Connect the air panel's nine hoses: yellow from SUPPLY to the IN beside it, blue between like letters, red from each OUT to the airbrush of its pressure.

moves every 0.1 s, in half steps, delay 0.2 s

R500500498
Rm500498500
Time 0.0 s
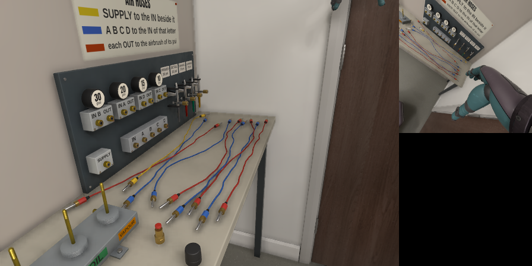C522 R619483454500600500407500536096t515488623i521606624m504606625r487607622l472604602e654379377

Ri498500500m500481499r500489501l500498501
Ri496500500m500456485r500458494l502476507
Ri495500500m502446462r502437467l506446496
Rm502461457r503452448l507440467
Ri498500500m502484471l505464455
Rl501491466
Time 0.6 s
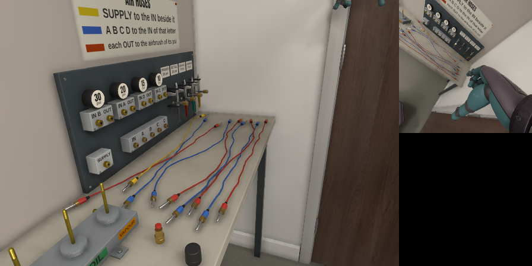C522 R619484454500600500407500536080t515488623i517606624m504559607r488560612l475574609e654379377

Rm500499494l500501485
Rt500501500i500499500m500500495r500500495
R500492500t500512501i500489501l500501498
R500484500t500515501i500487501
R500480498t500514501i500485501
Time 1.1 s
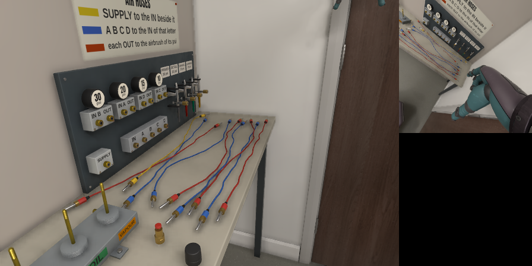C522 R619484454500600500407500536071t515488623i515605624m506543575r490540569l479538561e654379377

Rt500513500i500486500
R500492498t500513500i500487500
Rt500513500i500488500
Rt500511500i500488500
Rt500509500i500488500
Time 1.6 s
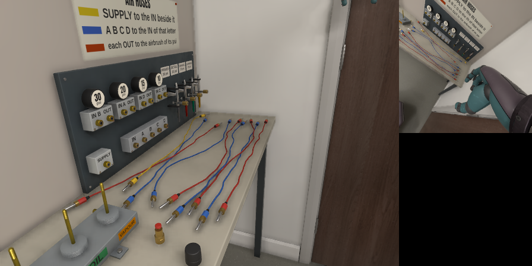C522 R619481454500600500407500536037t515511624i515581625m506543574r490540566l478539560e654379376

Rt500509500i500495500
Rt500508500i500495500
R498502498t500504500
R492508497498502498500t500502499i500496499
R487518494494506497500t501510497i501489497m500500498r500501498l501500498
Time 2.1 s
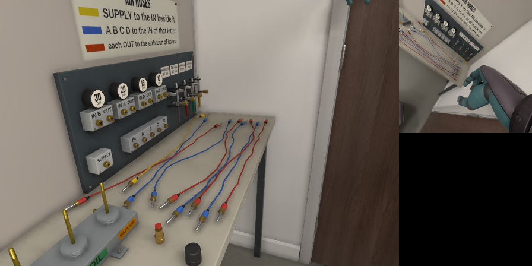C522 R619481454500600500407500536015t515526625i516568625m506543574r490540566l478539560e654379376

R479526493493508495500t500504499i500497499m500501500r500501500l501500500
R471536489491510492500t500508498i500494498m500500498r500500498l500500498
R464544486489512492500t499495502i499506502m500500501r500500501l500500501
R455552481487514490500
R449558478488516488500m500500502
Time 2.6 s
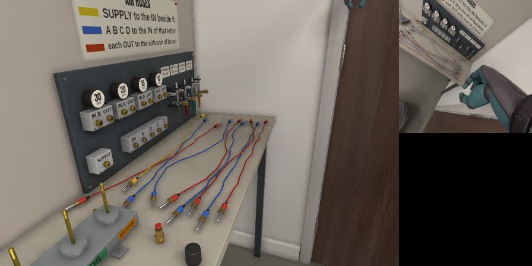C522 R616485453502600496408504539003t516534623i516560624m506544573r490541565l479539559e653379378

R442564472488518488500
R436568469490520486500
R433574463492520487500
R428576458494522487500
R422578453498522488500
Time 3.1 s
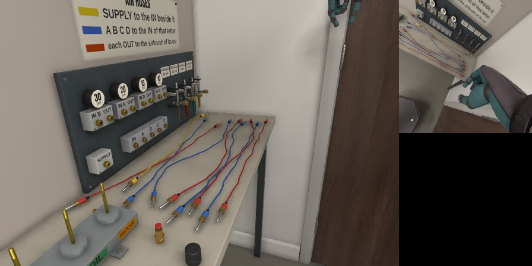C522 R606496449509599487414514548011t515529625i515565626m506543574r490541566l479539560e649381384

R419578447500522488500
R416578440504520490500
R416576432505518495500e414522517
R412572427508516499500e413524510
R414568419510514504500
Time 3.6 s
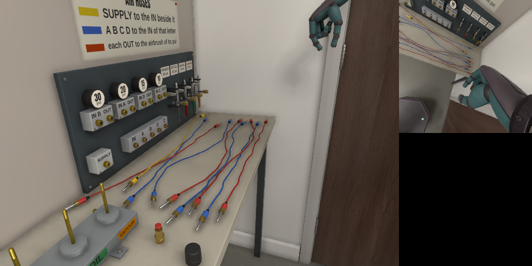C522 R591512439515597483423523560011t515528625i515565626m506543574r490541566l479539560e635385391

R413564413509512508500e404528493
R414560405508510511500
R415552399507508517500e400530470
R418546390505504521500e401532460
R423540384502502525500e405532450
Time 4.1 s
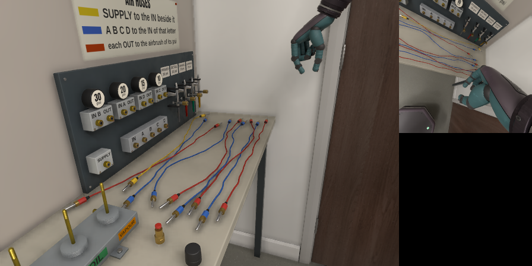C522 R573526424513598487429518568011t515528625i515565626m506543574r490541566l479539560e617390391

R431536377500498526500e408532443
R437530374496496528500e415532436
R445524374491494529500e422532431
R456518373487492528500e431532426
R465514375483492528500e439530425
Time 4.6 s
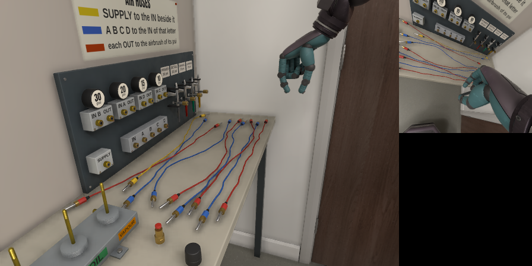C522 R557534402497599488428506569011t515528625i515565626m506543574r490541566l479539560e598396382

R473510378482490525500e447528425
R482508384480490521500e455528428
R489506393481490519500e462526431
R495502404481490517500e469522438
R499502415482492513500e476520446
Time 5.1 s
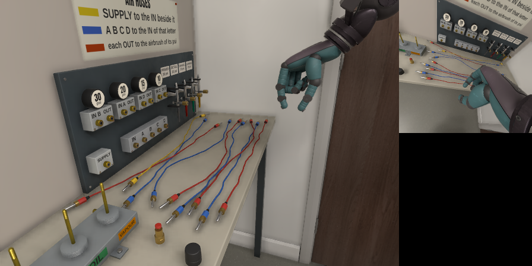C522 R548537377480596478424499564011t515528625i515565626m506543574r490541566l479539560e586402367

R501500429482492511500e481516452
R503500442485494508500e486514461
R505498458489494506500e491510470
R504498472e493506481
R505498485495498503500e496504489
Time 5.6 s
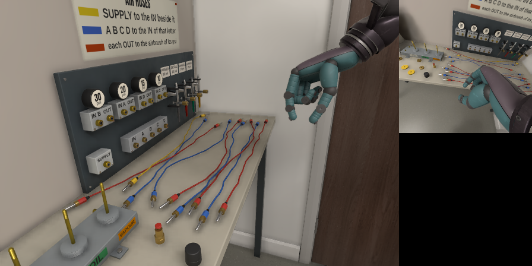C522 R547537360473590465420499560011t515528625i515565626m506543574r490541566l479539560e581406356

hold
hold
hold
hold
hold
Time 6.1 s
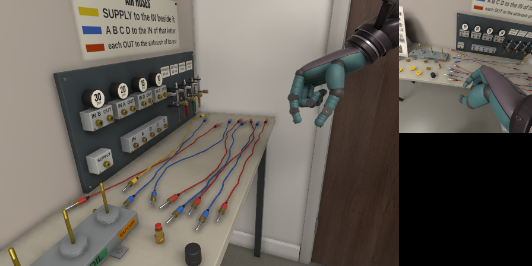C522 R547537356472588462419500559011t515528625i515565626m506543574r490541566l479539560e580406354

R504498503
hold
R506498503
R504498503
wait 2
B502500500
B509499499
B521498498
B534497497
B545496495
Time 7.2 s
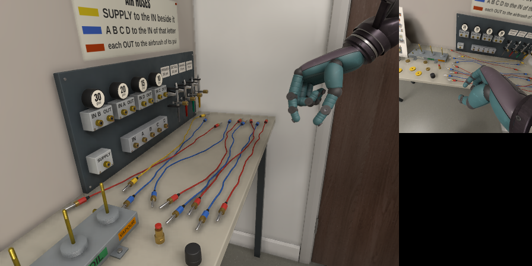C522 R547537357472588462419500559011t515528625i515565626m506543574r490541566l479539560e579406354

B554496494
B560495494
B562495494
B562495494
B559495494
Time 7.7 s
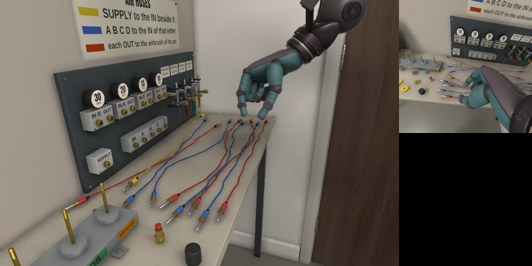C522 R522537371471588463420500561011t515528625i515565626m506543574r490541566l479539560e558406366

B555495495
B547496495
B537497496
B524498497
B512499499
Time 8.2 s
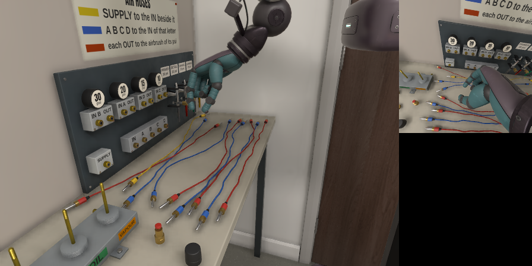C522 R496537387471588463422500562011t515528625i515565626m506543574r490541566l479539560e531406382

hold
hold
hold
hold
hold
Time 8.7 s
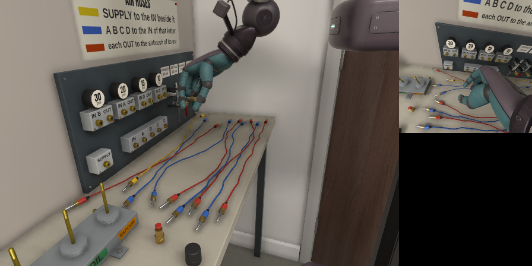C522 R493537389470588463422500562011t515528625i515565626m506543574r490541566l479539560e526406385

hold
hold
R504498501
hold
hold
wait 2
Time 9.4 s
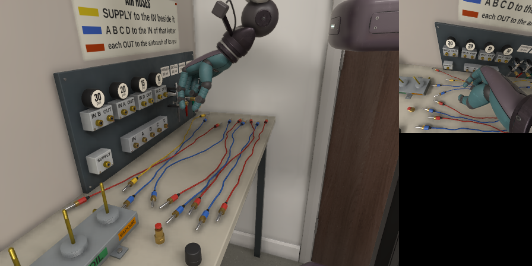C522 R493537389471588463422500562011t515528625i515565626m506543574r490541566l479539560e526406385

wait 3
R504502513505494497500
R504506525511488494500
R506512539518478489500
R506516550523472483500
R510520562529468482500
R511522573531466483500
R513526581533466485500
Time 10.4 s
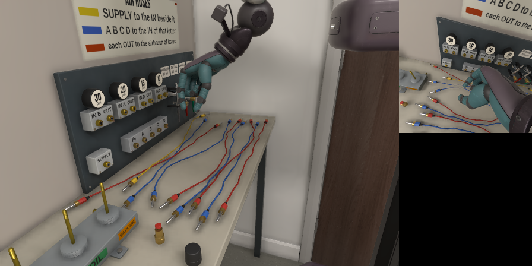C522 R493539394479592468416500555011t515528625i515565626m506543574r490541566l479539560e526406387

R514528587532466487500
R518532592532466487500
R517532596534464489500e473538518
R519534598536464492500
R518534600535464494500
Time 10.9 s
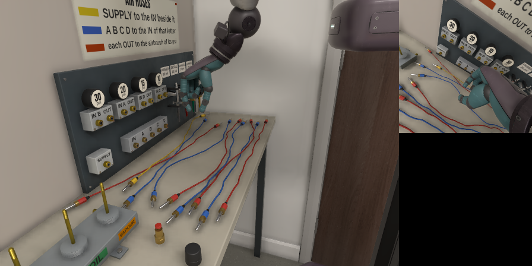C522 R496545410494599485406500534011t515528625i515565626m506543574r490541566l479539560e524409391

R518536600535466496500
R520536602535466496500
R522538603537466498500
R522538603536466500500
R522538603536466502500e467584529
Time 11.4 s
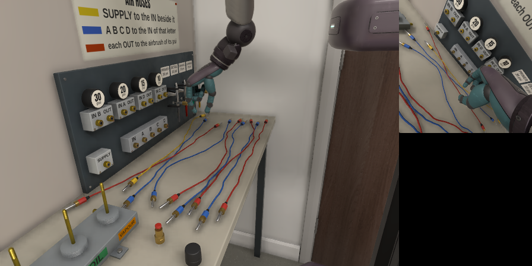C522 R500552430501600509400500510011t515528625i515565626m506543574r490541566l479539560e518419396

R522538603536466504500e470590534
R522540603536464504500
R520540602536464506500
R520540602535464508500
R518540602535466510500
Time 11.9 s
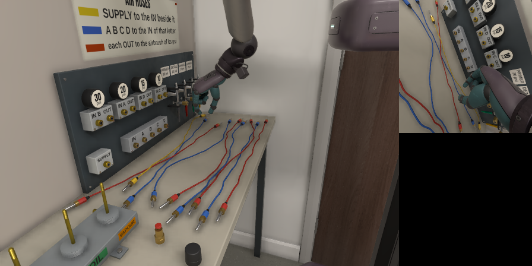C522 R504559452495594532401500486011t515528625i515565626m506543574r490541566l479539560e512435402

R518540600534466514500
R515540596534466514500
R513538593534466516500e516602563
R510538589532466517500
R507536584531466519500
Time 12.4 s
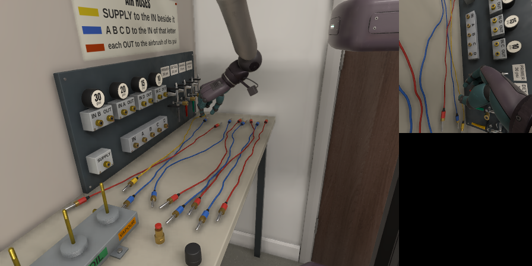C522 R506567473480584551407500463011t515528625i515565626m506543574r490541566l479539560e511454414

R502534575531466519500
R496530562531464521500
R492526547527466521500
R493518531520474517500
R493510517
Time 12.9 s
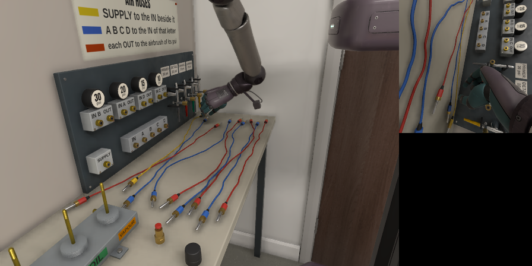C522 R506574489457568560419500442011t515528625i515565626m506543574r490541566l479539560e517472427

R495504507505494505500
hold
hold
hold
hold
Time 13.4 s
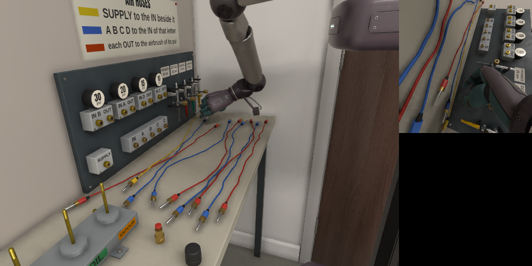C522 R504576493446559560426500433011t515528625i515565626m506543574r490541566l479539560e521479431

hold
hold
R501498496
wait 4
R493504505500496500500
R484510512500492500500
R472518520500488500500
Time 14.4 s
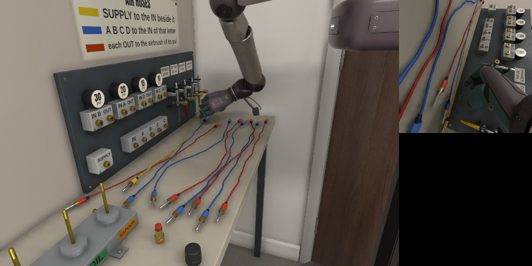C522 R504576493446559560426500433011t515528625i515565626m506543574r490541566l479539560e521479431

R464522523500486500500
R459522526500486500500
R457520526500490500500
R456518523
R458518522
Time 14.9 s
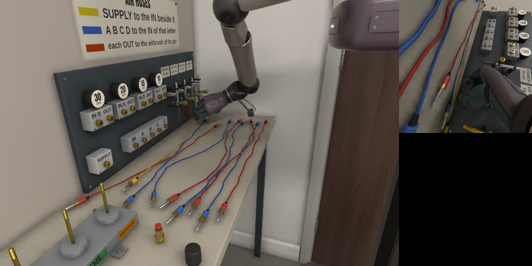C522 R499579496442559556430500428011t515528625i515565626m506543574r490541566l479539560e524483433

R467518517
R476518510
R489514504
hold
hold
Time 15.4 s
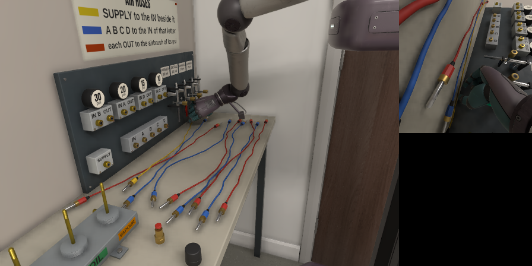C522 R491583501440559554433500426011t515528625i515565626m506543574r490541566l479539560e527487435

hold
R500502498
hold
R502502498
R502500500
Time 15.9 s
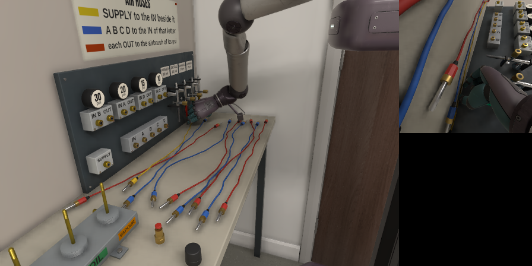C522 R490584501440559554433500426011t515528625i515565626m506543574r490541566l479539560e527488435

hold
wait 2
R509500491
R517500482
R525498468
R529498456500498500500
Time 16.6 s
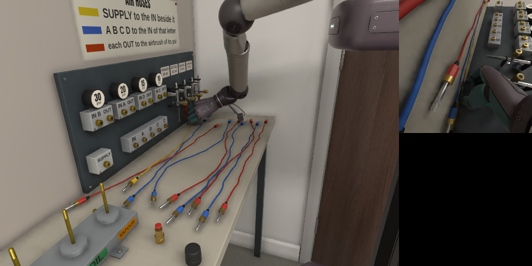C522 R490585501440559554433500426011t515528625i515565626m506543574r490541566l479539560e527488435

R531498446
R530498438
R533498436
R535500435
R536500437e479498468
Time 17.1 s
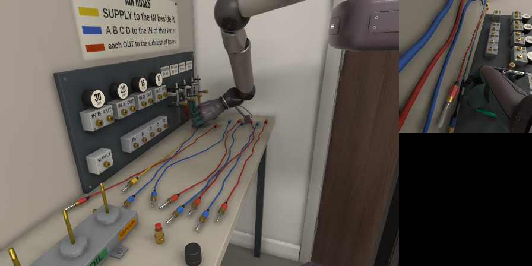C522 R496585492440559554433500426011t515528625i515565626m506543574r490541566l479539560e524486432

R538500437
R538498437
R538498441
R532498450
R524498461
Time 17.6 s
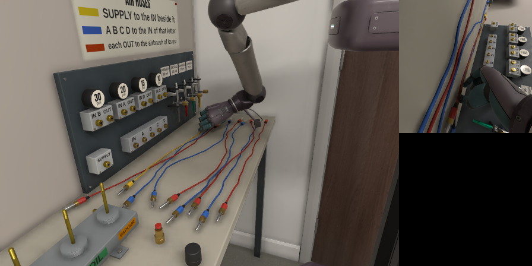C522 R503585479440559554433500426011t515528625i515565626m506543574r490541566l479539560e520485426

R516488478500502500500
R507476495500506500500
R497466516500516500500
R491462531500528500500
R487468541500536502500
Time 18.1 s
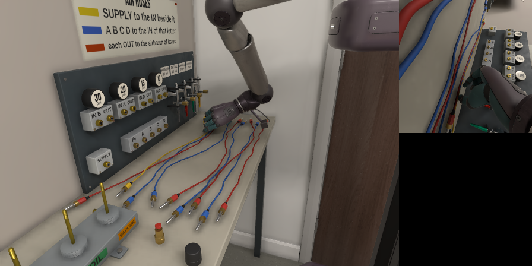C522 R506583474441559555432500427011t515528625i515565626m506543574r490541566l479539560e518484424

R487474544500542502500
R484480546500544502500
R486484548500544500500
R484486548500542500500
R484488546500540500500
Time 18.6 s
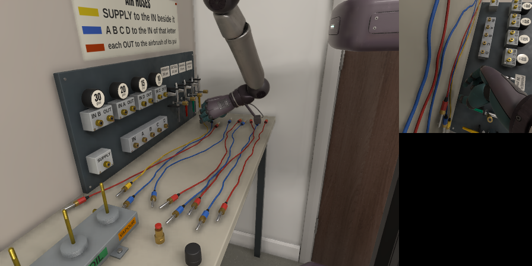C522 R504577482456559568416499446011t515528625i515565626m506543574r490541566l479539560e516475424

R488490535500532500500
R492492523500522500500
hold
hold
hold
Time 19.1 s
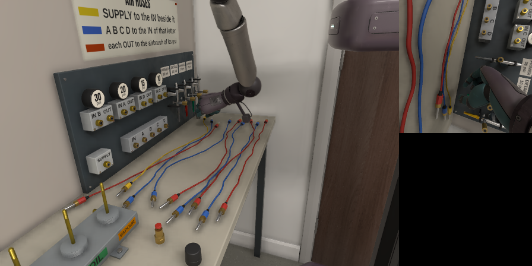C522 R502576490473559576406499466011t515528625i515565626m506543574r490541566l479539560e515469424

hold
R517498497502506500500
R535498496502512500500
R557500501504522501500
R568500515504530503500
R555504547506538503500
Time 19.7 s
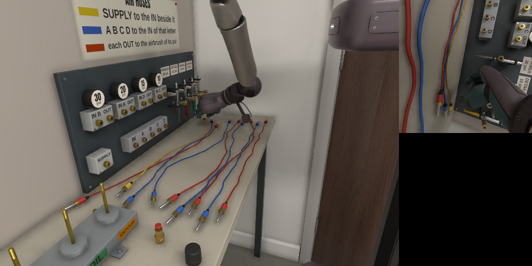C522 R504576490475559577405499470011t515528625i515565626m506543574r490541566l479539560e515469423

R534506576506540501500
R502508585506540501500
R486510577504536499500
R480510549502528500500
R483506528502516500500
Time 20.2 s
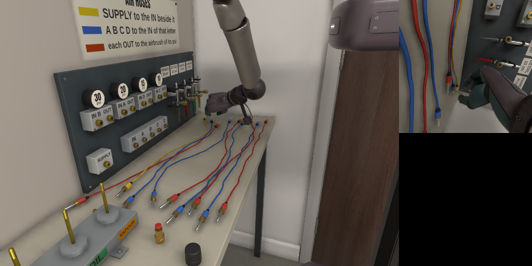C522 R514576500493556583400499493011t515528625i515565626m506543574r490541566l479539560e517469427

hold
hold
hold
hold
R498492502500498500500
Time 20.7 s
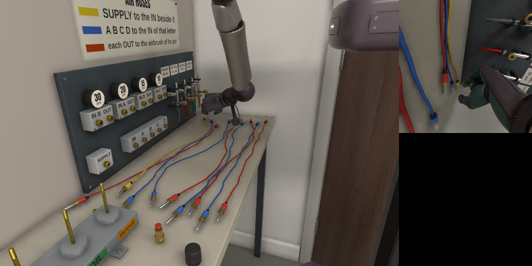C522 R511578507504555584400499505011t515528625i515565626m506543574r490541566l479539560e517470427

R495486503500496500500
R495486503
R495492503
hold
hold
hold
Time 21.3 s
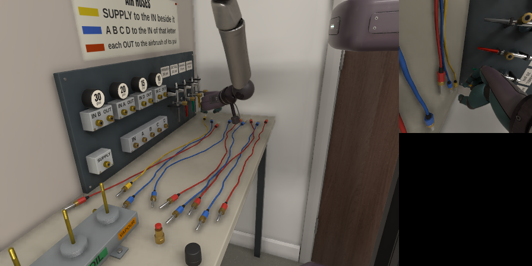C522 R510576507502555584400499503011t515528625i515565626m506543574r490541566l479539560e517469427

hold
R492504499t500498500i499502500
R485510495
R477516494500502500500i500501500
R475518494
R472518496
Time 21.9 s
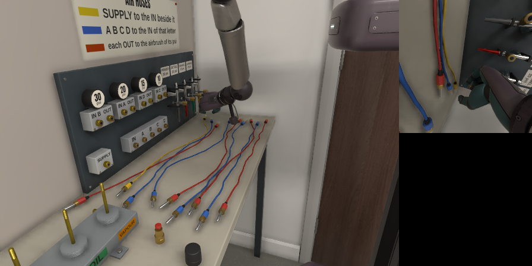C522 R508577507502555584400499503013t515527625i515566626m506544575r490541566l479539560e517469427

R468518497
R470518499
R480522501498504498500
R489522508
R493518517
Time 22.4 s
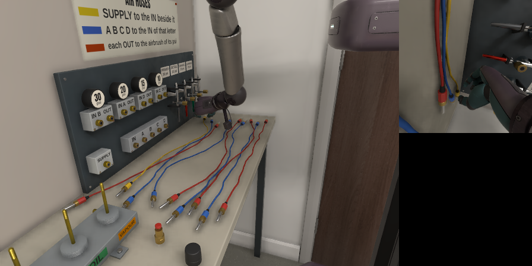C522 R503581507502554584400499504014t515527625i515566626m506544574r490541566l479539560e517472426

R500512524500500500500
R505508529
R506504527
R504502525
R503500519
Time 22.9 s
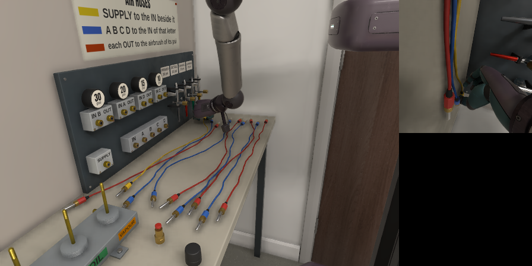C522 R502585510503554584400500504013t515527625i515566626m506543574r490541566l479539560e518476427

Rm500501501
Rt501500500
hold
hold
Rt501506500i500494500
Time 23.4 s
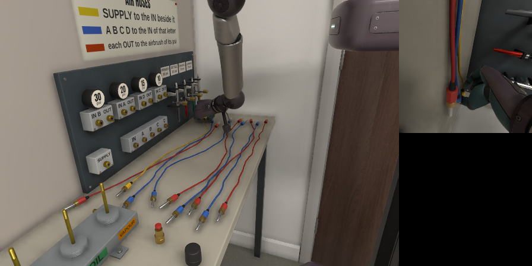C522 R503585512503554584400499503013t514527625i515567626m506543574r490541566l479539560e519478429

hold
Rt501506500i501493500
Rt501506499i501492499
Rt501506500i501491499
Ri502490499
Rt500504500i501490499
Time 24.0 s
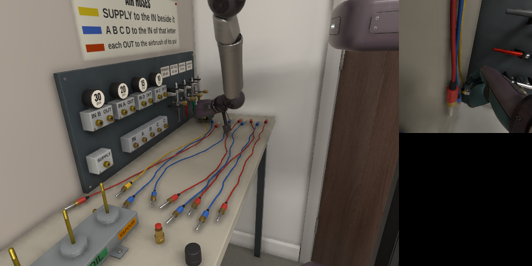C522 R503585513502553585400499503005t514533625i515564627m506543574r490541566l479539560e520478429

Rt501504498i502490497m500501500
Rt502512496i503484494m500500498r500500498l500500498
Rt502519492i504477490m500500497r500500497
Rt502520492i504477490m501500497l501500497
R499498504i504478491m501500497r500500497
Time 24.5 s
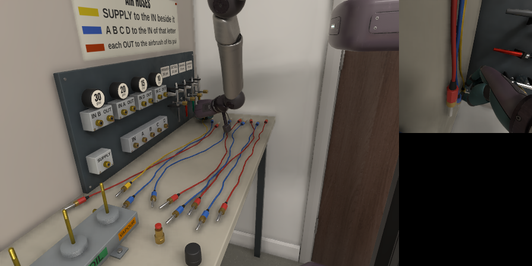C522 R503585513502553585400499503000t515536624i515560627m506543573r490541566l479539559e520478429

Rm500500497r500500497l501500498
Rm500500497r500500497l500500498
Rm500500497r500500497l500500498
hold
Rm500501498r500501497l500501498
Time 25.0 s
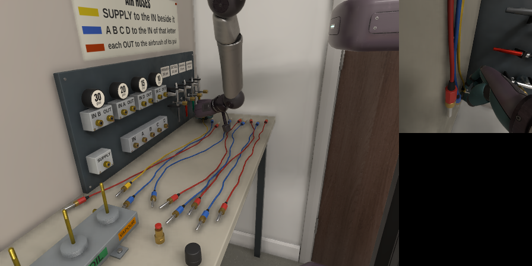C522 R503585513503554584400499504000t514537624i516559626m506543567r490540561l479539555e520478429

hold
hold
Rt503519493i502487496m500501499l501499502
hold
Rl501499502
Ri503485495r499500499l501499502
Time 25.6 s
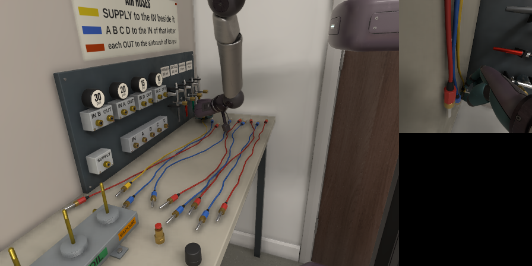C522 R503585513503554584400499504000t515537624i516559626m507544564r491541557l479540553e520477429

Rm500499500
Ri501491497l501499502
hold
Rl500499502
Rt502514494i502487496l500499502
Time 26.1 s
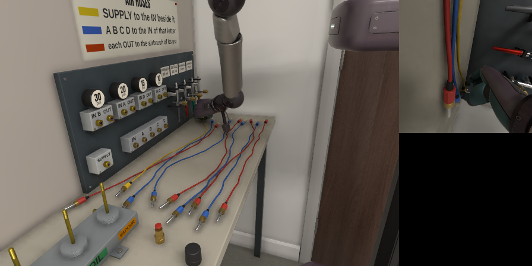C522 R503585513503554584400499504000t515540623i515562627m507544563r490541557l480538556e520477429

Rt501512495l501499501
Ri502489497l501499501
Rl501499501
hold
hold
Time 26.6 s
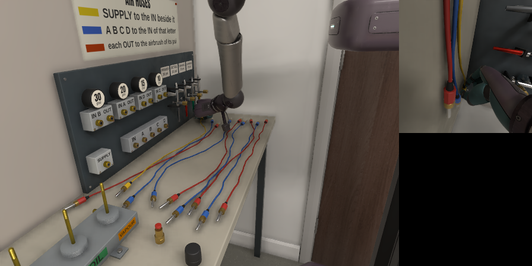C522 R503585513503555584400499504000t515541623i515564627m507543563r490541557l479536558e520477430

R504496486500494500500
R511490471500484500500
R524474453500470500500l501499501
R534450443500460500500
R539418446500456500500l501499501
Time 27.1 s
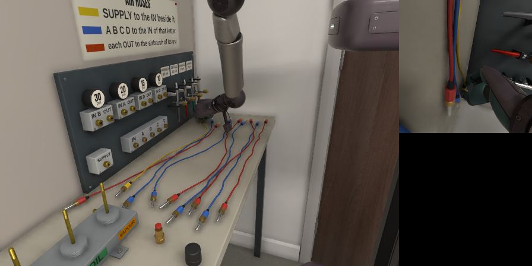C522 R503584511499554584400499500000t515542623i515565627m507543563r490541557l479536559e519477429

R540390452500454500500l501499501
R536368463500456502500
R532360465498458502500
R522364453498460502500e491418480
R511374433498462500500e485420465
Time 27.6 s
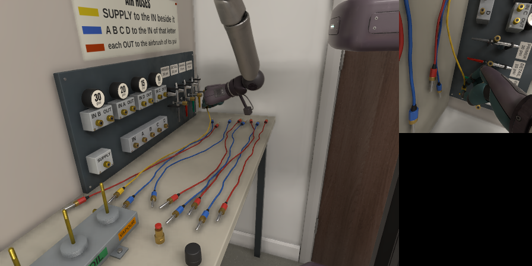C522 R508569502477554581404499473000t515542623i515565627m507543563r490541557l480534560e518466429

R496392410500464500500
R483408392500466500500
R475428378500468500500
R468442369500470500500
R465454365500470502500
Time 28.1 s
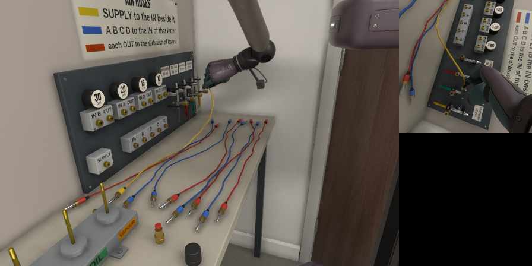C522 R508544486456555571415499448000t515542623i515565627m507543563r490541557l480534560e515451422

R461464362500472502500
R461472364500472502500e482466408
R459476364500474500500
R457482361500474500500
R457486361500474500500
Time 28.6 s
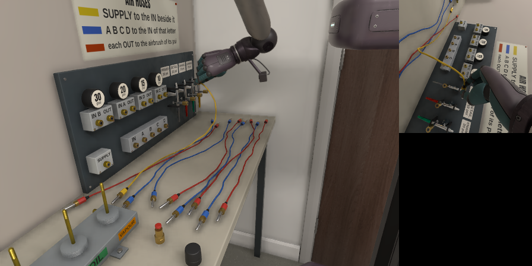C522 R501536462444554563425499434000t515542623i515565627m507543563r490541557l480534560e511441406

R455492361498476500500
R455500365498476500500
R453512367498478500500
R450526370500478502500e501502417
R450552385500478502500e491530428
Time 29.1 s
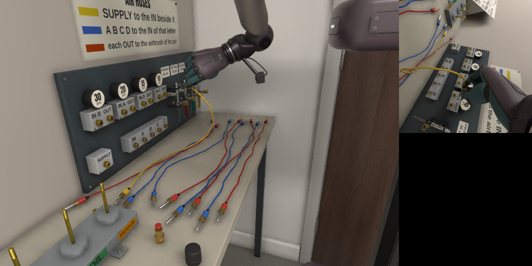C522 R490534432434555551438499421000t515542623i515565627m507543563r490541557l480534560e510434387

R451578401500478502500e484558449
R455604424500480500500e478586472
R459620443500480500500e477604490
R466628462500482500500e479618503
R468626475498482500500
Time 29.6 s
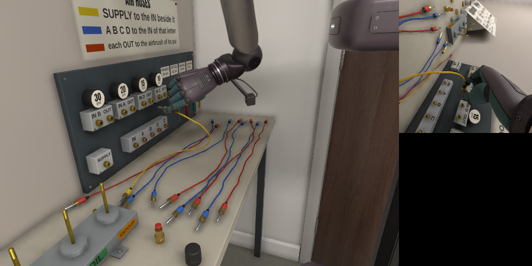C522 R479547411427554541450499413000t515542623i515565627m507543563r490541557l480534560e508441374

R462604494498484500500
R457576505498484500500
R462544512500488500500
R474522512
hold
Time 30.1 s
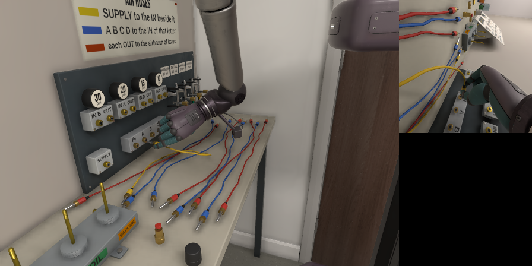C522 R471569407422554532461498408000t515542623i515565627m507543563r490541557l480534560e505461376

hold
hold
R502498500
hold
hold
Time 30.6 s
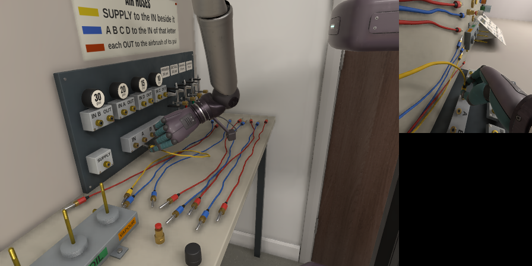C522 R468571408422554530463498407000t515542623i515565627m507543563r490541557l480534560e505464378

R502498502500490500500
R501498504500480500500
R503498509500472500500
R503498509500470502500
R503498507500478502500
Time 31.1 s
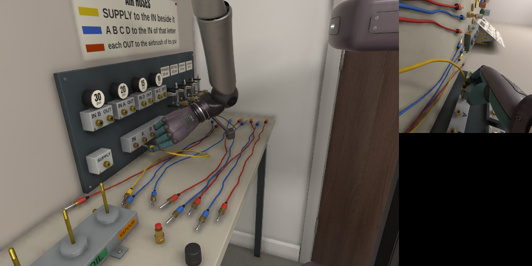C522 R468570408420555526468499405000t515542623i515565627m507543563r490541557l480534560e505464378

hold
R502498500500494500500
hold
hold
hold
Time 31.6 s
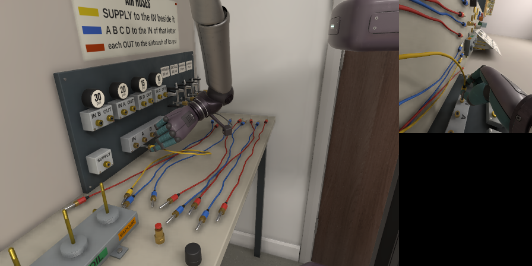C522 R468570408417554516480498402000t515542623i515565627m507543563r490541557l480534560e505467380

hold
hold
R504498503
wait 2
R499498504
R495498505
R491498507
R489498506
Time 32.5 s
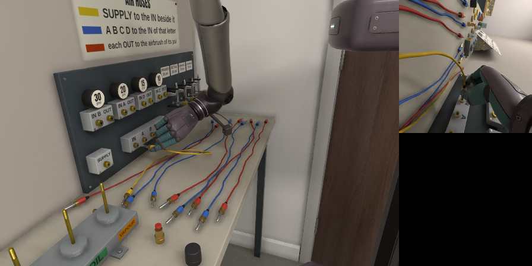C522 R468570408417554516480498402000t515542623i515565627m507543563r490541557l480534560e505467380

R489498506
R489498506
R489498506
R489498506
R491498507
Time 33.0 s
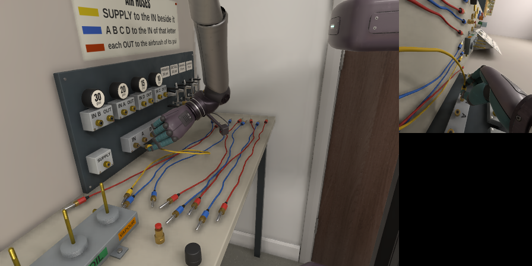C522 R465570410417554516480498402000t515542623i515565627m507543563r490541557l480534560e505467381

hold
hold
hold
R497500504495500503500
R493500507489500504500
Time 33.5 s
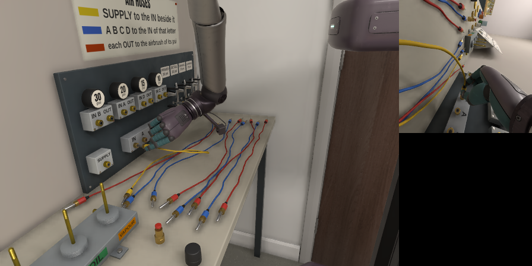C522 R464570410417554516480498402000t515542623i515565627m507543563r490541557l480534560e505467381

R489502508485500506500
R488500510483500507500
R487500508482500509500
R489500508483500507500
R493500505487500506500
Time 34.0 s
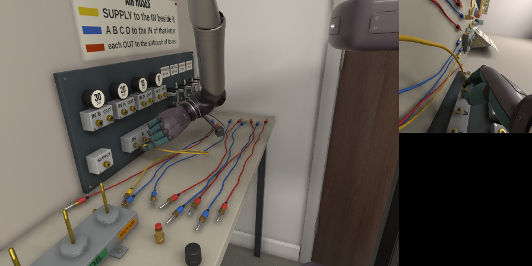C522 R462571411416553513481493402000t515543622i515565627m507543563r490541557l480534560e505469385

R495498505
hold
hold
hold
R498498502t500505498i501494499
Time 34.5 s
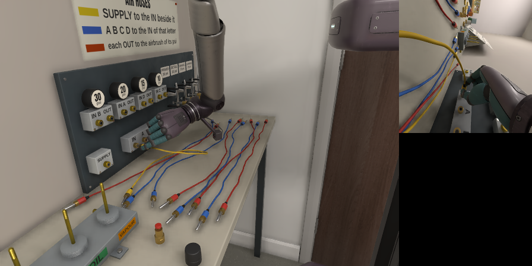C522 R461571412414551508481483403000t516543622i515566627m507543563r490541557l480534560e505472390

R500498500502504500500t500499500i500499500
R508498491509512497500t500498500i500502500
R515496480515524492500t500496500i500503499
R525494472520532489500
R529494470522534487500
R524496478516524488500
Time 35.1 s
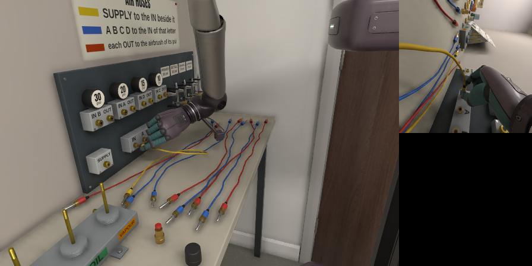C522 R462571411416552516474488404002t516540622i515569627m507543563r490541557l480534560e505470387

R514498488509514493500
Rt500499500i500498500m500500502r500500501l500501500
hold
Rt500498501m500500502r500500502l500501500
Rt499496502i499497500m500500505l500502499
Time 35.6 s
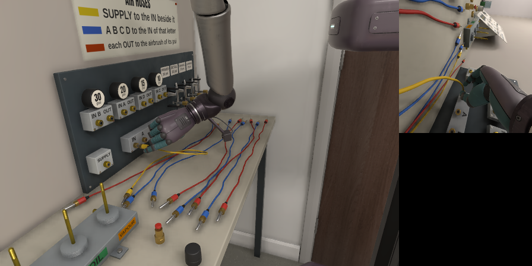C522 R465570408422555532461498408003t516538622i515569626m507543564r490541557l480534560e505462378

Rt499498502i500491499m500500509r500499508l500504499
Rt499500501i500490499
Rt500503500i501491499l500502500
R504498501t500503500i501494500
Rt500503500i501495500
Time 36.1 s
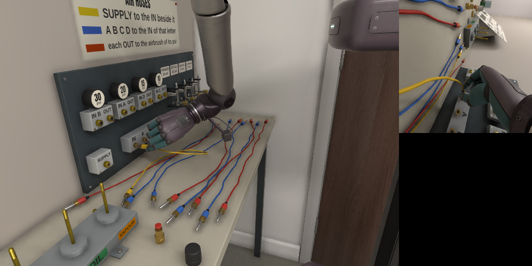C522 R465570408422555532461498408001t515536624i516559626m507543574r490540565l479539559e505462378

Rt500503500
R502498500t500501500i500496499
Rt500507498i501490497m500500499r500500499l500500499
Rt501513495i502485494m500500497r500500497l501500497
Rt501515495i503483494
Rm500500497r500500497l501501497
Rm500500497r500500497l501501497
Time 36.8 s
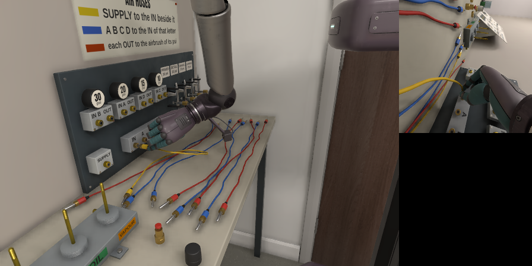C522 R465570408422555532461498408000t515538624i516554626m507543573r490540564l479539558e505462378

Rt501515495m500500497
R495498503i503484494m500500497r500501497l500500498
R491498507
R487498508t501516494m500500497r500501497l500500498
R482498511
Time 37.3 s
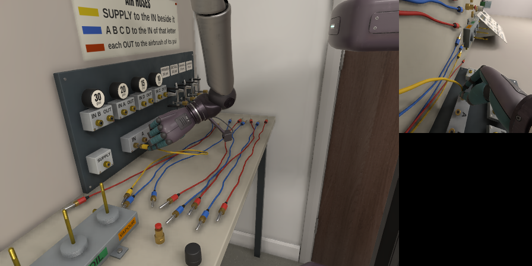C522 R465570408422555532461498408000t516538625i517553626m507544568r490540560l479540554e505462378

R478498513i500484493m500500497r500501498l500501498
R473498514
R471498516
R476502512m500501499r499502499l500501499
R482500509
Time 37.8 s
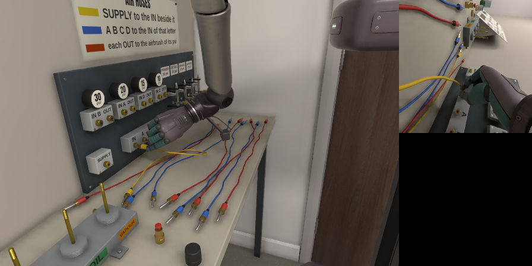C522 R464570408423555532461498408000t517538624i519554626m507544564r490541557l478540552e505462379

hold
hold
hold
hold
hold
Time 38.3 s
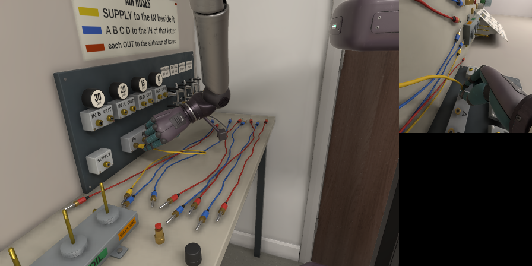C522 R462570409423555532461498408000t517539624i519554626m507545563r490543556l478542550e505462379

R502496502e499506492
R510496500e498504489
R511496498e500504490
Re501498496
R508496499t500513496i500485494m500501500
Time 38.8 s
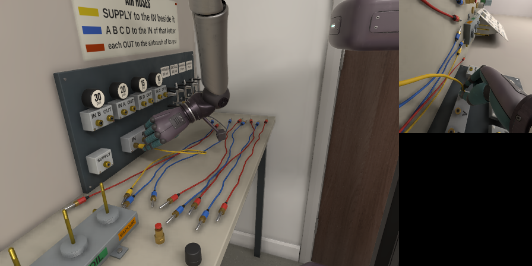C522 R461570409423555532461498408000t516538624i519554626m507545563r490543556l478542550e505462378

Rt500509497i499489496
Rt501511497i501488496
Rt502513496i503486495
hold
Rt501508497i501491496m500499502r500499502l500499501
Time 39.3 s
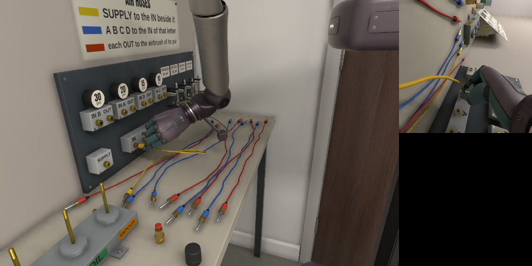C522 R462570409422554532461498408000t515538625i518554626m507545563r490543556l478542550e505463378

Rt500499499i499501499m500498507r500498506l501499503
Rt500493500i498510500m500499507r500499506l501497506
Rt500492500i498509499m500499508r500499504l501498507
Ri498507499r500500502
Ri499502500m500500502r500500502l500501503
Rm499500501r500500502l500500501
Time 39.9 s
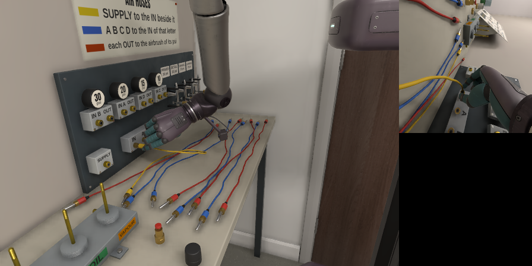C522 R462570409422554532461498408007t515531624i516563625m507543572r490541562l479538557e505462378

Rr500500502l500500501
R502498500m500500501
R502494500r500499501
R504488499499506494500r500499501
R505480497496512487500
R505474495489520478500
R503470492486526471500
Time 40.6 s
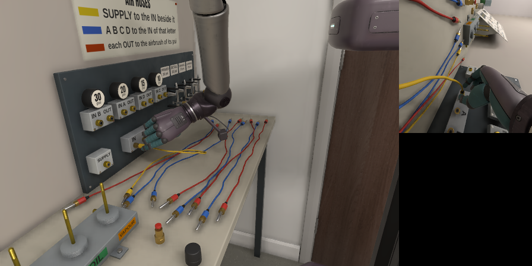C522 R462570409423555532460498408009t515529624i515564626m506543574r490541565l478539560e505462378

R502468490483530469500
R502466488481532467500
R503466482479534468500
R502466478477534468500
R502470472475534470500
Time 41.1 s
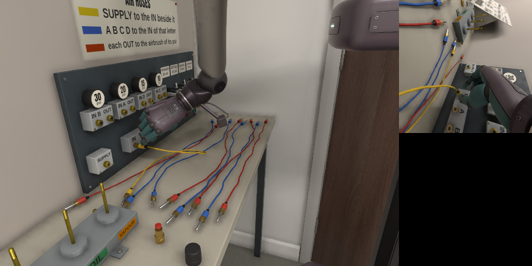C522 R463565408440570538445498416009t515529624i515564626m507543574r490540566l478539560e506448375

R501474468475534470500
R502482464472534471500
R500486462472534473500
R502490460470534475500
R506494461469532477500
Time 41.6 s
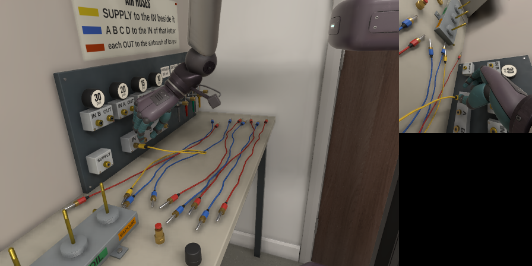C522 R464560402465587535427499432009t515529624i515564626m507543574r490540566l478539560e510433374

R512496461467532478500
R518498464467532478500
R523502469465534480500
R529504472464534482500
R526512474464534484500
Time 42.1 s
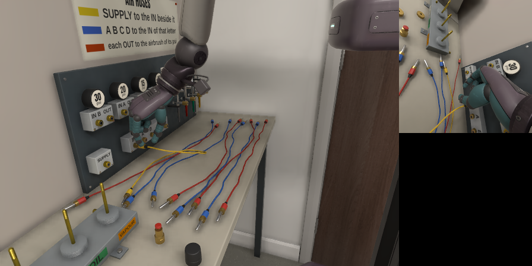C522 R465560394485596523415499448009t515529624i515564626m507543574r490540566l478539560e513425381

R523518473464532486500
R510524475463532488500e495524556
R498526477461534490500e492534560
R487528480461534492500
R482530483461534492500
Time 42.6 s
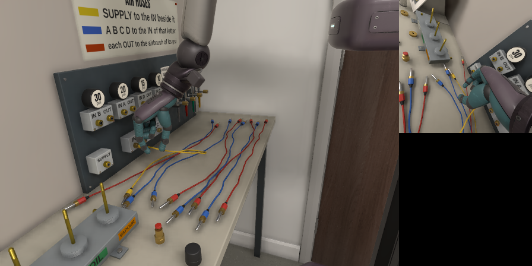C522 R470563387500600498404499471009t515529624i515564626m507543574r490540566l478539560e513426392

R478530484461534494500
R478530486460534496500
R478528488462534498500
R479528491462532500500
R483530491461532502500
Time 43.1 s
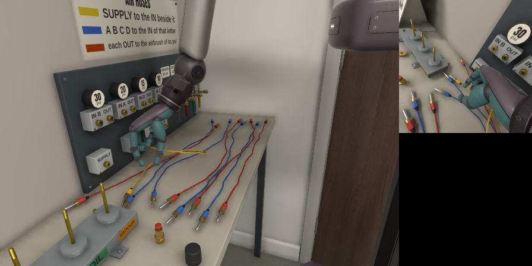C522 R467569382502596471400500495009t515529624i515564626m507543574r490540566l478539560e512435404

R485530494461534504500
R489530494461534506500
R492528497462534508500
R496526497462534510500
R500522500464532510500
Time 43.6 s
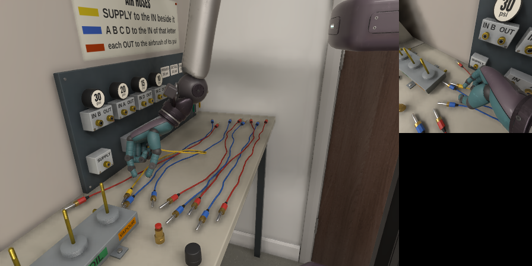C522 R462575379492585448402501517009t515529624i515564626m507543574r490540566l478539560e513447416

R502518500472524508500
R502512502485514506500
R502508500
hold
R502500500
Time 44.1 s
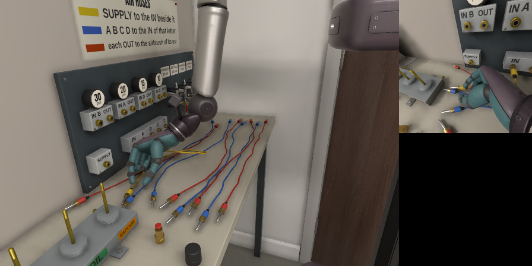C522 R461579379476571434406501535009t515529624i515564626m507543574r490540566l478539560e515460424

hold
hold
R498496488
R494496475
R490496460500498500500
R487498453500496500500
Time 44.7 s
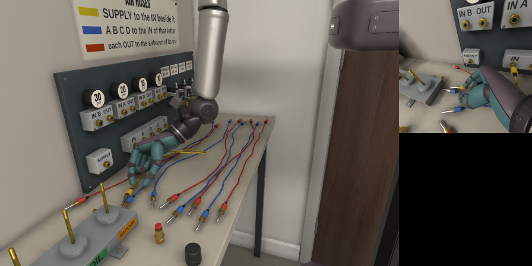C522 R461579378475571434407501536009t515529624i515564626m507543574r490540566l478539560e515461424

R487504453
R490512462
R494518475
R500520486
R505514495
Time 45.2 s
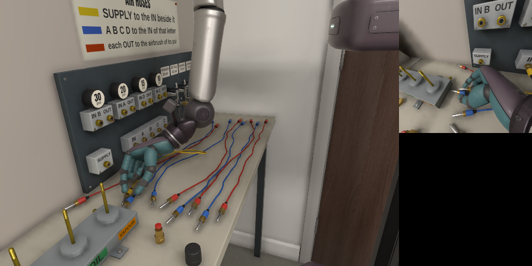C522 R458579371476571434406501535009t515529624i515564626m507543574r490540566l478539560e513462419

R511508496
R515502496
R517500495
R517498495
R517498497
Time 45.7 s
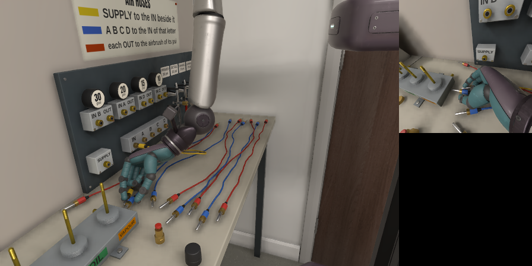C522 R459583368476571434406501535009t515529624i515564626m507543574r490540566l478539560e512465418

R511500498
R504502501
R500506502
R497510504
R498508502
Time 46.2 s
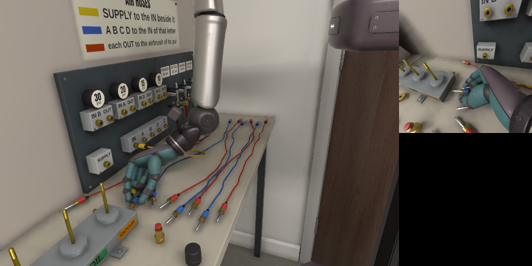C522 R461583367476571434406501534009t515529624i515564626m507543574r490540566l478539560e512465418

R500506502
hold
hold
hold
R502502500t500505500i500495500
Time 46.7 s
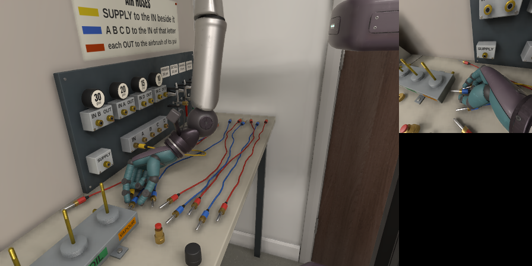C522 R460584367476571434406500534009t515529624i516563626m507543574r490540566l478539560e512466418

hold
R502502498t500505500i500494500
Rt500504500i501493500
Rt500499500i501493500
Rt500501500i501493499
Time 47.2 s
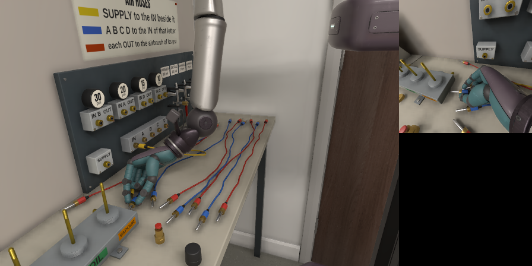C522 R459584368476571434406500535003t515534625i516560626m506543574r490540566l478539560e512466418

Rt501509497i501491496m500500499l501500499
Rt501512497i501490496m500500497r500500497l501501498
Rt501515496i501488495l501500497
R506502501i502485495m500500497r500500497
Rt501514495i502484494m500500497r500500497l500500498
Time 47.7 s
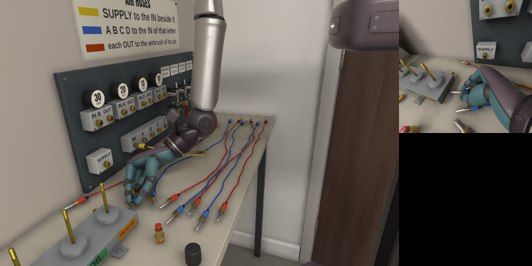C522 R459584367476571434406500535000t515535624i517556626m506543573r490540565l479539559e512466417

R506504503t501515495i502482493m500500497l500501498
Rt501516495i502481493m500500497r500501497l500501498
Rt502517494i504480492m500500497l501501498
hold
Rt502519493i502479491m500501498r500501498l500501498
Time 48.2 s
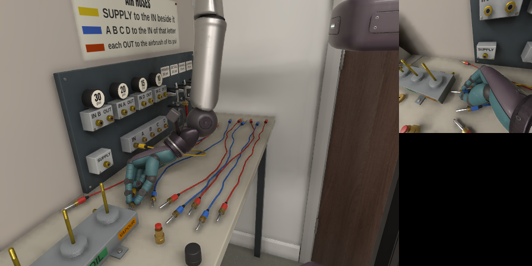C522 R460583367476570433406500534000t515536624i516556626m507543569r490540561l479540555e512466418

Rt501514495i497488495m500501498
Rt501509497i497489495l501499502
Ri499487494l501499502
Rl501499502
Ri500485493l501499502
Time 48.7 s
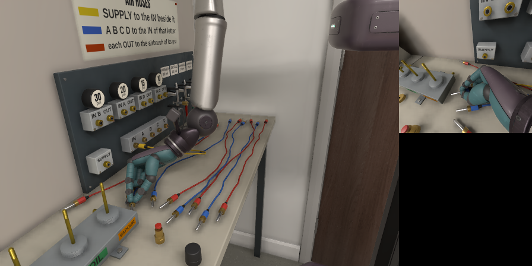C522 R460583367476570433406500535000t515541623i521551625m507544565r490542558l479541553e512466418

Rt503509497i501486494
Rl501499502
Rl501499501
hold
hold
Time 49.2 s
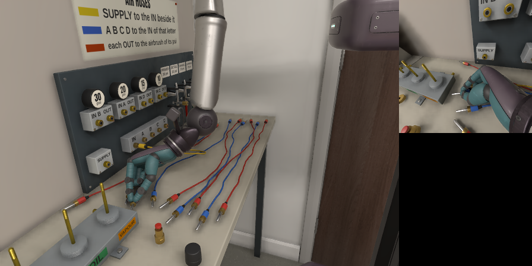C522 R460583368475570433406500535000t515540623i518551625m507544564r490542558l479539556e512466418

hold
hold
hold
hold
hold
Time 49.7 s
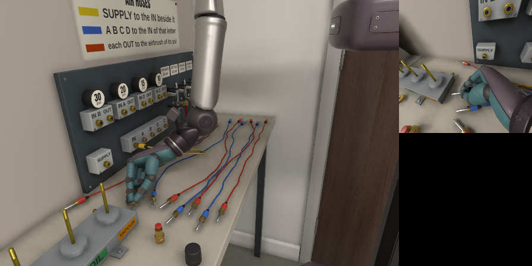C522 R460583368476570433406500535000t516540623i518551625m507544564r490542558l480538556e512466418

hold
hold
hold
hold
hold
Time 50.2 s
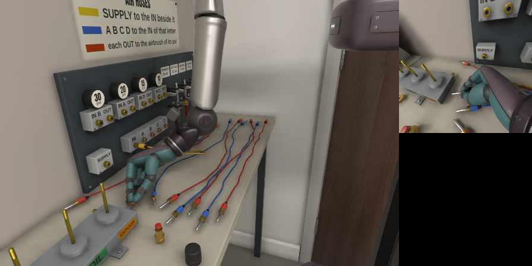C522 R459583368476570433406500535000t516540623i518551625m507544564r490542558l480538556e512466418

Rl500499502
Ri501488495
Rl501499501
Rl501499501
Rl501499501
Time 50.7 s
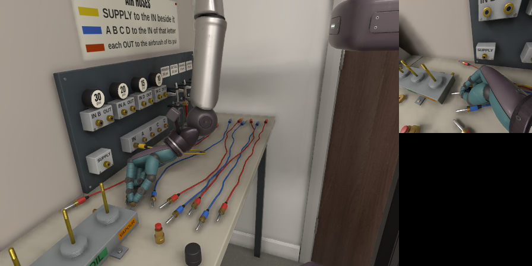C522 R460583368476570433406500535000t516540623i518550625m507544564r490542558l479537558e512466418

Rl501499501
Rl501499501
Rl501499501
Rl501499502
hold
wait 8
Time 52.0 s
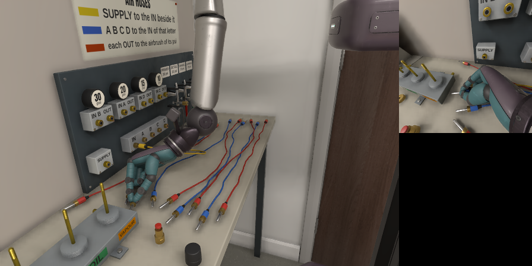C522 R460583368476570433406500535000t517540623i518550625m507544564r490542558l480534561e512466418

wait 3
Rt499505498i500492496m500499503r500499502l500502500
R506500501500498498500t498488501i497515501m500499509r500498507l499504497e497496493
R506492503500496498500t498485501i498516501m500500509l499503498
R507484507500494500500t497485501i497516501l500502499
R505474509500490502500t499496500i498506500r500500502l500501501
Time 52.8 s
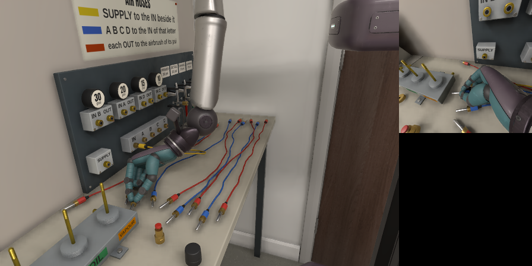C522 R460583368476571433406501534000t516534624i517556625m507543571r490540562l479537559e512465418

R508474513500488500500t500502500i499500500r500500502
R507476517500486500500t501504500i500498500
R506482515500488500500
R506488513500490500500
hold
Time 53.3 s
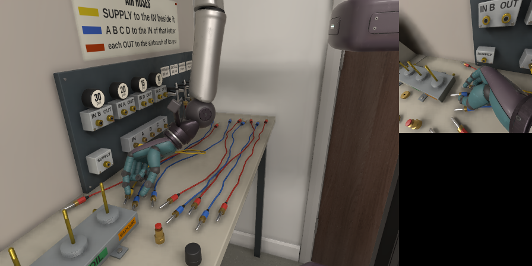C522 R461579370481571432404501528012t515528624i515565626m507544574r490540566l479539559e513461420

hold
hold
hold
R498500498500488500500
R497502495500474500500
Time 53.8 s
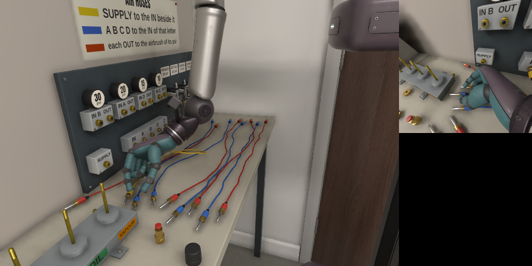C522 R461578371483571431403501524011t515529624i515565626m507544574r490540566l479539559e514460422

R497504493500464500500
R497510493500462500500
R499518496500470500500
R501528496500480500500
R503530496
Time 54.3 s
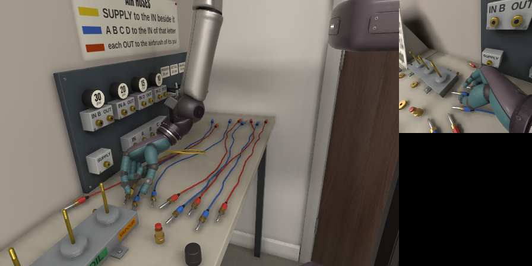C522 R461579370496571429400501506011t515529624i515565626m507544574r490540566l479539559e514461422

R503524496
R502516498500498500500
hold
hold
hold
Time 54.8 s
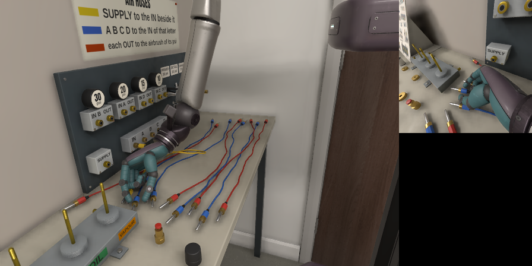C522 R461584369501571429400501500011t515529624i515565625m507544574r490540566l479539559e513466421

Rr500501500
hold
Rt500504500i501495500
hold
Rt500504500i501494500
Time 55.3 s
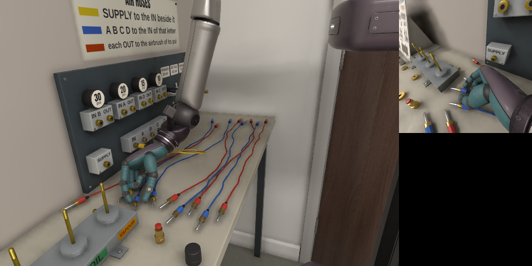C522 R461584369501571429400501500010t515529624i515564625m507544574r490540566l479539559e513467421

R502500498t500504500i501495500
Rt500504500i501495500
Rt500503499i500496499
Rt500511497i501488496m500499498r500500498l500501499
Rt501518493i503481492m500500497r500500497l501500497
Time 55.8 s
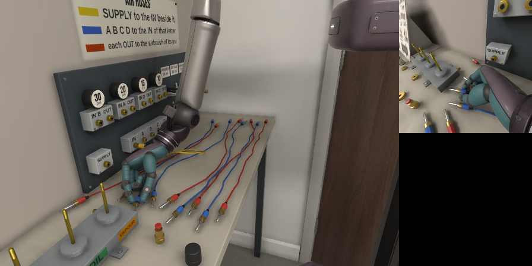C522 R461584369501571429400501500003t515534625i516558626m507544574r490540566l479539559e513467420

Rt502521492i504479491m500500497r500500497l501500497
Rm500500497r500500497l501500497
Rm500500497r500500497
Rm500500497r500500497l500500498
Rm500500497r500500497l500500498
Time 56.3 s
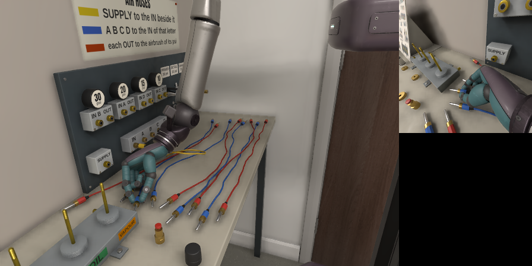C522 R461584369501571429400501500000t515535624i516556626m507544570r490540562l479539556e513467420

hold
Rm500500497r500501498l500501498
hold
Rm500500497r499501498
Rm500501498l501499503
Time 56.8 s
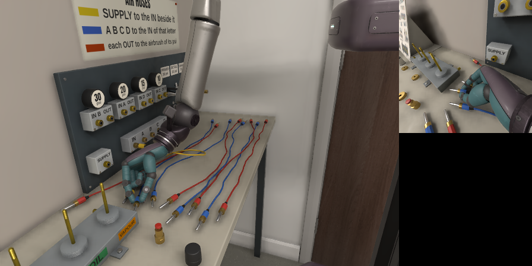C522 R461584369501571429400501500000t515535624i516556626m507544566r490541558l479540553e513467420

hold
Rr500501499
Rl502499502
hold
hold
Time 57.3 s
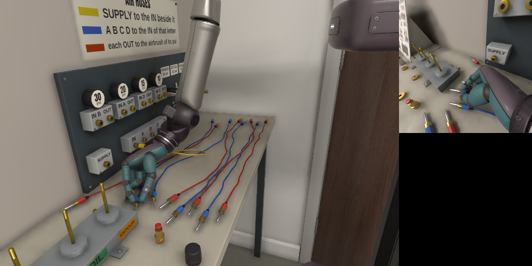C522 R461584369501571429400501500000t515535624i516556626m507545563r490542557l479539555e513467420

Rl501499502
hold
hold
hold
hold
hold
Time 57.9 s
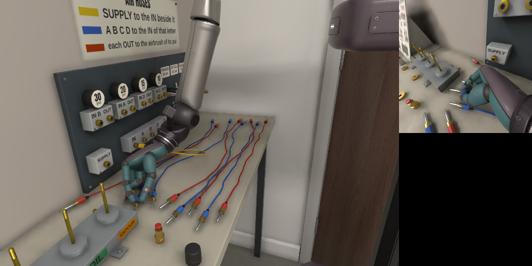C522 R461584369501571429400501500000t515535624i516556626m507545563r490542557l480537557e513467420

hold
R506484499500504500500
R514464502500510500500
R531440509500518502500
R551422520500524502500
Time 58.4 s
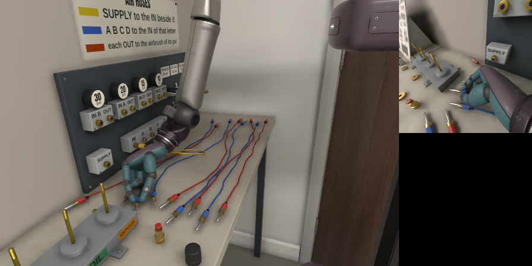C522 R461584369500571429400501501000t515535624i516556626m507545563r490542557l480537557e513466421

R582420533500530502500
R604424543500532500500
R624434550500534500500
R631444555500536500500
R634452558500536500500
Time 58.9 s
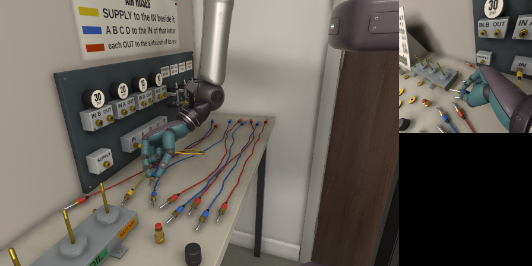C522 R473570374487571430402500518000t515535624i516556626m507545563r490542557l480537557e518453428

R634456562500538500500
R631458570500538500500e550484557
R623458577500540500500
R611454589500540500500
R595452602500542500500
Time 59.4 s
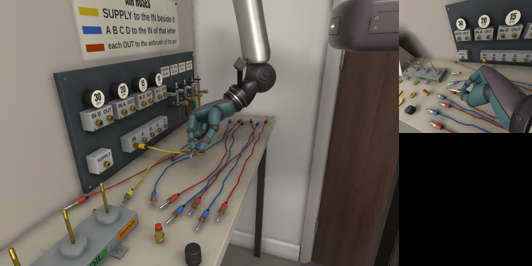C522 R499560386470571436410500543000t515535624i516556626m507545563r490542557l480537557e527445438

R575450615500544502500
R557448623500546502500
R540450628500548502500
R530454630500550500500
R521472631500550500500
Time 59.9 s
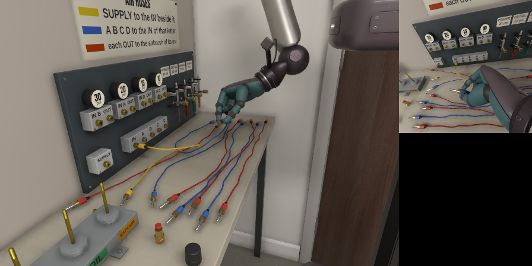C522 R514551408452571448426500568000t515535624i516556626m507545563r490542557l480537557e542439450

R518494625500552500500
R512538591500552500500e516542527
R503574555500552500500
R484598526500552500500
R463600514502552500500
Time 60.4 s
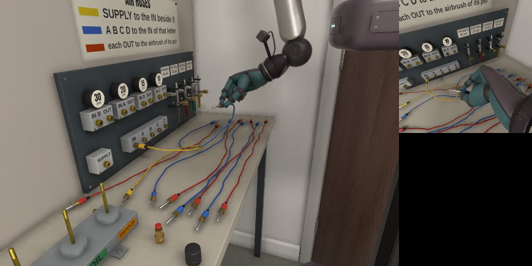C522 R518549432437570467454500589000t515535624i516556626m507545563r490542557l480537557e554432455

R441582515502552500500
R426560519502552500500
R419538523502552500500
R417524525500552498500
R419516523500554498500
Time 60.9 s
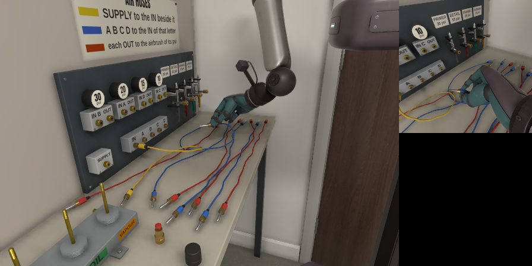C522 R509565437430570489484499599000t515535624i516556626m507545563r490542557l480537557e548455458

R422512522500552498500
R430510519500552500500
R438508518500552500500
R449506514500552500500
R460504510500550500500
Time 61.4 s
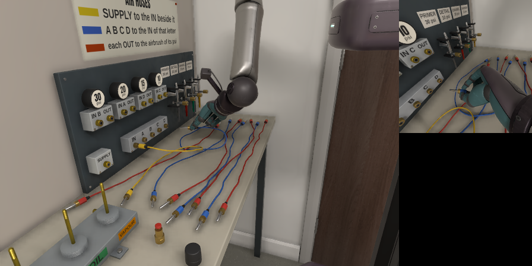C522 R493569443431571514519499598000t515535624i516556626m507545563r490542557l480537557e541462454

R473504506500540500500
R483502503500526500500
R491500503500514500500
hold
hold
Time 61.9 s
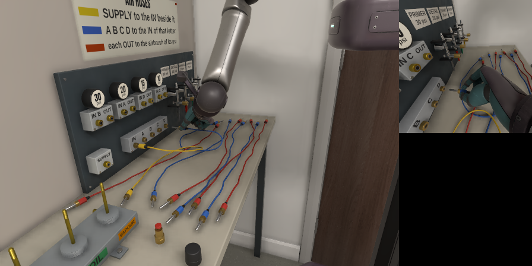C522 R485570446439571535549499587000t515535624i516556626m507545563r490542557l480537557e536469449

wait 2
R500498500500498500500
R495498503500496498500
R493496505
R489496504498496498500
R489496504
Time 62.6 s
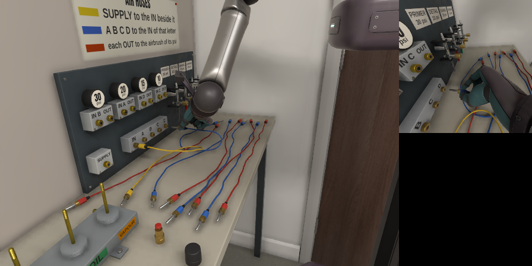C522 R484570447439571536549498587000t515535624i516556626m507545563r490542557l480537557e536469449

R489496504
R489498506
R489498506
R489498504
R489498504
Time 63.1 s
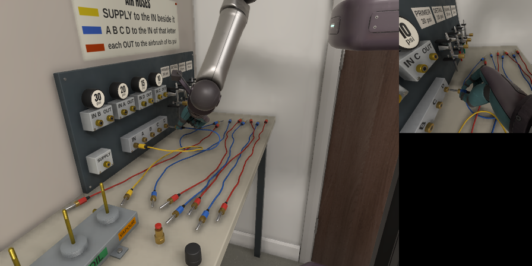C522 R482570448439572534548499588000t515535624i516556626m507545563r490542557l480537557e536468449

R491498503
R495500503
hold
hold
hold
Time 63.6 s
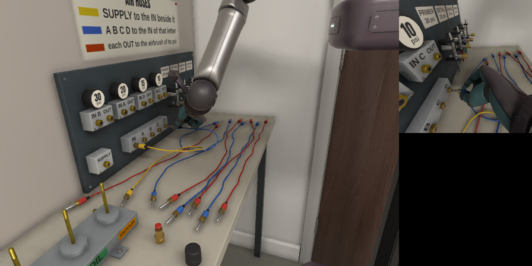C522 R480570448439572534548499588000t515535624i516556626m507545563r490542557l480537557e535468449

R496498501507500497500
R491498503511500496500
R488498502515500494500
R488500502517500493500
R486500502517500493500
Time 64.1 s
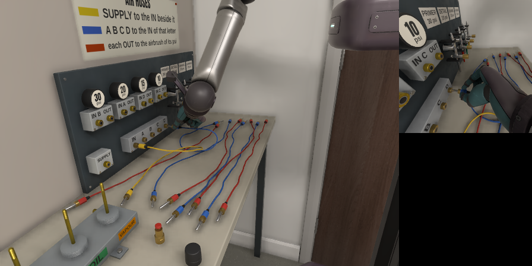C522 R479570449440572536548495588000t514535624i516556626m507545563r490542557l480537557e534469448

R486500502517500493500e481520479
R488500502e488516486
hold
hold
R498500502502500500500
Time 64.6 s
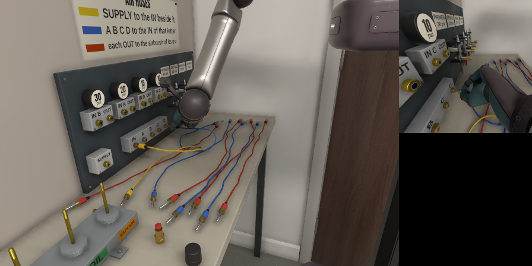C522 R477570449444570544547484587000t514536624i516556626m507545563r490542557l480537557e530471443

hold
hold
R500500502t503515495i503485494l500499501
R502500500498498502500t501505498i501495498
R512502498491494505500t500499500i499501500l500501500
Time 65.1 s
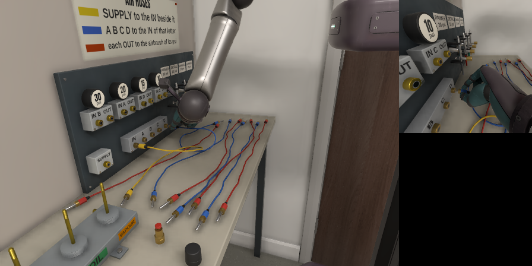C522 R477570449444570545547483586000t514536624i516556626m507545563r490542557l480537557e529472443

R523502496485488508500t500497500i499503500l500501499
R533504493478486511500t500496500i499503500
R536506492476486510500
R527504494482490509500
R515502496t501500500i500502500m500498503r500500503l501501501
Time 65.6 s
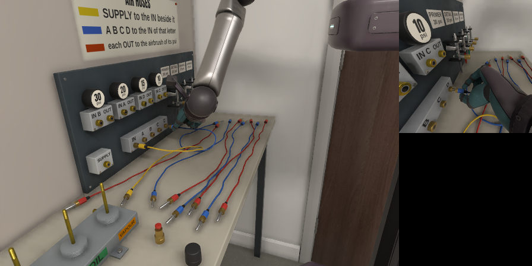C522 R480570448439571536543491590006t514532624i516560626m507545563r490542556l479537557e532470446

Rm500499504r500499504l500501501
Rm500499507r500498507l500501502
Rl500501501
Rm499501504r500499505l500501501
Rt500503501i500494500m499500504r500500503
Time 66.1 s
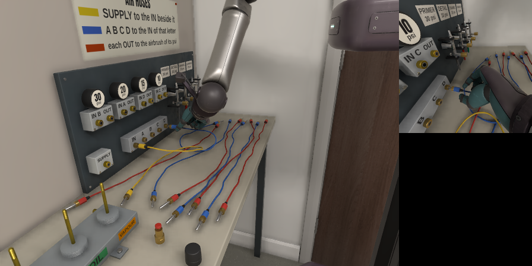C522 R482571447435570529540498592007t514531624i516562626m507543569r490540562l479538559e536468450

hold
R504498499t501504500i501493499
Rt501506500i501493500
hold
R502500500t500505500i500498500
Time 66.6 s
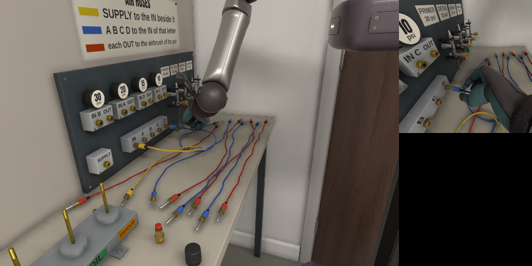C522 R482571447435571529540498592000t515535624i516556626m506543574r490540566l479539560e536468450

Rt500506498i501493498
Rt501511496i502488496m500500498r500500498l500500498
Rt501515495i503483494m500500497r500500497l501500497
Rm500500497r500500497
Ri503484494m501500497r500500497l501501497
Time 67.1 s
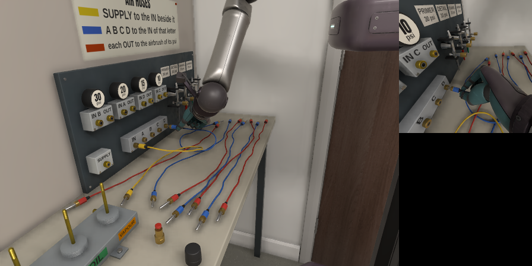C522 R482571447435571529540498592000t515537625i516553626m506543573r490540565l478539558e536468450

Rt502517494i503483493m501500497r500500497
Rt501517494m500500497r500500497l500500498
R493498503m500500497r500500497l500500498
R487498504t501511496i493493497m500500497l500500498
R483498505t501509497i492495498m500501498r500501499l500501499
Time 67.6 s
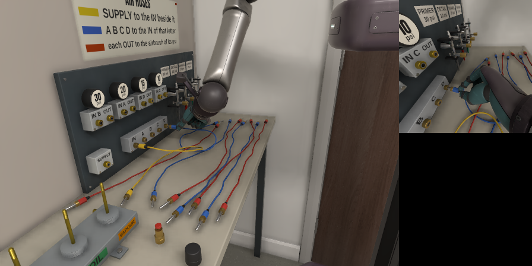C522 R483571447436570530540498592000t515538625i526549625m506543568r490540560l479540554e536468450

R479502507
R479506507m500500501r499502501l500500501
R476506508498498500500
R472506510
R468506511
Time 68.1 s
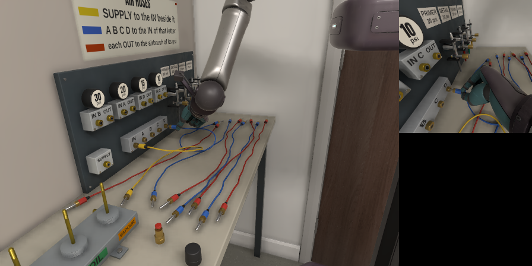C522 R481570448436570530540498591000t509536624i517550625m506544566r490541559l478540553e536467450

R468508509t507512497i501493497m500500501r500499501l501500501
R468508509
hold
hold
R488508502m500500501
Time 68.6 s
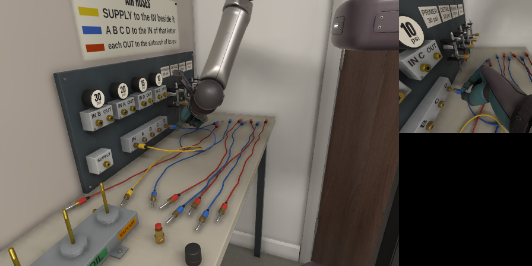C522 R481570449436571529540498592000t509536624i517550625m506544567r490541560l479540555e536467449

R503508494t506508498i500497499m500500502r500500501l500500501
R505508495t506501499i499506500m500500505r500499503l500500502
R503506494t505496500i498513501m500500506r500498504l500500503
R503506496t503494500
Ri499509500r500500502l500500502
R509500497i500503500
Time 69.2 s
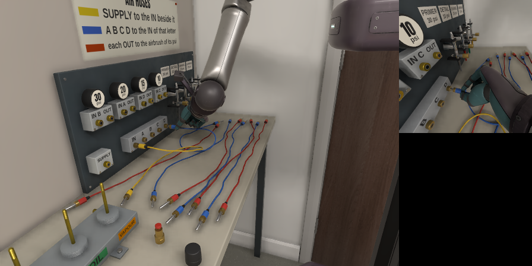C522 R481570448435571529540498592000t513536624i516553625m507543571r490540563l478540556e536467450

R511502498t500499500i500500499r500501501
Rt500501500i500499500l501499501
hold
R502500498
R502500498
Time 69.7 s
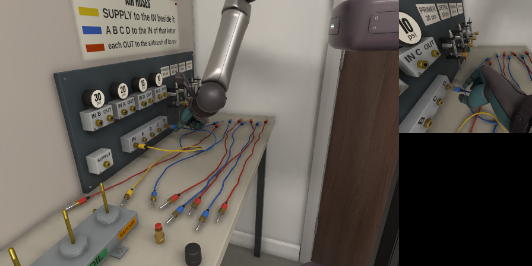C522 R481571448435571529539499592008t515531624i515563625m507544574r490540566l478540559e536468450

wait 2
R504498499t500505500i500495500
hold
R506498499t500505500i501495500
R504500501t500504500i501495500
R498500502t500504500i501495500
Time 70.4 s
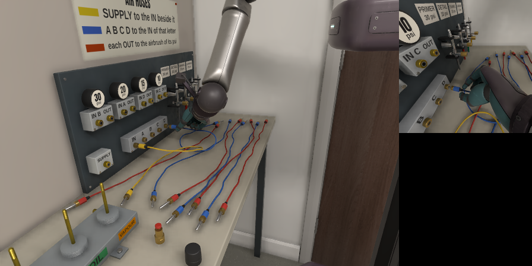C522 R482571447435571529539499592000t515536624i516559626m507544574r490540566l479539560e536468450

R491498505t500505500i501495500
R485498506t500503499i500497499
R483498507t501509497i501490497m500500498r500500499l500500499
R481498507t502514495i502486495m500500497r500500497l500500497
R478496509t503516495i503484494m500500497
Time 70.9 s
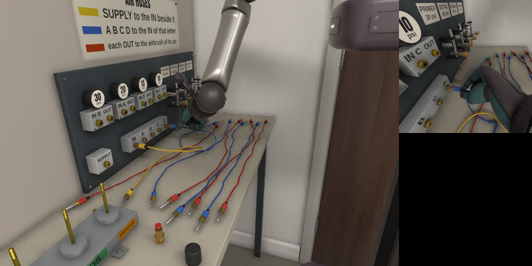C522 R481571448436571529540499592000t514539625i516554626m507544574r490540566l479539559e536468449

R474496510i503484494m500500497r500500497l501501497
R472496512m500500497r500500497
Rt503514495m500500497l501501498
R481494507m500500497r500500497l500500498
hold
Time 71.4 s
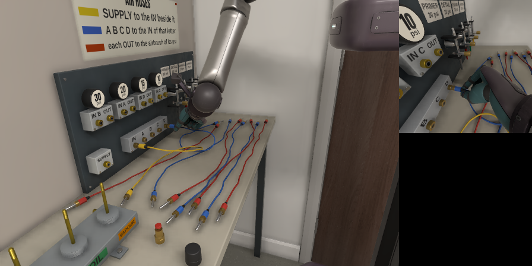C522 R479572449436571529540499592000t514541624i517552626m507544569r490540561l479540555e535468449

R487492504m500500497r500501497l500500498
hold
Rm500500497r500501498l500501498
hold
R489492504
R498492500m500501499r500502499l500501499
R509492495
R509492495
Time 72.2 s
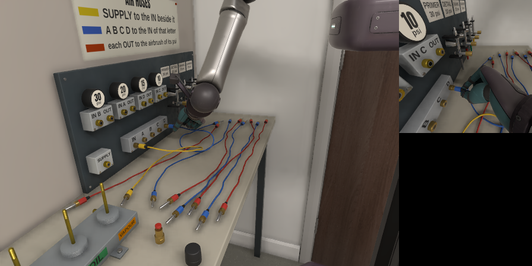C522 R478572449436572529540499592000t513541624i517552626m507544563r490541557l478541551e535468449

R509492495
hold
hold
hold
R502498498
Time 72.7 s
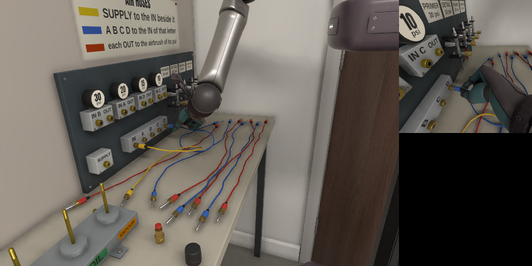C522 R479572449436571529540499592000t514541624i518552626m507545563r490543556l478542551e535468449

R502498498500500500500
hold
hold
R502498500
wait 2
R502498498
hold
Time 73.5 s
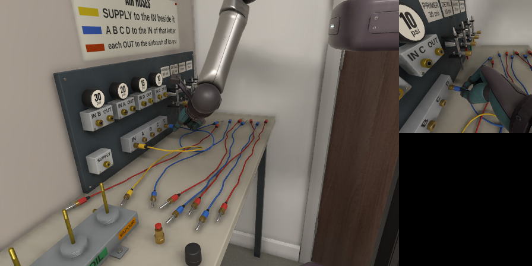C522 R479572449436571529540499592000t514541624i518552626m507545563r490543556l478542551e535468449

Rt502509497i500491496m500500503r499499502l500499501
Rt501497499i499503499m500499506r500499503l501498505
Rt501490500i498514501m500497509r500498508l500499506
Rt501488500i498512500m500499508r500499505l501498507
hold
Rt500496500r500500502
Rr500500502
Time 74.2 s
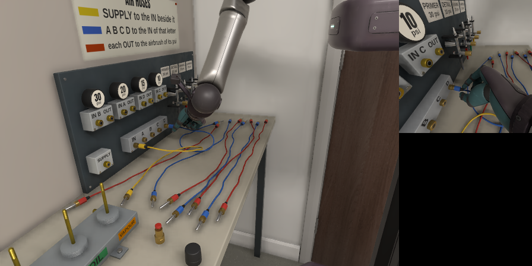C522 R479572449436571529540499592004t515533624i516562626m507542572r490540563l478540557e535468449

R502498500i500499500r500500502
R504494499t500501500r500500502
R509488497502498500500
R511480496502492500500
R511474496500482500500i500501500
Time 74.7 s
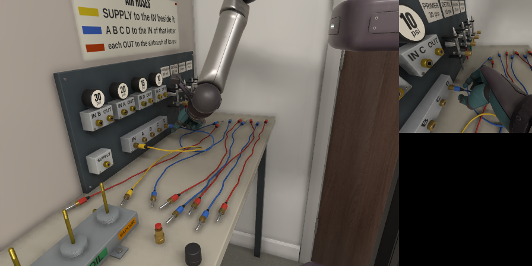C522 R479572449436571529540499592009t515529624i515563625m507543574r490540565l479539559e535468449

R511468496500470502500
R511462492500460502500
R511458480500454500500
R511458467498450500500
R510466453498450500500
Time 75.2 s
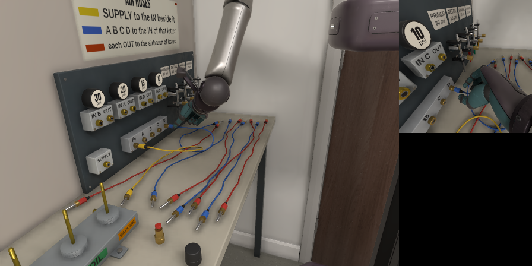C522 R480567448432570520527498596009t515530624i515564625m507543574r490540566l479539559e538461451

R508476440498448500500
R505480432500448500500
R503478430500448500500
R504476428500450500500
R504476428500450500500
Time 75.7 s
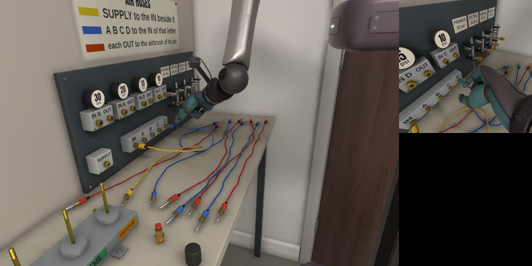C522 R481561438430571496493499600009t515530624i515564625m507543574r490540566l479539559e540451452

R504488426500450500500e506484501
R502500423498448500500e504500501
R502514421498448500500e500510502
R502522423498448500500e492518497
R502528423500450500500
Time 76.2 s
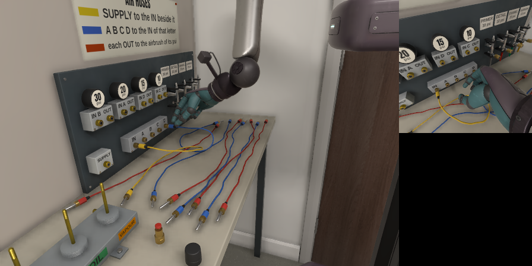C522 R481558422435571472460499591009t515530624i515564625m507543574r490540566l479539559e541447451

R502530423500450500500
R502532423500450500500
R500534425498448500500
R500536427498448500500
R499536429498448500500
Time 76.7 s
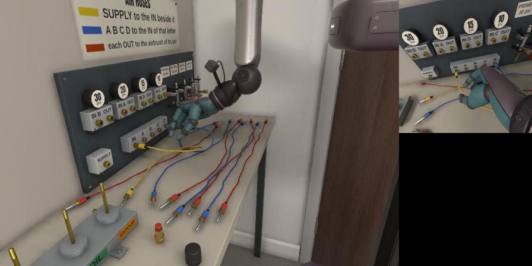C522 R482563406449571452431499572009t515530624i515564625m507543574r490540566l479539559e539451450

R497534431500448500500
R495534430500450500500
R490534436500450500500
R488536437500450500500
R482534447500450500500
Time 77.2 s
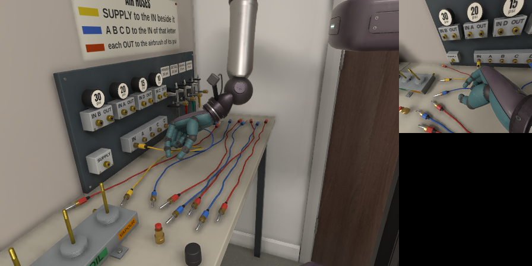C522 R481570392469571436410500544009t515530624i515564625m507543574r490540566l479539559e535456449

R477532454500450500500
R473528469500450500500
R473524481500452500500
R477516494502462498500
R484510497
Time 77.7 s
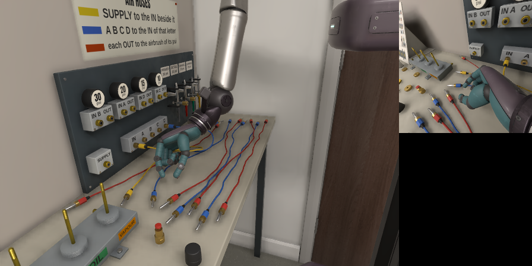C522 R478577381492570429401500511009t515530624i515564625m507543574r490540566l479539559e531463445

hold
R498500500500496500500
hold
hold
hold
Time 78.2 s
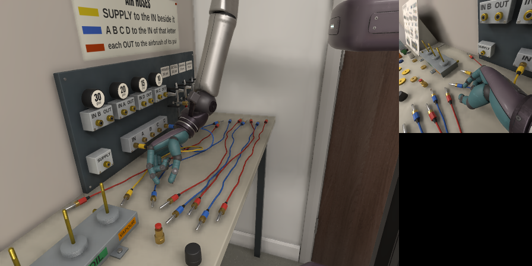C522 R475580380505571430400501494009t515530624i515564625m507543574r490540566l479539559e526463440

hold
R493498493
R484498485
R476500476
R471504469
R476514470500498500500
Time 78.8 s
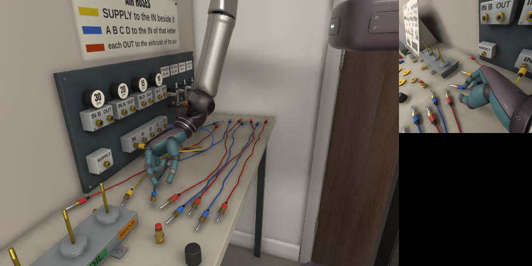C522 R474579379505571429400501494009t515530624i515564625m507543574r490540566l479539559e525463439

R483522477
R495526483
R500524490
hold
hold
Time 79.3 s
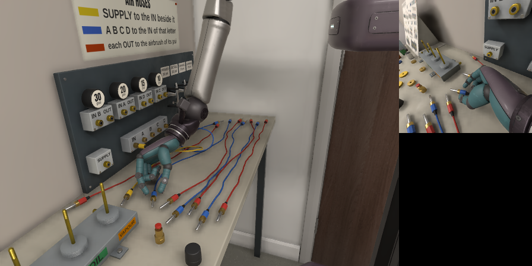C522 R469583374506571429400501493009t515530624i515564625m507543574r490540566l479539559e522467435

hold
hold
R502500500t499504500i500496500
hold
Ri500495500
Rt500504500i501495500
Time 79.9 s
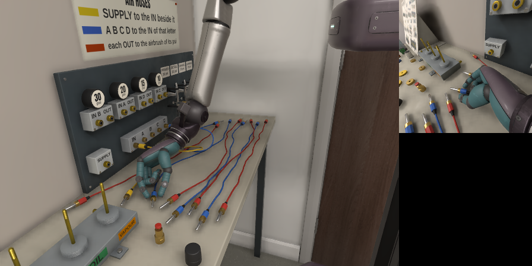C522 R470584373506571429400501493006t515532624i515562625m507543574r490540566l479539559e522469434

Ri501495500
Rt499501500i500498500
Rt500508497i501492497m500500499r500500499l500500499
Rt501515495i503485494m500500497r500500497l500500497
R502500498t501517494i503484493l501500497
Rt500510497i501491497m500500497r500500497
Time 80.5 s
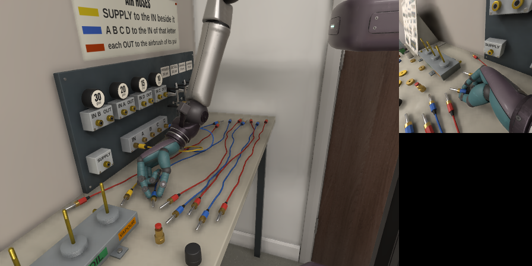C522 R470584373506571429400501493002t516534624i516558626m507543574r490540566l479539559e522469434

Rt500508498i500493498m500500497r500500497l501501497
R502500498m500500497r500500497
Rt500510497i501490496m500500497r500500497l500500498
Rt500512496i502488495m500500497r500500497l500500498
Rt501514495i503486495m500500497
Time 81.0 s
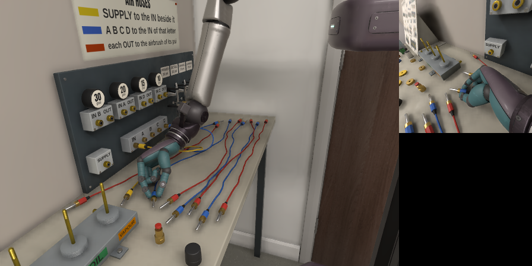C522 R470584373506571429400501493001t516535624i516558626m507544569r490540561l479540555e522469434

Rt501516494i503485494m500500497r500501498l500501498
Rt501517493i503483493
Rt501518493i502482492m500501498r499501499l500501499
Rr499501499l500501499
Rt501517494i502483493l501499503
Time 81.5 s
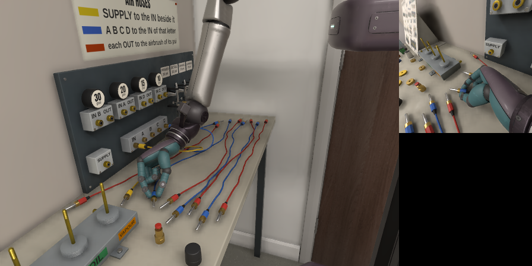C522 R470584373506571429400501493000t516536624i517557625m507544564r491541558l479540552e522469434

Rl501499503
hold
Rl501499502
Ri503482493
Rl501499502
hold
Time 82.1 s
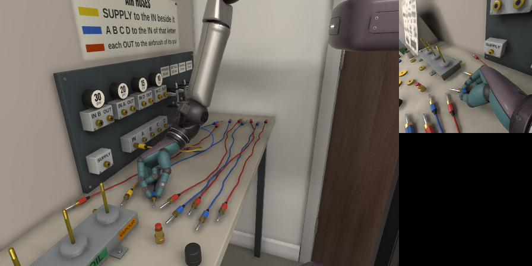C522 R470584373506571429400501493000t516536624i516557625m507545563r490542557l479539555e522469434

hold
R502502500
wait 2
R506484501500506500500
R512466502500512500500e523478532
R528442502500520502500
R550424504500526502500
R580420509500530502500
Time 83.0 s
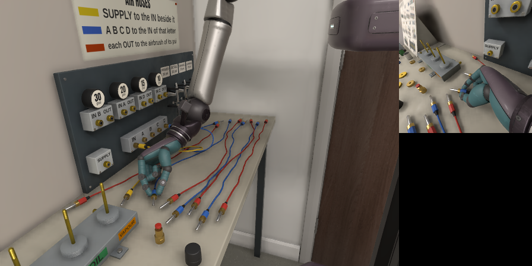C522 R470583373504571429400501495000t515536624i516557625m507545563r490542557l479539556e523468436

R605422517500534502500
R621432530500536502500
R627440541502538502500e552448541
R627448553502540502500e558460544
R626452563500540502500
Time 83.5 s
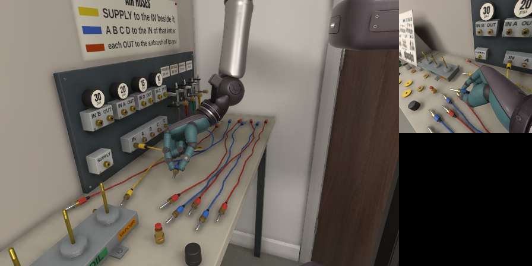C522 R484568375488570430401499516000t515536624i516557625m507545563r490542557l479539556e534457447

R618454576500542502500
R605452588500544502500
R587450601500546502500
R567448610500546502500
R546448617502548502500
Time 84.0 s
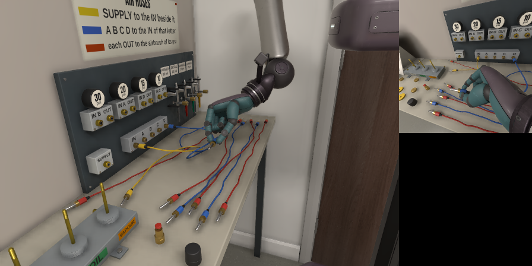C522 R507559388468570436410498543000t515536624i516557625m507545563r490542557l479539556e548451457

R527452620502550502500
R513462620502550502500
R504478614502550502500
R498514591502550502500
R494552562502550502500
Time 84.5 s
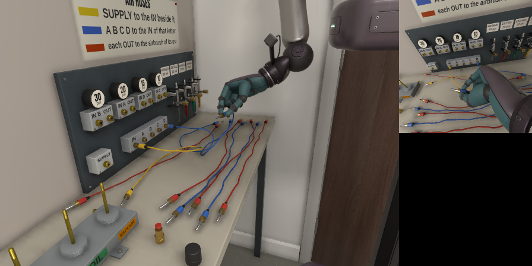C522 R516548414447570453431496572000t515536624i516557625m507545563r490542557l479539556e566441463

R483580530502550502500
R470590511504550501500
R453580505504550501500
R438564506504550499500
R429544513502552500500
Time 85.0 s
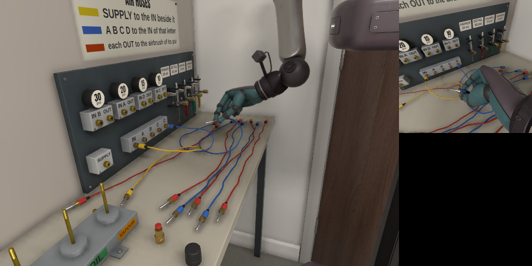C522 R512559425433570474459494591000t515536624i516557625m507545563r490542557l479539556e568454466

R422530518502552500500
R424520520502550500500
R425514522504550501500
R430510521504550501500
R434508518502550498500
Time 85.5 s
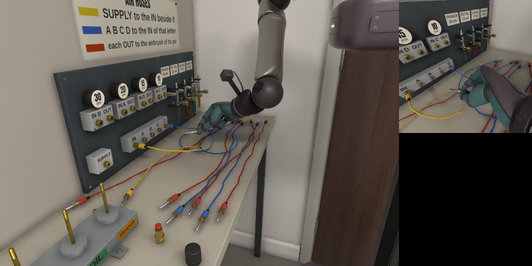C522 R499567429428570497489493599000t515536624i516557625m507545563r490542557l479539556e560475463

R441506515502550498500
R447506514502550498500
R456506511502550500500e464564458
R464504508502548500500
R477504504502538500500
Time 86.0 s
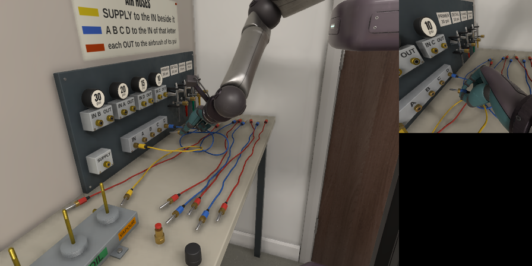C522 R485569434432570522522491597000t515536624i516557625m507545563r490542557l479539556e552486456

R485502504502526500500
hold
hold
R500498500500502500500
hold
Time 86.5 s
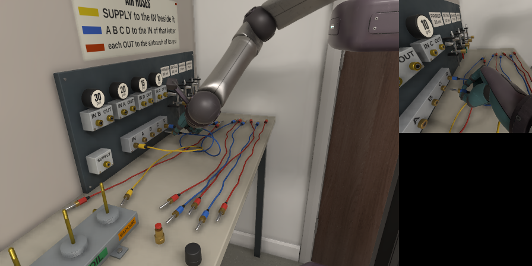C522 R480570436440570539546490588000t515536624i516557625m507545563r490542557l479539556e547495450

hold
hold
R500498500
R496496501500498500500
R493496503
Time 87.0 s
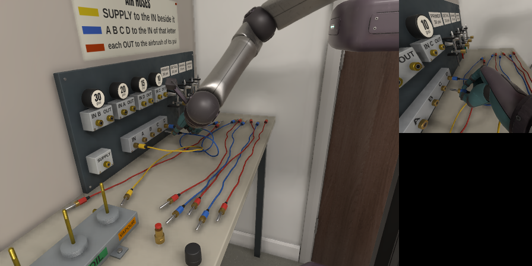C522 R480570436440570539546490588000t515536624i516557625m507545563r490542557l479539556e546495450

R491496505
R489496504500498500500
R489496504
R489498504
R489498506
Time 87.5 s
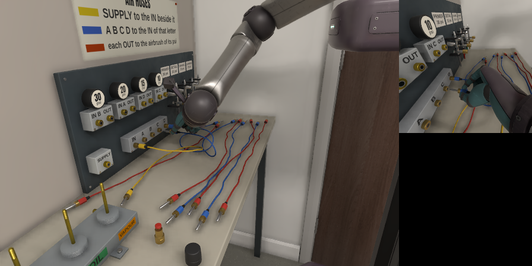C522 R478570437440570539545490589000t515536624i516557625m507545563r490542557l479539556e546494450

R489500506
R489498506
R491498505
hold
hold
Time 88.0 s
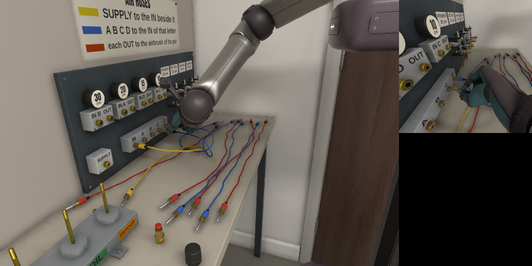C522 R476570438440570538545490589000t515536624i516557625m507545563r490542557l479539556e545494450

hold
hold
R496500501505500497500
R491500503509500495500
R488500502515500494500
R488500502517500493500
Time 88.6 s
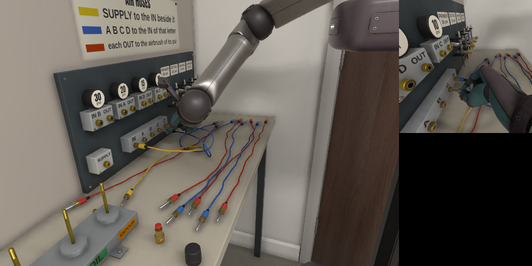C522 R475570438440570539545489589000t515536624i516557625m507545563r490542557l479539556e544493449

R486500502517500493500
R488500502517500493500
R491498503
R494498501
hold
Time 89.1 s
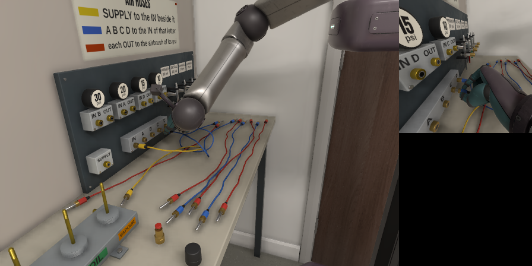C522 R473570439444568546544478587000t515536624i516557625m507545563r490542557l479539556e539494445

R498500502502500500500
R498500502
hold
Rt503513496i503486495l500499501
R500500502t501504499i501495499
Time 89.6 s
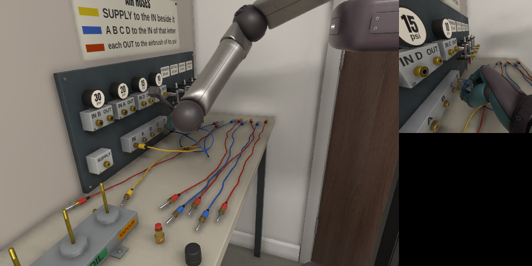C522 R472570439445568548544474586000t514536624i516557625m507545563r490542557l479539556e538494444

R504500501498498502500t500499500i500501500l500501500
R512502498491496505500t500497500i499503500l500501499
R525502496483492507500
R533506493476490508500l501500500
R536506492476490508500t500499500e550496540
R527506494483494507500
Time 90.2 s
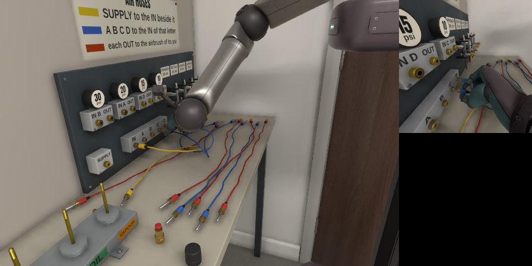C522 R474570439442569544542479588005t513533624i516560626m507545563r490542557l478539555e540494446

Rt501500500i500502500m500500502r500499502l500500502
Rt501499501m500499507r501497503
Ri499502500m500500505r500499506
Rt501499500m500500503r500500504l501500502
Rt501500500m499498504r500500503
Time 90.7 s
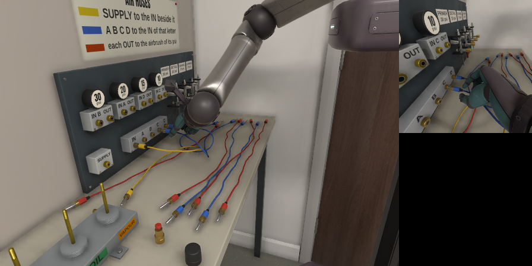C522 R477571438438570535540489591006t514532624i516562626m507544567r490540559l478538557e546493451

Rt501506500i501494500m499499506r500500504l500501502
Rt501505500l500501501
R502498498t500505500i501494500
Rt500504500i501494500
Rt500504500i501494500
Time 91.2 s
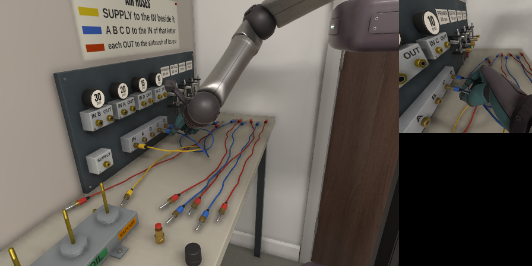C522 R478571438438570535540489591000t515536624i516557626m506543574r490540566l478539560e546493451

Rt500501500i500497500
Rt500506498i501492497m500500499r500500499
Rt501512496i502487495m500500497r500500497l500500497
Rt501515495i503484494l501500497
Rt501515495m500500497r500500497
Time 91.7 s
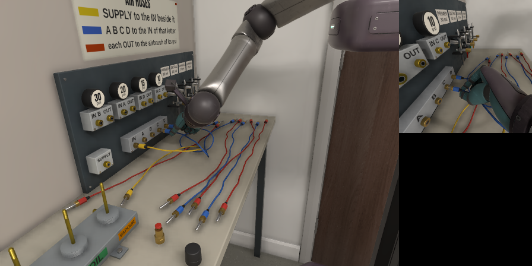C522 R478571437438570535540489591000t515538625i516554626m506543574r490540565l478539559e546493451

Ri502484494m500500497r500500497l501501498
R495498503t501516494i501483493m501500497l501500498
R489498504m501500497r500500497l500500498
R485498508t501513496i502485495m500500497l500500498
R480498509t502515495i503484494m500500497r500501497l500500498
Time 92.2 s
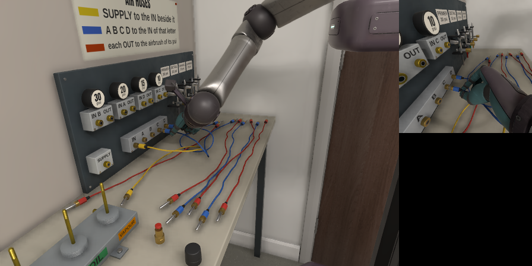C522 R477571437438570535540489591000t515539624i516553626m506543569r490540561l479540555e546493451

R478498511i503483493m500500497l500501498
R478498511t503515495i503482493r500501498l500501498
R480498509m500501498
R480498509
Rm500501499r499501499l500501499
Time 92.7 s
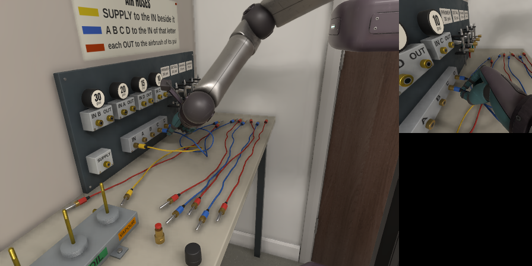C522 R475571439438570535540489591000t513539624i516553626m507543564r490541557l479541552e545493450

hold
hold
Rr500502499
R487496506500498502500
hold
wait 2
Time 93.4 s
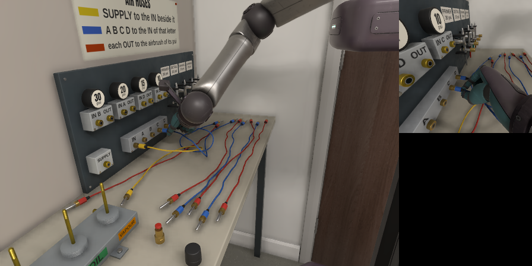C522 R474572439438571535540490591000t512541624i516553626m507545563r490543556l478542551e545493450

R500496500
R511496496
R513496494
hold
hold
hold
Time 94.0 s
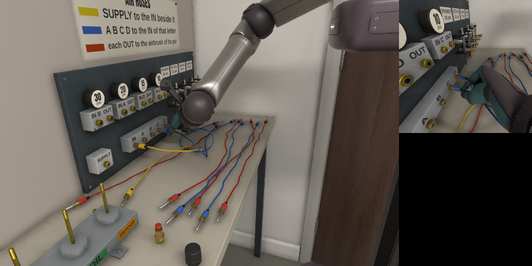C522 R474572439438570534539490591000t513541624i516553626m507545563r490543555l478542551e545493450

hold
R502498498
hold
hold
hold
R502498500
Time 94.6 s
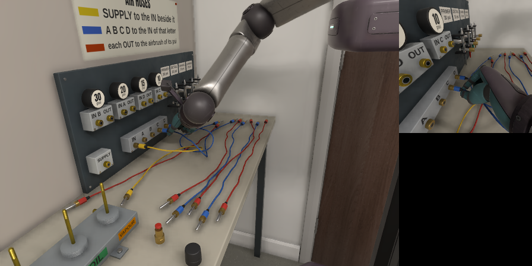C522 R475572439438570535539490591000t514540624i516552626m507545563r490543555l478542551e545493450

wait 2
R502498498
Ri503485494
Rt502507497i502492497m500500503r500498502l500499501
Rt501497499i499504499m500500506r500498504l501498505
Rt500490500i497511499m500499510r500498509l501497506
Rt500489501i497512500r500499505l501499506
Rt500492501i498509500m500499504
Rt500497500i499503500m500500502r500500502l500500502
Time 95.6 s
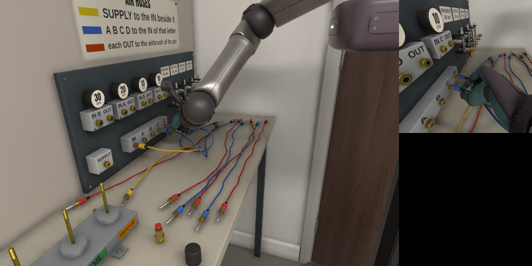C522 R475572439438570534539490591000t515539624i517554625m507544568r490541559l478540554e545493450

hold
Ri500499500r500500502l500500501
R506494499r500500502
R509488497500498500500
R511478496500490500500
R511468492498480500500
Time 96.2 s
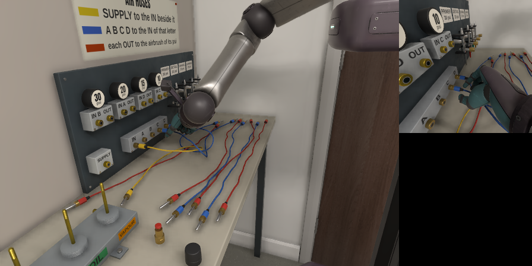C522 R475572439438570534539490591010t515530624i515564625m507544575r490540565l478539559e545492450

R513456484498470502500
R515448472498460502500
R514454450496456501500
R513468429496452501500
R514488413496452499500e499474506
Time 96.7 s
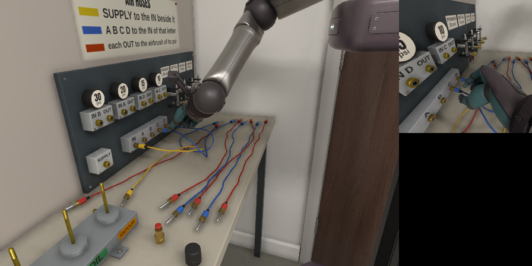C522 R476565436433570525526491596009t515529624i515564625m507544575r490540566l478539559e548485455

R518502404496450499500e494488499
R520514400496450499500
R522520398496452499500
R524524399496452499500
R524528399494452499500
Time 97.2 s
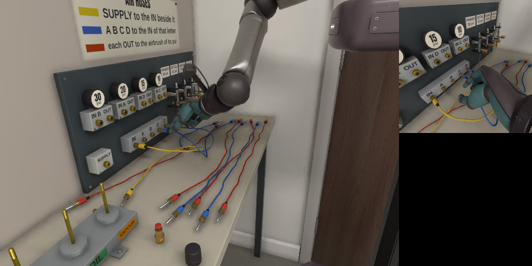C522 R479563419429571500494493600009t515529624i515564625m507544575r490540566l478539559e548479456

R526530399494450499500
R526530401494450499500
R525532405496450499500
R523534408496452497500
R522536414496452497500e477508480
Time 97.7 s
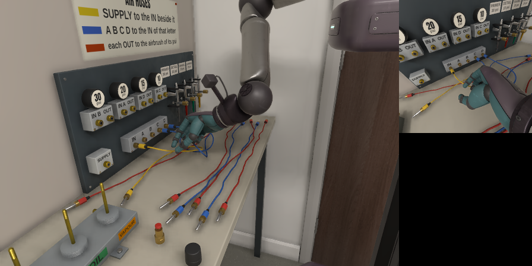C522 R483568398434571475461497592009t515529624i515564625m507544575r490540566l478539559e543480453

R519538422496452497500e480508483
R516538438496452497500
R512536453496454497500
R508528473498466498500
R504518486
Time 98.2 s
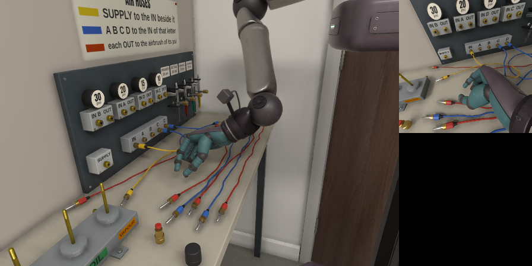C522 R487575381447571453433499575009t515529624i515564625m507544575r490540566l478539559e538482449

R503510494
R502504498500496500500
hold
hold
hold
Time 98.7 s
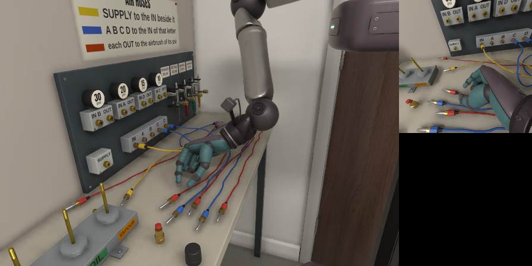C522 R488580377455571445423501564009t515529624i515564625m507544575r490540566l478539559e537481448

R495498491
R489498480
R481498469
R475502464
R477512466
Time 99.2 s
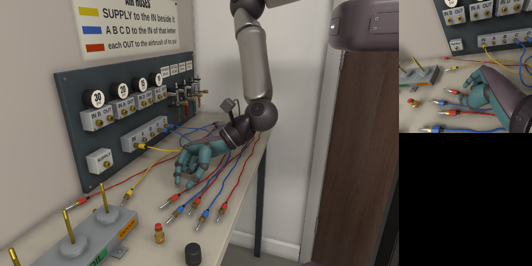C522 R487580375456571445423501563009t515529624i515564625m507544575r490540566l478539559e536481448

R482524473
R489526482
R494524489
R497514493
hold
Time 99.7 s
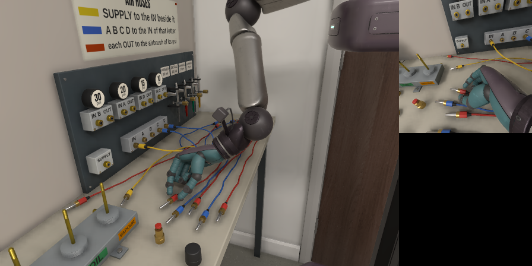C522 R483582370456571445423501563009t515529624i515564625m507544575r490540566l478539559e533485443

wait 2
R502500500t500501500
hold
Rt500505499i501495499m500500498r500500499l501500499
R502502500t500504499i501496499m500500497r500500497l501500497
Rm500500497
Rt499496501i499503501m499500502r500500501l500500501
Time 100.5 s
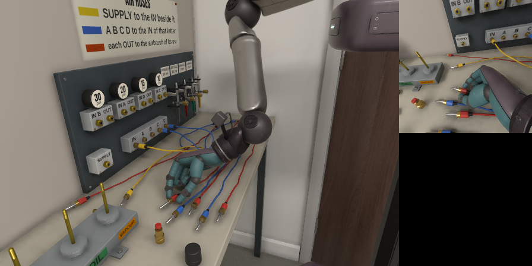C522 R482584369456571445423501563005t516532624i516561625m507544573r490540566l479539559e532487442

Ri499504501m499500502
Rt498495501i499504501m500500502
Rt498496501i499504501l500500501
Rt498496501
Rt499503501i500497501
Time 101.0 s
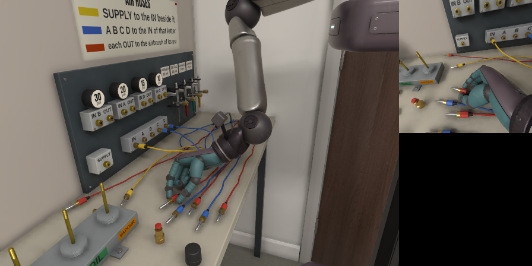C522 R482584369456571445423501563007t516531624i516562625m506544574r490540566l479539559e532487442

R500500498t499505500i500496500
Rt499506500i500494500
Rt499507500i501493500
Rt499503499i500497499
Rt500510496i502490496m500500498r500500499l500500499
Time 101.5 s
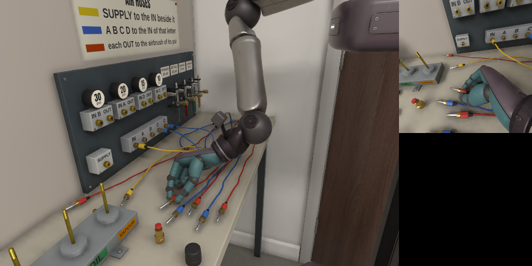C522 R482584369455571445423501563003t516534625i516559626m507544574r490540566l479539560e532487442

Rt501517493i503483493m500500497r500500497l501500497
Rt501521492i503481492m500500497
Ri503481492m500500497r500500497l501501497
Ri504480492l502498500
hold
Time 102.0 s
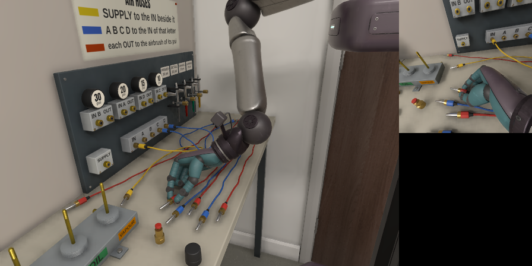C522 R482584369456571445423501563000t516536624i516557626m507544571r490540564l479539557e532487442

Ri502481492
Rl501499501
Rt503519493l501499502
Ri502482492
hold
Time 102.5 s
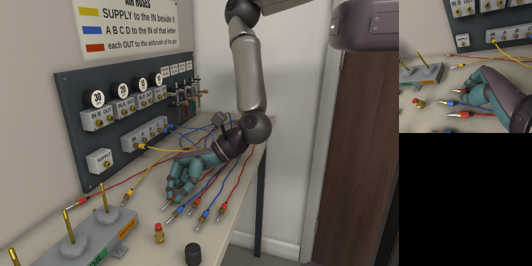C522 R482584369456571445423501563000t515536624i516557625m507544569r490540562l481537557e532487442

hold
hold
hold
R502486500500506500500
R502470500500516500500
R501440504500528502500
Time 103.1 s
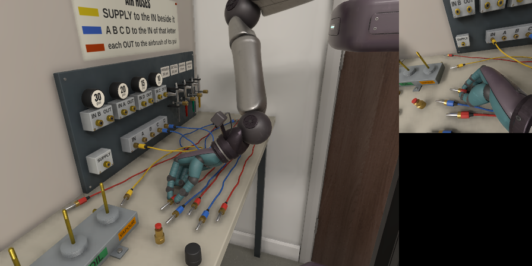C522 R482584369456571445423501563000t516536624i516557625m507544569r490540562l481536558e532487442

R501416508500538502500
R499392516500544500500
R498374522502546500500e505468517
R497366532502546500500
R499366542502544500500
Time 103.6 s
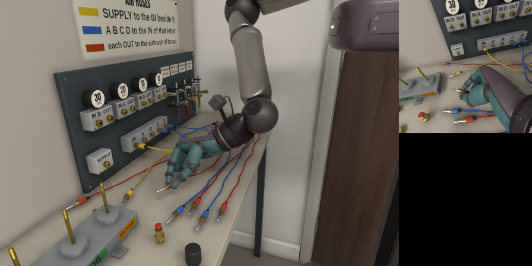C522 R482573370446570454435501576000t516536624i516557625m507544569r490540562l481536558e532485443

R504376561500544500500
R509388581500542500500
R516406600500542502500e551456549
R522422613502542502500e562460555
R527440624502542502500e574468556
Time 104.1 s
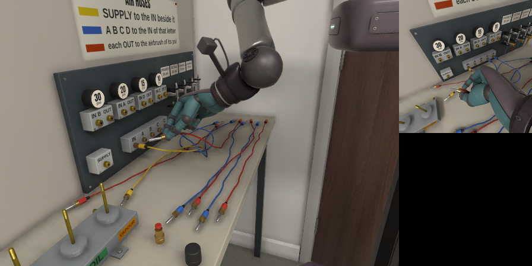C522 R481548380435571472461500592000t516536624i516557625m507544569r490540562l481536558e535476448

R530452628502542500500e578466555
R531462633502542500500e584468554
R533470633500542500500
R533478635500542500500
R531486635502542500500
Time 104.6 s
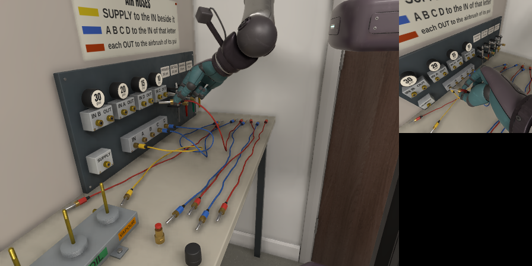C522 R485536402430571490486500599000t516536624i516557625m507544569r490540562l481536558e550468459

R527498636502542500500e576486528
R521514633502544500500e563500522
R509536621502546500500e541530513
R493554604502548500500e506546501
R475556581500548500500e476558488
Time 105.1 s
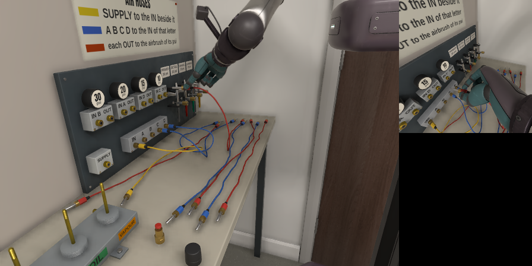C522 R491533430430571511514499599000t516536624i516557625m507544569r490540562l481536558e566464466

R463546557500546500500e456558481
R464526533500534500500
R477514517
hold
hold
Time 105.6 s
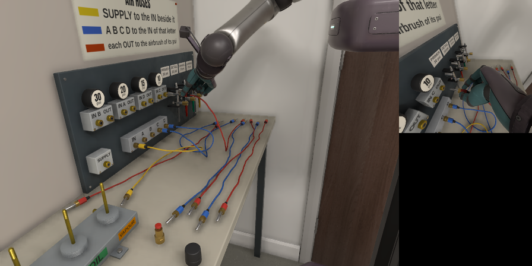C522 R488542449437571532545499590000t516536624i516557625m507544569r490540562l481536558e563473464

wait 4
R500498498
hold
hold
R500496498500498500500
R498494500500490500500
R496494501500486498500
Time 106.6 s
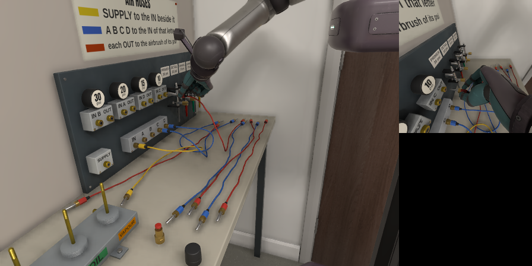C522 R486544451439571536550499587000t516536624i516557625m507544569r490540562l481536558e561474464

R493494505500486498500
R493496505500490500500
R491496505500494500500
R489498504
R489498504
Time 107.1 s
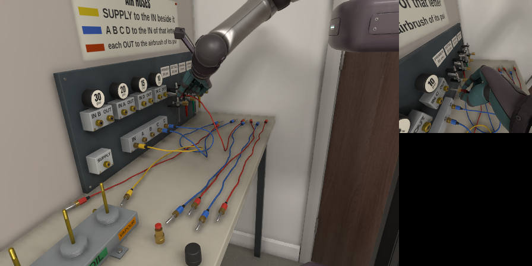C522 R484543451437571532543498590000t516536624i516557625m507544569r490540562l481536558e563472464

R489498504
R489498504
R491498503
hold
hold
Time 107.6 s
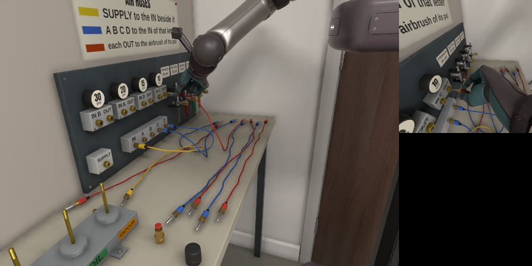C522 R482543452437571531542498591000t516536624i516557625m507544569r490540562l481536558e562471464

hold
R496500501504500499500
R489500502511500496500
R488500502515500494500
R486498502517500493500
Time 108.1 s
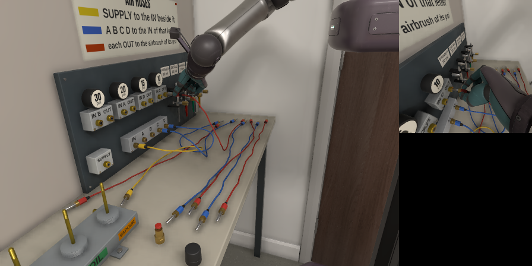C522 R481543452437571531542497591000t516536624i516557625m507544569r490540562l481536558e561471464

R486498502517500493500
R486498502517500495500
R492498501513500496500
hold
hold
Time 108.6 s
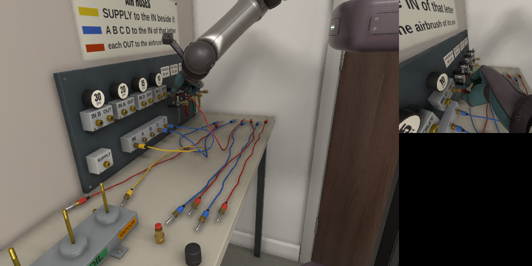C522 R478543453441570539542485590000t515536624i516557625m507544569r490540562l481536558e555471461

R498498502502500500500
hold
hold
R500500500t502510497i502491497l500499501
R502500498498500502500t501500500i500500501l500501500
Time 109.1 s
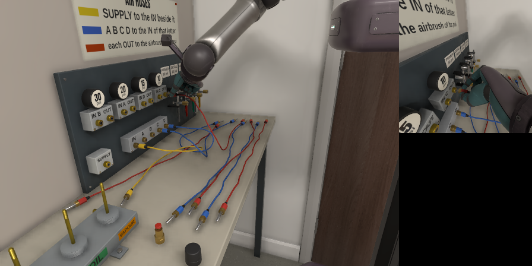C522 R478543453441570541542483589000t515536624i516557625m507544569r490540562l481536558e553471460

R513502496491498505500t501498500i500502500l500501500
R523502494483496507500t500496500i499503499e544506519
R534506491478496509500l501500500
R536508490476494510500
R528506492483496507500t500499500
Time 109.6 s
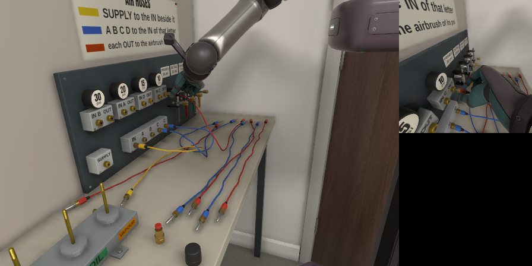C522 R480543453439570537541488590004t515533624i516560625m507544569r490540562l480537558e555471461

Ri500501500m500500502r500500502l499501501
Rl499501500
Rm500499503r500500502
Ri500501500m500500502r500500502l500501500
Rm500500502
Rt500505500i500497500r500500502l500501501
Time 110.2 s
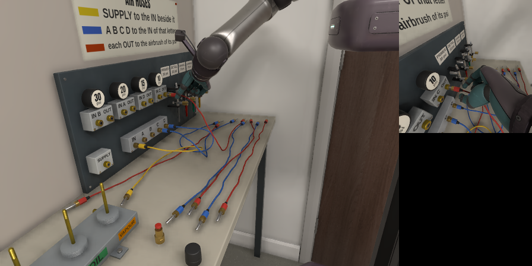C522 R483544451436571529539498592006t515531624i516562625m507543572r490540564l479538559e563472465

R502500498l500501501
R504500499t500505500
Rt500504500i500497500
Rt500504500i500497500
R498498502t500504500i500497500
R491498505t500505500i500496500
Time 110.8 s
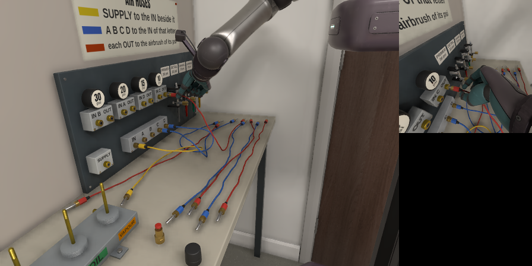C522 R484544451436571529539498592000t515537624i516559625m507543574r490540566l479539560e563472465

R485498506t500501499i500499500
R483498507t501507498i501494498r500500499l500500499
R481498507t502513496i502489496m500500497r500500497l500500498
R481498507t503517494i503484494l501500497
R476498508m500500497r500500497
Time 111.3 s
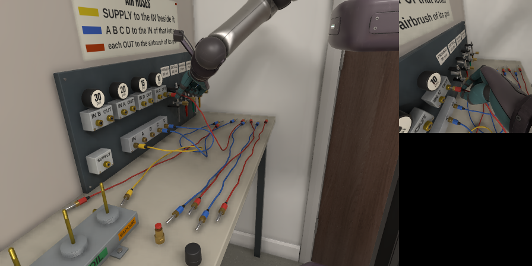C522 R482544452436571529540498592000t514539624i516557626m507543574r490540566l479539560e563472464

R474496510m500500497r500500497l501501497
R476496510m500500497
Rm500500497r500500497l500500498
Rm500500497l500500498
Rm500500497r499500497l500500498
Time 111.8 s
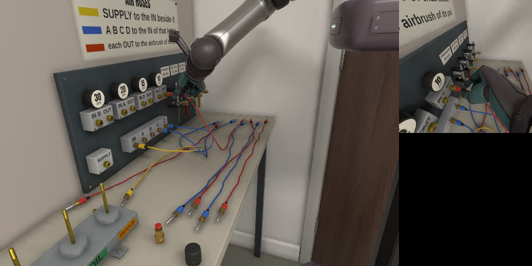C522 R480545453436571529540498592000t513541624i516555625m507544569r491540561l479540555e561471464

hold
Rm500500497r500501498l500501498
hold
hold
R502496498m500501499r499501499l500501499
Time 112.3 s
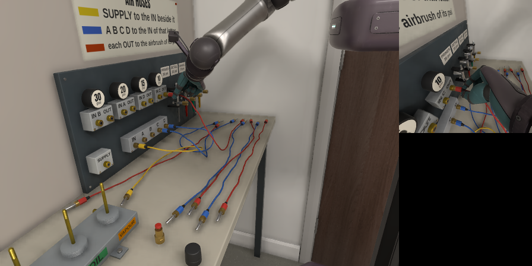C522 R480545453436572529540498592000t512541624i516555625m507544565r490540558l479540552e561471464

R511496494
R513496494
Ri502486495r500502499
Rt502511497i501491497
Rt502512496i502489496
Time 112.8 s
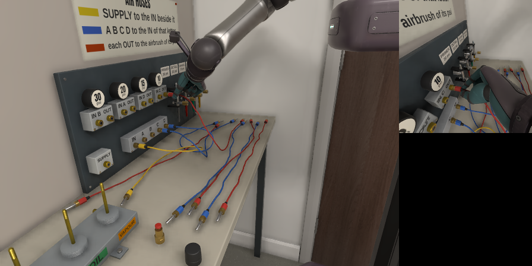C522 R480545453436571529540498592000t514541624i517555625m507545563r490542556l478542551e561471464

Rt502514495i502488495
R507494497t502515494i502486494
R502498498
Ri502487495
hold
hold
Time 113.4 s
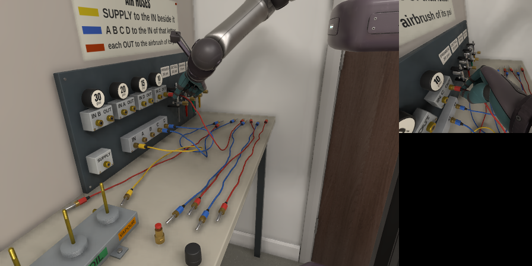C522 R480545453436571529539498592000t514542624i516554625m507545563r490543556l478542551e562471464

R502498498
hold
hold
hold
hold
Rt502510496i502490496m500500501r500499501l500500501
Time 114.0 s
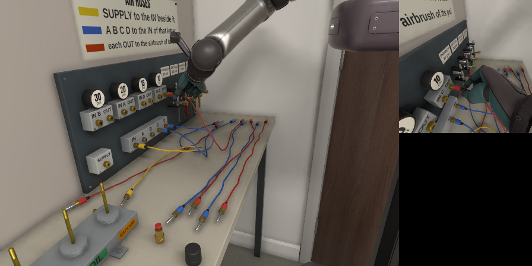C522 R480545452436571529540498592000t514543624i516554625m507545563r490543556l478542551e561472464

Rt501500499i500498499m500500502r500498504
Rt500490500i499507500m499499507r500498507l501498504
Rt500488501i499509501m499499510r500498508l501498507
Rt501488501i499510501
Rt500494500i499505500m500500505
Rt500499500m500500502r500500501l500500502
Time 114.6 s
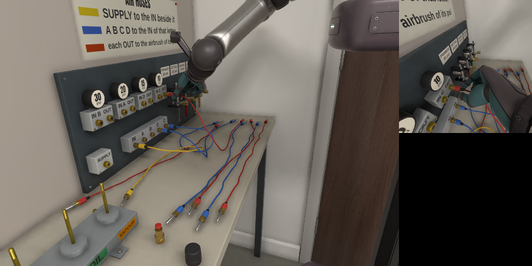C522 R480545452436571529540498592005t515533624i516561626m506543572r490540564l479539557e561471464

Ri500499500r500500501
R504496499
R506490499
R509478495500496500500
R511464492500492500500
R514450474500484502500
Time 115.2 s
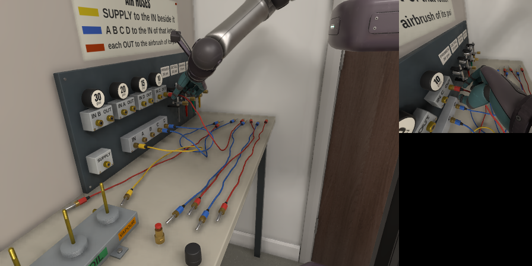C522 R481544452436571529539498592009t515530624i515563626m506544575r490540566l479539559e562471464

R516442448500478502500
R515458417500472502500e498476500
R515488391500468500500
R514522375500464500500
R515544371500462500500e449536478
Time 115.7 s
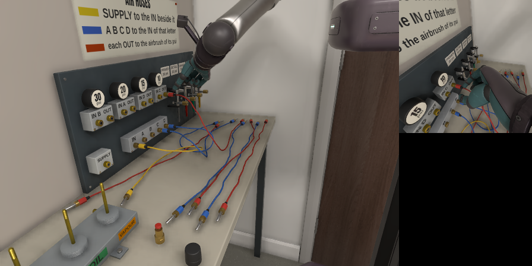C522 R483536444432570520528499596009t515530624i515563626m506544575r490540566l479539559e564465465

R517556371498460500500e450548474
R518562373498458500500
R518566373498456500500
R518568375498452500500
R517568379498450500500
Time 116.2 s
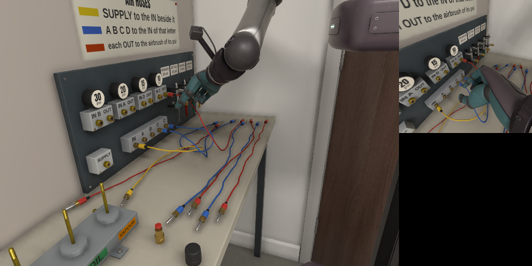C522 R485545418429571502501499600009t515530624i515563626m506544575r490540566l479539559e555471461

R517568383500450500500
R516566389500450500500e454540460
R515564395500450500500
R514562403498448500500
R513558409498448500500
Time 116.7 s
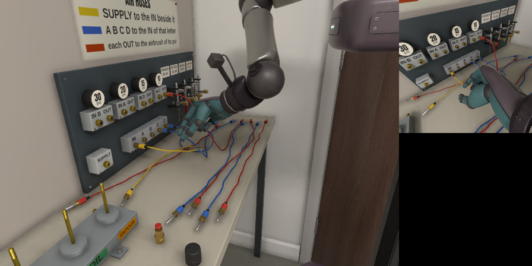C522 R488559394433571478469499595009t515530624i515563626m506544575r490540566l479539559e544479454

R511556417498448500500
R510554423498448500500
R509550433498448500500
R507548442500448498500
R505542454500448498500
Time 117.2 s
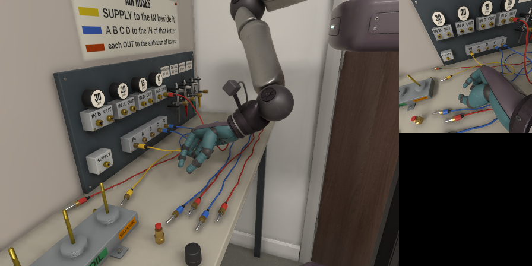C522 R490570375444570456438500578009t515530624i515563626m506544575r490540566l479539559e537483447

R503536468500450498500
R501526480500458500500
R502518490
R503510494500486500500
R502506498
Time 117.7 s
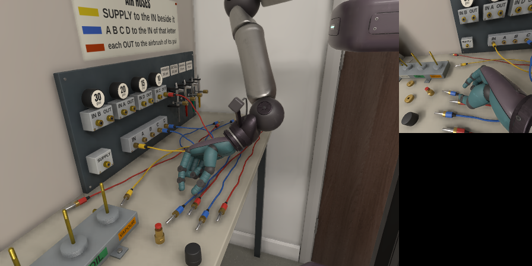C522 R491578367462571440416500554009t515530624i515563626m506544575r490540566l479539559e532480444

hold
hold
hold
R500498498
R496498489
R489498480
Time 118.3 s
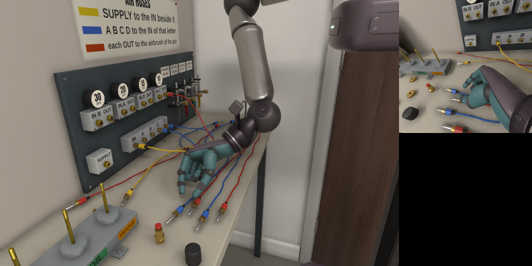C522 R491579366465571439414501550009t515530624i515563626m506544575r490540566l479539559e532480444

R481500469
R475504464500502500500
R477512464
R482522471
R489526480
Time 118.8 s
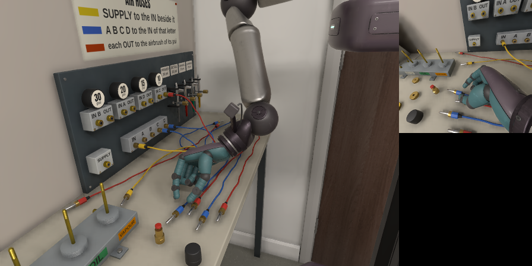C522 R488580362465571439414501551009t515530624i515563626m506544575r490540566l479539559e529481441

R494524487
R497516493
hold
hold
hold
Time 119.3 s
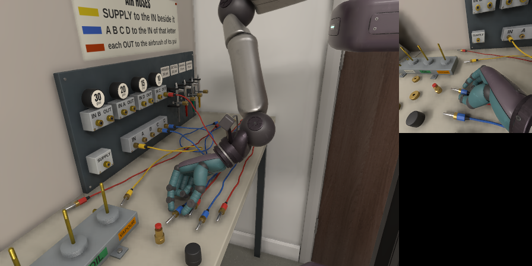C522 R485584358464571439414501551009t515530624i515563626m506544575r490540566l479539559e527485437

R502500498t500505500i501494500
hold
R500500498t499505500i500494500
R500500498t499501500
Rt500508498i501491497m500500499r500500499l500500499
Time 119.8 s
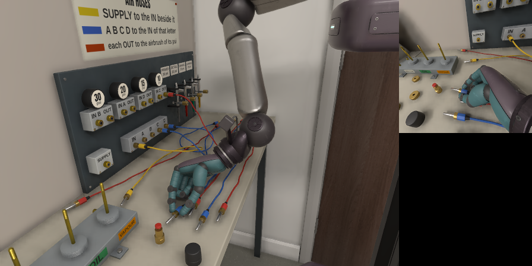C522 R485584358464571439414501551004t516533625i516559626m506544575r490540566l479539559e527486436

Rt501515495i503485494m500500497r500500497l500500497
Rt502521492i504481491l501500497
Rt501520492i503482492m500500497r500500497
Ri501481492m500500497r500500497l502498500
Rt501519493
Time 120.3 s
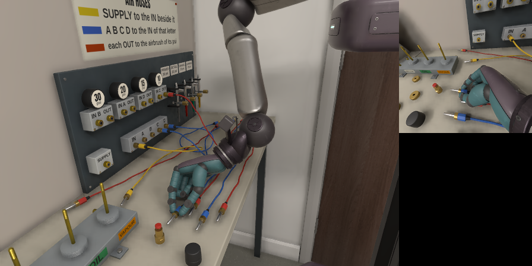C522 R485584358464571439414501551000t516535624i518556625m506544572r490540564l479539557e527486436

hold
Rl501499501
hold
Rl501499502
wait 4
R504486501500506500500
R504472503500516502500
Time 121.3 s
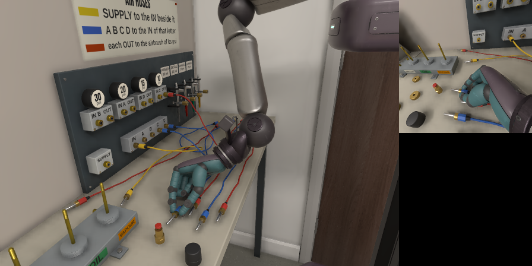C522 R485584358464571439414501551000t515535624i516556625m506544569r490540561l480536558e527486436

R501446504500528502500e505498507
R496426510502538502500e505498505
R494404515502546502500
R490390523504548503500
R487382532504550503500
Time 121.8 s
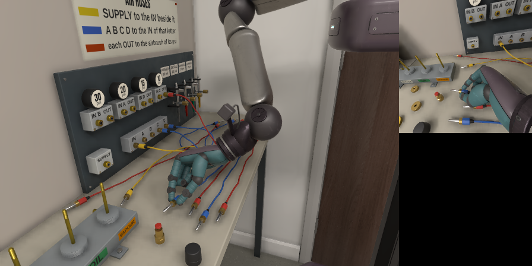C522 R484578358457570444421500561000t515535624i516556625m506544569r490540561l480536558e527485437

R485380544504550503500
R490388565502548502500e518470527
R494398586504548503500e530470541
R501416606504548503500
R505432618504548503500
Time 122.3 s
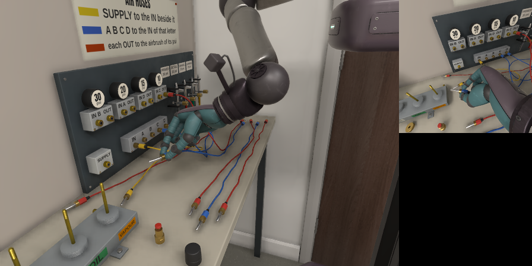C522 R481554368439571465448498585000t515535624i516556625m506544569r490540561l480536558e528480440

R510450627504548503500
R511464631504546503500
R513480634504546503500e562488553
R513498634504546503500
R510526627504548503500
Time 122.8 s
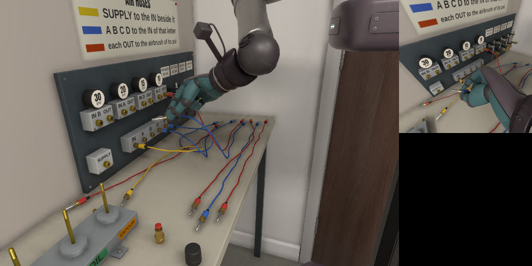C522 R482542392430571488478495597000t515535624i516556625m506544569r490540561l480536558e537475450

R506554616504548501500
R499584593504550501500
R495604572504550501500e500590478
R486610552504550501500e488602462
R477606543504550499500
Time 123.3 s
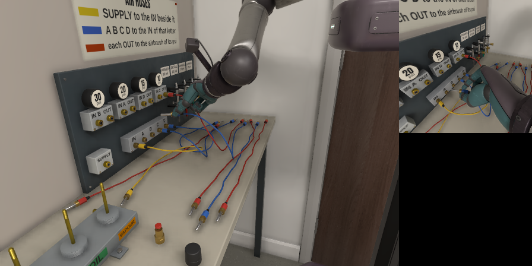C522 R483550417430570513510493599000t515535624i516556625m506544569r490540561l480536558e546478456

R468584535504550499500
R463562528502548498500e461556443
R469536519502536498500e459526453
R480518511e466502470
R491506505e480494485
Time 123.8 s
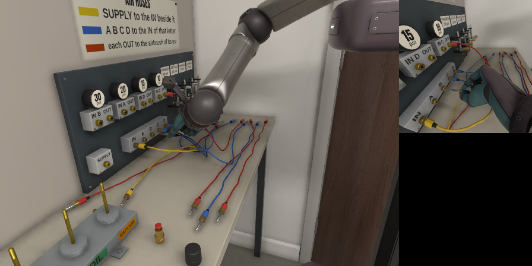C522 R478567425437569535540490591000t515535624i516556625m506544569r490540561l480536558e542496446

Re491494494
hold
hold
hold
R500498502
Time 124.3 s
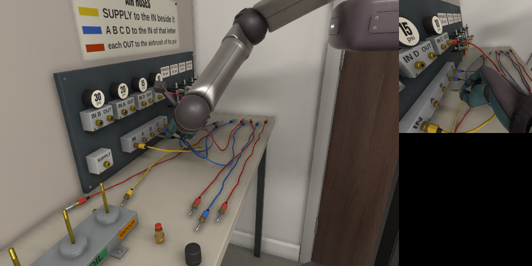C522 R475570427441570541548489587000t515535624i516556625m506544569r490540561l480536558e538496443

R495498503498498500500
R491498505498496500500
R491498505
R491498505
R489498504
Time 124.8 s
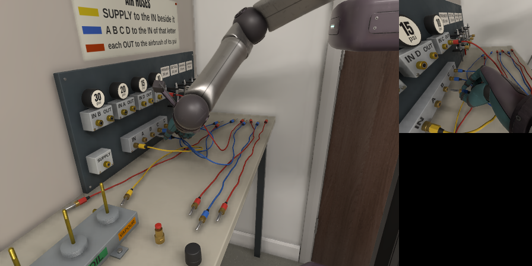C522 R474570427441570540547490588000t515535624i516556625m506544569r490540561l480536558e538496443

R489498504
R489498506
R491498507
R491498505
R493498503
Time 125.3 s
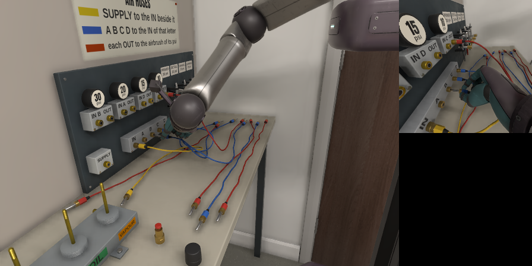C522 R472570428441570539546490588000t515535624i516556625m506544569r490540561l480536558e537495443

hold
hold
hold
R496500501507500497500
R489500502511500496500
R487500504515500494500
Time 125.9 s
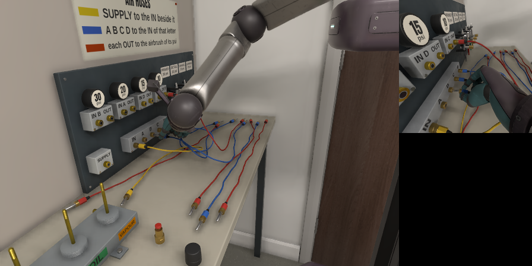C522 R470570429441570539546490588000t515535624i516556625m506544569r490540561l480536558e537494443

R487498504517500493500
R485498504517500493500
R485500504517500493500
R489500502513500496500
hold
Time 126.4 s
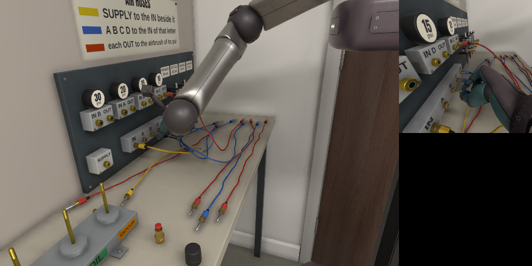C522 R468570430443569546546480587000t514535624i516556625m506544569r490540561l480536558e533495439

hold
hold
hold
R500500502t502510497i502490497l500499501
R504500501t501500500i500499500l500501500
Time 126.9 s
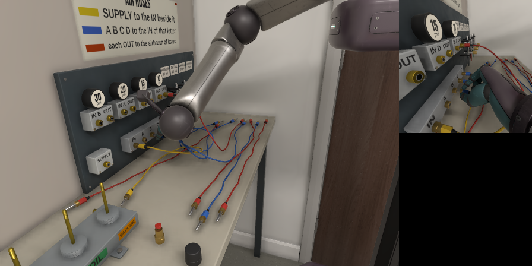C522 R467570430445567549545474585000t513535624i516556625m506544569r490540561l480536558e531495436

R516500499491496503500t500498500i500502500l500501500
R527502494483490505500t500496500i499504499
R538506492476488508500l501500500
R540506490476486510500
R530506493481490507500i500502500m500500502r500500502l500500501
Rt501500500l500501501
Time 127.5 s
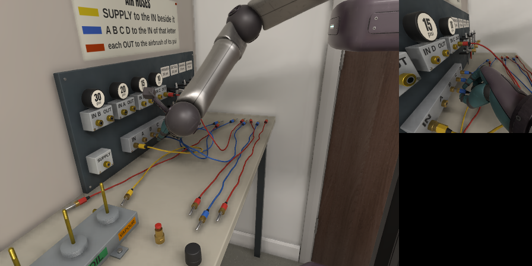C522 R470570429442569543543481588006t513532624i516560625m506544569r490540561l480537558e534494440

Rm500500502r500500503
Rm500500502l500501500
Rm500500502r500500502l500501500
Rm500500502r500500502l500501500
Rt501504500i500497500
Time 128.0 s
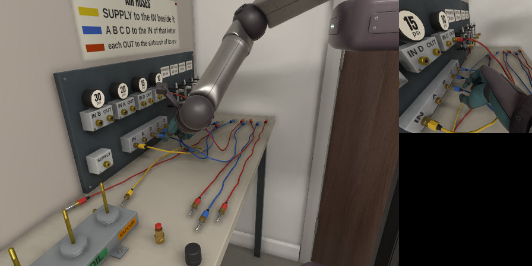C522 R473571427438570534539490591007t514531624i516562625m506544573r490540565l479538559e538493444

R504498499m500500501l500501500
R504500499i500496500
Rt500503500i500496500
Rt500503500i500496500
R497498504t500503500i500496500
R491498505t500503500i500496500
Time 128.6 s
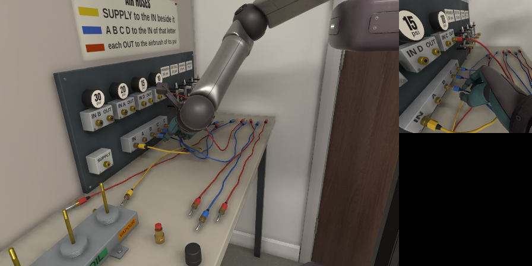C522 R474571427438570534539490591000t515535624i516558625m506544574r490540566l479539559e538493444

R485496508t500503500
R483498507i501496499
R482498509t501508498i501491497m500500498r500500498l500500498
R480498509t502512496i502487495m500500497r500500497
R476496510t503514495i503485494m500500497r500500497l501500497
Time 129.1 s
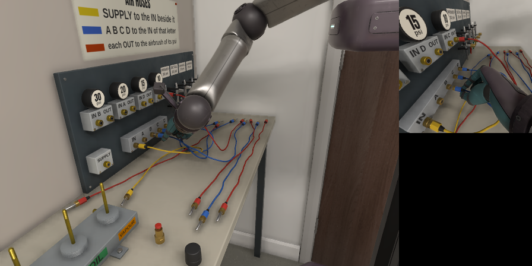C522 R472571428438571534539490591000t514538624i516555626m506544574r490540566l479539559e538493444

R474496510t503513495m500500497r500500497e497502495
R478494509m500500497r500500497l501501498
Rm500500497r500500497l500500498
Rm500500497r500500497l500500498
hold
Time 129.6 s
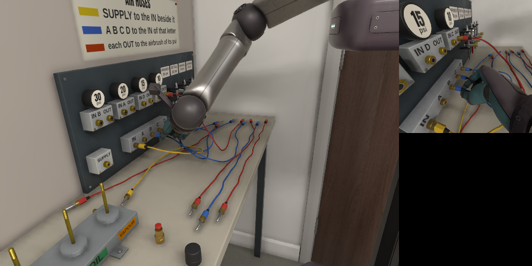C522 R469572429439571534539490591000t514541623i517554625m506544569r490540561l479540555e537493443

Rm500500497r500501497l500501498
hold
R491492505m500500497l500501498
R502492500m500501498r499501499l500501499
R511492496
R513492494
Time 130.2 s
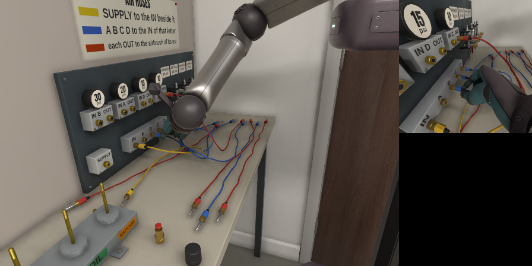C522 R469572429439571534539490591000t514541623i517553625m506544564r491541557l479541552e537493443

Rr500502499l500501499
hold
hold
hold
hold
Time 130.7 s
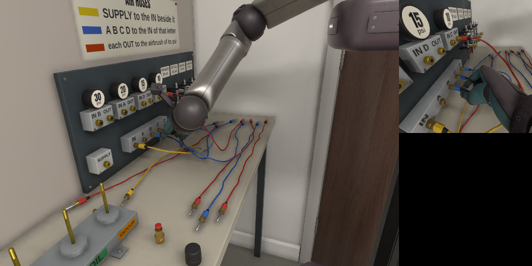C522 R470572429438571534539490591000t515541624i518553625m506545563r490543556l478542551e538493444

R502498500
hold
hold
hold
R502498500
hold
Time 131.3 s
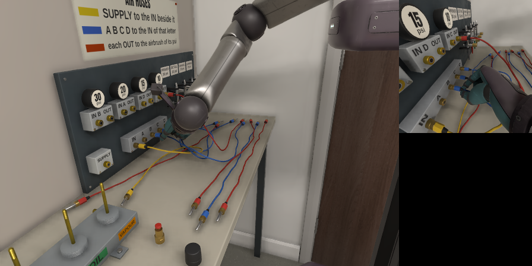C522 R470572429438571534539490591000t515541623i518553625m506545563r490543556l478542551e538493444

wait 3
Rt501510496i501489495r500500501l500499501
Rt501501499i500498498m500499505r500500503l501498504
Rt500492501i498508500m500500506r500498507l501498506
Rt500489501i498511501m500499509r500497508l501498506
Rt501489501i498511501l500499502
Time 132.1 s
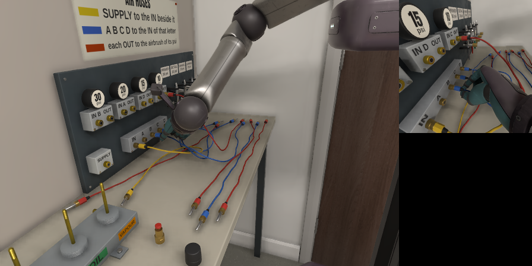C522 R470572429438571534539490591000t515540623i517553625m506544566r490543558l478540553e538493444

R502500500t500495500i499505500r500499503l500500502
Rt500499500m500500502r500500502l500500502
hold
R504496499
R507492497
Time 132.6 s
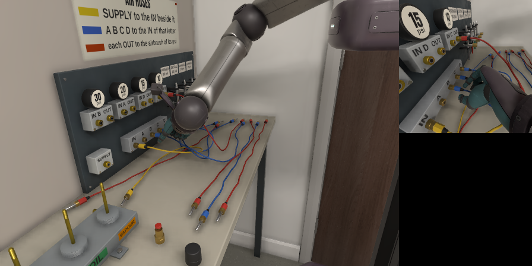C522 R470572429438570534539490591009t515529624i515564625m506543574r490540566l478539558e538493444

R511484496500496500500
R513476496500486500500
R515466494500474502500
R518458491498464502500
R525454482498458502500
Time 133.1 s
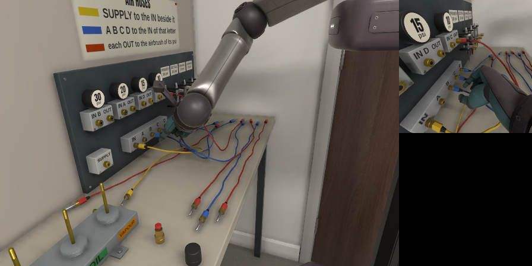C522 R471570428437571533537490592009t515530624i515564625m507543574r490540566l478539559e538492445

R531456469496454501500
R540466454496452499500
R543478444496450499500e522456526
R545490436496450499500
R545500432496450499500
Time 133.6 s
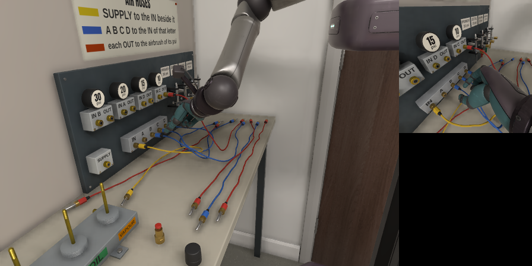C522 R476562422430570511507492599009t515530624i515564625m507543574r490540566l478539559e543480453

R544508428496450499500
R542514426496450499500
R540518425496450499500
R538522425496450499500
R536524425496450499500
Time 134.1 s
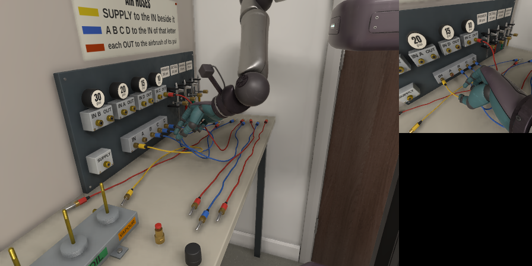C522 R484563407431571485473494596009t515530624i515564625m507543574r490540566l478539559e544475455

R536526425496450499500
R536528427496452497500
R534528428496452497500
R531530430498450498500
R529532432498450498500
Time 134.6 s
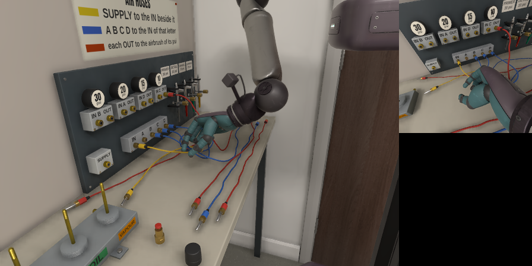C522 R491568392441571462443497582009t515530624i515564625m507543574r490540566l478539559e541474453

R528532438498450498500
R525534443496450497500
R520534453496450497500
R514534462498450498500
R510528475498458498500e493492495
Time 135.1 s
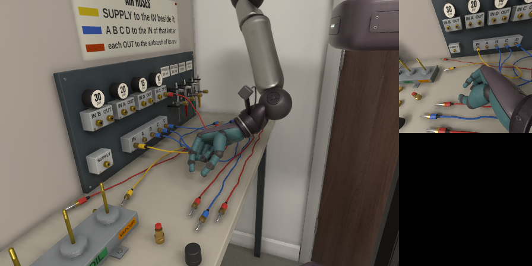C522 R497574378458570443419499558009t515530624i515564625m507543574r490540566l478539559e537474449

R506522487500472498500
R505514495
hold
hold
hold
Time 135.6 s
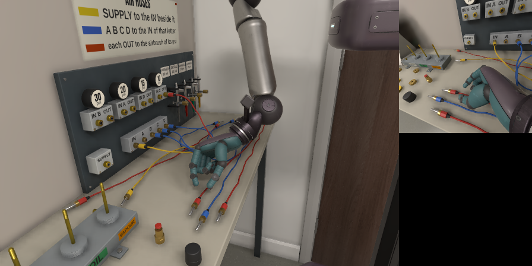C522 R499579374473571435408500539009t515530624i515564625m507543574r490540566l478539559e535473448

hold
R498498489500498500500
R494498477500496500500
R490500464500494500500
R487504457500494500500
R488514462
R489522468
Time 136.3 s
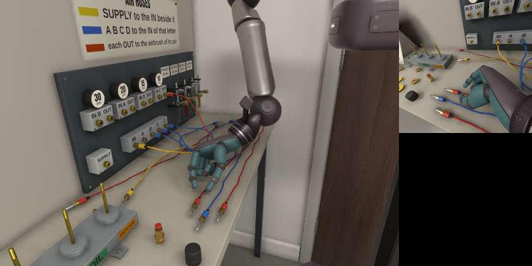C522 R498580371474571434407501537009t515530624i515564625m507543574r490540566l478539559e533474446

R493526479
R496522485
R499514492
hold
hold
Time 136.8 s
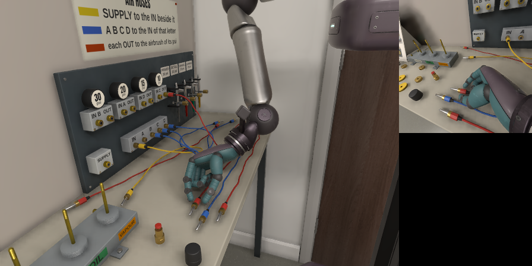C522 R496584365475571434407501535009t515530624i515564625m507543574r490540566l478539559e530478442

hold
Rt500505500i501497500
Ri500497500
Rt499505500i500497500
R500500500t499504500i500497500
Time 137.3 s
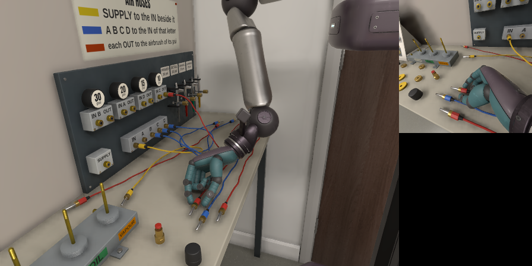C522 R495584364475571434407501536006t516532624i516562625m507543574r490540566l478539559e530479442

Rt499504500i500496500
Rt499501500i499500500
Rt500508497i501494498m500500499r500500499
Rt500515494i502486495m500500497r500500497l501500497
Rt501517493i503485494
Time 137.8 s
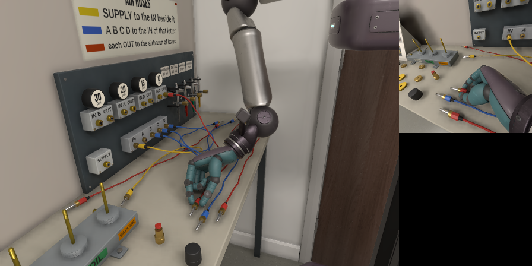C522 R495584364475571434407501536002t516535625i515560625m507543574r490540566l478539559e530479442

Rt500509497i502491497m500500497r500500497
R502500498t499506498i501493498m500500497r500500497l501501498
Rm500500497r500500497l501501498
Rt500507498m500500497r500500497l500500498
Rt500508497i501491497m500500497r500500497l500500498
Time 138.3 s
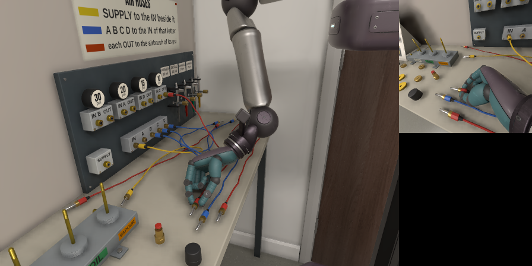C522 R495584364475571434407501536000t516537624i516560625m507544570r490540562l479539556e530479442

Rt501510497i502489496m500500497l500500498
Rt501512496i502488496m500500497r500501498l500501498
Rt500510497i501490497m500500497
Rt501512496i502488496r500501498l500501499
Rt501514495i503486495m500501498r499501499l500501499
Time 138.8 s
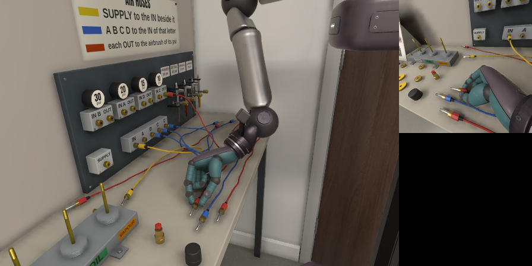C522 R495584364475571434407501536000t516537624i516559625m507544565r490540558l479540552e530479442

Rl501499503
Ri502486495l501499503
hold
Rl501499502
hold
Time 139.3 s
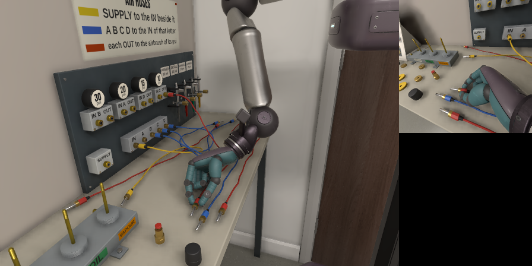C522 R495584364475571434407501536000t516537624i517559625m507545563r490541557l479540554e530479442

hold
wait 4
R502488500500506500500
R502474500500516500500
R500454502500530500500
R497438506500540502500
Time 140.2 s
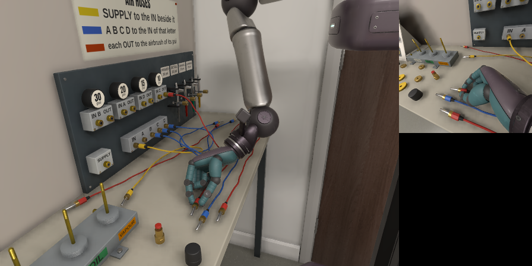C522 R495584364474571434407501537000t516537624i516559625m507545563r490541557l479539555e530479442

R492424513500548502500
R487416518500550500500
R482408525500552500500
R479404531502552500500
R479406545502552500500
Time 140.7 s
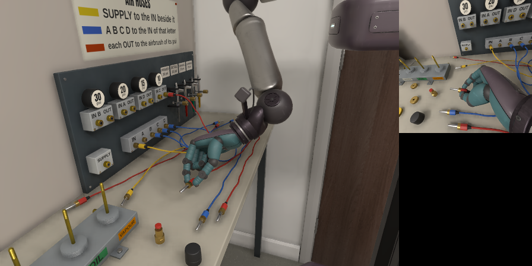C522 R493571367457570444421501561000t516537624i516559625m507545563r490541557l479539555e531477443

R479412557502552500500
R482422576502550500500
R486432589500550502500e539478537
R490444600500552502500e544484540
R493456604500552502500e546488540
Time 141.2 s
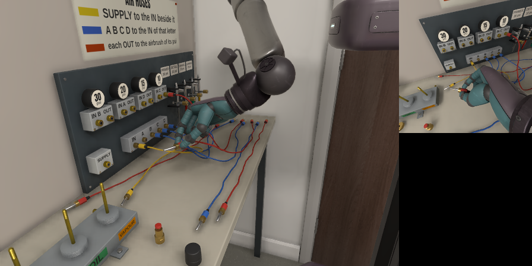C522 R488553378440571463447500585000t516537624i516559625m507545563r490541557l479539555e533472447

R495466609502552500500e545492536
R496472611502552500500
R498476611502552500500
R497478609502552500500
R495480605502552500500
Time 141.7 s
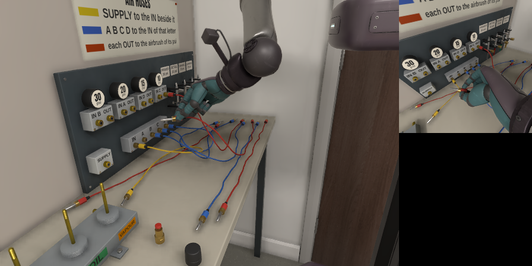C522 R486546400431571486480499598000t516537624i516559625m507545563r490541557l479539555e542469454

R492484602502552500500
R481490592500552500500e519518509
R471498580500552500500
R462502561500552500500
R459506540502550500500
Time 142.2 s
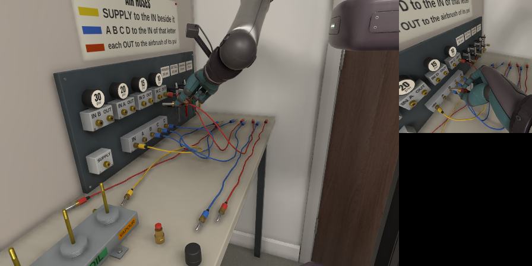C522 R484543421430571511515499599000t516537624i516559625m507545563r490541557l479539555e549469458

R468504523502536500500
R478504511502522500500
hold
hold
R500498500
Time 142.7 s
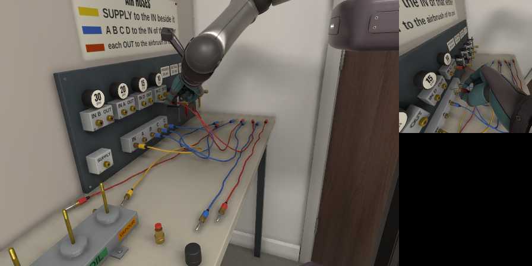C522 R477544429436571529540498592000t516537624i516559625m507545563r490541557l479539555e544475455

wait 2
R500498500
R498496502498502500500
R493496503
R491496505
R491498507
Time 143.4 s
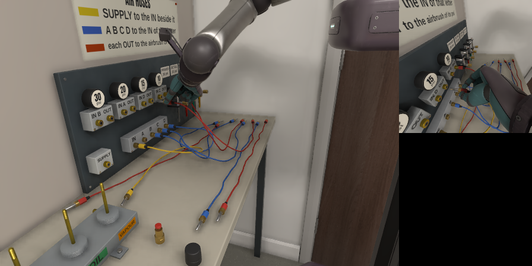C522 R477543429436571530541498591000t516537624i516559625m507545563r490541557l479539555e544475454

R489498506
R489498506
R489498504
R489498504
R491498505
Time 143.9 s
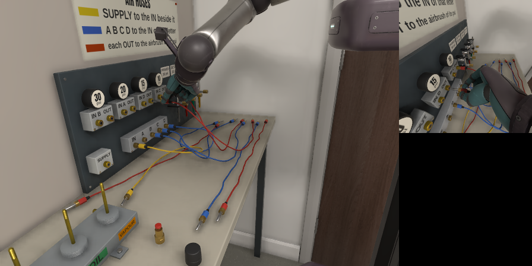C522 R474543430437571530542499591000t516537624i516559625m507545563r490541557l479539555e543475454

R491498505
hold
hold
hold
hold
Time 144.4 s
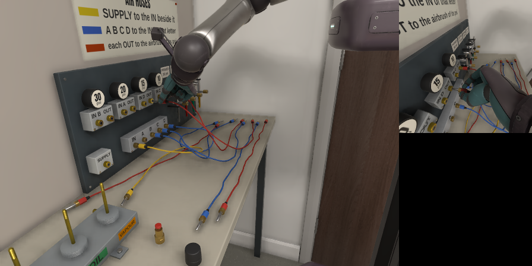C522 R472543431437571530542499591000t516537624i516559625m507545563r490541557l479539555e543474454

R498498502506500499500
R491498503511500496500
R488498502515500494500
R486498502517500493500
R486500502517500493500
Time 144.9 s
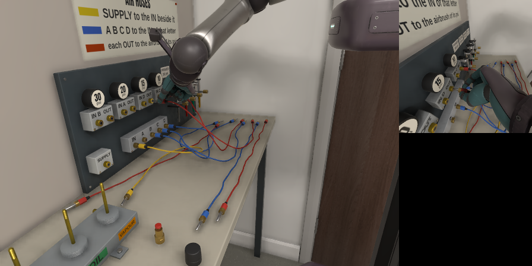C522 R471543432437571533542495591000t516537624i516559625m507545563r490541557l479539555e542474453

R488500502517500493500e473504477
R492498501e484508485
Re491508491
hold
R498500502502500500500
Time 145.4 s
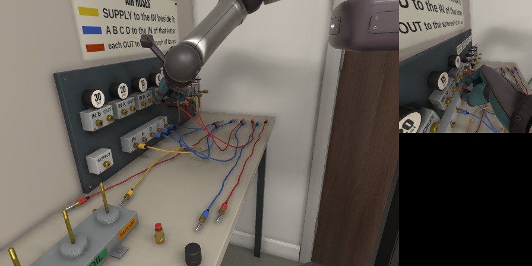C522 R469543432441570540542484590000t515537624i516559625m507545563r490541557l479539555e536474449

hold
hold
Rt500507497i501491497l500499501
Rt500502499i501496499
Rt499498500i500501500l500501500
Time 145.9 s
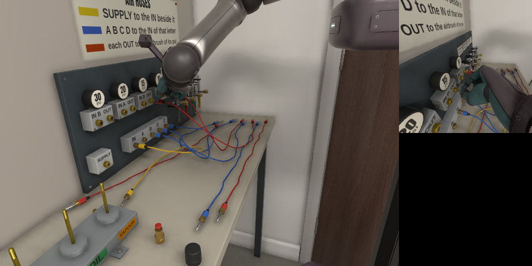C522 R469542432441569541542482589000t517542622i517555624m507545563r490541557l479538555e536475448

Rt500496501i500503500l500501499
Rt499495501i499504500
Rl501500500
hold
Ri500501500
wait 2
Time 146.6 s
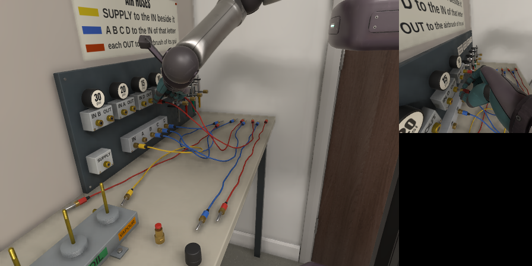C522 R468543432441569541542483589001t516537623i516561624m507545563r490542557l479539555e536475448

Rt500500499
hold
R504498501
hold
R504496501
R511488498496498501500i500499500e503478507
R521478495491498505500e506460511
R536474492483496507500t500498501m500500502r500500502l500500501e521456522
R548478490478496511500t499496502i499502501m500499505r500498503l500500502e539466535
R544486489478496509500t499495502i499503501m500497506r500499505l501499502e541482533
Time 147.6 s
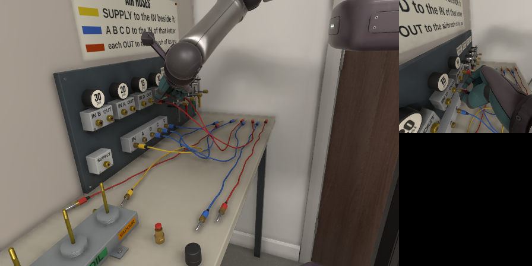C522 R470541432440570539541486590001t517536622i516560624m507545563r490542557l479539555e536472449

R533494493485498506500t499496501m499499506l501499502e532492525
R517496495491498503500t499497500i499502500l501500502e520498515
Rm500501504r500500502
R504498499498500502500m500500502r500500502
Rm500500502r500500502l500500501
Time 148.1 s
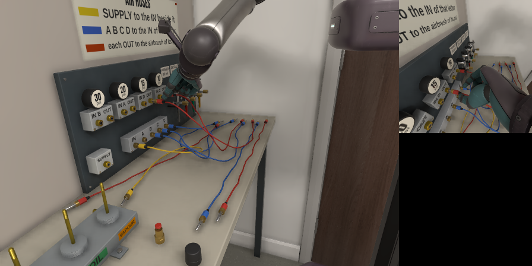C522 R476539430436571530540497592008t515531624i515564625m506543570r490540562l479538558e543468454

Rm500500502r500500502
Rr500500502
hold
R496508501
R491518505
R491526505
R493530503
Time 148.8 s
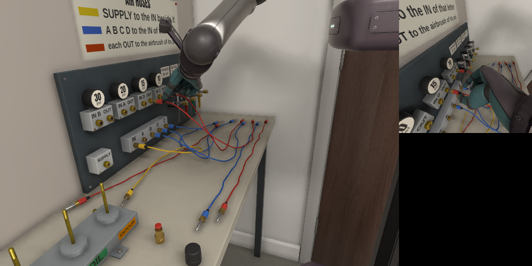C522 R477539430435571529540499592009t515530624i515564625m506543574r490540566l479539559e543468455

R498524502
hold
R502504500
hold
hold
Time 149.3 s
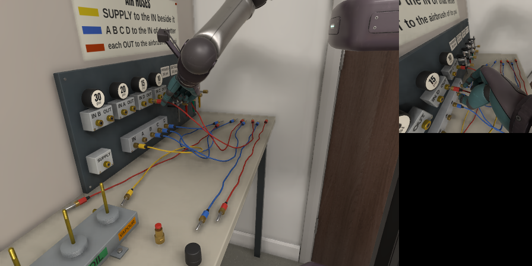C522 R475544430435571529540498592009t515530624i515564625m506543574r490540566l479539559e542471454

Rt500503500i501495500
hold
Rt500503500i500495500
Rt500503500i500495500
Ri500495500
Rt500503500i501495500
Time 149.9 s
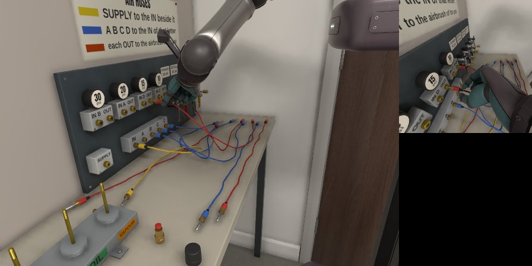C522 R475544430435571529540498592003t515533624i516559625m506543574r490540566l479539559e542471454

Rt500503501i501495500
Rt500503501i500499500
Rt500504500
Rt500502499i500497499
Rt500506498i501491498m500500499r500500499
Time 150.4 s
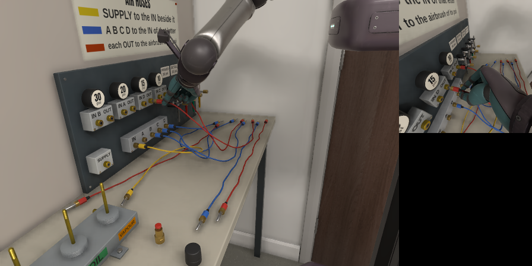C522 R475544430435571529540498592000t515537625i516555626m506543574r490540566l479539559e542471454

Rt501507498i502490497m500500497r500500497l501501498
hold
Rt501508498i502491497m500500497r500500497l501500497
R500498500m500500497r500500497l500500498
R493498503i501490497m500500497l500500498
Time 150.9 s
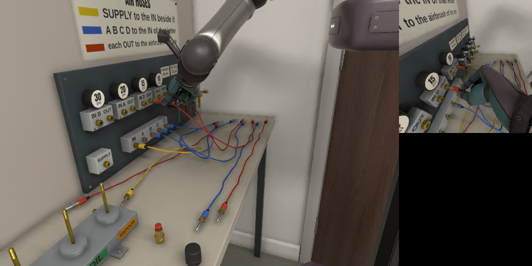C522 R475544430435571529540498592000t515538624i517554626m506543571r490540563l479539557e542471454

R489498506t500508497m500500497r500500497l500500498
R483498507t501510497i502488496m500500497l501501498
R478498509t502512496i503486495m500500497r500501497l501501498
R476498508t503513496i503485495m500500497l500501498
R474498510t503515495i502483493m500501498r500501498
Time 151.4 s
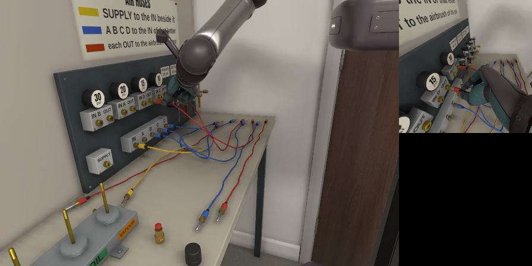C522 R474544431436571529540498592000t514538624i516554626m506543567r490540560l479540554e542471454

R476498508t503516495i501482493l500501498
R481498507m500501499r500501499
Rm500501499l500501499
Rr500501499
hold
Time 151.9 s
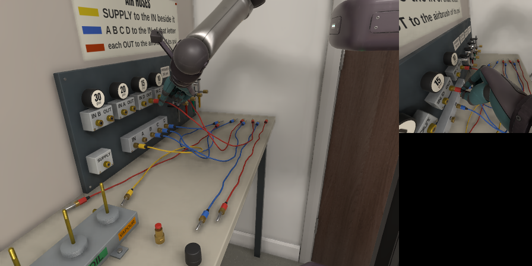C522 R471545432436571529540498592000t511539624i516553626m506544563r490542557l478541551e541470453

hold
R500496498
R509496493
R511498492
R511498494
Rt504513496i503485495r499501500
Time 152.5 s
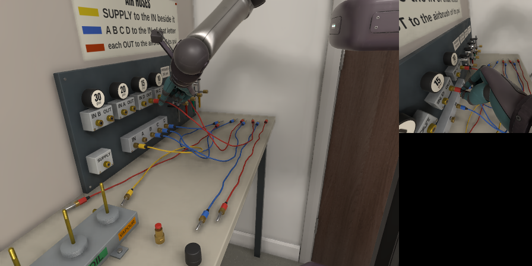C522 R471544432436571529540498592000t512539624i516553626m506545563r490542556l478542551e541470453

Rt503514495i503483494
Rt502515494i502483493
hold
hold
hold
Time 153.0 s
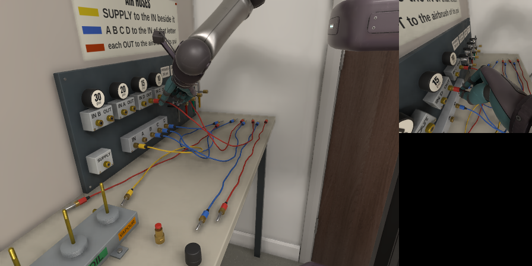C522 R472545432436571529540498592000t515539624i519553626m506545563r490543556l478542551e541470453

hold
Rt502510497i499487495m500499502r500499501l500499501
Rt501499499i497498498m500499507r500498504l501497503
Rt501492500i497508499m500499507r500499506l501498507
Rt501491500i497513500m500500506r500499505l501499505
Rt501492500i498511499m500500505r500500502
Rt500496501i497505500m500500504r500500502l500500502
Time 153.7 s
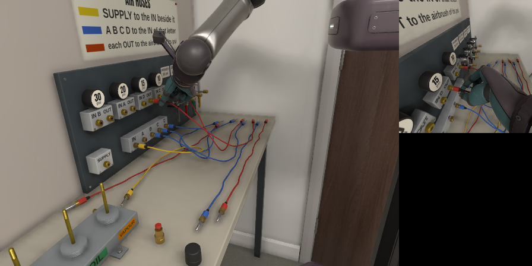C522 R472545432436571529540498592000t514537624i518555626m506544569r490541560l479539555e541470453

Ri499500500r500500502
Rt500501500r500500502l500500502
R502496500t500501500r500500502
R502492498
R505478495500494500500r500499501
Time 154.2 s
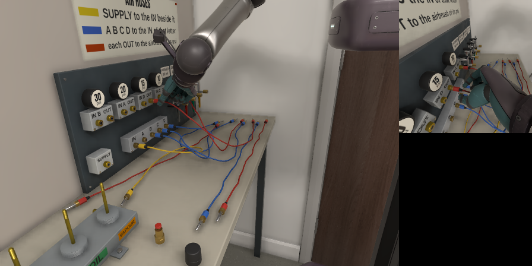C522 R472544432435571529540498592010t515530625i515564626m507544574r490541565l478539559e541470453

R510462489500486500500e516476513
R514448466500478500500
R518446436500470500500
R525472407500462500500
R534506388500458500500
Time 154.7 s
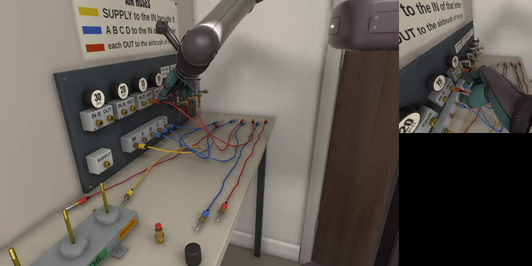C522 R473539429433571524533499594009t515530625i516564626m507544574r490540566l478539559e543467455

R545540382500454500500e468524475
R551560383498452500500e466534472
R556570390498448500500e468538471
R555572395498448500500e470540471
R556570402498446500500e473538469
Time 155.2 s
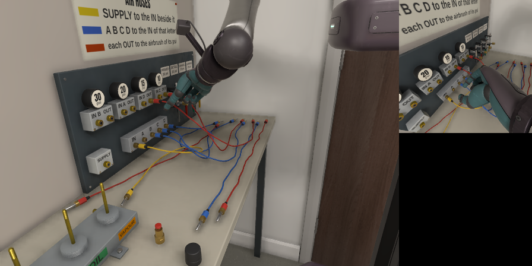C522 R479541409430571506507498600009t515530625i516564626m507544574r490540566l478539559e538467451

R553568409498448500500e472532471
R552566415498446500500
R547564420498448500500
R544562426498448500500
R541558432498448500500
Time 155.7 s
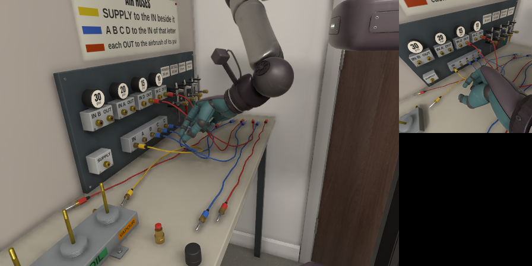C522 R490556386433571478468499595009t515530625i516564626m507544574r490540566l478539559e532474445

R538556437500446500500
R536554441500446500500
R533552447500446500500
R530550450500448498500
R525546459500448498500
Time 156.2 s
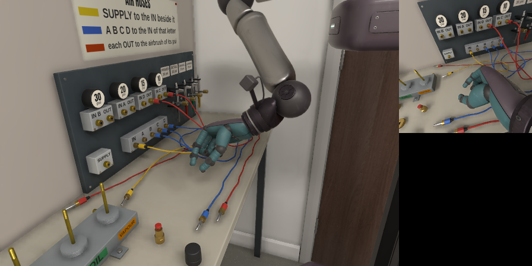C522 R498568372445571455437500577009t515530625i516564626m507544574r490540566l478539559e527477439

R520542465498448498500
R514536474498448500500
R509528481500448500500
R506522491500460500500
R505516495
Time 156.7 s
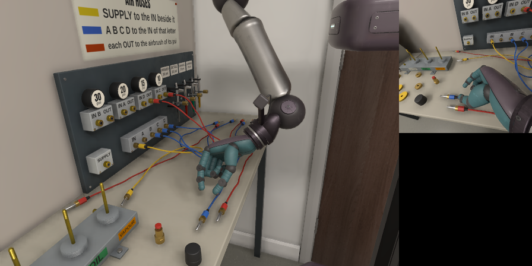C522 R502577364465570439414500550009t515530625i516564626m507544574r490540566l478539559e523476434

hold
hold
hold
hold
R496498489
R491498478
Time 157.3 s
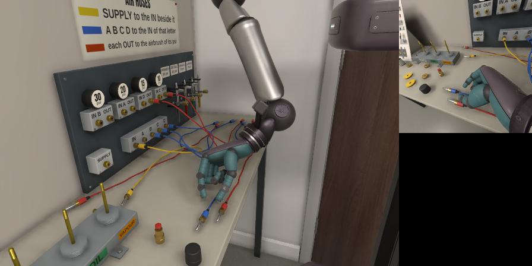C522 R503579362474571434407501538009t515530625i516564626m507544574r490540566l478539559e522474433

R487500466
R484506459500502500500
R486516461
R489524468
R493526479
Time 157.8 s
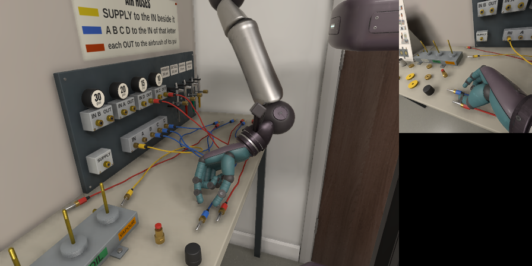C522 R501580358474571434407501538009t515530625i516564626m507544574r490540566l478539559e520475430

R496522485
R499516492
hold
hold
hold
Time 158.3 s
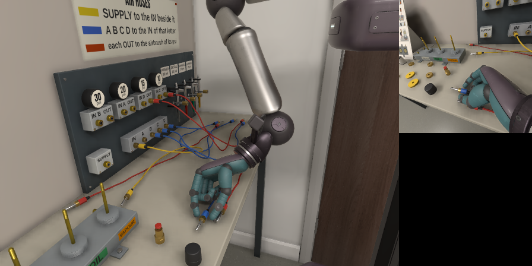C522 R499584353473571434408501539009t516530625i516564626m507544574r490540566l478539559e519480427

Rt499506500i500495500
R500500498
Rt499506500i500494500
Rt499506500i501494500
Rt499505498i500495498
Rt500512495i502489495m500500498r500500498l501500498
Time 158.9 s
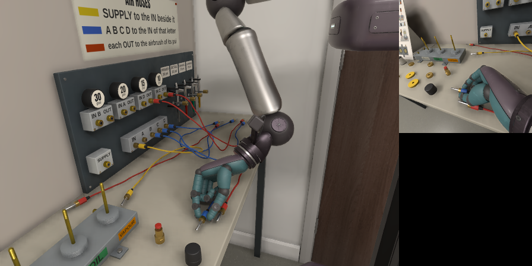C522 R499584353473570434408501539003t516534625i516560626m507544574r490540566l478539559e519480427

Rt501519492i503482492m500500497r500500497
Rt500515494i502487495m500500497r500500497l501500497
Rt499509497i501492498m500500497r500500497
Rm500500497r500500497l501501498
R504500503m500500497r500500497l501501498
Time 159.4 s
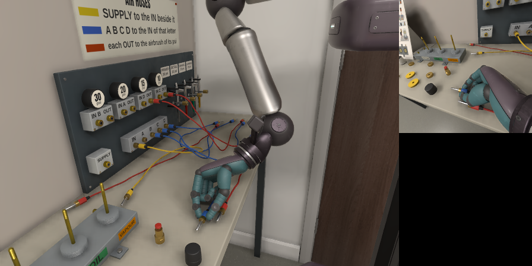C522 R499584353473571434408501539000t516536624i516558625m507544571r490540563l479539557e518481426

Rt501511496i502489496m500500497r500500497l500500498
Rt501513496i502487495m500500497l500500498
Rt501515495i503485494m500500497r500501497l500500498
Rt501517494i503484494m500500497l500501498
Rt501519493i503483493m500500497
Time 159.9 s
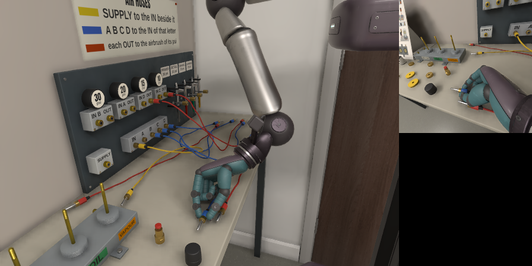C522 R499584353473571434408501539000t516536624i516558625m507544566r490540559l479540553e519481427

Rt501520492i503482492m500501498r500501499l500501499
Rl500501499
Rr500501499l501499503
Rt501519493l501499503
Ri500482493
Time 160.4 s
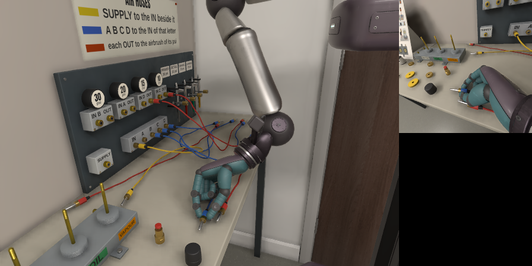C522 R499585353473571434408501539000t516537624i519558625m507545563r490541557l478541551e519481427

Rl501499502
Rt502519493
hold
hold
hold
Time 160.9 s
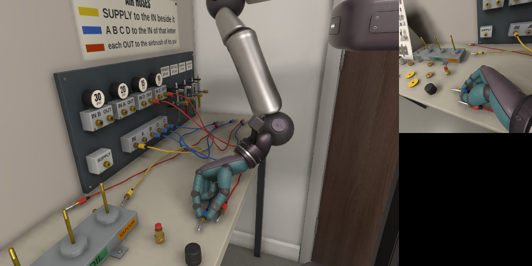C522 R499584353473571434408501539000t516537624i516558625m507545563r490542556l479539555e519480427

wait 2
R504492501500508500500
R504482501500518500500
R502470502500530498500
R502462502500540498500
R497456506500548498500
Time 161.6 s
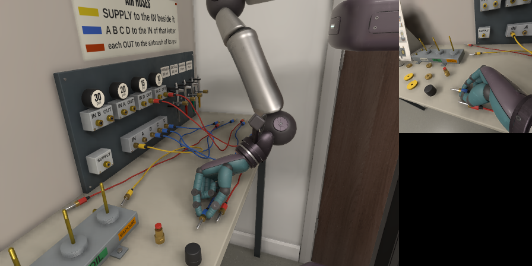C522 R499583353470571436410501543000t516537624i516558625m507545563r490542556l479539555e519481427

R495450507498552500500
R488442512498552500500
R483438516498552500500
R478434521498552498500
R474432524498552498500
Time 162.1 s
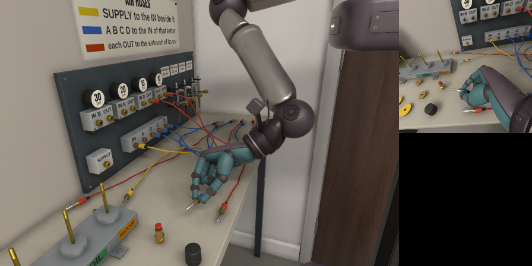C522 R497574355452571448428502570000t516537624i516558625m507545563r490542556l479539555e520484428

R470432534498552500500
R469434544500552500500
R470438558500552500500
R470444570498552500500e525504532
R473450583498552500500e532502542
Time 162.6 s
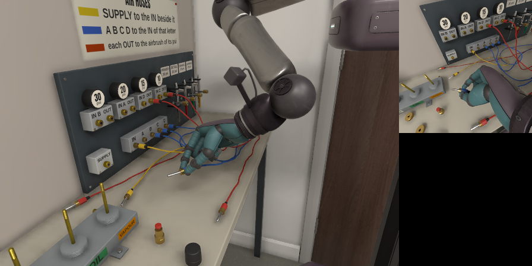C522 R490561362437571468457504590000t516537624i516558625m507545563r490542556l479539555e523486430

R473458593498552500500e535502544
R475464603498552500500e539498547
R478472612498552500500e543496549
R478480622498552500500e549498550
R477494628498552500500
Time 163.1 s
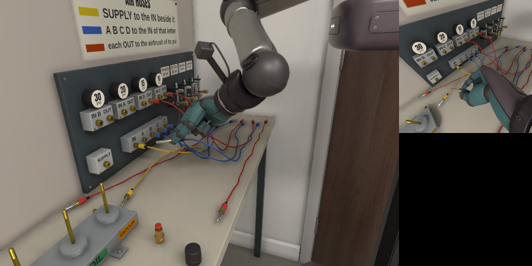C522 R484552380430571491492505600000t516537624i516558625m507545563r490542556l479539555e528486438

R476520626500552502500
R475548618500550502500
R474580597500548502500
R469596578498546500500
R463590557498542500500
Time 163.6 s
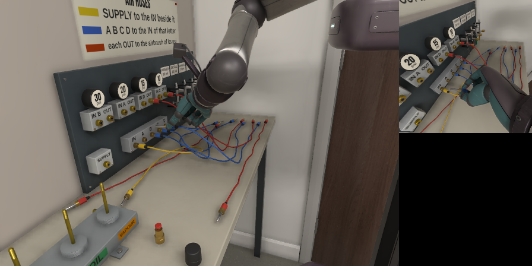C522 R479555405431571514526506596000t516537624i516558625m507545563r490542556l479539555e537487446

R457570542498536500500
R463542527500524500500e490536472
R475522516500514500500
hold
hold
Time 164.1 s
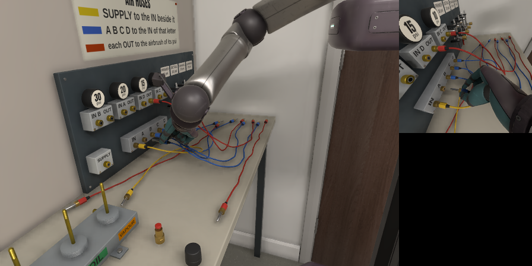C522 R472570416437571530549507587000t516537624i516558625m507545563r490542556l479539555e537497442

hold
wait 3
R500496502500496500500
R497494504498490498500
R495492505498488498500
R493492505498488498500
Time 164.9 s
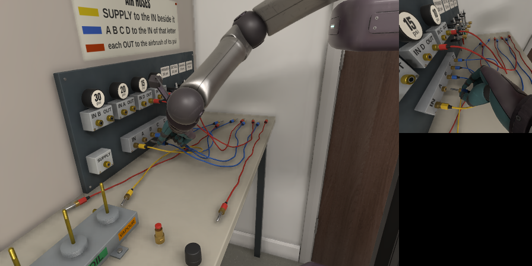C522 R471570417437571531551507586000t516537624i516558625m507545563r490542556l479539555e537498441

R491494505
R491496505
R491498505500498500500
R489498504
R489498504
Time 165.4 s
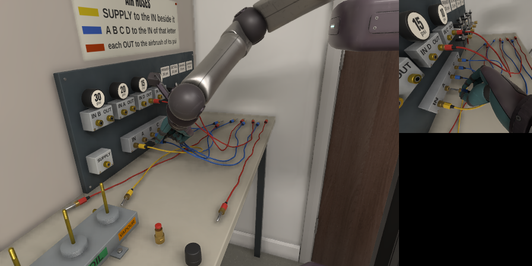C522 R469569418436572526545507589000t516537624i516558625m507545563r490542556l479539555e537496442

R489498506
R491498505
hold
hold
hold
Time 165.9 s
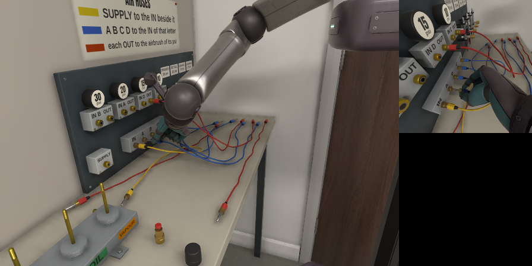C522 R467569419436572526544507589000t516537624i516558625m507545563r490542556l479539555e537495442

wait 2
R496500501504500499500
R491500503509500495500
R487500504515500494500
R487498504517500493500
R488498502519500493500
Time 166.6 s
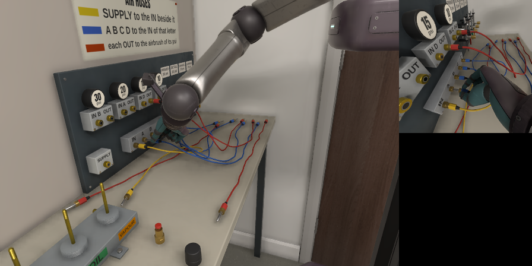C522 R466569419437572527544505589000t516537624i516558625m507545563r490542556l479539555e536495441

R488498502517500493500
R492498501513500496500
hold
hold
hold
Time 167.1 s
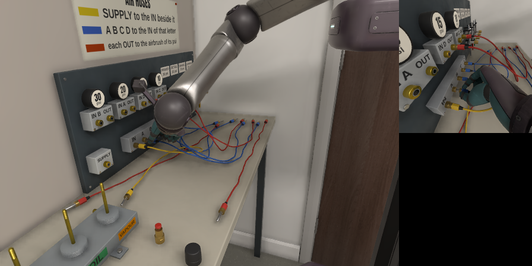C522 R464569419440572536544492589000t515537624i516558625m507545563r490542556l479539555e531495436

R502500502t502514495i502486495l500499501
R504500501t501505499i501495499
R514502498491496505500t500499500i500501500l500501500
R527504496484494510500t500497500i500503500l500501499
R535506494478492513500t500497500
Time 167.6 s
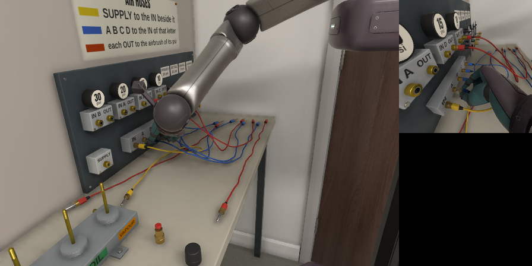C522 R464569419440571537544491589001t515536624i516559626m507545563r490542556l479538556e530495436

R540508492478492513500
R529506495482494509500l501500500
R517504497t500499500m500500502r500499502l501500501
Rt500498500m500499506r500499504l500500502
Rm500499504l500499502
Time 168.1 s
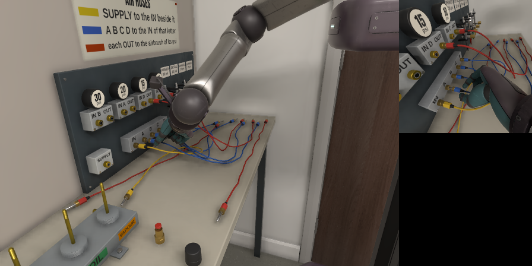C522 R469571418434571525540506591005t515533624i516562626m507545563r490542556l479539555e537495442

Rm500498505r500499506l500500502
Rm500499504
Rt500505500i500494500m499500506r500500505l501500502
R504500501
Rt500505500i501494500
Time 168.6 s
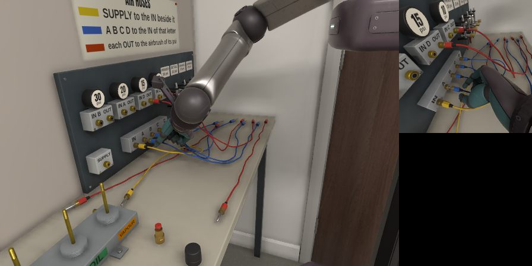C522 R469571418433571524540507591006t515532624i516562626m507543571r490540564l478539558e538495443

R506500499t500504500i501494500
R504498499t500504500i501494499
R498498502t500503500i500496499
R493498505t500505499i501493498m500500499
R489498506t501509497i502489497m500500497r500500497l500500498
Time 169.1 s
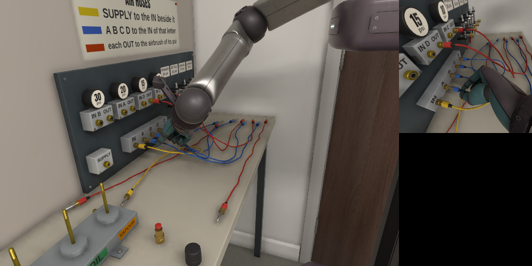C522 R470571418433571524540507591000t515537625i516554626m506543574r491541566l479539559e538495443

R485496508t501511497i502487496
R483498507t502512496i502486495m500500497r500500497l501500497e500502498
R480498509t503514495i503485494m501500497r499500497
R478498509t504515495i503484494m501500497l501501497
R478496509t504515495i503483494m500500497r500500497
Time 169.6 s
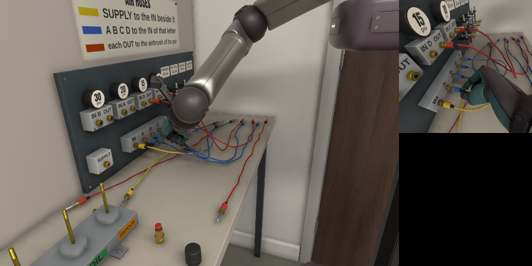C522 R468571418434571523540507591000t512538624i516553626m506544571r491540562l479539556e537494443

R476494510m500500497l500500498
R476494510m500500497r500501497l500500498
Rt504515495m500500497
hold
Rt505516495i503483493m500501498r500501498l500501499
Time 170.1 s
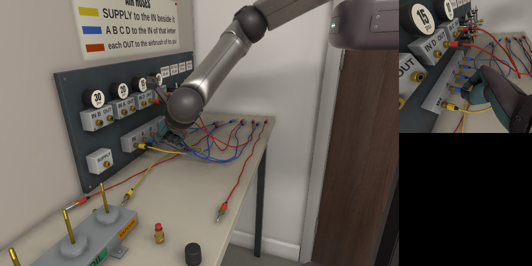C522 R466571420434571524540507591000t512539624i517551626m507544566r490541559l479539553e537495443

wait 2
Rt505517494i503483493r499501499l500501499
R488492502
R498494498
R511492494
hold
R511492496
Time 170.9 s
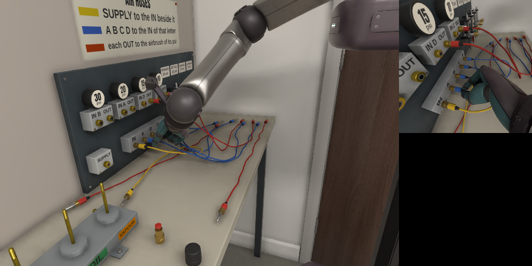C522 R465572420434571524540507591000t511540624i516552626m507545563r490543556l478541551e537495442

R509492495
hold
hold
R502498500
hold
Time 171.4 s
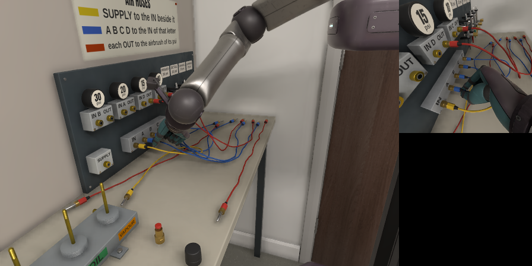C522 R466572419434571524540507591000t513540624i516551626m507545563r490543556l478541551e537495443

hold
R504496499
R502498500
hold
R502498500
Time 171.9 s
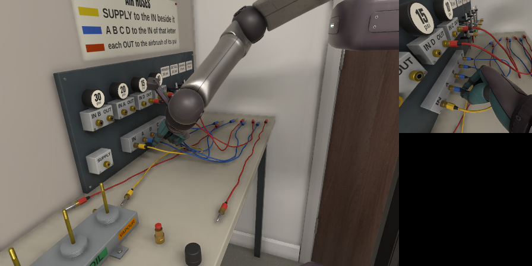C522 R466572419434571524540507591000t514540624i517551625m507545563r490543556l478541551e537495443

hold
hold
Rt503513496i503486495m500500501r500500501l500500501
Rt502503498i501498498m500499505r501498503
Rt501493500i498509500m500499509r500498506l501498505
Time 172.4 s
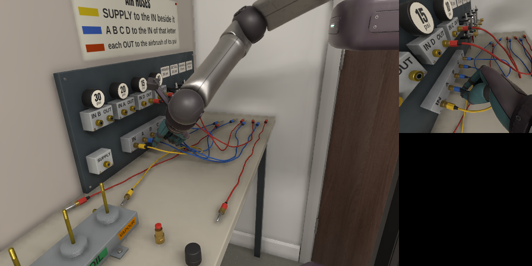C522 R466572419433571524540507591000t514540624i517551625m507545563r490543556l478541551e537495443

Rt500490500i496513500m500499509r500499505l501498507
Rt501490500i498513500
Rt501495500i499506500r500500502l500500504
Rt500499500r500500502
Rr500500502
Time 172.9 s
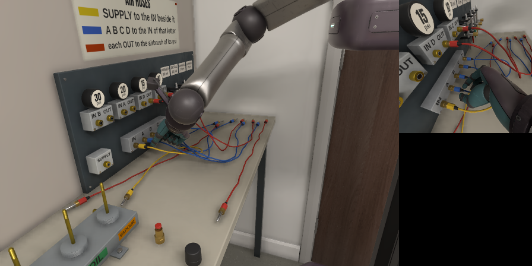C522 R466572419433571524540507591007t515531624i516563625m507543573r490541562l479539558e537495443

R504496499i500499500r500500502
R507490495r500500502
R511478494500498500500
R511464492500496498500
R514450478501492494500
R513442456501490492500
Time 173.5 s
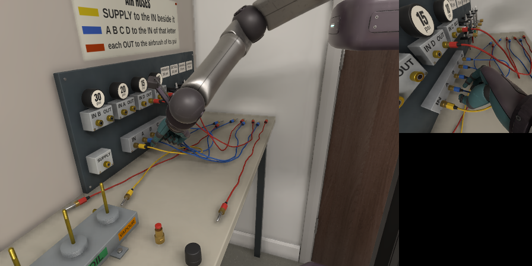C522 R467571419433571523540507592009t515530624i515564625m507543574r490541566l478539560e537494443

R510444427502486490500
R502458399500486490500e458496459
R490478383500486490500e445510437
R481502377502486490500e442520422
R475532391502486490500e445526416
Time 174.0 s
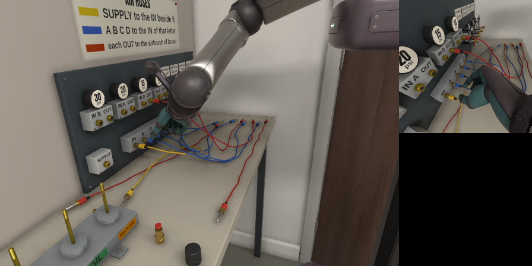C522 R468561409435574519533505594009t515530624i515564625m507543574r490541566l478540560e534489442

R476562409502486488500e456536418
R481580432502486488500e471538430
R487582453502486488500e483538445
R492566472501488492500
R496544487
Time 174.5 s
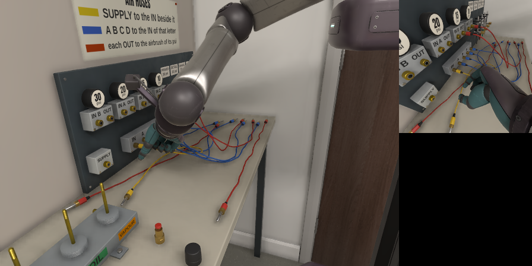C522 R464568388440579514525502597009t515530624i515563625m507543574r490541566l478540560e524495427

R501522496
R502510498
hold
hold
hold
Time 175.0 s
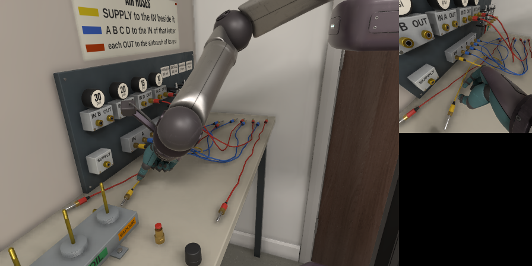C522 R462577385442581512520500598009t515530624i515563625m507543574r490541566l478539560e523499422

R502498502
R496502510
R489504518500502500500
R481510527500504500500
R477514533
R476520535500504500500
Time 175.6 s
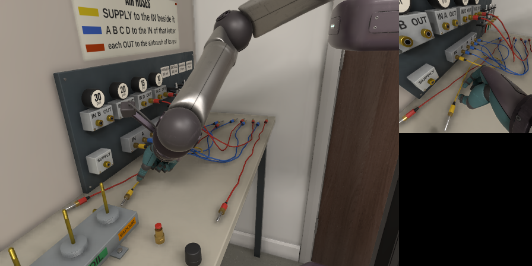C522 R462578386442581512520500598009t515530624i515563625m507543574r490541566l478540560e523499422

R479524531500504500500
R484524524
R492520515e495500491
R506512503e493492493
R521506495e491486494
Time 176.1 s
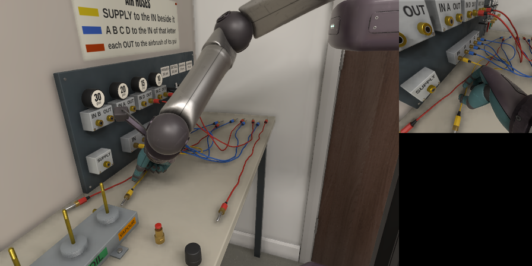C522 R457582392443581513523500597009t515530624i515563625m507543574r490541566l478540560e523500422

R541502484
R558500477
R572498471
R580498466
R585498463e497500493
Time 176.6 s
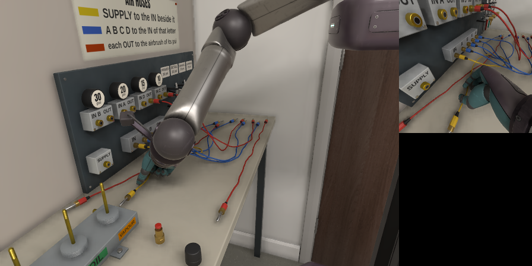C522 R461584390443581513523500597008t515530624i515563625m507543574r490541566l478540560e522498421

R587500461e492498487
R587498461
R589500464e489500480
R585498465e485496477
R576498468e486498475
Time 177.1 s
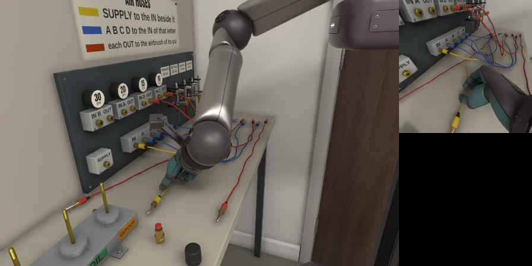C522 R477584383443581513523500597008t515530624i515563625m507543574r490541566l478540560e522499420

R563498474e489498478
R548498481e489496480
R526486490e481476481
R503472496500502500500e472454483
R471460503500504502500e467438480
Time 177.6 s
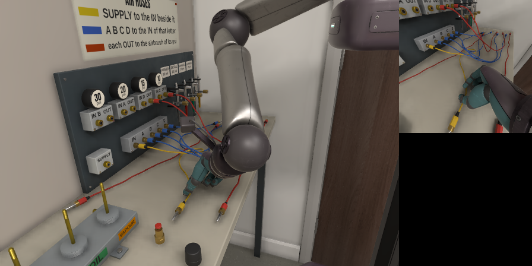C522 R491584376443581513523500597008t515530624i516563625m507543574r490541566l478540560e520499416

R444458507501506504500
R421466510501508506500
R407478511503508509500
R399488510502510511500
R397498512502510511500
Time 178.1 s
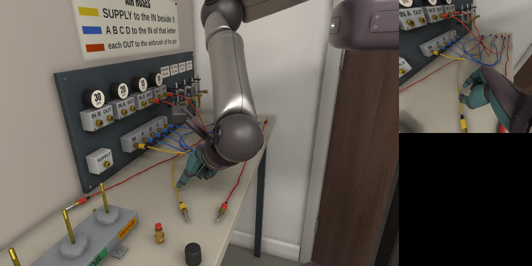C522 R485578377442580515525500597008t515530624i516563625m507543574r490541566l478540560e514489413

R395502509502510512500
R399506508504510513500
R412508508504510511500
R426508504503510509500
R451506504501506506500
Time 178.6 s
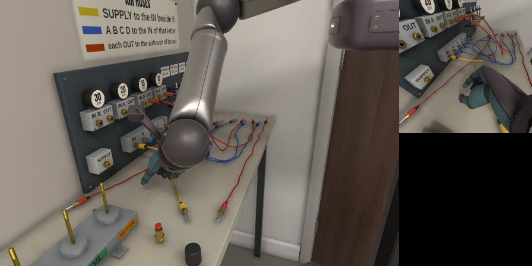C522 R464577379437575521532500595008t515530624i516563625m507543574r490541566l478540560e512488407

R471502501
R488500502
hold
hold
hold
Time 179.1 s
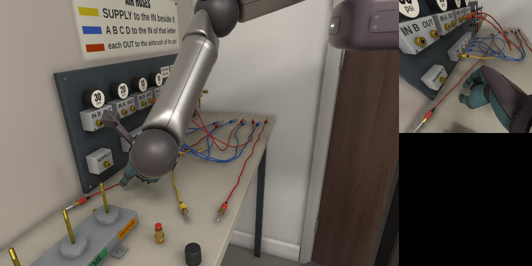C522 R454578380436572525536500593008t515530624i516563625m507543574r490541566l478540560e511489402

R491504507502500502500
R480508511501500504500
R467512517501498504500
R460514520501498504500
R456512523501498504500
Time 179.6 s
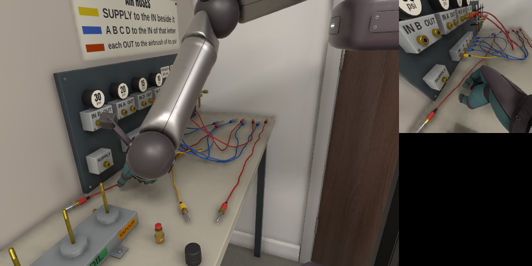C522 R452579381435571525536500593008t515530624i516563625m507543574r490541566l478540560e511490401

R456512523
R454510523
R456510521
R465512517
R476512512
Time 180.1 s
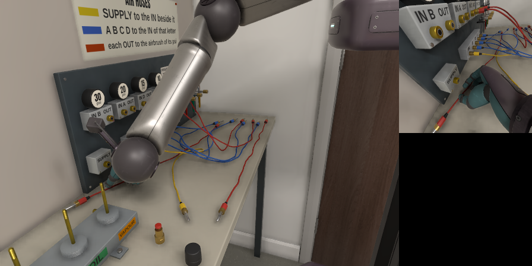C522 R443582385433570525535500594008t515530624i516563625m507543574r490541566l478539560e511492398

R495510505
R514504498e505510505
R534500491500498500500
R549498486498498498500
R559498483499498496500
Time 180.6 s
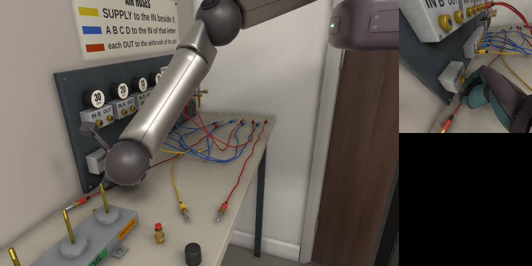C522 R440584387433570525535500594008t515530624i516563625m507543574r490541566l478540560e511494396

R566498482499498494500
R570498481497496491500
R570496481497496491500
R568496483496496489500
R563496484496496489500
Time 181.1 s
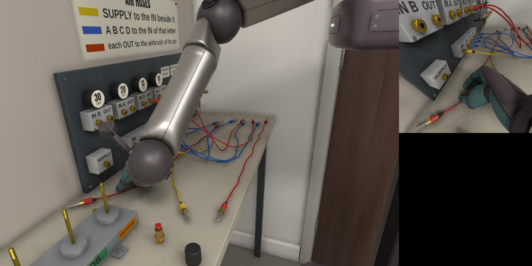C522 R451584383435572523533500594008t515530624i516563625m507543574r490541566l478540560e512493401

R553496486498496489500
R540496488497494491500
R523488494499486496500
R511478498500474500500
R500474498499464504500
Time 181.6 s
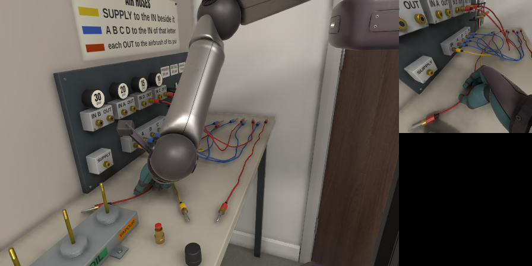C522 R462584379439577519530500595008t515530624i516563625m507543574r490541566l478540560e512491405

R494478497501456506500
R492486497501454508500
R493490495501452508500e503470533
R493494495499450508500e505472533
R492494497499450508500
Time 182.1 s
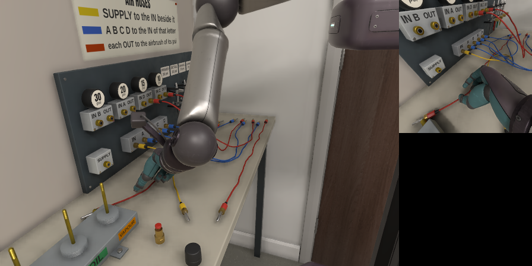C522 R461580378434575503504500600008t515530624i516563625m507543574r490541566l478540560e512485410

R493496495497450508500
R493498495497454508500
R495500495497462506500
R496500497497474504500
R500498500500484502500
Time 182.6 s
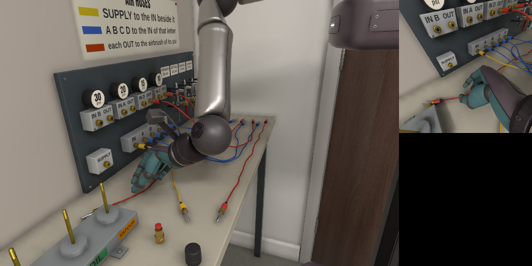C522 R459580376433572480472501596008t515530624i516563625m507543574r490541566l478540560e513479416

hold
hold
hold
hold
hold
hold
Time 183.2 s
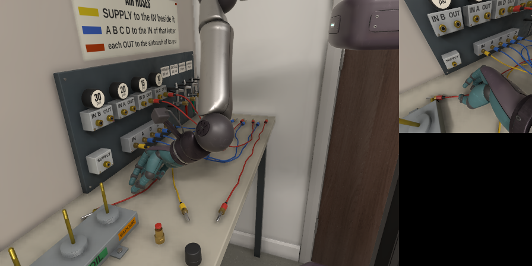C522 R459580375435571473463500593008t515530624i516563625m507543574r490541566l478540560e513477418

hold
R500496500
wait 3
R493500495500492500500t500504500i500496500
R484502487500484500500
R477506482500476500500t500504500i500495500
R475508478500472502500t500504500i501495500
R475512478500472502500t500504500i501495500
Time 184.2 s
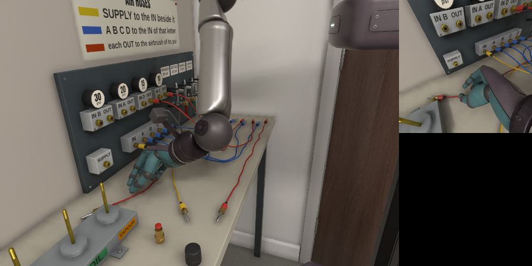C522 R457580375436571471460501592004t515533624i516561625m507543574r490541566l478540560e513476417

R477516480500474500500t500504500i501495500
R482520485500480500500t500504500i500495500
R487520490500486500500t500504500i500496500
R498516500t500504500
R507508507t500503499i501495498
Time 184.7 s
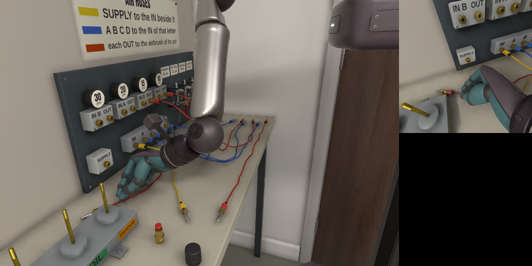C522 R452582370441571461444500583000t515539624i516554626m507543574r490541566l478540560e512476416

R518502515t501508498i502490497m500500498r500500498l501500498
R527500521t500512496i502486495m500500497r500500497
R532498527t500513495i502485494m500500497r500500497l501500497
R534498530t500514495m500500497r500500497
R534500530i503486494m500500497r500500497l500500498
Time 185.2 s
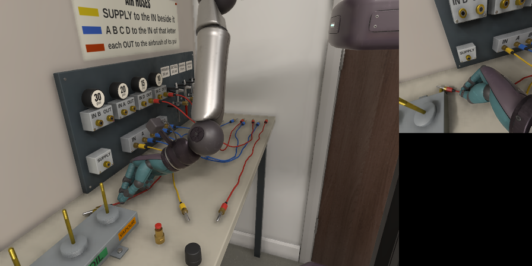C522 R453584370443571459442500581000t516541625i517551626m507543573r490541565l479540559e513477417

R532500529m500500497r500500497l500500498
R527500523m500500497r500500497l500500498
R521496520m500500497r500501497l500501498
R514490512m500500497r500501497l500501498
R509480508i495488495m500500497l500501498
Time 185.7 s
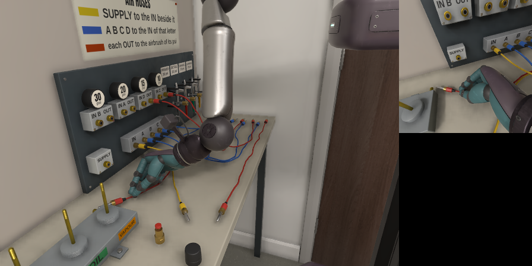C522 R459585376443571459442500581000t517541624i524549625m507543567r490540560l479540555e515476422

R504468503m500501498r500501498l500501498
R504460501i498487494
R502464500i503485494m500501499r499501499l500501499
R502474500t505514495r499501500
hold
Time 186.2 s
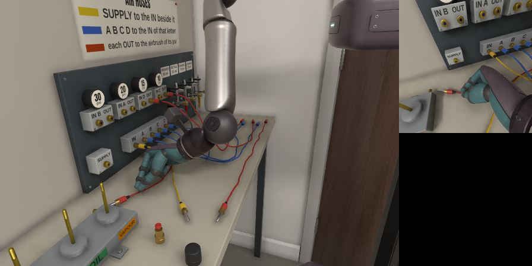C522 R461581378443571459442500581000t512542624i517549625m507544563r490542556l478541551e515472424

R502492500t504502500i500501500m500500502r500500502l501499502
Rt503501500i500503501m500499506r500499505l501498504
Rt503501500m500499508r500498506l501498505
Rt502503499i500501500m500499507r500499506l501498505
Rt502506498i501496498m500500503r500500503l500499502
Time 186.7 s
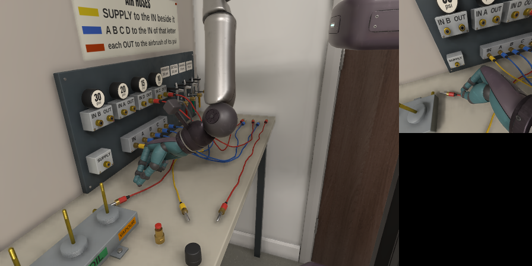C522 R461577378443571459442500581000t512540625i517550625m507544565r490542558l478541553e515470424

Rm499500500r500500501
R500498500500496500500t502501499i500499500
R498498498500490500500t502493500i499508501m500500502r500500501l501500501
R494502497500484500500t502488500i499512500m500500503r500500502l501500502
R494508497500480500500t501489500i498512500
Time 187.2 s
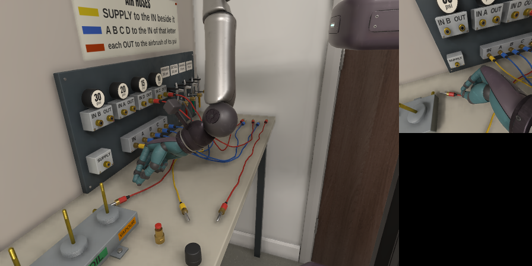C522 R461577377443571458442500581000t513541624i517552626m506543571r490541563l478539557e516470424

R494512497500482500500i499507499
R496510499t500498500i499502500
R500508500
R502504500
hold
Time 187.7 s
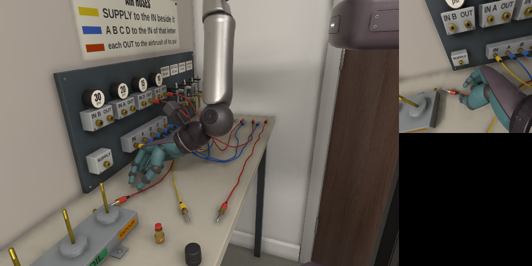C522 R460579377447571453434500575010t515529624i516564625m506543574r490541565l479539559e516469425

hold
hold
R493498493
R486496484
R476498474500502500500
R471502469
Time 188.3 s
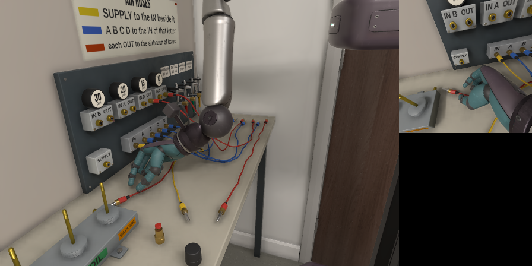C522 R459580376448571452433500574010t515529624i515564626m506543574r490541565l479539559e516470425

R472512471
R478522476
R486526486
R491522491
R497514495
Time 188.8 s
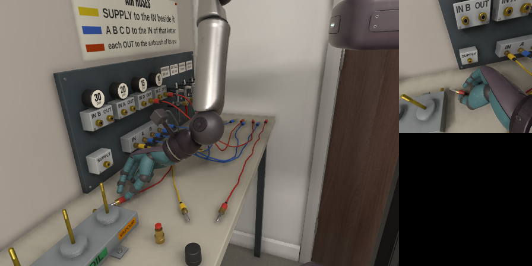C522 R454581371448571453433500574010t515529624i515564626m506543574r490541565l479539559e513472420

hold
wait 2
Rt500501501
hold
Rt500505500i500494500
Rt499506500
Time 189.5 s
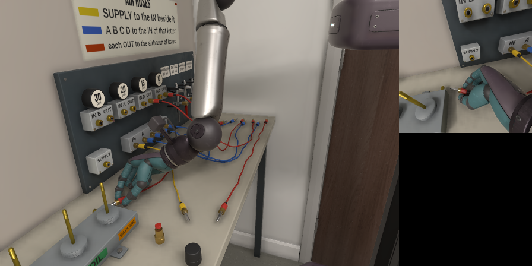C522 R453584370448571453433500574010t515530624i515564626m506543574r490541565l479539559e513475418

Rt499506500i500493500
R502500500t499505500i501493500
Rt500504498i501494498
Rt500512495i502487494m500500498r500500498l500500498
Rt501519492i503481491m500500497r500500497
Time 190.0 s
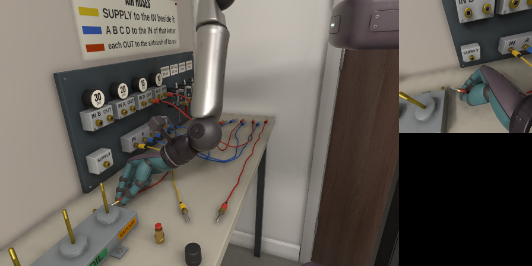C522 R452584370448571453433500574002t516534625i515559627m506543574r490541565l479539559e513475418

R502500500t501521492i503481492r500500497l501500497
Rt501518494i503485494m500500497r500500497
Rt501515495i503487495m500500497r500500497l501501498
R500500500t501517494i503485494m500500497l500501498
Rt501519493i502482493m500500497r500501497l500500498
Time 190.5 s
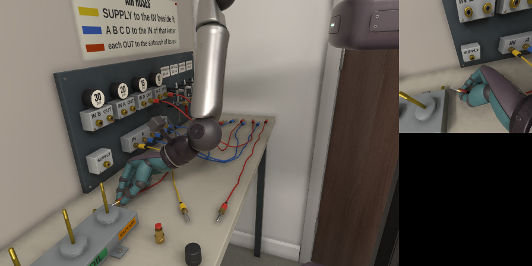C522 R452584370448571453433501574000t516535624i516557625m506544571r490541562l479539556e513475418

Rt501520492i502482492m500500497l500500498
Rm500500497r500501497l500501498
R502500500m500500497l500501498
hold
Rm500501498r500501499l500501499
Rt501519493l501499503
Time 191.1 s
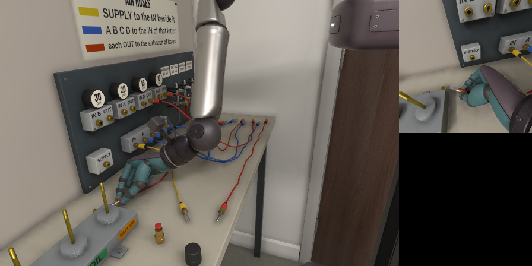C522 R452584370448571453433501574000t516535624i516557625m506544565r490542557l478541552e513475418

Rl501499503
hold
Rl501499502
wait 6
R504488501500506500500
R504476501500514500500
R508462503500526502500
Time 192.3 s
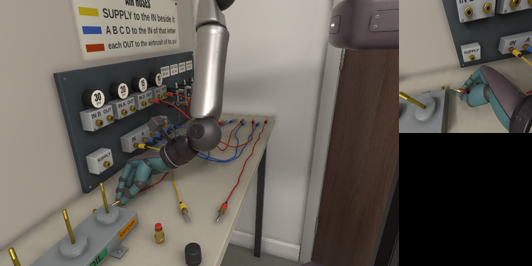C522 R452584370448571453433500574001t516535624i516557625m506545563r490543556l479539555e513475418

R512450504500536502500
R515440508500544502500e496482497
R518434513500548500500
R523430518502548500500
R525428522502548500500
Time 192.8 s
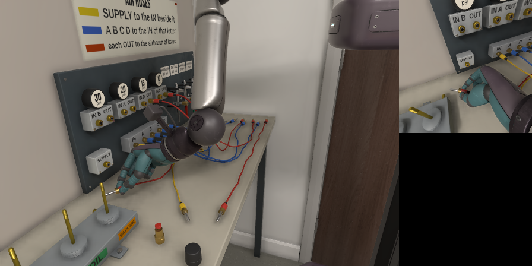C522 R453576371439570464450500587000t515535624i516557625m506545563r490543556l479539555e512472417

R528428525502548500500
R528428527500548500500
R528426529500548500500
R528426529502548500500
R526428528502548500500
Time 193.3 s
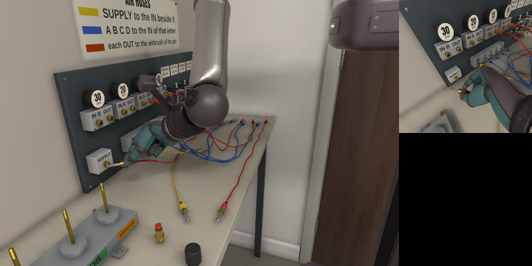C522 R458562376431571486481500598000t515536624i516557625m506545563r490543556l479539555e512467417

R522430530502548500500
R513434532502548500500
R505438533502548500500
R493452531502548500500e492490489
R486466524500546500500e490488474
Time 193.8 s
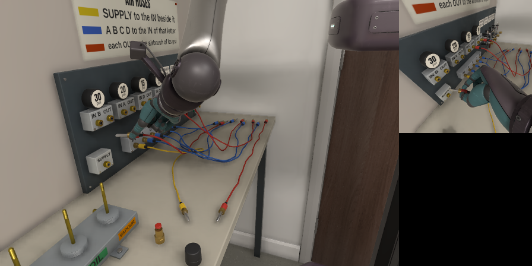C522 R462549383430571510513499599000t514536624i516557625m506545563r490543556l479539555e512462418

R483480518500534500500e490490474
R486490510500520500500e493494481
hold
hold
hold
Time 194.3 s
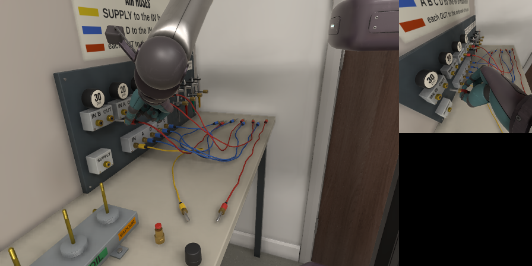C522 R459543388435571527537498593000t514536624i516557625m506545563r490543556l479539555e511460414

R502498502
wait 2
R502498502500504500500e499496496
R499496504498514498500e493490481
R495496505498518498500e490486472
R493496507498518498500
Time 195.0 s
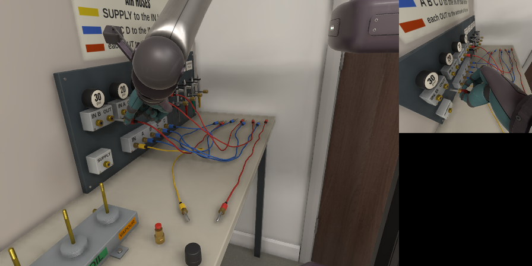C522 R459543388435571528538498592000t514536624i516557625m506545563r490543556l479539555e510460414

R491498505
R491496507
R491496507
R491496507
R491498507
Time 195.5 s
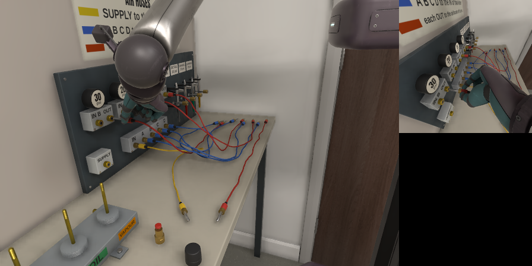C522 R457543389439572533546498589000t514536624i516557625m506545563r490543556l479539555e509458410

R491498505
R493498505
R495498503
hold
hold
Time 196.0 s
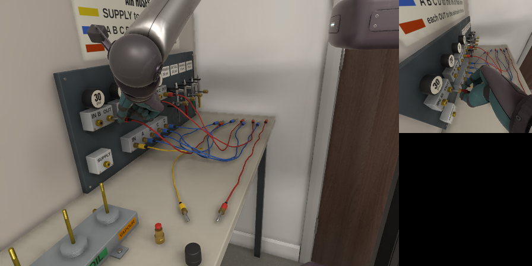C522 R455543390439572533546498589000t514536624i516557625m506545563r490543556l479539555e509458410

hold
R498498502504500499500
R491498503509502495500
R489500504515502494500
R487500504517500493500
R487500504519500493500
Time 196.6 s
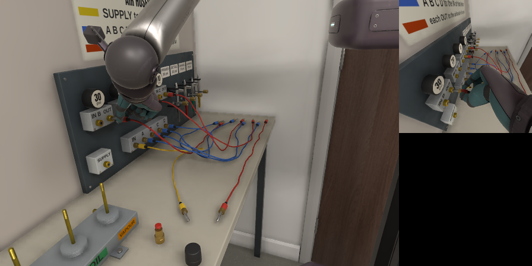C522 R454543391440572535547495588000t514536624i516557625m506545563r490543556l479539555e509458409

R488498502517500493500e490504460
R494498501513500496500e493500468
hold
hold
hold
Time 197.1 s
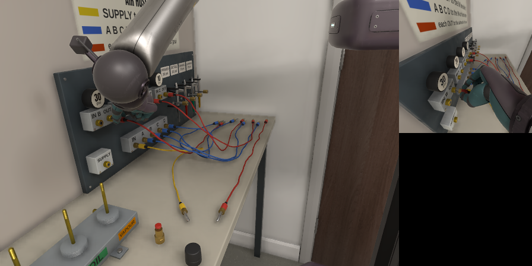C522 R452543391444570543546483587000t514536624i516557625m506545563r490543556l479539555e507460402

hold
Rt502510497i502491497l500499501e499494494
R504498503t501500500i500499500l500500501e499486492
R514500498491494505500t500498500i499502500l500501500e502468500
R527502496485490508500t500497500i499503500l500501499e507464519
R537506494478488511500e511466534
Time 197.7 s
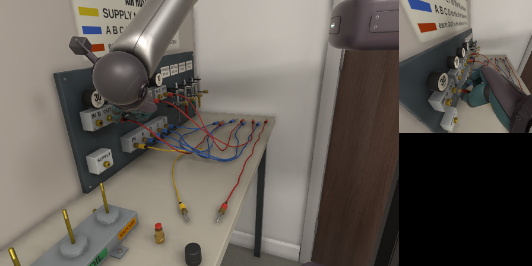C522 R452543391444570544546483587002t514535624i516558625m506545563r490543556l479538556e507459401

R539508494476488512500
R529506495482490509500m500500501r500500501l501500501
Rt501499500i500501500m500501503r500500503l501500502
Rm500499506r500499504l500500503
Ri500501500m500499504r500497504l500500502
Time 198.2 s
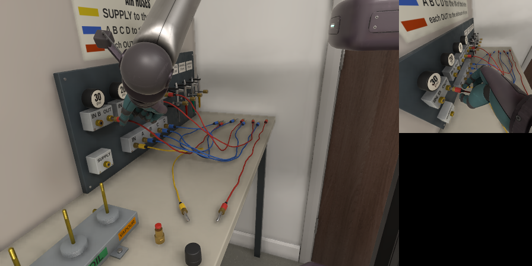C522 R456544390437571532541495591006t514532624i515561625m506545563r490543556l478539555e508453406

Rm500499506r500498504l500500502
Rm500499505r500498504
Rt500504501i500495500m500500505r500500504
R504500501
Rt501505500i501494500
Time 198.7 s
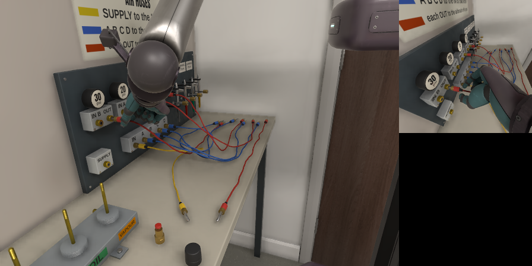C522 R457544389435571529540498592007t514532624i516562626m506543572r490540563l478539559e509453407

Rt501506500i501494500
R504498501t501506500i501494500
R500498502t500505500i500496500
R493496505t500506498i501492498
R489498506t501512496i502486496m500500497r500500498l500500499
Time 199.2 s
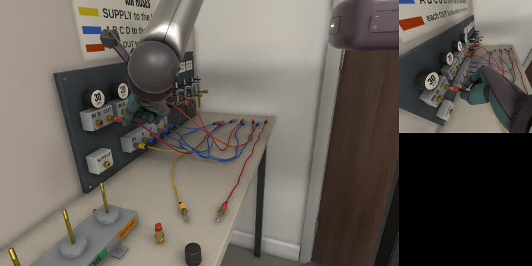C522 R457545389435571529540498592000t515538625i516556626m506544574r490540565l478539559e509453407

R485498508t502518494i503481493r500500497l501500497
R482498509t502518494m500500497
R480498511m500500497r500500497l501501497
R478498513m500500497r500500497
R478498513m500500497l500500498
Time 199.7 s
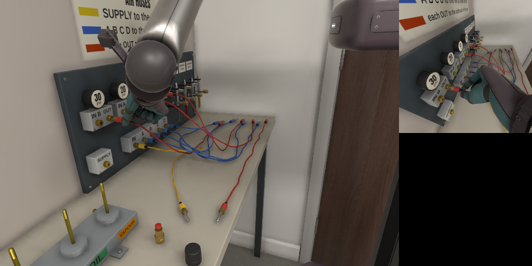C522 R456545389436571529540498592000t513539625i516554626m506544571r490540563l479539557e509453407

R480498509m500500497r500500497l500500498
R482496509
Rm500500497r500501498l500501498
R487496508500500502500
Rm500500497r499501498
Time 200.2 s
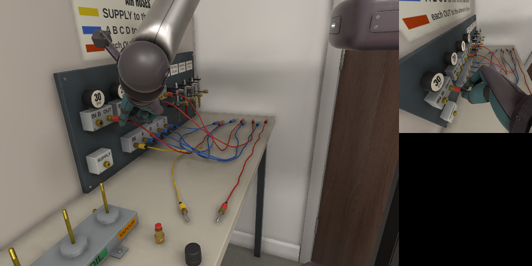C522 R453545391436571529540498592000t511541624i516553626m506544567r491540559l479540553e509453407

hold
R487494506m500501499r499501499l500501499
hold
R489494504
R500494500r500502499
R511494498
R511494496
R511496498
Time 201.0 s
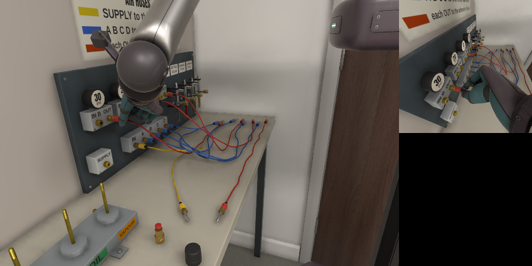C522 R453545391436571529540498592000t511541624i516553626m506545563r490542556l478542551e509453407

Rt505513495i503485494
Rt504509497i502489496
Rt503511497i501488496
Rt503513496i501486495
hold
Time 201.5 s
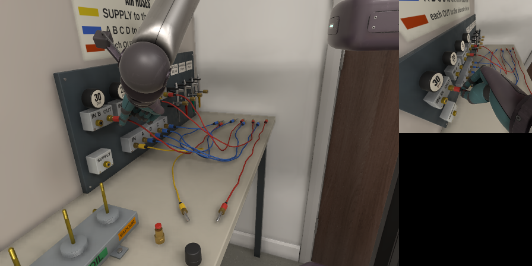C522 R454545391436571529540498592000t513540625i518553626m506545563r490543556l478542551e508453407

Rt503508497i502492497m500499502r500499502l500499501
Rt502498499i500504500m500500506r500497506l500499503
Rt502491500i499512501m500499510r500498506l501498507
Rt502491499i498513499m500499508l501499504
Ri498512498r500500502
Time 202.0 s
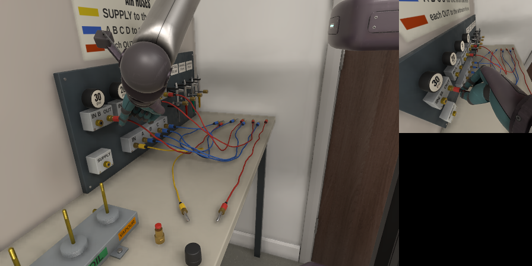C522 R454545391436571529540498592000t513538625i517552626m506544566r490542558l478541552e509453407

Rt500497500i499505498m500500502r500500502l500500502
Ri500502500r500500502
Rr500500502
R502496500t500501500i500499500r500500502l500500501
R502494500500498500500
R504488501500492500500
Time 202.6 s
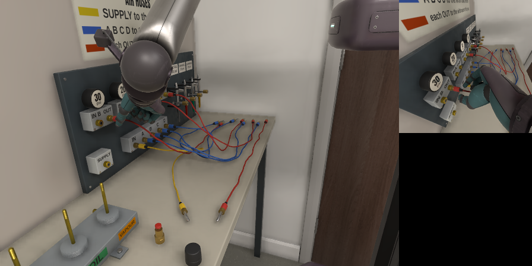C522 R454544390436571529540498592010t515529625i515565625m506543574r490541564l478540558e509453407

R508482501500482500500
R510478502500470500500
R510476502498458500500
R510474500498452500500
R509472495498450500500
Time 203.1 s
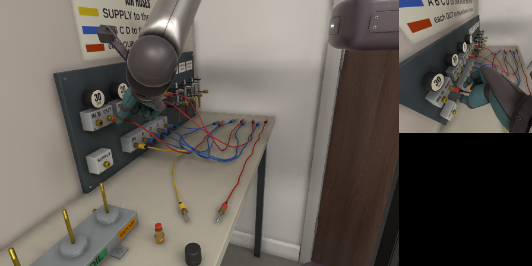C522 R455542390434571524532498595009t515530624i515564625m506543574r490541566l478540559e510449409

R510470489500448498500
R509470483500448498500
R508472477500448498500e527454531
R507476469498448500500
R508486463498448500500
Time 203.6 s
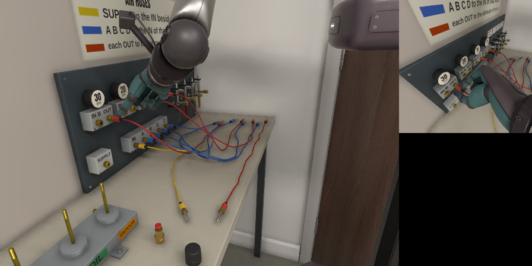C522 R456537388430571501499498600009t515530624i515564625m506543574r490541566l478540559e515438415

R509492459500448500500
R515500456500448498500
R523506457500448498500
R531512458500448498500
R537516461500448500500
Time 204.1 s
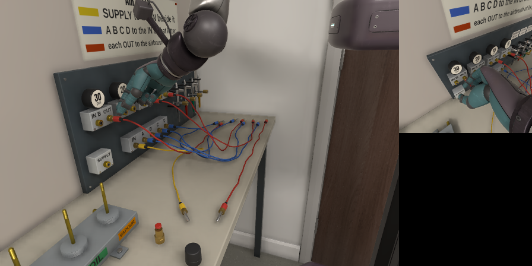C522 R457535379435572476464499593009t515530624i515564625m506543574r490541566l478540559e519432419

R543518462500448500500
R546522463498448498500
R550524464498448498500
R552528466500448498500e516520541
R556532466500448500500
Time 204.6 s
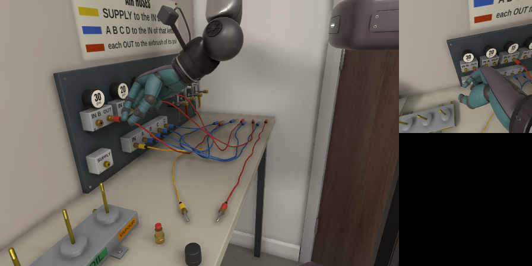C522 R464538370448573455434499575009t515530624i515564625m506543574r490541566l478540559e521431423

R558536469500448500500
R557542471500448500500
R557548475500448498500
R552558482500448498500
R546568491500448500500
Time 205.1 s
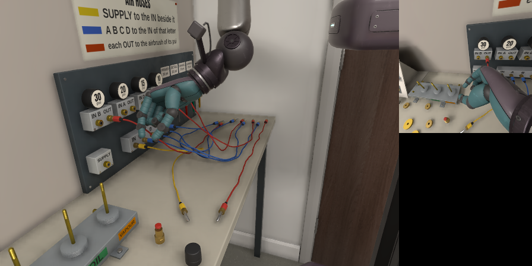C522 R474544364465573441414500551009t515530624i515564625m506543574r490541566l478540559e524437431

R538580506500448500500
R528586517500448500500
R520586526500450500500
R514582527502454500500
R510578528502458500500
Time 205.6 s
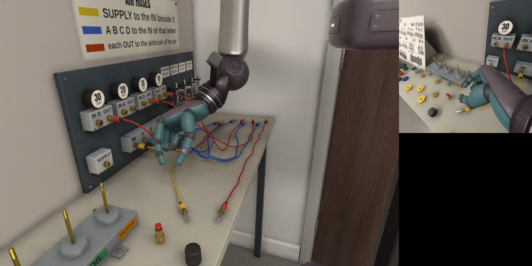C522 R483557360488573433402500518009t515530624i515564625m506543574r490541566l478540559e529450441

R504572525504462501500e528574525
R502566523504466501500
R502554514504470501500
R503536505
R504520501500488500500
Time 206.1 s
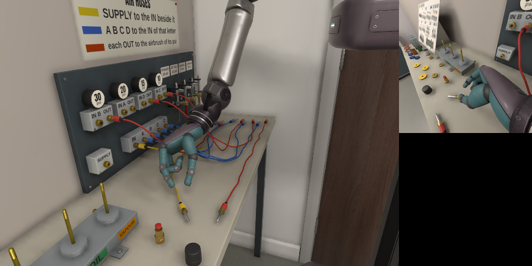C522 R486574366510574433401500486009t515530624i515564625m506543574r490541566l478540559e537468450

R504508501
hold
hold
hold
hold
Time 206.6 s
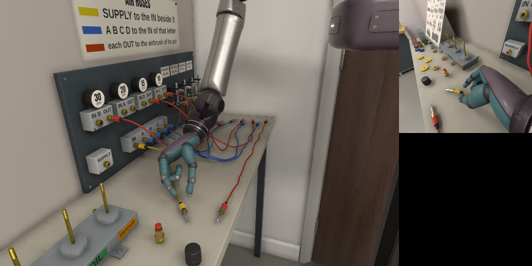C522 R486579367516574435403500477009t515530624i515564625m506543574r490541566l478540559e531467445

hold
hold
R502500498
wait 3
R502500486496498499500
R502502474492496497500
R503512468492494497500
R503524468492494497500
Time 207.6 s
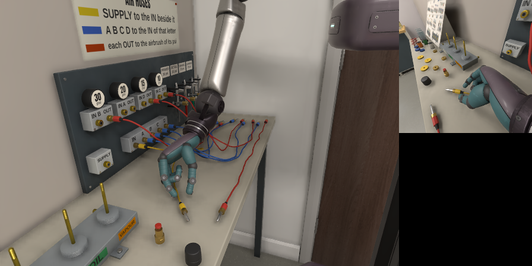C522 R486579366516574435403500476009t515530624i515564625m506543574r490541566l478540559e531467445

R504530476
R505528485e497536491
R503518492e502526498
Re502514500
hold
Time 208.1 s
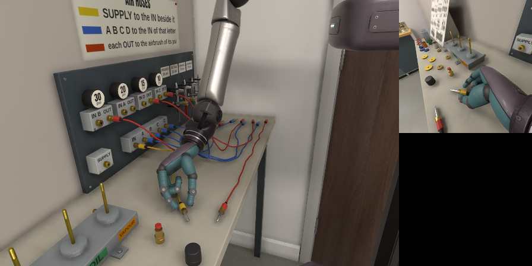C522 R487583361520571432404501473009t515530624i515564625m506543574r490541566l478540559e527472440

hold
hold
Rt499500500
Rt499505500i500495500
R502500498
Rt499505500i500495500
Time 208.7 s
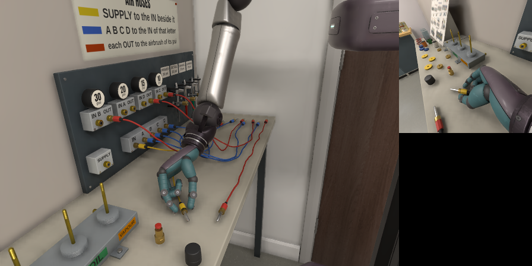C522 R487584360520571432404501473009t516530624i515564625m506543574r490541566l478540559e527473440

Rt499505500i500495500
Rt499503499i500497499
Rt500511496i502490496m500500498r500500499l501500499
Rt501518493i503483493m500500497r500500497l501500497
R502500498t501520492i503482492m500500497
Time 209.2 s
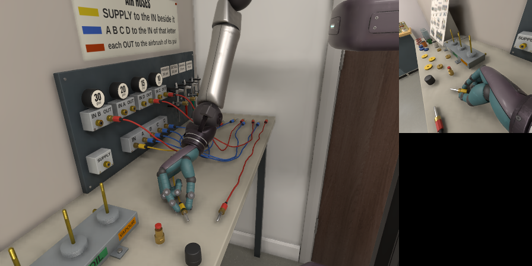C522 R487584360520571432404501473002t516534625i516559626m506543574r490541566l478540559e527473440

Rt500513495i502488495m500500497r500500497l501500498
Rt499508498i501493498m500500497r500500497l501501498
Rt500508498m500500497l500500498
R502500502m500500497r500500497l500500498
Rt500510497i502490497m500500497l500500498
Rt500512496i502488496m500500497r500501497l500501498
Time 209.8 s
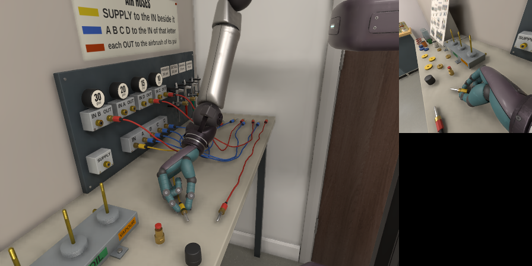C522 R487584360520571432404501473001t516535624i516558625m506544569r490541560l479540555e527473440

Rt500514495i502486495m500500497l500501498
Rt500516494i502484494m500500497r500501498
Rt501518493i503483493m500501498r500501499l500501499
Rt501519493i503482492m500501498
Rt501518493r499501499l501499503
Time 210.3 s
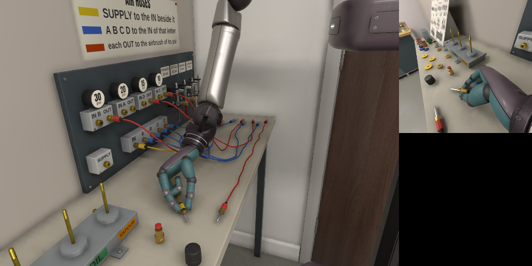C522 R487584360520571432404501473000t516536624i516558625m507544564r490541557l478541552e527473440

Rl501499503
hold
Rl501499502
hold
hold
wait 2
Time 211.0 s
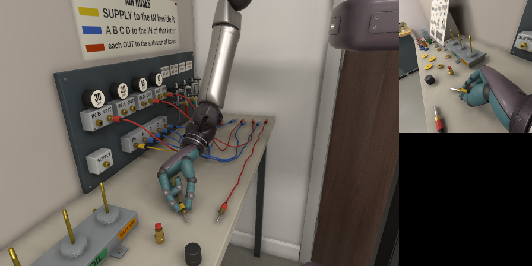C522 R487584360520571432404501473000t516536624i516558625m507545563r490543556l479540555e527473440

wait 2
R502490500500508500500
R504484501500518502500
R504480501500526502500
R506480501500532502500
R506480499498534500500e586556556
R509478497498538500500e529510521
R507476497500542500500e478472488
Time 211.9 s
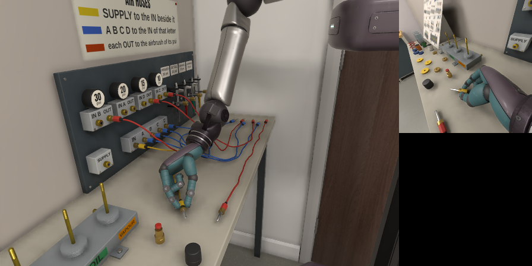C522 R487582360511571430401500485000t516536624i516557625m507545563r490543556l479540555e537478448

R504478501502546500500e453456474
R503476505502550500500
R503472507502552500500
R503468505502552500500
R499466504502552500500
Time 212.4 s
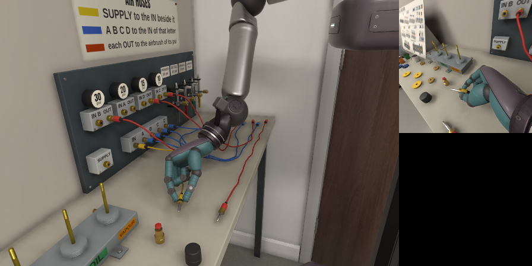C522 R486578360491570429401500513000t515536624i516557625m507545563r490543556l479540555e537477449

R498464502502552500500
R498462502500552500500
R498460500500552500500
R498458502500550500500
R498454502500550500500
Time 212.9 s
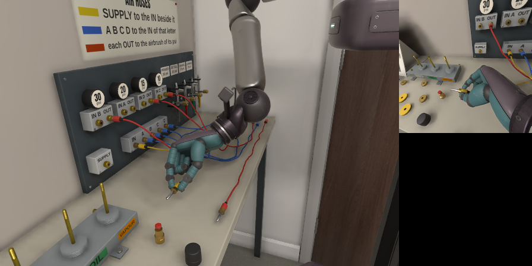C522 R485572361469570436410500544000t515536624i516557625m507545563r490543556l479540555e533476445

R498452502502550500500
R498450500502552500500
R498448500500552500500
R498448502500552500500
R493448505500552500500
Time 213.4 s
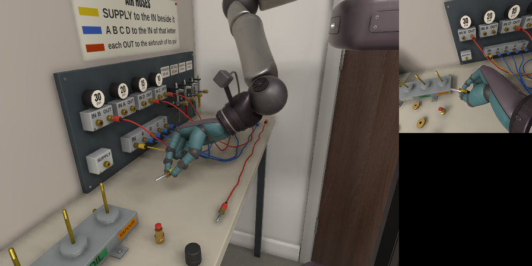C522 R483563362449570451430500572000t515536624i516557625m507545562r490543556l479540555e530482441

R484452510502552500500e488546464
R473468516502552500500e492550464
R464488523502550500500
R459510526500550502500
R457524526500550502500
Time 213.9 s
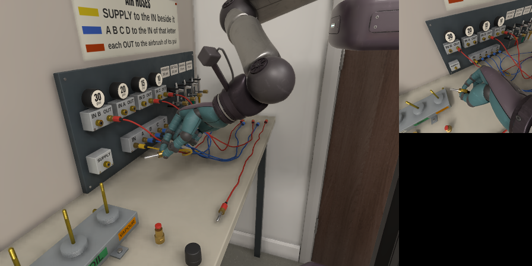C522 R481553363435571472460499591000t515536624i516557625m507545562r490543556l479540555e528491435

R459538526500552500500e479534444
R457544526500552500500e473522439
R455548527502552500500e466508436
R453550527502552500500e468508434
R449548528500552500500e464500431
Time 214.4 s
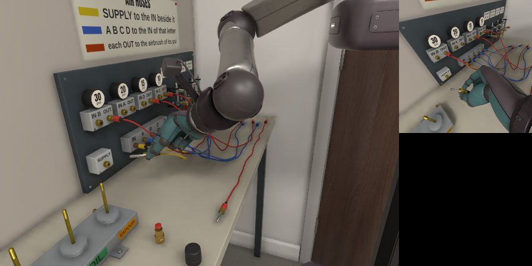C522 R471557370429571498497499600000t515536624i516557625m507545562r490543556l479540555e525499425

R447546528500550500500e467500428
R443538527500550500500e465492426
R445530526500548500500e471494427
R458518520500536500500e479496442
R474510512500522500500
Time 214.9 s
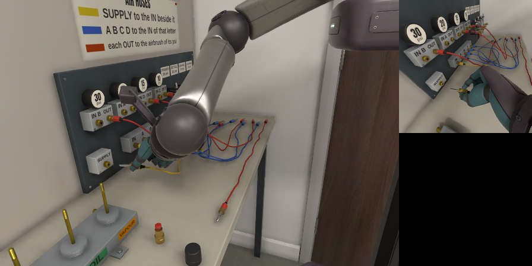C522 R461567376433571523531498595000t515536624i516557625m507545562r490543556l479540555e518500412

hold
hold
hold
hold
hold
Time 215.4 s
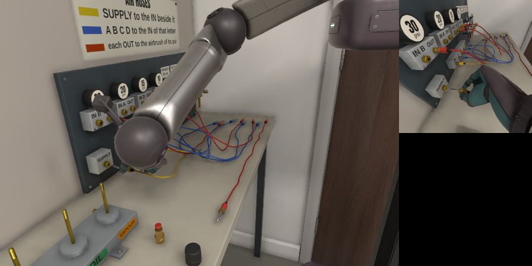C522 R455570379438571534547498588000t515536624i516557625m507545562r490543556l479540555e516499404

R499496504498500500500
R495494505498498498500
R493492507
R491494507498498498500
R491496507
R491498507
R489498506
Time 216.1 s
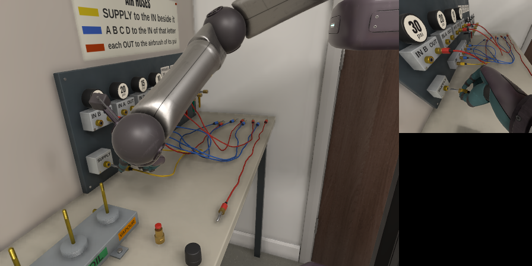C522 R454570380439572533546498589000t515536624i516557625m507545562r490543556l479540555e515498405

R489498506
R489498506
R491498507
hold
hold
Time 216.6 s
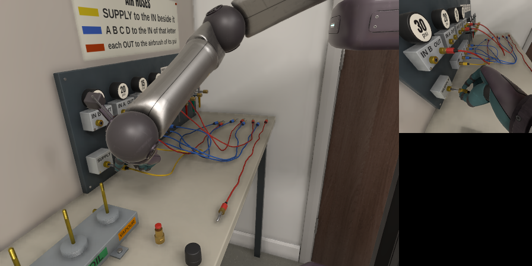C522 R451570381439572533546498589000t515536624i516557625m507545562r490543556l479540555e515498405

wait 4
R502496502
hold
hold
R497498504504500499500
R491498505511500496500
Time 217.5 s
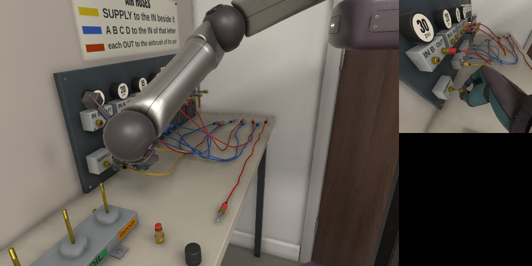C522 R450569381439572533546498589000t515536624i516557625m507545562r490543556l479540555e515497405

R489500504515500494500
R487500504517500493500
R488500502517500493500
R489498504517500493500
R494498501
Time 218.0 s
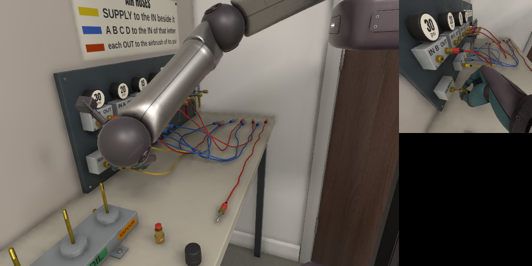C522 R449569382441571537545491589000t514536624i516557625m507545562r490543556l479540555e514497401

hold
hold
hold
hold
Rt502509497i502491497l500499501
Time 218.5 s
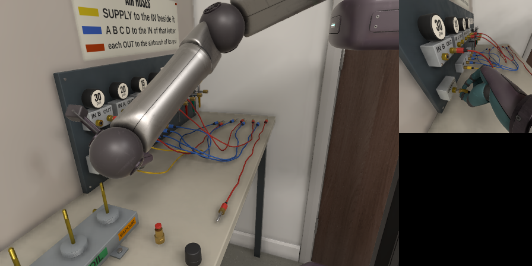C522 R448569382443570543545483588000t514536624i516557625m507545562r490543556l479540555e513497396

R504500501t501500500i500499500l500500501
R514500498493496505500t500498500i500502500l500501500
R527502496484492510500t500498500i499502500l500501499
R537504494478490513500
R540506492476488512500t500499500i500501500l501500500
R530506493
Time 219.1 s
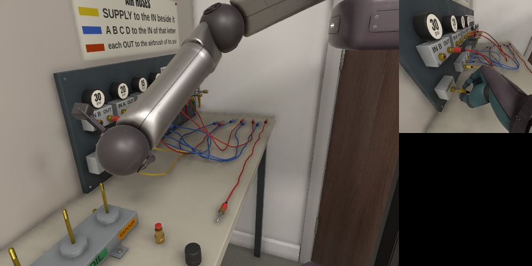C522 R449570382440571539543488589005t514533624i516560625m507545562r489543556l478540555e513497399

Rt500499500m500500502r500499502l501500501
R509502497496498501500i500501500m500499505r500499504l501499502
R504500501m500497506l501499503
Rt501499500i500501500m500500505r500499506
Rm500501504l500500502
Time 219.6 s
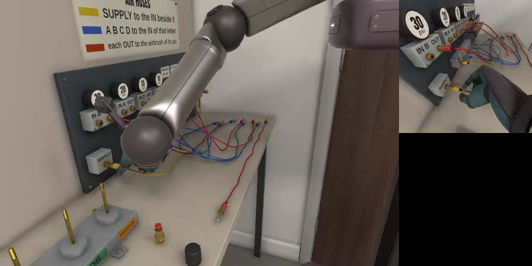C522 R453571380436571529540498592006t514532624i516561625m507544566r490542559l479539556e515498407

Rt501504500i500496500m499501506r500499505l500500502
R504498501t500504500i500496500
Rt500504500i500496500
Rt500504500i501496500
Ri501496500
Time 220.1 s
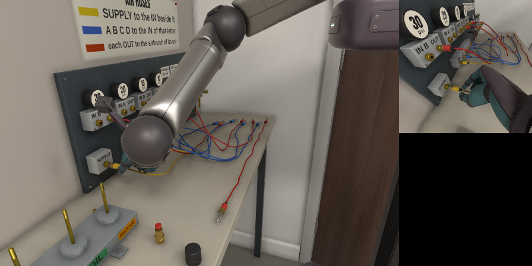C522 R454571380436571529539498592001t515535624i516559625m506544574r490540565l478539560e516498407

R500498502t500504500i500496500
R493496505t500504500i500499500
R489496506t500501500i500498500
R485498508t501506498i501492498m500500499r500500499l501500499
R485498508t502512496i502486495m500500497r500500497l501500497
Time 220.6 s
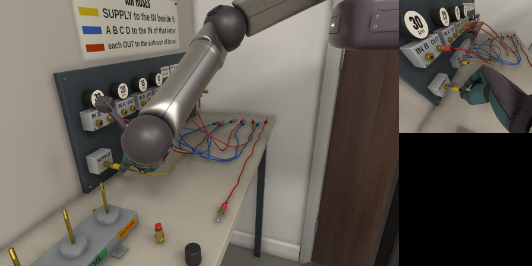C522 R453571380436571529539498592000t514538625i516556626m506544574r490540566l478539560e516498407

R484498510t502516494i503483493
R482496511m501500497r500500497l501500497
R480496511i503484494m501500497r500500497l501501497
R480498511m500500497
R482498509m500500497r500501497l500500498
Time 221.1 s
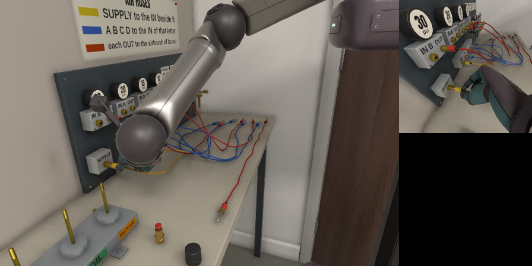C522 R451571382436571529540498592000t513539624i516555626m506544571r490540562l479539556e515497406

R487498508t503514495m500500497l500500498
hold
Rm500500497r500501498l500501498
hold
Rm500500497r500501498
hold
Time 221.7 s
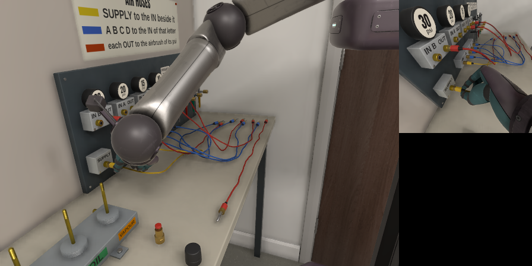C522 R449571382436571529540498592000t513540624i516555626m507544566r490541558l479540553e515497406

R491498507m500501499r500501499l500501499
R502498502
R512498498
R513498496
hold
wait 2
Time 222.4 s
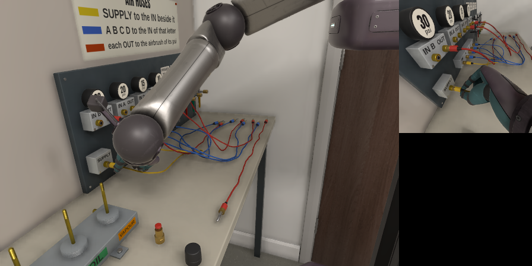C522 R450571382436571529540498592000t514539624i517555626m507545563r490543556l478541551e515497406

hold
Rt501513496i501486495l500500501
Rt500504498i500495497m500499505r500499502l501499503
Rt500494500i499505499m500500506r500498505l501498507
Rt500491500i499509500m500499505r500498509l500499505
Rt500491500i499509500m500500503
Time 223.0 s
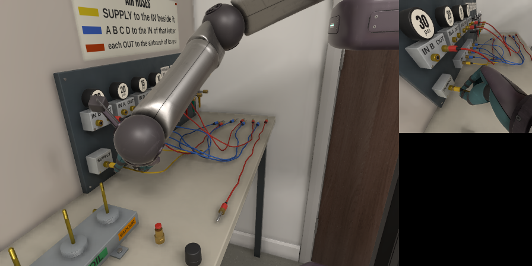C522 R450571382436571529540498592000t515538624i516555626m507544566r490542557l478541553e515497406

Rt500495500m500500502l500500502
Ri500501500m500500502
Rm500500502r500500501
Rm499500502l501500501
R504496501t500501500
R506486501500496500500m500500502e502500511
R512470498500490500500
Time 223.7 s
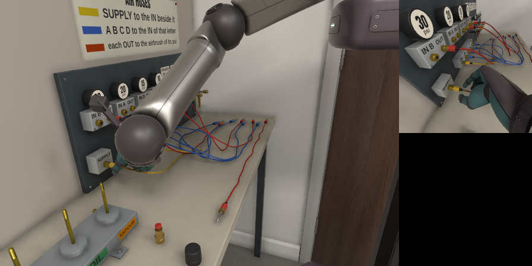C522 R451571381436571529540498592010t515529624i515564625m506544572r490540566l478540559e515497406

R522454487500480502500m500499501
R540440468500470502500
R559444451500462500500
R579460436500456500500
R595482436500454500500
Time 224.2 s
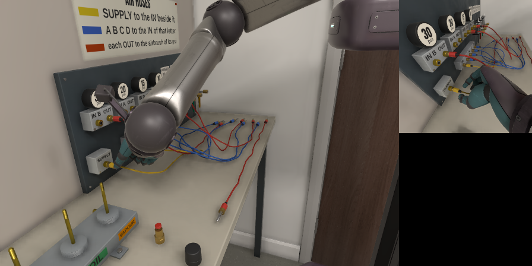C522 R453565379433571523531499595009t515530624i515563625m506544574r490540566l479540559e515494411

R606498448500452500500e510494528
R609508467498452500500
R608516483498450500500
R605520492498450500500
R599524500498450500500
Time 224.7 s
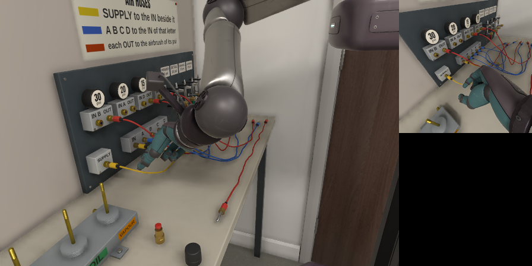C522 R468561368429571504504498600008t515530624i516563625m506543574r490540566l479540559e516490417

R594526507498450500500
R589528510498450500500
R583526513500450500500
R577526512500450500500
R571526513500450500500
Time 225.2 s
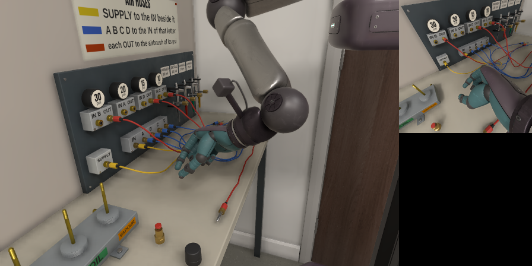C522 R488565365432571479470499595008t515530624i516563625m506543574r490540566l479540559e519486424

R567528515500450500500
R561528514498450498500
R555528511500450498500
R549528510498450498500
R541528509500450500500
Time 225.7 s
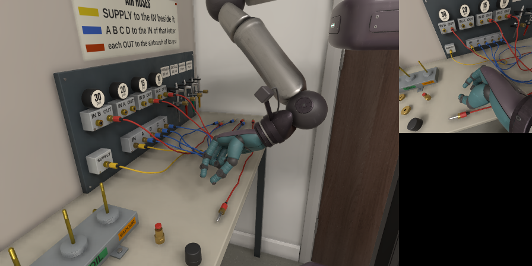C522 R503571367445570455437499577008t515530624i516563625m506543574r490540566l479540559e518480426

R531526509500450500500
R523524508500450498500
R515520506500458498500
R510518504500470498500
R506512503
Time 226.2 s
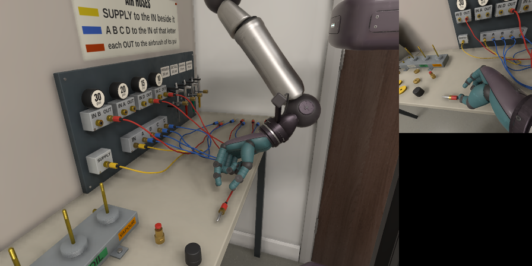C522 R512577368463570439414500552008t515530624i516563625m506543574r490540566l479540559e516475425

R502506502500492500500
hold
R502500500
hold
hold
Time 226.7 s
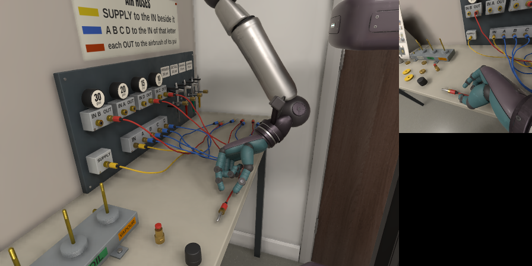C522 R513579368472571435408501540008t515530624i516563625m506543574r490540566l479540559e515473423

hold
R498498489
R494498477
R488500464
R485504457
R484514461
R489522468
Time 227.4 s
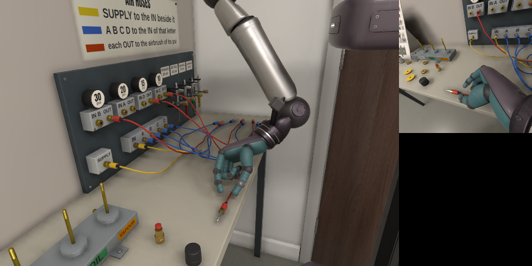C522 R512579366473571435408501540008t515530624i516563625m506543574r490540566l479540559e515474422

R493526479
R496524485
R497516491
R501508496
hold
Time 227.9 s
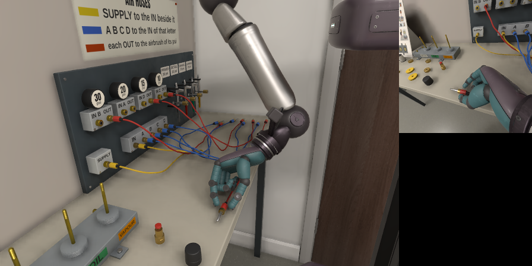C522 R509583360473571435408501540008t515530624i516563625m506543574r490540566l479540559e514478419

hold
R502500500t499504500i500495500
R500500498
Rt499504500i500495500
Rt499504500i500494500
Rt500503499i501496499
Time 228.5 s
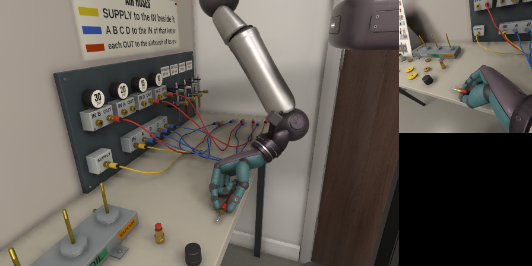C522 R509584359473571435408501540004t516533624i516560626m506543574r490540566l479540559e514479418

Rt501510497i502490496m500500498r500500498l500500499
Rt501518493i503483492m500500497r500500497l500500497
R502500500t501519492i503482492m500500497r500500497
Rt501519493m500500497r500500498l502498499
hold
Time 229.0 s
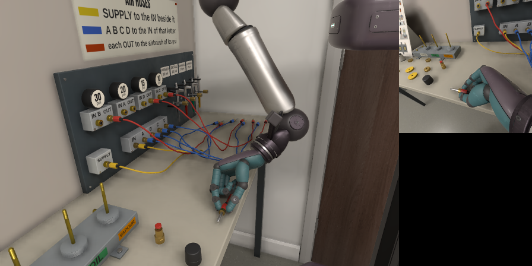C522 R509584358473571435408501540001t516535624i516557625m506544572r490540565l479540558e514479418

hold
Rl501499501
Rl501499501
Rl501499501
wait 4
R502488500500508500500
R502474502500518500500
R497456504500530502500
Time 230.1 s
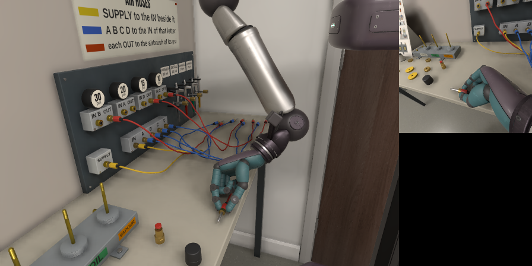C522 R509584358473571435408501540000t516535624i516556625m506544570r490540563l481537558e514479418

R495444505500540502500
R486432510500548502500
R479424515500550500500
R471416520500552500500
R466414525500552500500
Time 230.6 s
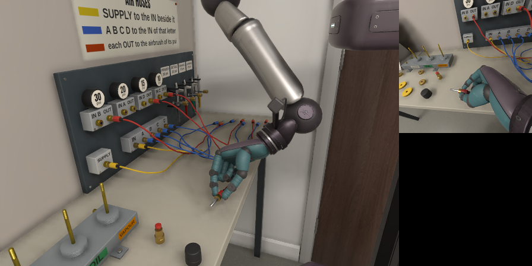C522 R507575360458570443420500560000t515535624i516556625m506544570r490540563l481537558e515478421

R459414530502552500500
R454416537502552502500
R452422547502550502500
R450428557500550502500
R450436569500552500500
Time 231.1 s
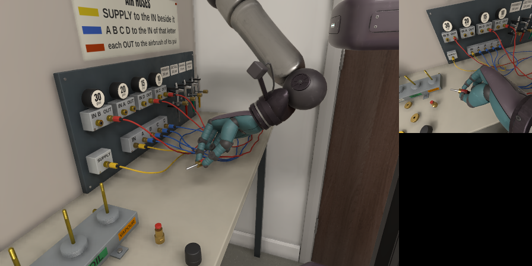C522 R498559366441571462446500584000t515535624i516556625m506544570r490540563l481537558e518473427

R449444577500552500500
R450456583500552500500
R452464587502552502500
R452470587502552502500
R454472588502552500500e525502530
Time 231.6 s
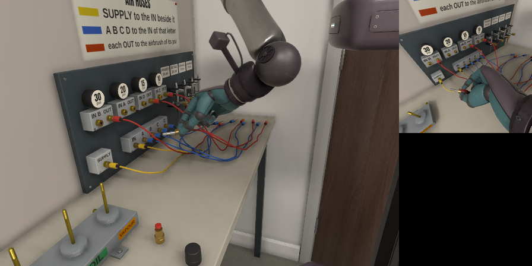C522 R487547381431571485478500598000t515535624i516556625m506544570r490540563l481537558e522467435

R454476586500552500500e524504528
R456480584500550500500e512488514
R453490576500550500500e490472488
R449496565502550500500
R450502547502552500500
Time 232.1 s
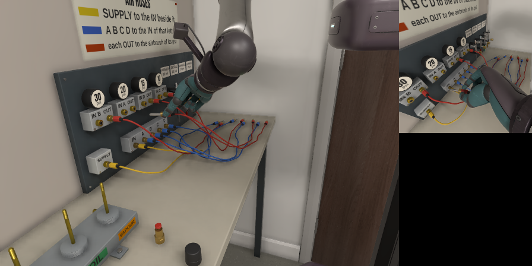C522 R478543399430571510513499599000t515535624i516556625m506544570r490540563l481537558e527466441

R454504533502550500500
R467504519500538500500
R478502511
hold
R497498504
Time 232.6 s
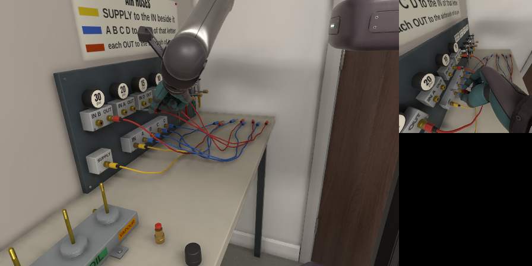C522 R469543408437571532543498590000t515535624i516556625m506544570r490540563l481537558e523466436

Re469422453
Re469422454
hold
Re469422453
hold
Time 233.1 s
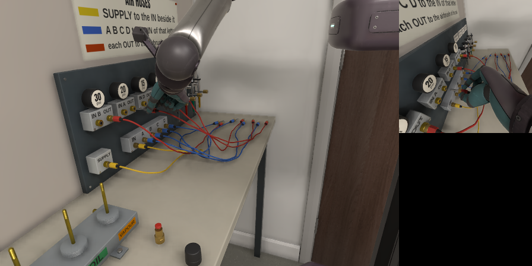C522 R468543409438571533545498589000t515535624i516556625m506544570r490540563l481537558e522467435

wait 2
R500498502
R495496503500498500500e493482491
R493496505e491472491
R491494505e489470490
R491498505e492476489
R489496504e492472489
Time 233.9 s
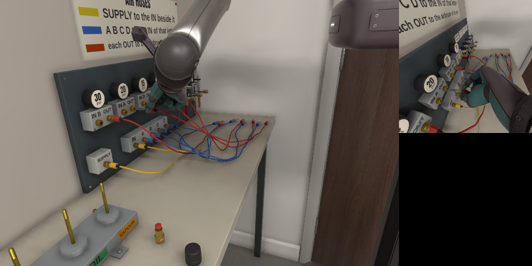C522 R467543409437571533545498589000t515535624i516556625m506544570r490540563l481537558e522465434

R489498506e490474484
R489498506e490474484
R491498507
R491496507
hold
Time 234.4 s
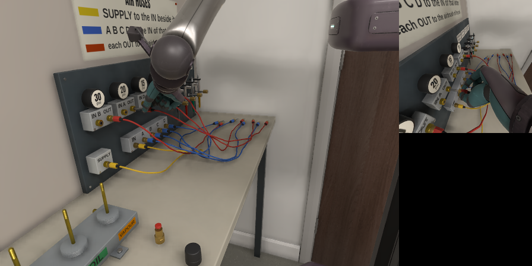C522 R465543410437571532544498590000t515535624i516556625m506544570r490540563l481537558e520460432

hold
hold
hold
R496498501504500499500
R491498503509500495500
R488500502515500494500
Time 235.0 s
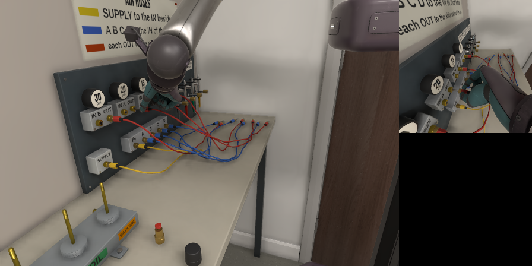C522 R463543411437571532544498590000t515535624i516556625m506544570r490540563l481537558e519459431

R488500502517500493500
R488500502517500493500
R488498502517500493500e478496460
hold
hold
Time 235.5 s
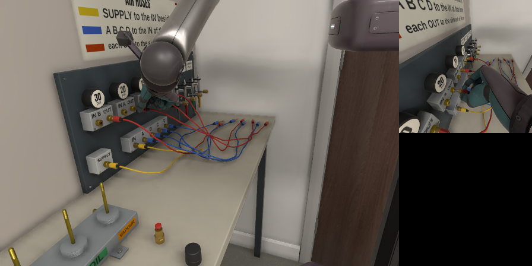C522 R461543412440570538544490589000t514535624i516557625m506544570r490540563l481537558e517459427

R500498502
hold
hold
Rt502509497i502491497l500499501e497494493
R504500501t501500500i500499500l500500501e496484489
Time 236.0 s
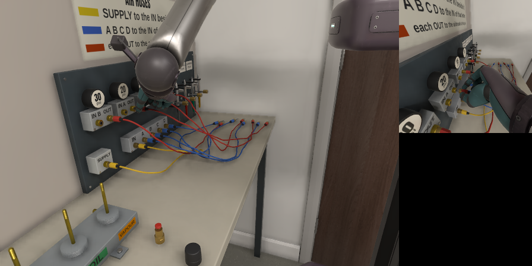C522 R460543412442570542544483588000t514535624i516557625m506544570r490540563l481537558e515459423

R514500498491496505500t500498500i500502500l500501500e501470496
R525502494485494508500t500497500i499503500l500501499
R536506492478492511500
R540508492476492510500t500499500
R529506495481494507500
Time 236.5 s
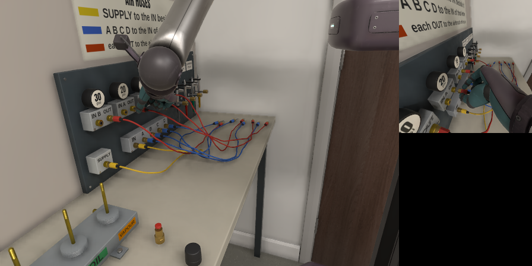C522 R461543411440570539543486589004t514533624i516559625m506544570r490540563l480537558e515455423

R517504497i500501500m500500501r500500501l501500501
R508502499496498501500i500502500m500500502r500500502l500501501
R504500499t501500500m500500502
Rm500500502r500500502
Rm500500502l500501501
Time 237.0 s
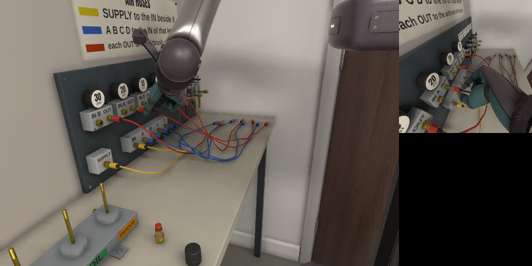C522 R466544410436571529540498592006t514532624i516561625m506544571r491540564l480537558e518453428

Rt500504500i500496500m500500502
R504498501
R506500499i500496500m500500501
Rt500503500i500496500
R504500501i500496500
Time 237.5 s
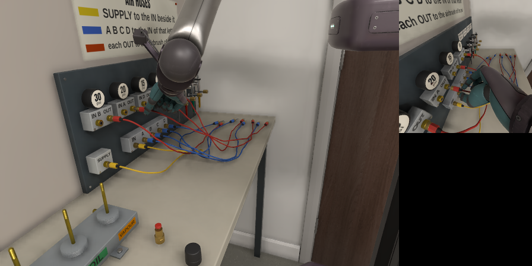C522 R466544410436571529540498592001t515535624i516558625m506544574r491540566l479539560e518453428

R498498502t500503500i500495500
R493498505t500503501i501495500
R489496506t500503501i500499500
R487498508t501502499i501494498
R485498508t502510497i502487496m500500498r500500499l500501499
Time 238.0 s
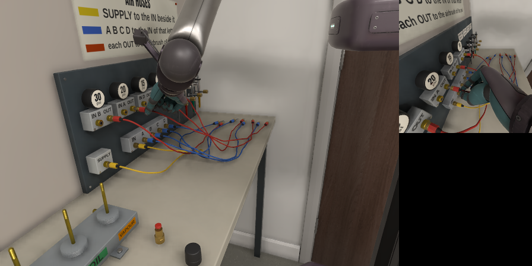C522 R466545410436571529540498592000t514538625i516555627m506544574r491540566l479539560e518453428

R485498508t502516494i503483493m500500497r500500497l500500497
R481496507t503518494i503482493m500500497
R478496509m500500497r500500497l501500497
R476496510m500500497r500500497
R472496510m500500497l501501498
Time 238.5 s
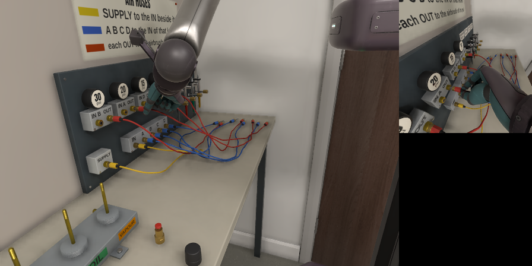C522 R464545411436571529540498592000t513539624i517552626m506544571r491540563l479539557e518453427

R476494508m500500497r499500497l500500498
hold
Rm500500497r500501497l500500498
hold
Rm500500497r500501498l500501499
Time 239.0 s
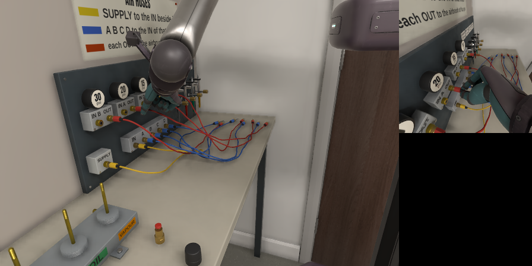C522 R462545412437572529540498592000t514539624i519552626m506544566r490540559l479539554e518453427

hold
R488494502
R498494498m500501499r499501499l500501499
R509494493
R511494492
Rr500502499l500501499
R509492493
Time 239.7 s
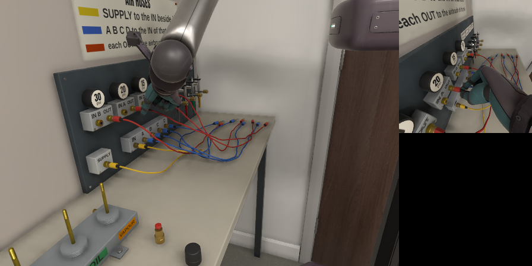C522 R463545412436571529540498592000t514539624i519552626m506545563r490542556l478541551e518453427

hold
hold
hold
R504498501500500500500
hold
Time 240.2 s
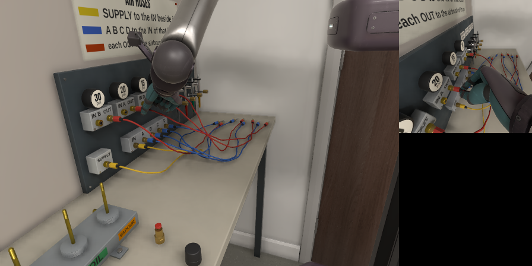C522 R463545412436571529540498592000t515539624i519552626m506545562r490543555l478542550e518453427

hold
hold
R502498500
hold
hold
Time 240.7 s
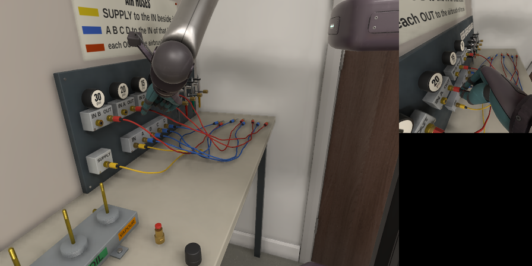C522 R463545412436571530540498592000t515539625i519551626m506545562r490543555l478542550e518453427

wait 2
Rt501514495i500485494m500500501r500499501l500500501
Rt501505498i499495498m500499505r500498504l501498502
Rt501494499i498509500m500498508r500498507l501497505
Rt501491500m500500506r500498508l501498507
Rt501491500i498514499m500500506r500500504
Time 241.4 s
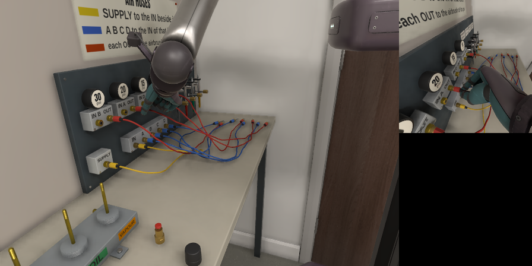C522 R463545412436571530540498592000t514539624i517551625m506544564r490542557l478541551e518453427

Rt500495501i498509500m500500505r500500502l500500503
Rt500499500i499504500m500500502r500500502l500500502
Rm500500501
R504496499
R507492495
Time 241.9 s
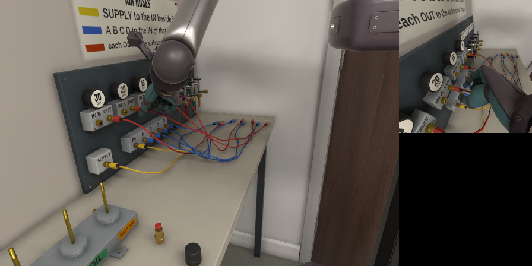C522 R463545412436571529540498592009t515530624i515564625m506544574r490541566l478539559e518453427

R509484493498496498500
R511478496495490491500
R510470502493482483500
R509466506490474474500
R513462510491470468500
R518458513492468464500
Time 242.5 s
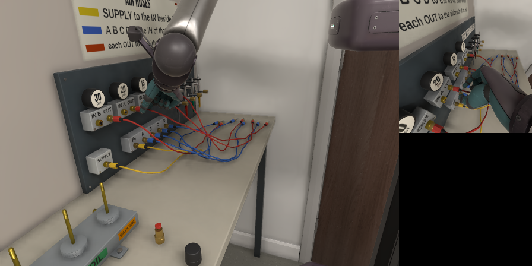C522 R464543411438574526536498593009t515530624i515564625m506543574r490541566l478539560e519450429

R525460520492466462500
R534464530492466462500
R540476539494466463500
R547488546496466463500e562456542
R551500549500466462500e556466539
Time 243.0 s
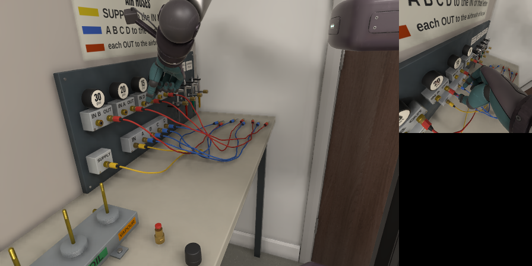C522 R467537412451587510517498599009t515530624i515564625m506543574r490541566l478539560e528436436

R553508551502466462500
R556514554502466462500
R558520554504468462500
R562522557506468462500
R566526557508466463500
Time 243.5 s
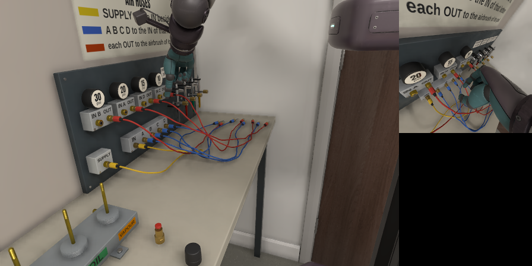C522 R478536422477597500491498600009t515530624i515564625m506543574r490541566l478539560e540429443

R568528557510466463500
R571530560512466463500e526492514
R573532562514468464500e524496516
R577534563514466466500
R579536565516466466500
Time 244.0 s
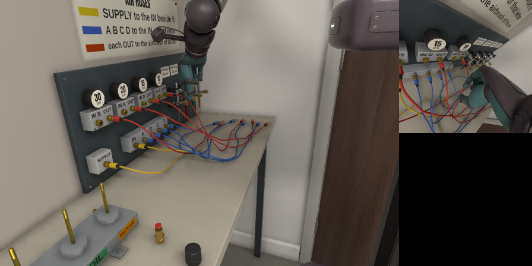C522 R492542433502600502468499595009t515530624i515564625m506543574r490541566l478539560e546425446

R583538566518466466500
R586540569520468467500
R590542569521468469500e506518513
R594546572523466469500e505526517
R599548575525466472500e507534521
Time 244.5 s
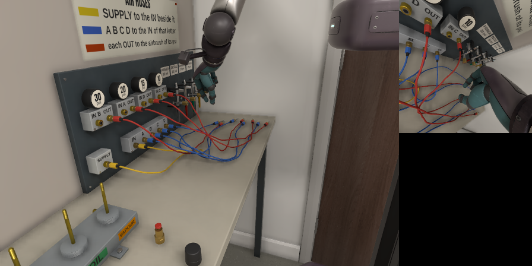C522 R506548445522597514449499586009t515530624i515564625m506543574r490541566l478539560e549425449

R601550577525466472500e506540523
R605552580526468474500e508548528
R605554580526468476500e509558530
R605556578528470478500e509566532
R605558578528470478500e511574532
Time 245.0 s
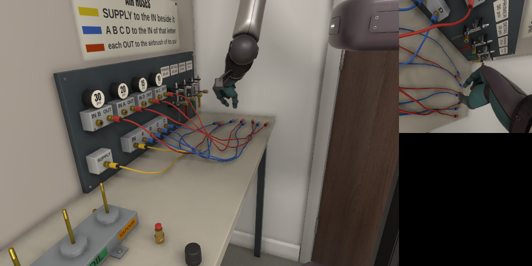C522 R526557461535587535431499572009t515530624i515564625m506543574r490541566l478539560e551431453

R603560575528472480500e515582533
R592560568525472482500
R580556557525474486500
R558548540520478489500
R535534524513486492500
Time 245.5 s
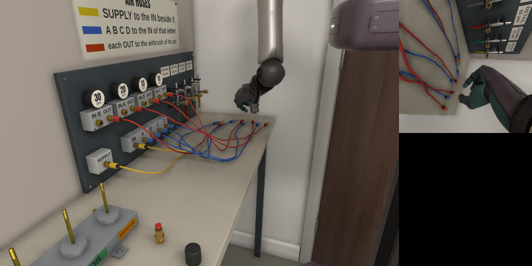C522 R548569479538571559416499555009t515530624i515564625m506543574r490541566l478539560e554446459

R517520511
R508508503
R504502499502500500500
R502500498
hold
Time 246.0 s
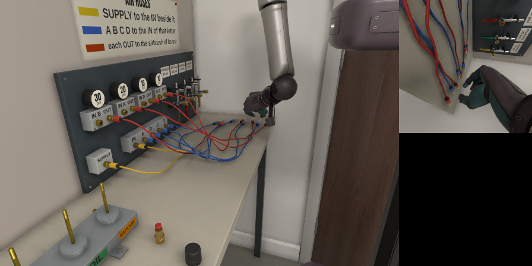C522 R556576484536563569411500546009t515530624i515564625m506543574r490541566l478539560e554456461

hold
hold
hold
R499498496
hold
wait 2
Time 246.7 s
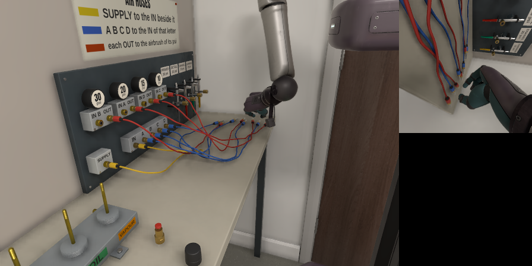C522 R556576484536563569411499546009t515530624i515564625m506543574r490541566l478539560e554457461

hold
R504504501500496500500t500502500i500498500
R503508505500494500500t501507498i501493498m500500498r500500499l501500499
R505512507500492500500t500502500i500498500m499500500r500499500l501500500
R505512507500490500500t500506499i501495499m500500499r500500499l500500499
R507512507500490500500t500499500i500501500m500500501r500500501l500500501
R507512505500490500500t499497501i499502501
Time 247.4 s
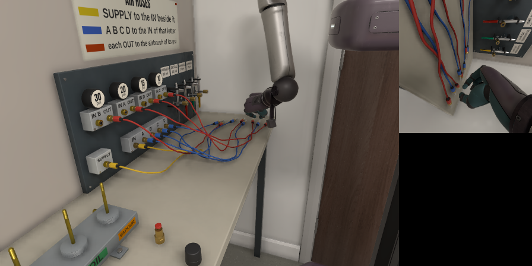C522 R555577485534563570410499544002t516534623i516560624m506543573r490540565l479539559e554458461

R506510503
Rt500498501
hold
hold
hold
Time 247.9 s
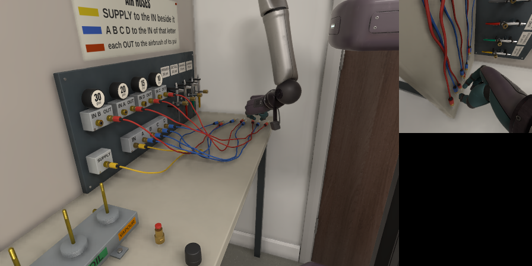C522 R556579486530563572408500539006t515532624i515562626m506543574r490540566l479539560e554460461

R503510496500496500500
R503522492500494500500
R503530492
R503528492
R501520496
hold
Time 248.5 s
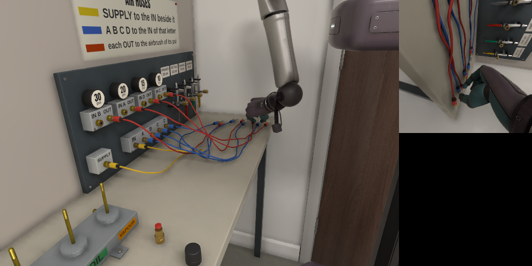C522 R557582485528563572407500537006t515532624i515562626m506543574r490540566l479539560e554463461

hold
hold
hold
R502502498
Ri500500499
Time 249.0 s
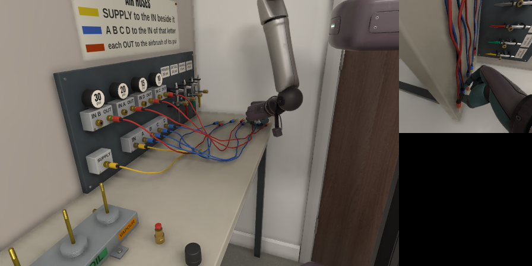C522 R556585485528563572407500537006t515532624i515562626m506543574r490540566l479539560e554466461

R502502498
hold
hold
Rt501499500
hold
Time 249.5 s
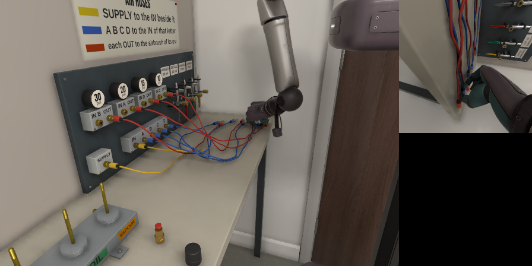C522 R556585485528563572407499537006t515532624i515562625m506543574r490540566l479539560e554466461

Ri500500501
Rt501503500i500499501
R502502498503500509500t500505500i500496500
R504504501505500517500i501494500e523524510
R504504501505500517500t501505500i501494500
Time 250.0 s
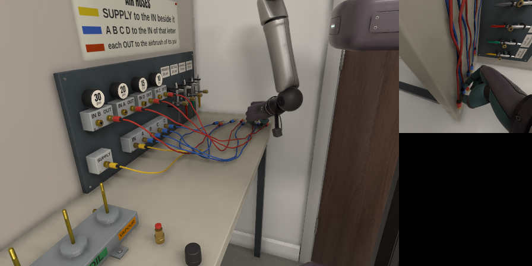C522 R556585485528563573407499537006t515532624i515562626m506543574r490540566l479539560e554466461

Rt502507498i501493498r500500499l500500499
R504502501t503515495i503484494m500500497r500500497l500500497
Rt504523492i504477491l501500497
Ri504477491m500500497r500500497l501501497
R504502499500500500500t504522492m500500497r500500497l501501497
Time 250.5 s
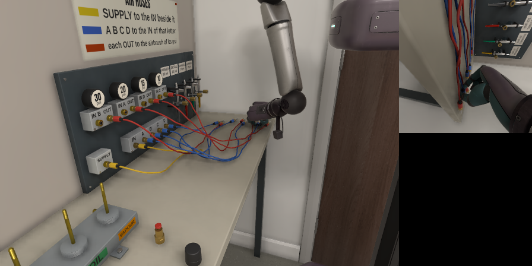C522 R556585485523563574407491536000t512536624i516559626m506543573r490540565l479539559e557469462

Rm500500497r500500497
Rm500500497r500500497l501498501
Ri501484494l501499501
Rt506521492l501499501
R502504498l501499501
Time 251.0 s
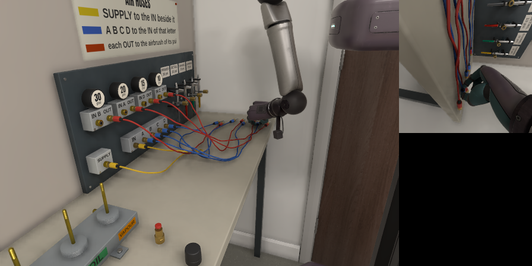C522 R556585486523562575407490536000t511537624i518558626m506544568r490540560l479539555e557469462

hold
hold
Ri502486495l501499502
hold
hold
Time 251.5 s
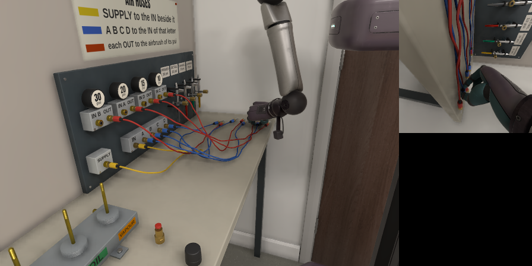C522 R557585485523563575407490536000t512538624i516559626m506544567r490540560l480538556e557469462

hold
hold
R500484498498492498500
R498466498499484494500
R489434494497472491500
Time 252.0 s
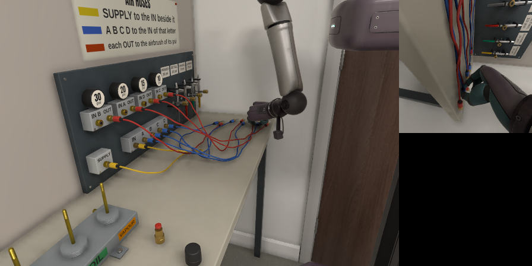C522 R557585485523563574407490536000t512539624i516561627m506544567r490540560l480537558e557469462

R479410493498466488500e478402486
R465388488498462488500
R454376484498460486500
R443372477500460486500
R432374467500462488500
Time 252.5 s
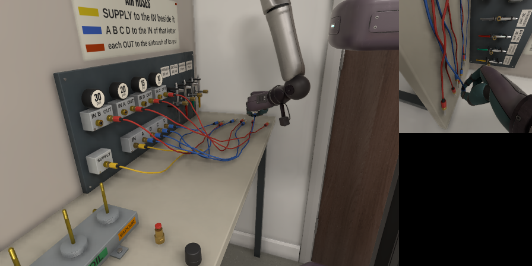C522 R553573485513563577402496520000t512540624i516561627m506544567r490540560l480537558e553456461

R425388449500462488500
R418402432500464488500
R412420415502464488500
R410434405502466488500e465416413
R409446396504466488500e465428413
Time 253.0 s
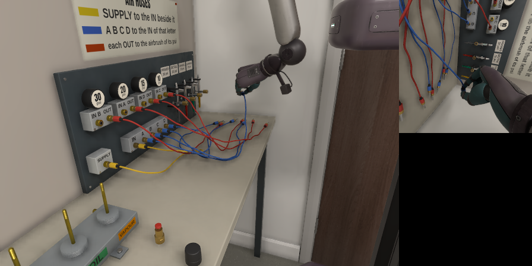C522 R539549478498563578400506494000t512540624i516561627m506544567r490540560l480537558e546428448

R410454390504466490500
R411462386504466490500
R413470385504466490500
R413476383504466490500
R413478383504466490500
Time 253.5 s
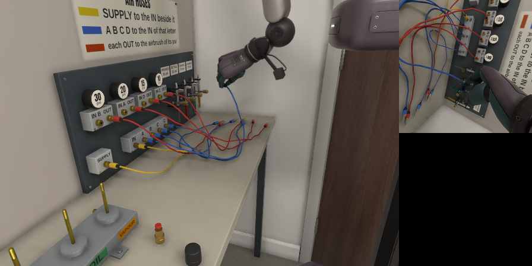C522 R520538458485562577405514471000t512540624i516561627m506544567r490540560l480537558e538414431

R413480383506466491500
R413480383506466491500
R414482381506466491500e488472413
R414482381506466491500e493474416
R413484383508466491500e495478420
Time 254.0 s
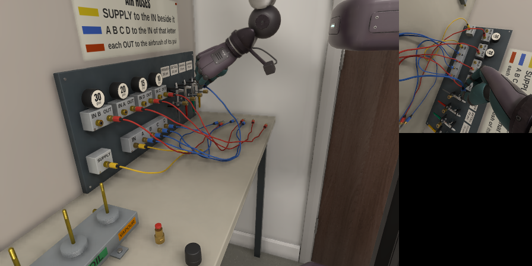C522 R502534435472561574416521451000t512540624i516561627m506544567r490540560l480537558e532407412

R413486383508464491500e494484422
R413494383509462491500e489492427
R415504387509462491500e482506436
R426536405509460491500
R436564429509460493500
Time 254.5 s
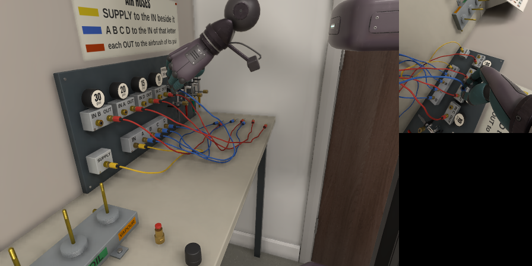C522 R483531412458559569431529434000t512540624i516561627m506544567r490540560l480537558e530403396

R443570464511458494500
R447556491511458494500
R460532508509470495500
R476516510504482499500
hold
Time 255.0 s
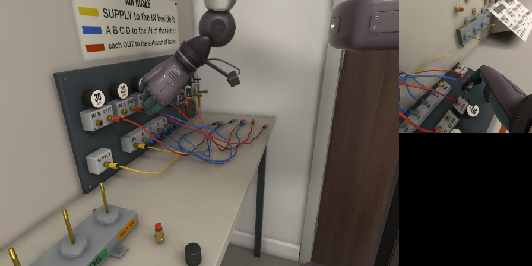C522 R469541399444557560453538420000t512540624i516561627m506544567r490540560l480537558e522411392

hold
R500498502
R502498502500500500500
R502498502
hold
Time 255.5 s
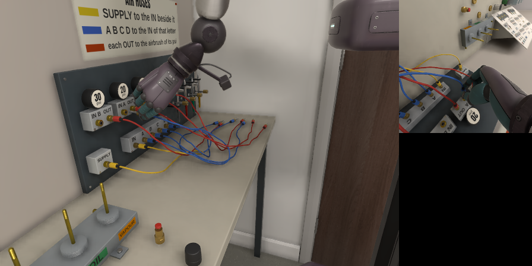C522 R465543400440556557460540418000t512540624i516561627m506544567r490540560l480537558e521414395

hold
R499498504498498498500
R495496507499498496500
R492496509
R491496509
R489498508
R489498508
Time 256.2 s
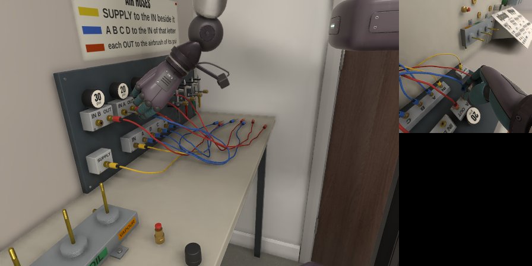C522 R464543401440557556461541417000t512540624i516561627m506544567r490540560l480537558e521413396

R489498508
R489498506
hold
hold
hold
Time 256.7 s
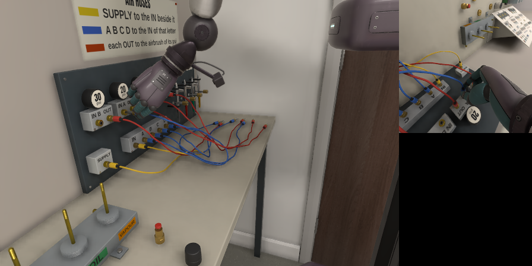C522 R462543402440558556462541417000t512540624i516562627m506544567r490540560l480537558e521414397

hold
hold
hold
R504498503
R503498505
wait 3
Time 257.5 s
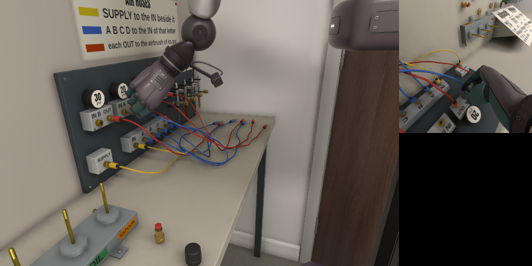C522 R461543402440558556462541417000t512540624i516562627m506544567r490540560l480537558e521414397

R499498506491500505500
R493498507485500508500
R490498511478500511500
R490498511474500512500
R490498511472500512500
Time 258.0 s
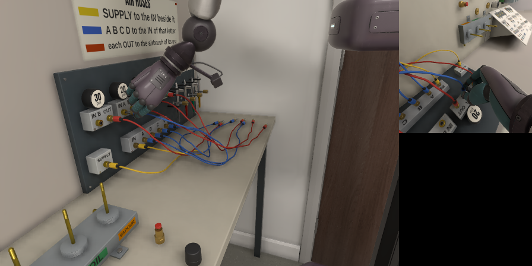C522 R460543403439559553461536415000t512540624i516562627m506544567r490540560l480537558e522414401

R492498511472500512500
R494496509480500509500e517522568
Re511514542
hold
hold
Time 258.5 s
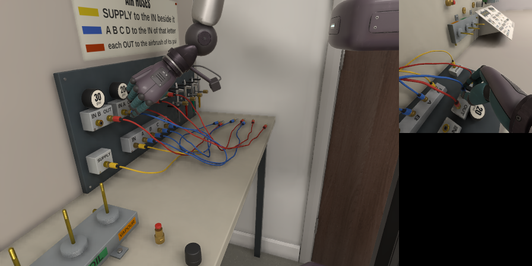C522 R459543404435563543459519411000t512540624i516562627m506544567r490540560l480537558e525418416

R498498502500500502500
hold
Rt503502499i501490497m500500507r500500506l499502502
R497500504t504514495i503479492m500500504r500500504l499502501
R497500506t505526489i505469486m500501500r500501500l500501499
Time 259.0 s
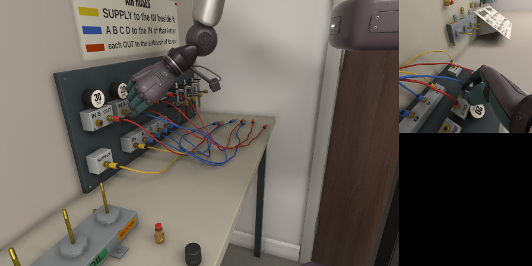C522 R459543404435563542459518410000t513540624i516562627m506544568r490540560l480537558e525419418

R495500507t504531485i505467484m500500497r500500497l501500497
R492500509502500500500m500500497r500500497l501500497
R487500508513500496500t505530485m500500497r500500497l501501497
R480500509526500490500t505529486m500500497
R479498507537500486500m500500497r500501497l500500498
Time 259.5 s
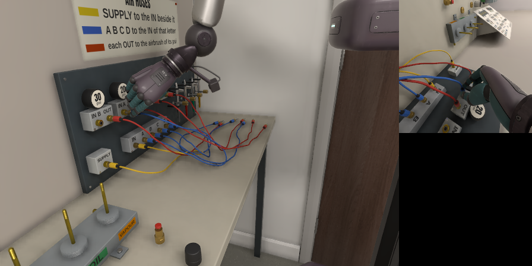C522 R458543404435563542459518410000t513539624i517560626m506544568r490540560l479538556e525419419

R477498506543502483500m500500497l500500498
R474498508545502483500
R481500505546502481500m500501498r499501499l500501498
R483500505545500483500
R485500506543500483500
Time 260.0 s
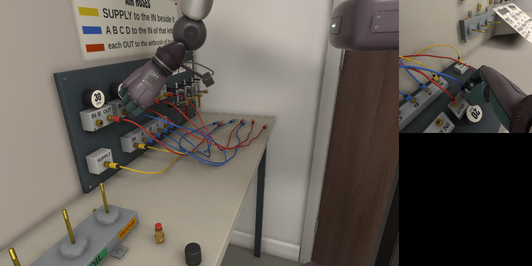C522 R456543404440558555462540416000t514539624i517560626m507544564r491541557l479539553e521415401

R485498508532500489500r500501499l500501499
hold
hold
hold
hold
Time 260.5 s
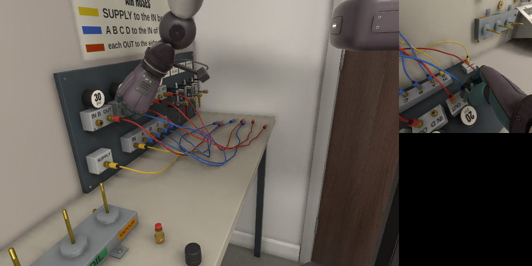C522 R455543404446549568468563429000t515539624i517560626m507545563r490543556l478541551e518416376

hold
R499500506
R510500502
R512500502t502529486l500501500
R510500502
R508500501502500500500
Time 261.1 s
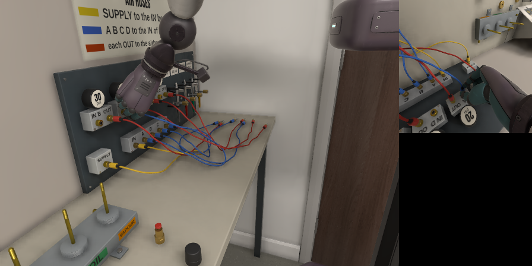C522 R455543404446549569468564430000t515539624i517560626m507545563r490543556l478541551e519416374

hold
hold
R506498501
Rt505522490i504474489
Rt502508497i501491497
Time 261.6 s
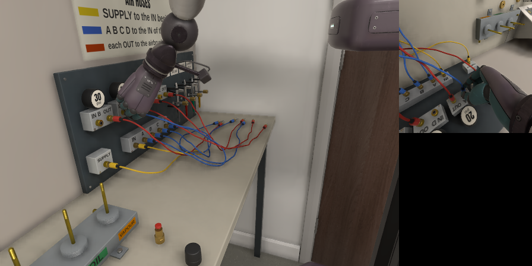C522 R456543404446548569468564430000t512540623i516560626m507545563r490543556l478542551e519416373

Rt500499500i500501500
Rt500497500i500503500
Rt500495500i500504499
Rt503492501m500498503r500500503l501498502
Ri500501499m500498505r500499504l501498503
Ri500499500m500499508r500498507l501498506
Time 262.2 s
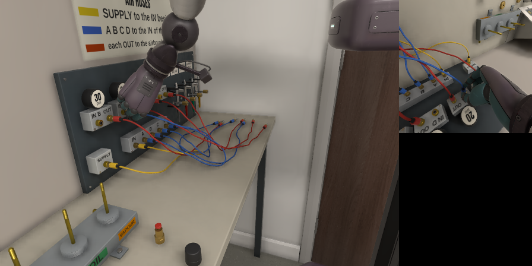C522 R456543404446548569468564430003t511536623i516564626m507545563r490543556l478542551e519416373

Rt501499500i499498500r500499504
Rm500501504r500501503l500500503
R504492501500502500500t501500500m500500502r500500502l500500502
R506480499496510501500m500500502r500500502
R514466498491520503500l500500502
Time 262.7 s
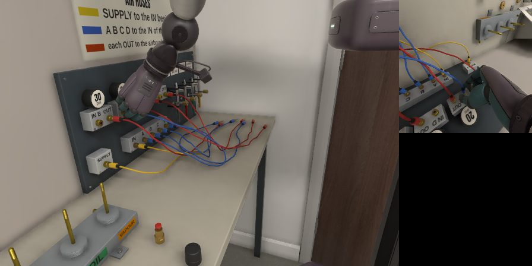C522 R456543404446548569468564430009t514530624i515564626m507543572r490541563l479539557e519416373

R534450501487530506500r500499501
R557442509484540510500m499500501r500499501
R585454526484544512500i500497499r500499501
R603476543484548512500i500499500
R611504564484548512500e506484535
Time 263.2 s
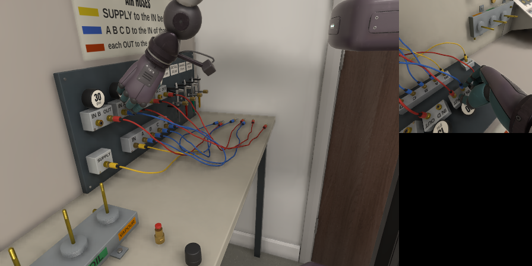C522 R461537404454551573457559432009t515530624i515565626m506543574r490541565l478539560e523410370

R610522583484548514500e490502559
R606534596486546514500e475518577
R601540603488544514500
R597544605488542514500
R594546606489542517500
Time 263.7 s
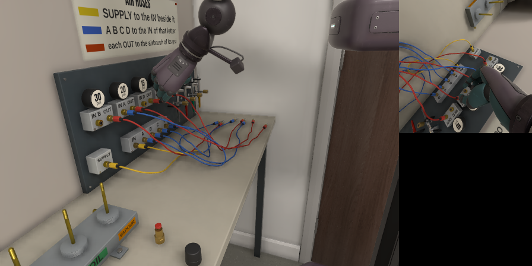C522 R481537416474556579432547444008t515530624i515564626m506543574r490540566l478539560e525407376

R592548608489542517500
R594550610491542517500
R592550610491542517500
R590550610493542517500
R589550612493542519500e500572615
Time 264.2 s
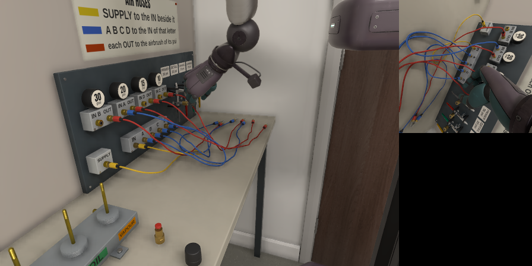C522 R500547437491560579414535463008t515530624i515564626m506543574r490540566l478539560e519416395

R587552611495542519500e509574619
R589554612497542520500
R587554611497544520500
R588556609499544520500
R586556609499546520500
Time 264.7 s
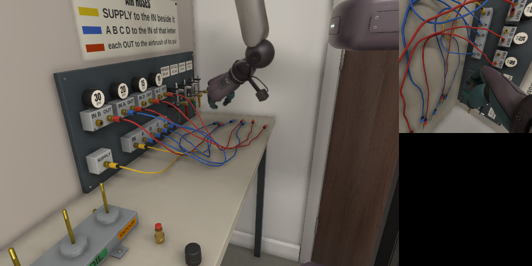C522 R518557459506564577403523489008t515530624i515564626m506543574r490540566l478539560e519431418

R583558602501546520500
R576556595503548521500e544572582
R562552579503548521500
R549546561505546521500
R530534539503534517500
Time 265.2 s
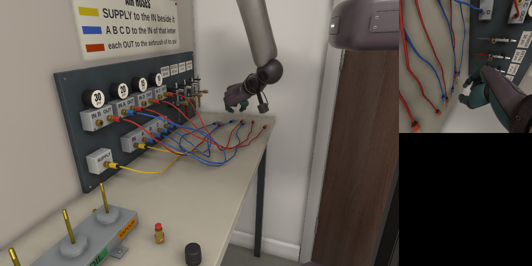C522 R535569480521566572402509519008t515530624i515564626m506543574r490540566l478539560e526446437

R517522521
R507512507
hold
hold
hold
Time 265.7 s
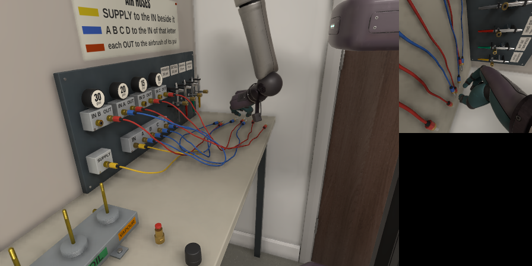C522 R542575488529567568408499540008t515530624i515564626m506543574r490540566l478539560e530454444

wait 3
R500498498
hold
hold
R500510488500502500500t500498500i500502500
R498520475
R495534469500504500500
R495540469
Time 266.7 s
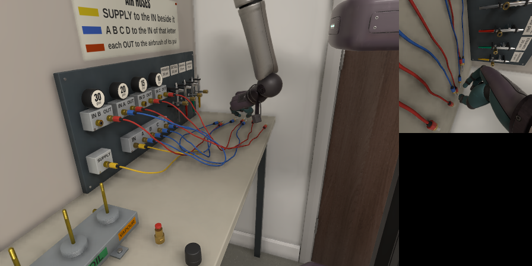C522 R542576487530567568409499541010t515529624i515565626m506543574r490540566l478539560e530454444

R496542475
R497536483
R497524495
R495512503
R494502513
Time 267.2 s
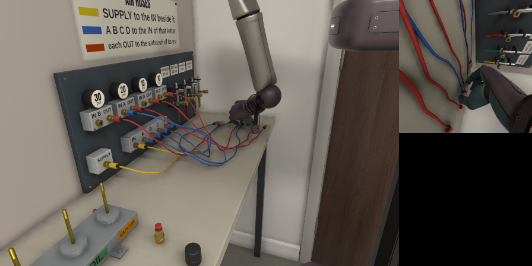C522 R541584482531567567409499542011t515528624i515565626m506543574r490540566l478539560e528462442

R495500519
R500500524
R508500528t501500500
R512500528
R514500529
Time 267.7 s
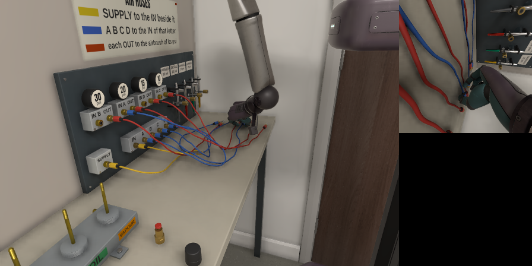C522 R540585485531567568409499542011t514528624i515565626m506543574r490540566l478539560e528463442

R512502524
R513502522
Ri499501499
hold
hold
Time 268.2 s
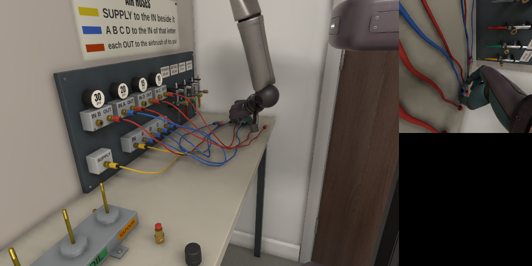C522 R542585490530567568409499542011t514528624i515565626m506543574r490540566l478539560e530463444

Rt502499500
hold
Ri500501501
Rt502503501i500499501
R502500500501500504500t501504501i500497501
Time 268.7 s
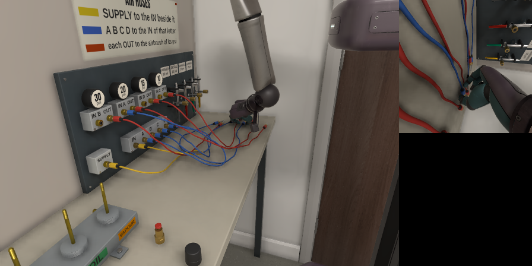C522 R542585491531567567409499542011t514528624i515565625m506543574r490540566l478539560e531463445

R504500501505500509500t501505500i501495500
R504502501506500513500t501507500i501493500
R504500501506500513500t501506500i501493500
R504500499504500511500t501506500i500494500
Rt502504499i500495499
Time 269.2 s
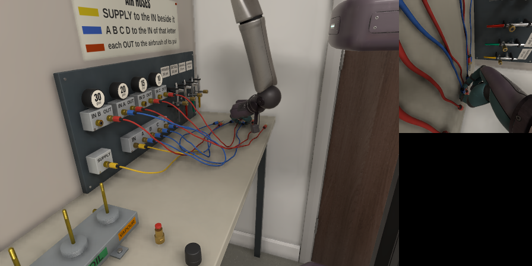C522 R542585491528567569409494542003t513534625i516560626m506543574r490540566l478539560e531464445

R502502500t503511496i502488495m500500498r500500498l501500498
Rt504518493i504481492m501500497r500500497
Rt505522491i504480491m501500497r500500497l501500497
Ri503481492m500500497r500500497
Rt504521492m500500497r500500497l502498500
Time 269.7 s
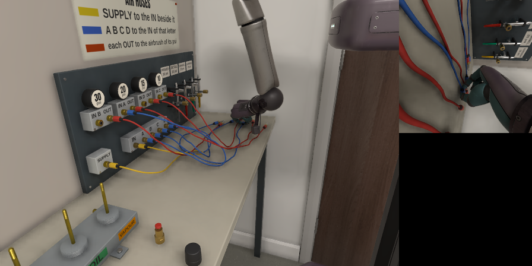C522 R542585491525567570410491542000t513535624i517557625m506543572r490540564l479539558e532466446

Ri500488496l502498500
hold
R501504496t504520493l501499501
Rt504519493i501487495
Rl501499502
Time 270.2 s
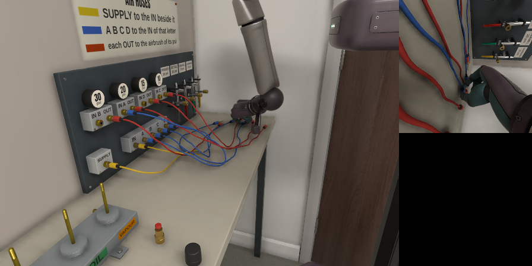C522 R543584491525567570410490542000t513536624i518558626m507543569r491540561l480537557e532466446

hold
hold
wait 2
R500486498498492498500e502484502
R499466496499486496500
R493436493499476494500
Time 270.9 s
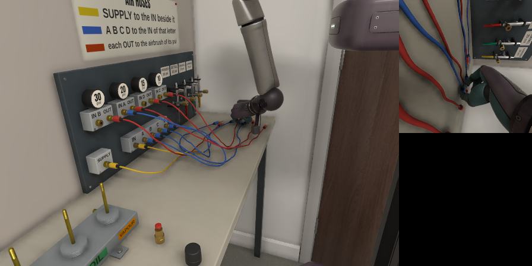C522 R543585491525567570410490542000t513537624i517559626m507543569r491540561l481536558e532466446

R486412486497468491500
R477392480497464491500
R468378473498462489500e493378467
R459374463500462490500
R453376454500464490500
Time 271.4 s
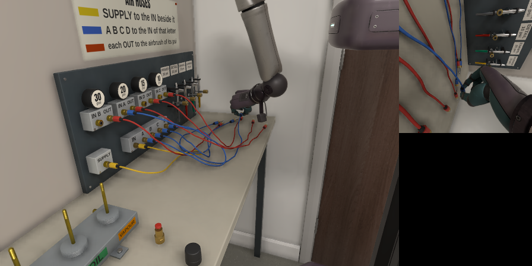C522 R540573490517567572404495527000t513537624i517560626m507543569r491540561l481536559e531454444

R445390437500466490500
R440406419499468492500
R432422404499468492500
R430436394501468492500
R429448387501468492500
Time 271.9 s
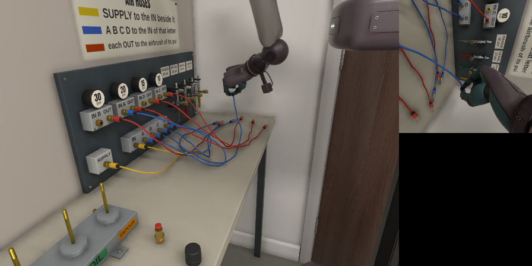C522 R530550480503566575400502503000t513537624i517560626m507543569r491540561l481536559e529430433

R430458383501468492500
R430464381501470492500
R432470380501470492500
R433474378501470492500
R433478378501470492500
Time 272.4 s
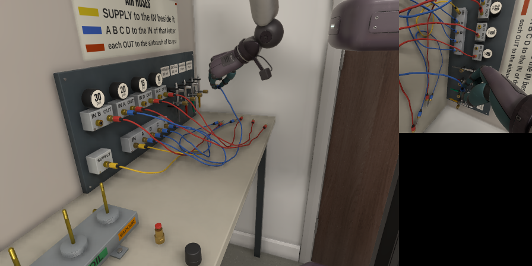C522 R515539459491566574402508481000t513537624i517560626m507543569r491540561l481536559e526416415

R433480378503470492500
R431482375503468492500
R431484375503468492500
R431484375503468494500
R433482378503470494500
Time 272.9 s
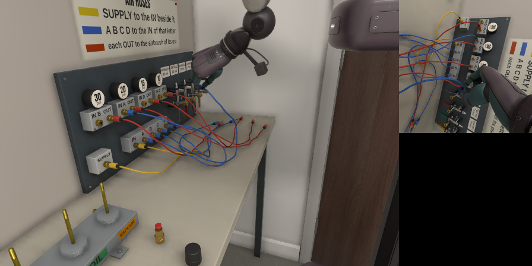C522 R501535437481566573408513464000t513537624i517560626m507543569r491540561l481536559e525409396

R433482378503470494500
R433482378505470493500e521478432
R433482378505468493500
R431482377505468493500
R430482379505466495500
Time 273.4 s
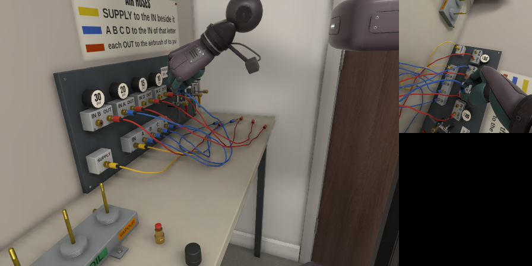C522 R486532412469565569418518446000t513537624i517560626m507543569r491540561l481536559e528403380

R429500385507466495500
R430522396507464495500
R433554414507462495500
R437574435507462495500
R443572463509460493500
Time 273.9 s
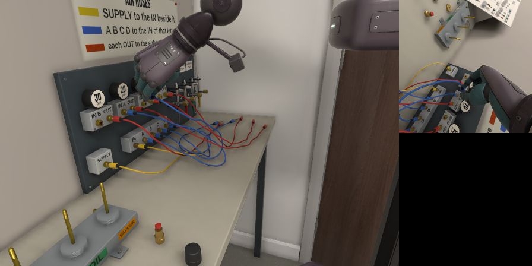C522 R471530389457564564433524430000t513537624i517560626m507543569r491540561l481536559e530403369

R446554485509462495500
R459530502507470497500
R474514508
hold
hold
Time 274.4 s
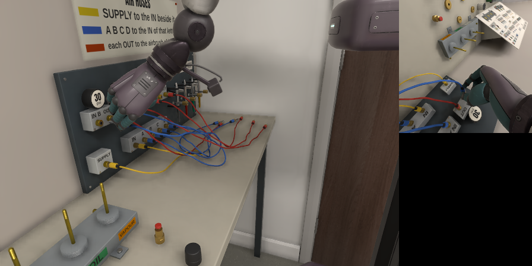C522 R457543378443562554456532416000t513537624i517560626m507543569r491540561l481536559e520414371

hold
hold
hold
hold
hold
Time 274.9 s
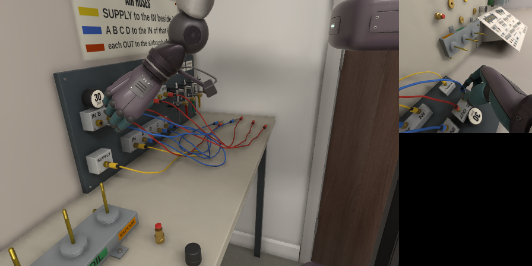C522 R456543379441562552459533415000t513537624i517560626m507543569r491540561l481536559e519415373

R504498503
hold
hold
R501498504498500498500
R499498506497500495500
R496496510497500493500
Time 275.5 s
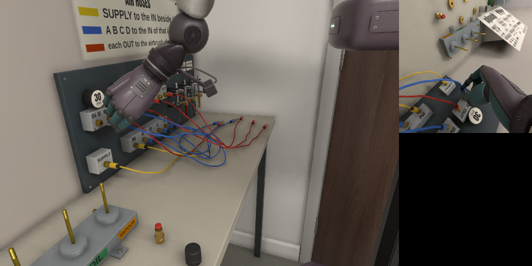C522 R456543379441562552459533415000t513537624i517560626m507543569r491540561l481536559e519415373

R492496509
R492496509
R491498505
R491498505
R491498507
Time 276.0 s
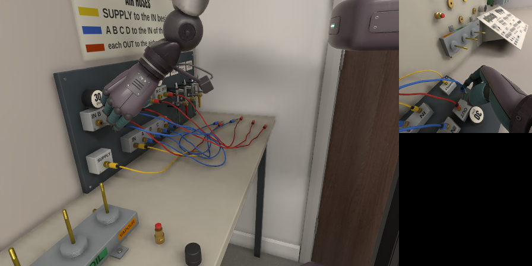C522 R454543380443565551460533414000t513537624i517560626m507543569r491540561l481536559e519414377

R491498507
R491498507
R493498505
hold
hold
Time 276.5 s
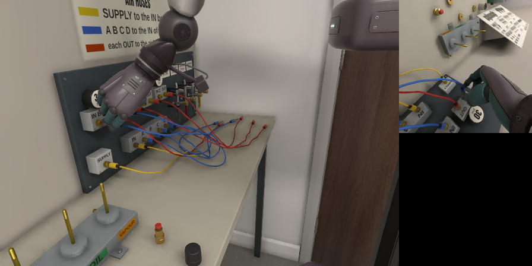C522 R452543381444565551460533414000t513537624i517560626m507543569r491540561l481536559e519415378

hold
hold
R497498506491500503500
R492498509485500506500
R490498513476500510500
R490498511474500512500
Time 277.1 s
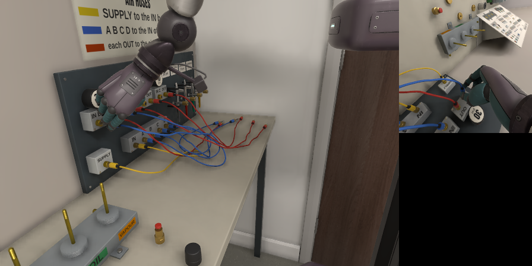C522 R451543381443565550460531414000t513537624i517560626m507543569r491540561l481536559e519415379

R490496511471500514500
R491496509472500512500e498522587
R495498507478500509500
hold
hold
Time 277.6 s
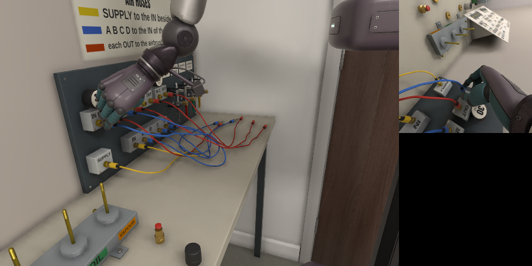C522 R449543383438569539458513410000t514538624i517560626m507543569r491540561l481536559e518418394

R500498502
hold
hold
R499500504t502509497i500488496m500500505r500500504l498503501
R497500506t504520492i503477490m500500502r499501502l499502500
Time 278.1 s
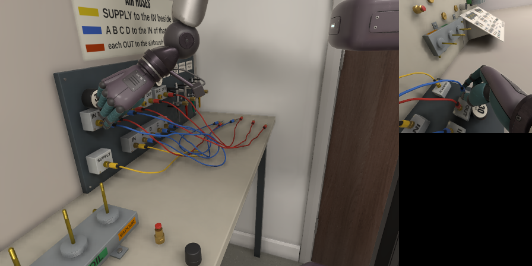C522 R449543383437569536458509410000t514538624i517560626m507543569r491540561l481536559e518419399

R495500505t505530486i505469484m500501498r499501499l500501498
R493498507504500501500m500500497r500500497l501500497
R487498508515500494500m500500497r500500497
R480498509528500490500i506471486m500500497r500501497l501501497
R479498507537500486500m500500497
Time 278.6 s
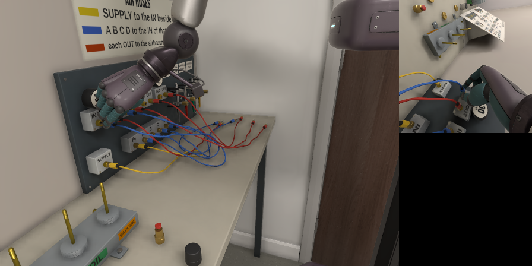C522 R448544383437569536458509410000t514537624i516558625m507544569r490540561l479538557e518420399

R477498506543502485500t504530486m500500497r500501497l500500498
R477498506545502483500i506471486m500500497l500500498
R479502505545502483500
R483500503545500483500
R485500504543500483500t503530486m500501499r499501499l500501499
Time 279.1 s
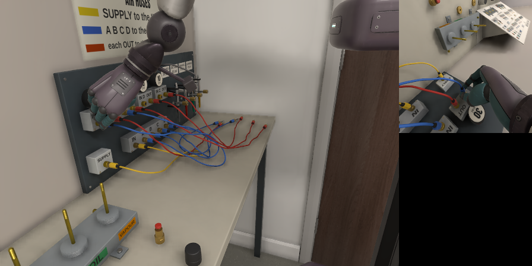C522 R446544384444565551460532414000t514537624i516558625m507544564r490541557l479539553e517417382

R485498506532500489500
hold
Rr500501500l500501499
hold
hold
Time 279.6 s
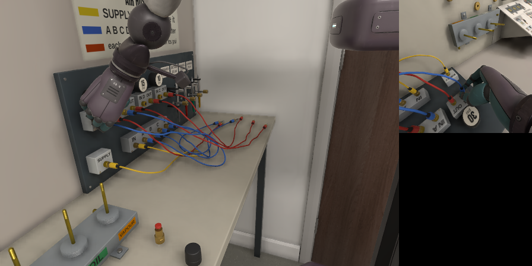C522 R445544383450556566465557425000t515536624i516557625m507545563r490542556l478540552e519420360

hold
R501498506t501531486l500501500
R510500502
R512500500
Rt502531485
hold
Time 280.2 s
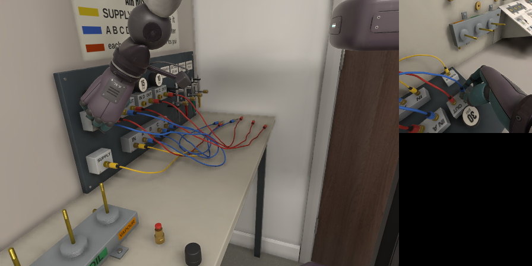C522 R446544383450556566465557426000t514537624i516558625m507545563r490543556l478541551e520420358

Rt501524490i504477490r500500499l501501499
Rt501515494i503485494m500501499
Ri502484494
R506500499500500498500t503518493i502481492
R506498499t502516494i502483493
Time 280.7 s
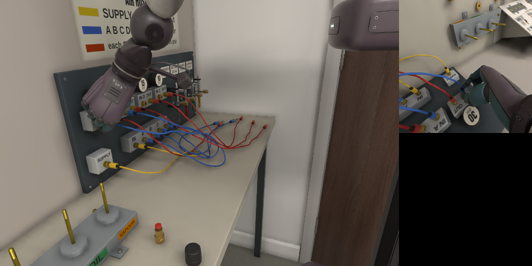C522 R446544383450555567464557426000t512538624i517559626m507545562r490543555l478542551e520420357

R508486499498508500500t501506498i501493498
R512472498495516503500t500499500i500501500
R523452506493528505500t501497500i501503500
R537436520491536509500t500493501i500503500
R560442544488542510500i500501499
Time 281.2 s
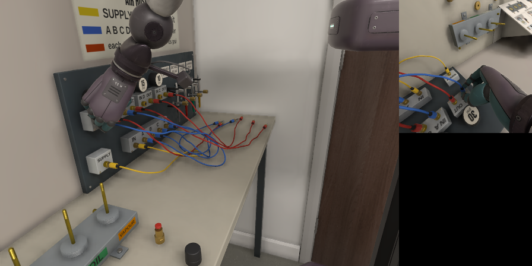C522 R447543383452556568462557427000t511538623i516561626m507546562r490543555l478542550e521419355

R581458564488546510500t500496500m500500501r500500501
R598472572488546510500t502498500i499500499m500499505r500499502l500499501
R608476574490546513500t503498501i499499500m500499506r500498506l500499504
R613486577492544513500m500498508r500499504l501498507
R612496585494544513500t502499500m499500503r500499506
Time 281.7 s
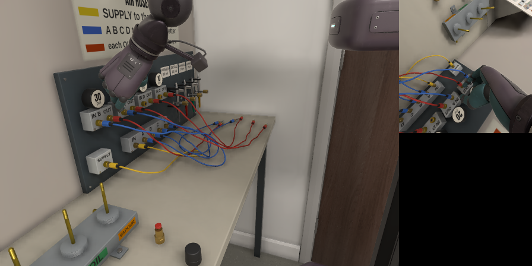C522 R459533391468559574440548436009t512531624i516565625m507545564r490543556l478542551e529411350

R604512594494542511500t501500500m499500502r500499505l500500502e491500521
R595524602494542511500m500500502r500499504l500500502e472512538
R588534607494540511500m500500502r500500502
R584540609496540512500m500500502r500500501
R580542610498538514500m500500502l500499501
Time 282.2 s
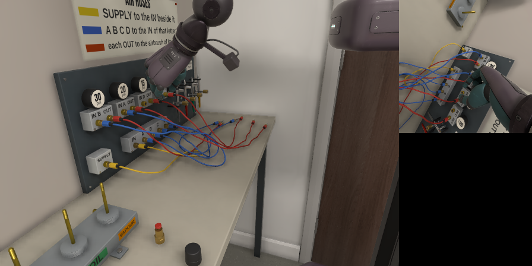C522 R479533406484561578422540452009t515530624i515564626m506544570r490540564l478540557e530409352

R577546612498538512500m500500502
R575548613498538514500m500500502
R573550613498540514500
R571550613500540514500
R569552614500540512500
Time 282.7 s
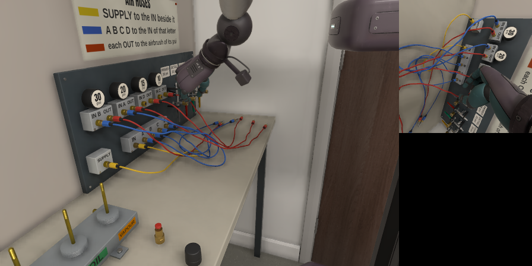C522 R495541427500562578409532474009t515530624i515564626m506544573r490540566l478539559e520417364

R569552614500538512500
R568554616502538512500
R568554616502540514500
R566554616504540515500
R564554616504542515500
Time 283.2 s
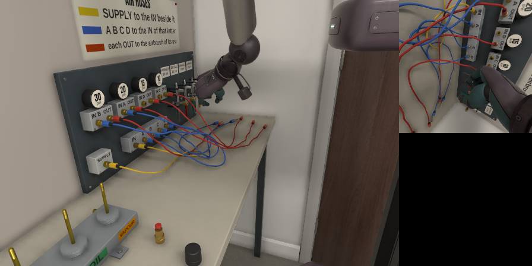C522 R510553452517563576403523502009t515530624i515564626m506544574r490540566l478539559e510432381

R562556617504542513500
R560556617506542513500
R558556619506544513500
R550556615508546513500e510574579
R541554610510546514500
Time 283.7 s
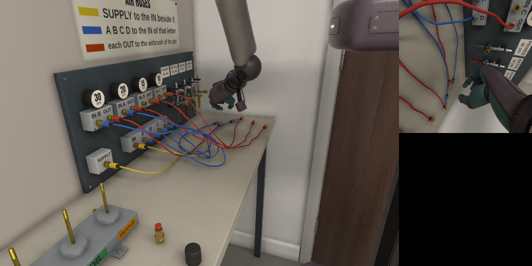C522 R524564474532564570406513531009t515530624i515564626m506544574r490540566l478539559e508447400

R526548593510546514500
R510540577510546512500
R498526550507534509500
R492516527505522507500
hold
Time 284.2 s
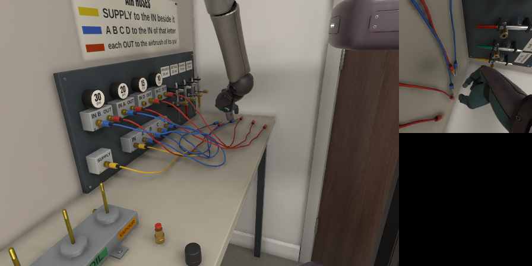C522 R532574495547563562419503559009t515530624i515564626m506544574r490540566l478539559e509461411

hold
hold
hold
hold
hold
hold
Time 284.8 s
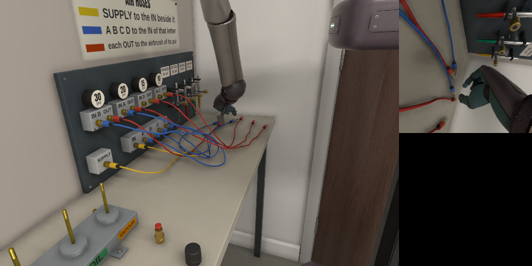C522 R531576498551563558425499567009t515530624i515564626m506544574r490540566l478539559e509465411

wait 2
R504510503500502500500t501498500i500502500
R507522505500504500500
R511536508
R511542508500504500500
R509540506
R506532503
R504520501
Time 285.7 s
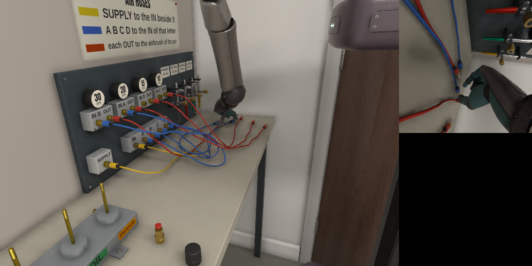C522 R532582499553563557427499568012t515528624i516566626m506544574r490540566l478539559e510470412

hold
hold
hold
R502502500504500503500t500506500i500494500
R502502500505500507500
R504500501509500509500t501506500i501493500
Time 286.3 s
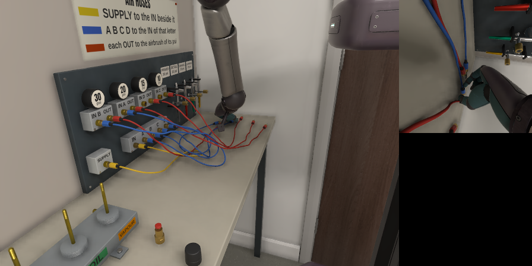C522 R532585500553563557427499568012t515528624i515566626m506544574r490540566l478539559e511473412

R504500499508500511500t501505500i501492500
R504500499507500509500t502505500i501493500
Rt502504499i501494498l501500500
Rt503511496i502487495m500500498r500500498l501500499
Rt504519493i503481492m500500497r500500497l501500497
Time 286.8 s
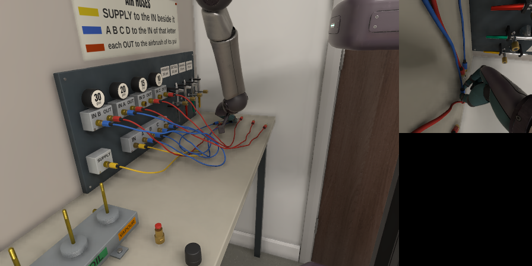C522 R532585500550563560427492568003t513534625i516559627m506544574r490540566l478539559e511475412

Rt505521492i504480491m500500497r500500497
Rt505522492i504480491m500500497r500500497l501500497
Ri501480491m500500497l502498500
Ri494490496
hold
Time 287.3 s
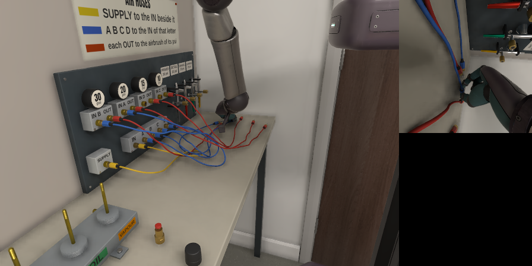C522 R532583501549562561428489568000t512536624i525554625m506544571r490540562l479539556e511475413

Rl501499502
Rt511513496i499488495
Rt510513496i501485494l501499502
Rt508514495i500490496
Rt508515495l501499502
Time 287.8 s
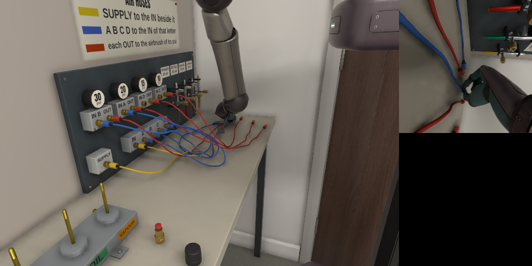C522 R532584500549563561427490568000t505539622i518556626m506544569r490540562l480537558e511475412

Ri501489496
Rt507515495i501487495l502499502
hold
R504504501
hold
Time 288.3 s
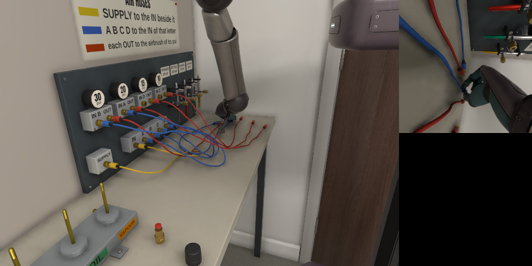C522 R532584500549563561427490568000t505540622i518557626m506544569r490540562l481535560e511475412

hold
Rt504507498i500493498l499500500
Rt500499500i500499500l500501500
Rt500498500i500502500l501500500
Rt500497500i500504500l501500500
Rt504495501i499506500m500500501r500500501l500501500
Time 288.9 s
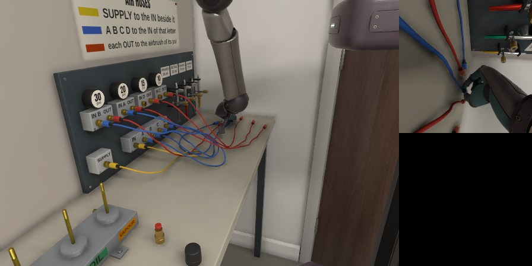C522 R532585500549563561427490568000t503538622i517558626m506544569r490540561l480535560e511475412

Rt509493502i498507500m500500502r500500502l499502499
Rt509495502i498506500m500499503l499503499
Rt507498501m500499503r500500502
Ri499500500m500500502r500500502
R502498500t503500500i500498500m500500502r500500502l500501500
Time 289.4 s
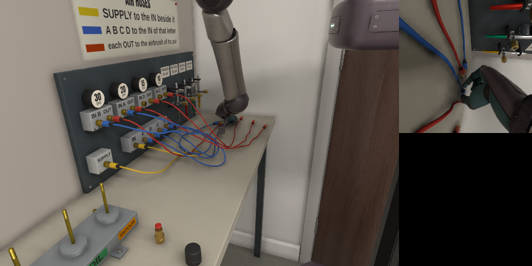C522 R532585500549563560428491568009t511531624i515565625m506543571r490540563l479537559e511476412

R502492500498498498500t503500501
R502482500497494495500t504500501r500500501
R502474500493486491500m500501501
R502468498493476491500t501500500
R504470499493472491500t499500500
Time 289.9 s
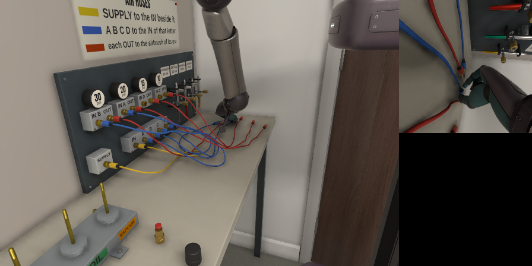C522 R532584500549563560427492568009t515530625i515564625m507543574r490540565l479538559e511475412

R505480497495476493500
R504488499497484495500
hold
R502498500498496500500
R502498500
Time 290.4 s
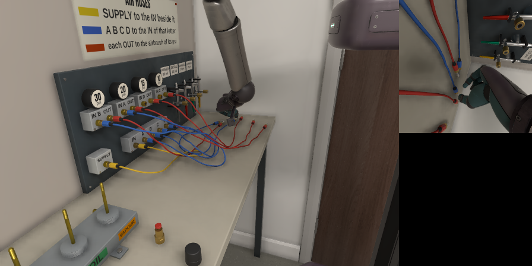C522 R532579500543563565417499555009t515530625i515564625m507544574r490540566l479538559e511469414

hold
hold
hold
R504512501500496500500
R506526503500494500500
R508534503500494500500
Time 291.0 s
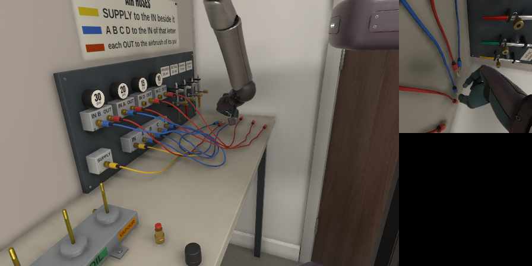C522 R533579500542563565416499555009t515530625i515564625m507544574r490540566l479538559e511469415

R506534503
R504522503
hold
hold
hold
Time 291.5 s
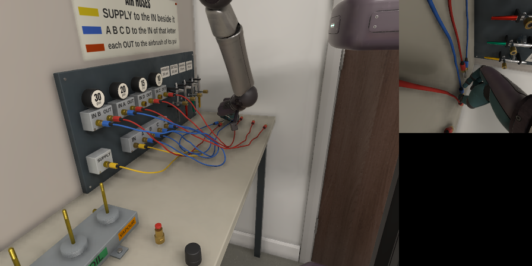C522 R533584501540563566415500552009t515530625i515564625m507544574r490540566l479538559e512474416

R502502500503500505500t501506500i501495500
R504502501505498509500
Rt501507500i501494500
Rt501507500i501494500
R504502501502500502500t502506498i501495498l500501500
Rt503513495i502488495m500500497r500500498l500501499
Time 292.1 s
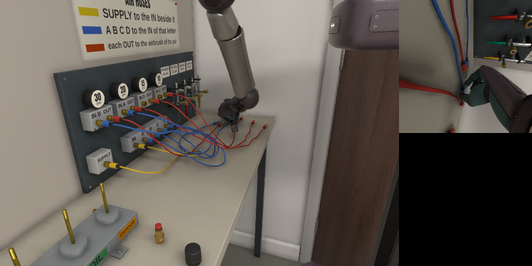C522 R533585501538563568414496552003t514535625i516561626m507544575r490540566l479538559e513475417

Rt503519492i503481492r500500497l501500497
Rt503520492i503480492m500500497l501500497
Rm500500497r500500498l502498500
hold
hold
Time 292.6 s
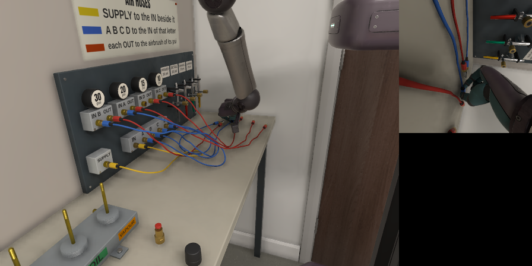C522 R533585501537563568414495551000t514537624i516559625m507544572r490540563l479539557e513476417

Rl501499501
Rl501499501
Rl501499501
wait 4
R502486498498492498500
R500470498497482495500
R501444496497470493500
R499426494496460489500
R496408489496454489500
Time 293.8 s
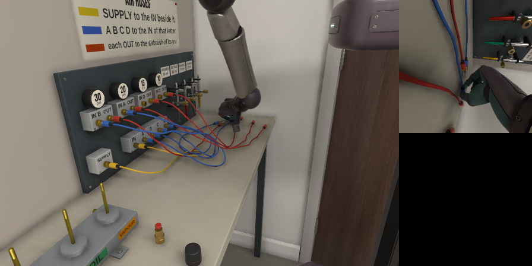C522 R533584501536563569413495550000t514537624i516559625m507544569r491540562l481536559e513475417

R492396487496452487500
R487384482496452487500
R481378477496452487500
R473378463498452488500
R468382448498452486500
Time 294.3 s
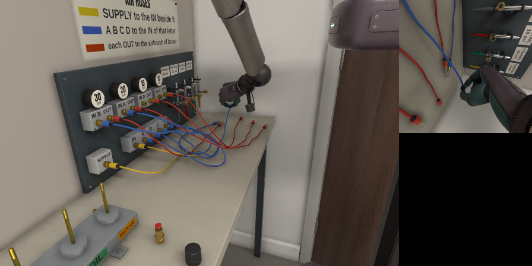C522 R531568500521562575403503524000t514537624i516559625m507544569r491540562l481536559e512461418

R457396426500450486500
R450410409500450486500
R442428395502450488500
R439442387504450488500
R438454381504452488500
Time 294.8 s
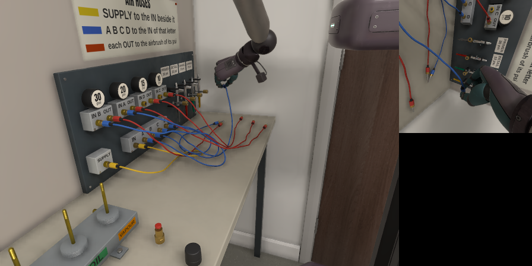C522 R523544489499562578402514488000t514537624i516559625m507544569r491540562l481536559e511441409

R436464378504452486500e501456393
R436468378506452487500
R434474380506450489500
R434476382508450489500
R433484388508450489500
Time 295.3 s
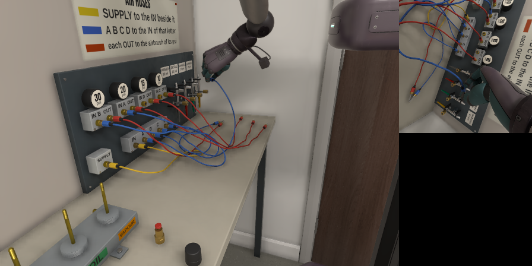C522 R510535468480561577411522460000t514537624i516559625m507544569r491540562l481536559e511431389

R431500398508450489500
R431520414509450491500e500516439
R438548442509450491500e483550469
R450566470509450493500e469576493
R458564495509452493500e469578519
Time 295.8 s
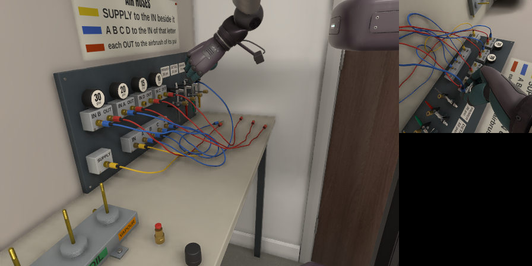C522 R494532444458559569434532432000t514537624i516559625m507544569r491540562l481536559e513426372

R462548510509454493500
R470526513509466495500
R480512511
R491502507502492500500
R497500504
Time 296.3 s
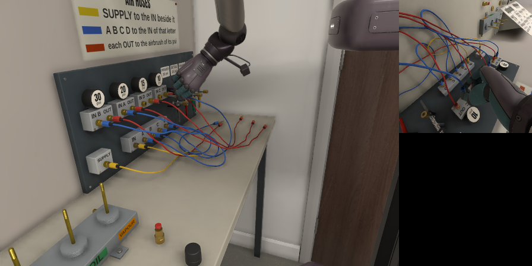C522 R484543441441558556460540417000t514537624i516559625m507544569r491540562l481536559e508439373

hold
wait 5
R504498503
hold
hold
R502498502
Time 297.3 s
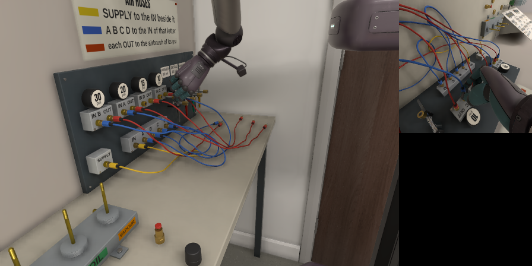C522 R482544441439557555463541416000t514537624i516559625m507544569r491540562l481536559e508440374

R497498504498500498500
R493498505
R491498505
R491500505
R491500507
R491500507
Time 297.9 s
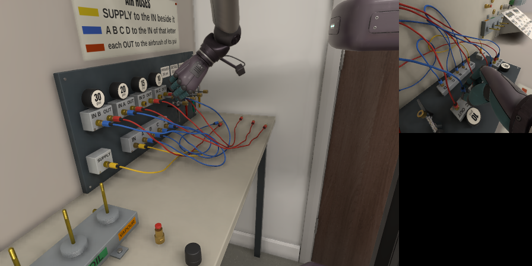C522 R481543442440558554464541416000t514537624i516559625m507544569r491540562l481536559e508440375

R491498507
R491498505
R491498505
R493498505
hold
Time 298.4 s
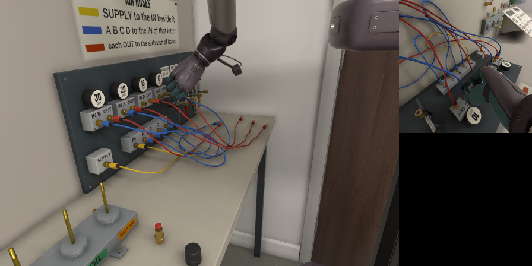C522 R479543443440558554463541416000t514537624i516559625m507544569r491540562l481536559e508440375

hold
hold
hold
R497498504493500503500
R493498507485500506500
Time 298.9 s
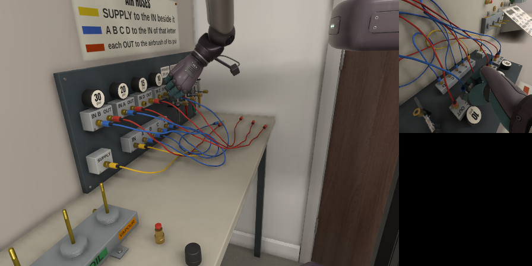C522 R478543444440558554463540416000t514537624i516559625m507544569r491540562l481536559e508440376

R490498511478500509500
R490498511474500512500
R492498511472500512500
R491498509472500512500
R493498507478500509500
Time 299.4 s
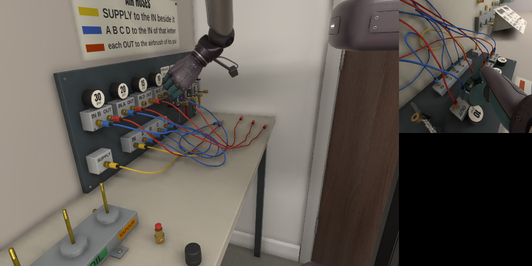C522 R476544444438561549462531413000t514537624i516559625m507544569r491540562l481536559e508440382

hold
R502498502495500503500
hold
hold
hold
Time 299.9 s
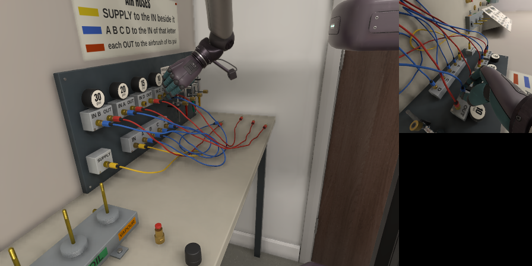C522 R475543445434563541461517410000t514537624i516559625m507544569r491540562l481536559e508440390

R500500502t502510497i502490497m500499504r499500502l498503501
R497500504t503521492i504479492m500500501r499501500l499502499
R495500505t505530486i506470485m500500497r500501498l500501498
R493500505502500500500m500500497l501500497
R487500506513500494500m500500497r500500497
R481500505526500490500m500500497r500500497l501501497
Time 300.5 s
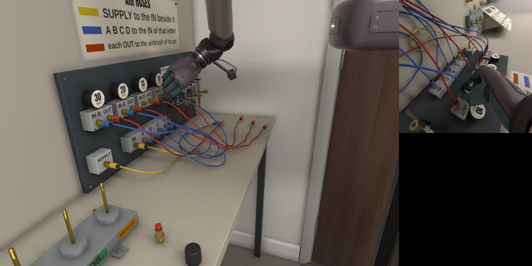C522 R475544445434563541461517410000t514538624i517559625m507544569r490541562l479538557e508441390

R479498505539500486500e498502423
R479500505543500485500m500500497r500501497l500501498e500506411
R479500505545500483500
R485500504546500481500
R486500502546500481500t504530486m500501498r499501498l500501499
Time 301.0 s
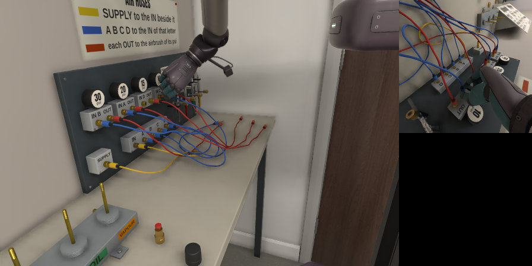C522 R473544446439559552463537415000t515538624i516559625m507544565r490541558l479539553e507441381

R485500504543500483500
R487500504532500489500
Rr500501499l500501499
hold
hold
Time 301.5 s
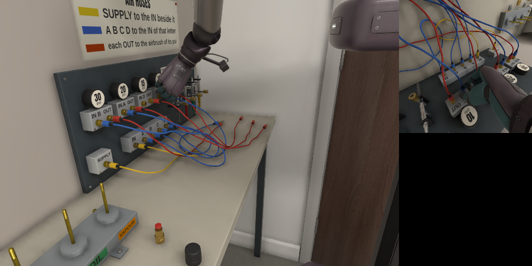C522 R472544446445550567469562428000t516537624i516559625m507545563r490542556l478540552e509443364

hold
R501500504502500500500
R510500500
R512502498
hold
Rt502528488i505474488l500501499
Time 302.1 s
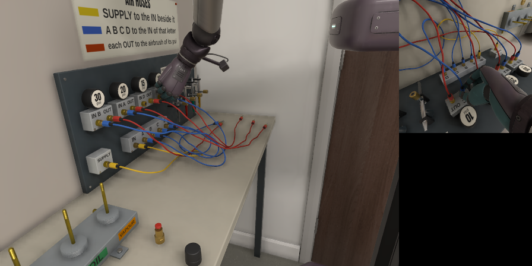C522 R472544446446549568470564429000t516537624i516559625m507545563r490543556l478541551e509443362

Rt502524490i504478491
Rt503527488i505475489
Rt503529486i505472486
R508496499500502500500t503524490i504477490
R512480498498506500500t501508498i502492498
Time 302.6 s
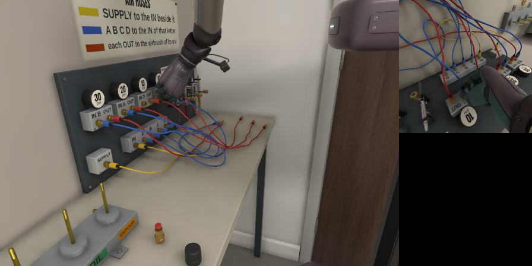C522 R472544446445549568469564430000t514537624i516559625m507545563r490543555l478542550e509443361

R525460498496512501500t500498500i499501500
R552442502493520503500t501496500i499502499
R579436515493526505500t500492501i499502499e519442497
R604452535491530505500t501493500i500502499m500499505r500498504l501498504e510458516
R615472555489530506500i499501500m500499504r500499503l501497504e496480540
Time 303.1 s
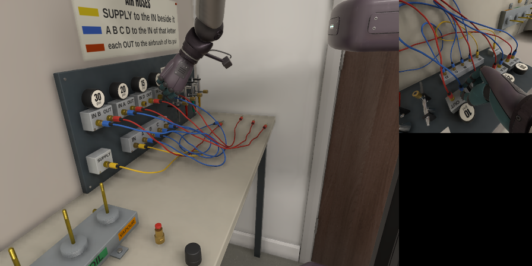C522 R475539445448550570466563430002t514537624i516564626m507545563r490543555l478542550e511439360

R616488575489532506500m499499507r500498506l500499504
R611496593491534509500l500500502
R605500604491536509500i500499500m500501504
R600504611491536509500m500500502r500500502l501500502
R597506615490538511500m500500502r500500502e490522624
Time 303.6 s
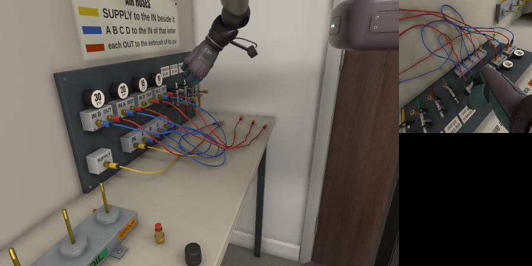C522 R494534454460552575451557434009t515530624i515565625m506543569r490541561l478540555e511434369

R592510618490538511500m500500502r500500502e494526623
R588516619490540513500m500500502r500500502l500500502
R582522621492540513500m500500502r500500502
R576536622492544513500
R564550620494544515500
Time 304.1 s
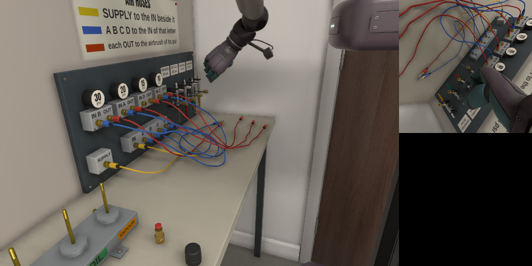C522 R515535478478556580430548447009t515530624i515564625m506543573r490540564l479540558e509438393

R549572613494546515500l501499501
R532588602493548517500e520574592
R514604587495548517500
R501610571497550518500
R500608540497550518500
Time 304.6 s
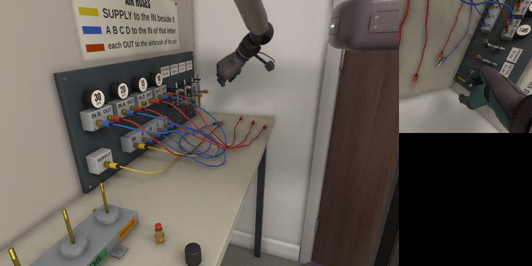C522 R528546502497559581413538469009t515530624i515564625m506543574r490540566l479539559e513447416

R504596511499550520500
R513560468501550520500
R512528435501548518500
R494518422503548517500
R473528427503548517500
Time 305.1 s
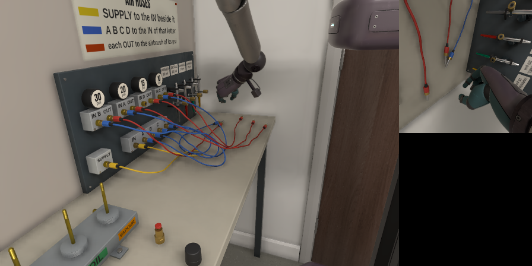C522 R530566510516561577403526500009t515530624i515564625m506543574r490540566l479539560e514461422

R454542446505548517500
R443548463505550517500
R441546478507550517500
R441540490507550517500
R450530498510548516500
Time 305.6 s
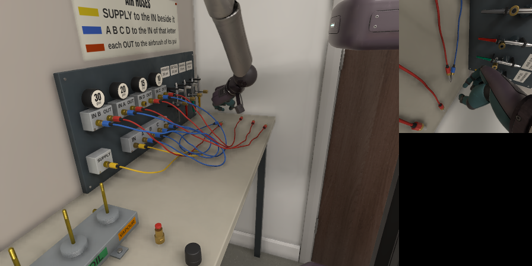C522 R525572497534562571406514532009t515530624i515564625m506543574r490540566l479539560e508464407

R459522506510546516500e507622380
R469516505508538511500e520634376
R473510502504526511500e532632390
R478504498e530596424
Re521556459
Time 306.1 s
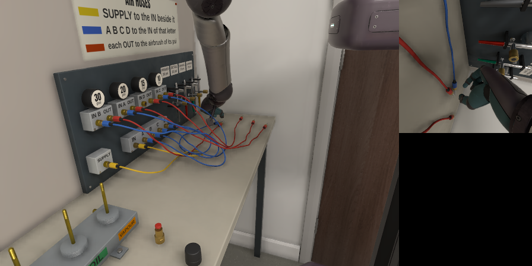C522 R517578497549562561421502562009t515530624i515564625m506543574r490540566l479539560e507483387

hold
hold
hold
hold
R504498503e497494504
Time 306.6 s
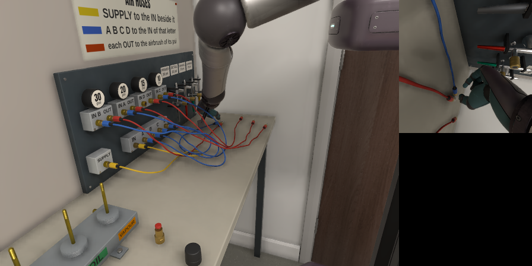C522 R514579496551563558425500566009t515530624i515564625m506543574r490540566l479539560e510494377

Re491478517
Re484458536
R504500501e479438555
Re479426570
R500500500500502500500e483422570
R491500494502510500500e490438565
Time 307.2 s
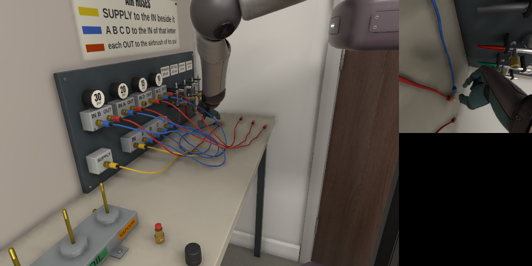C522 R514579497551563559425499566009t515530624i515564625m506543574r490540566l479539560e508489381

R483506489500518500500e495452556
R484518487500518500500e500474540
R488528488498514500500
R495530493
R497524495
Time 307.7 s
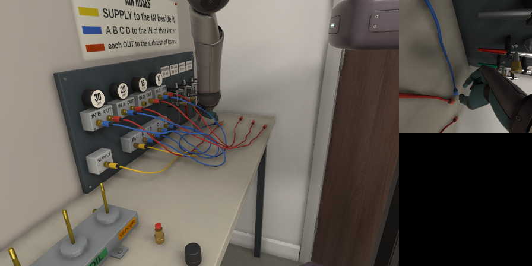C522 R512580496554563555429499571009t515530624i515564625m506543574r490540566l479539560e506477393

R504514499
R510506502
R517502507
R520500511
R518500513
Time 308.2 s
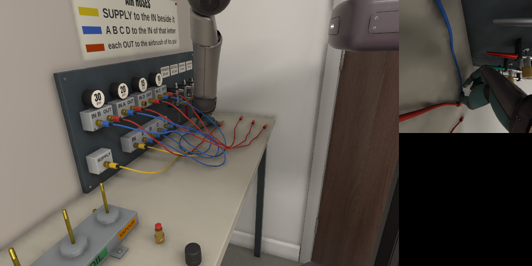C522 R511585494556563553432500573009t515530624i515564625m506543574r490540566l479539560e507478396

R516500513
hold
hold
hold
Ri500499500
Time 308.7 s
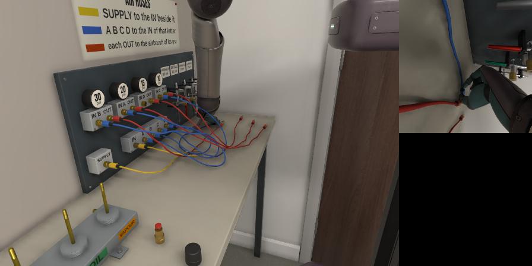C522 R514585497556563553432499573009t515530624i515564625m506543574r490540566l479539560e507480396

hold
hold
R504500501502500502500t501503501i501494500
R504500501504500503500
R504502501505500505500t501504500i501494500
R504502501505500505500t501506500i501494500
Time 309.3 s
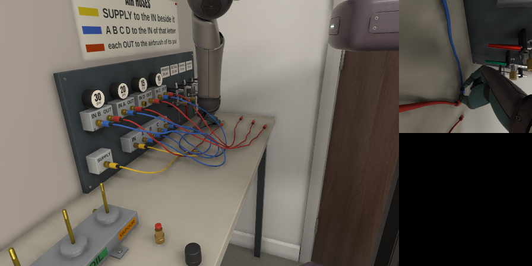C522 R515585497556563554432499573006t515531624i515561626m506543574r490540566l479539560e507480396

hold
Rt501505499i501494498
Rt502512495i502486494m500500497r500500498l500501498
Rt503519492i503479491r500500497l500500497
Rt504520492i504480491m500500497r500500497l501500497
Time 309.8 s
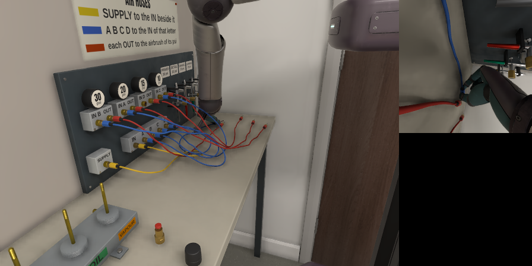C522 R515585497555563555432495573002t514534625i516558626m506543574r490540566l479539559e507482394

Rt504521493i504480492m500500497r500500497l501500497
Rm500500497l502498500
Rt504520493i498488495l501499501
Rl501499501
Rl501499502
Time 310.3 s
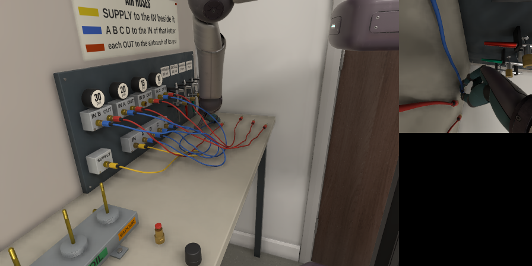C522 R515583498555562556432494573000t511536624i524554625m506544569r490540562l480538556e507482394

Rt508518494
hold
Rt507518494i500492498l501499501
hold
Rl502499501
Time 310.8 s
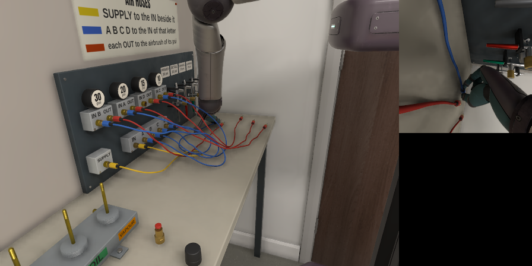C522 R515584497555563556432495573000t509536623i518557626m506544569r490540562l480537558e507482394

Rt505515494l502499502
hold
hold
hold
R505496505498492500500
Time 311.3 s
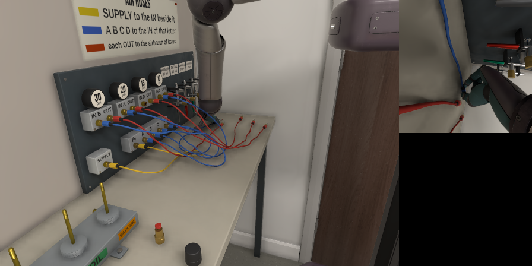C522 R515585497555563556432495573000t511539623i517560627m506544569r490540562l481535560e507482394

R509486508498484498500e504532450
R512476512497476495500e505534446
R516470513497474495500l500499501e499500482
R518470515495472493500i501489497e494456538
R523468522495466493500
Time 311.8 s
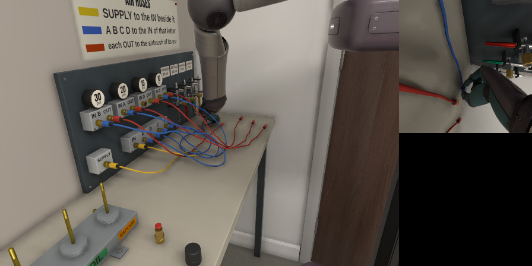C522 R515583498550563559426497567000t511539622i517561627m506544569r490540562l481535560e508486389

R525462532493458491500
R530448537493452491500t504512495i501489497
R532436538493448491500
R532422525493448491500
R531408511494448489500
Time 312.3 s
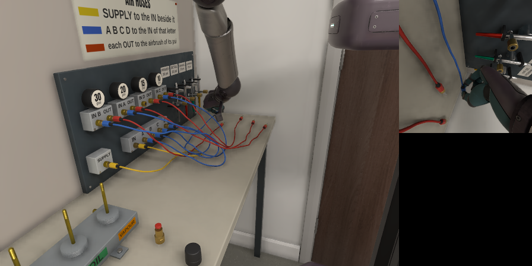C522 R520574504538562569411503546000t511540622i518562627m506544569r490540562l481534561e507474402

R528396492496448487500
R526388480496448487500
R523382469498448488500
R519376460498448488500
R511378443500448488500
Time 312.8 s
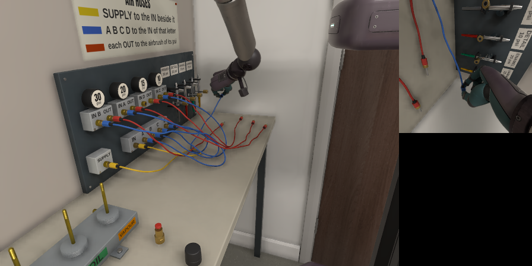C522 R524556505517562577401512512000t511541622i518562628m506544569r490540562l481534561e511454415

R502380427502448488500
R487396407502450488500e507414434
R475412391504450488500
R463434377504452488500
R454452369506454489500
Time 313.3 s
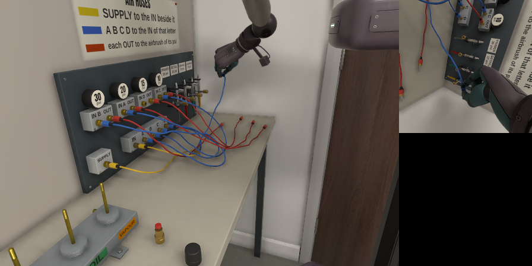C522 R524535494497561579404519481000t511541622i518562628m506544569r490540562l481534561e514435410

R446470368506456491500
R443486365506456491500e499472392
R440496367505458493500e501482391
R440504367505460493500
R438506369505462493500
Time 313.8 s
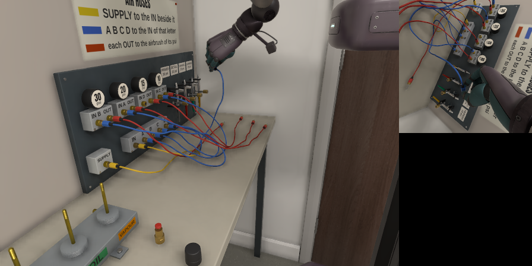C522 R514525469477560577415526453000t511541622i518562628m506544569r490540562l481534561e514424391

R436508370505464493500
R433510372505464495500
R432512372505464495500e525494397
R426518379507466495500e524502403
R419528386507466495500e518512412
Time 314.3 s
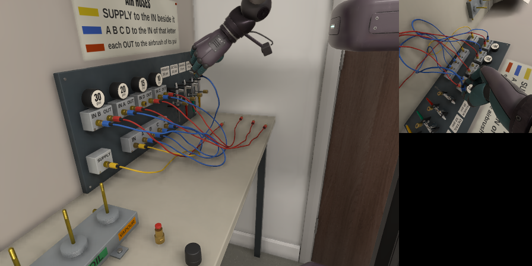C522 R500527443460559571432533435000t511541622i518562628m506544569r490540562l481534561e516421370

R422552406507468497500
R430576430505468497500
R439580464505470497500
R441568490505472497500
R452544507504480499500
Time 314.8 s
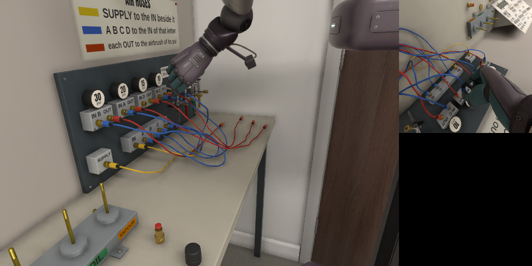C522 R482536421446557562451538422000t511541622i518562628m506544569r490540562l481534561e518425354

R468522509
R485508506502494500500
hold
hold
hold
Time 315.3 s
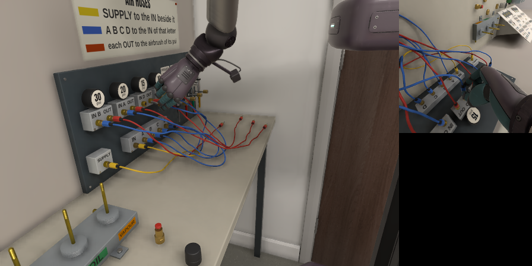C522 R474543421440556557461541418000t511541622i518562628m506544569r490540562l481534561e513435356

R501496504497494495500
R501496506494490489500
R501494508492486485500
R501494508491486482500
R501494506494490487500
hold
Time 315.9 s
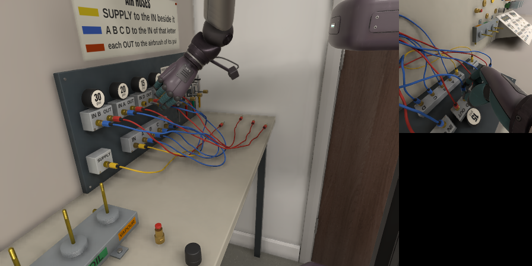C522 R474543421440560553466541415000t511541622i518562628m506544569r490540562l481534561e513433359

R502498502499498496500
hold
hold
hold
hold
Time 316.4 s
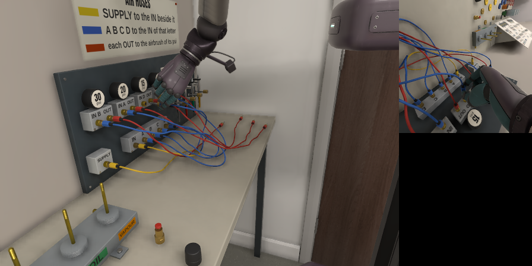C522 R474543422442565548472540413000t511541622i518562628m506544569r490540562l481534561e513432362

R500498502
R495498505
R491498507
R489498506
R489498506e498508498
R489498506
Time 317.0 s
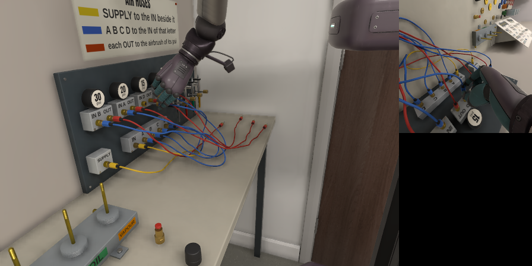C522 R473543422442565548473540413000t511541622i518562628m506544569r490540562l481534561e513432362

R489498506
R489498506
hold
hold
hold
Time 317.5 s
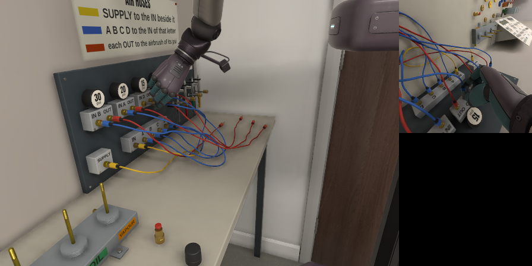C522 R470543423442565548473540413000t511541622i518562628m506544569r490540562l481534561e513433362

hold
hold
R497498504493500505500
R492500509485500508500
R490500511478500511500
R492500513474500512500
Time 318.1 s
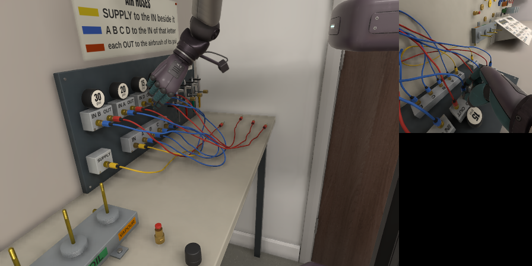C522 R469543424442565548472540412000t511541622i518562628m506544569r490540562l481534561e512433363

R492498511472500512500
R492498511472500512500
R494498509480500509500
hold
hold
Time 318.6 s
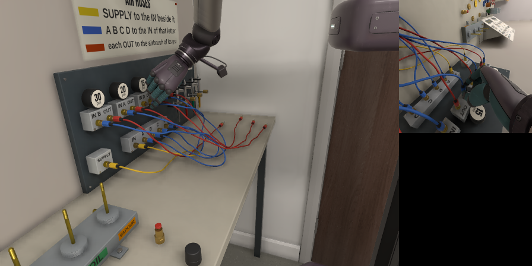C522 R467543425436568536470521407000t511541621i518562628m506544569r490540562l481534561e510434374

R502498502498500502500
hold
hold
R500498502t504497502i499487496m500500506r500500504l498505499
R497500504t505508498i501476491m500500503r500500502l499505498
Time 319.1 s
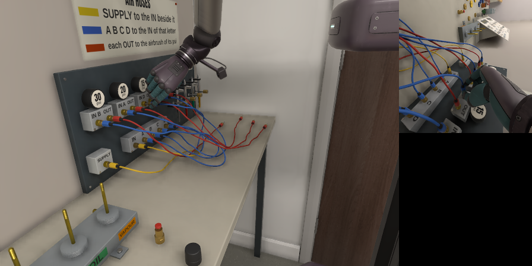C522 R467543425435568533470517406000t512541621i518562628m506544569r490540562l481534561e509435377

R495500505t505520492i504466485m500500499r500501499l500503497
R494500509504500499500t505528487i507465483r500500497
R488498510515500494500i506467484m500500497r500500497l501500497
R484498510528500488500t504528487m500500497r500500497
R481496507537500486500t504526487i506466483m500500497l500500497
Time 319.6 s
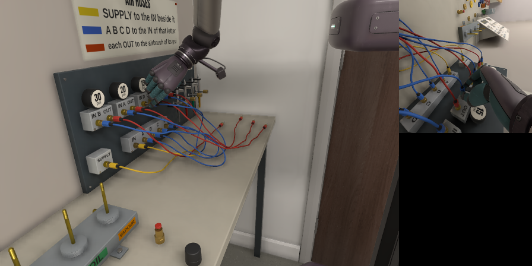C522 R466543425435569533470517406000t513539623i516559627m507543569r490541562l479538557e509435377

R481498507543502485500t503525488m500500497r500501497
R481498505545502483500e516506411
R483498505547502483500m500500497r499501498l500501498
R485498504548500481500
R487498504545500483500
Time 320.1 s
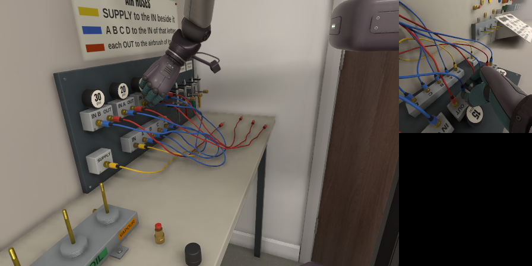C522 R464543426442565549473542413000t513539623i516560627m507544565r490541558l479538554e511434365

R489496506532500487500t503525488m500501499r500501499l500501499
hold
hold
Rt501525488r500501499l500501499
hold
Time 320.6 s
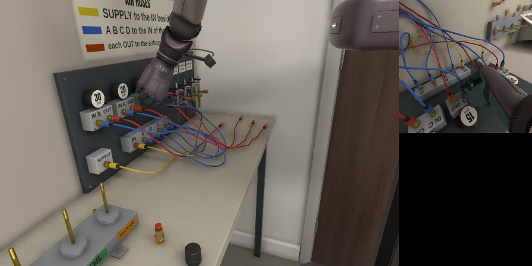C522 R463543425448558563479563425000t514539623i516560627m507545563r490542556l478540552e515436352

hold
R503496505
R512498502
R514498500t500526487l500501500
hold
hold
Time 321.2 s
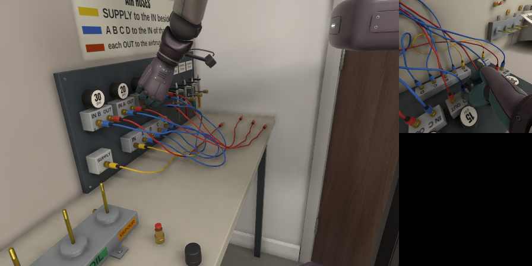C522 R463543425448558563479563425000t512540622i516560627m507545563r490543556l478541551e515436351

Rt510520491i507466482
R509496506502500500500
hold
hold
Ri506470485l501500500
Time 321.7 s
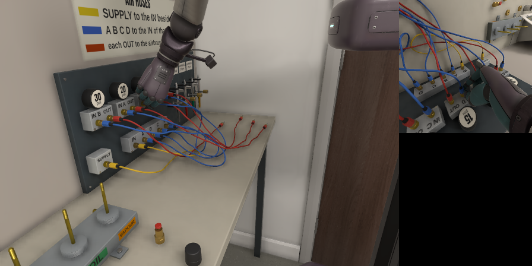C522 R463543424448557563479563425000t507545620i516557626m507545563r490543555l478542551e515436350

R504498503500500500500
Ri506470484
Rt508515493i506469483
Ri506470484
hold
hold
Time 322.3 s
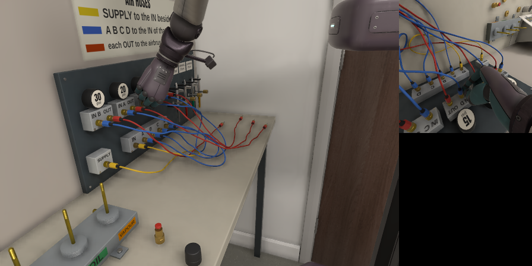C522 R463543423447557562479562425000t510550619i517552625m507545563r490543555l478542551e515436350

Rt508515492i506472485
Rt507507496i504482491m500500502r500499502l500499501
Rt505491502i501500499m500499507r500498506l501499503
Rt504481503i500515502m500500508r500497507l501497506
Rt503481504m500499507r500498507l501498507
Rt504483504i499512500m499500505
Rt502493502i499503500l500500502
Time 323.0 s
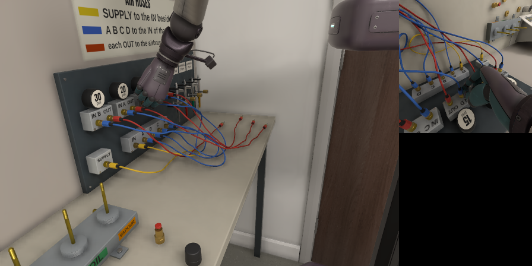C522 R463543423447557562479563425000t510546619i517554625m507544568r490541560l478541553e515436350

Rt502499501r500500502l500500501
Rt501502500m500500501r500500501
R507496505500502500500
R513492510500504500500t500501500
R515480510498512500500i499499500
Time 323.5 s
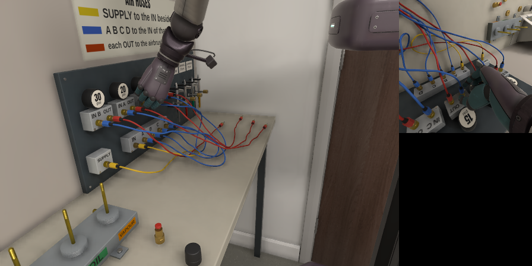C522 R463543424447557563479563425012t514528624i516566627m506543574r490540566l479539559e515436350

R519464509493522503500
R528448515489532506500t500501501
R544440529487540508500i500497499
R566452555486546510500i500496498e512454524
R579472575484548512500i500498499e498474536
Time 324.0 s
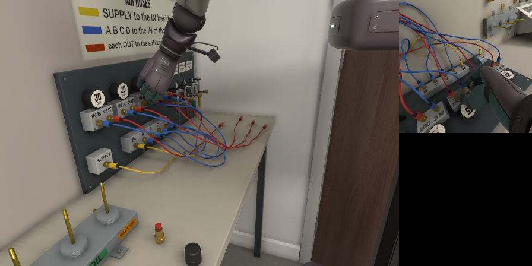C522 R466539425453558566471561426012t515529624i515568627m506544575r490540566l479539559e517431350

R591492592486548512500i500501500e484496550
R595500602486546514500e476506563
R598504609488546514500e470514572
R598506611490546515500e471518580
R598508611490544515500e472522589
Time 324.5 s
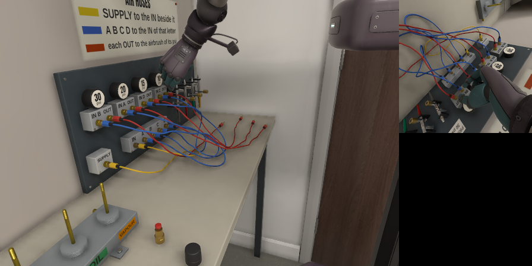C522 R483534442472563573442549435010t515530625i515565626m506544575r490540566l479539559e517425358

R598510611492544515500e474526597
R598512611491544517500e476528601
R598512611493544517500e481530606
R596518611495542517500e485534609
R593522612495542517500e490542614
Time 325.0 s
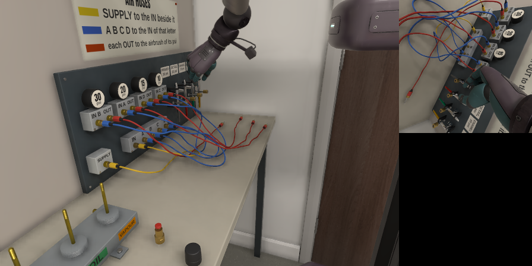C522 R502536463488566574420538453010t515530625i515565626m506544575r490540566l479539559e512429376

R589532614497542518500
R585542613497544518500
R575558611499544516500
R562574605499544516500
R542596592501544518500
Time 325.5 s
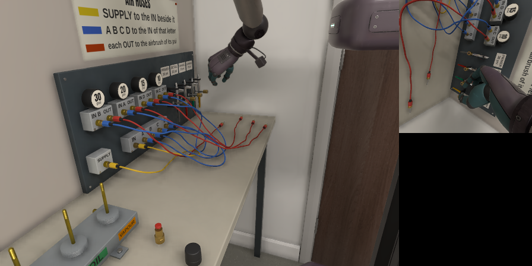C522 R521542486502567574406527478010t515530625i515565626m506544575r490540566l479539559e510438398

R520612576503546519500e503604559
R497622546503546519500e498608528
R476620512505548519500e487602490
R458596469505548519500
R450568435507548519500
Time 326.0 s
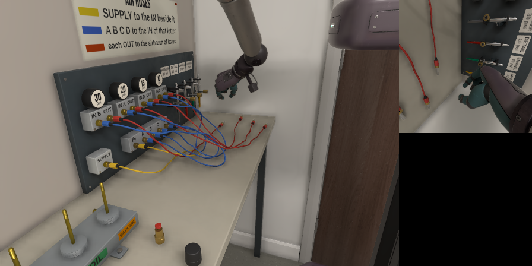C522 R527562502516568572401515509010t515530625i515565626m506544575r490540566l479539559e511455415

R453550428509548518500
R463544437510546516500
R478536458506534511500
R489524478503522507500
R497512491501510504500
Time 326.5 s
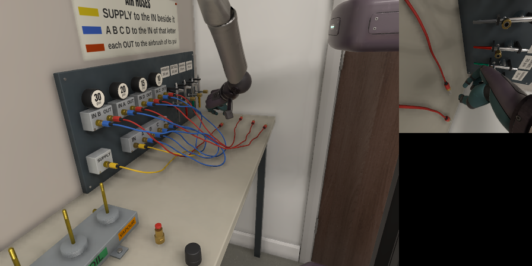C522 R519575492531567568408502540010t515530625i515565626m506544575r490540566l479539559e506468400

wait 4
R502500500
hold
R500500500
hold
hold
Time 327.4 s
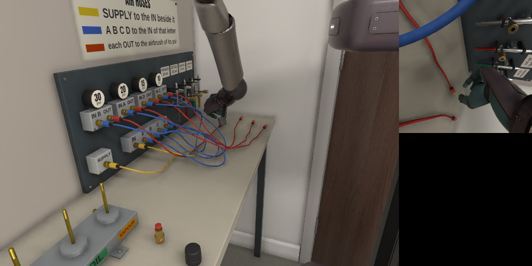C522 R518577490534567566411499546010t515530625i515565626m506544575r490540566l479539559e506472395

hold
R507508495500498500500t501498500i500502501
R511518492500496500500
R512530490500494500500t500499500
R509536493
R505534497
R502528498
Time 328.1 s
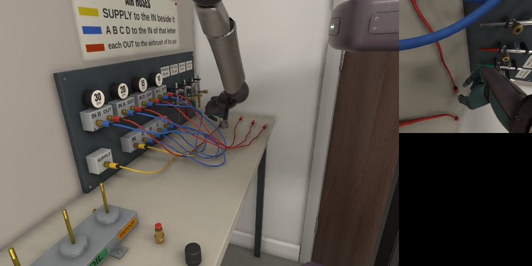C522 R519580489533567567410499545012t515528625i515567627m506544575r490540566l479539559e506474395

hold
R502508500
Ri500500499
hold
Ri500500499
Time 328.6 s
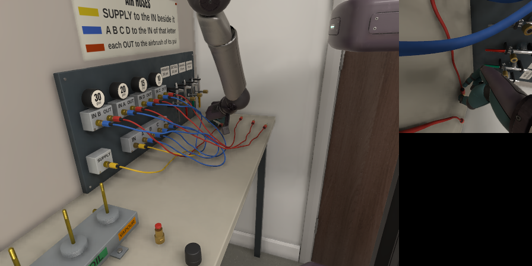C522 R519585488532567567410499543012t515528625i515566627m506544575r490540566l479539559e507478395

hold
Rt501506500i501494500
R504502501500500502500
R504502501501500504500t501506500i501493500
R506502501503500507500t501505500i501492500
Rt501505500i501491499
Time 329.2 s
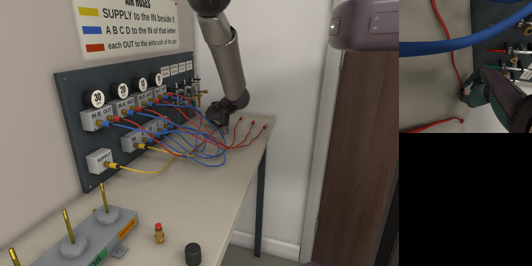C522 R519585488531567567410499543007t514532625i515564626m506544575r490540566l479539559e507479395

R506502501501500504500t501506500i501490499
Rt502506498i502490497m500500499
Rt503513495i503484494m500500497r500501498l500501498
Rt504521491i504477490r500500497l501500497
Rt504522491m500500497r500500497l501500497
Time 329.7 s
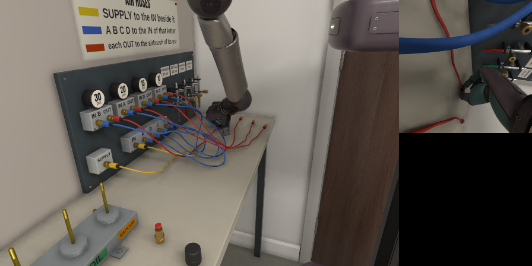C522 R519585489529567569410495543001t514535625i516559627m506544574r490540566l479539559e507480395

Rt503520492m500500497r500500497l501501497
Ri500477490m500500497l502498500
Rt506518493i497486495r500500498l501498501
Rt508518493
Rl501499502
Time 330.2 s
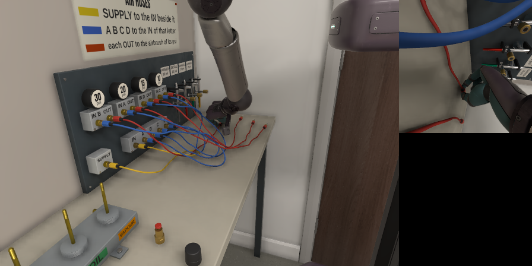C522 R519585489529567569410495543000t511537624i516558626m506544569r490540562l480538556e507480395

Rt504519493i503486495
hold
Rt502519493i502489496l502499501
Ri502489497
hold
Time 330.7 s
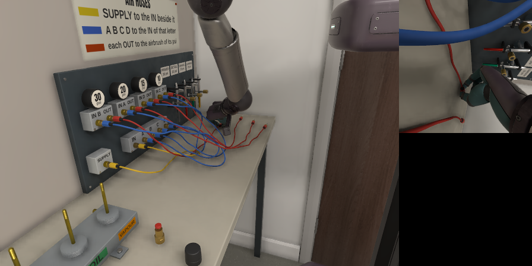C522 R519584489529567569410495543000t515537624i517559627m506544569r490540561l480537558e507480395

hold
hold
R503494505500494500500
R507482505498484500500
R513468510498472500500
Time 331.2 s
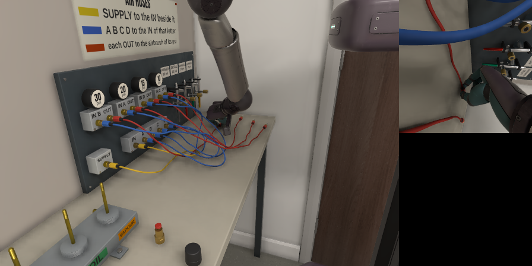C522 R519584489529567569410495543000t514539623i517561627m506544569r490540561l481536558e507480395

R516456513500460500500l500499502e503490529
R520448513500454500500
R522444512500450500500t503515494i501487496l500499502
R521436505498448500500i501488497
R519432497498448500500
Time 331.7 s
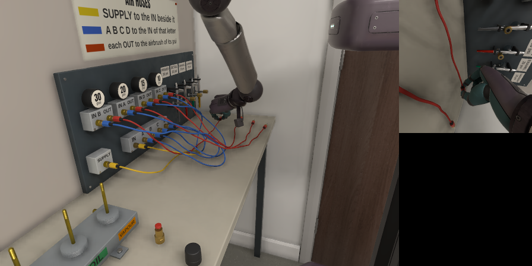C522 R521579491516566573404495526000t513541623i518562628m506544569r490540561l481535560e507478399

R513428484498448500500t503513495i500488497
R508428473500450498500
R504430464500450498500
R499432457500448500500
R494436450500448500500
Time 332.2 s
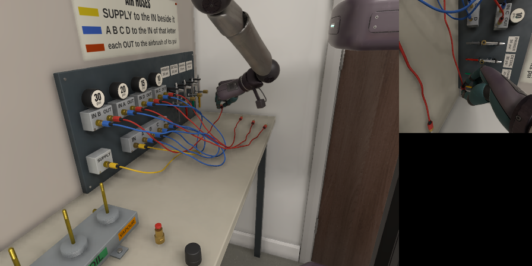C522 R523564489488567574401496488000t513543622i518565628m506544568r490540561l480534560e509477404

R490442446500448500500
R485452441500448500500e499516484
R480462438500448500500e498520477
R474480435500448500500e500528476
R470494436500448500500e502532476
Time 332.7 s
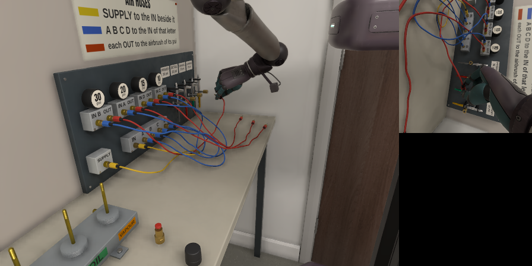C522 R520552478464567565411497454000t513543622i518565628m506544568r490540561l480534560e508478403

R465506440500448500500
R464514448500448500500
R458518457500448500500e504516501
R456518469500450500500e503494521
R458514485500450500500e502474541
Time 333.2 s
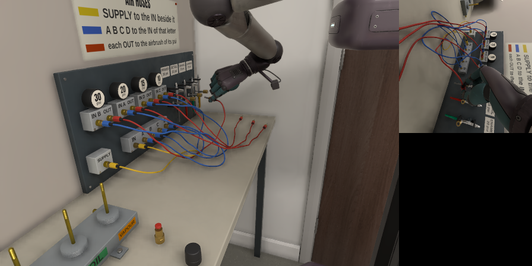C522 R513552467446567551430498429000t513543622i518565628m506544568r490540561l480534560e509484399

R462510498500452500500e505468556
R473506506500464500500e505470547
R483502505500478500500e504472537
R491500503500490500500
hold
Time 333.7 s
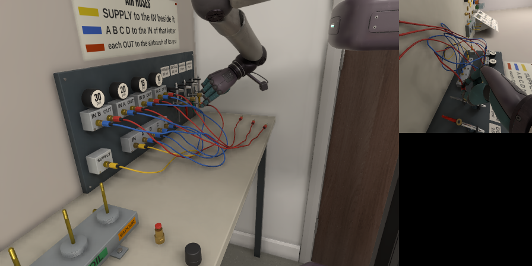C522 R504555463432567530458498409000t513543622i518565628m506544568r490540561l480534560e509481405

hold
hold
R502498500500498500500
R501498504500492498500
R499498508499486496500e505494519
R496498512499486496500e506488525
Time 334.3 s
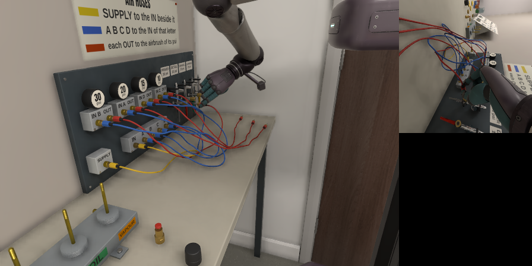C522 R503555463431567528461498408000t513543622i518565628m506544568r490540561l480534560e510478408

R494496511499488496500e506482527
R492498509498492498500e503476521
R491498507e503478519
R489498506e503476519
R489498504e502474514
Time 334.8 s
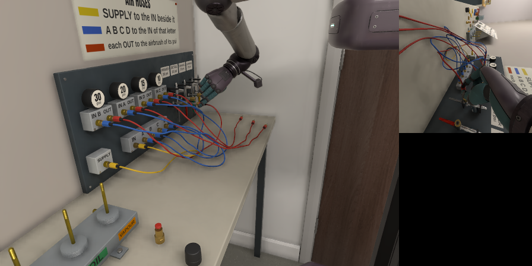C522 R502555465431569522468498405000t513543622i518565628m506544568r490540561l480534560e511476411

R489498504e502478512
R489498504e502476512
hold
hold
hold
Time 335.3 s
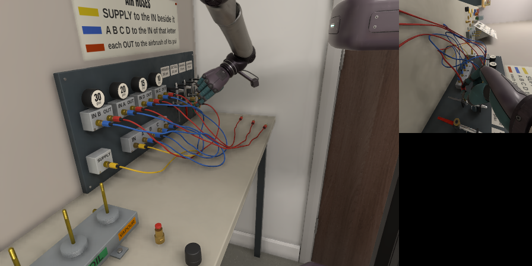C522 R499555466431569521469498405000t513543622i518565628m506544568r490540561l480534560e511472414

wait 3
R502498498
hold
hold
R498498502493500503500e507488519
R493500505485500506500e517478543
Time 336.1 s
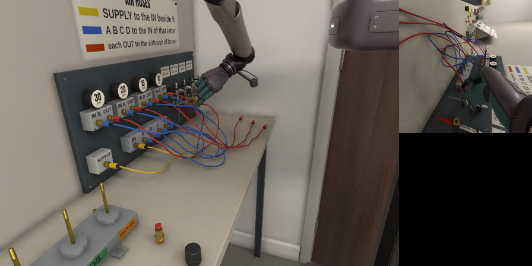C522 R499555466431569521469498405000t513543622i518565628m506544568r490540561l480534560e511470415

R491500509478500509500e528472565
R490502511474500512500e538476579
R491500509472500512500e542478580
R491500509472500512500e543486574
R493498507480500509500e532490552
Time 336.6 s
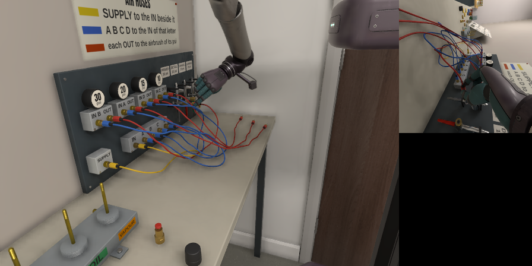C522 R497555467429568516469490405000t514543622i518565628m506544568r490540561l480534560e515467423

hold
hold
hold
hold
R498500500t501498501i498485496m500500506r500500505l499505499
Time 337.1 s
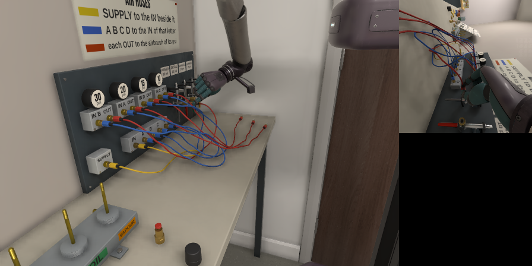C522 R496555468424565506470474408000t514543622i519565628m506544568r490540561l480534560e520465433

R496500501t503510496i501473490m500500503r500500503l499504498
R493500503t504522490i504463484m500500499r500501499l500502497e510490516
R493500505502500500500t504529485i505463482r500500497l501500497e510482516
R489498506513500496500m500500497r500500497
R483496507528500490500t504528486m500500497r499500497l501501497
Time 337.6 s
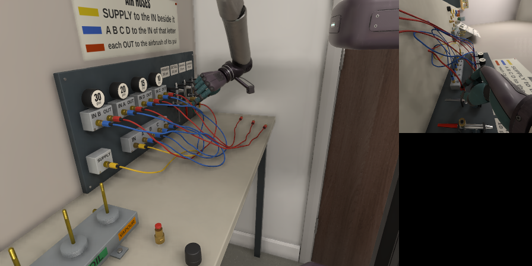C522 R496555467424565506471474408000t515540623i518561627m506544571r490540563l479538558e521465433

R479494505539500484500t504526487m500500497
R477494504545500483500t503526487m500500497r500501497l500500498
R481496503546502481500m500500497l500500498
R486496502546502481500
R486494502546502481500m500501498r499501499l500501499
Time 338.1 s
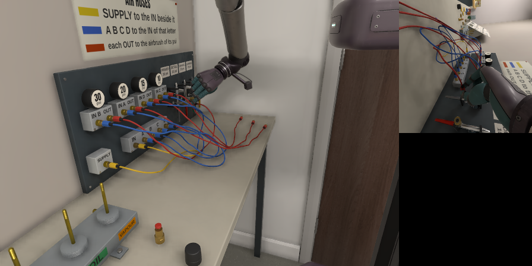C522 R493555468429569516470491405000t515541623i516561627m506544566r490541559l479539554e517458428

R485494504545500483500
R485496506534500489500
Rt500527487r500501499l500501499
hold
hold
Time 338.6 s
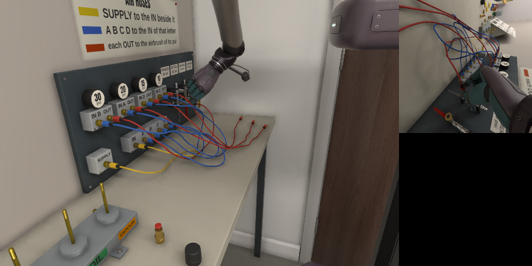C522 R492554468437570534471519406000t516541623i516561627m506545563r490542557l479540553e511453413

hold
R502498502t498527486i506463482m500500499r500501500l500501499
R512500498
R514500498
hold
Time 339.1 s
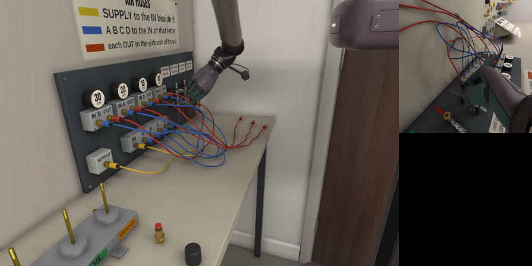C522 R492554468438569538471525407000t516541623i516561627m506545563r490543556l478541551e510452411

hold
hold
Rt500522490i504471488
Rt500508497i502490497
Rt500499500i499501500
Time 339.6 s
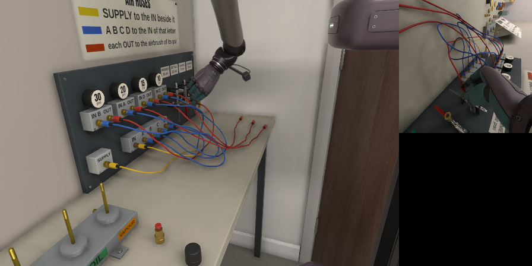C522 R493555468438568538471525408000t513541623i516561627m506545563r490543556l478541551e510452411

R508498499500500498500t501496500i499503499
Rt501494500i498504499
Rt502490501i499503498m500499505r500498503l500500503
Rt502493501i499501498m500499504r500499503l500499503
Ri499498499m500499508r500498506l501498506
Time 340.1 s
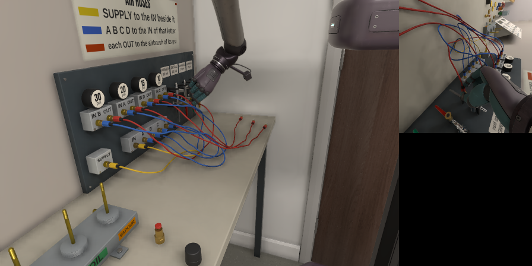C522 R494554468438569539471525408005t513536623i515566627m506545563r490543556l478541551e510452411

Ri500497500r500500504l501499503
R502498498m500501504r500500504l500501503
R502494498500502500500m500500502r500500502l500500502
R504484499500510502500i500498500m500500502r500500502
R508474499498522502500t500500501m500500502
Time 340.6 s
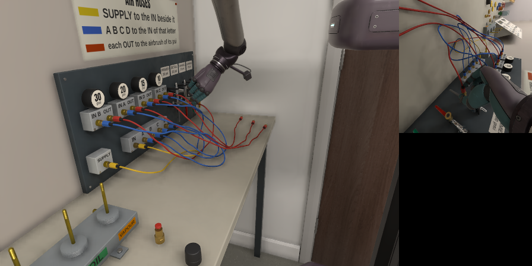C522 R494554467438569538471525408009t515530624i515565626m506544571r490541563l478540557e510452411

R514460500495534503500m500500502r500499501l501500501
R523454506493542503500i500498499r500499501
R534454518493548505500r500499501
R546464530495550505500i500501500l500499501
R554482541495552507500i500501501e511480518
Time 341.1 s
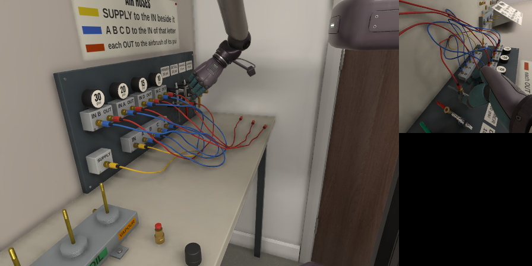C522 R496549468444569546457523413008t515530625i515563626m506543574r490541565l479540559e510446409

R561500550495552507500i500501500e511498530
R562516553495552507500
R566526555497552508500
R566534553497550508500
R567540551497550508500
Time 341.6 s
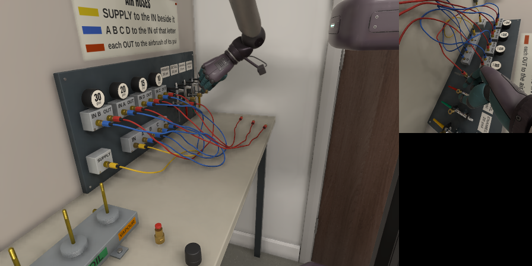C522 R507547477462569561426517435008t515530625i515564625m506543574r490540566l479539560e513442412

R567544551497552508500
R565546551499552508500
R563546551499552508500
R561548548501552508500
R561548548501552508500
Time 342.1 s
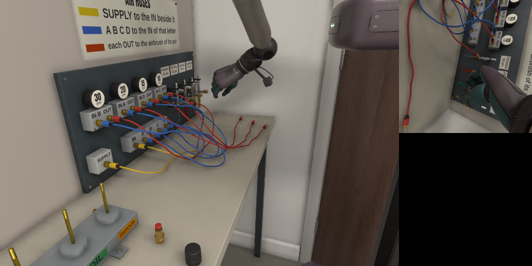C522 R521555488481569570407511464009t515530625i515564625m506543574r490540566l479539560e516447422

R559548548501552508500
R557548546501550508500
R554548543503552509500
R549550538503552509500
R543548535503552509500
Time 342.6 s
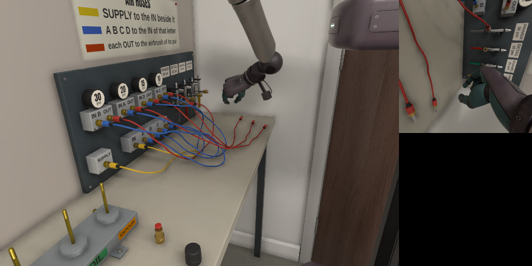C522 R532564497501568573400507495009t515530625i515564625m506543574r490540566l479539560e519454430

R534544528505550507500
R525538520505548507500
R515530510503536505500
R507520505
hold
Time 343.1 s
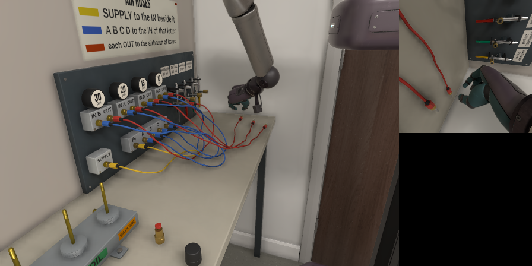C522 R541574504524567570405500532009t515530625i515564625m506543574r490540566l479539560e521461433

R502504500500504500500
hold
hold
hold
hold
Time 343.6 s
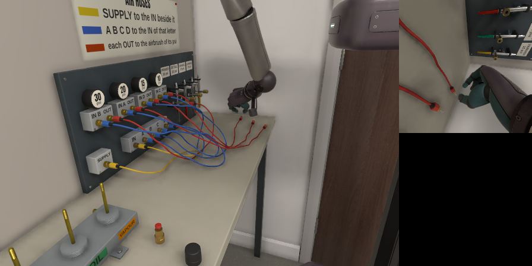C522 R542576504528567568408500539009t515530625i515564625m506543574r490540566l479539560e520463433

hold
R503510505500496500500
R507522509500494500500
R508536513
R508542511502496500500
R505540509
R504534503
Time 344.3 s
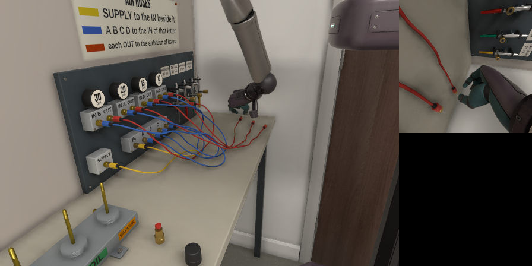C522 R542579506527567569407500537009t515530625i515564625m506543574r490540566l479539560e521465434

R502520500500498502500
R502510500
R502502500
R502500500500500500500
hold
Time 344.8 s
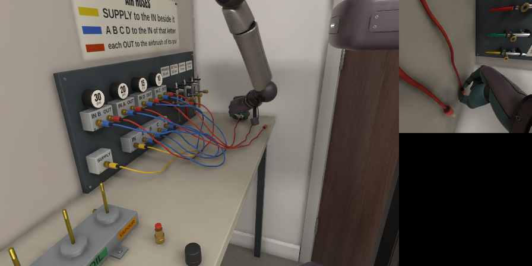C522 R543585507526567570406499535008t514530625i515564625m506543574r490540566l479539560e523472435

hold
R502500500501500504500t501506499i500496500
R504500501503500509500t501506500
Ri500496500
Rt501505500i500496500
Rt502504499i501496499l500500499
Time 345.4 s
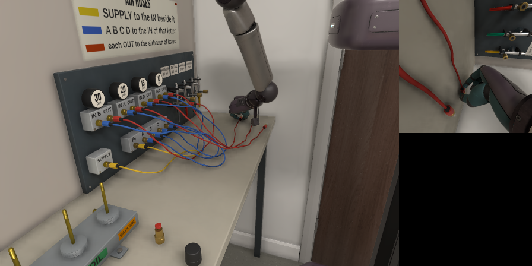C522 R543585507524567570407497535003t514534625i515561625m506543574r490540566l479539560e523472436

Rt502511496i502489496m500500497r500501498l501501498
Rt503518493i503482493r500500497l501500497
Rt504519492m500500497r500500497l501500497
Rt503516494i502486494m500500497r500500498l502498500
Rl502498500
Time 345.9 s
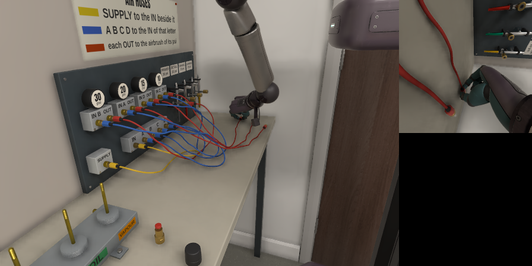C522 R543585507523567570407495535000t514536624i516559625m506543572r490540563l479539557e524473436

hold
Rl501499501
hold
Rt503515495l501499502
hold
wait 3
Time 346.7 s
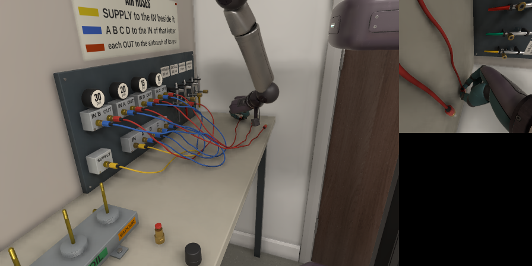C522 R543585507523567570407495535000t514536624i516559625m507543569r490540562l481536559e524473437

R502488498500492500500
R502476498500482500500
R502458498500470500500
R503446496500460500500
R501434496500454500500
R497428491500450500500e503474507
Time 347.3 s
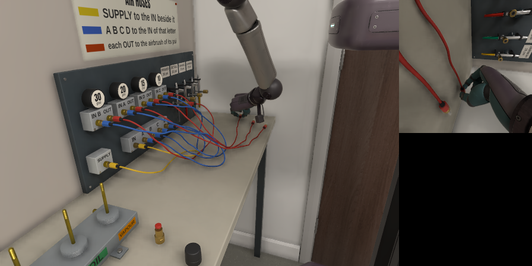C522 R543581507516567573403496526000t514536624i516559624m507543569r490540562l481536559e524471437

R492422487500448500500e500474502
R487420480500448500500
R479424466500448500500
R473434455500448500500
R465446442500448500500
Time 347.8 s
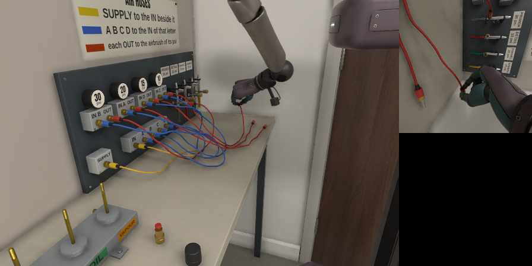C522 R540567505491567574400496492000t515536624i516559624m507543569r490540562l481536559e525466438

R462456433500448498500
R459466427500448498500
R457472424500448500500
R457478424500448500500
R455482428500448500500
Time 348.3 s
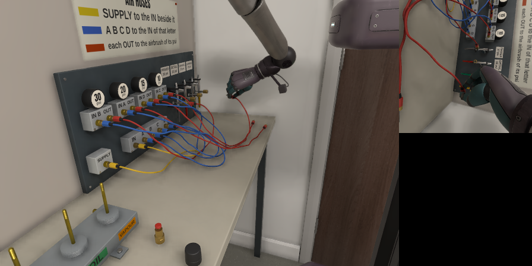C522 R533557495469567568408497461000t514536624i516559624m507543569r490540562l481536559e521463434

R450486433500448500500
R447488441500448500500
R442496458500448500500e489502482
R441502478500448500500e500494502
R444506497500448500500e513490522
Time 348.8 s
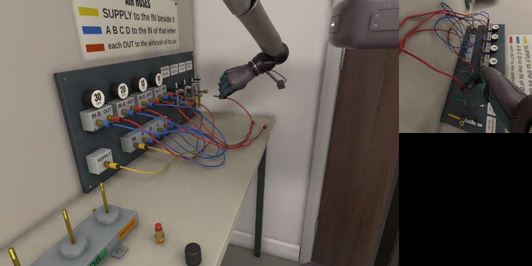C522 R521554479446567551430498429000t514536624i516559624m507543569r490540562l481536559e517463428

R452504509500452500500e517492533
R466502511500464500500
R480500509500478500500
R491500505
hold
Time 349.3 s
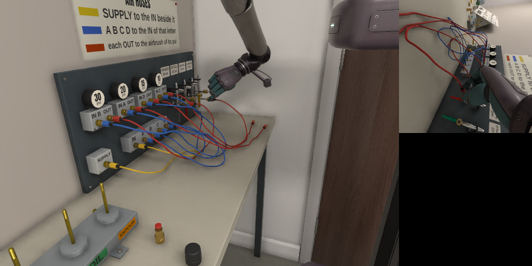C522 R511555478433567533454498411000t515536624i516559624m507543569r490540562l481536559e519463430

hold
hold
R500498498
R496498499499500496500
R492496501499500494500
R489496502499500494500
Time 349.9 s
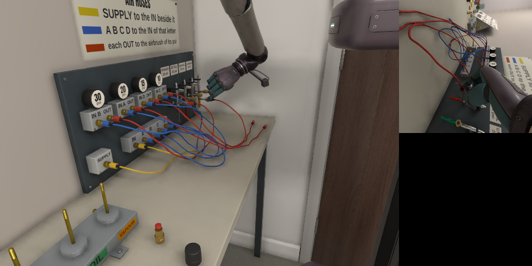C522 R509555479432567530458498409000t515536624i516559624m507543569r490540562l481536559e519463431

R489498502499500496500
R489498502
R489498502
R489498504
R489498504
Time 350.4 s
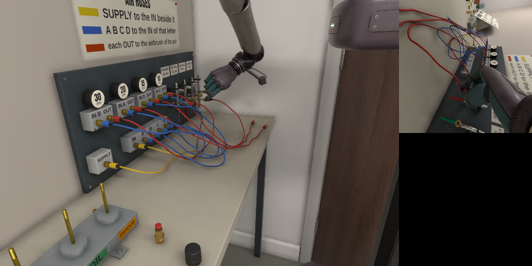C522 R507555479434570529458498409000t515536624i516559624m507543569r490540562l481536559e519462430

R489498504
R491498503
R494500501
hold
hold
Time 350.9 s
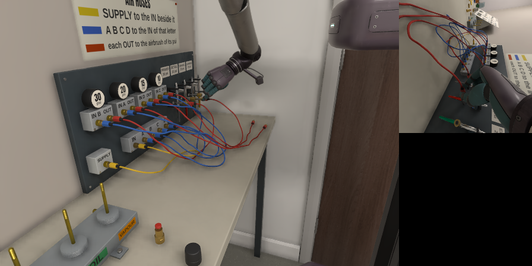C522 R505555480434570529458498409000t515536624i516559624m507543569r490540562l481536559e519462430

hold
R497498504493500503500
R493498507485500506500
R491498509478500509500
R491500509474500510500
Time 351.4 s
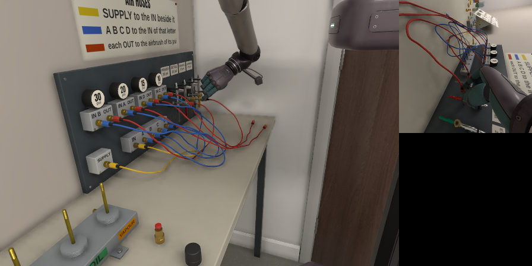C522 R504555480434570528458497409000t515536624i516559624m507543569r490540562l481536559e519462430

R491500509472500512500e538510551
R491500509472500512500e545504558
R495498505480500509500
R497498504489500506500
hold
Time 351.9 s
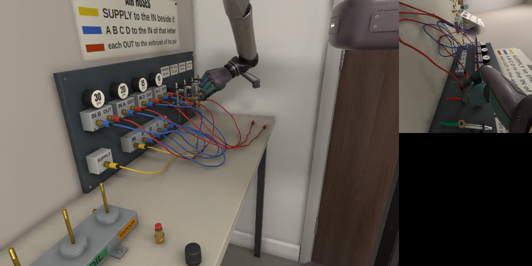C522 R502555482429569516459478412000t515536624i516559624m507543569r490540562l481536559e525464439

hold
hold
Rt500503499i500501500m500500505r500500504l498503501
R498500502t501512496i502491497m500500503r500500502l498503500
R493500503t502522491i504480492m500500499r500501498l500501498
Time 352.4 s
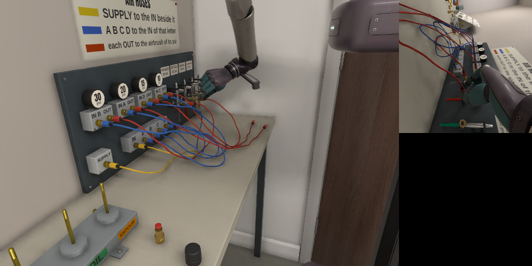C522 R502555482428568513459474412000t516536624i516559624m507543569r490540562l481536559e528464442

R491500503502500498500t503529487i505472487r500500497l501500497
R487498504515500494500m500500497r500500497
R483498503528500490500m500500497r499500497l501500497
R480496501539500486500m500500497
R478498500543500483500m500500497r500500497l500500497
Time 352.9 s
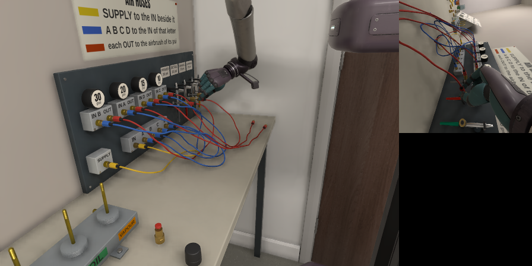C522 R501555483429569515459477412000t516537624i517559624m507543569r491541561l480538556e527464441

R482498497546500481500
R484498497546500481500m500500497r500501498l500501498
R486498498546500481500
R486500500543500483500
R486500500532500487500i504475488m500501499r500501499l500501499
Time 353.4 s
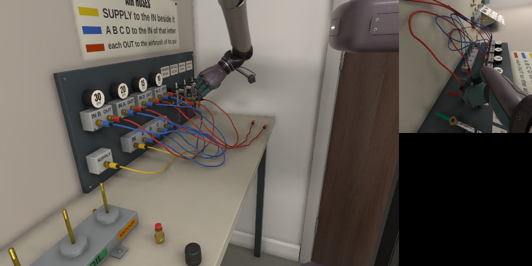C522 R499555483437570535458507409000t517537624i516558624m507544565r490541558l479539553e519458430

R488500502
hold
Rt499530486i503475488r499501499l500501500
hold
hold
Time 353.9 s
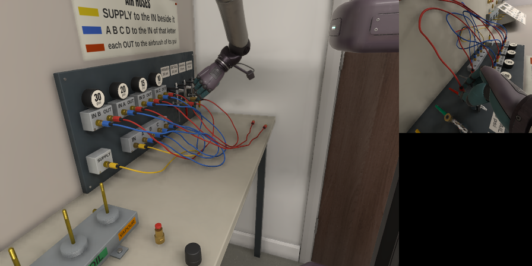C522 R498555483442568546459525412000t518537624i518558624m507544563r490542557l479540552e514455420

R500502500t500529486l500501499
R509502495
R509502495
hold
hold
hold
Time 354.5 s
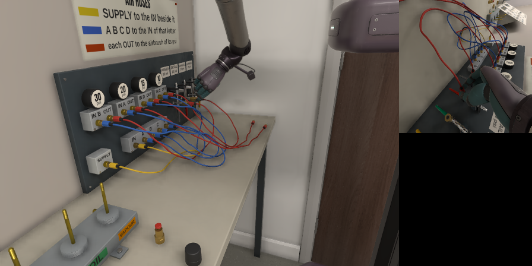C522 R499555482442567546460525412000t517537624i517558624m507544563r490543556l478542551e513455420

R505500497
hold
R505498497500502500500t502522491i503480491
R507488495500510500500t501508498i501493498
R513474494498520502500t500499500i499501500
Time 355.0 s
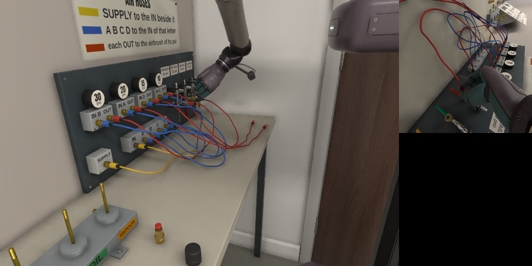C522 R499555482442567546459525412000t515537624i517558624m507544563r490543556l478542551e513455420

R521460493495532503500t500497500i499503500
R531452497495542505500t500496500i499503500e496450475
R542454501495546505500t500494500m500499503r500499502l500499501
R556460505495550505500i499501500m500500506r501497503l501498505
R571476509495550505500i499501500m500499507r500498506l501499504
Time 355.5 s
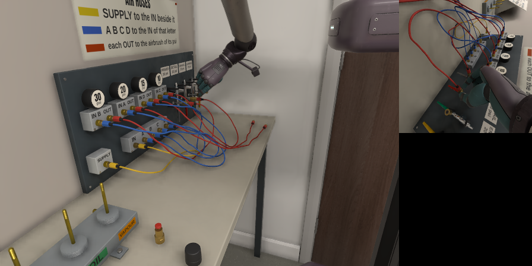C522 R502549482450567554444523420005t515534624i517562625m507544563r490543556l478541551e513449418

R582490509495550507500m499500507r500499504l501498504
R586508506495550507500l501499504
R587518500495550507500r500500502l500500504
R588530494497552508500m500500502r500500502
R587538488497552508500r500500502
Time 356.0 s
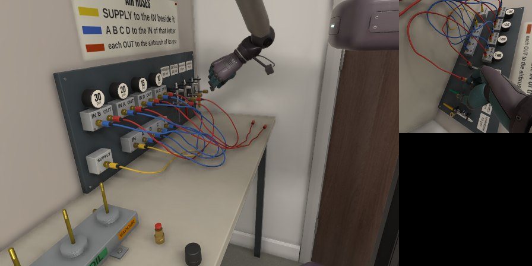C522 R515546484466567565422518440008t515531624i516563625m506543572r490540562l479539557e515443418

R585544485499552508500r500500502l501500501e504530525
R584546483499550508500r500500502e506538527
R582550483499550508500r500500502e506544527
R580550482499550508500
R576552482501550508500
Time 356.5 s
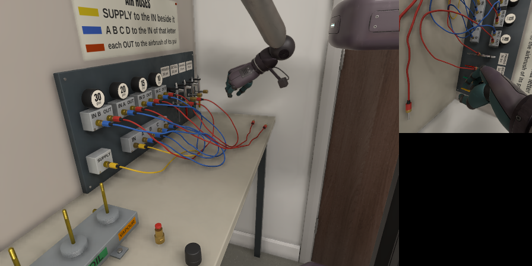C522 R534554482488568573404511474008t515531624i516563625m506543574r490540565l479539560e516447423

R574552481501552508500
R570552481501550508500
R568552483501550508500
R561552484503550507500
R555550487503552507500
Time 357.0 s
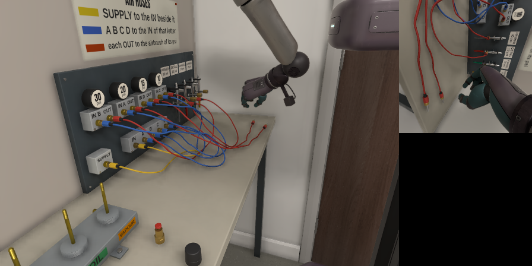C522 R549564478510568573400506508008t515531624i516563625m506543574r490540566l479539560e519456430

R542546489503552507500
R530540493503548507500
R519530495503536505500
R509520497
hold
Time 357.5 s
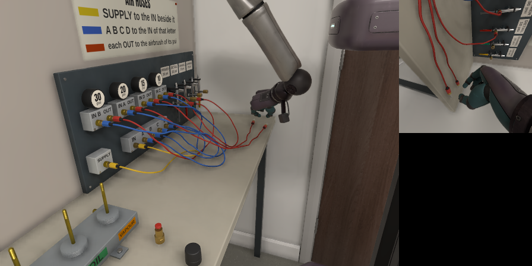C522 R559574476531567567409500541008t515531624i516563625m506543574r490540566l479539560e522463435

hold
R502502498
hold
hold
hold
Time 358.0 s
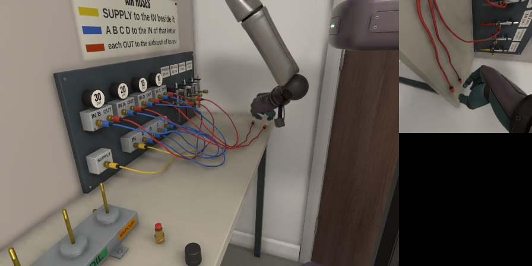C522 R560576475535567566412500547008t515531624i516563625m506543574r490540566l479539560e522465435

R504510503
R507524505
R509536508500498500500
R509542506
R505540505
R504532503
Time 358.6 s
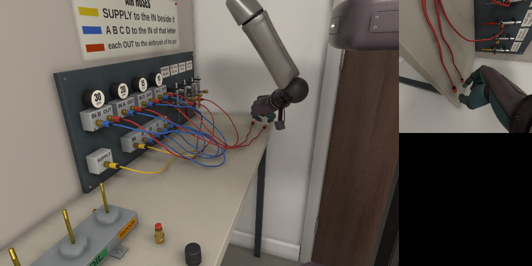C522 R561579476534567566412500547008t515531624i516563625m506543574r490540566l479539560e523468435

R502520500
hold
R502504498
Ri499501500
Rt500504499i500497499m500500499r500500499l500500499
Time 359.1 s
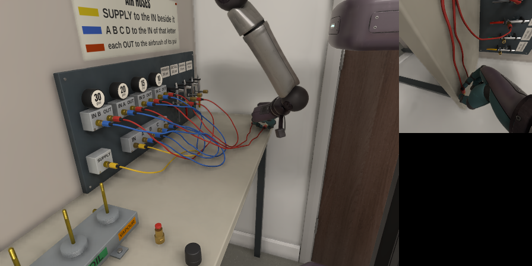C522 R561585477534567566411500546008t515531624i516563625m506543574r490540566l479539560e524473436

Rt501509498i501492498m500500497r500500497l500500497
R502500500500500502500t502513496i502487496
Rt502514495i503485495m500500497r500500497l501500497
R502500500501500504500t502514495m500500497r500500497
R504500501503500507500i502485495m500500497r500500497l501501498
R504502501503500507500m500500497r500500497l500501498
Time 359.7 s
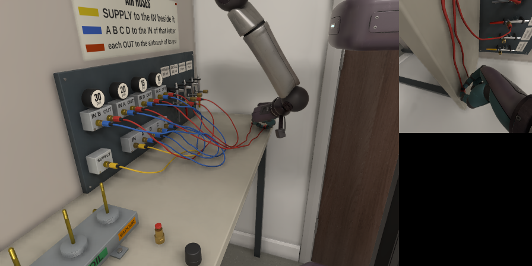C522 R561585477534567566411499546000t515536622i516559624m506543571r490540563l479539557e524474436

Rt501515495m500500497l500500498
Rt502515495i503485494m500500497r500501497l500500498
R502500500502500502500
Rm500500497l500501498
hold
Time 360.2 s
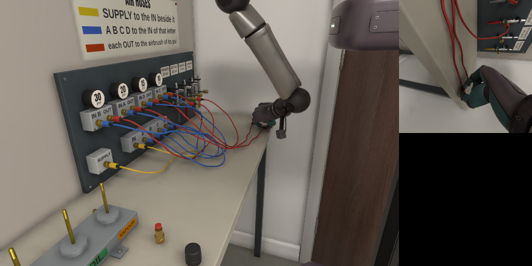C522 R561585477531567567411496546000t514536623i516559624m506544566r490540559l479540553e525475437

Rm500501498r500501499l500501499
Rl501499503
Rl501499503
hold
Rl501499502
hold
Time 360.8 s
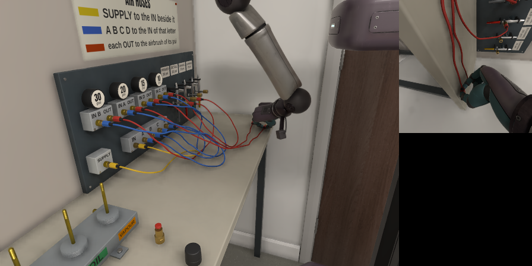C522 R561585477531567568411495546000t515536623i517559624m506545563r490542557l479540554e525476437

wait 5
R502490498498492500500
R502478500498482498500
R502464500498470498500
R500454502500460498500
R495446505498452498500
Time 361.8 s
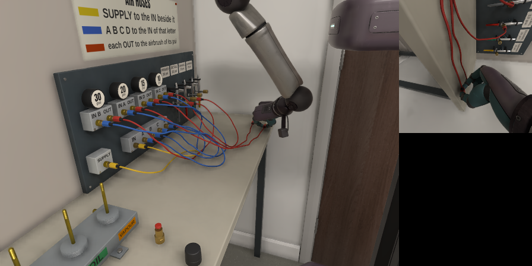C522 R561583477528567569409496541000t515536623i517559624m506545563r490542557l479539555e524475437

R489442508498450498500
R482438511499448496500
R475436514501448496500
R471434516501448496500
R465434519501448496500
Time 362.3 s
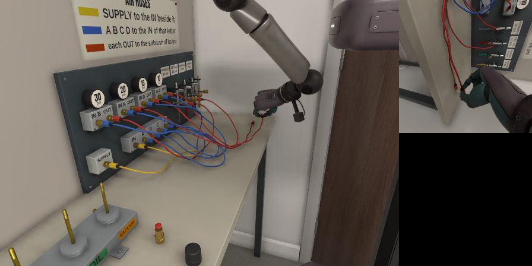C522 R558572479506567574401498510000t515536623i517559624m506545563r490542557l479539555e523474434

R458438520500448498500
R452442521500448498500
R444450519500448498500
R438458518503448496500
R434470518503450496500
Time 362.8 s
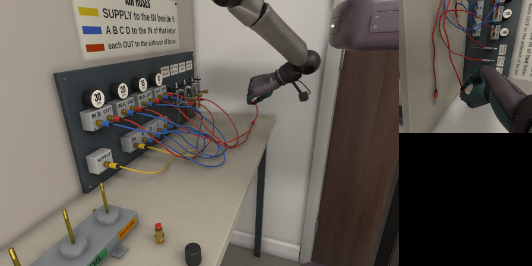C522 R549560483481567572403500475000t515536623i517559624m506545563r490542557l479539555e520471431

R430478519503448496500
R429484523503448496500
R431488525502448498500
R433492528502448498500e507510509
R437496528502450498500e514492525
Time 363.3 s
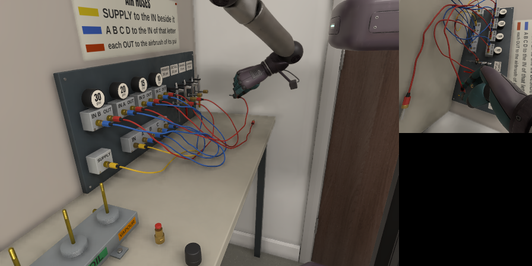C522 R536555486461567563416503446000t515536623i517559624m506545563r490542557l479539555e518471428

R441498529502450498500e522476538
R445500528502448498500e527478545
R451500525504448499500e531476547
R462502522504450499500e531490544
R473500516502464498500
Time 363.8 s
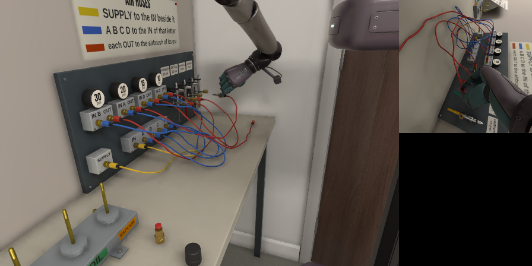C522 R521555492441567545443505418000t515536623i517559624m506545563r490542557l479539555e521470433

R484498510502478498500
R491500503
hold
hold
hold
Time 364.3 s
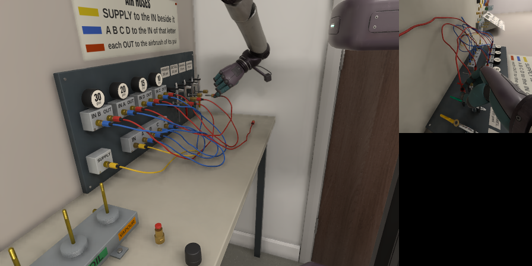C522 R516555494434567534461507408000t515536623i517559624m506545563r490542557l479539555e525469438

hold
R498498500
R494496501500498500500
R489496502
R489498502
R489498502
R489498502
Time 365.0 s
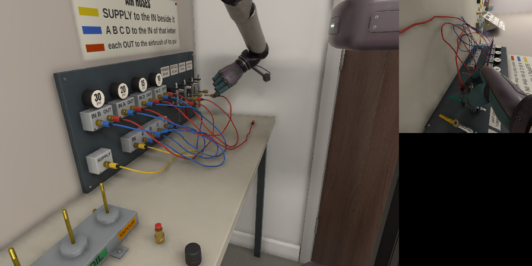C522 R516555494434567533461507408000t515536623i517559624m506545563r490542557l479539555e525469438

R489498502
R489498504
R491498505
R491498505
hold
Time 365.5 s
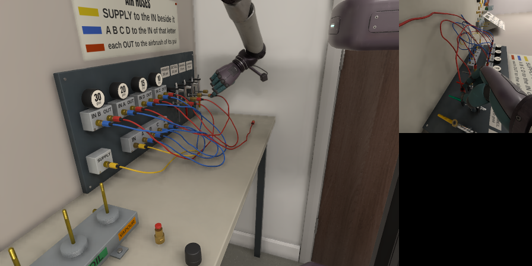C522 R513555495433567533461507408000t515536623i517559624m506545563r490542557l479539555e524469438

hold
hold
R500498498
hold
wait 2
R496498501491500503500
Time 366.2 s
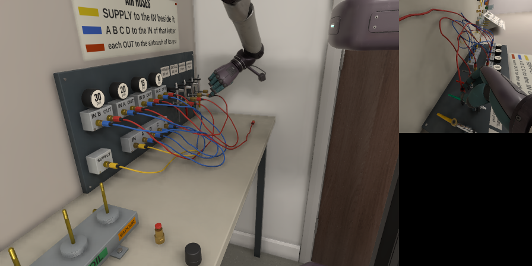C522 R512555496433567533461507408000t515536623i517559624m506545563r490542557l479539555e525469438

R493500505485500508500
R491500507476500510500
R491500509474500512500
R491498507472500512500e543510545
R491500507474500512500e547502546
R493498505480500509500
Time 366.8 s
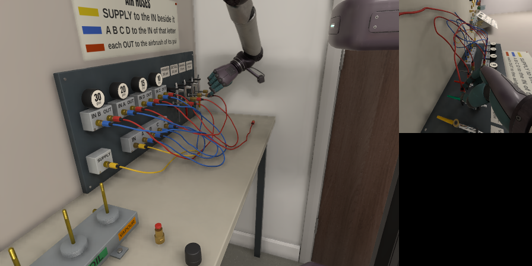C522 R510555496431567526461496408000t516536623i517559624m506545563r490542557l479539555e528470442

hold
hold
hold
hold
R498500500t500501500i499500500m500499511r500499509l500500504
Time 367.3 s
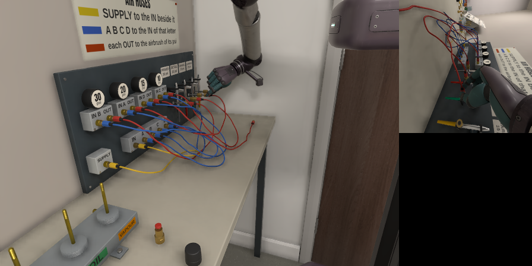C522 R509555497427566518462482409000t516536623i517559624m506545563r490542557l479539555e535470448

R496502501t501512496i501489496m500499509r500499507l500500502
R494502501t502523491i503478491m500500503r499500502l500501499
R491500503502500498500t502527488i504474488m500500497r499500497
R486498502515500494500r500500497l501501498
R479498503528500488500i502473487m500500497r500501497l501501498
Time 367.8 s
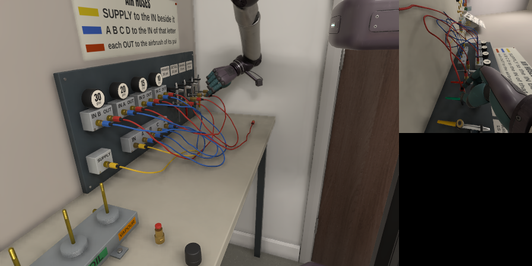C522 R509555498427566518462482409000t516537623i518559624m507543571r490541563l479539557e535471448

R478498500539500486500t502525489m500500497l500500498
R478498500543500483500m500500497r500501497l500500498
R480500499546500481500
R482500499546500481500i504474487m500501498r500501498l500501498
R484500497546500481500
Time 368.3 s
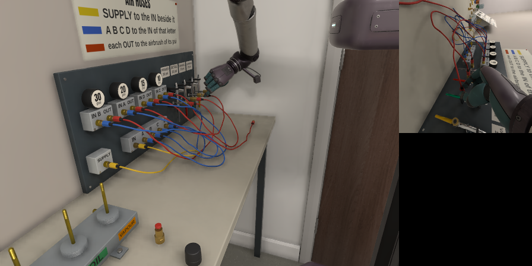C522 R507555498432567529461500408000t516538623i517559624m507543565r490542558l479540553e529467443

R484500499543500483500
R484500501532500487500
hold
R487500504511500498500
R489500506t499527488i504475489m500501499r500501499l500501499
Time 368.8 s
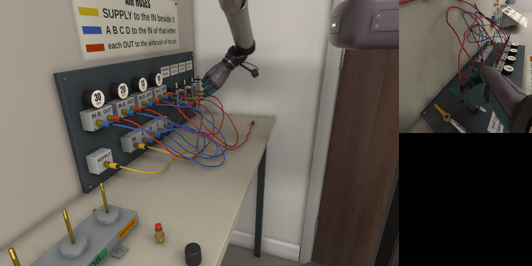C522 R506555498440565547463530412000t518537623i516558624m507544563r490542557l478541552e519463430

hold
hold
R500502500
R509502495
R511502496
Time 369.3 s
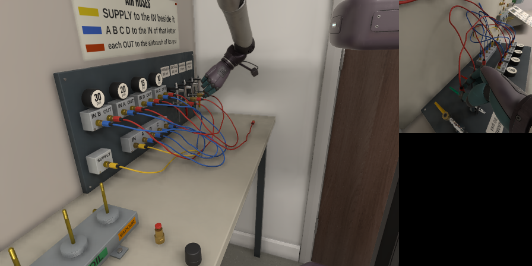C522 R506555498441564549464534413000t518537623i517558624m507545563r490543556l478542551e517463428

R509502495
hold
hold
hold
R509488495498508500500t501514495i502486495
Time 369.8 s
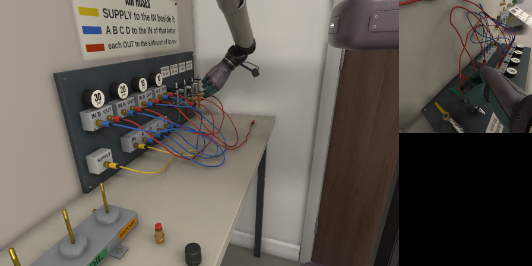C522 R506555498441563550463534413000t516537623i517558625m507545562r490543556l478542551e517462428

R513474494496520501500t501500500i500499500
R521460495493532503500t501498500i500502500
R529452497491542505500t501495501i500503500
R540454500491548507500
R554460505491550507500t499495500i499502500m500499505r500498504l500498503
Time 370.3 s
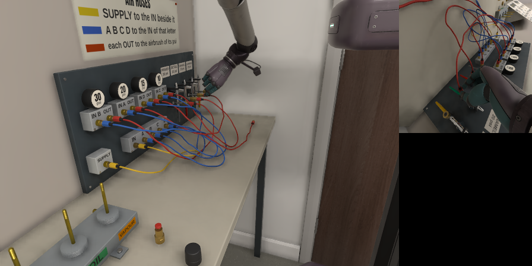C522 R507553497443564552459532415000t515539623i517559625m507545562r490543556l478542551e517459427

R566474507491550509500t500496500i499501500m500498507l500499503e506470503
R576488508492550509500t500497500i499501500m500499508r500498507l501498505
R579506502492550509500r500500504l501499503
R580522497492550509500m500500504r500500504
R577536488492550509500i499501500l500500502
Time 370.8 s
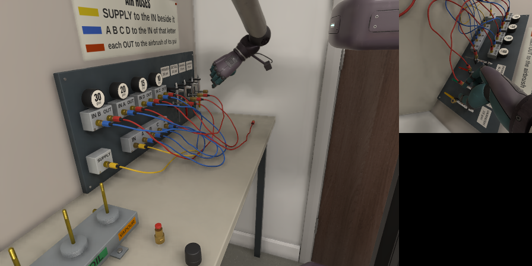C522 R518545498461565565430524433007t516531624i516563625m507543569r490541560l478540554e517451426

R574546481494550511500m499500502r500500502
R569552477496552512500r500500502l500500502
R565556472496552512500m500500501l500500502
R559558471496550512500r500499501
R557560471496550512500
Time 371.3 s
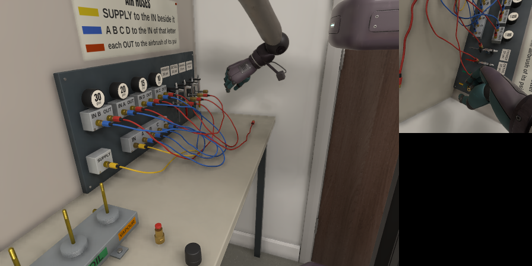C522 R534552497480566572410516460009t515530624i515564625m506543574r490541565l478540558e520452430

R553562472498550510500
R551560474500550510500
R545560475500550510500
R538558478500550512500
R531552483500550512500
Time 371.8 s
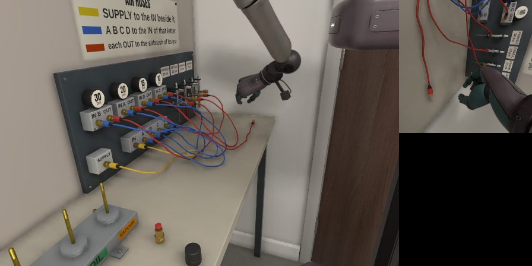C522 R545564492501567574401508494009t515530624i515564625m507543574r490540566l478540559e522458434

R522544487502548512500
R513532492503536509500
R507522495501522504500
hold
R502504498
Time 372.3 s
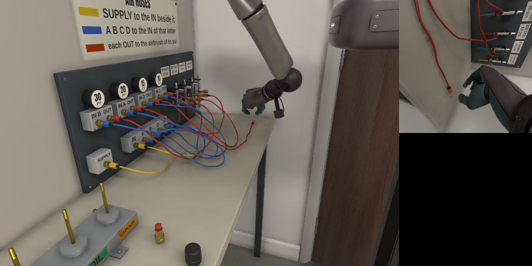C522 R552574488519567572403500526009t515530624i515564625m507543574r490540566l478540559e523463437

hold
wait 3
R503510507500502500500
R504522511
R506538515
R506544513500502500500
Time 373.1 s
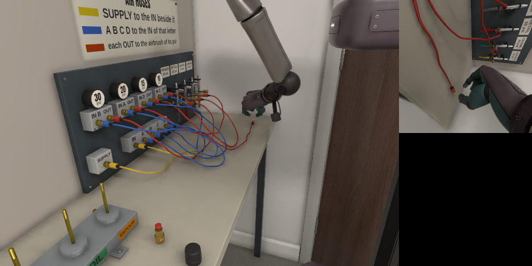C522 R552576488522567571405500530009t515530624i515564625m507543574r490540566l478540559e523464437

R504542511
R503534507
R502520502
hold
hold
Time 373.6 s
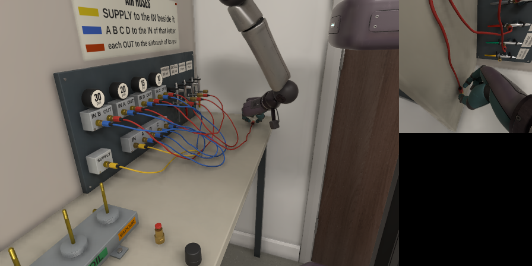C522 R553584491523567570405500531009t515530624i515564625m507543574r490540566l478540559e525471438

Rt500500501
Rt501502500i501497499
Rt501508498i501491498m500500498r500500498l501500498
Rt502513496i502486496m500500497r500500497
R502500500501500504500t502516495i503484495m500500497l501500497
Rt501513496i502487496m500500497r500500497
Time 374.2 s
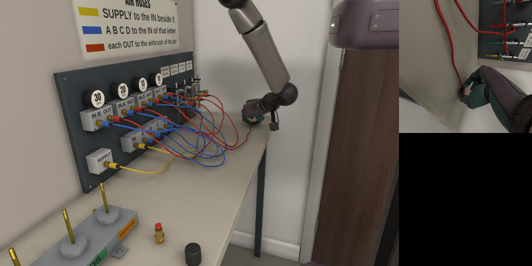C522 R553585491523567570405500531002t515534623i516559624m507543573r490540565l479540558e525472438

R504500501503500507500t501514495i502486495m500500497r500500497l500500498
R504502501503500507500t502514495m500500497r500500497l500500498
Rt502513496i502487495m500500497r500500497l500501498
Rt502515495i502485494m500500497r500500497l500501498
Rt503516495i503484494m500500497l500501498
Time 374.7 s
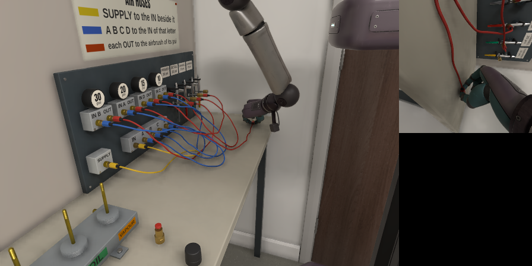C522 R553585491521567571405496531000t515536623i516558624m507543568r491540560l479540555e526473439

Rm500500497r499501498l500501498
Rm500501498l500501498
hold
Rm500501499r500501499l501499503
Rl501499503
hold
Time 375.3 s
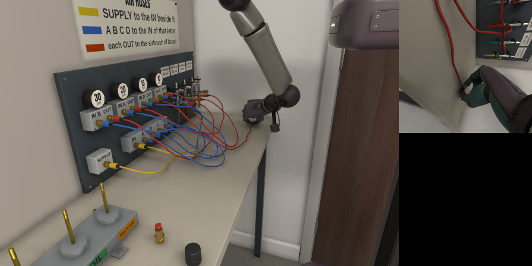C522 R553585491520567572405495531000t515536623i516558624m507544564r490541557l478542551e526474439

Rl501499502
hold
Rl501499501
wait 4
R502490502498494500500
R502480502499486496500
R502470502497474491500
R502462500498464488500
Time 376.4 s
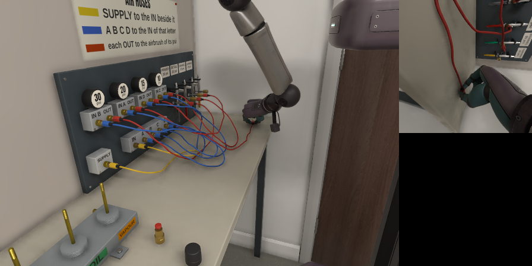C522 R553584491520567572405496530001t515536623i517558624m507545563r490541557l479540555e526473439

R502456500498458486500
R500450502499454484500
R497446504499454482500
R493442507501454482500
R488444510501454482500
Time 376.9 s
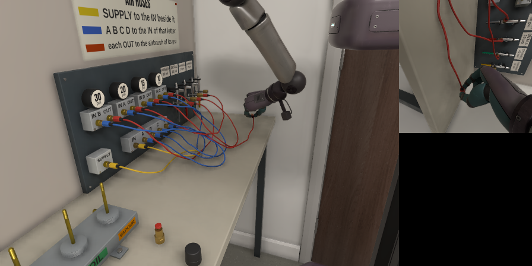C522 R552576492507567574400505505001t515536623i517558624m507545563r490541557l479540555e525470438

R479444515503454484500
R471450520503454484500
R466454523505454483500
R459460526507452483500e483496477
R457464528507452483500e485504477
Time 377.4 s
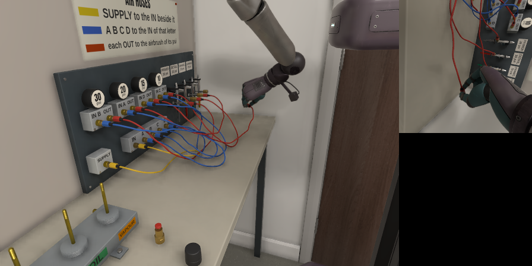C522 R548566494491566575405517474001t515536623i517558625m507545563r490541557l479540555e522466435

R455468529508452485500
R455470529508454485500
R453474529510454485500
R455476529510454487500
R453478529512454488500
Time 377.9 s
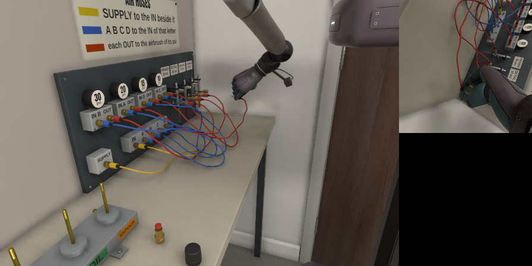C522 R538559500475564572420529447001t515536623i517558625m507545563r490541557l479540555e519466431

R455482527512452488500
R455486527514454488500
R458490524514452490500
R464494521515454492500
R471498518515456492500
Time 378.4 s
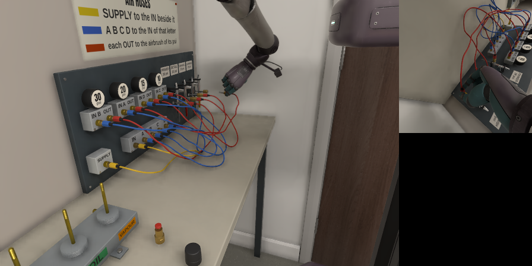C522 R528556506458562567444540428001t515536623i517558625m507545563r490541557l479540555e519468430

R480498513511466494500
R487500508507478497500
hold
R498500502
hold
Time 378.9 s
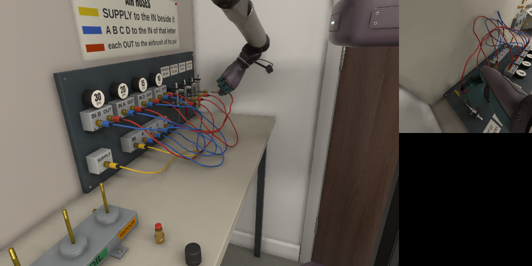C522 R523555509445559559465548420001t516536623i517558625m507545563r490541557l479540555e520472431

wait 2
R500498498
R498496500502498500500
R494496501502498502500
R489496502
R487498504
R487498504500498500500
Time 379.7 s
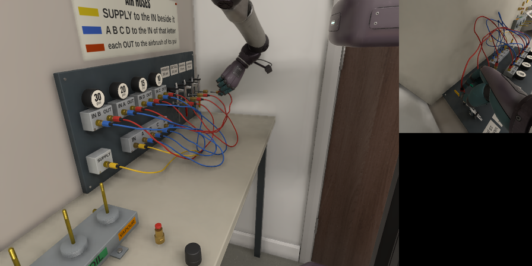C522 R522555509444558559466548419001t516536623i517558625m507545563r490541557l479540555e520472431

R487498504
R487498504
R487498504
hold
hold
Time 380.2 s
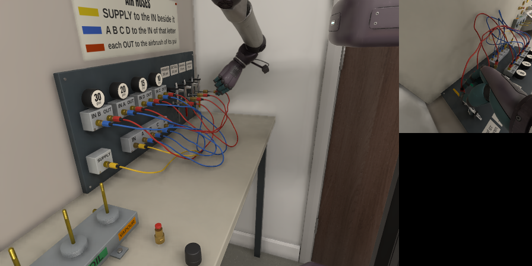C522 R519555510443558558466548419001t516536623i517558625m507545563r490541557l479540555e520472431

hold
hold
R498498502493500505500
R493498505485500508500
R491498509478500511500
R490498511474500510500
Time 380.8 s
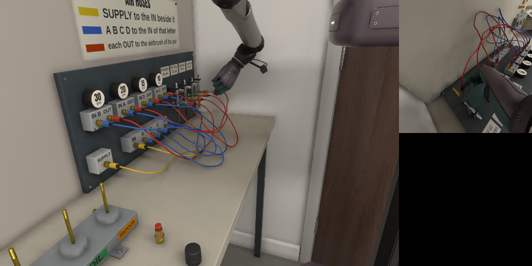C522 R518555511443558558466548419001t516536623i517558625m507545563r490541557l479540555e520472432

R489496508472500512500
R489496508474500512500
R493496505480500509500
hold
hold
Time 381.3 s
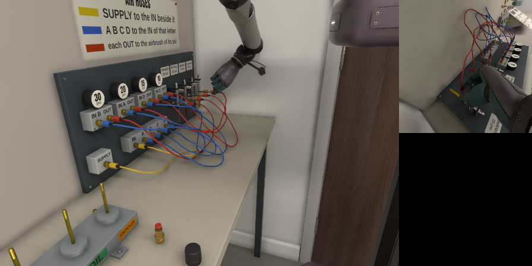C522 R515555512439563548463531412001t516536623i517558625m507545563r490541557l479540555e526471439

hold
hold
R498500502t500508498i500493498m499499510r500499508l500500504
R496500501t501519493i502482493m499499507r500499506l500500502
R493500503t503528487i505473487m500500502r500501501l500501498
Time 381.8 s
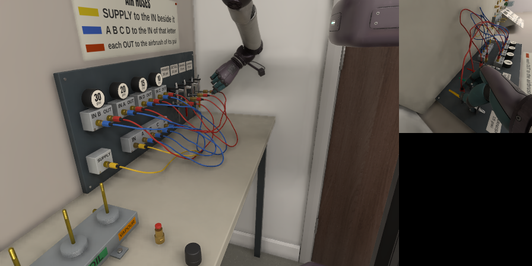C522 R515555512437564545463526411001t516536623i517558625m507545563r490541557l479540555e528472442

R489500504502500500500m500500497r500500497l501500497
R485500504515500494500m500500497r500500497l501500498
R479500505528500490500t502527488m500500497r500501497l500501498
R477498502539500486500m500500497r500501498l500500498
R475500502543500483500
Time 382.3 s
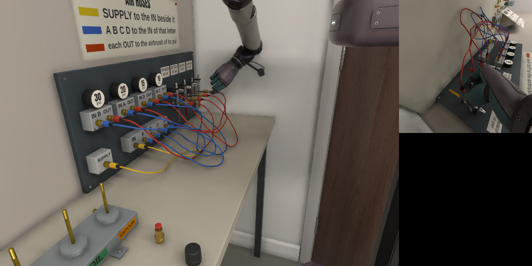C522 R515555513438564545463527411000t517537623i516558625m506544567r490541560l479540555e528472441

R482502501546500481500m500501498r499501498l500501498
R484502499546500481500e450512419
R484502499548500481500
R482502501545500483500
R483500503532500487500
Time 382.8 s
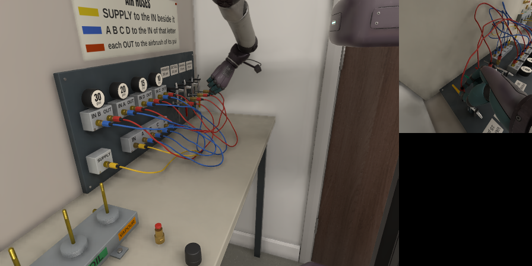C522 R512555513445556561468553422000t517537623i516558625m506545564r490542556l478541551e519471429

R485500506519500493500
Rt498528487m500500499r500501500
hold
hold
R500500502
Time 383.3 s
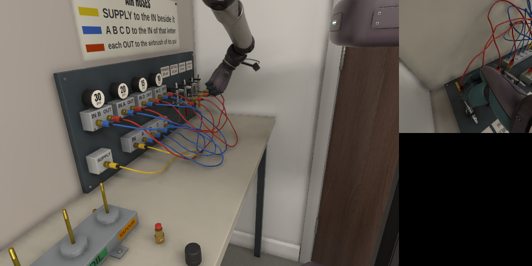C522 R512555513450548572473570434000t519537624i516558624m506545563r490542556l478541551e514474419

R509502497
R511502496
hold
hold
hold
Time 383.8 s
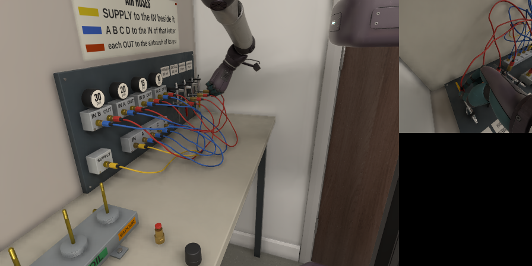C522 R512555513449547572473570434000t517537624i516558624m506545563r490543556l478541551e513474419

R509486495494504501500t500521492i504479491
R511470492488510502500t500507498i501492498
R519452481477518504500t501499500i500501500
R529440470473524506500t502494501i500504500
R538446453466526509500t501490501m500500501
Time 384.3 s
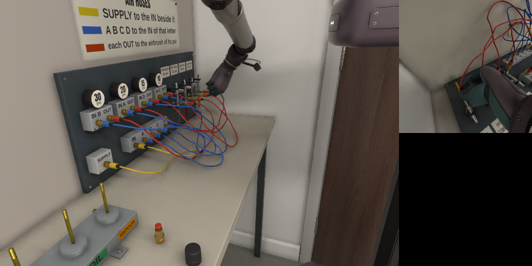C522 R513554512450549571471568433000t514539623i516558625m506545563r490543556l478541551e513473419

R542454438464526508500t499493501m500500502r500500503l500499504
R546454428462526510500i499502501m500499507r500500504l500499503e497448493
R546444426462526510500m500497506r500496505l501497504
R545428436462526512500i499501500m500499507r500498505l501499504
R541412446464526512500m500500505r500500503l501500504
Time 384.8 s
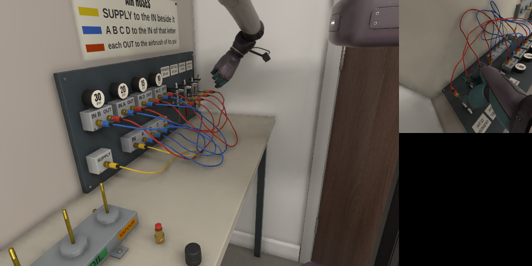C522 R520545503459561567456551426008t516531624i516562625m507544565r490543559l478540554e512461419

R535402459463526514500m500501504r500501503
R529398468463526514500r500500502l500500502
R526398476463524516500e522426516
R524402479463524516500r500499501e533414522
R523414481463522518500e544408529
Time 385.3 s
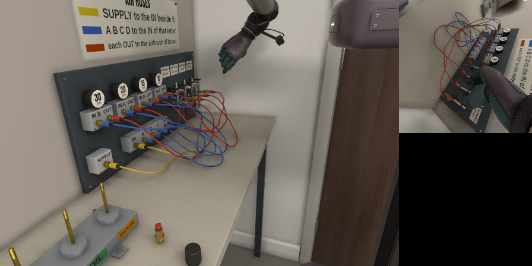C522 R528529492464574557439528426008t515530624i515564625m507543574r490541565l479539559e514446419

R521432481465522519500e553404533
R516458486475516514500e546428528
R509482491e535452520
R505496497493504503500
hold
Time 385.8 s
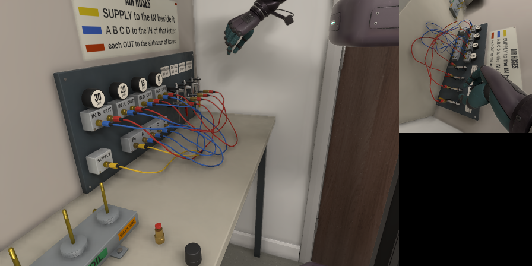C522 R532513488462581544426503433009t515530624i515563625m507543574r490540566l478539560e522429424

R502500498
hold
hold
hold
hold
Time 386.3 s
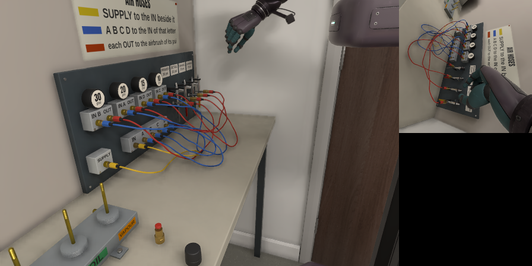C522 R532513487462582543425500434009t515530624i515563625m507543574r490540566l478539560e525426425

hold
hold
hold
hold
hold
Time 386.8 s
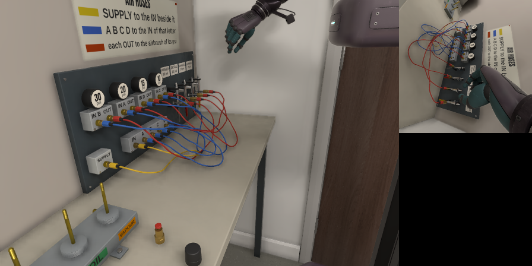C522 R532513487462582543425500434009t515530624i515563625m507543574r490540566l478539560e525426425

done
